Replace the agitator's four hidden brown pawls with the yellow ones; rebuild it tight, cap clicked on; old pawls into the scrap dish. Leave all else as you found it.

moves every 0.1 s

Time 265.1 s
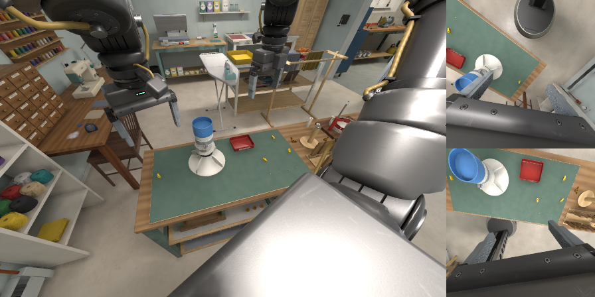C547 R536557379500600500579500561110e581480334 L458559325500600500421500439110e437479260

hold
B500500497
B500500490
B500500480
R502500500 B500500469
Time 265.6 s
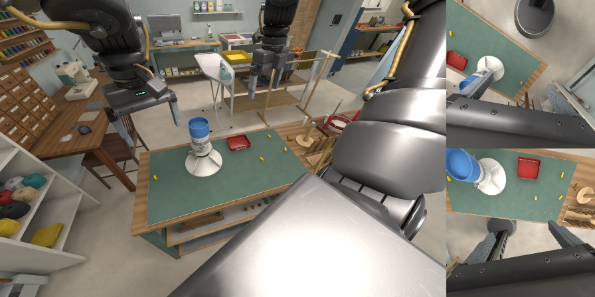C547 R536557379500600500579500561110e580480335 L458559325500600500421500439110e437479259

B500500460
B500500452
R502500499 L502499500 B500500444
B500500437
B500500431
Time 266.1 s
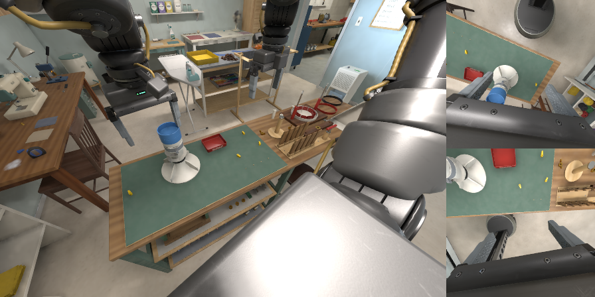C547 R537557378500600500579500561110e579480335 L458559325500600500421500439110e437479258

L501500499 B500500427
B500500422
B500500421
B500500420
R500499499 B500500419
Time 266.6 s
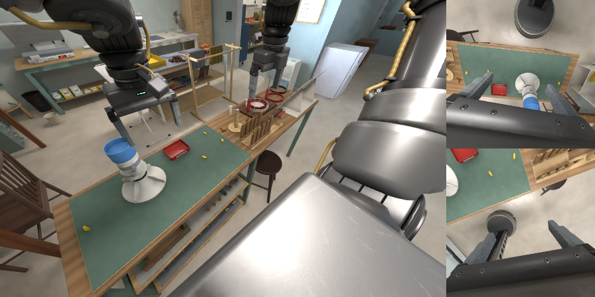C547 R537558378500600500579500561110e578480335 L458559325500600500421500439110e436479258

B500500421
B500500425
B500500429
B500500433
B500500440
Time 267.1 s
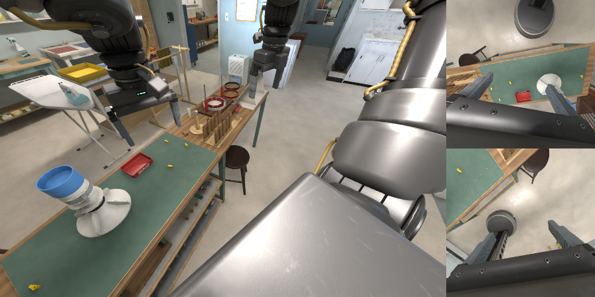C547 R537557379500600500579500561110e579480335 L458559325500600500421500439110e437479258

B500500448
B500500456
B500500465
R498500500 L498500499 B500500474
R497500500 B500500483
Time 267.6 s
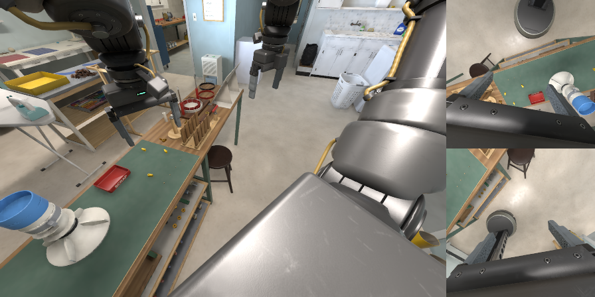C547 R536558379500600500579500561110e580481334 L458559325500600500421500439110e437479260

L497500499 B501500493
B509500499
R498499500 L498500500 B524500501
B539500501
B547500500
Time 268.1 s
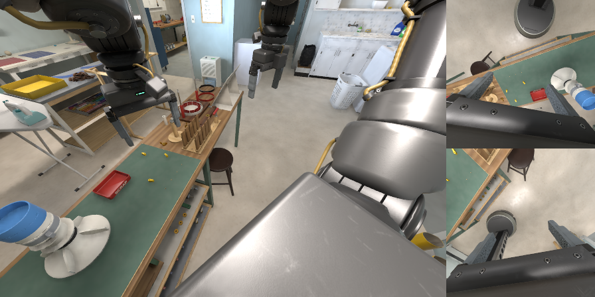C546 R536557379500600501579500561110e582481333 L458559325500600501421500439110e438479260

R495504507 B546500500
B537500500
B522500500
B507500503
B499500510
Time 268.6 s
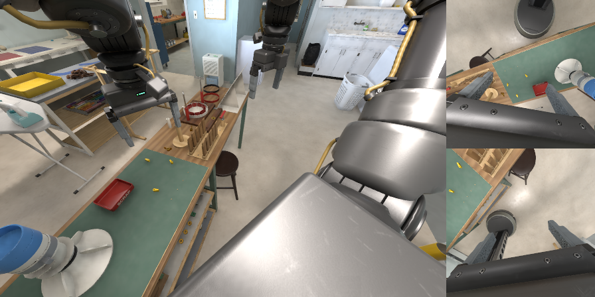C547 R537558377501600499579500561110e584480330 L459560324500600499421500439110e439479257

B498500521
B499500533
R493502505 L493503505 B500500544
R490504509 B501500553
B501500561
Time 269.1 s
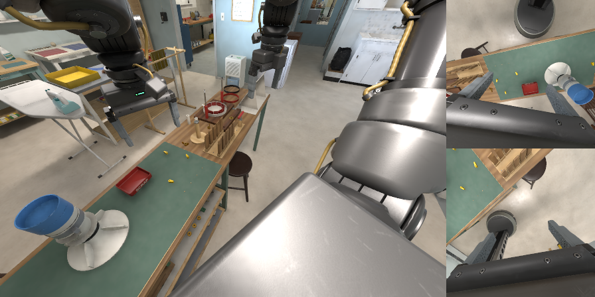C547 R536558378500600499579500561110e584480330 L458560325500600499421500439110e439479260

B500500567
B499500572
R501497494 B499500576
L499500499 B500500578
B500500579
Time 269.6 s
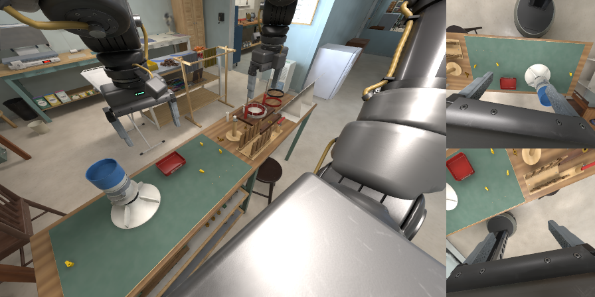C546 R535557379500600500579500561110e584480332 L458559325500600500421500439110e438479263

B500500578
B500500574
L501498496 B500500571
B500500564
B500500556
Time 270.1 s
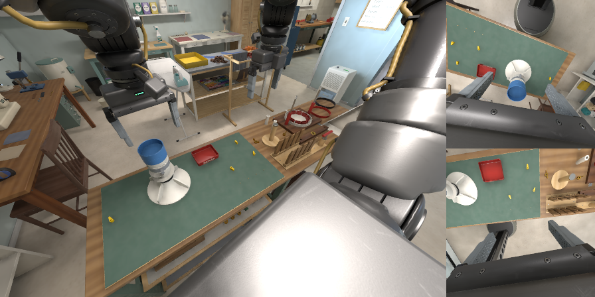C546 R535557379500600500579500561110e583480333 L458559325500600500421500439110e438479262

R502501501 B500500549
R502501502 B500500538
L502500501 B500500528
R502499499 B500500517
R503499498 L502499499
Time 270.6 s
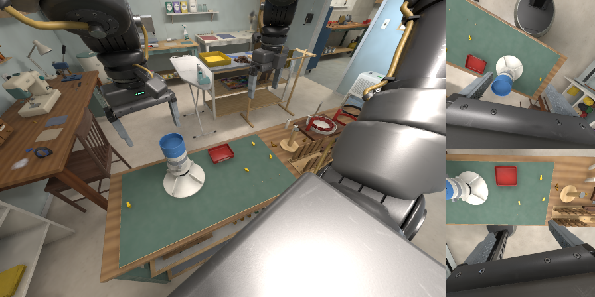C547 R536557379500600500579500561110e581480334 L458559325500600500421500439110e438479260

hold
hold
hold
hold
L499500499
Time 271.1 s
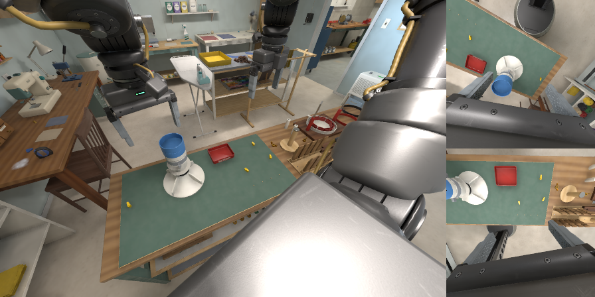C547 R536557379500600500579500561110e581480333 L458559325500600500421500439110e437479260

hold
hold
hold
hold
hold
R500500500
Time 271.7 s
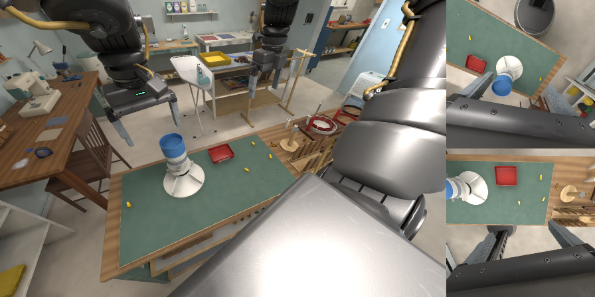C547 R536557379500600500579500561110e581480334 L458559325500600500421500439110e437479260

R504500501501500501500
R510501504502499503500
R517504506502499505500
R523507508503498506500
R526511510504497507500
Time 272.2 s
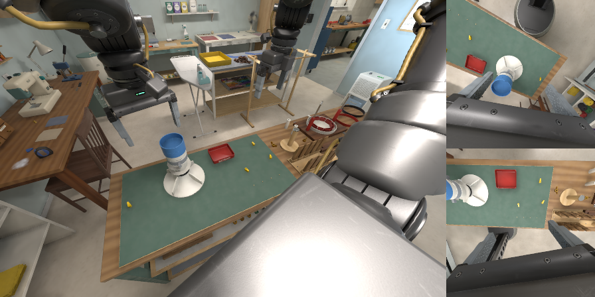C547 R543559381494600503578503562110e591485333 L458559325500600500421500439110e437479260

R527515511505496508500
R527520511506495510500
R523526510506494511500
R516533509506492511500
R507537509507490511500
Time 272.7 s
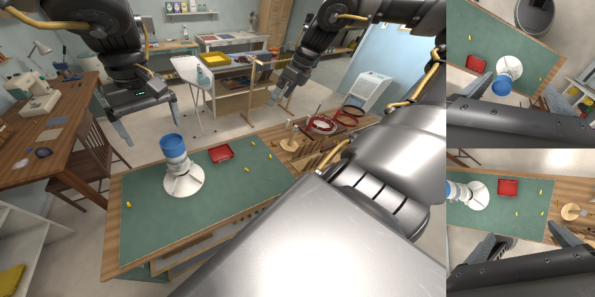C547 R555571387474596511570510571110e613505331 L458559325500600500421500439110e437479260

R496540508508488511500e529562506
R484541506508487511500e520566510
R472539505508486510500e510566514
R461536503509485510500e500565517
R452531502510484509500
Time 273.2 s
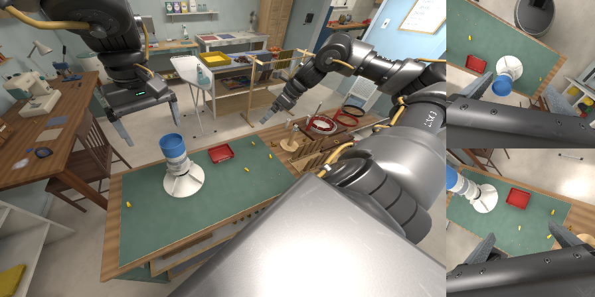C547 R545592390452587515547511587110e622539337 L458559325500600500421500439110e437479260

R447524500511483508500e485553521
R445517498511484507500e480545519
R444510496511485507500e476536520
R448506494510486506500e475531518
R454502493509488505500e476523516
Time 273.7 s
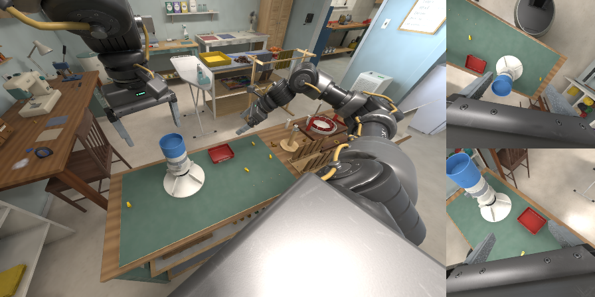C547 R517601389437576515519497598110e611563348 L458559325500600500421500439110e437479260

R463500494507490504500e480515513
R473499495505493503500
R483498497504496502500
R493499498
hold
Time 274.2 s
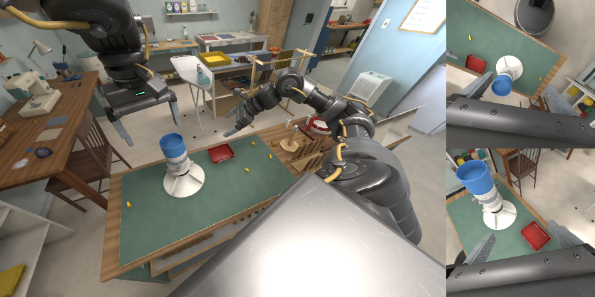C547 R504601387432572514508488599110e603568352 L458559325500600500421500439110e437479260

R500500499
hold
L499500500500500500460
R494498497499499497500 L495502497500499500460
R487497494498499492500e473497518 L490505492499498499460
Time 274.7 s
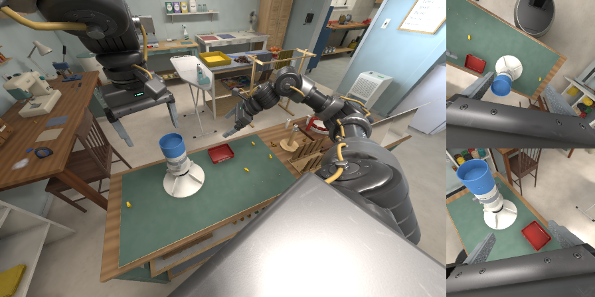C547 R502601386434574513507489599110e601569353 L457560324500600500421500438099e436479260

R479495491498499488500e458494526 L484508487498493498460
R472493488498499487500e455483527 L479511483496487496460
R468491486498499487500e454469526 L477512482495484495460
R467490485498499487500e454455523 L475513480495481494460
R462488482498499486500e446445520 L473515476494474492460
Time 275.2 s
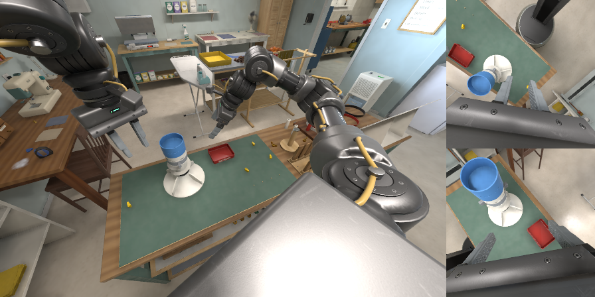C547 R487597379453588509503492600110e579557366 L446566315510599494442500419027e420481257

R457487480497499485500e435441515 L469517473493469489466
R450486478497499484500e423441507 L464519471494465486500
R445486476498498483500e415442497 L460520470496462485500
R444488475498498481500e407445485 L459520470498461484500
R447490474497499480500e404450472 L461520471500460484500
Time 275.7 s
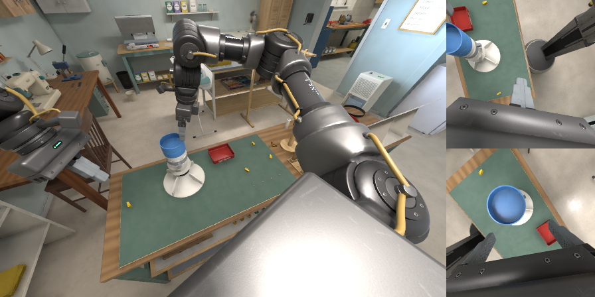C547 R460590367482598503499497600110e538526367 L427576300538592503506501400000e381498241

R457496478497499482500e415461465 L462520472502460484500
R470503484498498486500e433475466 L461519473505460484500
R485510492499499492500e461487478 L459519475507460485500
R495512498e486495491 L458519476509461487500
R502509501500500500500e498499499 L460518477509464489500
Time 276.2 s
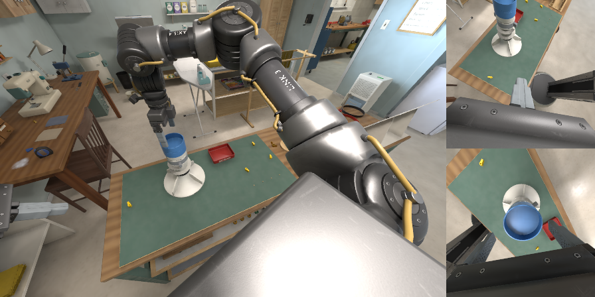C547 R449593362500600500498500600110e509513354 L405587286545577545571500430000e356523200

R503504501 L462517478509469492500
L469513482506481496500
L479510486503492498500
L490505494
L497502499
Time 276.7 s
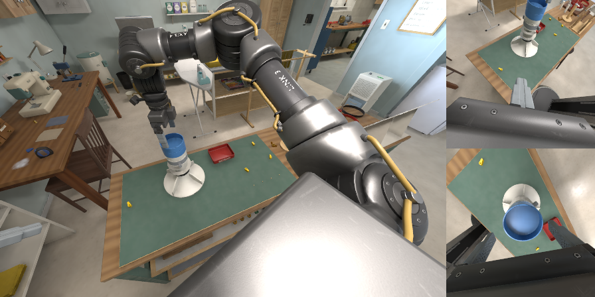C547 R449594362500600500497500600110e509514355 L393593279537570561586500449000e356537175

hold
hold
hold
hold
hold
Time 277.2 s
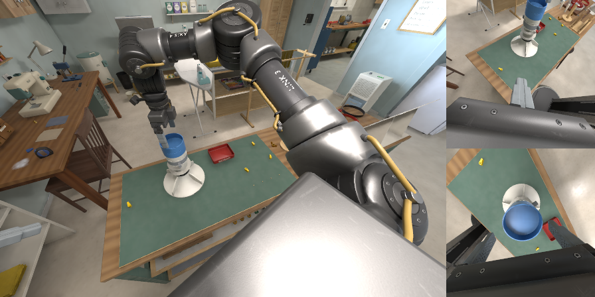C547 R449594362500600500497500600110e509514354 L393593279536570561586500449000e355537175

R500500500
hold
hold
hold
hold
R499510501e498501499
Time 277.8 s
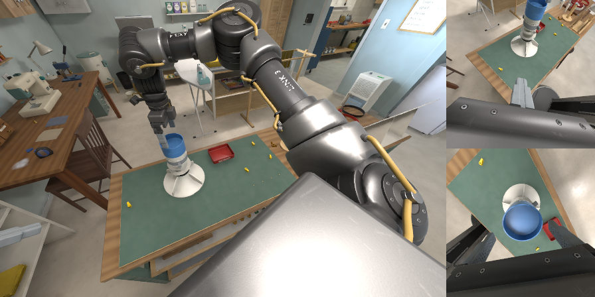C547 R449594362500600500497500600110e509514354 L393593279536571561586500449000e355537175

R499521503e497504500
R500532503e497511503
R500538501e496517505
R500531500
R500518500
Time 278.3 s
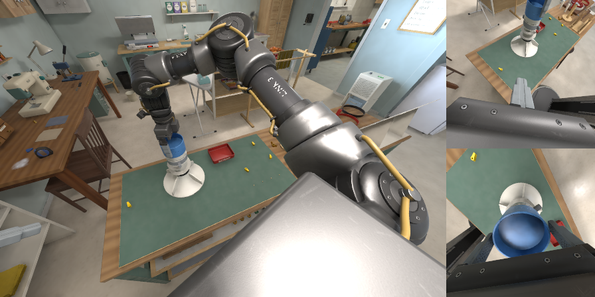C547 R448609362500600500497500600110e507520355 L393592279536571561586500449000e355536175

R501507500
R501502499
hold
hold
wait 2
R500500501
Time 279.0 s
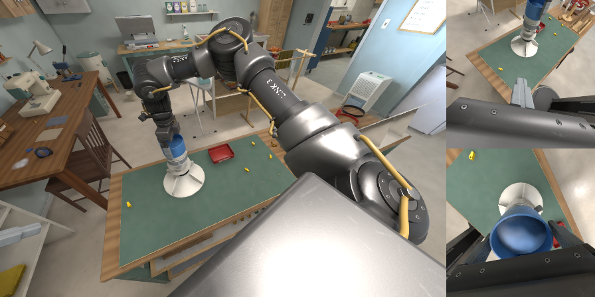C547 R448611362500600500497500600110e507521356 L393592279537571561586500449000e355536175

hold
hold
hold
R500500500500500500478
hold
hold
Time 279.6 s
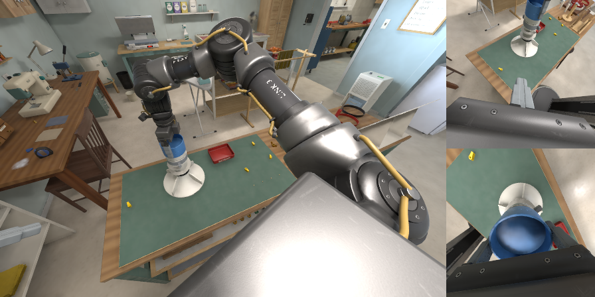C547 R448611363500600500497500600096e507521356 L393592279536571561586500449000e355536175

hold
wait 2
R501495500 L502503503
R501488500500500500490 L506508509e498497513
R501482500 L512516519
R503481499 L518525531
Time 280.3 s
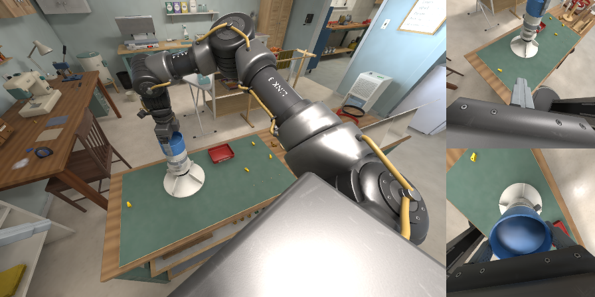C547 R449607363500600500497500600096e507519356 L395596283537571561586500449000e354536181

R512482495 L523534540
R526486487 L526538545
R540493479 L527539547e501518564
R551501473 L529539547e506522564
R554513471e541503514 L529539546e511525562
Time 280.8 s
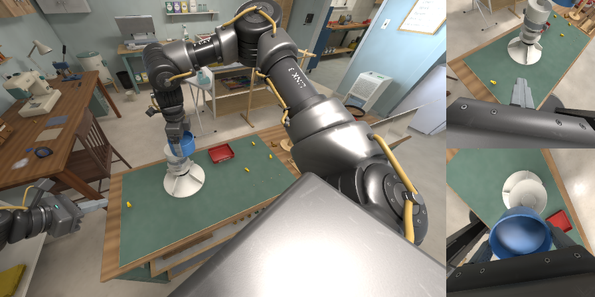C547 R464601354499600501497499600096e523514360 L408615306537571560586499448000e354544213

R551527472499500499500e533512514 L528539546
R544539475e524522514 L526540546
R536550480e516531514 L526541547
R528556484 L526541546
R522559488 L526542545
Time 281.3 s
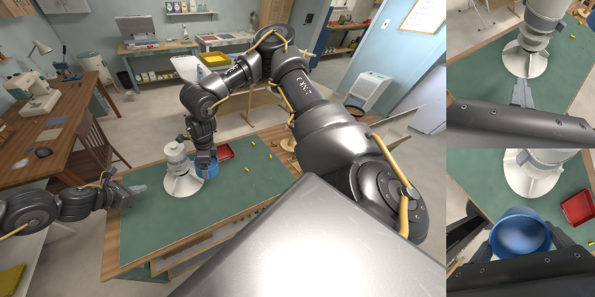C547 R486623343500600500497500600096e534527367 L423637331537571560586499448000e364560242

R517562491 L525544542
R512562493e496549505 L523542539
R508562495e495548503 L518537531
R504559497e495544500 L511526520
R502550498 L505514510
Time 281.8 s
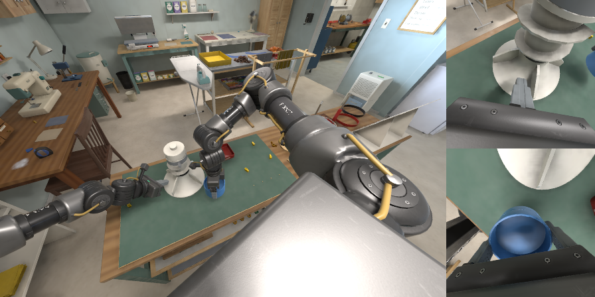C547 R491656339501600500497500600096e531552369 L433657348537571560586499448000e380576259

R501536498 L502505503
R500524499
R500515499
R500507500
hold
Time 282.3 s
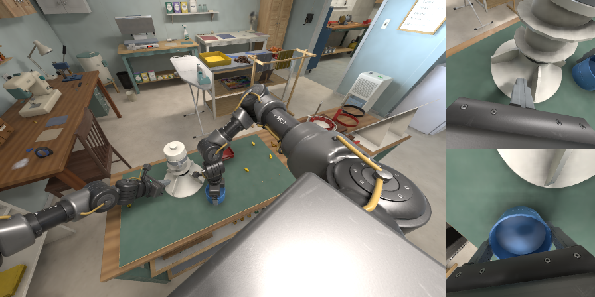C547 R492669339500600500497500600096e531563368 L434658350537571561586500449000e382577260

R500500500
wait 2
R500499500500500500514 L500499500
R500498500 L500500501
R500497500 L501507502
R500495500 L502515503
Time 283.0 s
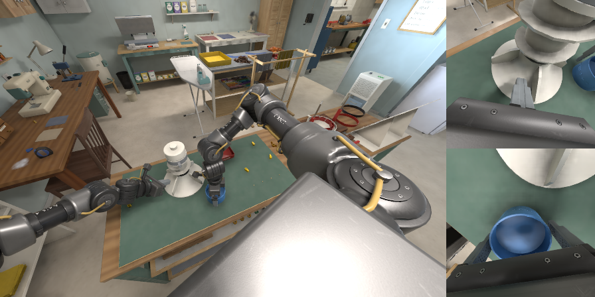C547 R492669339500600500497500600110e531562368 L434659350536570561586500449000e382578260

R500488500 L502517503
R500479500 L501514502
R500471501 L500511500
R498465504e502471502 L500509500500499500500
R491460514e503465501 L500508500
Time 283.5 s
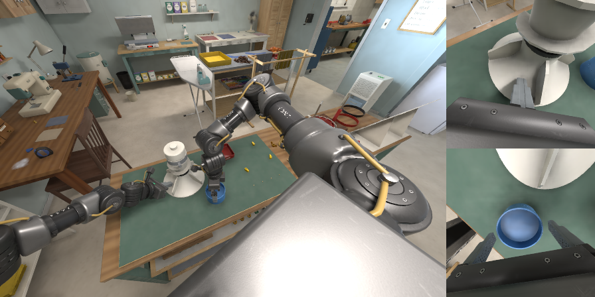C547 R491656340500600500497500600110e532553370 L434666351537570561586500449000e385583261

R484457526e503465500 L500510500
R476457535e499464498 L500511500
R469457537
R464459534
R459460530
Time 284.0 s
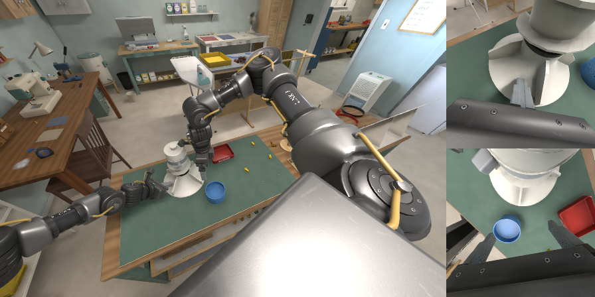C546 R478634356500600500497500600110e530535369 L434666352537569562586500449000e385584262

R454460524
R452462517
R451465511
R454470506e461481479
R465481503
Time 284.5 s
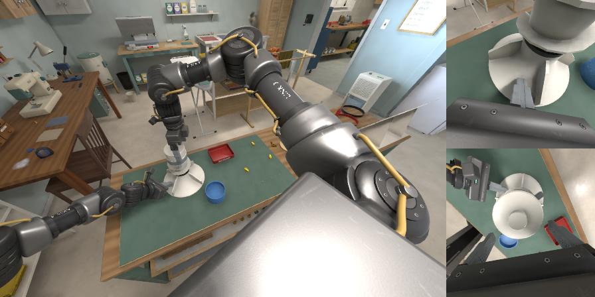C546 R454613363500600500497500600110e511524360 L434666352537569562586500449000e385584262

R479492502
R491508502
R497519503
R500521503
R499515503
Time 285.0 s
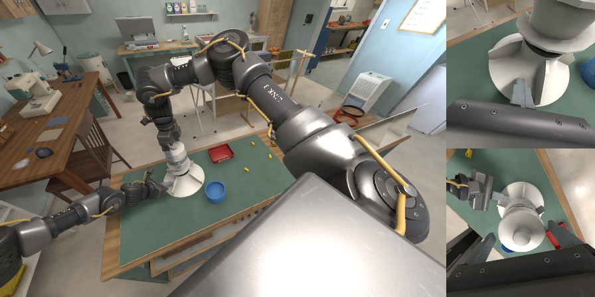C546 R448616363500600500497500600110e505527358 L434666352537569562586500449000e385584261

R500508502
hold
hold
R499501502
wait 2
R499502503
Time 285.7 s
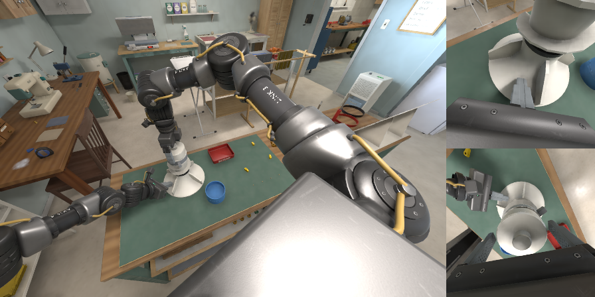C546 R448618363500600500497500600110e505528358 L434666352537569562586500449000e385584262

R499503504
hold
hold
hold
R499501502499500500466
hold
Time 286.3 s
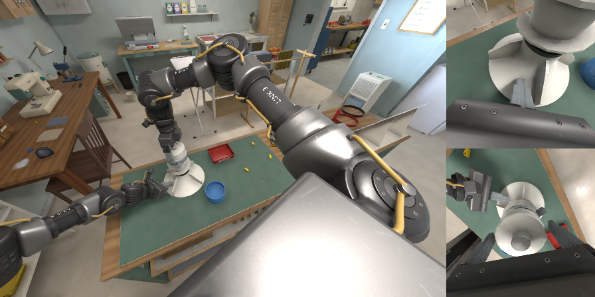C546 R448619363500600500497500600107e505528358 L434666352537569562586500449000e385584262

hold
hold
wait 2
R499500502
R499496502
R499491502
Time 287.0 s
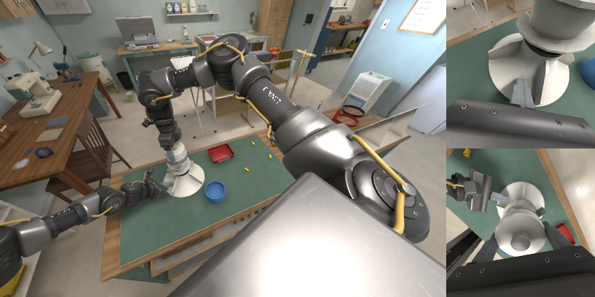C546 R448618363500600500497500600087e505528358 L434666351537569562586500449000e385583261

R499485502
R501485500
R504482494
R509481483e511482500
R517488466500500500500e515479500
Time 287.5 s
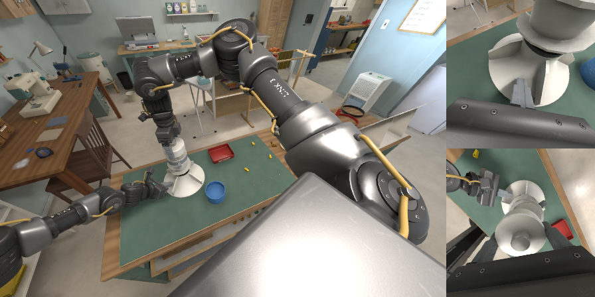C546 R451608358500600500498500600087e509521358 L434666352537569562586500449000e385584261

R524500451e516483501
R528514445e511498504
R527527447e502512505
R524539453e493523505
R522547458e485532503
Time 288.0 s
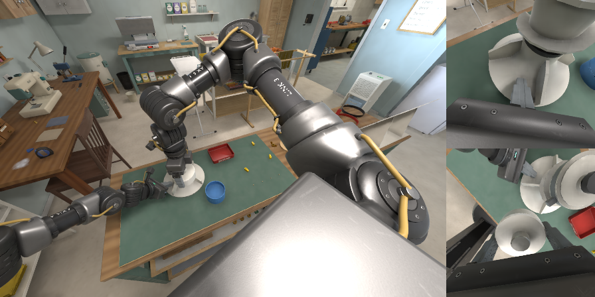C546 R465620330500600501497499600087e512522360 L434666352537569562586500449000e385584261

R518553464e482544503
R515558470
R511562478
R508564484
R505564490
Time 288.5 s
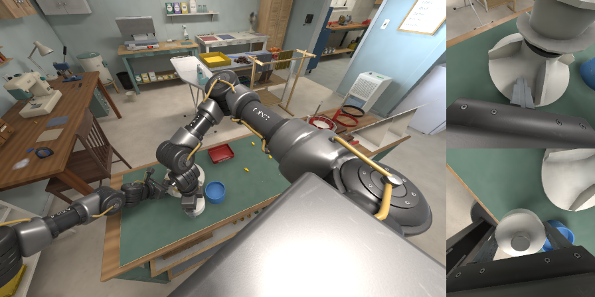C546 R472652316500600500497500600087e503549360 L434666352537569562586500449000e385584261

R503559494e495548494
R501545499
R500530501
R499519501
R500512501
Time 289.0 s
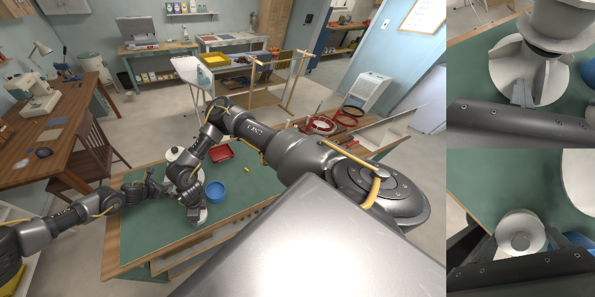C546 R472670315500600500497500600087e502567357 L434666352537569562586500449000e385583261

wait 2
R499502502
hold
R499502502500500500515
R499501502
R499500502
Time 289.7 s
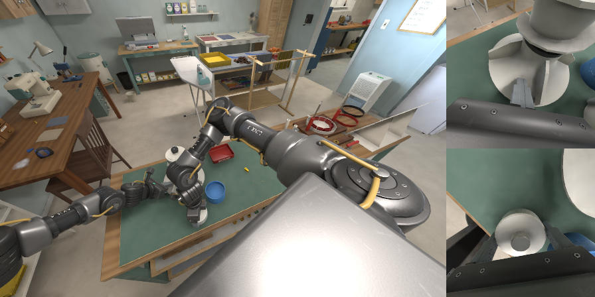C546 R472671315500600500497500600097e502568357 L434666352537569562586500449000e385584262

R500498501
R500492501
R499482502
R499472505500501500500
R500462512500506500500e506466508
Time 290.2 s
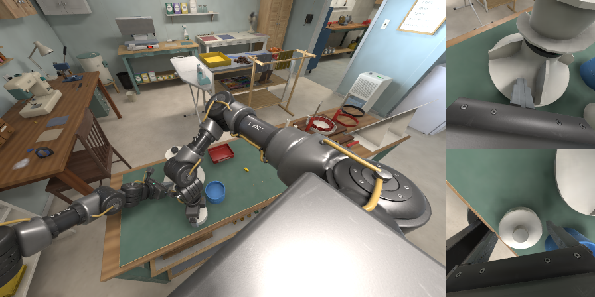C546 R472663315499600500498500600102e502562358 L434666352537569562586500449000e385584262

R501455523500511499500e514458512
R500453534499515499500e523456513
R498455542499517499500
R493456546499517500500
R489459547500517500500
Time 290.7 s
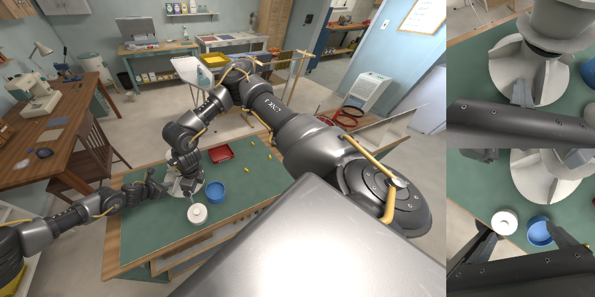C546 R471639333500600500524500597102e514541365 L434667352537569562586500449000e385584261

R482460548500517500500
R476462547500517500500
R471465545500517499500e493476492
R466467541500518499500
R463473536500519500500
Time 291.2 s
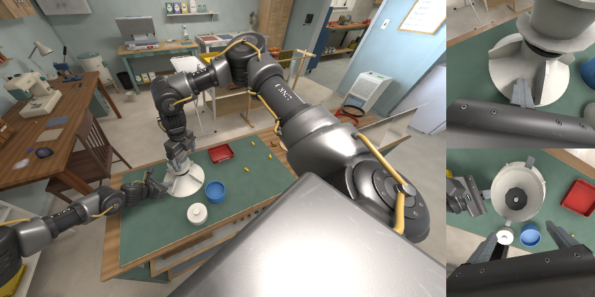C546 R459618355500600499554500584102e515527363 L434666352537569562586500449000e385583261

R465481529501518500500
R477494518501512500500
R487505510500506500500
R495511506
R498511504
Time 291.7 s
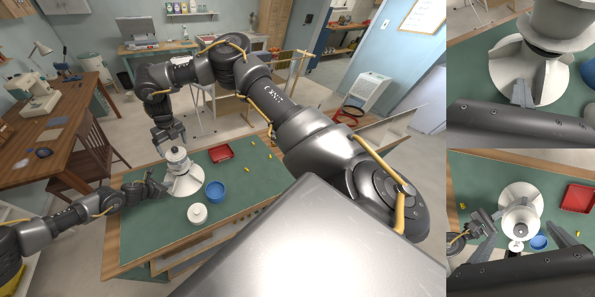C546 R448615364500600499569500573102e506528359 L434666352537569562586500449000e385583261

R500508502
hold
hold
R499501502500501500460
R499501502500501500460
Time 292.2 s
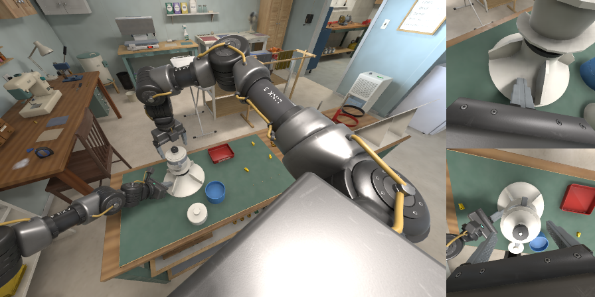C546 R448616364500600500569500572102e506529359 L434666352537569562586500449000e385583262

R499502502500500500460
R500502502500500500460
R500502502500500500460
R499501502500500500460
R499501502499500500464
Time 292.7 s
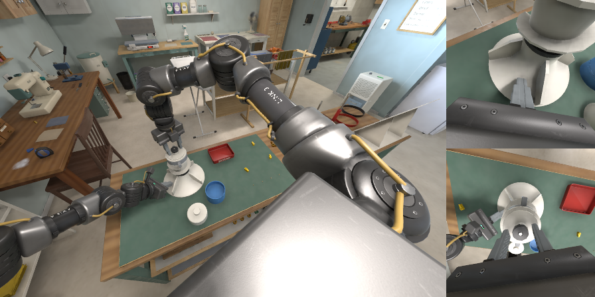C546 R448616363500600500569500572039e506529359 L434666352537569562586500449000e385583261

hold
hold
R499502502500500500500
R499502502500499500500
R499501502500482500500
R499500502500458500500e498488496
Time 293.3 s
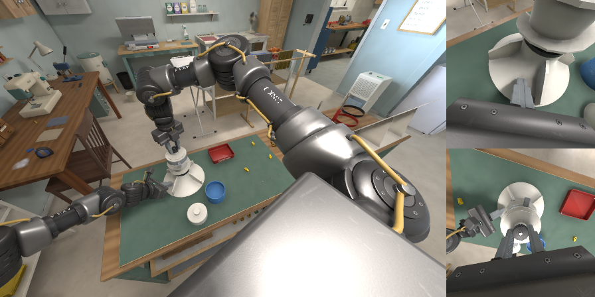C546 R448616364500600500555500584029e506529359 L434666352537569562586500449000e385583261

R499499502500444500500
R499499502500441500500
R499499502500440500500e497485493
R499499502500439500500
R499499502500440500500
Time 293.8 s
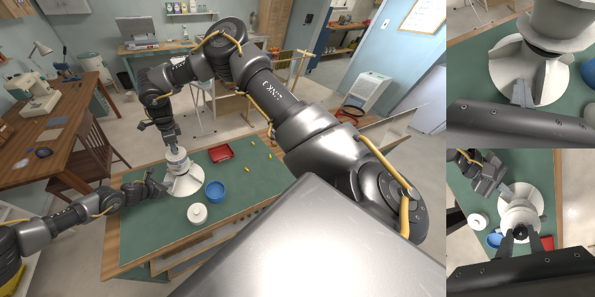C546 R448616363500600500451500587029e504521356 L434666352537569562586500449000e385583261

R499499502500440500500e499493497
R499499502500439500500e500499500
R500499502500440500500e501501501
R500499502500441500500
R500499502500439500500e500499500
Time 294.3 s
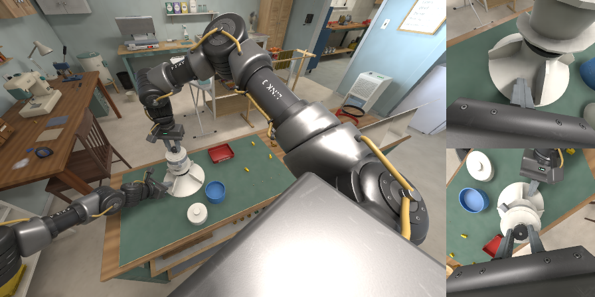C546 R448616363500600500400500496029e504520355 L434666352537569562586500449000e385583261

R500499502500439500500
R500499502500440500500e501499500
R500499502500440500500e502501501
R500499502500440500500
R500499502500439500500e501497500
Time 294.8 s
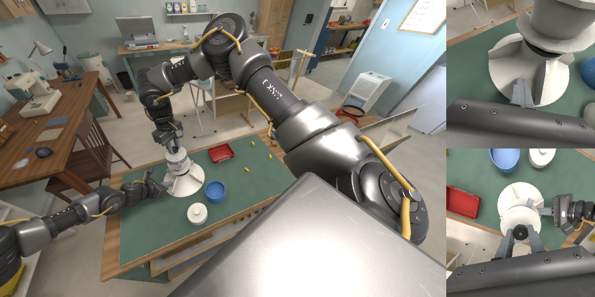C546 R448616363500600500459500409029e504519355 L434666352537569562586500449000e385583261

R500499502500440500500e502502502
R500499502500440500500
R500499502500440500500e500498499
R500499502500440500500e500501501
R500499502500439500500e501500501
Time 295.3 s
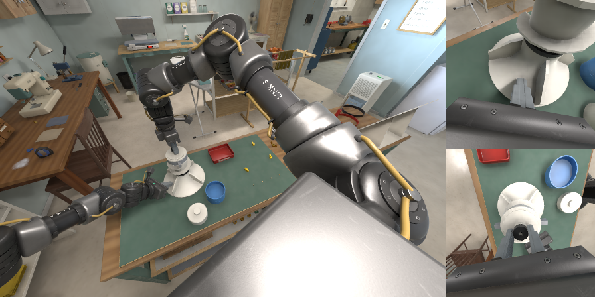C546 R448616363500600500563500422029e504520355 L434666352537569562586499449000e385583261

R500499502500439500500e500499500
R500499502500441500500
R500499502500458500500
R500499502500481500500
hold
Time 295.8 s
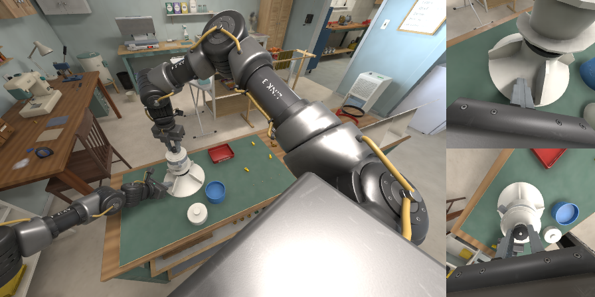C546 R448616363500600500598500483029e504518354 L434666352537569562586500449000e385583261

hold
R500499502500500500510
R500499502500504500500
R500500502500524500500
R499504501499547500500
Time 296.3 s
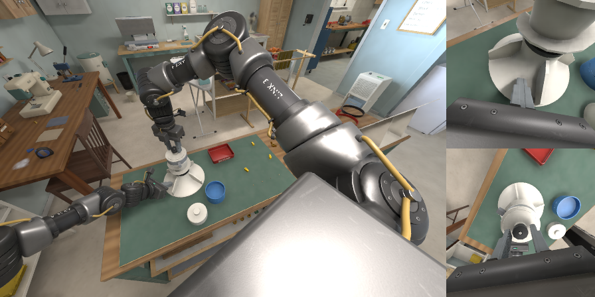C546 R448615364500600500592500460039e504519355 L434666352537569562586500449000e385584262

R499505502499558500500
R499503502500560499500
R499502502500560499500
R499501502500560500500
R499501502500560500500e503510504
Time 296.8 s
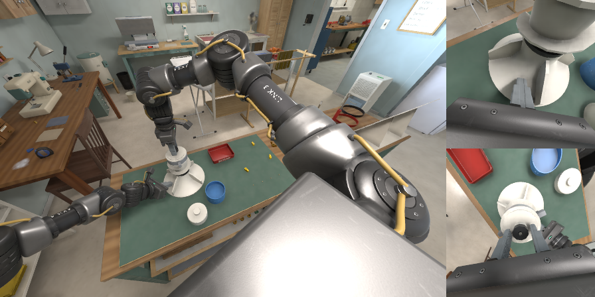C546 R448616364500600500506500400039e505527358 L434666352537569562586500449000e385584262

R499502502500560500500e501503501
R499502502500560500500e500500500
R499501502500561500500e500500500
R500501502499560500500e500499500
R500501503499560500500e500500500
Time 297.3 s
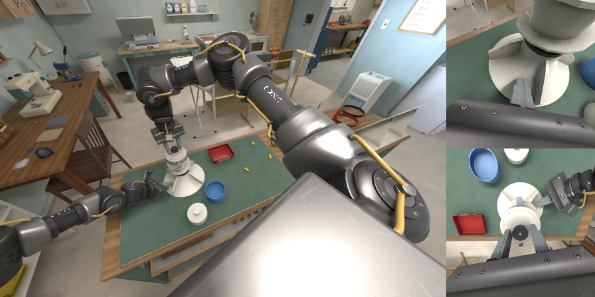C546 R448616363500600500413500450039e506527358 L434666352537569562586500449000e385584262

R499501503500560500500e500500500
R499502502500560500500e500500500
R499502501500560500500e498499499
R500501502500560500500e498499499
R499501502499559500500e499501500
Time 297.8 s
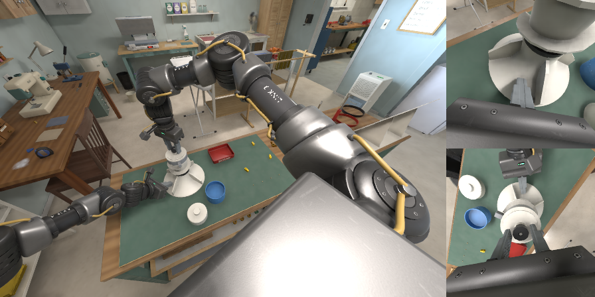C546 R448616363500600500416500555039e506527358 L434666352537569562586500449000e385584262

R499501502499560500500e500500500
R500502502499560500500e499501500
R500501502500560500500e500499500
R499501502500560500500e498499499
R499501503500560500500e500500500
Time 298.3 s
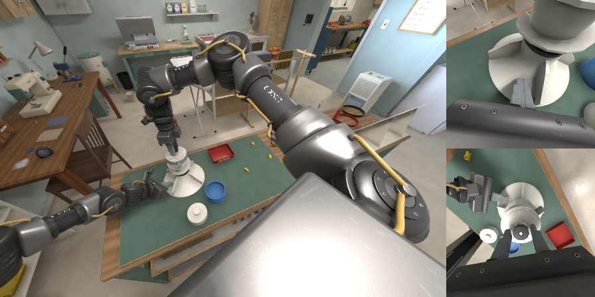C546 R448616363500600500512500599039e506527358 L434666352537569562586500449000e385584262

R499502502499560500500e499502500
R499502502499556500500e500501500
R500502502499536500500
R500501502500513500500
hold
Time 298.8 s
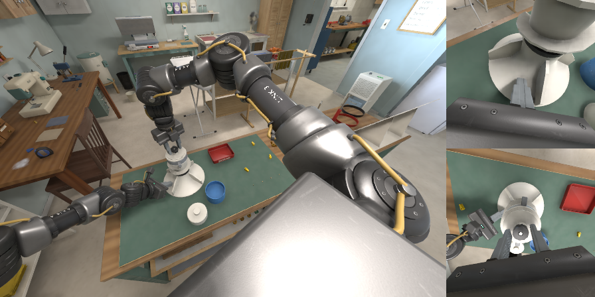C546 R448616363500600500569500572039e506528359 L434666352537569562586500449000e385583261

R499501502
R499501502499500500479
hold
hold
R499502502500499500500
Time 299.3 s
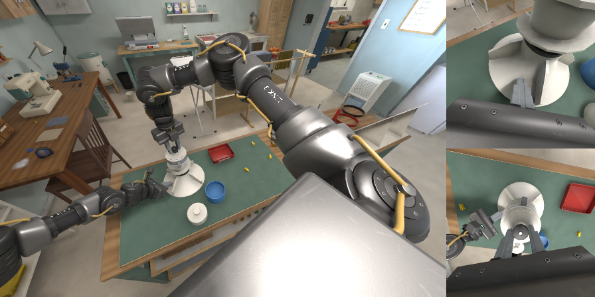C546 R448616363500600500569500572030e506528359 L434666352537569562586500449000e385583261

R499501502500495500500
R499501502500475500500
R499500502500454500500
R499500502500442500500e497485494
R499500502500440500500
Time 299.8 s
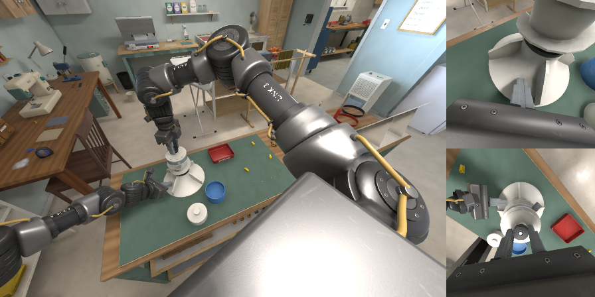C546 R448616364500600500508500600030e505524357 L434666352537569562586500449000e385583261

R499500502500440500500
R499500502500440500500
R499500502500440500500
R499500502500441500500e500497499
R499500502500440500500e501501501
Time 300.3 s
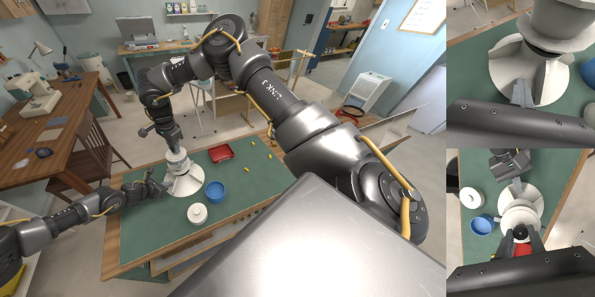C546 R448616364500600500415500553030e504520355 L434666352537569562586500449000e385584261

R499500502500440500500e501500500
R499500502500440500500e501499500
R499500502500439501500e501500501
R499500502500440501500e501500501
R499499501500439500500e501499500
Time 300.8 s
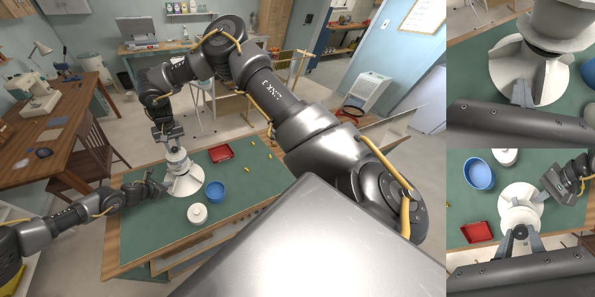C546 R448616364500600500415500448030e504520355 L434666352537569562586500449000e385583261

R499499502500440500500
R499499502499440500500e501499500
R499499502499440500500e502502502
R499499502499440500500
R499499502499440500500e500498499
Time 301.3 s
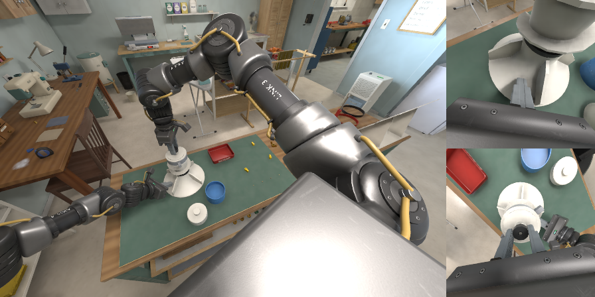C546 R448616363500600500509500400030e503520355 L434666352537569562586500449000e385584261

R499499502499440500500e502501501
R499499502499440500500
R499499502499441500500e501499500
R499499502500440500500
R499499502500443500500
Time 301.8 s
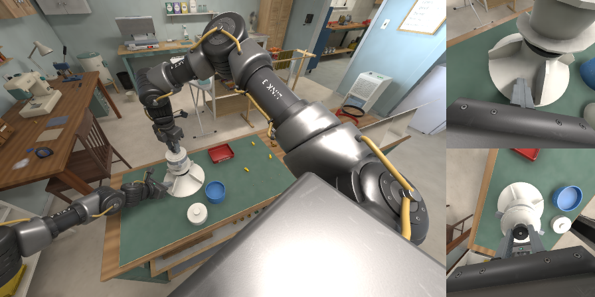C546 R448616363500600500593500462030e504519354 L434666352537569562586500449000e385583261

R499500502500464500500
R499500502500487500500
hold
hold
R499499502500500500510
R499499502500504500509
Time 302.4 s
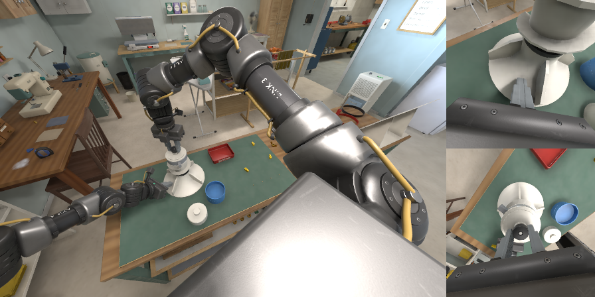C546 R448616363500600500598500483030e503517353 L434666352537569562586500449000e385583261

R499500502500524500500
R500503502499547500500
R500504502499558500500
R500503502499560499500
R499502502500560499500
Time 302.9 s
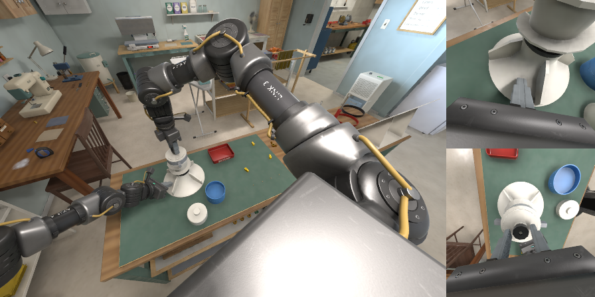C546 R448616363500600500557500418039e505522356 L434666352537569562586500449000e385583261

R499502502500560500500
R500502502500560500500
R500501502500560500500e501504502
R499502502500560500500e499501500
R499501502500560500500e499498499
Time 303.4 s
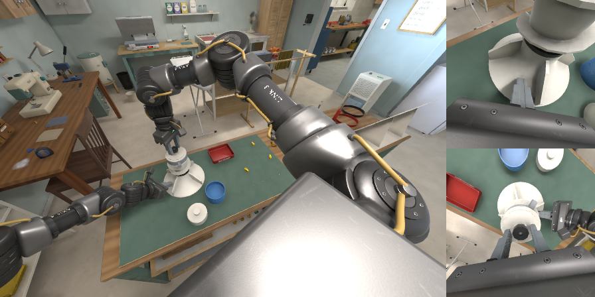C546 R448616363500600500453500412039e506527358 L434666352537569562586500449000e385584261

R499502502499560500500e500500500
R499501502499561500500e500500500
R499501502500560500500e499502500
R500501502500560499500e499502500
R500502502499560499500e499499499
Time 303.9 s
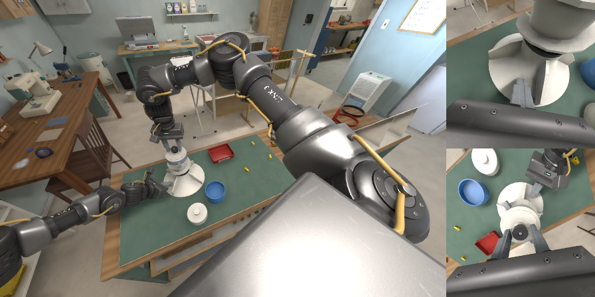C546 R448616363500600500400500503039e506527358 L434666352537569562586500449000e385583261

R499502502499559500500
R499501502500560500500e500499500
R500501502500560500500e500499500
R499501502500559500500e499498499
R500502502499560500500e498499499
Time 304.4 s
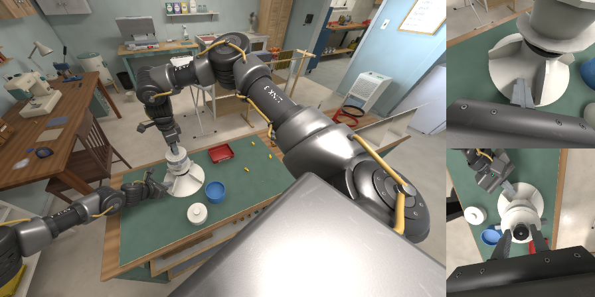C546 R448616363500600500457500590039e506527359 L434666352537569562586500449000e385584262

R499501502499561500500e499500500
R499501502500560500500e500500500
R499501503500560500500e499502500
R500501502499556500500e500503501
R500502502499536500500
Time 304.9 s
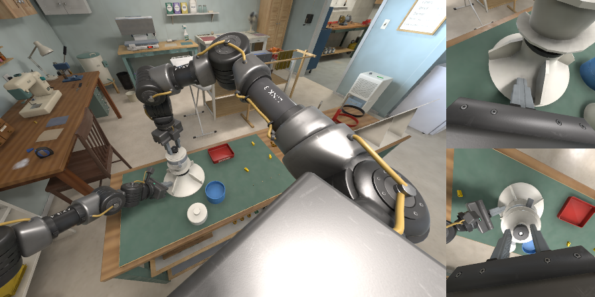C546 R448616363500600500560500580039e506528359 L434666352537569562586500449000e385583262

R499502502500514500500
hold
hold
R499501502499499500479
hold
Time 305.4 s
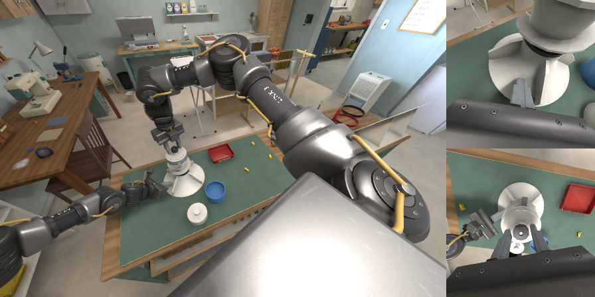C546 R448616363500600500569500572039e506528359 L434666352537569562586500449000e385584261

hold
R500502502
hold
hold
R499502501500496500500
R499501501500476500500
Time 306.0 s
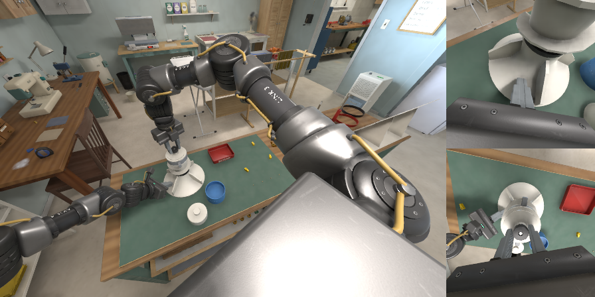C546 R448616364500600500568500574031e506528359 L434666352537569562586500449000e385584261

R499500501500453500500e498487495
R499500501500442500500
R499500501500439500500
R499500502500440500500
R500500502500439500500e496484492
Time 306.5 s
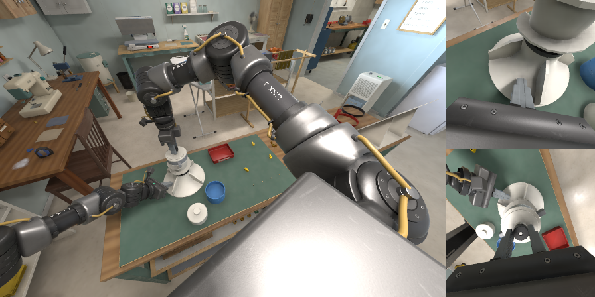C546 R448615363500600500476500597031e505522356 L434666352537569562586500449000e385583261

R500500502500439500500e498489495
R499500502500440500500e500497499
R499500502500440500500
R499500502500440500500e499499499
R499500502500440500500e503502502
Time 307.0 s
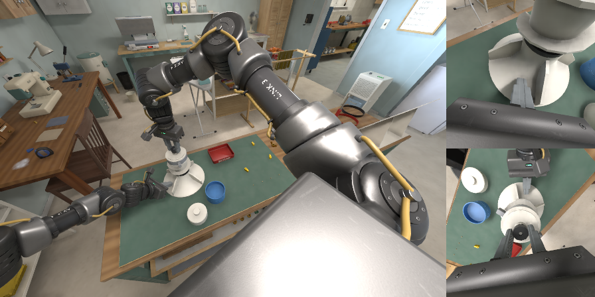C546 R448616363501600500403501522031e503519355 L434666352537569562586500449000e385583261

R499500502500439501500
R499500502500440501500e500499500
R499500502500440500500e500500500
R499500502500440501500e502500501
R499500502499439501500e502500501
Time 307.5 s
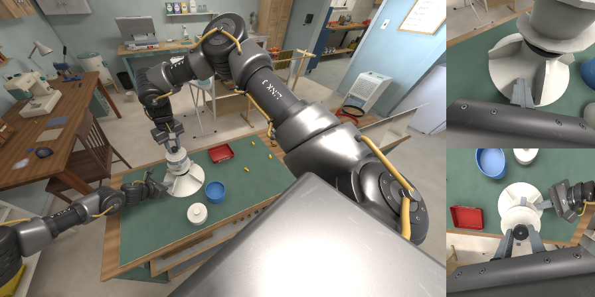C546 R448615363500600500436500423031e504519355 L434666352537569562586500449000e385583261

R499500502499440500500e500499500
R499500502499440500500e500499500
R499500502499440500500e501499500
R499500502499440500500e501500500
R499500501499440500500e500500500
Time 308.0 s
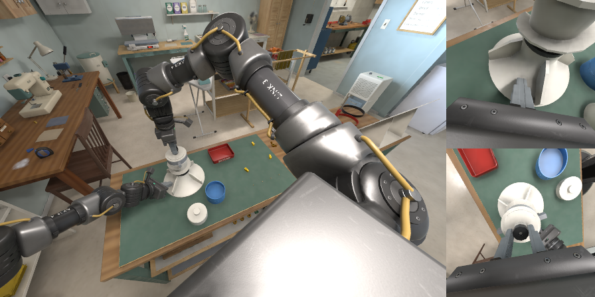C546 R448615364500600500540500408031e504519355 L434666352537569562586500449000e385583261

R499500501499439500500e501499500
R499500501499440500500e500498499
R499500501499444500500
R499500501499464500500
R499500501500486500500
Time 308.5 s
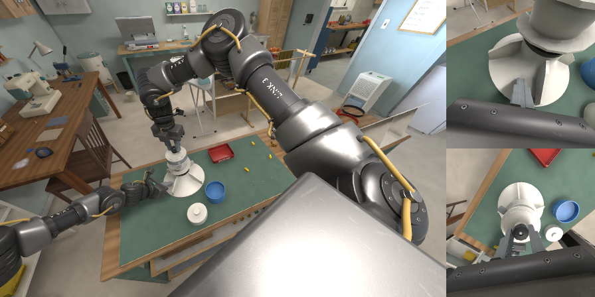C546 R448615364500600500598500480031e504518354 L434666352537569562586500449000e385583261

hold
hold
R499499501499500500510
R499499501499505500508
R499500501500525499500
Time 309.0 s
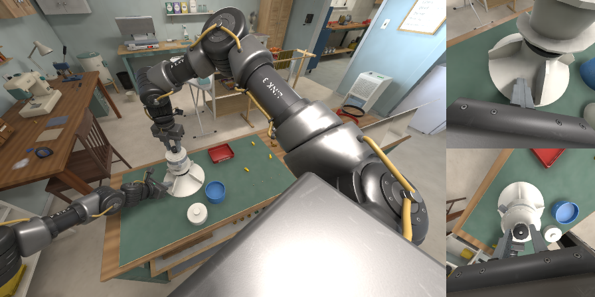C546 R448615363500600500597500477041e504517354 L434666352537569562586500449000e385583261

R500502502500547499500
R500504502500558500500
R500503503499561500500
R499502503499560500500
R499502502500560500500
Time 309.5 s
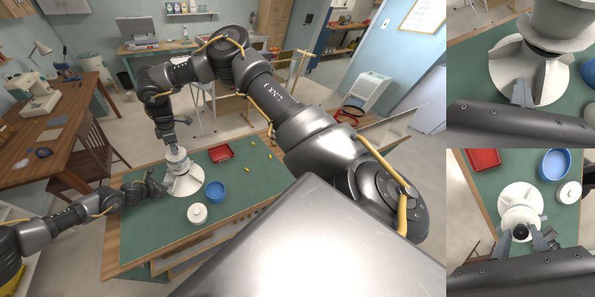C546 R448615363500600500528500404039e505524357 L434666352537569562586500449000e385583261

R499502501500560500500
R499501502500560500500e500503501
R500501502500560499500e499498499
R499501502500560499500e499498499
R499502502499560500500e500499500
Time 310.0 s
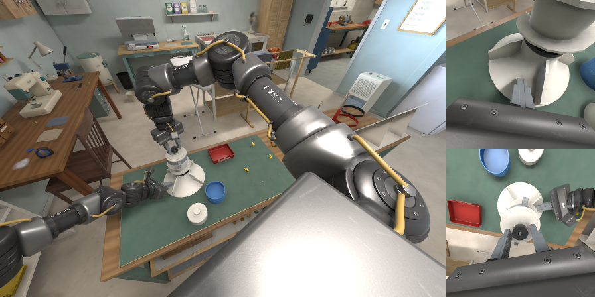C546 R448616363500600500427500432039e505527358 L434666352537569562586500449000e385584262

R500502502500560500500
R500501502500560500500e501499500
R499501502500560500500e500498499
R499501502500560500500e499498499
R499502502499560500500e498499499
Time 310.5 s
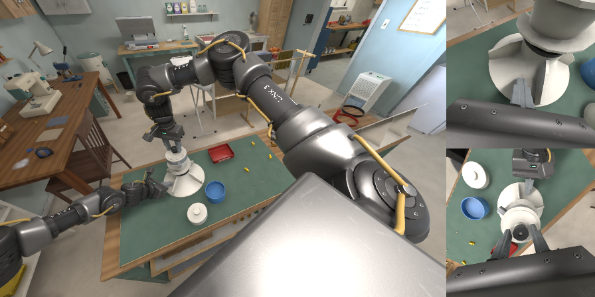C546 R448616363500600500406500535039e506527358 L434666352537569562586500449000e385584262

R499501503499561500500
R499501502499560500500e500500500
R500502502500560499500
R500501502500560499500e499499499
R500502502500561500500e500500500
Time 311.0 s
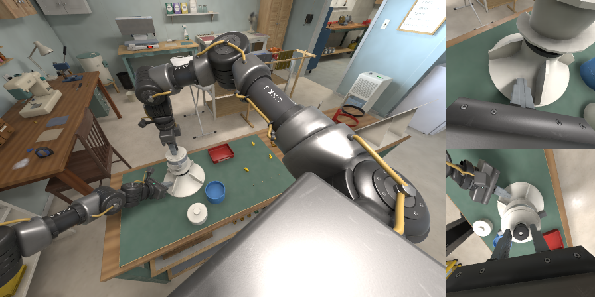C546 R448615364500600500490500599039e506527358 L434666352537569562586500449000e385583261

R499501502500560500500e501498500
R499501502499560500500e500499500
R499501502499556500500e500499500
R499502502500535500500
R500502502500513500500
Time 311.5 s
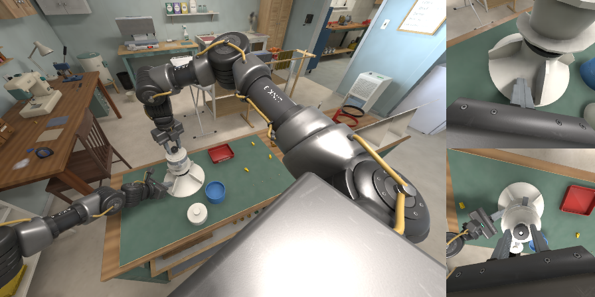C546 R448616363500600500569500573039e506527358 L434666352537569562586500449000e385584261

hold
hold
R499501502500500500479
hold
hold
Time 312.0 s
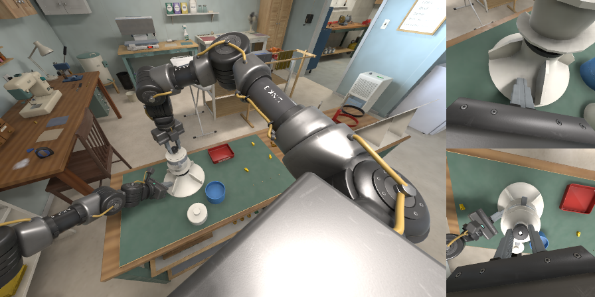C546 R448616363500600500569500572031e506527359 L434666352537569562586500449000e385584261

hold
R499501502499496500500
R499500502499475500500
R499499502500453500500e497488495
R499499502500443500500
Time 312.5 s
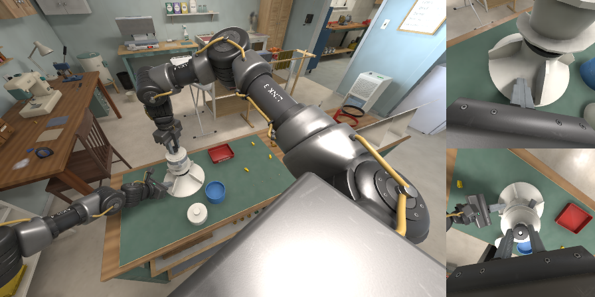C546 R448616363500600500530500595031e505525358 L434666352537569562586500449000e385584261

R499499502500441500500
R499499502500439500500e496484492
R499499502500439500500e497488494
R499499501500440500500
R499499501500440500500e500497499
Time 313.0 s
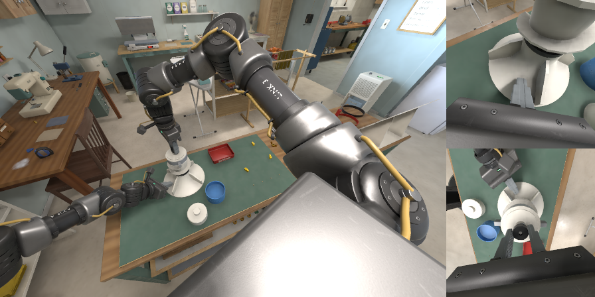C546 R448615363500600500428500570031e504519355 L434666352537569562586500449000e385583261

R499499501500440500500e501499500
R499499501500440500500e500500500
R499499501500440500500e500500500
R499499501500440500500
R499499501499439500500e501499500
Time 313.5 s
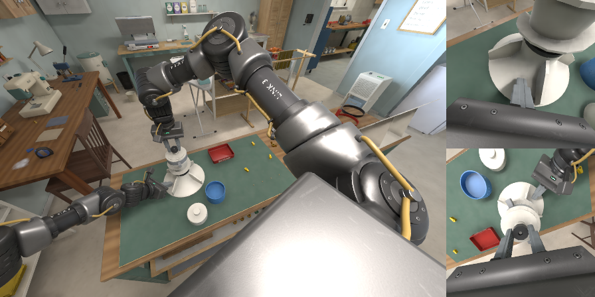C546 R448615363500600500405501468031e504519354 L434666352537569562586500449000e385583261

R499499501499439500500e502502502
R499499501499440501500
R499499501499440501500e501498500
R499499501500440500500e502501501
R499499501500439500500e502501501
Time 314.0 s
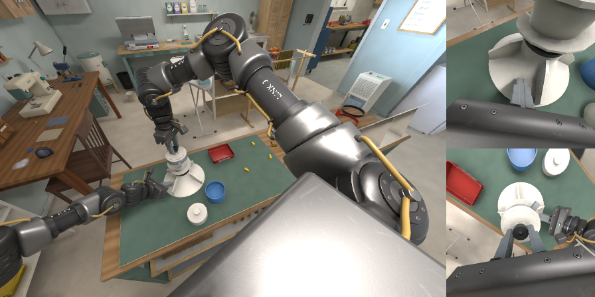C546 R448615363500600500486500401031e504519355 L434666352537569562586500449000e385583261

R500499501499440500500e501499500
R500499501499439500500e501498500
R500499502500440500500e501498500
R499499502499440500500e501499500
R499499502499440500500
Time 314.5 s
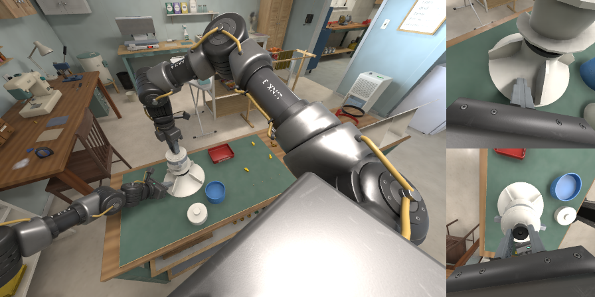C546 R448615363500600500582500443031e504519355 L434666352537569562586500449000e385584261

R499499502500443500500
R499499502500464500500
R499499502500487500500
hold
hold
R499499502500500500510
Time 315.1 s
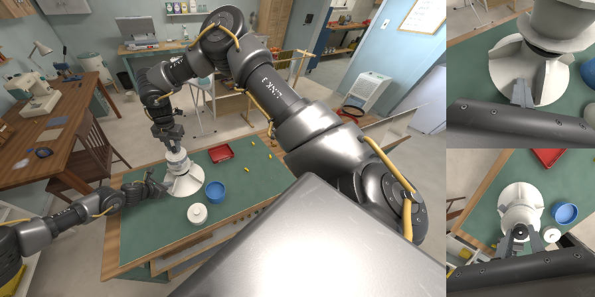C546 R448615363500600500599500483031e503517353 L434666352537569562586500449000e385583261

R499498502500504500509
R499500502500523500500
R500503502499544500500
R500505502499555500500
R500503502500556499500
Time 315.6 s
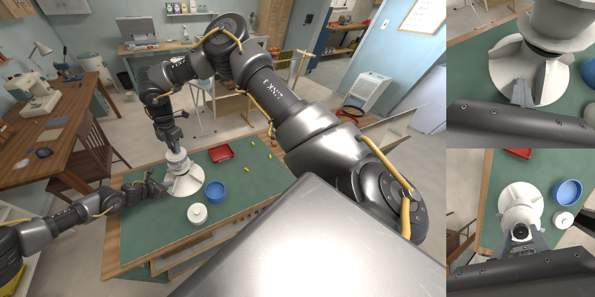C546 R448615364500600500576500435040e504520355 L434666352537569562586500449000e385584261

R500502502500556499500
R499501502500556500500
R499501502500556500500
R499502501500557500500e501509503
R499502502500556500500e500503501
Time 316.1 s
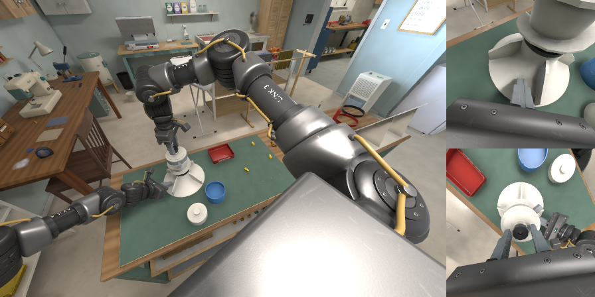C546 R448615363500600500483500402040e506526358 L434666352537569562586500449000e385583261

R499501502499557500500e500502501
R500501502499557500500e500500500
R500502502500556500500e501499500
R499501502500556499500e499499499
R499501502500557500500e499500500
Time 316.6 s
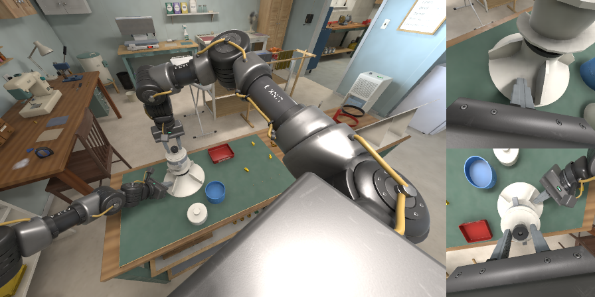C546 R448615363500600500406500465040e506527358 L434666352537569562586500449000e385584261

R499502502500557500500e500501500
R500502502499557500500e500500500
R499501502499556500500
R499501502500557500500e500499500
R500502502500557499500e499498499
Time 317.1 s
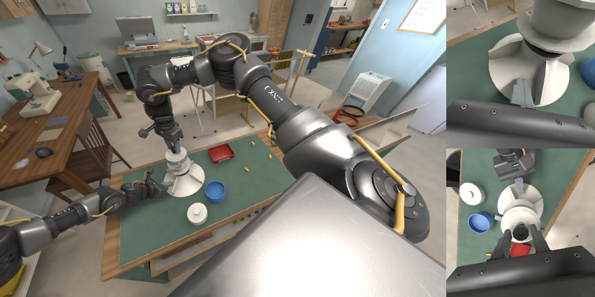C546 R448615363500600500423500563040e506527358 L434666352537569562586500449000e385584261

R499501502500556499500e499497498
R499501502499557500500e500501500
R499501502499557500500e500500500
R500501502500556500500e500498500
R500501502500553500500e500499500
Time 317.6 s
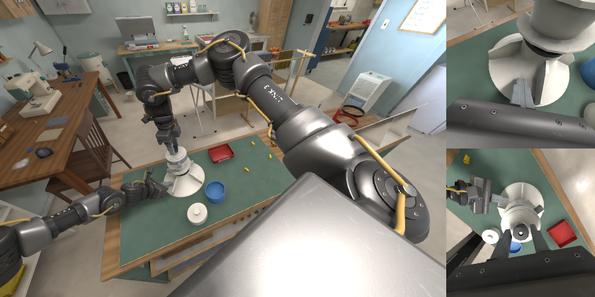C546 R448615363500600500516500599040e506526358 L434666352537569562586500449000e385584261

R499501502500533500500
R499502502499513500500
hold
hold
R499501502500499500479
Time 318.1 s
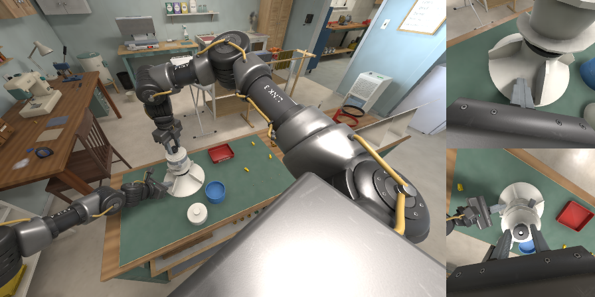C546 R448615363500600500544500590040e506527358 L434666352537569562586500449000e385583261

hold
hold
hold
hold
hold
R499501501500496500500
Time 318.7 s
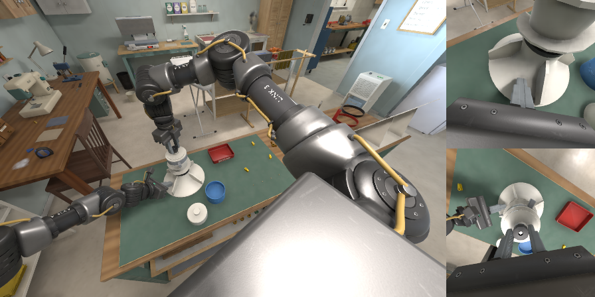C546 R448615364500600500544500590031e506527358 L434666352537569562586500449000e385583261

R499501501500477500500
R499500501500455500500
R499500501500444500500e497485494
R499500501500442500500
R499500501500442500500
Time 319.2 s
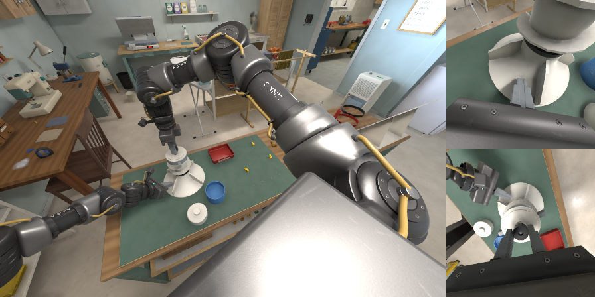C546 R448615363500600500470500595031e505522356 L434666352537569562586500449000e385584261

R499499502500442500500
R499499502500443500500e498493496
R499499502500443500500e500499499
R499499502500442500500
R499499502500442500500e499498499
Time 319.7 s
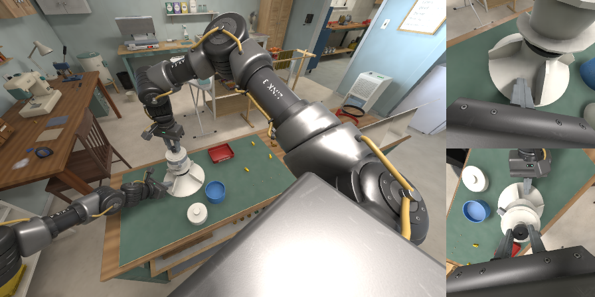C546 R448615363500600500402500520031e504519354 L434666352537569562586500449000e385583261

R499499502500442500500e500501501
R499499502500442500500
R499499502500442500500e501499500
R499499502500442500500
R499499502500442500500e501499500
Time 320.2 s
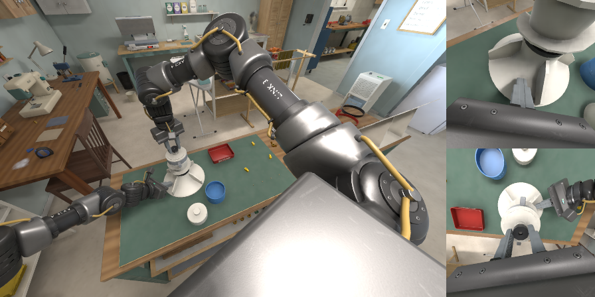C546 R448615363501600500434500425031e504519354 L434666352537569562586500449000e385583261

R499499502500441501500e501500501
R499499502500442500500e501499500
R499499502500442500500e500499500
R499499501499442500500e501501501
R499499501499442500500
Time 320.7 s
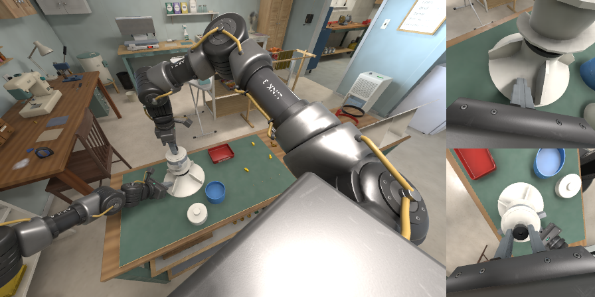C546 R448615363500600500535500406031e504520355 L434666352537569562586500449000e385584261

R499499501499442500500e501498499
R499501501500446500500
R499503502500466500500
R499502502499487500500
hold
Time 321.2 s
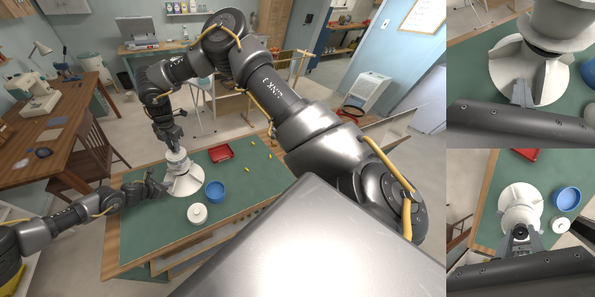C546 R448614363500600500589500454031e504517354 L434666352537569562586500449000e385583261

R499501502500500500500
hold
R500500502 L500510499
R500494502 L500506498
R501487502 L499500496
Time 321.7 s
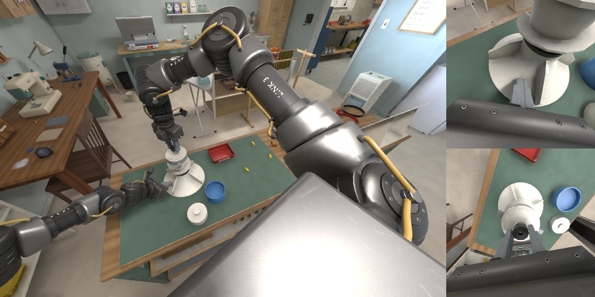C547 R448613363500600500589500454031e504517353 L434666351537569562586500449000e385583261

R511487504 L496488491
R524492507 L492473487
R541506509e538507522 L483462479500497501500
R553520510e547517527 L475459472500495501500
R558531508 L470458469500494500500e465465467
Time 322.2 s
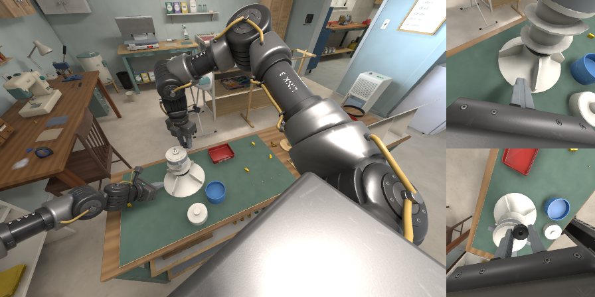C547 R464614367500600500589500454031e520517361 L427652342533571563588501453000e373573253

R556536502e549527522 L468457468499493499500
R554539495e546532519 L466456467499492499500
R551541491 L467457467500493500500
R549543487e539534511 L468456467500493500500
R546546484e538540509 L468457467500492500500
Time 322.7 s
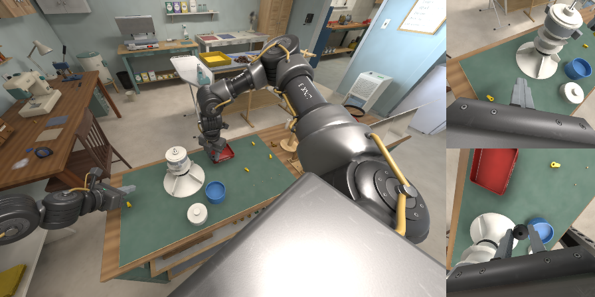C547 R492635365500600500589500454031e544533370 L410629325525571566594500465000e359555232

R543549482e537547506 L467457467500492500500
R538550480e531547503 L467457467500493500500
R532552481e522541500 L467457467499493500500
R524552484e511537498 L467456467499492500500
R514544490e504530498 L468459469500493499500
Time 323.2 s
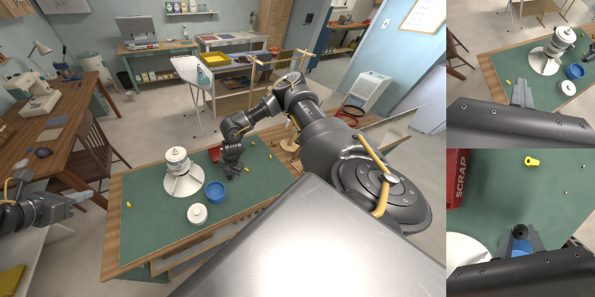C547 R511662355500600500589500454031e557556371 L393606307515571569598500479000e353539207

R506532496e500522498 L472464472500495499500
R501520499e497512499 L479474480499497500500
R500512500 L487483488
L494492495
R500502500 L498498499500500500500
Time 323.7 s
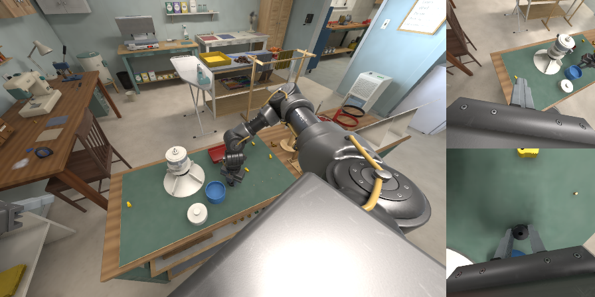C547 R512672354500600500589500454031e556562370 L384594298511571570599500484000e353533192

hold
hold
L500500500
hold
R500502500500500500519
R500501500
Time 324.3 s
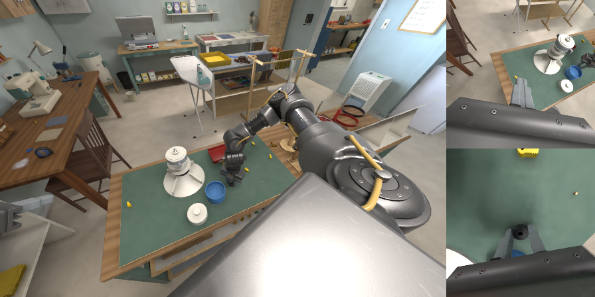C547 R512672354500600500589500454031e556562370 L383594297511571570599500484000e353533192

R500499500
R500495500
R497482502
R493467505
R485455510
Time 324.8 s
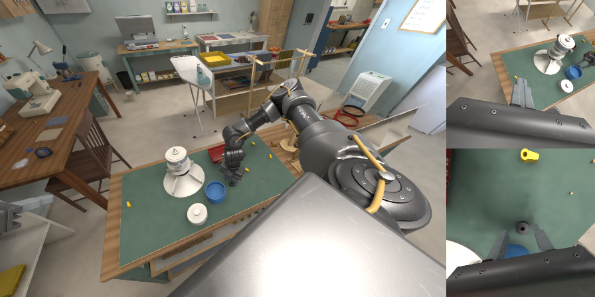C547 R511665355500600500589500454050e557557370 L383593297511571570599500484000e353533192

R475448515
R466447519
R461449519
R458451517e468465497
R455452515
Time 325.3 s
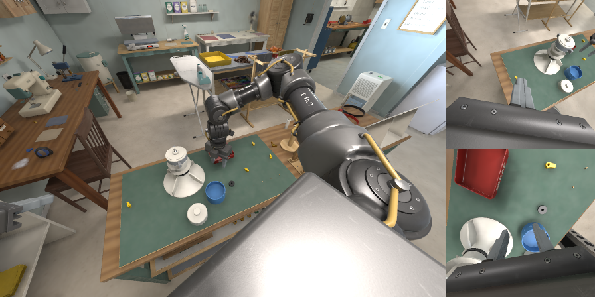C547 R493637364500600500589500454050e546539370 L383594297511571570599500484000e353533192

R453454512
R450456508
R447459503
R445463498e450473481
R445473493e448476477
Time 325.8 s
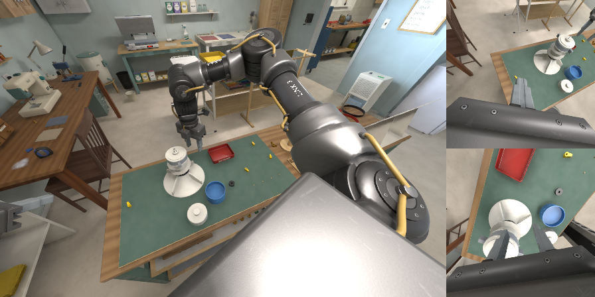C547 R466615367500600500589499454050e524524364 L383593297511571570599500484000e353533192

R447484490e450487477
R459501490e461503484
R476517493e476512492
R490523497
R498519500
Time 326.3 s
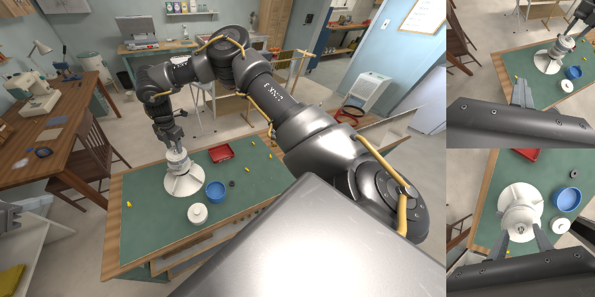C547 R448616363501600500588499453050e506525357 L384594297511571570599500484000e354533192

R501511500
hold
hold
hold
hold
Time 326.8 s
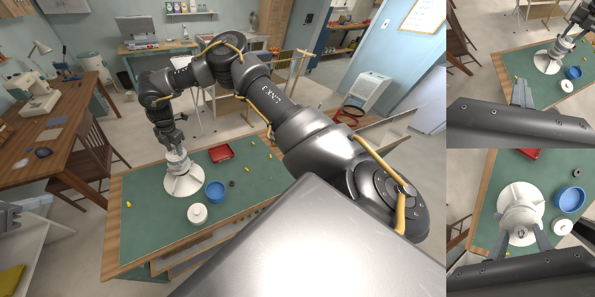C547 R448619363500600500589500454050e505527357 L384593298511571570599500484000e354533192

hold
hold
R501499499
R501499498
R501499499
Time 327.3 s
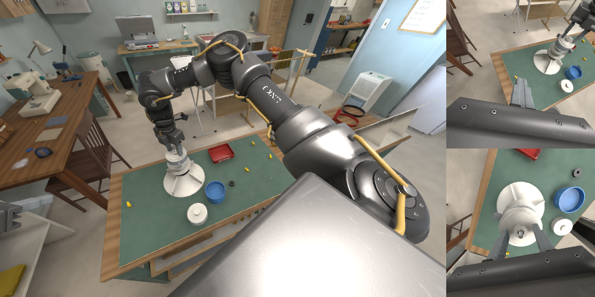C547 R448619363500600500589500454050e505527357 L383593297511571570599500484000e353533192

hold
hold
R500500500500500500469
hold
hold
hold
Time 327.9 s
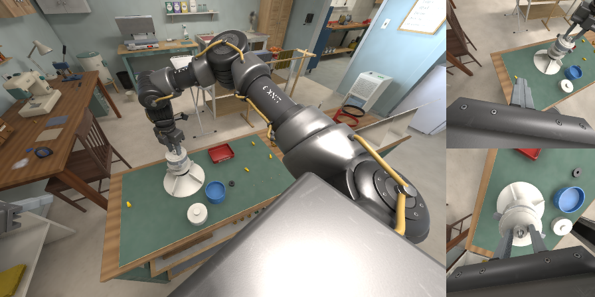C547 R448619363500600500589500454028e506527357 L383593297511571570599500484000e353533192

hold
hold
hold
R501496500
R501489500
R500481500
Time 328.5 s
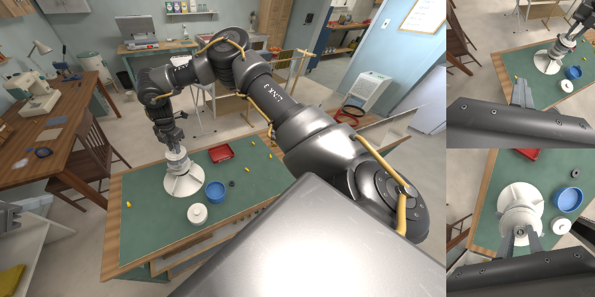C547 R449616363500600500589500454027e506525357 L384593297511571570599500484000e354533192

R500476500
R507476501
R517479502
R533489505
R549501509499501500500
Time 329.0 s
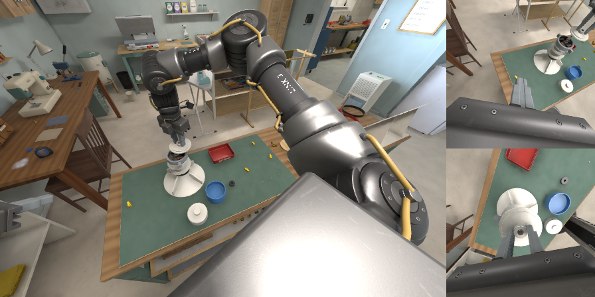C547 R458607364500600500589500454027e514518359 L384593298512571570599500484000e354533192

R557515510
R556526510
R549536508
R542544506500501500500
R535550505
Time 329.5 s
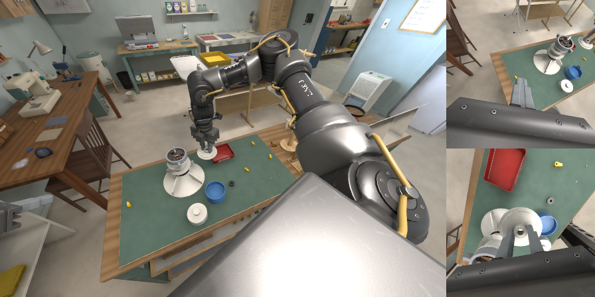C547 R484624369500600499588500452027e538527368 L383593297511571570599500484000e353533192

R528554504
R522557503e509534506
R517560503e503536504
R512559502e498538502
R507555501e496536500
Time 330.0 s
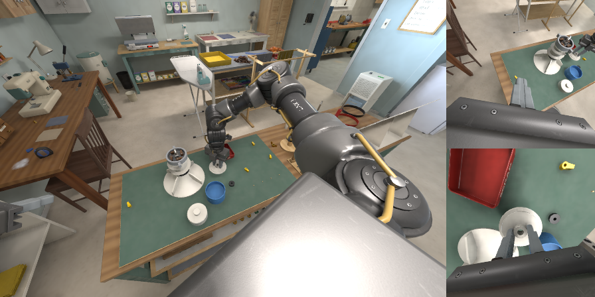C547 R494656370500600499588499452027e543547371 L383594297511571570599500484000e353533192

R503546500
R501534500
R499520500
R500513499
R500506499
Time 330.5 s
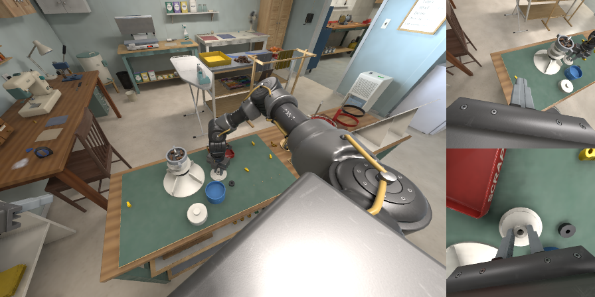C547 R495669370500600500588500452027e540558370 L383593297511571570599500484000e353533192

R500502500
hold
hold
R500500500500500500540
R500499500500501500540
R500495500500500500540
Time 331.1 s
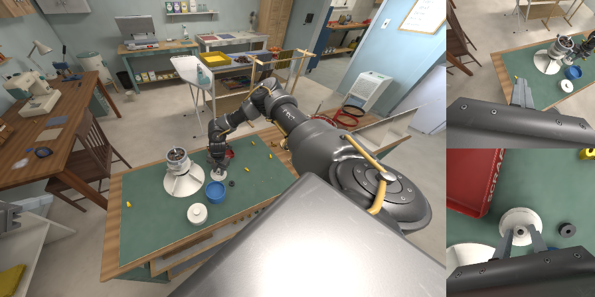C547 R495669370500600500588500452042e540558370 L383593297511571570599500484000e353533192

R500489500500500500540
R499474500500503500540
R497460499500508500540
R492448499500517500539
R487442498500527500500
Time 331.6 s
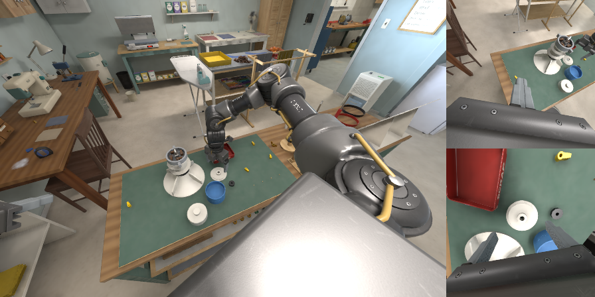C547 R492650370500600500578500437107e543548371 L383593297511571570599500484000e353533192

R479442496500536499500
R472445495500542499500e483469496
R464450494500546500500e474473494
R458455493499549500500e467472491
R454463492499552500500e459476488
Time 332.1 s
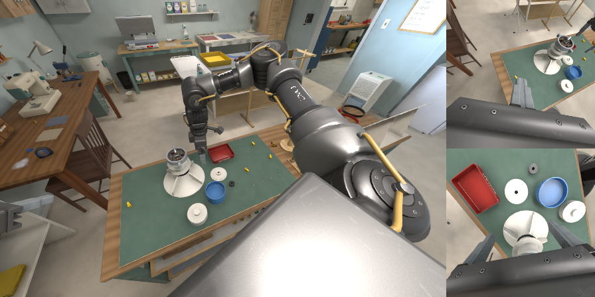C547 R475624367500600500507500400110e533533368 L383594297511571570599500484000e353533192

R451471492500554499500e453479484
R452481492500555499500e453488483
R456490493500554500500e459495484
R463502494500553500500e465502486
R471511496500548500500
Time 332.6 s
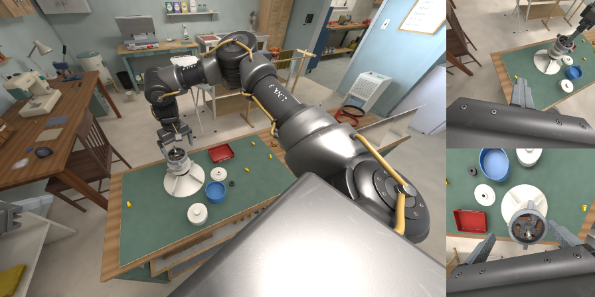C547 R452618363501600499421500439110e511527360 L384594298511571570599500484000e354533192

R483518498501531500500
R493522499501513501500
R499519500500503501500
R501513500
R500506500
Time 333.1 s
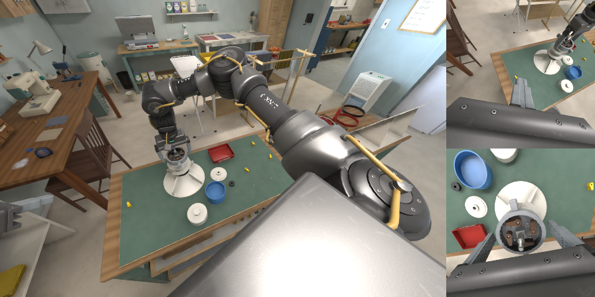C547 R448627363500600499410500456110e505535359 L383594297511571570599500484000e353533192

hold
R500500500
hold
R501500500500500500474
hold
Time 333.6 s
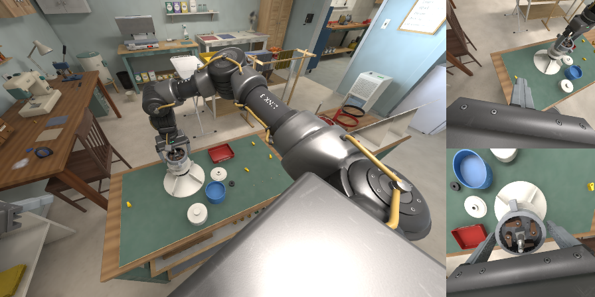C547 R449627363500600500410500456097e505535359 L383594297511571570599500484000e353533192

hold
hold
R500498500
R500492500
R500485500500500500490
R499476498
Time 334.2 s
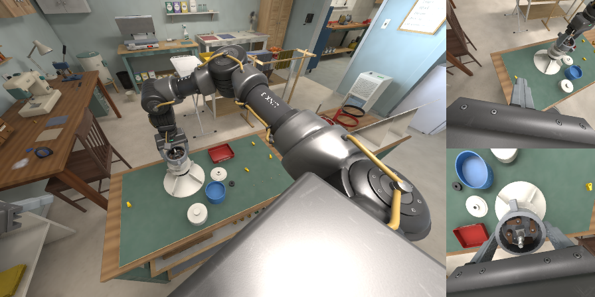C547 R449624363500600500410500456091e506533359 L384594297511571570599500484000e353533192

R498468495e500474494
R494464485e496466489
R489466473e491471486
R483480460e484486486
R478498452e477504487
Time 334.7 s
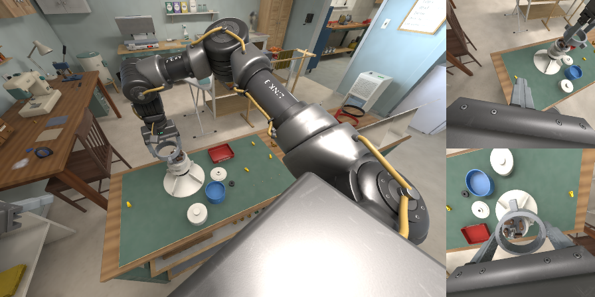C547 R444608352500600500410500456091e503521354 L383593297511571570599500484000e353533192

R477517451
R479532454
R482543460
R485549465
R488554472
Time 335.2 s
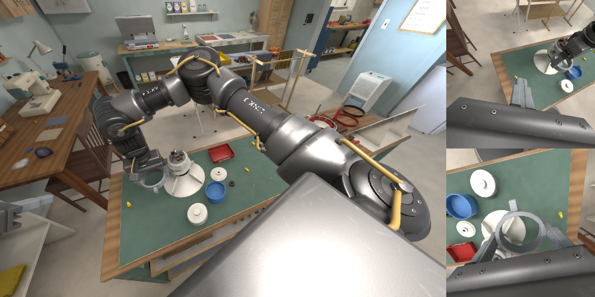C547 R433626329501600500410500456091e487534346 L384594297511571570599500484000e354533192

R491556478
R493559483
R494559488e487539486
R496557492
R498552496
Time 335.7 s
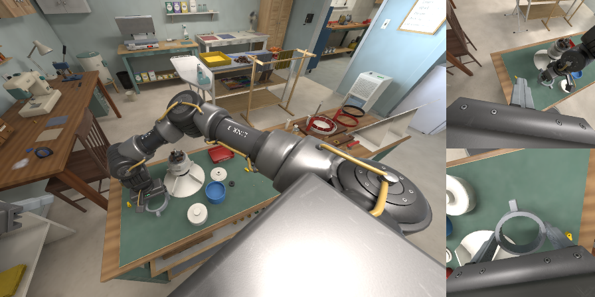C547 R430657320501600499410500456091e479557339 L384594297511571570599500484000e354533192

R500542498
R501529500
R501517501
R500509500
R500504500
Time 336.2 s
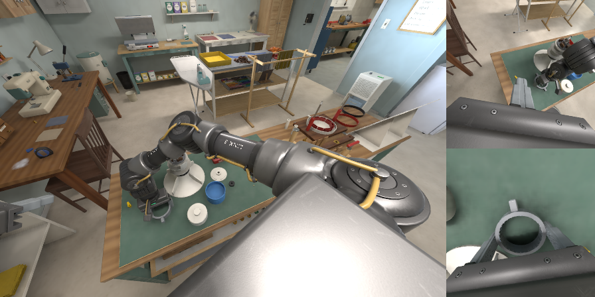C547 R429671320500600500410500456091e478567335 L383594297511571570599500484000e353533192

hold
R500500500
hold
R500500500500500500515
R501499500
R501498500
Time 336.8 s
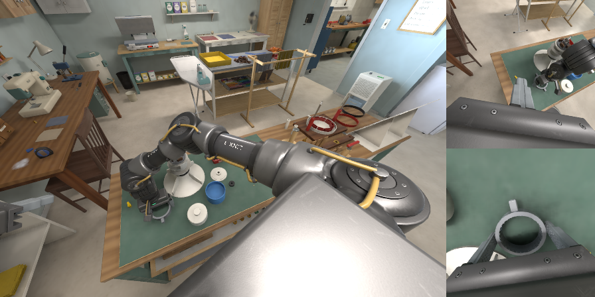C547 R429672320500600500410500456105e478568335 L383594297511571570599500484000e353533192

R500496500
R500492500
R501479501
R503466503
R510453509500501500500
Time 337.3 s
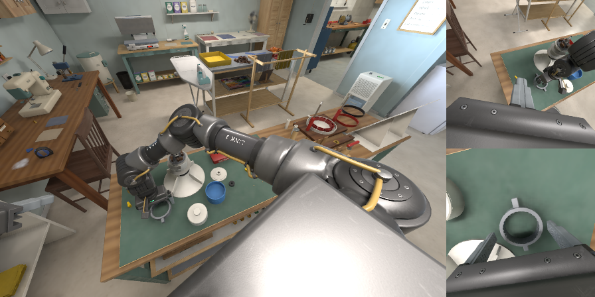C547 R430663320500600500410500456106e479562338 L384594297511571570599500484000e354533192

R518445516
R523442525500501500500e527453528
R526445531500502500500
R525447536
R522451540499501499500
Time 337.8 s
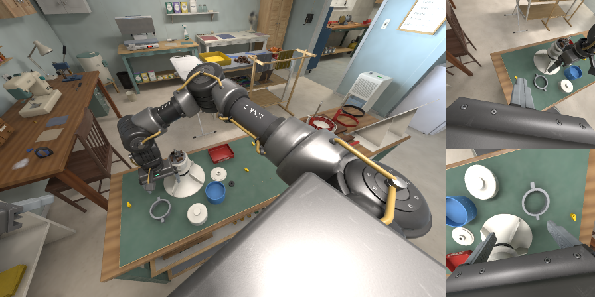C547 R441635334499600500409499458106e493540352 L383594297511571570599500484000e353533192

R517452545500502499500
R512456548500502499500
R505460552500502499500
R499465553e504473494
R494477545500502500500e495479490
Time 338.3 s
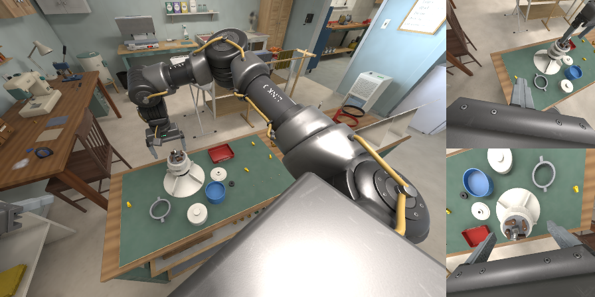C547 R446612360500600500408500461106e504524355 L383594297511571570599500484000e353533192

R492489534
R494503518
R498510507
R501508501
R501503500
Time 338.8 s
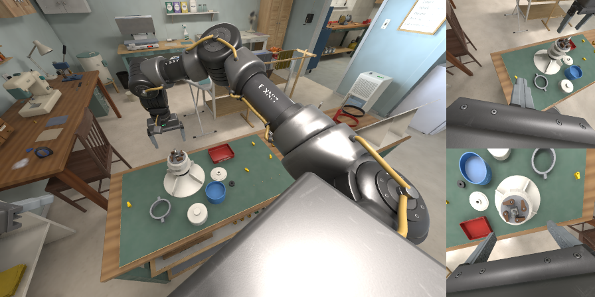C547 R444612369500600500407500462106e501523353 L384594297511571570599500484000e354533192

hold
hold
hold
hold
R500500500
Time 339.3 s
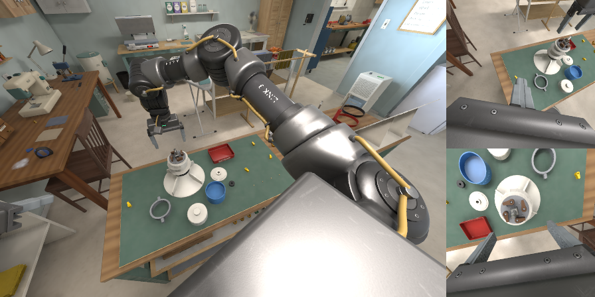C547 R444612369500600500407500462106e501524354 L384594297511571570599500484000e354533192

R500500499
hold
hold
hold
R500504500500500500460
R500507500500499500460
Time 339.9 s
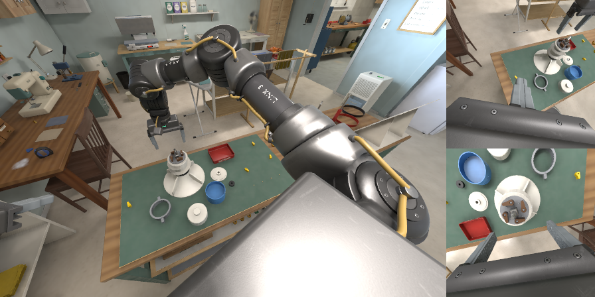C547 R444613369500600500407500462098e501524354 L383594297511571570599500484000e353533192

R500509500500499500460
R499510500500499500460
R500510500500499500460
R500510500500499500470
R500510500
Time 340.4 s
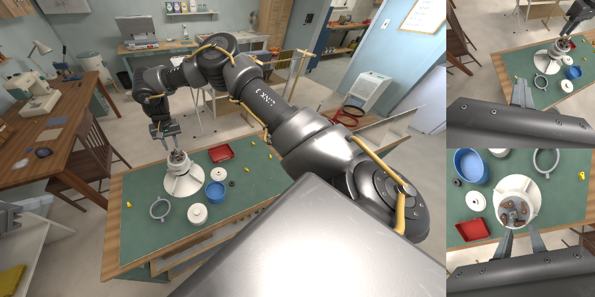C547 R443618369500600500408500460032e500527354 L383594297511571570599500484000e353533192

R500510500
R500510500
R500510500
R500511499
R501510500
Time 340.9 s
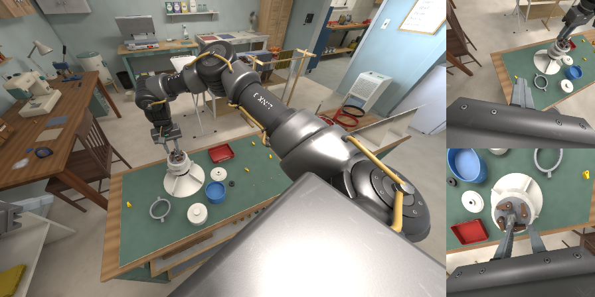C547 R443624369500600500408500460032e499531355 L383594297511571570599500484000e353533192

R501506500
hold
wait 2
R500500500500500500492
hold
hold
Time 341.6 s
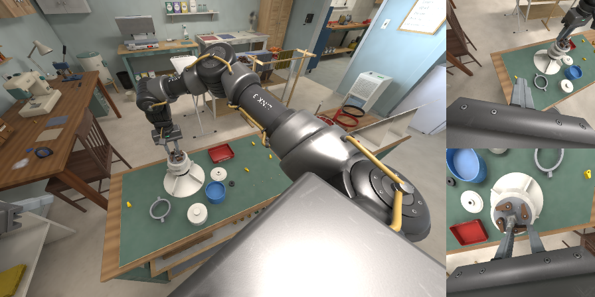C547 R443625369500600500408500460027e499532355 L383594297511571570599500484000e353533192

hold
R500495500
R500487500500500500496
R504480503500506500500
R512477508500517500500
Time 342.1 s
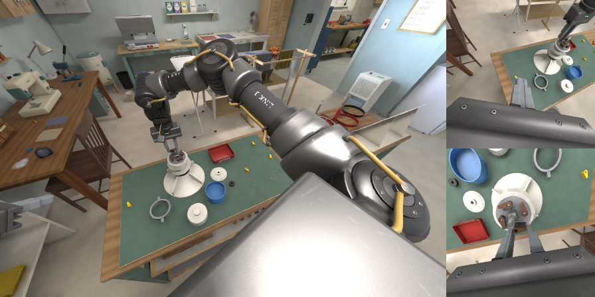C547 R444620369500600500407500463027e501529355 L384594297511571570599500484000e354533192

R524486517500530500500
R538503528500541500500
R547519535499544500500e540516522
R550530537499540500500e539520520
R548536536500537500500e538527518
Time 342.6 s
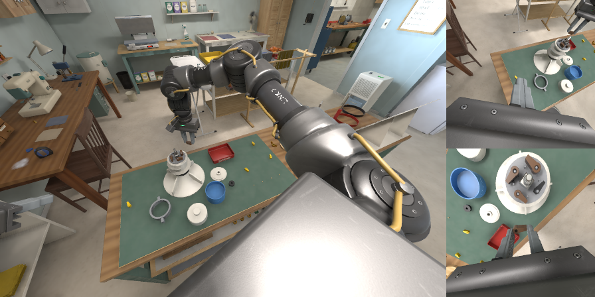C547 R463623383500600499405500530027e517533364 L383593297511571570599500484000e353533192

R545540533501536500500e535531515
R543543531501536500500e530533511
R540547530500536500500e523536506
R534549525500534500500e515536504
R527551519500530500500
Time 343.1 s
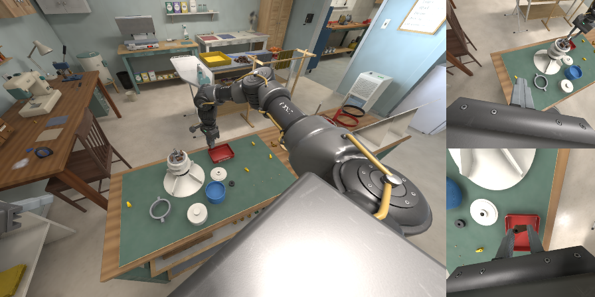C547 R485647400500600499443501582027e531552369 L383593297511571570599500484000e353533192

R517544512501521500500
R507531506
R500517501501502500500
hold
hold
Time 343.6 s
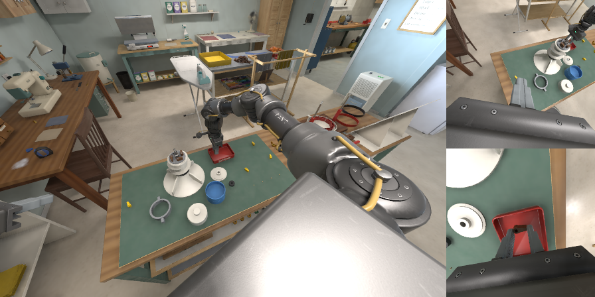C547 R490662403500600500460500592027e531562368 L384593297511571570599500484000e354533192

hold
hold
R500504500
R500509500
R500515500
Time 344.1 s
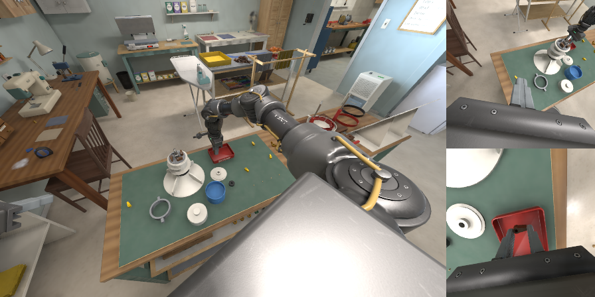C547 R490663403500600500460500592027e530564368 L383593297511571570599500484000e353533192

R500518500
R500515500
R500510500
hold
hold
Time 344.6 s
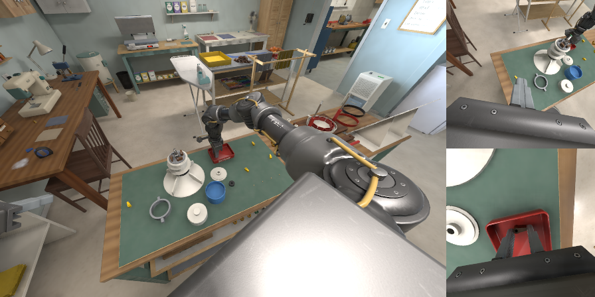C547 R490670403500600500460500592027e528568367 L383593297511571570599500484000e353533192

hold
hold
R501500500500500500510
R501498500500500500509
R500494500
R500489500
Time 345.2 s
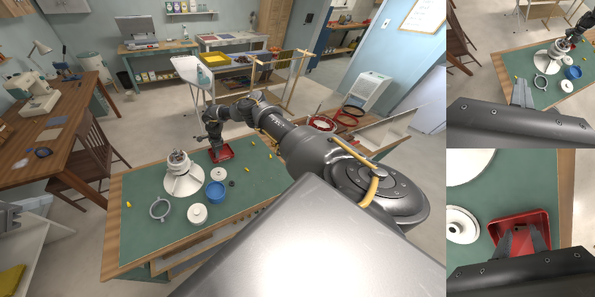C547 R490668403500600500460500592036e529567367 L383593297511571570599500484000e353533192

R504481500
R512474501500501500500
R532475504499502500500
R550480506499503500500
R563487508500504500500e557484504
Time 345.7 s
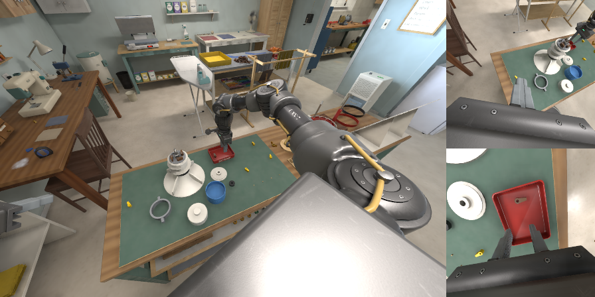C547 R505657405500600500463500593036e544559371 L384593297512571570599500484000e354533192

R567491508500504500500
R568494508500503500500
R567496508500503500500
R567497508500503500500
R567497508499503500500
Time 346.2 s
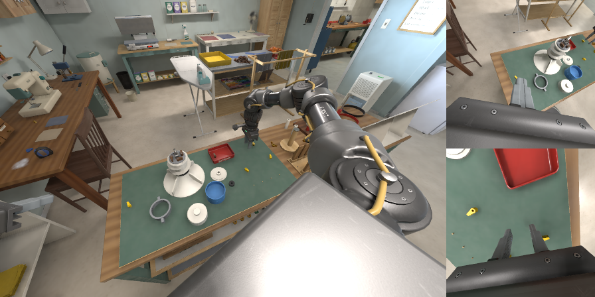C547 R541655410500600500469500595036e572555368 L383594297511571570599500484000e353533192

R569499509500503499500
R567500508500503499500e531496490
R565500508500503500500
R560500508500503500500
R547501505500503500500
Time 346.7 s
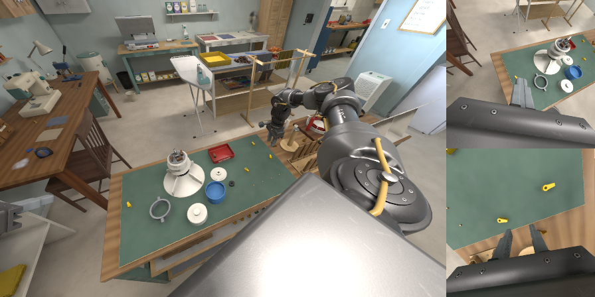C547 R575655414500600500474500597036e589554363 L383594297511571570599500484000e353533192

R530501503500502500500
R514500502
hold
hold
hold
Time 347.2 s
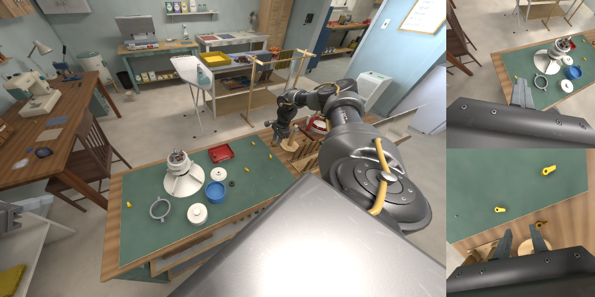C547 R581655415500600500475500597036e591555362 L384594297511571570599500484000e353533192

R500500500 B500500501
B500500511
B500500528
R498499500 B500500546
R496498500 L497500498 B500500556
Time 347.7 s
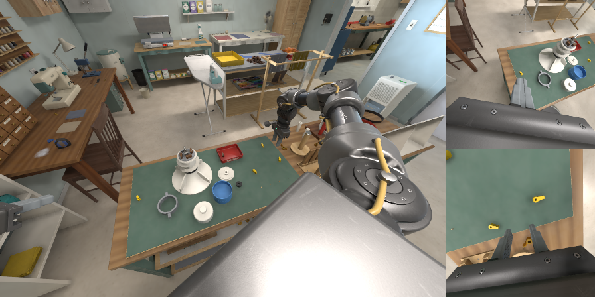C547 R580655415499600500475500597036e593555359 L383593297511571570599500484000e352533195

L497500497 B500500556
L499500498 B500500547
B500500532
L503499502
R504502500 L503499503
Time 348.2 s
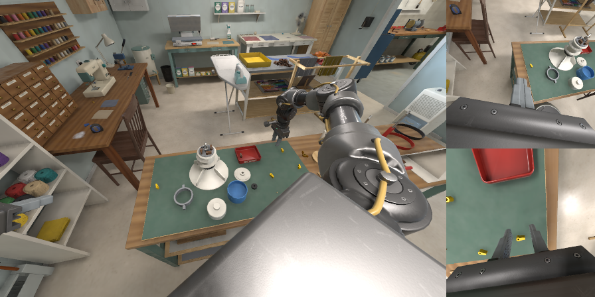C547 R580655415500600500475500597036e590555362 L383594297512571570599500484000e354533192

R503501500
hold
hold
hold
hold
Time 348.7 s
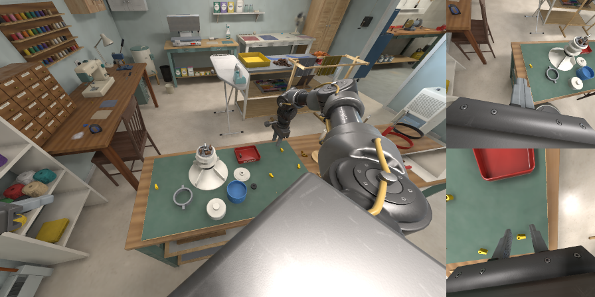C547 R581655415500600500475500597036e591555362 L384594298511571570599500484000e354533192

hold
R502501500
R506502500
R513504501
R524509501
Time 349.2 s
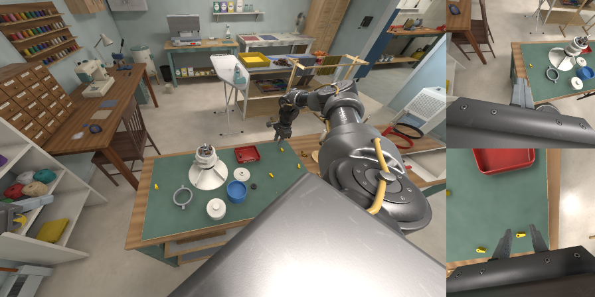C547 R585656415500600500475500597036e591556361 L383594298511571570599500484000e354533192

R533514501
R532519502
R522520502
R510516501
R502511500
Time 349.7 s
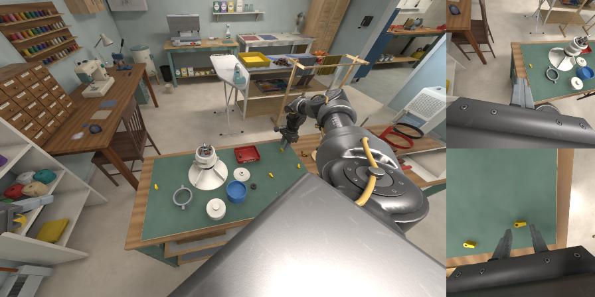C547 R596665416500600499475500597036e589563361 L383593297511571570599500484000e353533192

R500505500
R500502499
hold
hold
R501505500500503500500
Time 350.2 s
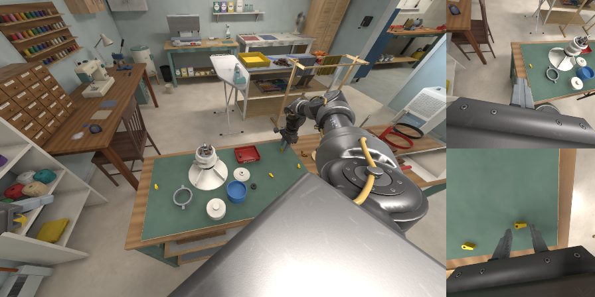C547 R596666416500600500476500597036e589564361 L383593298511571570599500484000e353533192

R501511500500506500500
R501513500
R500511500
R500506500
hold
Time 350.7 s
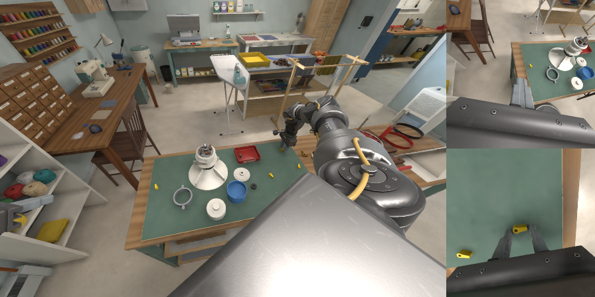C547 R596671416500600500480500598036e586569361 L383594298511571570599500484000e353533192

hold
hold
hold
R500500500500500500488
hold
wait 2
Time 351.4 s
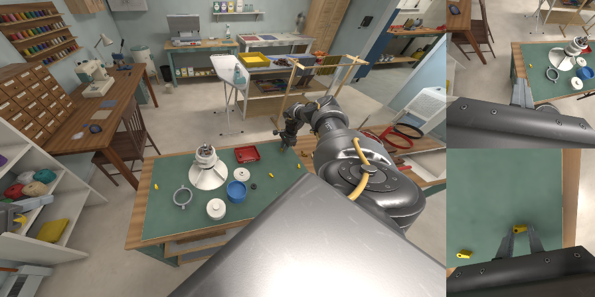C547 R596671416500600500480500598027e587569361 L383594298511571570599500484000e353533192

R498496499500499500500
R496488498500497500496
R486479496501491500500
R470471491500483500500
R456467486500477500500
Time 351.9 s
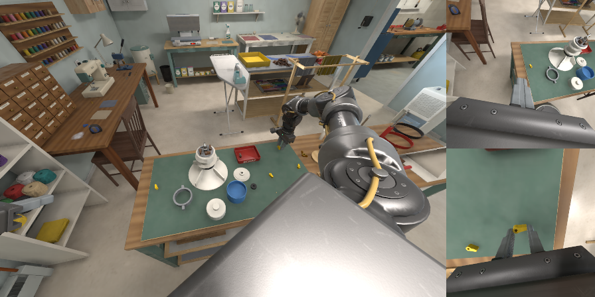C547 R587662413500600500463500593027e592560360 L383593298511571570599500484000e353533192

R449468484500477500500
R445470483499478500500e500479501
R444472483499480500500e493481504
R444473483499481500500e488482507
R443473483499482500500
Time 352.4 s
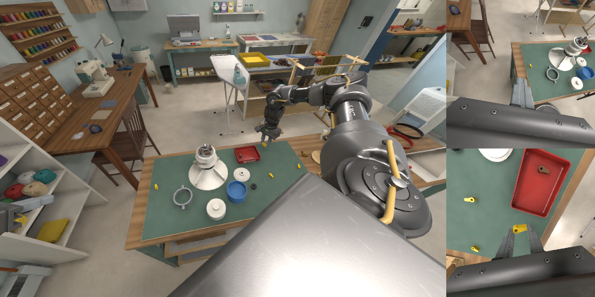C547 R558646404500600500431500572027e592549361 L383594298511571570599500484000e353533192

R443474483500482500500
R442474483500483500500
R442475482499483500500
R443476483499483500500
R443476483500483500500e463483510
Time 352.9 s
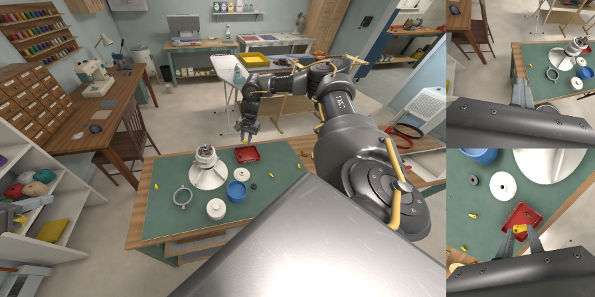C547 R528633395500600500412500547027e578542366 L383594298511571570599500484000e353533192

R442476483500483500500e459482509
R442476482500482500500e457482507
R441477482499481500500e451477504
R442478482499480500500e449476501
R442478483500478500500e449480498
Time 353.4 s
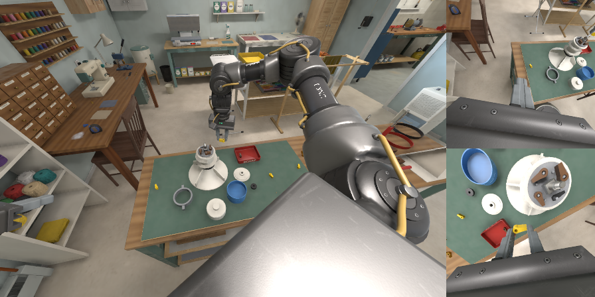C547 R497621385501600500401501513027e554531369 L383594298511571570599500484000e353533192

R445479484500477501500e451482495
R451482485500477501500e455485493
R462489489500482500500e466492494
R478498493500490500500e480500497
R491505497500496500500e492502499
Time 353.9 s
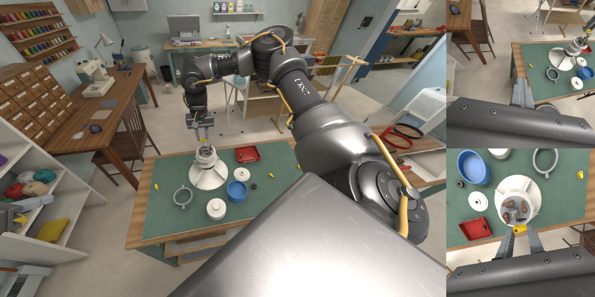C547 R477615380501600500402501483027e534525367 L384594298511571570599500484000e354533192

R498509500
R501509501
R501507500
hold
R500501500
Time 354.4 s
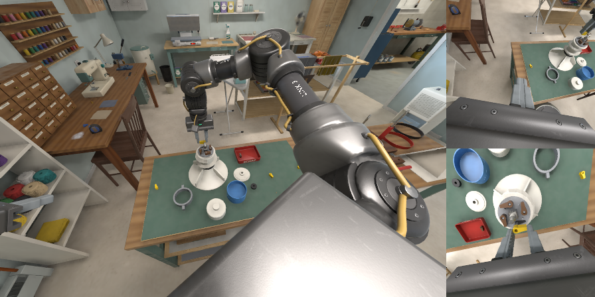C547 R477618379501600500402501482027e532527367 L383594298511571570599500484000e353533192

hold
hold
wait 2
R500501500500500500490
R501503501
R501505501
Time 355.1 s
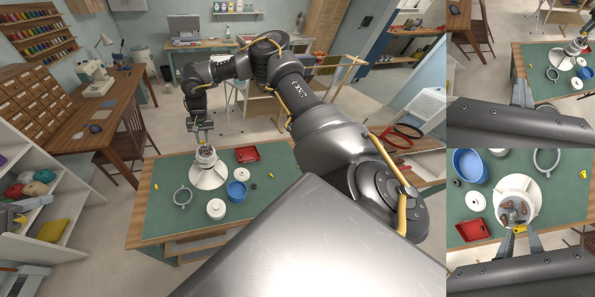C547 R477619380501600500402501482027e532527367 L383594298511571570599500484000e353533192

R501505501
R500505501
R500506500
R500506499
R500506499
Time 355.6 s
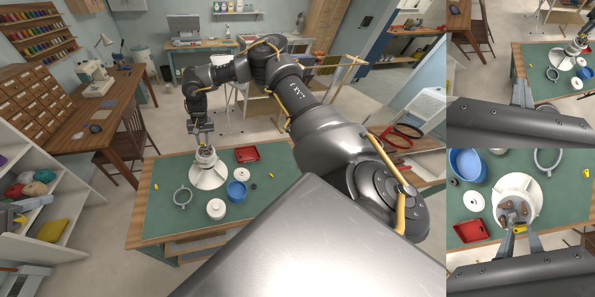C547 R477622380500600500402501482027e532529367 L383594298511571570599500484000e353533192

R500505500
R501506500
R500506500
R500506500
R500504500
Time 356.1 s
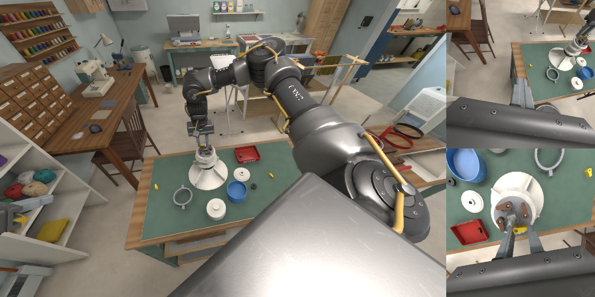C547 R477625380501600500402501482027e532531368 L383594298511571570599500484000e353533192

hold
R500501500
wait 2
R500501500500500500510
R500500500500500500505
R500499500
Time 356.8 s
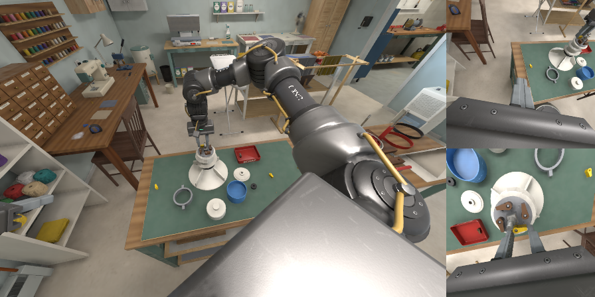C547 R477625380501600500402501482036e531532368 L383594298511571570599500484000e353533192

R500498500
R500492500
R501485499
R502473496
R505464491
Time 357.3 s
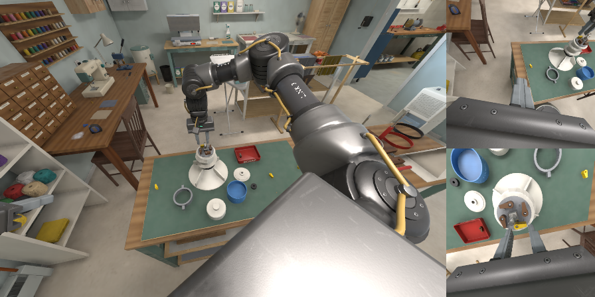C547 R477619379500600500402500482032e533528367 L383594298511571570599500484000e353533192

R508470482
R512485475
R514508473499500500500e514501502
R512524475
R508530483
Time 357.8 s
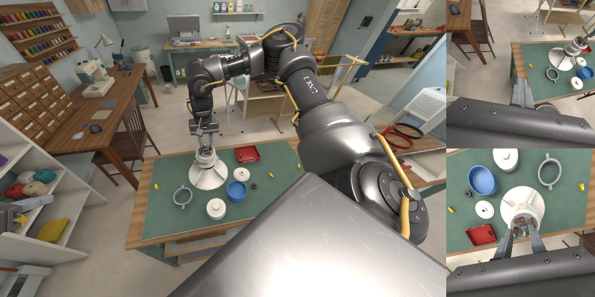C547 R483615368500600500402500482032e540525368 L383593298511571570599500484000e353533192

R503527492
R501520498
R500514499
hold
R501502500
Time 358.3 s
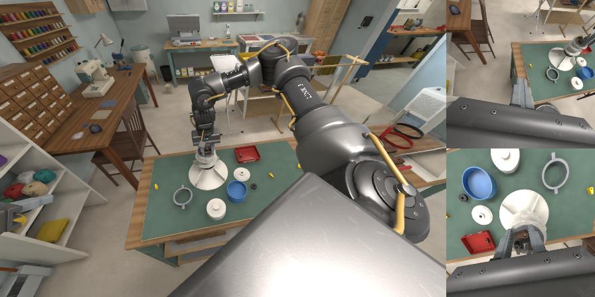C547 R484625365500600500402500482032e539531369 L383593298511571570599500484000e353533192

hold
hold
R500500500500500500492
hold
hold
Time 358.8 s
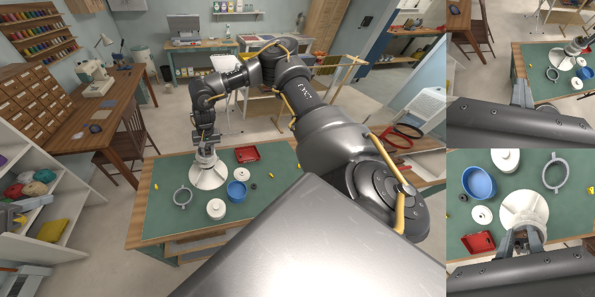C547 R484625366500600500402500482027e539531369 L383593298511571570599500484000e353533192

R500499500
R500498500
R500492500500500500496
R501486500500501500500
R507480501500507500500
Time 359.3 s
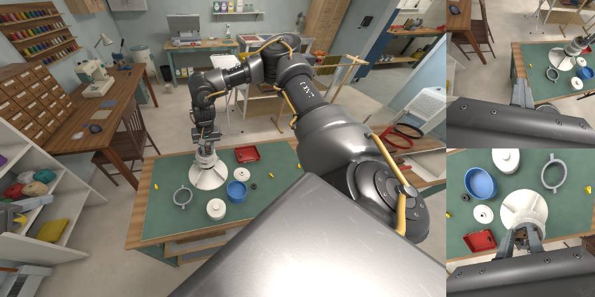C547 R484621366500600500401500484027e540529368 L383593298511571570599500484000e354533192

R516480503500516500500
R532491508500528500500
R546506513500536500500e543505501
R552519520500538500500
R551526524500535500500
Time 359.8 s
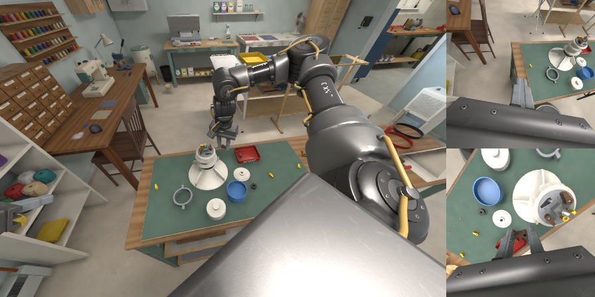C547 R504622373500600500408500539027e558530369 L383593298511571570599500484000e353533192

R547532528500532500500
R542534531500530500500
R538536535500530500500
R534538537500530500500
R529541539501531499500e504521501
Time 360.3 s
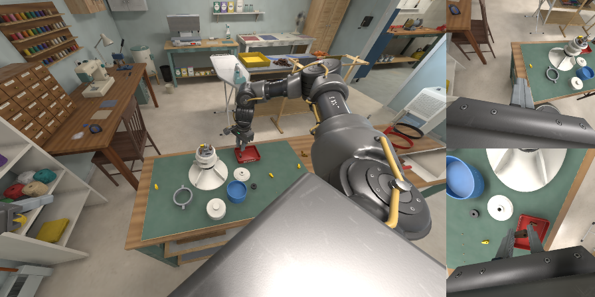C547 R525641390500600499444501583027e574543368 L383593298511571570599500484000e353533192

R524542539501532499500e494522503
R518542535501529500500e490526503
R512539527501523500500e488526502
R505530515501513500500e488520502
R501520504e493513501
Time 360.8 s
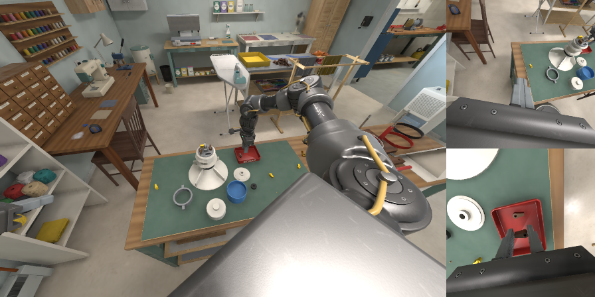C547 R533661404501600500481500598027e569556369 L383594297511571570599500484000e353533192

R499509499e497504500
hold
hold
R499500500
R499501500
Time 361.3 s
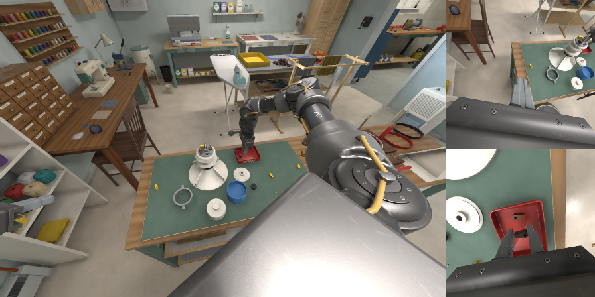C547 R533662404500600500480500598027e569557369 L383594298511571570599500484000e353533192

R500504500
R500509500
R500514500
R499518500
R500515500
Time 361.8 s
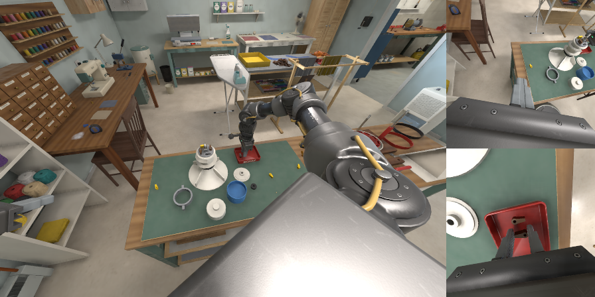C547 R533669404500600500480500598027e566561369 L383594298511571570599500484000e353533192

R500509500
hold
R500501499
hold
R500500500
R500499500500500500510
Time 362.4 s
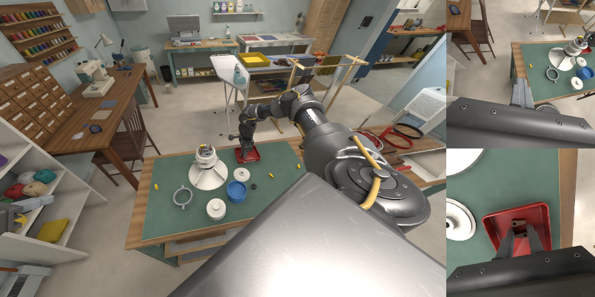C547 R533671404500600500480500598027e566562369 L383594298511571570599500484000e353533192

R500499500500500500509
R500498500
R500495500
R500490499
R503482497
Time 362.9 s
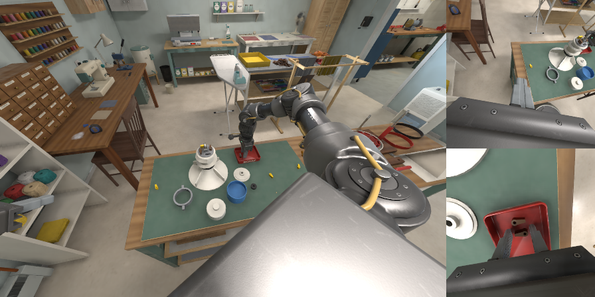C547 R533668404500600500480500598036e567561369 L383594298511571570599500484000e353533192

R507476493500498500500
R519477479500494500500
R531483465500491500500
R540489455499491501500e554488482
R543494451499491501500
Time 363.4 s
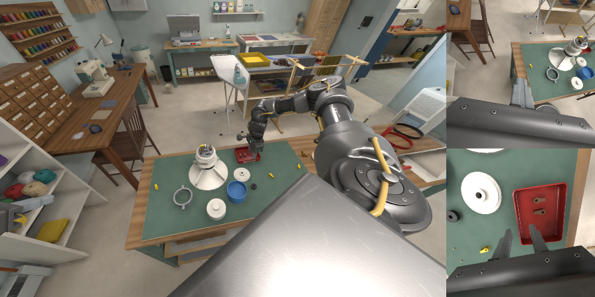C547 R545658391500600500470500595036e587553364 L383594298512571570599500484000e353533192

R543500450500491500500
R542505451500491500500
R536511459499491500500
R527515469499492500500
R515516483
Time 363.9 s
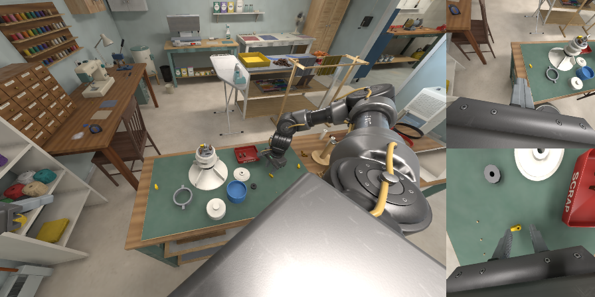C547 R564662368500600500455500589036e609554350 L383593298511571570599500484000e353533192

R505514495
R500509500
hold
hold
hold
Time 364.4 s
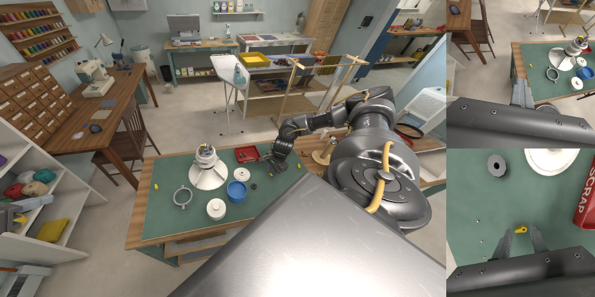C547 R566666366500600500454500589036e609555350 L383594298511571570599500484000e353533192

hold
R500506500
R500512499500501500500
R500514499
R500511500
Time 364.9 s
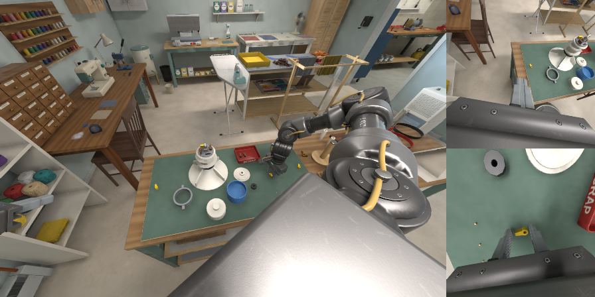C547 R566670366500600500455500589036e607557351 L383593298511571570599500484000e353533192

R500506500
R500502500
hold
hold
R500500500500500500488
hold
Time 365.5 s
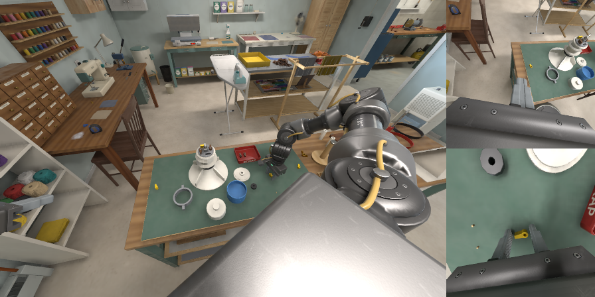C547 R566671366500600500455500589034e607557352 L383593298511571570599500484000e353533192

hold
hold
R499495499500499500500
R496488499500496500496
R485478500500490500500
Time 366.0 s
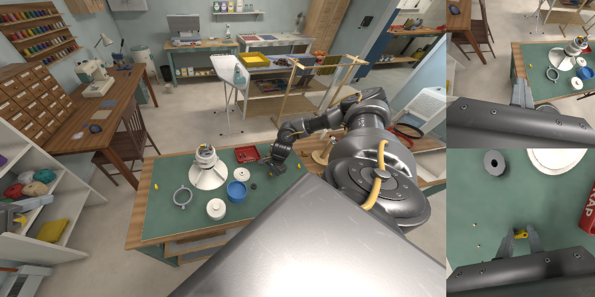C547 R565669366500600500453500588027e607557351 L383593298511571570599500484000e353533192

R469467500500481500500
R457461500500476499500
R450460500500475499500
R447460500500477500500
R446461499500479500500
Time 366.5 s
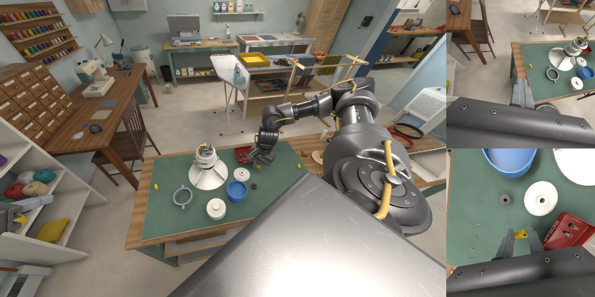C547 R543650366500600500422500563027e596551359 L383594298511571570599500484000e354533192

R446462499500480500500
R445463499500480500500
R444464500500480500500e446472516
R444465500499480500500e445467512
R443465500500479500500e443462507
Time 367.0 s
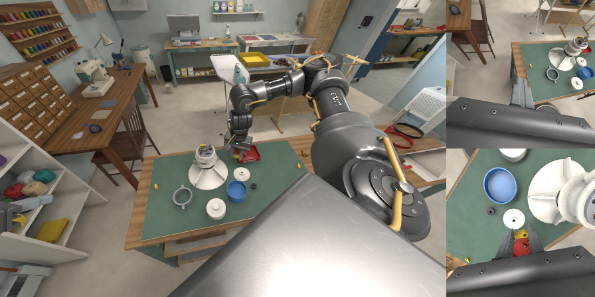C547 R514630366500600500405500530027e570538368 L383593298511571570599500484000e353533192

R443466499500478500500e445466503
R446470499500476500500e448473499
R449475499500474500500
R460485500500478500500
R476498500500487501500
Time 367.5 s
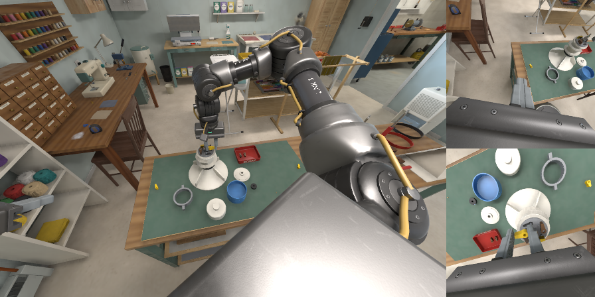C547 R487616366501600500401501488027e543525368 L384594298511571570599500484000e354533192

R489507500500494501500
R497511501
R501509501
R501507500
hold
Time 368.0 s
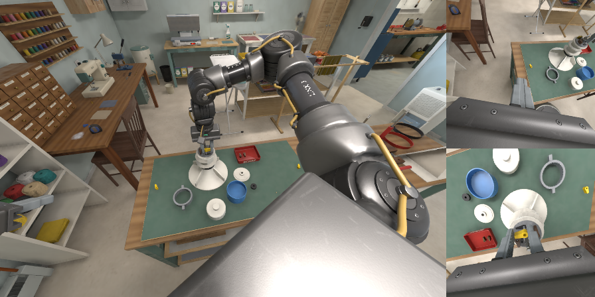C547 R483620366500600500402500482027e540528368 L383594298511571570599500484000e353533192

R500501499
hold
hold
hold
R500500500
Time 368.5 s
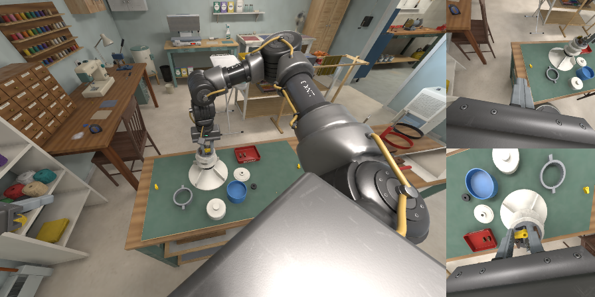C547 R484620365500600500402500482027e540528368 L383594298511571570599500484000e353533192

R500500500500500500490
R500502500
R500505501
R501506501
R501506500
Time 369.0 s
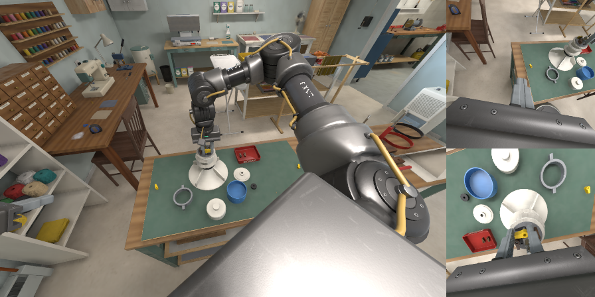C547 R484622366500600500402500482027e540529369 L383594298511571570599500484000e353533192

R500506500
R500507500
R500506501
R500505500
R500503500
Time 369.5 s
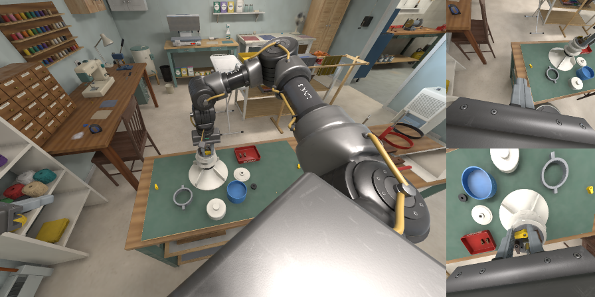C547 R484625366500600500402500482027e539531369 L383594298511571570599500484000e353533192

hold
hold
hold
R501500500500500500510
R501499500500500500505
hold
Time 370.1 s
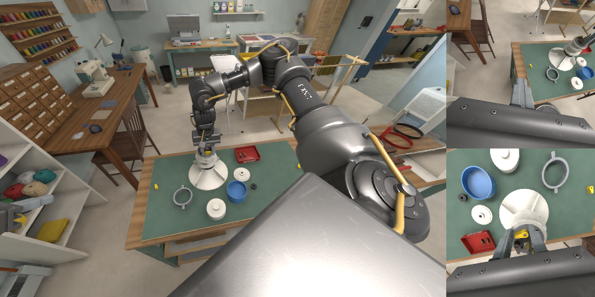C547 R484625366500600500402500482032e540531369 L383594298511571570599500484000e353533192

R500497500
R500492500
R499484500500497500500
R497472501500484500500
R494463501500468500500e498471492
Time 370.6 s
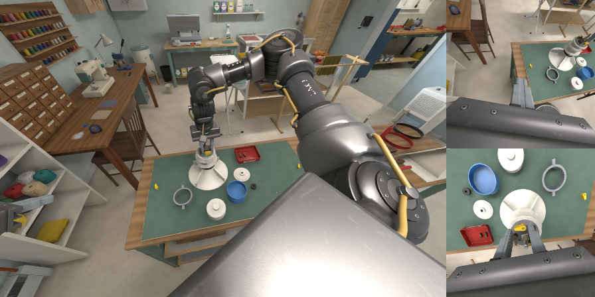C547 R483616366500600500406500467032e540527368 L383594298511571570599500484000e353533192

R491467503500456500500e493471491
R487477504500448500500
R485490505500444500500
R484503506500444500500
R486517506500445500500
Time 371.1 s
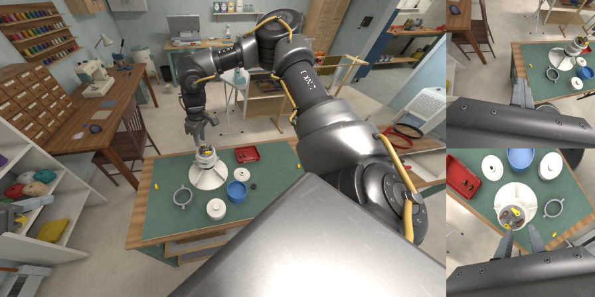C547 R476610369500600500473500404032e534518364 L383594298511571570599500484000e353533192

R488528504500449500500e480507498
R493532502500465500500e485511500
R497529501501482500500e491516503
R499522500e496515504
R501515500e497510502
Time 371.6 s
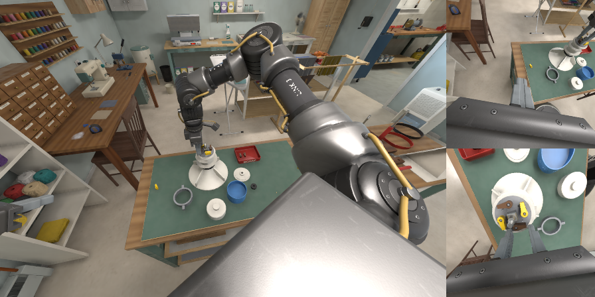C547 R473624369500600500517500402032e527524365 L384594298511571570599500484000e353533192

R501508500500500501500
hold
R500499500500500500500
hold
R500500500500500500492
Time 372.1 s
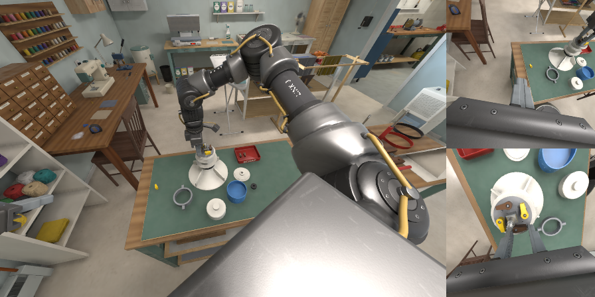C547 R473625369500600500517500402032e527525365 L383593298511571570599500484000e353533192

hold
hold
hold
R500498500
R500491500500500500496
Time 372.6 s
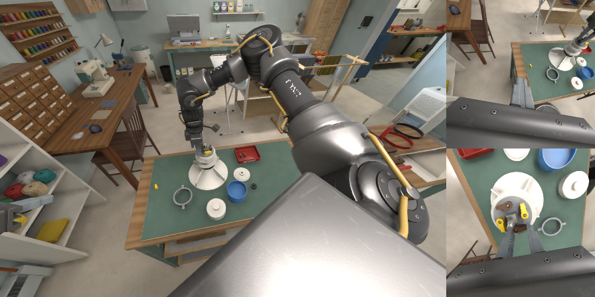C547 R473624369500600500518500402027e527525365 L383593298511571570599500484000e353533192

R501481500
R504467501
R509458504
R521461510
R534474517
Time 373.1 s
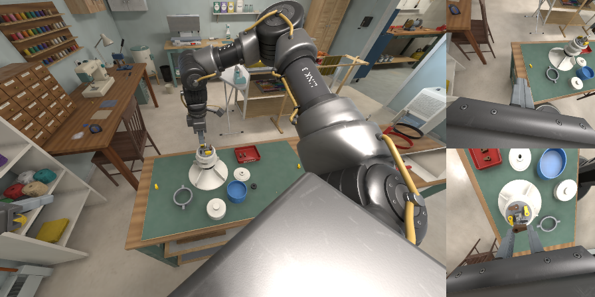C547 R479607373500600500518500402027e535515364 L384594298511571570599500484000e354533192

R545496524
R552516529e544516509
R554530530e544526510
R552536529500499500500e543531508
R548540526e538534506
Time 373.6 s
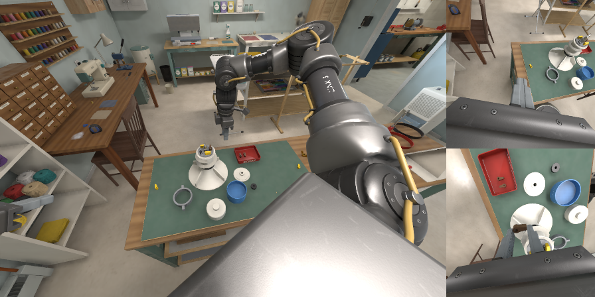C547 R506618387499600499518499402027e557523367 L383594297511571570599500484000e353533192

R546543524e532534504
R545545523e530535502
R543547523e524537501
R542549523e523538499
R540550522501499500500
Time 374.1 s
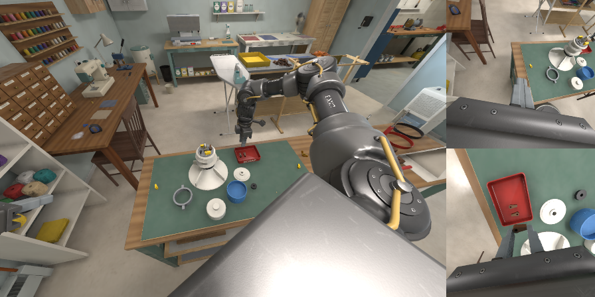C547 R529643400500600499519499402027e571542368 L383593297511571570599500484000e353532192

R535548519
R527543515
R516533508
R505522503
R500510500
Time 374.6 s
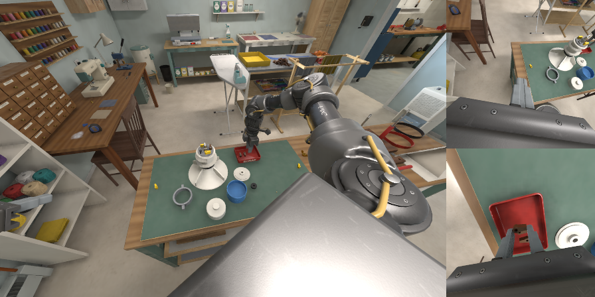C547 R539661405500600500519500402027e573554368 L383592297511571570599500484000e353533192

hold
hold
hold
R500504500
R500509500
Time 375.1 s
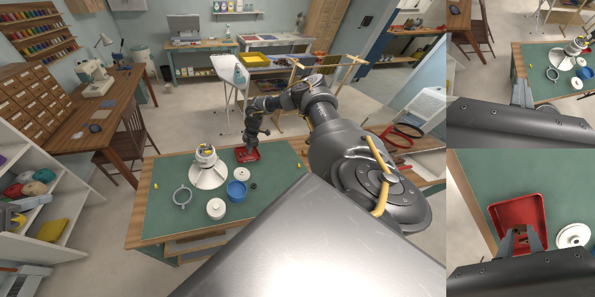C547 R539662405500600500519500402027e572554368 L383592298511571570599500484000e353533192

R499515500e497515500
R500518500
R501516500
R500509500
hold
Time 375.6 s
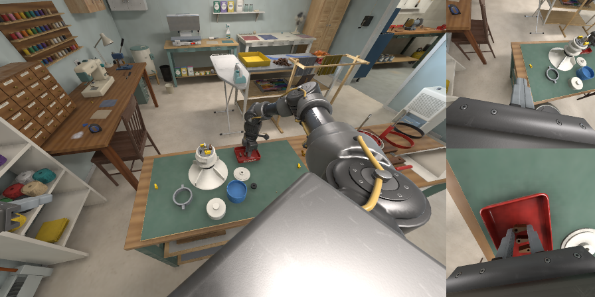C547 R539669405500600500519500402027e571560368 L383593298511571570599500484000e353533192

hold
R500500500
hold
R500500500500500500510
R500499500500500500509
R500498500
R500495500
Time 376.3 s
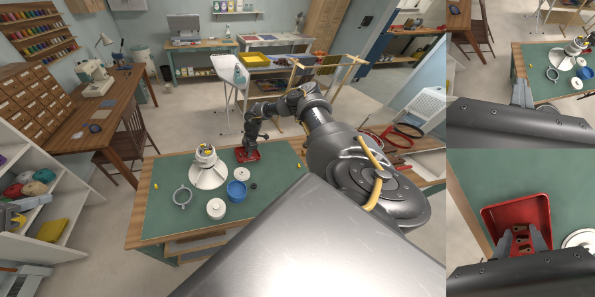C547 R539669405500600500519500402036e571560368 L383593298511571570599500484000e353533192

R500490500500501500500
R497479500500505500500
R492470501500512500500
R478467503500529500500
R463469504499547500500
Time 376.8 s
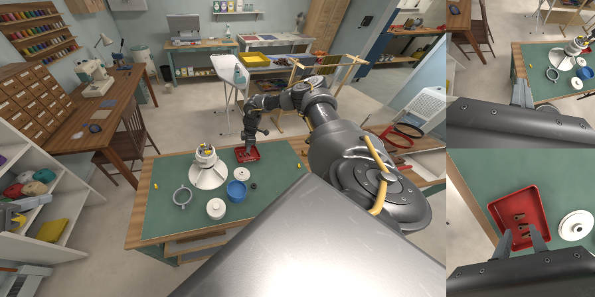C547 R535657406500600500498500400036e571555369 L383592298511571570599500484000e353533192

R449473505499555500500
R442478503499555500500
R438481500500553499500
R438483497500551499500e446494502
R436485493500550500500e444490499
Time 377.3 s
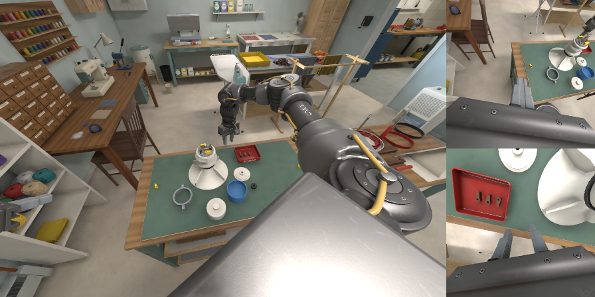C547 R505646406500600500416500446036e549554371 L383593297511571570599500484000e353533192

R437487490500548500500e444490495
R437489486500548500500e444494493
R438491484500549500500e444495489
R439493480500552500500e445498485
R441494477500554500500e447499481
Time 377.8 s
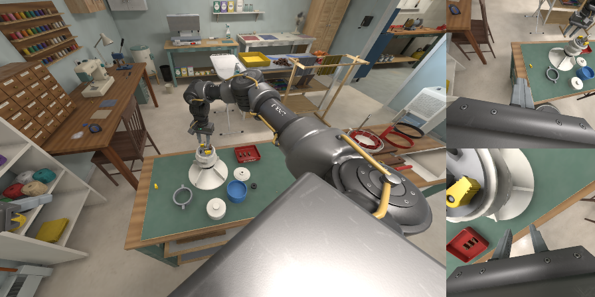C547 R472640399500600500406500533036e519550366 L383592298511571570599500484000e354533192

R446496475500556500500e451501480
R454498477500554500500e457503480
R467502481500543500500e470505483
R479504488500528500500e479503487
R491503495500514500500
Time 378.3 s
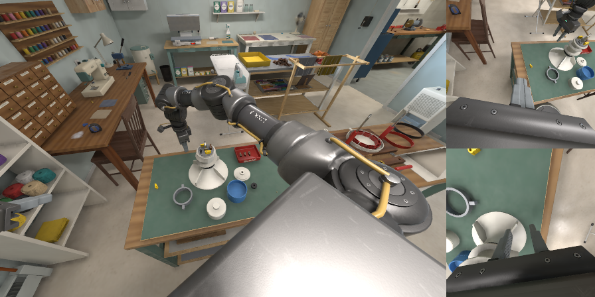C547 R450640388500600500461500592036e499552356 L384592298511571570599500484000e354532192

hold
hold
R500500500
hold
B500500501
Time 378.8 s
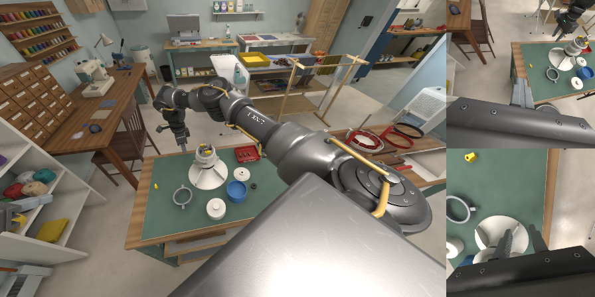C547 R449640388500600500464500593036e498552356 L383593298511571570599500484000e353533192

B500500511
B500500528
R499499498 L499500498 B500500546
R497499497 B500500556
B500500556
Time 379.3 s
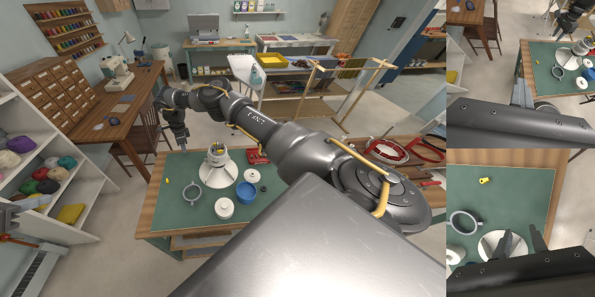C547 R449640387500600500464500593036e497552355 L383593297511571570599500484000e353533191

R499499499 B500500547
B500500531
B500500513
R505501503 L504499504
hold
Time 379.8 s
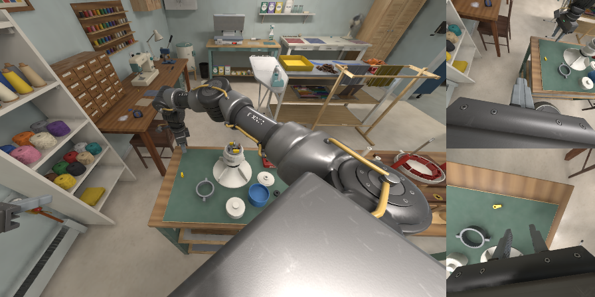C547 R449640388500600500464500593036e498552356 L383593297511571570599500484000e353533192

hold
hold
hold
hold
hold
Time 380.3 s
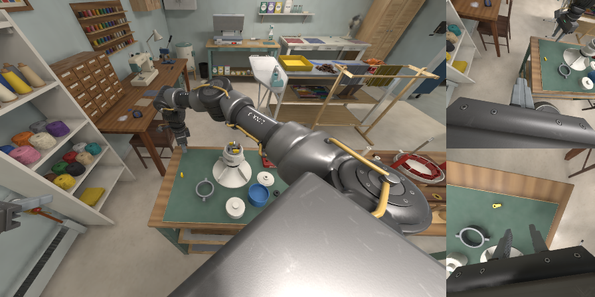C547 R449640388500600500464500593036e498552356 L384593298511571570599500484000e354533192

R501501499
R499506493
R497514484
R496528471
R495538462
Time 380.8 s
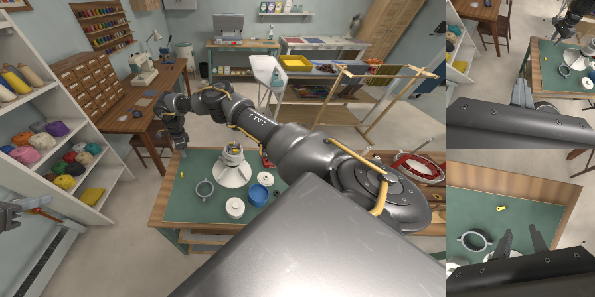C547 R448647381500600500464500593036e500556357 L384593298511571570599500484000e354533192

R496542462
R495540468
R497530481
R499519492
R501509499
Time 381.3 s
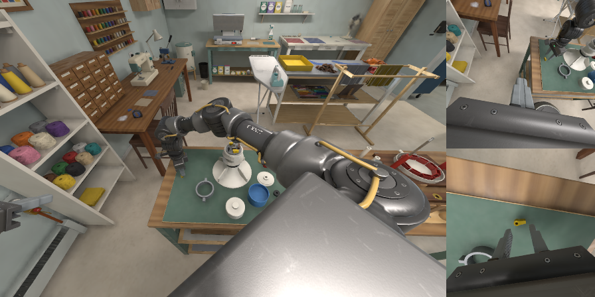C547 R447664368500600500464500593036e499568354 L384593298511571570599500484000e354533192

hold
hold
hold
R498506500500503501500
R497512501500505501500
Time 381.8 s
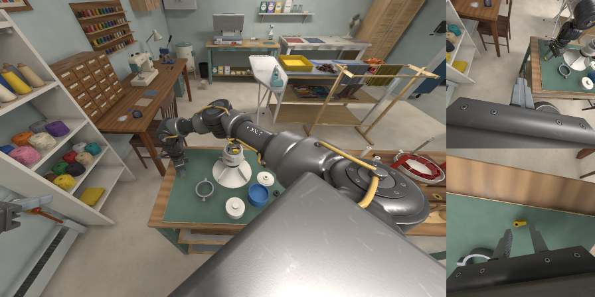C547 R446666368500600500466500594036e499569354 L384593298511571570599500484000e353533192

R499514500500504500500
R500510500
R500506500
hold
hold
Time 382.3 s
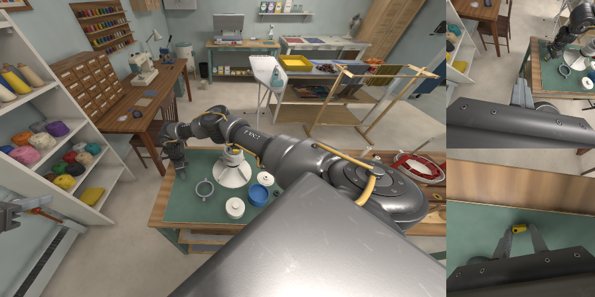C547 R446671368500600500469500595036e497572352 L384593298511571570599500484000e353533192

hold
R501500500500500500488
hold
hold
hold
R501495501500497500500
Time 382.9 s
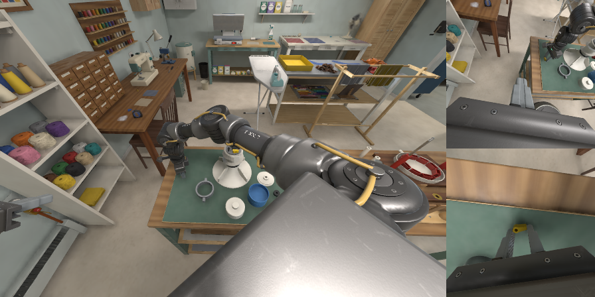C547 R446671368500600500469500595027e498572352 L384593298511571570599500484000e353533192

R504486501500490500496
R512476502500476500500
R524467502500457500500e526462523
R535460503500446500500
R543455504500443500500
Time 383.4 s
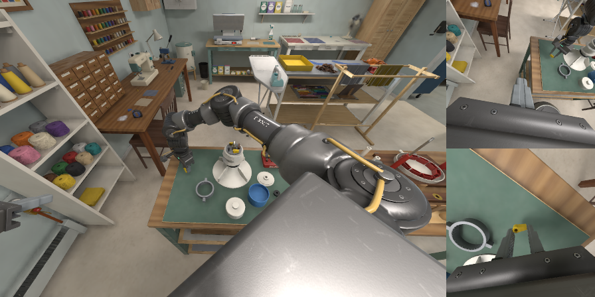C547 R455657369499600500423499563027e509557361 L384593298511571570599500484000e354533192

R547453504500443500500
R549453504500445499500
R550453505500446499500e548452509
R550454505499447499500e549454504
R551454505500445499500e551458500
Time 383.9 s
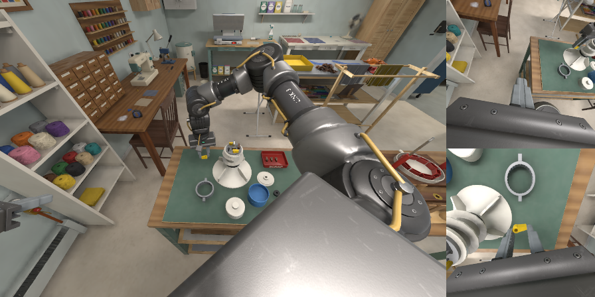C547 R481632371499600500405499468027e535533368 L384593298512571570599500484000e354533192

R551457505500443499500e554469498
R548461505500441499500e552478496
R542468505500441500500e545481493
R532478504500450500500
R520491502500466499500
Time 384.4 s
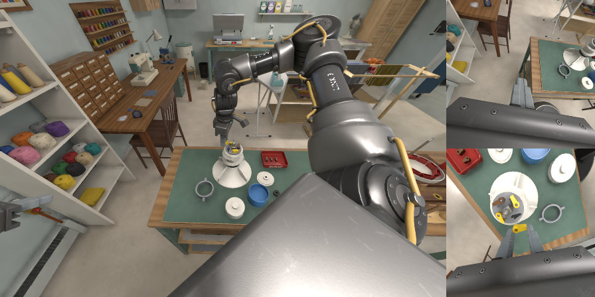C547 R503614373499600500478500402027e560520366 L383593298511571570599500484000e353533192

R509502501500482499500
R503508501
R501510501500498500500
R500507501
R500504500
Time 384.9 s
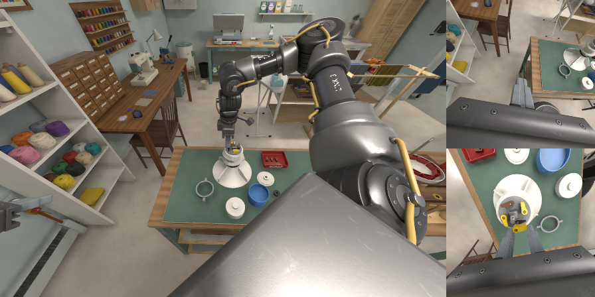C547 R506617374500600500495500400027e562522366 L384593298511571570599500484000e354533192

hold
hold
hold
R500500500500500500490
R499502500
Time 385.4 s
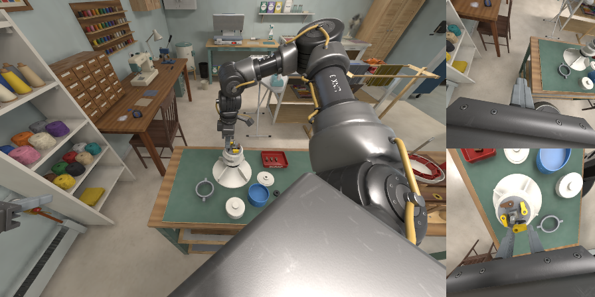C547 R506617374500600500495500400027e562522366 L384593298511571570599500484000e354533192

R498504499
R498505499
R499505500
R500505500
R501506500
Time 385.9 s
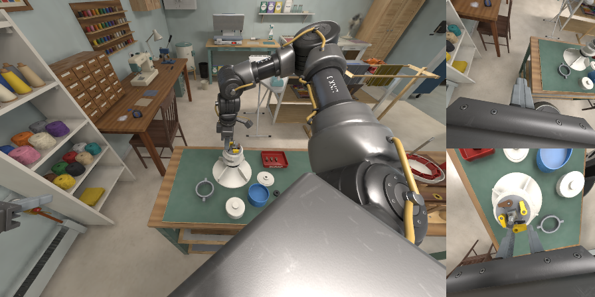C547 R505620374500600500495500400027e560523367 L384593298511571570599500484000e354533192

R501506500e502511503
R501505500e503513503
R500505500
R500506500
R500506500
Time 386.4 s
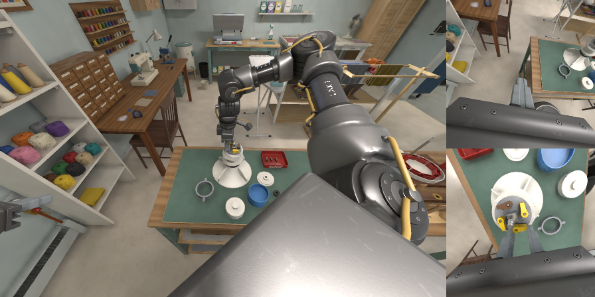C547 R506623374500600500495500400027e561528368 L384593298511571570599500484000e353533192

R500505500
R500503500
hold
hold
R500501499500500500510
R500500499500500500505
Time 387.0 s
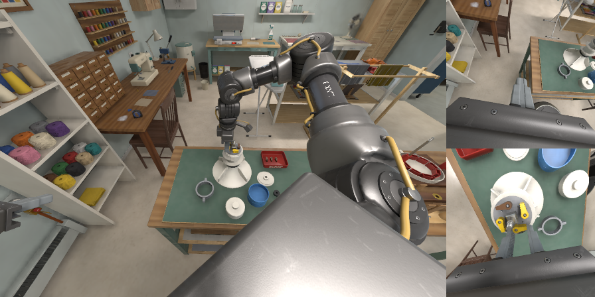C547 R506624374500600500495500400027e561529368 L384593298511571570599500484000e353533192

hold
R500498500
R500492500
R501485500
R505473501
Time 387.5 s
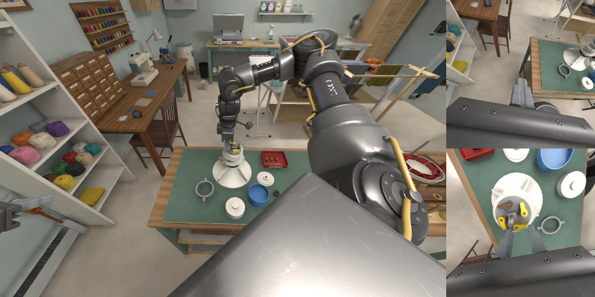C547 R506620374500600500495500400032e561527368 L384593298511571570599500484000e354533192

R510464502
R519470503
R527486505
R531508506e525504495
R528524506e521513498
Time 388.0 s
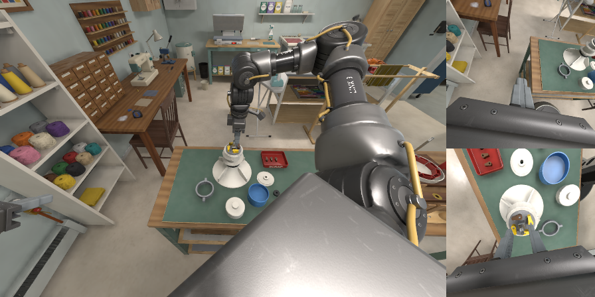C547 R518613376500600500495500400032e573523365 L383593298511571570599500484000e353533192

R519530505
R508527502
R502520500
R499512500
R499506499
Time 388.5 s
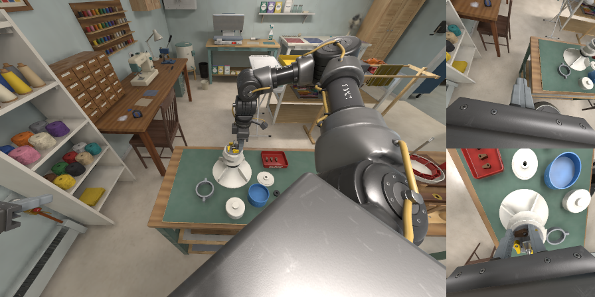C547 R521624377500600500495500400032e576530365 L384593298511571570599500484000e354533192

hold
R501500500
hold
R500500500500501500492
hold
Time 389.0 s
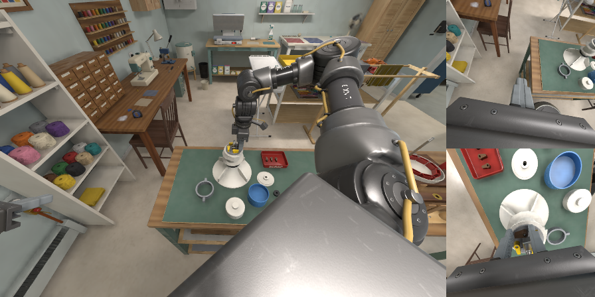C547 R521624377500600500494500400029e576530365 L384593298511571570599500484000e353533192

hold
hold
R500499500
R500492500500499500496
R501484500
R508480502
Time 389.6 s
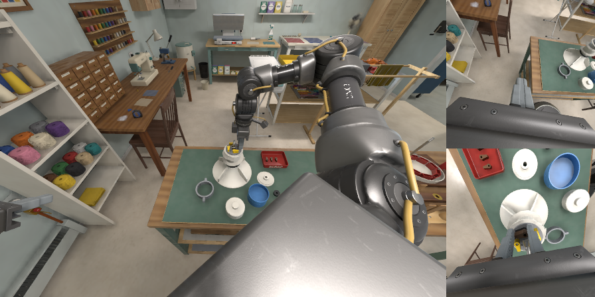C547 R521621377500600500495500400027e577529365 L384593298511571570599500484000e353533192

R518483504
R534496508
R548511512e537512487
R555524514e540518485
R556531514500499500500
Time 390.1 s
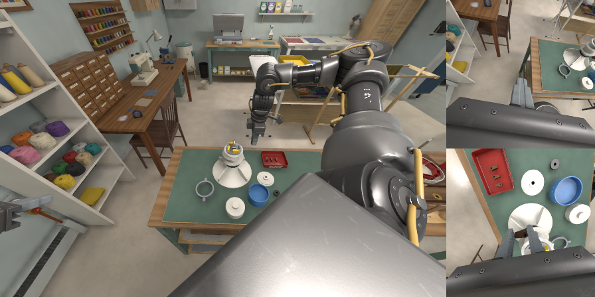C547 R540622382499600500495500400027e593532359 L384593298511571570599500484000e353533192

R555534513
R553535512e532530483
R552537513e527529484
R552539513501499499500e522526486
R551540513e516522488 Le500501501
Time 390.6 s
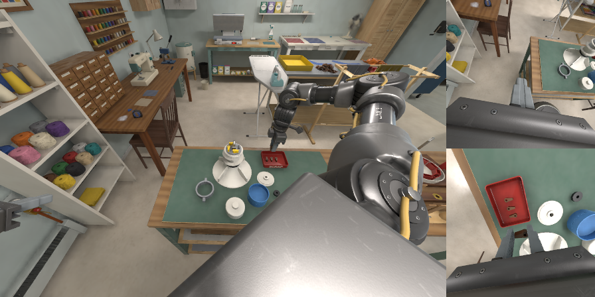C547 R569641389500600499496499400027e609546351 L383592298511571570599500484000e353533192

R547539512e510517492
R540536510
R530531507500499500500
R516523504
R504516502
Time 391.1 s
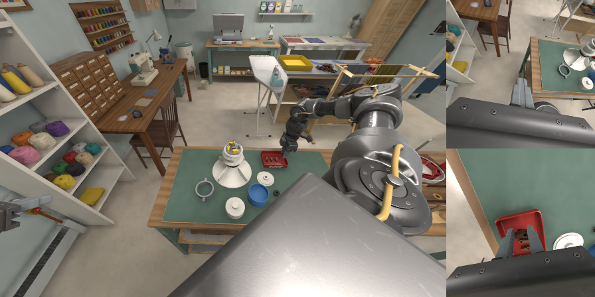C547 R588659393500600499498499400027e610553349 L383593298511571570599500484000e353533192

R499509500
hold
hold
hold
hold
R500504500
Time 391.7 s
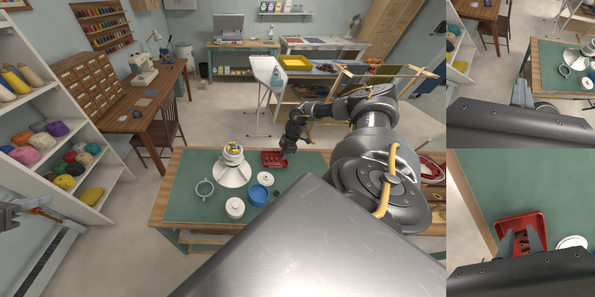C547 R588661393500600500498500400027e609554350 L383593298511571570599500484000e353533192

R500509500
R500514500
R499517500
R499515500
R500510500
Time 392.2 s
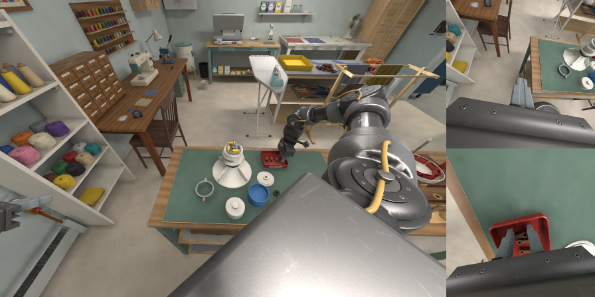C547 R588668393500600499498499400027e606556352 L384593298511571570599500484000e353533192

hold
hold
hold
hold
R500499500500500500510
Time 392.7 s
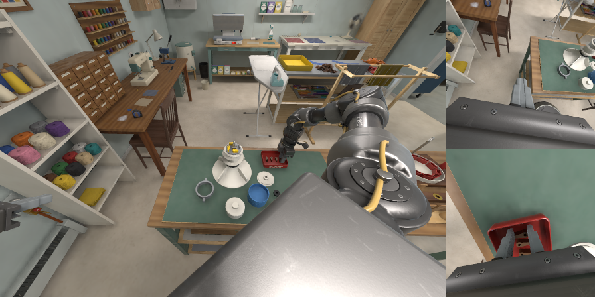C547 R588669393500600500498500400027e606557353 L384593298511571570599500484000e353533192

R500498500500500500509
R500496500
R500492500
R499484500
R495477502
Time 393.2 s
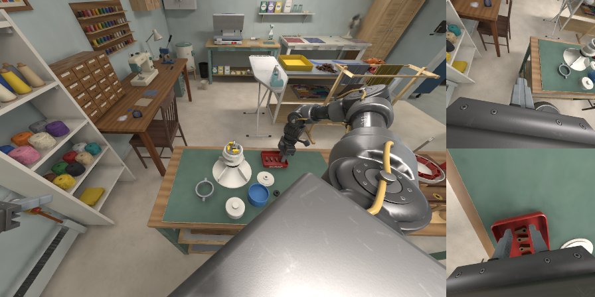C547 R587664393500600500498500400036e607555351 L384593298511571570599500484000e353533192

R484475508
R474478513500501500500
R473485514
R481492510
R490497505
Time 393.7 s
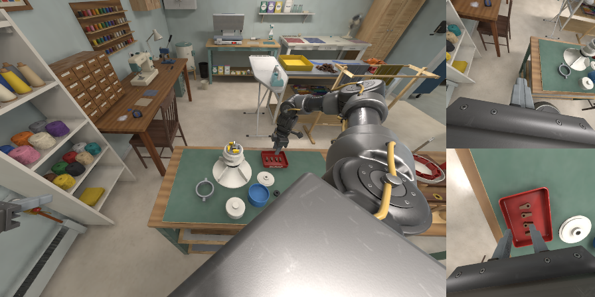C547 R577656399500600500497500400036e603552354 L384593298511571570599500484000e354533192

hold
R500500499
hold
hold
hold
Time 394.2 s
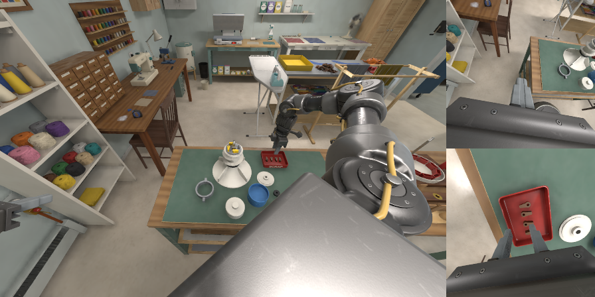C547 R576656399500600500497500400036e602552355 L384593298511571570599500484000e353533192

B500500496
B500500485
B500500469
R503501500 L502500501 B500500454
B500500442
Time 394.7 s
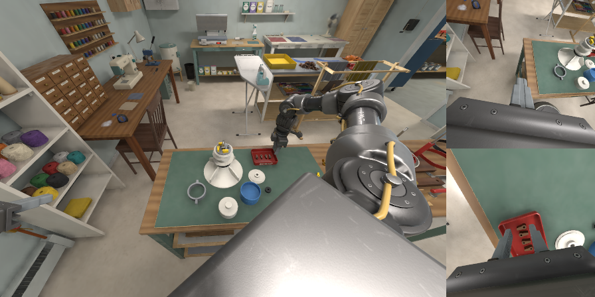C547 R577656399500600500497500400036e600552357 L384593298512571570599500484000e354533189

R503501500 L502499502 B500500434
L501499501 B500500430
B500500431
R500499499 B500500435
B500500443
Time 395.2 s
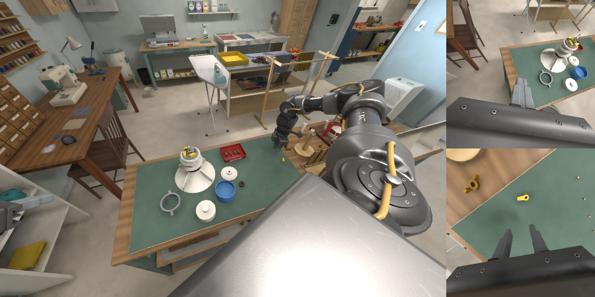C547 R577656399500600500497500400036e600552357 L384593298511571570599500484000e354533189

B500500454
R498499500 B500500468
L499500499 B500500485
R496499500 L498500497
R497499500
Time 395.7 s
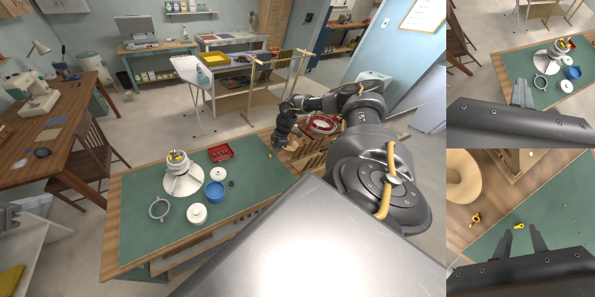C547 R576656399500600500497500400036e603552355 L384593297511571570599500484000e353533192

hold
hold
L501500501
hold
hold
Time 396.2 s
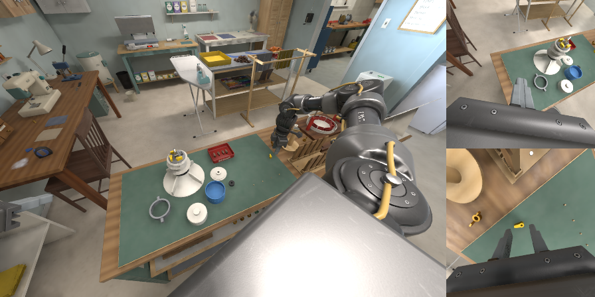C547 R576656399500600500497500400036e602552355 L383593298511571570599500484000e353533192

hold
R498504501
R497510502
R497517503
R498520504
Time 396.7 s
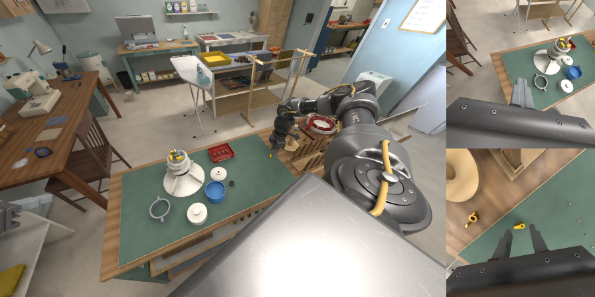C547 R575661400500600499497499400036e600554357 L383593298511571570599500484000e353533192

R498516502
R499510500
hold
R500501500
hold
hold
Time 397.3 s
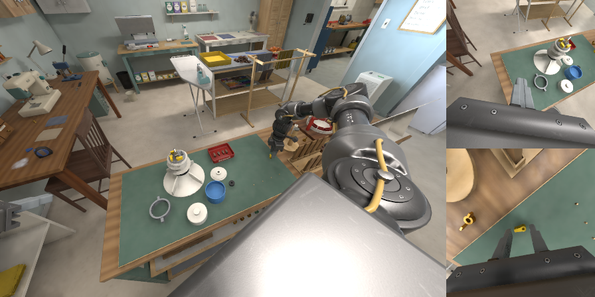C547 R575665401500600500497500400036e597556358 L383593298511571570599500484000e353533192

R501506500
R502512501
R501513501
R500511500
R500507500
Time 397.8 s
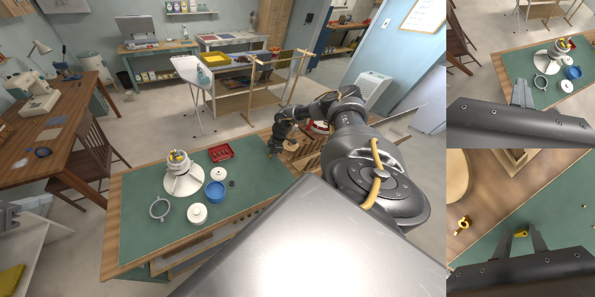C547 R575670401500600500497500400036e595559359 L384593298511571570599500484000e353533192

hold
hold
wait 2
R500500500500500500488
hold
hold
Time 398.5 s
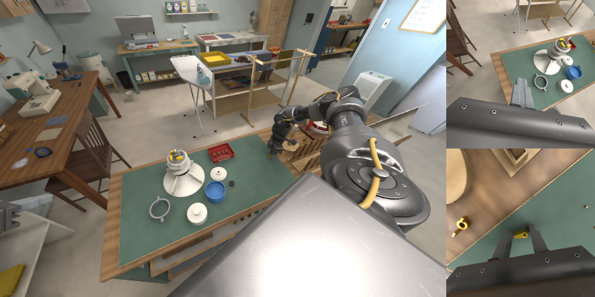C547 R575670401500600500497500400029e595559359 L384593298511571570599500484000e353533192

hold
R499498500
R497492499
R492484498501499500496
R478475493500497500500
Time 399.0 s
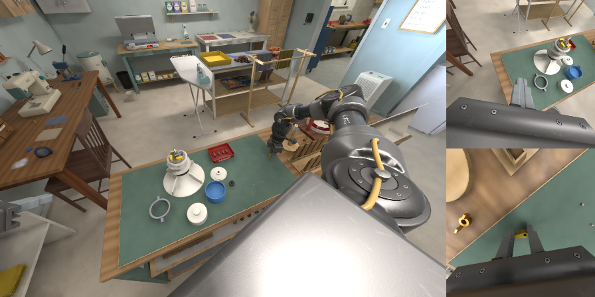C547 R574667400500600500497500400027e596558358 L384593298511571570599500484000e353533192

R462469489500495500500
R451467486500494500500
R446468485499494500500
R444470485499494500500e477485513
R443472485499494500500
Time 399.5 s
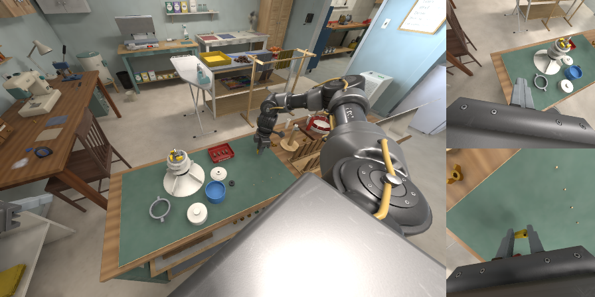C547 R549651394500600500508500400027e591551362 L384593298511571570599500484000e353533192

R443473484500495500500
R443474484500496500500
R443475484500496500500
R442475484499495500500
R443475484499495500500e454484510
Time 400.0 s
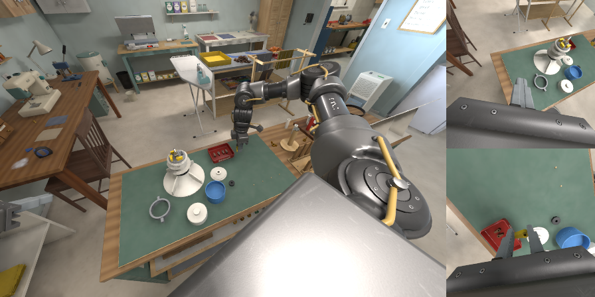C547 R518637385500600500516500401027e572544369 L384593298511571570599500484000e353533192

R442475484500495500500e450478507
R442476484500496500500e446475503
R442477484500496500500e447480500
R442476484500495500500e446479496
R442477484500494500500e443475491
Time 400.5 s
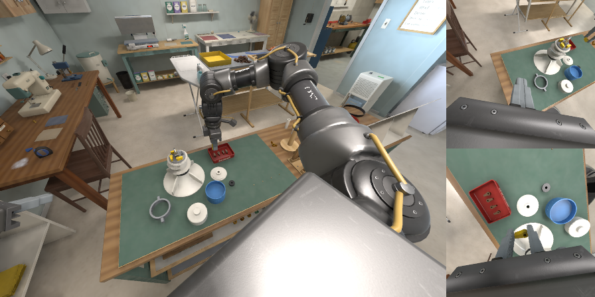C547 R488624377500600500525500403027e544533370 L384593298511571570599500484000e354533192

R442477485500494500500e445479488
R443478485500494501500e448486486
R447481485500494501500e452489484
R455485487500495500500
R471493492500496500500
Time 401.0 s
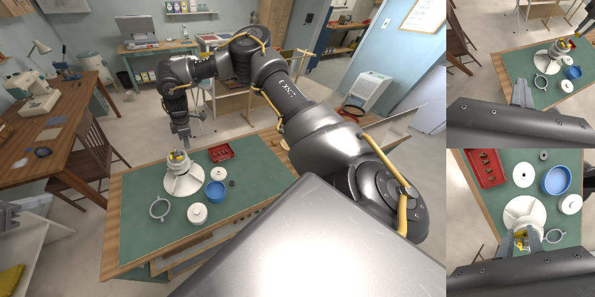C547 R459613369500600500535500406027e517524362 L384593298511571570599500484000e354533192

R486502496
R496508499
R500509501
R501508501
R500505500
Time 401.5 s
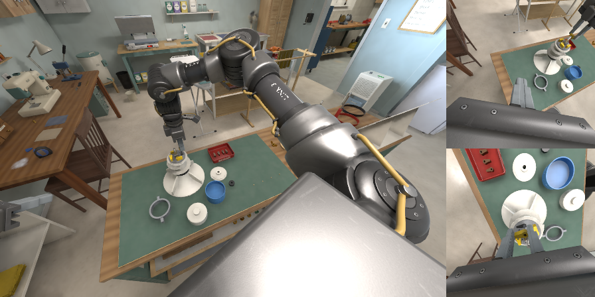C547 R455616368500600500536500407027e512526360 L383592298511571570599500484000e353533192

hold
hold
hold
R501500500
hold
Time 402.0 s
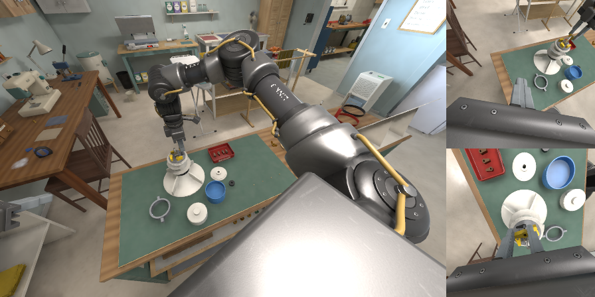C547 R455617368500600500536500407027e512527361 L384592298511571570599500484000e353533192

hold
R500502499500500500490
R499504499
R499505500
R500505500
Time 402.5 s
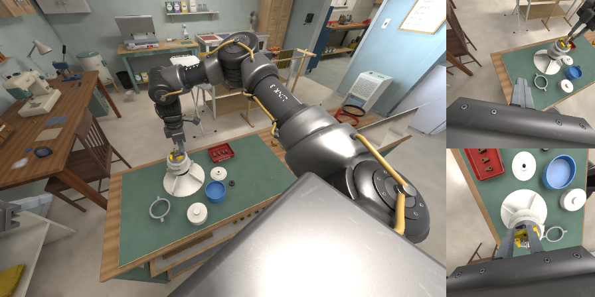C547 R455618368500600500536500407027e512528361 L384592298511571570599500484000e353533192

R500506500
R500506500
R500505500
R501505500
R501506500
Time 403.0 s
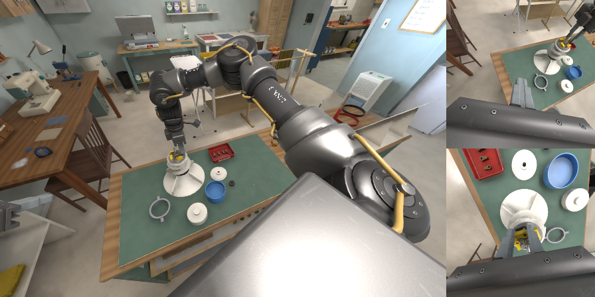C547 R455621368500600500536500407027e512530361 L384592298511571570599500484000e353533192

R501506500
R500505500
R500505500
R500504500
R500502500
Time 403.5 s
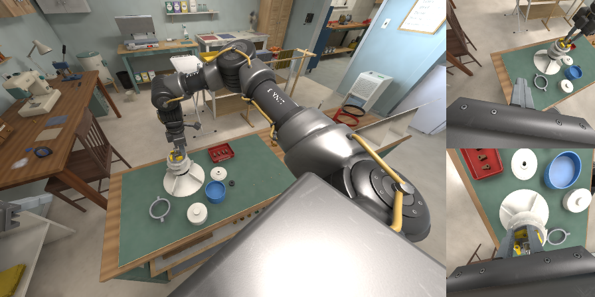C547 R455624368500600500536500407027e511531361 L384592298511571570599500484000e353533192

hold
hold
R500501500500500500510
R500500500500500500505
R500499500
R500498500
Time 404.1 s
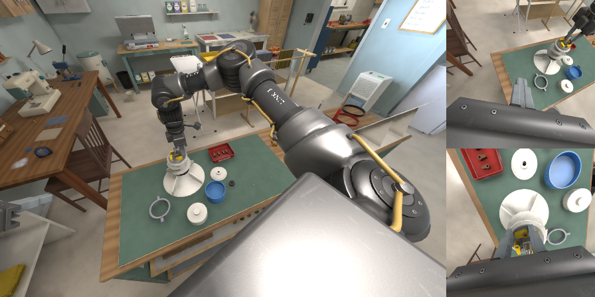C547 R455624367500600500536500407032e511531361 L384592298511571570599500484000e354533192

R500492500
R501487498500501500500
R505485490500509500500
R510486478500518500500
R515494462500527500500e511489502
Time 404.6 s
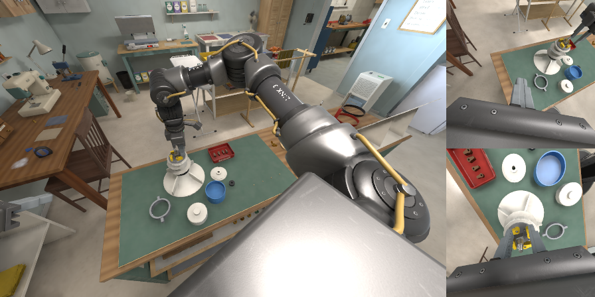C547 R457618361500600500519501402032e514528362 L384593298511571570599500484000e354533192

R517502450500533500500e508494502
R511511443500535500500e496506500
R501519442499535500500e481508494
R486525448499534500500e466510487
R474529455499534500500
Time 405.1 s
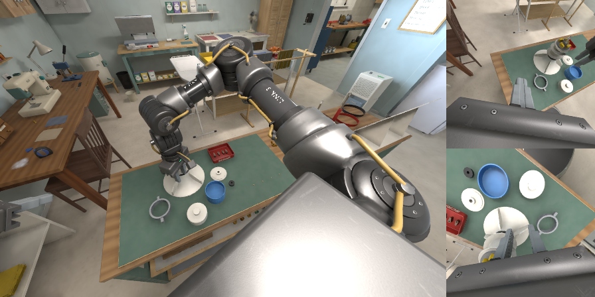C547 R457627333500600500458500409032e508530359 L383593298511571570599500484000e353533192

R463531464499533500500
R457532472500532500500
R454534481500531500500
R453536487500530500500
R461537493500525500500
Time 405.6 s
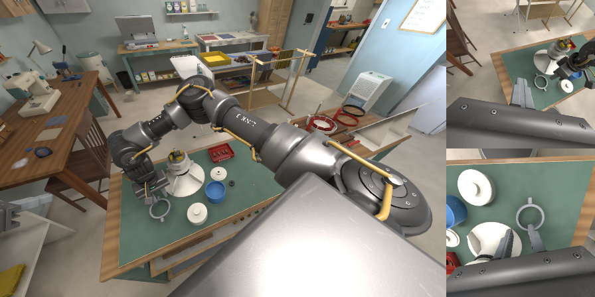C547 R435645321501600500416501446032e485547346 L384593298511571570599500484000e353533192

R472535496500517501500
R486527500500509501500
R496518501
R500508501501500501500
hold
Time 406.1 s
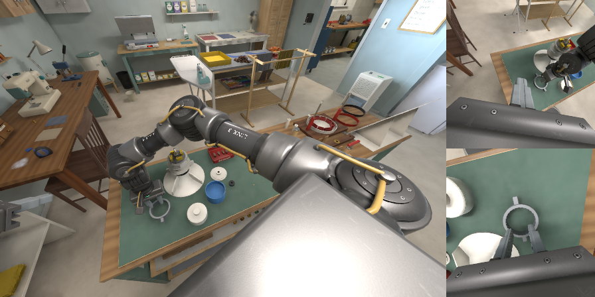C547 R429655320500600500410500456032e479558339 L383593298511571570599500484000e353533192

R500500501
hold
hold
hold
hold
R501500500
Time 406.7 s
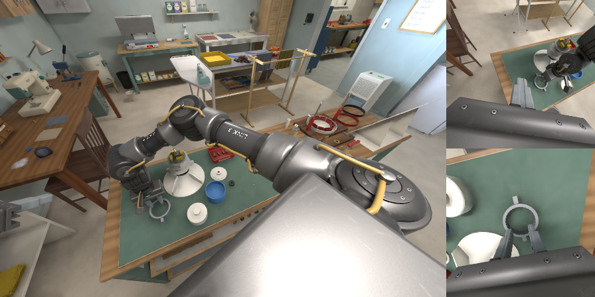C547 R429655320500600500410500456032e480558340 L384593298511571570599500484000e353533192

hold
hold
R500503500500500500540
R501506500500500500540
R501508500500500500540
R500508500500500500540
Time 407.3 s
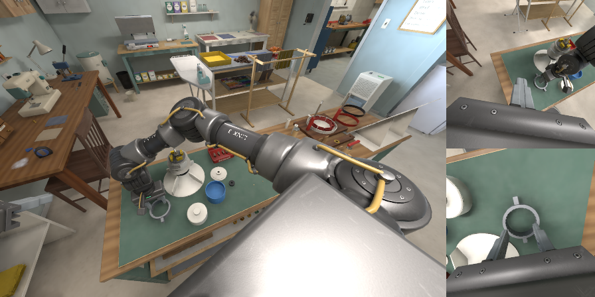C547 R430657320500600500410500456057e480559339 L384593298511571570599500484000e353533192

R500508499500500500540
R500508499500500500538
R500509500
R501509500
R501509500
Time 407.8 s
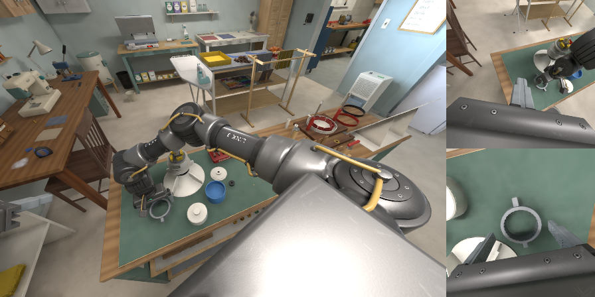C547 R430662320500600500410500456110e479563338 L384593298511571570599500484000e353533192

R500509500
R500513500
R500516500
R500515500
R500512500
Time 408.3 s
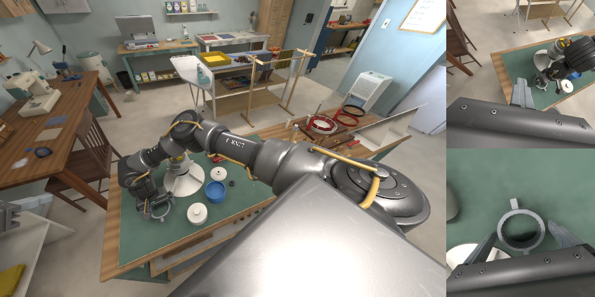C547 R430669320500600500410500456110e479568336 L384593298511571570599500484000e354533192

R500507500
hold
hold
R501500500500500500474
hold
hold
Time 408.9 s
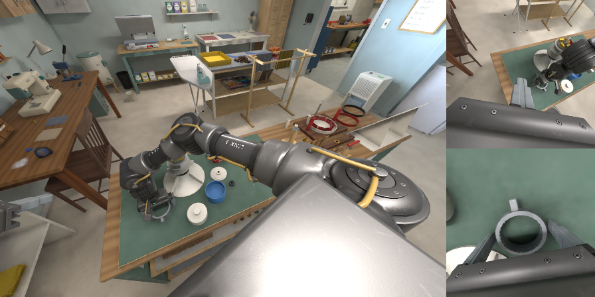C547 R430671320500600500410500456107e479569336 L384593298511571570599500484000e353533192

hold
hold
hold
R500498500
R500491500
R500481500500500500490e501483505
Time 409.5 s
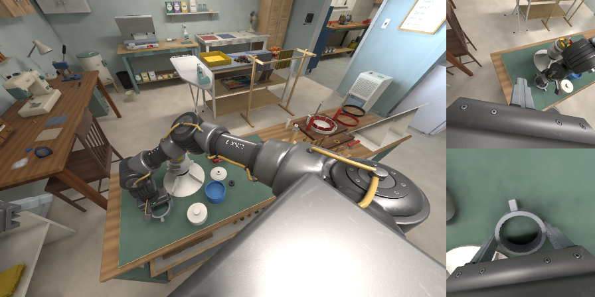C547 R430669320500600500410500456091e479568336 L384593298511571570599500484000e354533192

R501465502
R502451503
R503442507
R505439511
R507439516e513452512
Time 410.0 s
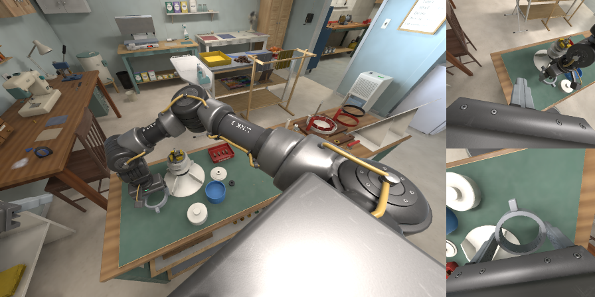C547 R431644323500600501410500456091e482550343 L384593298511571570599500484000e354533192

R510442520e516446510
R512444525e521450511
R514447530
R517453537e528460511
R520459543e529462509
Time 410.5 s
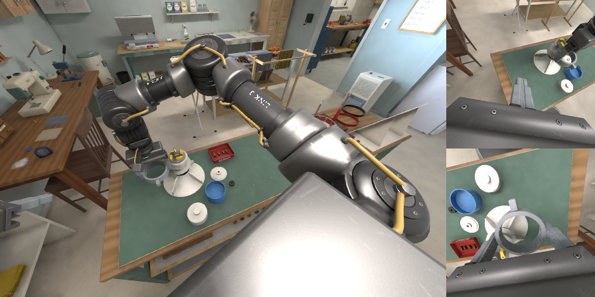C547 R437615338500600500410500456091e494525349 L384593298511571570599500484000e354533192

R522471548e529475511
R523484550e527488513
R520502545
R516517536
R509524520
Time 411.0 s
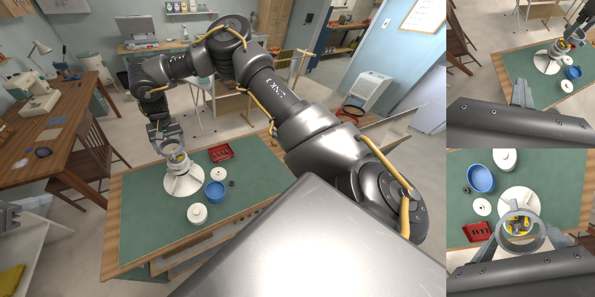C547 R448611361500600500410500456091e506521355 L383593298511571570599500484000e353533192

R503522508
R501517501
R500511499
R500507499
R500504500
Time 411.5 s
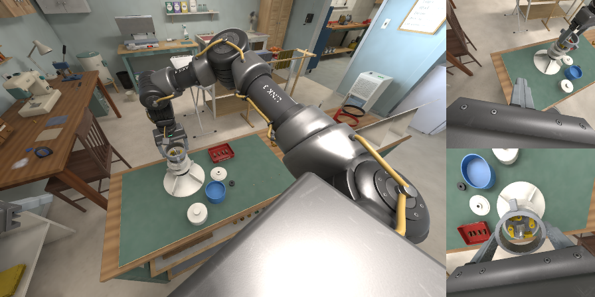C547 R449619363500600500410500456091e506526357 L384593298511571570599500484000e353533192

R500502500
hold
hold
hold
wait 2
R500502500
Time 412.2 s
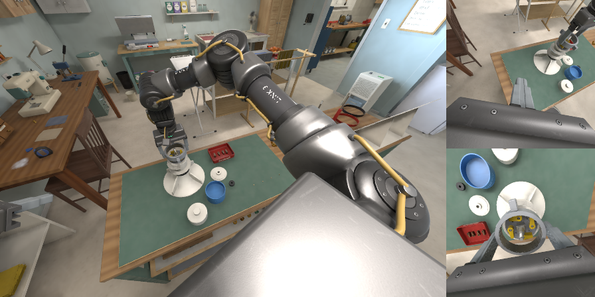C547 R449620363500600500410500456091e506526357 L384593298511571570599500484000e353533192

R499504500
R500505500
R500505500
R500505500
R500505500
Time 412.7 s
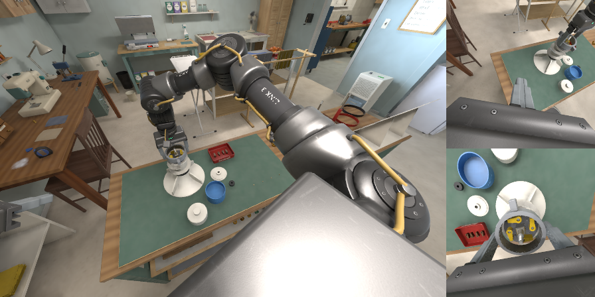C547 R449622363500600500410500456091e505528357 L384593298511571570599500484000e353533192

R500505500
R500505500
R500505500
R501505500
R501505500
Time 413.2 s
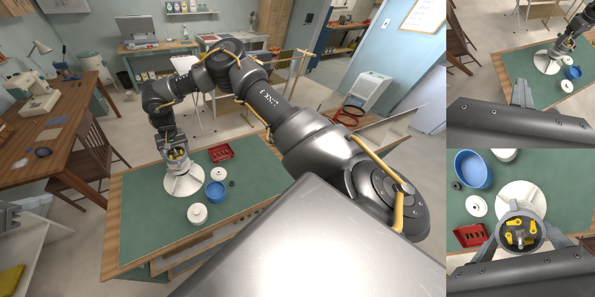C547 R449625363500600500410500456091e505530358 L384593298511571570599500484000e353533192

R500505500
R500503500
hold
hold
R500500500500500500515
hold
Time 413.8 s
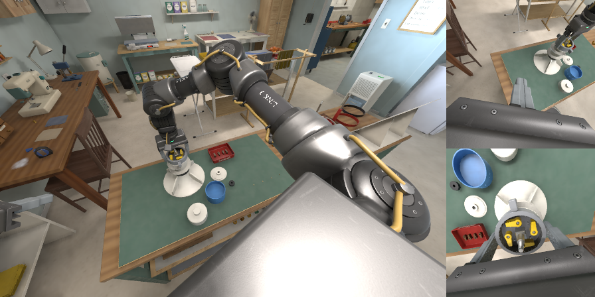C547 R448626363500600500410500456091e505531358 L384593298511571570599500484000e353533192

R500497500
R501492500
R502482499500498500500
R504474497500492500500
R515477493500476500500
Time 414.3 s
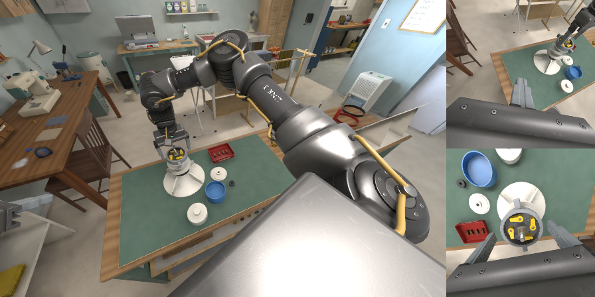C547 R450618362500600500414500448106e506526357 L384593298511571570599500484000e354533192

R528486489500459500500
R542503489500448500500
R550518492499445500500
R553531498499446499500
R551538505500449500500e538523517
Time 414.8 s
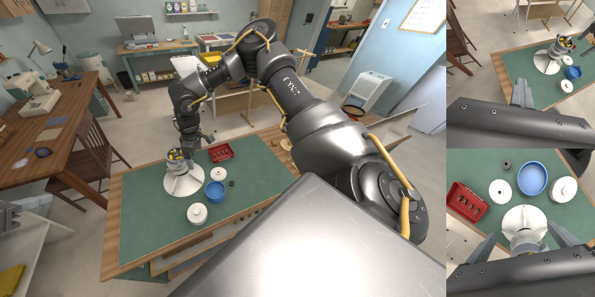C547 R473625359500600500492500400106e523522363 L383593298511571570599500484000e353533192

R546544512500451500500e541537519
R541547517500453500500e537543516
R535551521500454500500e533547512
R529553521500456500500e524546507
R521552517500465500500e514541504
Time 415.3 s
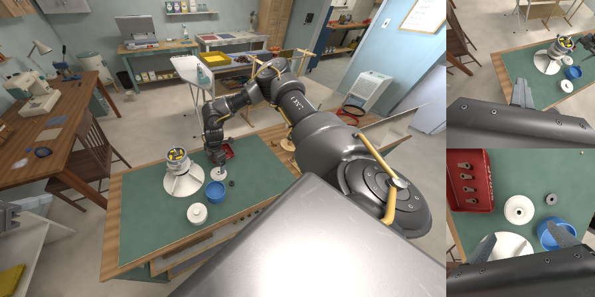C547 R492652368500600500568500427106e541544371 L383592298511571570599500484000e353533192

R513546512500477500500e507540501
R506534506501489500500e504531499
R503521502501496500500
R500509500
hold
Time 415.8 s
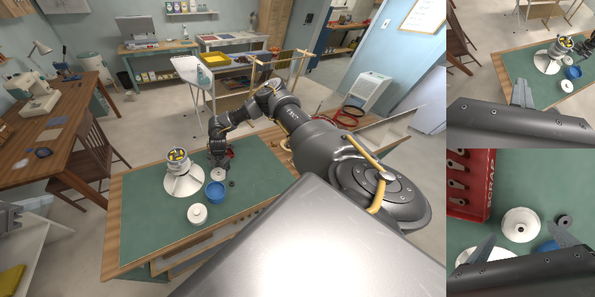C547 R495666371500600500578500438106e543558370 L383594298511571570599500484000e353534192

hold
hold
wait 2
R500504499500500500460
R500508499500500500460
R500510499500500500460
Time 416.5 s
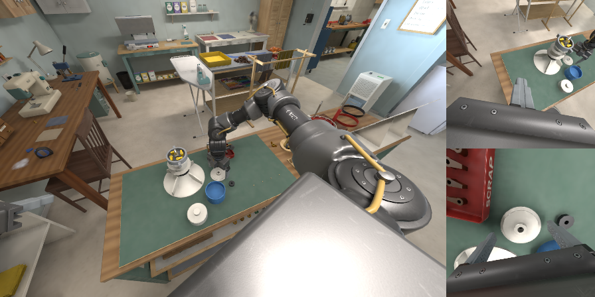C547 R495668370500600500578500438104e542559370 L384594298511571570599500484000e353534192

R500509500500500500460
R501506500500500500461
hold
hold
hold
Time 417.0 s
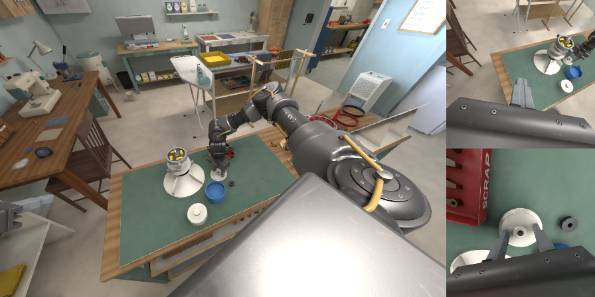C547 R495670370500600500578500438050e542561370 L384594298511571570599500484000e353534192

hold
hold
R500500500500500500469
hold
hold
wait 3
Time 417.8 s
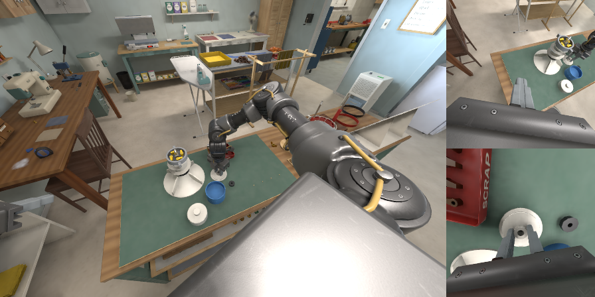C547 R495670370500600500578500438026e542561370 L384594298511571570599500484000e353534192

R500495500
R500485500
R498469500500500500490
R496452499
R492441498
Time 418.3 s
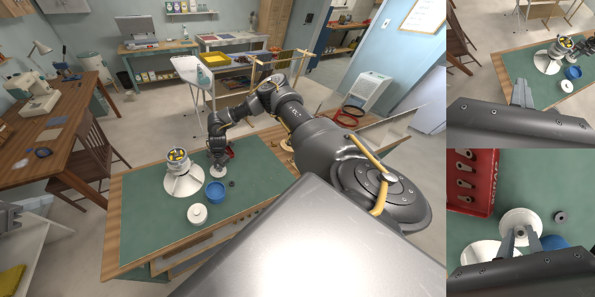C547 R494658370500600500578500438026e544553371 L384594298511571570599500484000e353534192

R489436498
R482435497e493457497
R476437496e484458494
R468441495e477463492
R461445494e469464489
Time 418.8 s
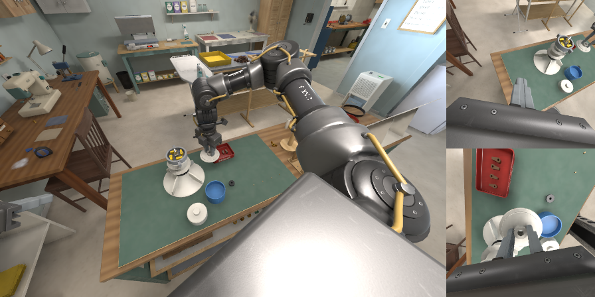C547 R483624369500600500578500438026e540531369 L383593298511571570599500484000e353533192

R454452493e458460483
R447459492e452467480
R444468491e449480479
R445479491e449489478
R456490493
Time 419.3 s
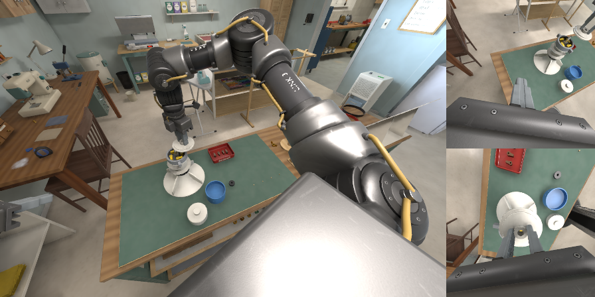C547 R456604364500600500578500438026e515517359 L384593298511571570599500484000e354533192

R473500496
R488507498
R497511500
R501510501
R501507501
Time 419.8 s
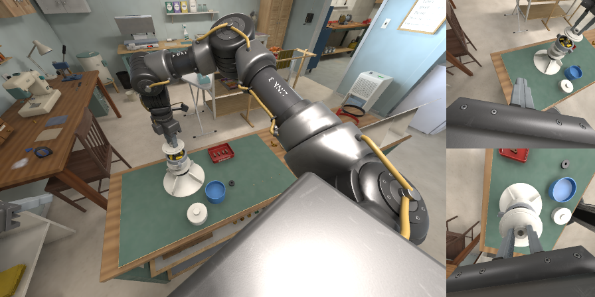C547 R448607363500600500578500438026e507520356 L383593298511571570599500484000e353533192

R500503500
hold
R500500499
hold
hold
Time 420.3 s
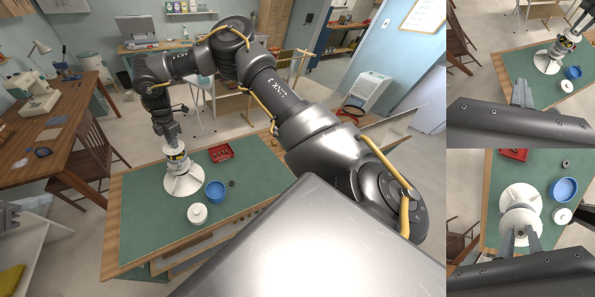C547 R448608363500600500578500438026e507520356 L384593298511571570599500484000e353533192

R500501500
R500503500
R500505500
R501505500
R501505500
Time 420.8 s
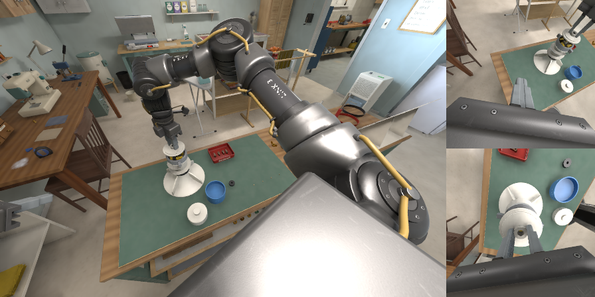C547 R449610363500600500578500438026e507521356 L384593298511571570599500484000e354533192

R501505500
R500505500
R500504500
R500505500
R500505500
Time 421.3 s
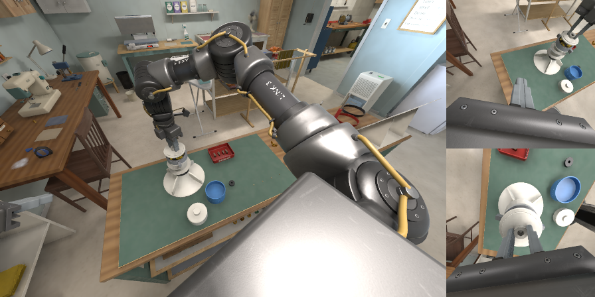C547 R449613363500600500578500438026e507523357 L384593298511571570599500484000e353533192

R500505500
R500505500
R501505500
R500505500
R500505500
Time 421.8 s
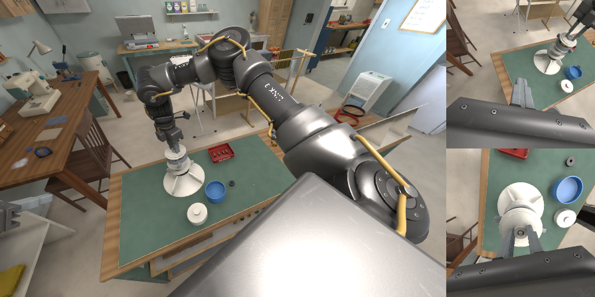C547 R449616363500600500578500438026e506525357 L384593298511571570599500484000e353533192

R500505499
R500505499
R500505500
R500504500
hold
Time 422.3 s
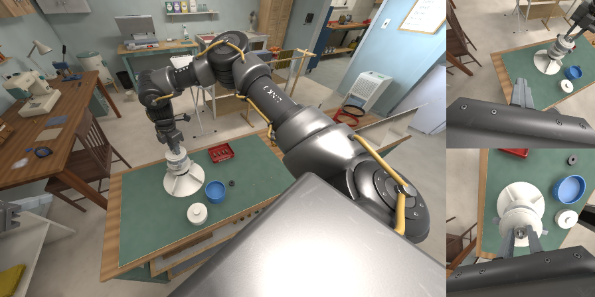C547 R448618363500600500578500438026e506527357 L384593298511571570599500484000e353533192

hold
R501500500500500500524
R501499500 L501500501
R500495500 L506504503
R502489501 L514511507
R512485504500498500500 L527521514
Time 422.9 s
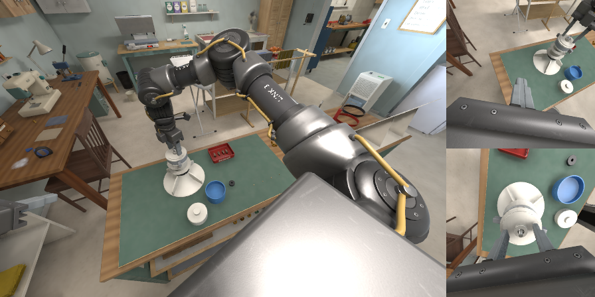C547 R449616363500600500578500438050e507525358 L386595299511571570599500484000e353534195

R526487508500496500500 L539530520
R544497511500495500500 L548536524
R559509511499494500500 L550537526e508518561
R565519507499494500500 L551538527e513522563
R564526500500495500500 L550538526e518527561
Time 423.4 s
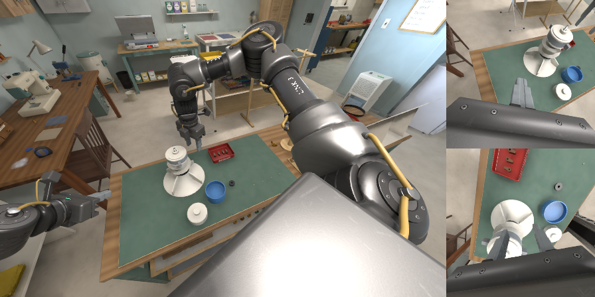C547 R472617367499600500584500445050e529524365 L410613311511571570599500484000e356543223

R560532493500495499500 L549538525e521530560
R555535487500495499500 L548538524e527532556
R551540483500495500500 L548538524e532534552
R547544480500495500500 L548538525
R541550479499495500500e530541504 L546540528
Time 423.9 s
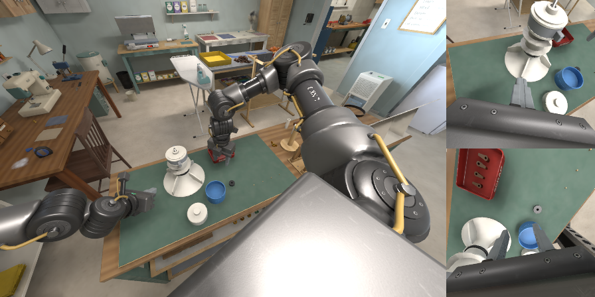C547 R501637361500600500588500453050e553536370 L436634325511571570599500484000e371560253

R534554480499496500500e522547502 L541543531
R523554485500497500500 L530544532
R514550490 L520542532
R506537495 L510533525
R501522498 L503521516
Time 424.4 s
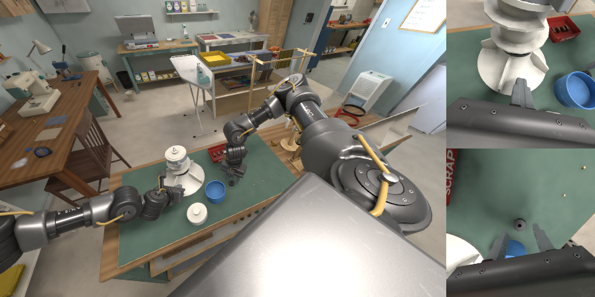C547 R513663354500600500591500458050e559556370 L451655341511571570599500484000e389578266

R500510499 L500509507
R500503499
hold
L499499500
hold
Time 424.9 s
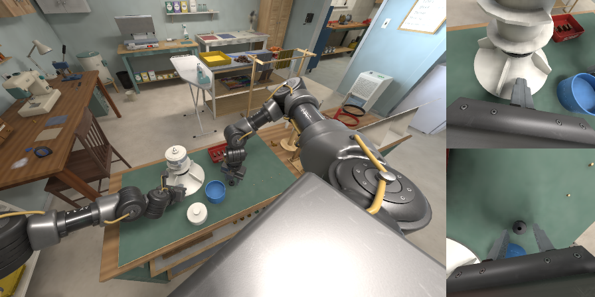C547 R513665354500600500591500457050e558558370 L451657343511571570599500484000e390580267

hold
hold
R499499499
hold
hold
hold
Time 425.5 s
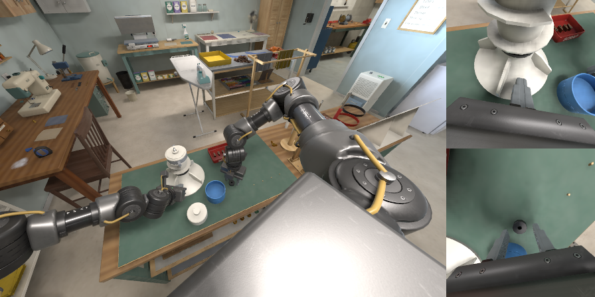C547 R513665354500600500590500457050e558558370 L451657343511571570599500484000e390580267

R499506501
R499512501
R500513500
R500511500
R500506500
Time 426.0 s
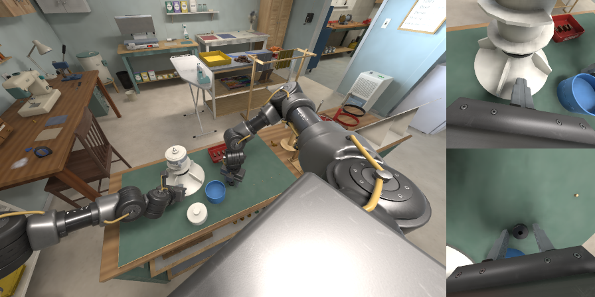C547 R512671354500600500591500457050e557561370 L451657343511571570599500484000e390580266

R500502500
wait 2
R500499500500500500468
hold
R500500500
hold
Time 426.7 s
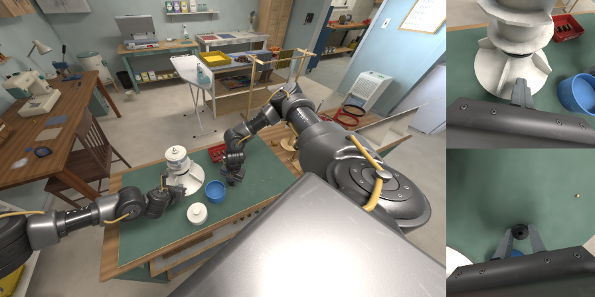C547 R512671354500600500591500458031e557561370 L451657343511571570599500484000e390580267

hold
hold
R500495500 L500503501
R499487500 L501510503
R495473500500499500500 L501514504
R490457501500498500500e495469502 L501515503
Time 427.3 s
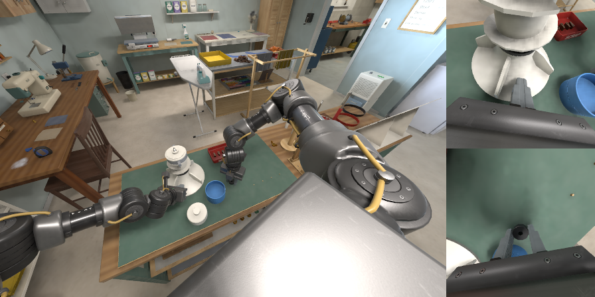C547 R511665354499600500591500458031e558558370 L451661344511571570599500484000e392582267

R482446502500497499500 L500513501
R474444503500496499500 L499510499
R466446504500495499500 L499507499
R461448505500495500500 L500507500
R457452507500495500500 L500508500
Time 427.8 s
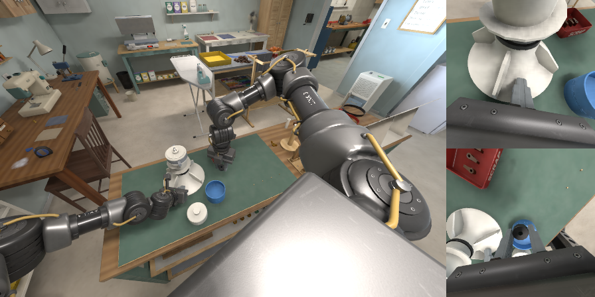C546 R497636356500600500594500465031e548538371 L451664345511570570599500484000e393585267

R454456508500495500500e464467493
R451459508499495499500e459468490
R448461509500495500500
R447464509500495500500
R445466509500495500500e454475480
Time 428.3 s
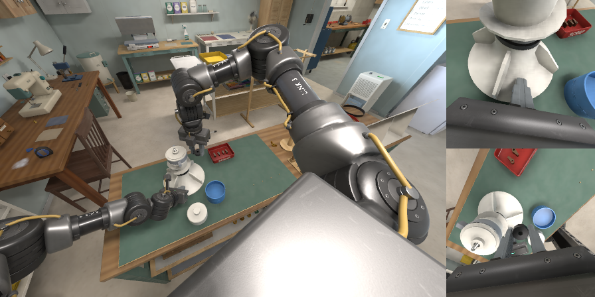C546 R471615360500600500596500474031e527523366 L451665345511570571599500484000e393585267

R447472509500495500500e453475476 L500509500
R450479509500494500500e455482476
R462490508500495500500
R477502506500497501500 L500509500498501500500
R491511504500498501500
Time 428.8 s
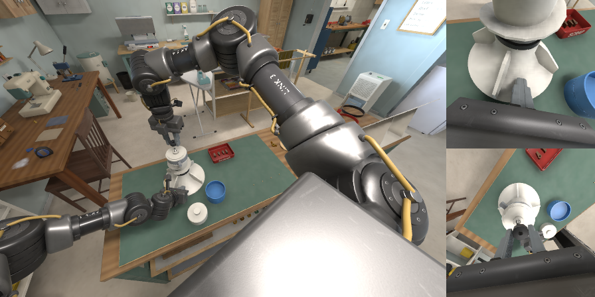C546 R449606363501600500598499482031e507517356 L452665346512569571599500484000e394585267

R498513503
R499511502
R499507502
R499504502
hold
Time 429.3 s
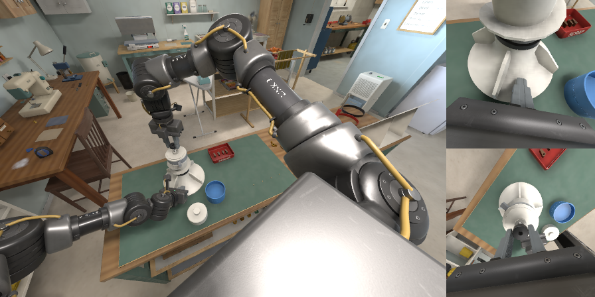C546 R448610363500600500599500483031e506520356 L451665345512569571599500484000e393585267

hold
hold
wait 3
R499502503
hold
hold
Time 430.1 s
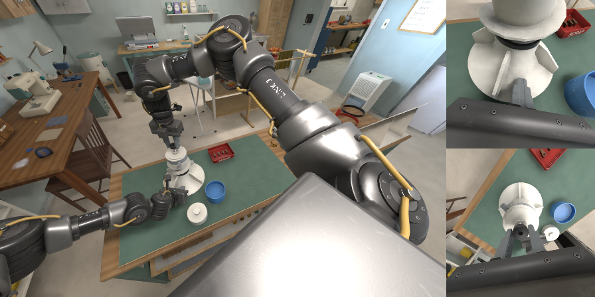C546 R448610363500600500599500483031e506520356 L451665345511569571599500484000e393585267

hold
R500502502
R500504502
R500506502
R499506501
R499506501
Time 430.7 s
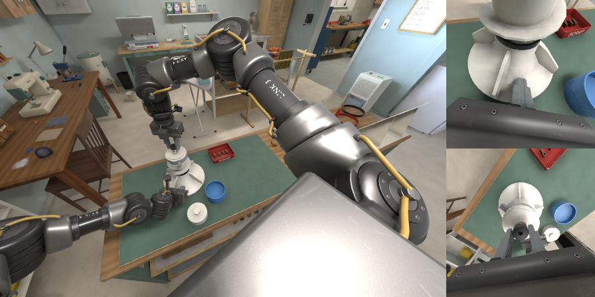C546 R448612363500600500599500483031e506521356 L451665345511570571599500484000e393585267

R499507502
R500507502
R500506502
R500505502
hold
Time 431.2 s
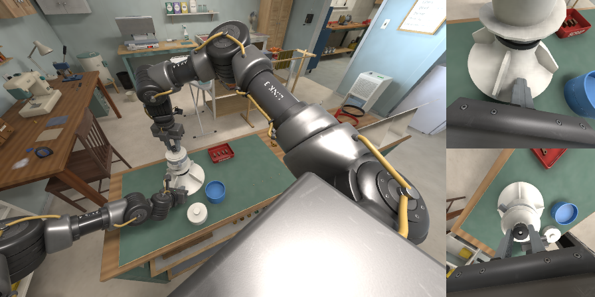C546 R448614363500600500599500483031e505523357 L451665345511569571599500484000e393585267

hold
R499503502500525500500
R499503502500549500500
R499503502500560500500
R499503502500560500500e501506502
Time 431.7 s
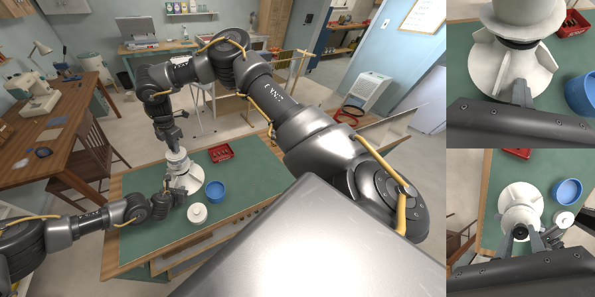C546 R448614363500600500574500433031e506526358 L451665345511570571599500484000e393585267

R499503502500561500500e500501500
R499503502500561500500e500501500
R500503502500561500500e500500500
R500503502499561500500e499501500
R500503502499561500500e500500500
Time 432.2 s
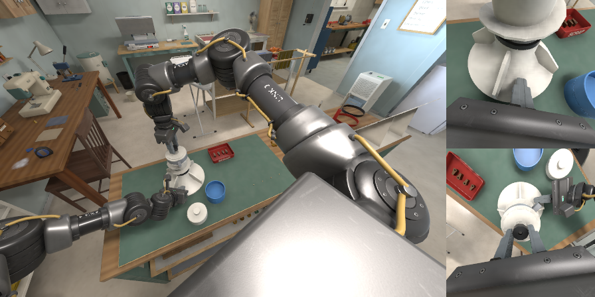C546 R448614364500600500474500403031e506526358 L451665345511569571599500484000e393585267

R500503502500561500500e500500500
R500503502500561500500e499501500
R499503502499561500500e500500500
R499503502499562500500
R499503501500561500500e502501501
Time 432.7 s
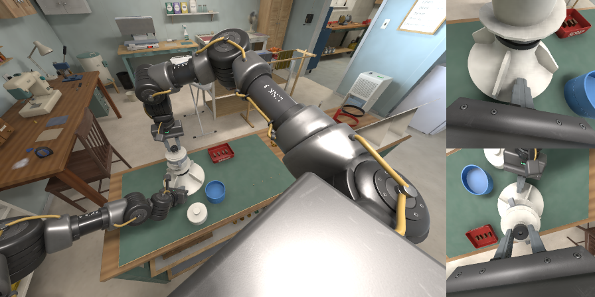C546 R448614364500600500402500481031e506526358 L451665346511569571599500484000e393585267

R499503501500560500500
R499503501500560500500e501500500
R499503501500561501500e501501501
R499503501500560500500e501499500
R499503502500561501500e501501501
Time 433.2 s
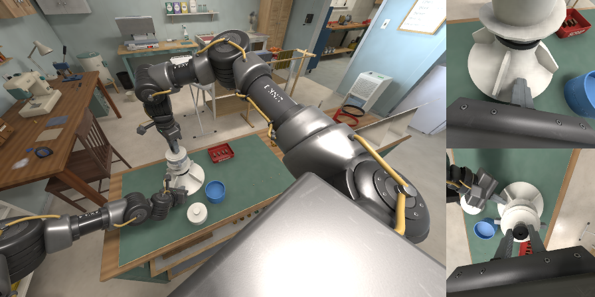C546 R448615364500600500439500579031e506526358 L451665345511570571599500484000e393585267

R499503502500560501500e501502501
R499503502500561501500e502500501
R499503502500560500500e501502501
R499503502500560500500e499501500
R499503502500556500500
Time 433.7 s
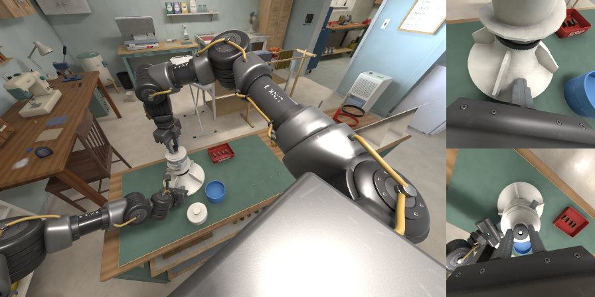C546 R448615364500600500543500590031e506526358 L451665346511569571599500484000e393585267

R499503502500536500500e501503501
R499503502500514500500
hold
hold
R499503502500500500510
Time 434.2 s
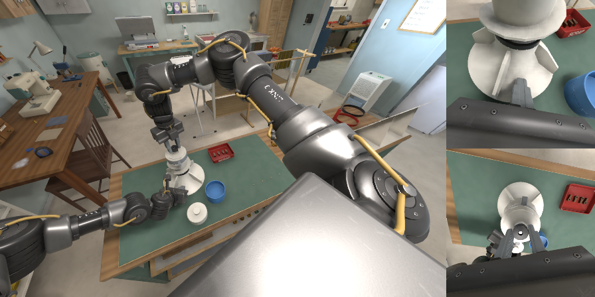C546 R448614363500600500569500572031e506527358 L451665346511569571599500484000e393585267

R499502502500496500508
R499502502500475500500
R499501502500453500500
R500500502500443500500e498487495
R499500502500440500500
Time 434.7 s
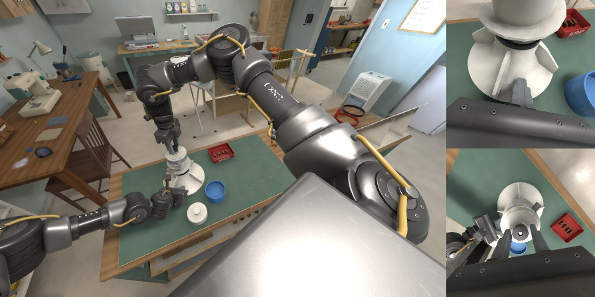C546 R448614364500600500509500600039e505524357 L451665345512570571599500484000e393585267

R499501501500439500500
R499502501500440500500e497487494
R500501502500441500500e498491496
R500500502500440500500e500497499
R500501502500440500500
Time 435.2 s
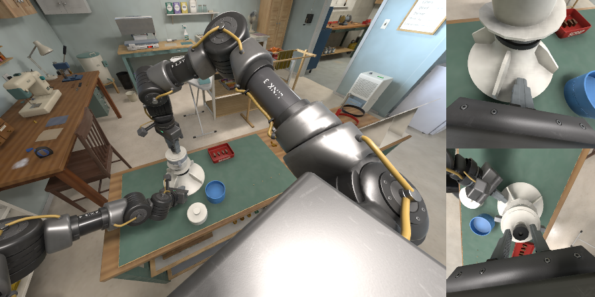C546 R448614363500600500415500553039e504519355 L451665345512570571599500484000e393585267

R500502502500440500500e501501501
R499501501500440500500e499503501
R499501502500440500500e499501500
R499501502500440500500e499501500
R500502501500440500500
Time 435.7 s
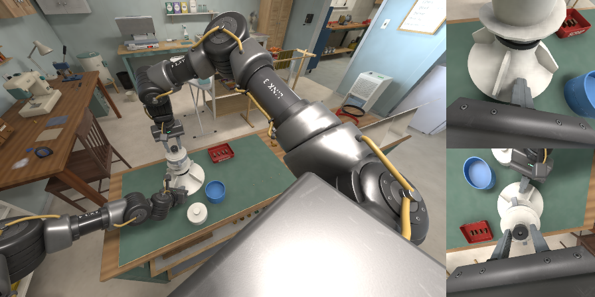C546 R448615363500600500415500448039e504519355 L451665345512570571599500484000e393585267

R500502502500440500500e500500500
R499501502500440500500e500503501
R500501502500440500500
R499501501500440500500e500499500
R499500501500440500500e501503502
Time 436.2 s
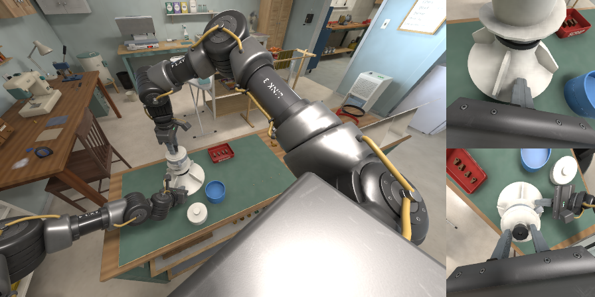C546 R448615363500600500508500400039e504519355 L451665345512570571599500484000e393585267

R500501502500440500500
R500502502500440500500e499499499
R499501501500440500500e499503501
R499501502500440499500
R499501502500444500500
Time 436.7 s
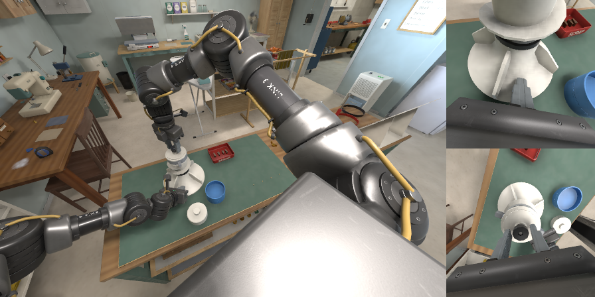C546 R448615363500600500592500462039e504518354 L451665345511570571599500484000e393585267

R500501502500464500500
R500501502
hold
hold
R499501502499500500479
hold
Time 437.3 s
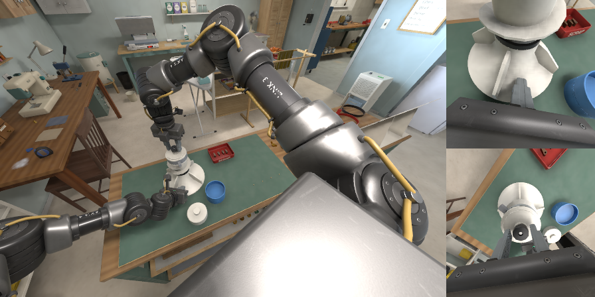C546 R448615364500600500598500483037e504517353 L451665345512570571599500484000e393585267

R500501501500500500500
hold
R499501501500513500500
R499501501500537500500
R499501501500554500500
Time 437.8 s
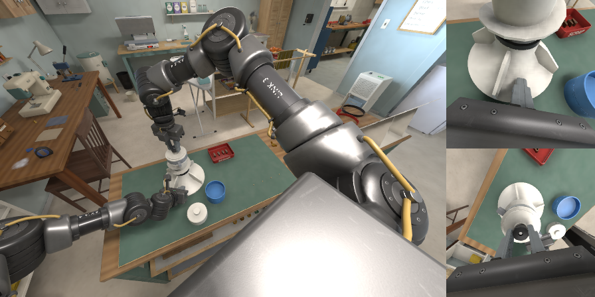C546 R448615363500600500591500460030e504518354 L451665345511570571599500484000e393585267

R499501501499559500500
R499501501499560500500
R499501501500560500500
R499501501500560500500
R499501502500561500500e503509504
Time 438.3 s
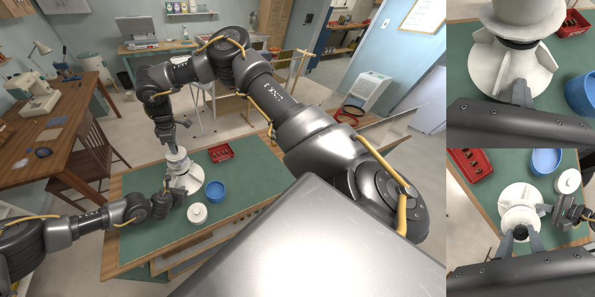C546 R448615363500600500506500400030e506525358 L451665345511570571599500484000e393585267

R499501502500561500500e501505502
R499501502500560500500e500500500
R499501502500560500500e501500500
R499501502500561500500e499499499
R499501502500561500500e501499500
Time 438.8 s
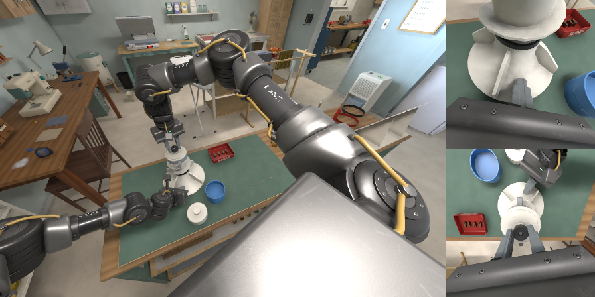C546 R448615363500600500413500450030e506526358 L451665345511570571599500484000e393585267

R499501502500560500500e502500501
R499501502500560500500e501499500
R499501502500560500500e501500500
R499501502500560500500e501499500
R499501502500561500500e501499500
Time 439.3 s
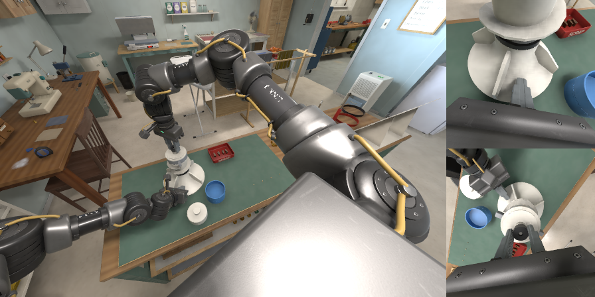C546 R448615363500600500416500554030e506526358 L451665345512570571599500484000e393585267

R500501502500561500500e502500501
R500501502500560500500e501501501
R500501502500560500500e501501501
R500501502500560500500e501499500
R500501502500560500500e502501501
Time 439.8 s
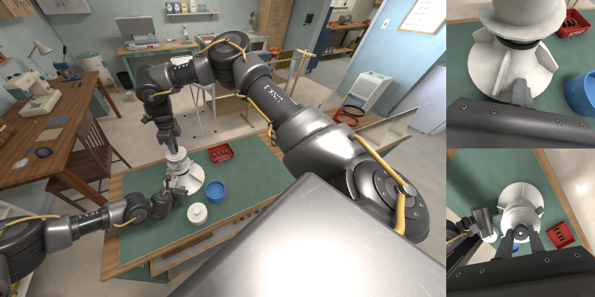C546 R448615363500600500511500599030e506526358 L451665345512570571599500484000e393585267

R500501502500560500500e500499500
R500501502500547500500
R500501501500524500500
hold
hold
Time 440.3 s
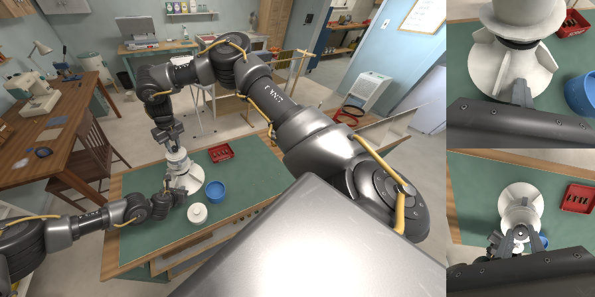C546 R448615363500600500569500572030e506527358 L451665345512570571599500484000e393585267

R500501501500500500510
R500500501500496500500
R500501501500475500500e499492497
R499501501500453500500
R499501502500441500500
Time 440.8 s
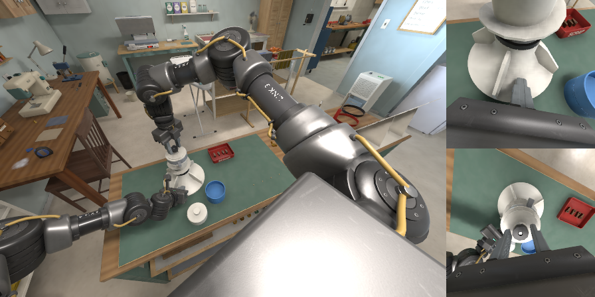C546 R448615363500600500541500591040e506525358 L451665345511570571599500484000e393585267

R499501502500440500500e496486493
R500502501500440500500
R499501501500440500500
R500501502500440500500e498496498
R500501502500440500500e500501501
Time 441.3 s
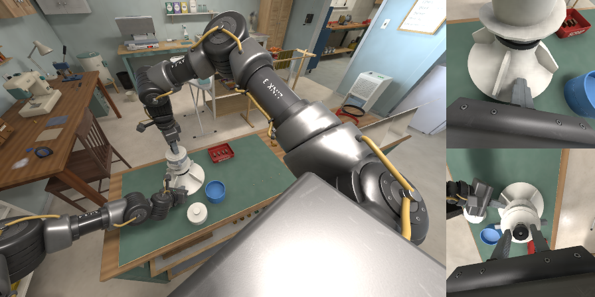C546 R448615364500600500437500577040e504519355 L451665346512569571599500484000e393585267

R499502502500440500500e501502501
R499501502500440500500
R499500502500441500500e500500500
R499500501500439500500
R500502502500440500500e500500500
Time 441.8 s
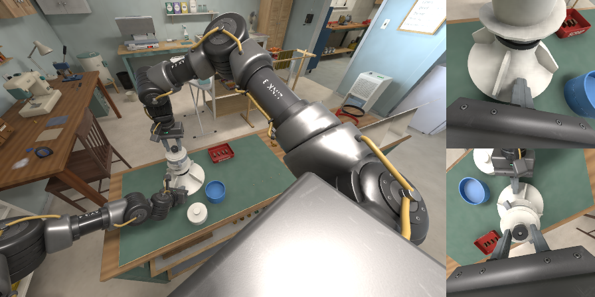C546 R448615364500600500402500478040e504519355 L451665346512569571599500484000e393585267

R500501502500440500500e501502501
R500502502500440500500e501503502
R499501501500440500500e500500500
R499501501500440500500e500500500
R499501502500440500500e500500500
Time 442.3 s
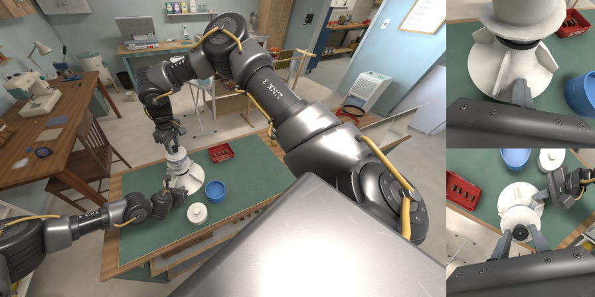C546 R448615363500600500476500403040e504519355 L451665345512570571599500484000e393585267

R500501502500440500500e500500500
R500501502500440500500e500500500
R500501502499441500500e500499500
R499501502499440500500e500500500
R499501501500440500500
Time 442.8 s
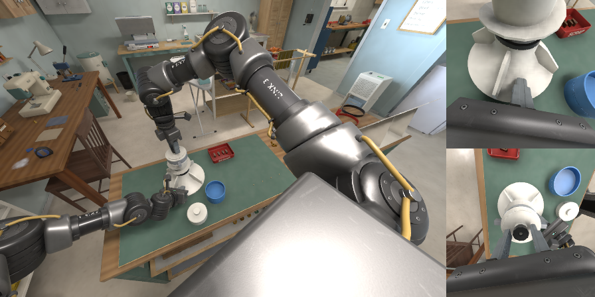C546 R448615364500600500575500434040e504519355 L451665345511570571599500484000e393585267

R499502501500444500500
R500501501500464500500
hold
R500501502500498500500
hold
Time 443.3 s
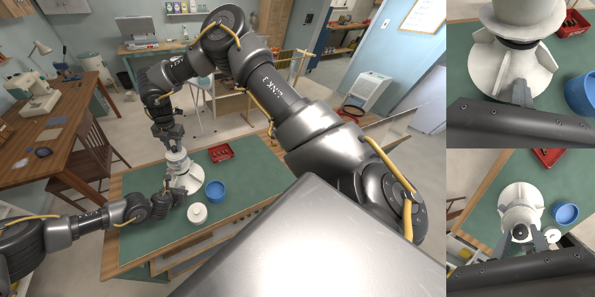C546 R448615363500600500599500483040e504516353 L451665345511570571599500484000e393585267

R499501502500500500479
hold
hold
hold
hold
hold
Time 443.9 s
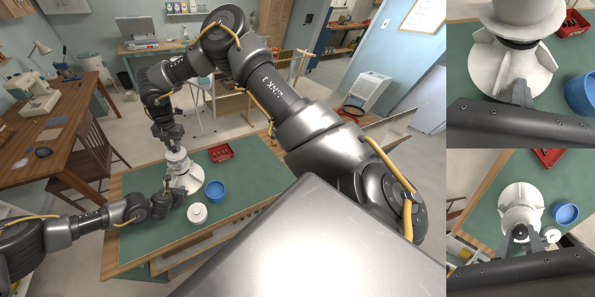C546 R448615363500600500599500483030e504516353 L451665345511570571599500484000e393585267

R500501502500505500500
R499501502500525500500
R499501502499547500500
R499501502499557500500
R499501502500559500500
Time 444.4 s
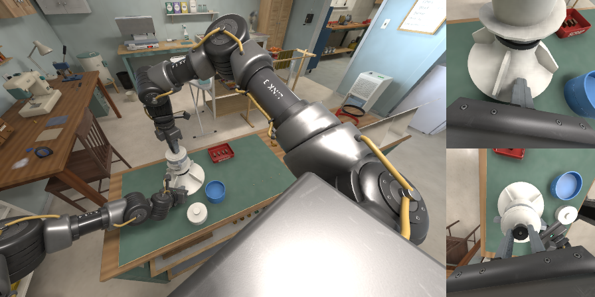C546 R448615363500600500566500425030e505520355 L451665345511570571599500484000e393585267

R499501502500560500500
R499501502499560500500
R499501502499561500500
R499501502500561500500e502507503
R499501502500560500500e501502501
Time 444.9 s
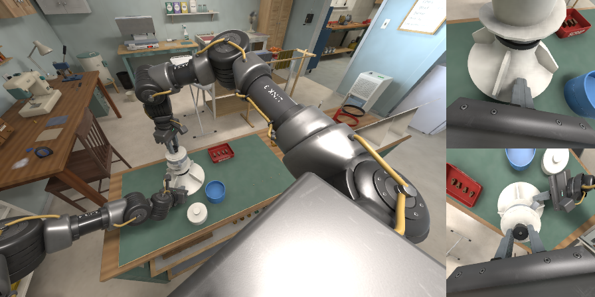C546 R448615363500600500462500407030e506526358 L451665345511570571599500484000e393585267

R499501502500560500500e501499500
R499501502500560500500e502501501
R499501502500560500500e501499500
R499501502500561500500e501499500
R499501502500560500500e501499500
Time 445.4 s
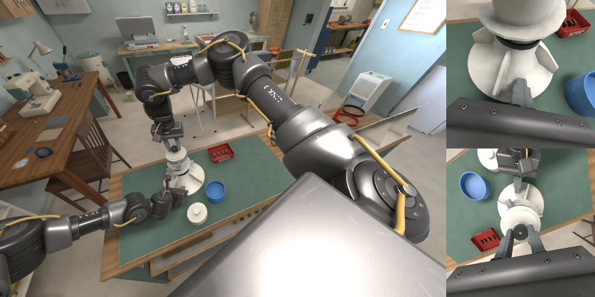C546 R448615364501600500400501492030e505527358 L451665345511570571599500484000e393585267

R499501502500560501500e500499500
R499501502500560500500e502501501
R499501502500560500500e501499500
R499502502500560500500e501499500
R499502502500560500500e502501501
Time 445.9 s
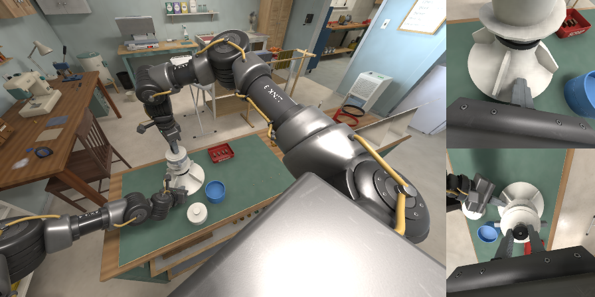C546 R448615364500600500448500585030e505526358 L451665346511569571599500484000e393585267

R499502502500561500500e500500500
R499502502500560500500e500500500
R499502502500560500500e500500500
R499502502500560500500e501502501
R499502502500556500500
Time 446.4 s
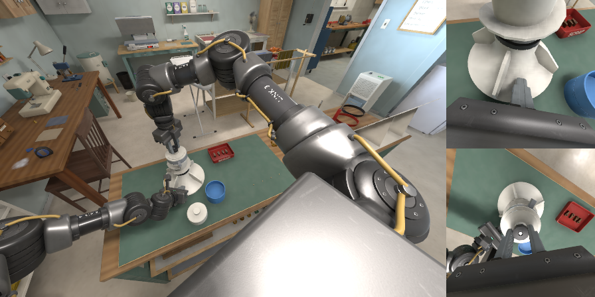C546 R448615364500600500552500585030e506527358 L451665345511569571599500484000e393585267

R499501502500536500500
hold
hold
R499501502500500500500
hold
R499501502500500500510
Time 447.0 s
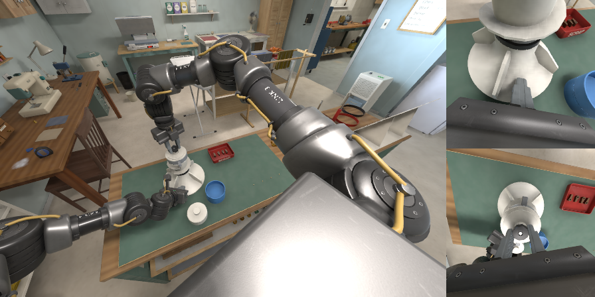C546 R448615363500600500569500572030e506529359 L451665345511569571599500484000e393585267

hold
R499501502500496500500
R500501501500475500500
R500501501500453500500e498489496
R500502502500443500500
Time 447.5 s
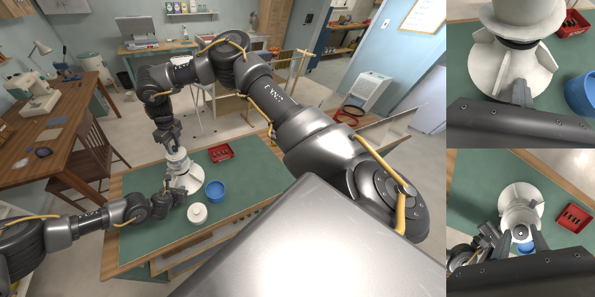C546 R448615363500600500530500595040e506526358 L451665345511569571599500484000e393585267

R499501502500440500500
R499501502500440500500e496487494
R500501502500440500500
R500501502500440500500
R499501502500440500500e498493496
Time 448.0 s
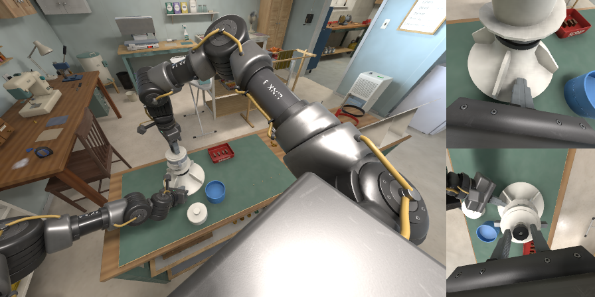C546 R448615364500600500429500570040e504520355 L451665345512569571599500484000e393585267

R499501502500440500500e499499499
R500501501500440500500
R500501501500440500500e500500500
R499501501500440500500e501504502
R499502502500440500500
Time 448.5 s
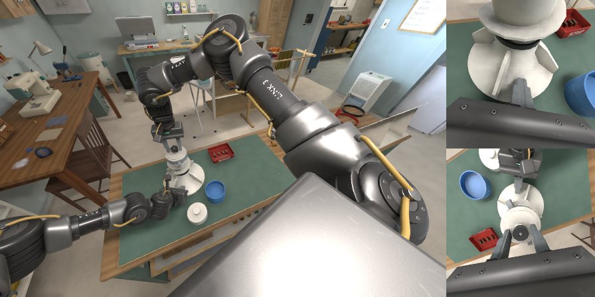C546 R448615363500600500405500468040e504520355 L451665345511570571599500484000e393585267

R499501503500440500500e500498499
R500501502500440500500e501501501
R500501501500439500500
R500501502500440500500e500499500
R499501501500440500500e502503502
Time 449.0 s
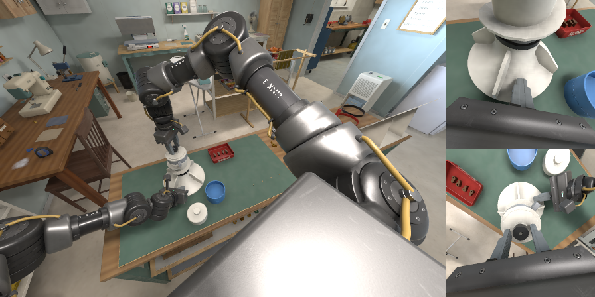C546 R448615364500600500486500401040e504519355 L451665346512569571599500484000e393585267

R499502502500440500500
R499501502500440500500e499499499
R499500501500439500500e500501501
R500501501500440499500e499501500
R500501502500440500500
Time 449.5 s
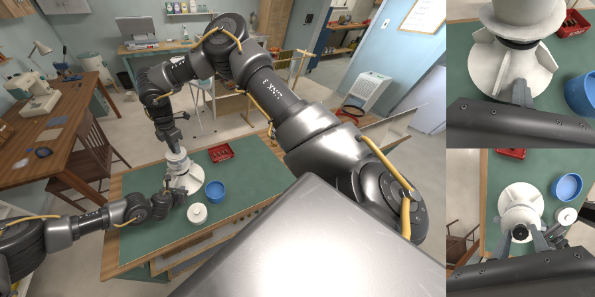C546 R448615363500600501582500443040e504519355 L451665345511569571599500484000e393585267

R499501502499444500500
R500501502499465499500
R499501502500487500500
hold
hold
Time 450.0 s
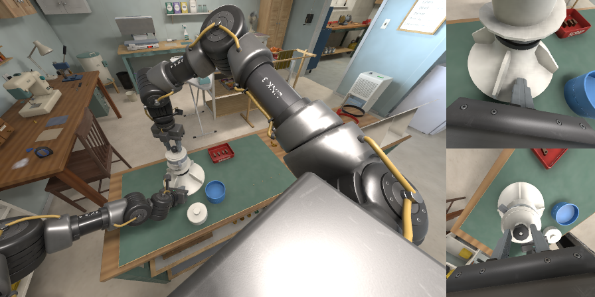C546 R448615364500600500599500483040e503517353 L451665345512569571599500484000e393585267

R500501502500500500479
hold
hold
hold
R499501502500505500500
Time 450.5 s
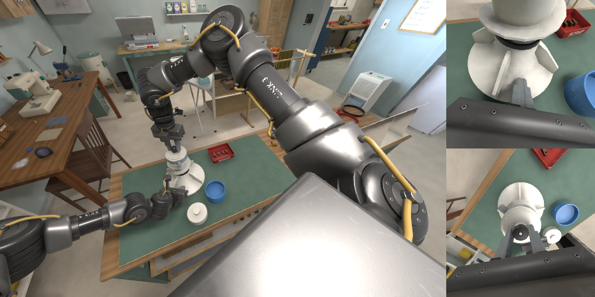C546 R448615364500600500598500482031e503516353 L451665345512569571599500484000e393585267

R499501502500525500500
R499501502499547500500
R499501502499558500500
R499501502500559500500
R499501502500560500500
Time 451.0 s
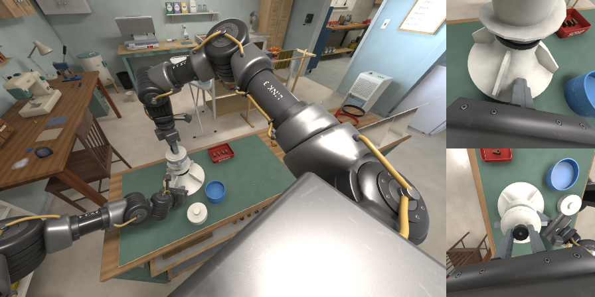C546 R448615363500600500548500412031e505522356 L451665345511570571599500484000e393585267

R499501502499560500500
R499501502499560500500
R499501502500561500500e501508503
R499501502500561500500e499502500
R499501502500561500500e499499499
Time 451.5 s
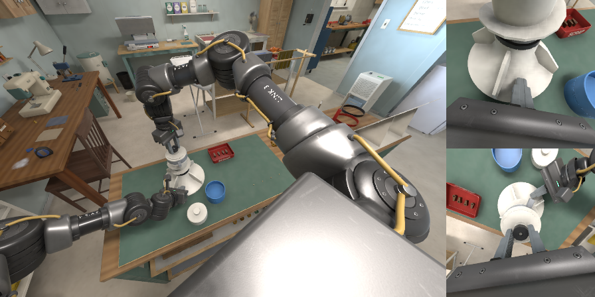C546 R448615364500600500443500418031e505527358 L451665345511569571599500484000e393585267

R499501502500560500500e500501500
R499501502500560500500e501499500
R499501502500560500500e501499500
R499501502500560500500e501499500
R499501502500560500500e502501501
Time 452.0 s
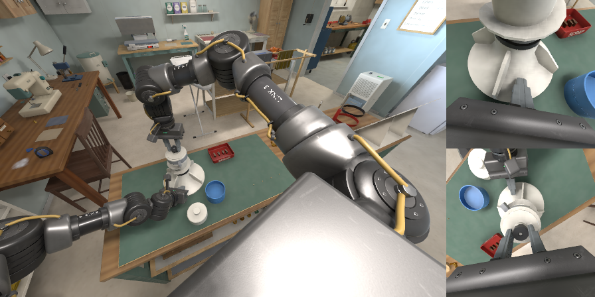C546 R448615364501600500401501514031e505527358 L451665345512569571599500484000e393585267

R499501502500560500500e500500500
R499501502500560500500e501498500
R499501502500560500500e500500500
R499501502500560500500e501499500
R499501502500561500500
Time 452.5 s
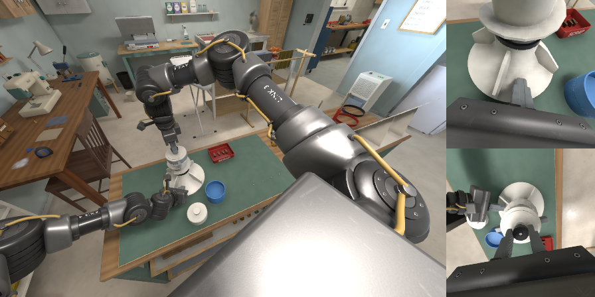C546 R448615363500600500468500595031e506527358 L451665345511570571599500484000e393585267

R499501502500560500500e501501501
R499501502500560500500e501499500
R499501502500560500500e499498499
R499501502500557500500
R499501502500535500500
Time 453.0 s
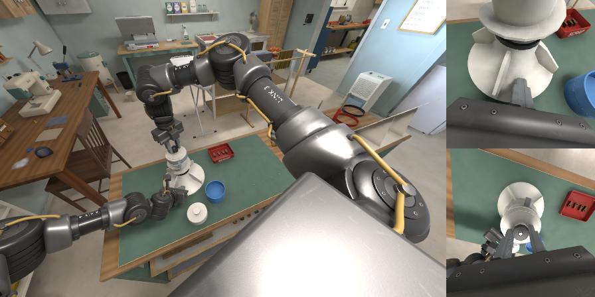C546 R448615364500600500566500575031e506528359 L451665345511570571599500484000e393585267

R500501502500513500500
hold
hold
R499501502500500500510
R499500502500496500508
R499501502500476500500
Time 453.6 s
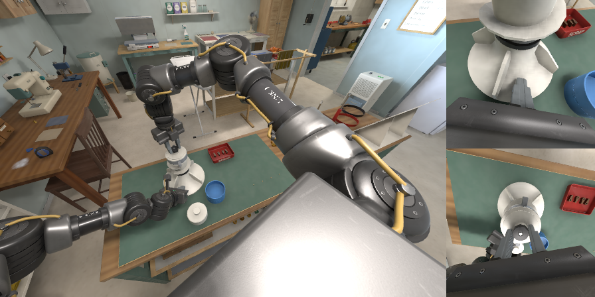C546 R448615364500600500568500574033e506529359 L451665345512569571599500484000e393585267

R499501501500454500500e499488496
R500502501500443500500
R500501502500441500500
R500501502500440500500e495486493
R499501502500440500500
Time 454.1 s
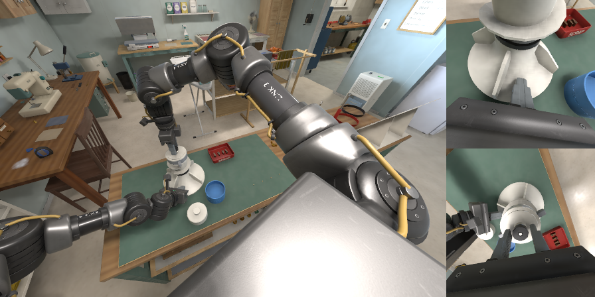C546 R448616364500600500477500597039e505522356 L451665345512570571599500484000e393585267

R499501501500441500500e498492496
R500501501500442500500
R500501502500441500500e500498499
R500501502500441500500
R499502502500441500500e500500500
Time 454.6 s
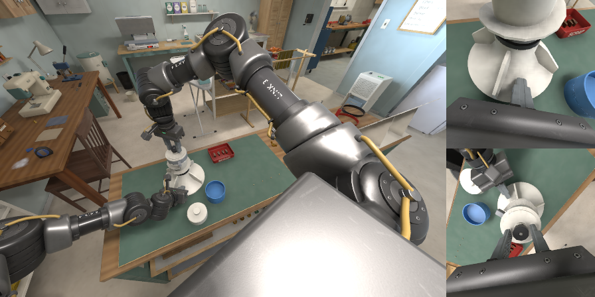C546 R448615364500600500403500526039e504519355 L451665345511570571599500484000e393585267

R499501501500441500500e501503502
R500501501500440500500
R499501502500440500500e499499499
R499501502500441500500e501502501
R500502502500441500500
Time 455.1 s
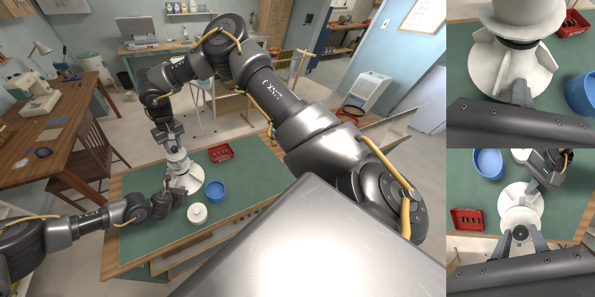C546 R448616364500600500433500426039e504520355 L451665345512569571599500484000e393585267

R499501502500442500500e500500500
R499500501500441500500e500502501
R500501501500441500500e500501501
R500501502500441500500e500500500
R499501502500440500500e500501500
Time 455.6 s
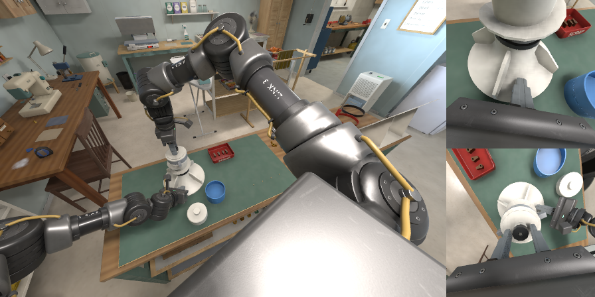C546 R448616364500600501534501406039e504519355 L451665345512569571599500484000e393585267

R499501502500441500500e500500500
R499501502500441500500e499500500
R500501501500445499500
R500501501500465499500
hold
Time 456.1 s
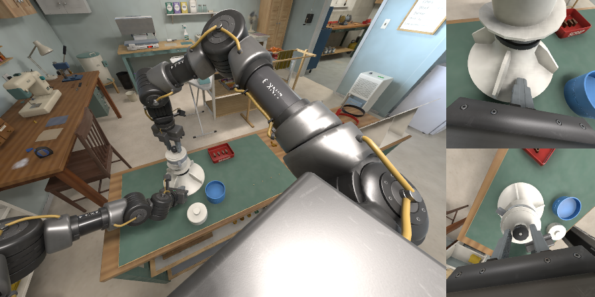C546 R448615364500600501596500473039e504518354 L451665345512570571599500484000e393585267

R499501502499498500500
hold
hold
R500502502500501500479
hold
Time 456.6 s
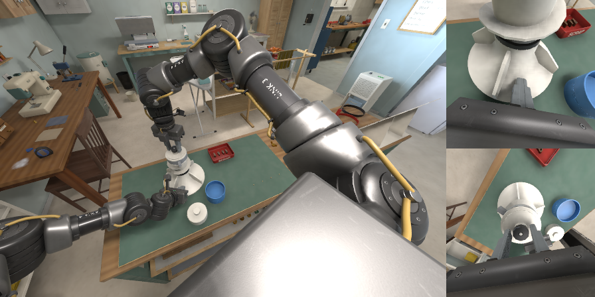C546 R448616364500600500597500474039e504518354 L451665345512569571599500484000e393585267

hold
hold
R499501501500504500500
R499501501500524500500
R499501501500546500500
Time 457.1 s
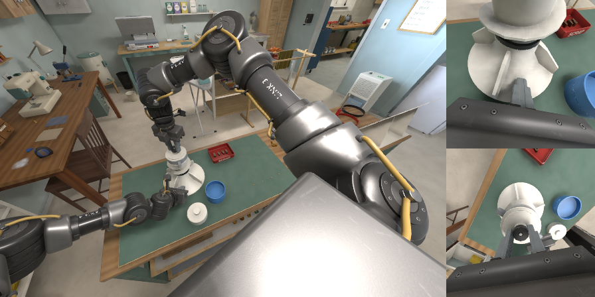C546 R448616364500600500592500461030e504519354 L451665345512570571599500484000e393585267

R499501501500557500500
R499501501500559500500
R499501501500559501500
R499501501500559501500
R499501502500559501500e503508504
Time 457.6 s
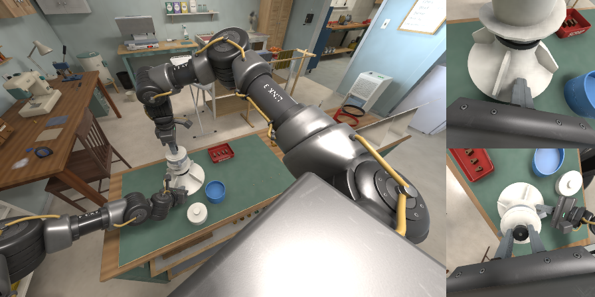C546 R448616363500600500510500400030e506526358 L451665345512570571599500484000e393585267

R499501502500559500500
R499501502500560500500e500500500
R499501502500559500500e500497499
R499501502500559500500e500497499
R499501502500559500500e501499500
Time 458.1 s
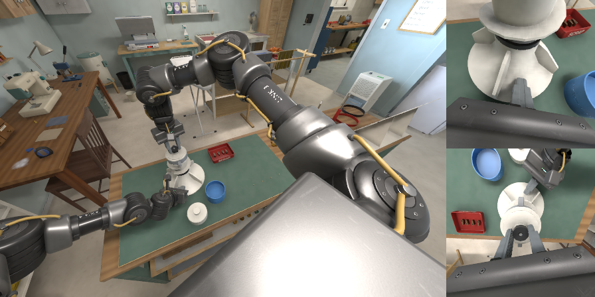C546 R448616363500600500416500445030e506527358 L451665346512569571599500484000e393585267

R499501502500559500500e502501501
R499501502500560500500e501499500
R499501502500559500500
R499501502500557500500e501499500
R500501502500544500500
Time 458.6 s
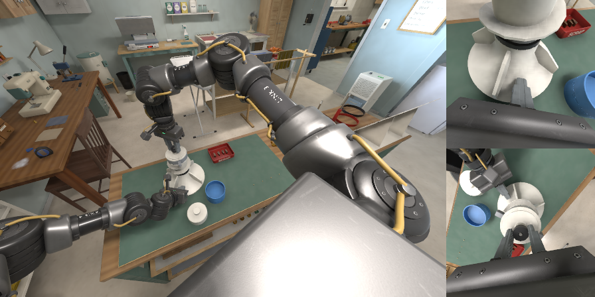C546 R448616363500600500412500548030e506527358 L451665345512569571599500484000e393585267

R500501502500530500500
R500501502500523500500
R500501502500521500500e500496499
R500501502500521500500
R500501502500521500500e500497499
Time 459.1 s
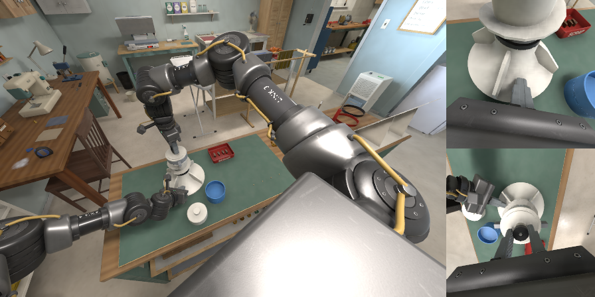C546 R448616364500600500443500582030e506527358 L451665346512569571599500484000e393585267

R500501502500521500500
R500501502500521500500
R500501502500522500500e500498500
R499501502500521500500
R499501501500515500500
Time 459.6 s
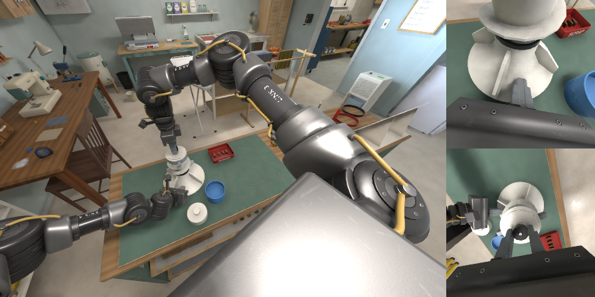C546 R448616364500600500478500598029e506527358 L451665345511570571599500484000e393585267

R499501501500510500500
R499501502500500500500 L499501501500500500500
hold
hold
hold
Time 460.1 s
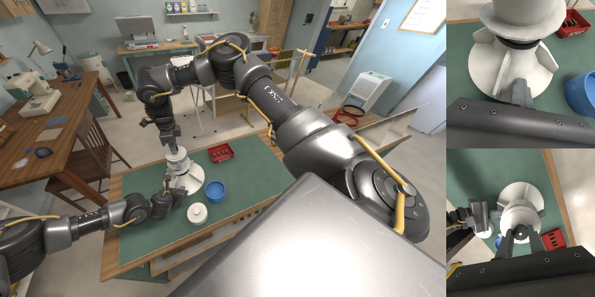C547 R448616363500600500483500599029e506527358 L451665345511569571599501484000e393585267

hold
R499501502500499500540 L499496500
R499500502500499500540 L498489498
R499500502500499500540 L494479493
R499499501500499500540 L487471487
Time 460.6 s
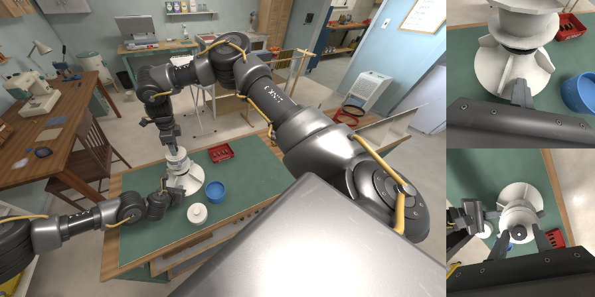C547 R448616363500600500483500599054e506527358 L449659342511569571599501484000e390582265

R500499499500499500540 L475463481
R500497499500499500540 L463460475
R500492499500500500534 L458459472499500500500
R502485499500500500500e503484497 L457459472e463460467
R514476497500497500500e515473499 L457459472e465459463
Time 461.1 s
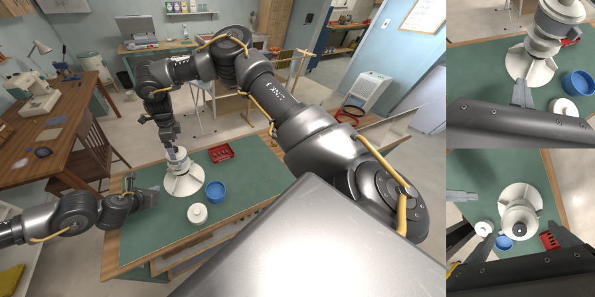C547 R449611363500600500482500598110e507524357 L430638329511570571599501484000e372565252

R530470494500495500500e530471504 L458459472e468461458
R546473488500494500500e545476510 L458459471e471462454
R555481481500493500500e551482511 L459459472499500500500
R555493471499492500500e549490510 L458459472
R548504461499492499500 L457460472
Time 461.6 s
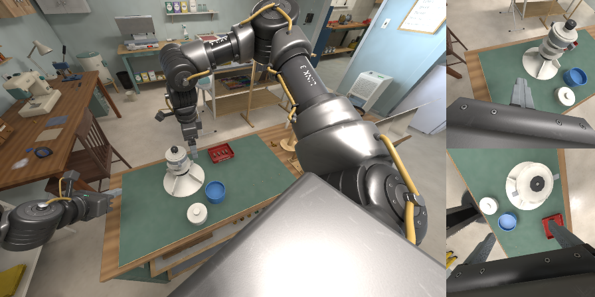C547 R473602353499600500470500595110e529513361 L407616314511570570599500484000e357545227

R532517452500492499500 L456460472
R517528446500492499500 L455459472499500499500
R503537447499493499500 L458462473
R494543452499494499500e457526498 L462466476
R489549459499494500500e452533495 L472475484
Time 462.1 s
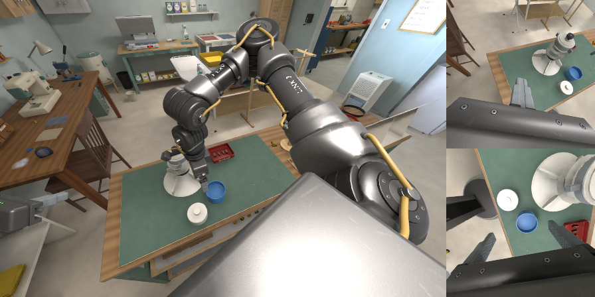C547 R479620327501600500457500591110e522521363 L386596301512571570599499484000e353534198

R487552465499495500500e454541493 L483484491
R488557473499496500500e461553493 L493493496
R491559479500497501500e470557494
R494555487500498501500e482554496
R497548493e491544496
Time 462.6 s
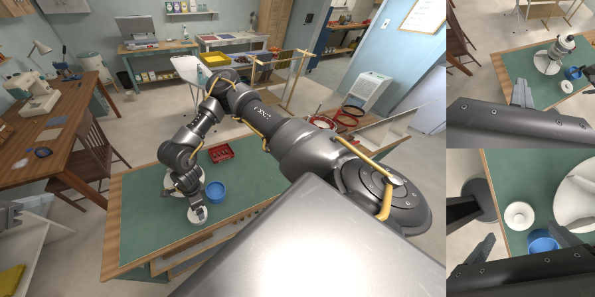C547 R474649315500600500452501588110e504547359 L383593299512571570599499484000e354532193

R499535497
R500521499
R500510500
L500500500
R500500501
hold
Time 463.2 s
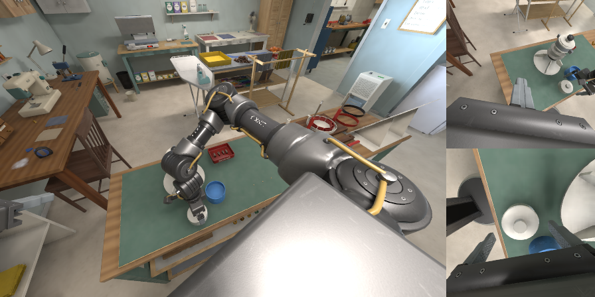C547 R473657315500600500452500588110e503557358 L383593299512571570599499484000e354532193

hold
hold
R501499499
hold
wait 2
R499506499
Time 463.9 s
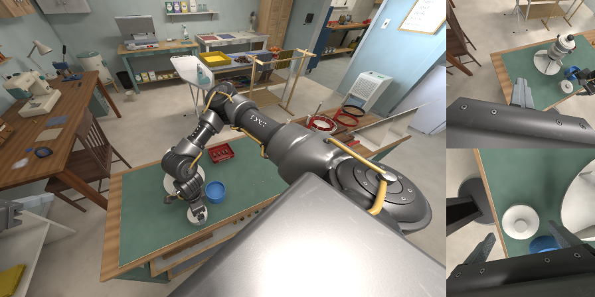C547 R473657315500600500452500588110e503557358 L383593299512571570599499484000e353532193

R498514498
R498524498
R499530499
R500525500
R501515500
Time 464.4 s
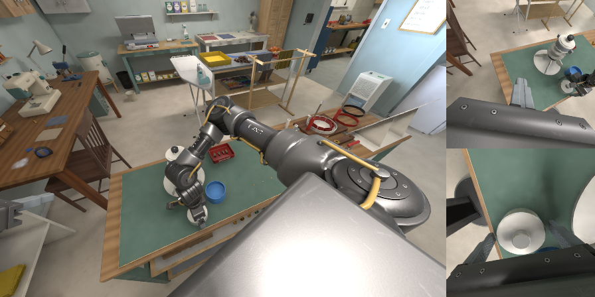C547 R473669314500600500452500588110e502567356 L383593299512571569599499484000e354532193

R500506500
hold
hold
R500500500
R500500500500500500466
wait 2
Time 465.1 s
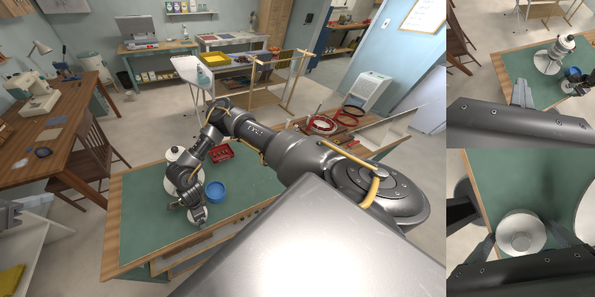C547 R473670314500600500452500588103e502568356 L383593299512571570599499484000e354532193

hold
hold
hold
R501499500
R501491500
R500480501e498483502
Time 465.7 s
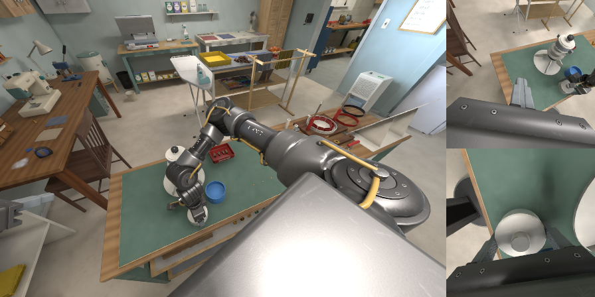C547 R473669314500600500452500588087e503567357 L383593299512571569599499484000e354532193

R500463503e499467505
R501449506e503456507
R501441511e510449509 Le500500500
R502440517e517448509
R501441524e523448508
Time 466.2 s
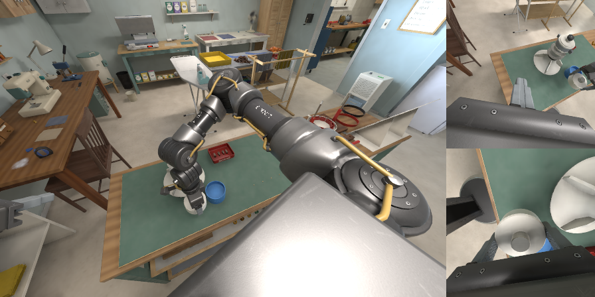C547 R473643319500600500452500588087e506544361 L383593299512571570599499484000e354532193

R499442530
R496447536
R493452541
R486457545
R479463548e509475495
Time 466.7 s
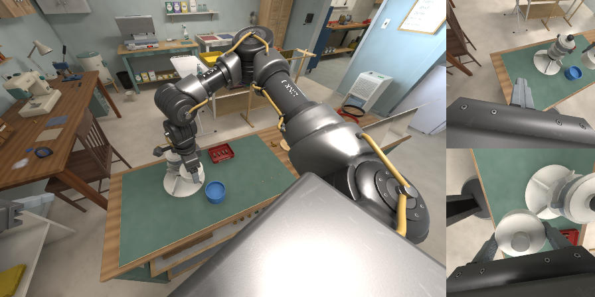C547 R470616338500600499452501588087e520524363 L383593299512571570599499484000e353533193

R470473549e494482492
R463481547
R460492540
R462503532
R474512519
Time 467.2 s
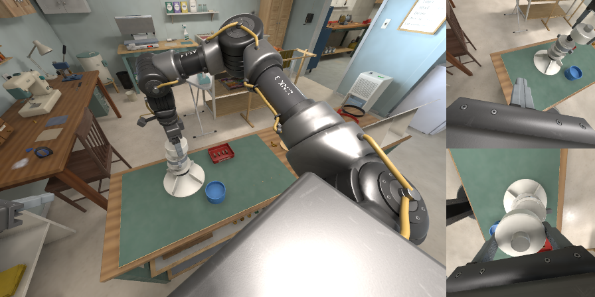C547 R452608361500600499452501588087e510520357 L383593299512571570599499484000e354532193

R488516508
R497516502
R501512500
R501508499
hold
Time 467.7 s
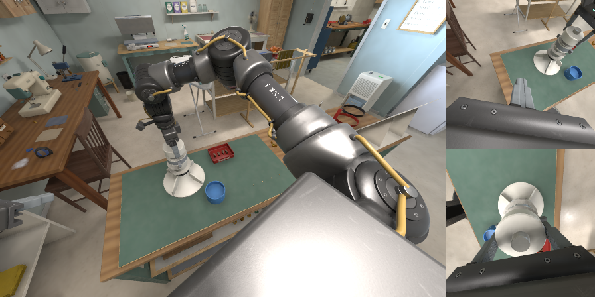C547 R448614363500600500452500588087e506525357 L383593299512571570599500484000e353532193

hold
hold
hold
hold
R501502500
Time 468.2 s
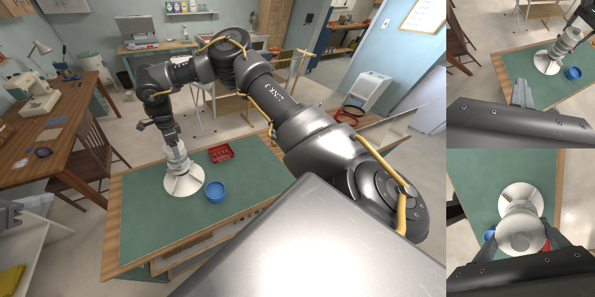C547 R448614363500600500452500588087e506525357 L383593299512571570599499484000e353533193

R500505500
R500507500
R500507500
R501507500
R501506500
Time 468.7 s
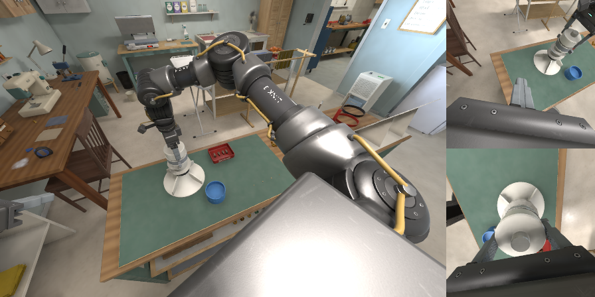C547 R448618363500600500452500588087e506527358 L383593299512571570599499484000e354532193

R500506500
R500508500
R500511500
R500513500
R500513500
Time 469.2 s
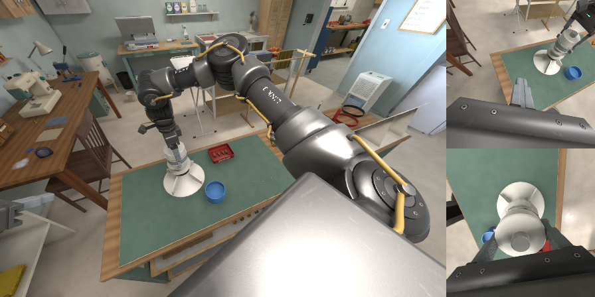C546 R448618363500600500452500588087e505528358 L383593299512571570599500484000e353533194

hold
hold
hold
R501509500
R501505500
R500501500e501496499
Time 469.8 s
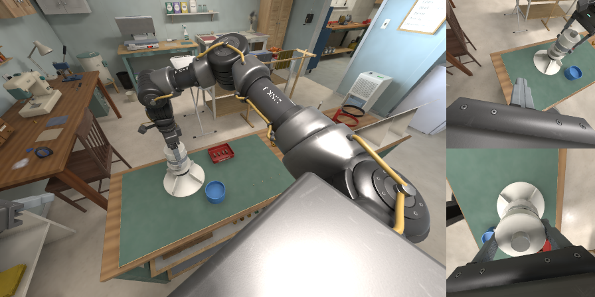C547 R448618363500600500452500588087e506528358 L383593299512571570599499484000e353533193

R500498500
hold
R500497500
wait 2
R500497500500500500523
R500496500
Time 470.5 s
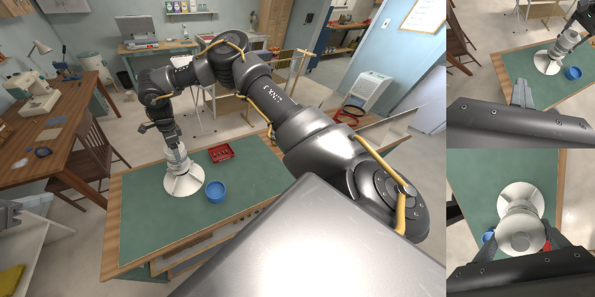C547 R448618363500600500452500588087e506526357 L383593299512571569599499484000e354532193

hold
R501498499
hold
R501498500
R501493500
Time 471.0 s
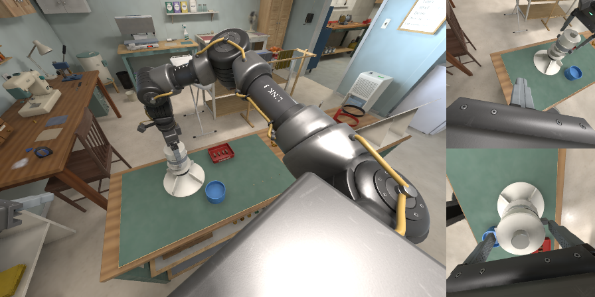C547 R448616363500600500452500588110e506526357 L383593299512571570599499484000e354532193

R501486500
R503479500
R509476500
R526482500
R544492498
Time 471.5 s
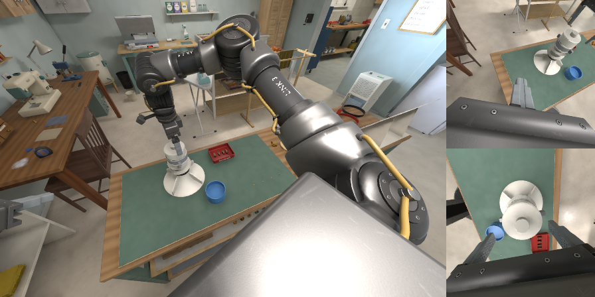C547 R454607363500600500452500588110e513519359 L383593299512571570599499484000e354532193

R556504493e552497518
R559514485e551502516
R554526475
R546534469
R535543466
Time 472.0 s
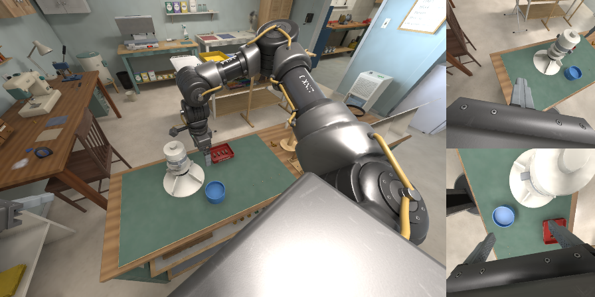C547 R481616353500600500452500588110e536524367 L383593299512571570599500484000e353532193

R527549468
R520555472e494538506
R514558478e489540504
R509556485
R505550491
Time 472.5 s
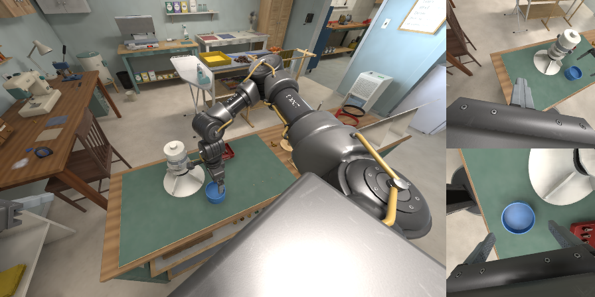C547 R491645340500600500452500588110e534544370 L383593299512571570599499484000e353532193

R502536496
R500522499
R500510500
hold
hold
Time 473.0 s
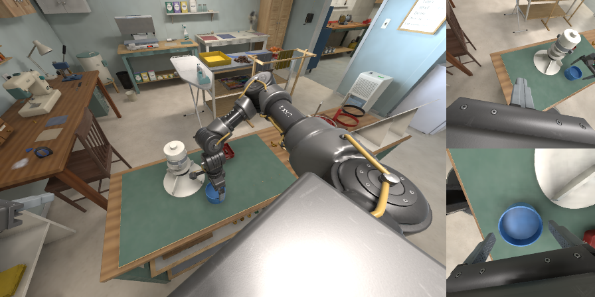C547 R492656339500600500452500588110e533554370 L383593299512571570599499484000e353532193

hold
R500505500
R501513500
R501523500
R500529501
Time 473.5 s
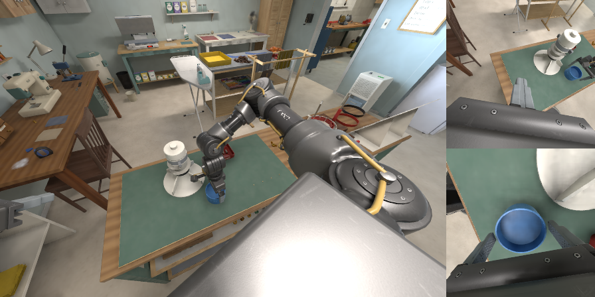C547 R492663339500600500452500588110e533558369 L383593299512571570599499484000e353532193

R500524500
R500515500
R500507500
hold
hold
hold
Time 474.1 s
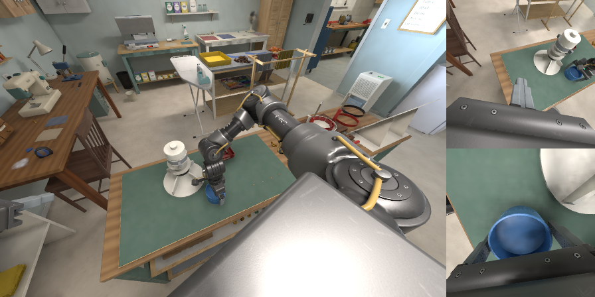C547 R492669339500600500452500588110e532564368 L383593299512571570599499484000e353532193

R500499500500500500478
hold
hold
hold
hold
hold
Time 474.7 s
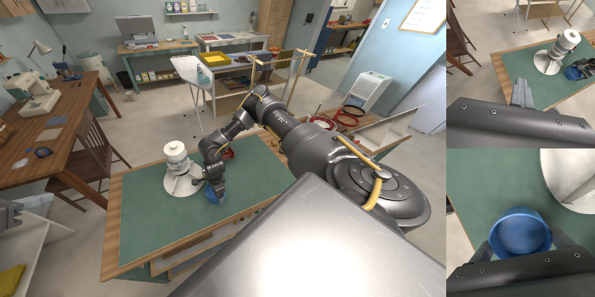C547 R492669339500600500452500588096e532564368 L383593299512571570599499484000e353532193

R500495500500500500490e499494501
R500485500e500487502
R499469500e501476503
R498453500e503463504
R496441502e503454502 Le500499500
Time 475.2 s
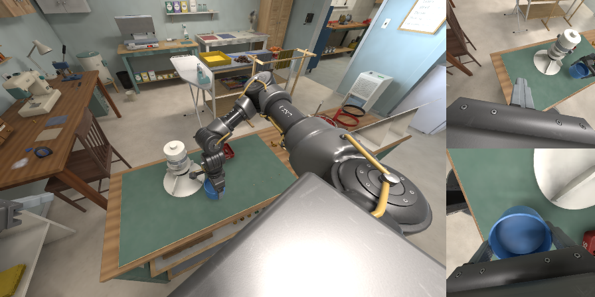C547 R491653339500600500452500588096e533553369 L383593299512571570599499484000e354532193

R494436504e505451500
R490434506e504449497
R486435508e501449493
R480437511e499451491
R474441513500500500500e496457489
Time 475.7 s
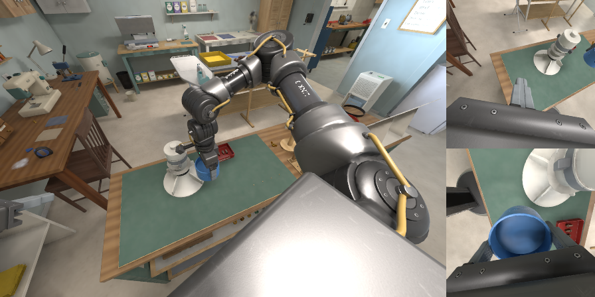C547 R484620344500600500452500588096e534527367 L383593299512571570599499484000e353532193

R467445518
R460453522e479467484
R452464525e467469480
R446477529e458480479
R447491529
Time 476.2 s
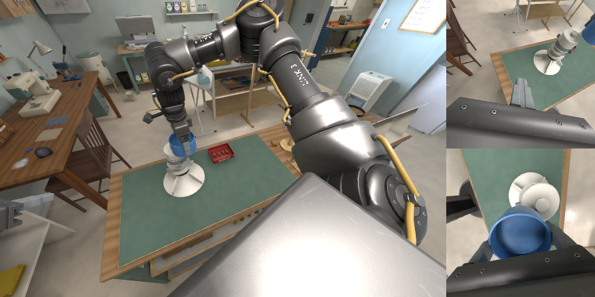C547 R460600357500600499452501588096e521511358 L383593299512571570599500484000e353532193

R454504525
R468513518
R485518510
R497519503
R501516500
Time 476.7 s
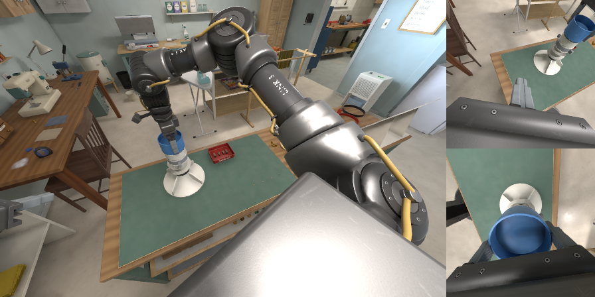C547 R448607363500600500452500588096e507517354 L383593299512571570599499484000e354532193

R501512500
R501510500
R500507500
hold
hold
hold
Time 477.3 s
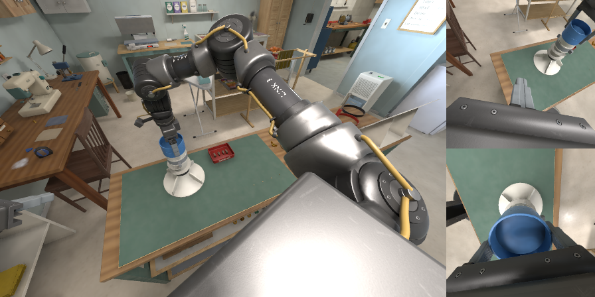C547 R448610363500600500452500588096e507520356 L383593299512571570599499484000e354532193

hold
R500500500500500500515 L500499500500500500540
R500499500 L500498500500500500540
L500498500500500500540
R501497500 L500498499500500500540
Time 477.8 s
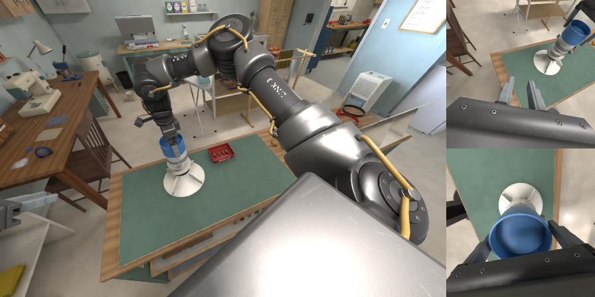C547 R448610363500600500452500588110e507520355 L383593299512571569599499484035e354532193

R501490500 L497496497500500500540
R500482500 L494493493500500500540
R500474499 L492488490500500500540
R503468500 L490485489500500500539
R517468505 L490484489
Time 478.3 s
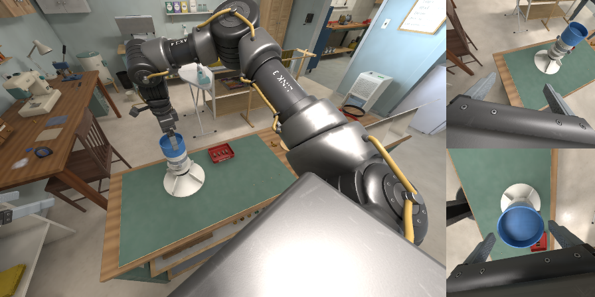C547 R450598363500600500452500588110e509513354 L379587294512571569599499484107e354531188

R533472511 L490484489
R548479517e544477507 L492486491e503494487
R555485519e550480507 L494488493
R546492515e542490507 L497493496
R530496509e527497505
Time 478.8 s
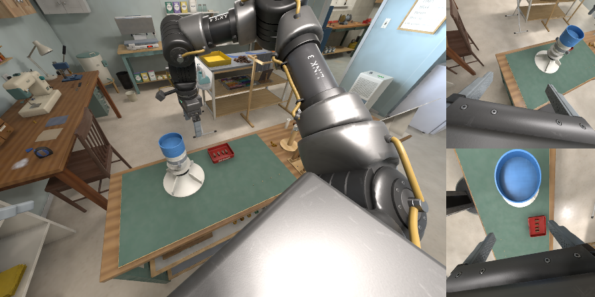C547 R472589371499600500452500588110e530504358 L375581290512571569599499484110e355529181

R513499504
hold
hold
hold
R501500500
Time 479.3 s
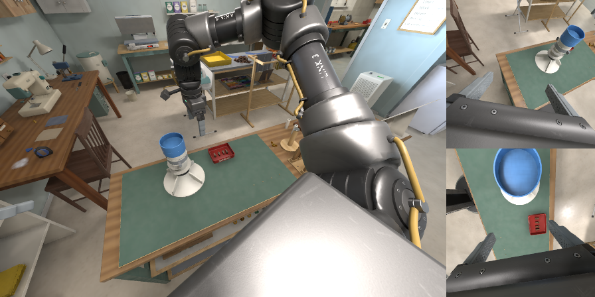C547 R475589372500600500452500588110e534504358 L376582291512571569599499484110e356529181

hold
L501500500
R500500500 L501500500
hold
hold
hold
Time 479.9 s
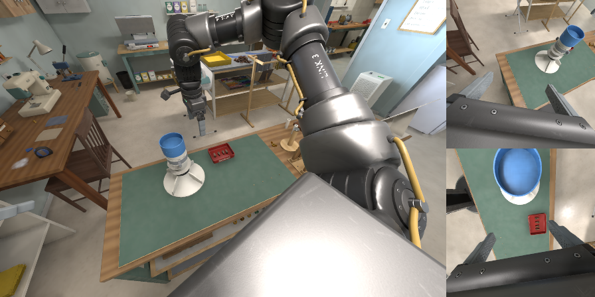C547 R475589372500600500452500588110e534504358 L376582291512571569599499484110e355529181

hold
hold
hold
hold
hold
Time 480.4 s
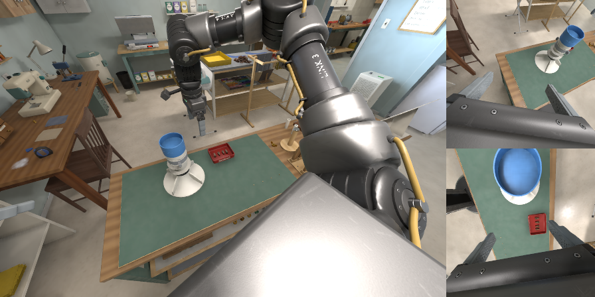C547 R475589372500600500452500588110e534504358 L376582291512571569599499484110e355529181

hold
hold
hold
hold
hold
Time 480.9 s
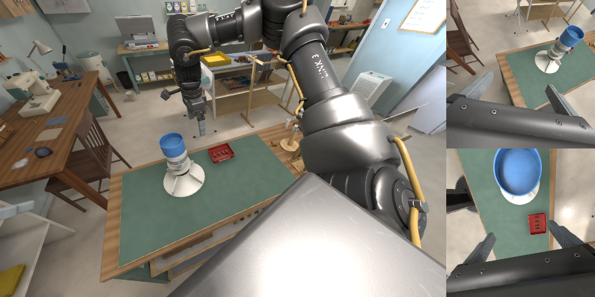C547 R475589372500600500452500588110e534504358 L376582291512571569599499484110e355529181

done
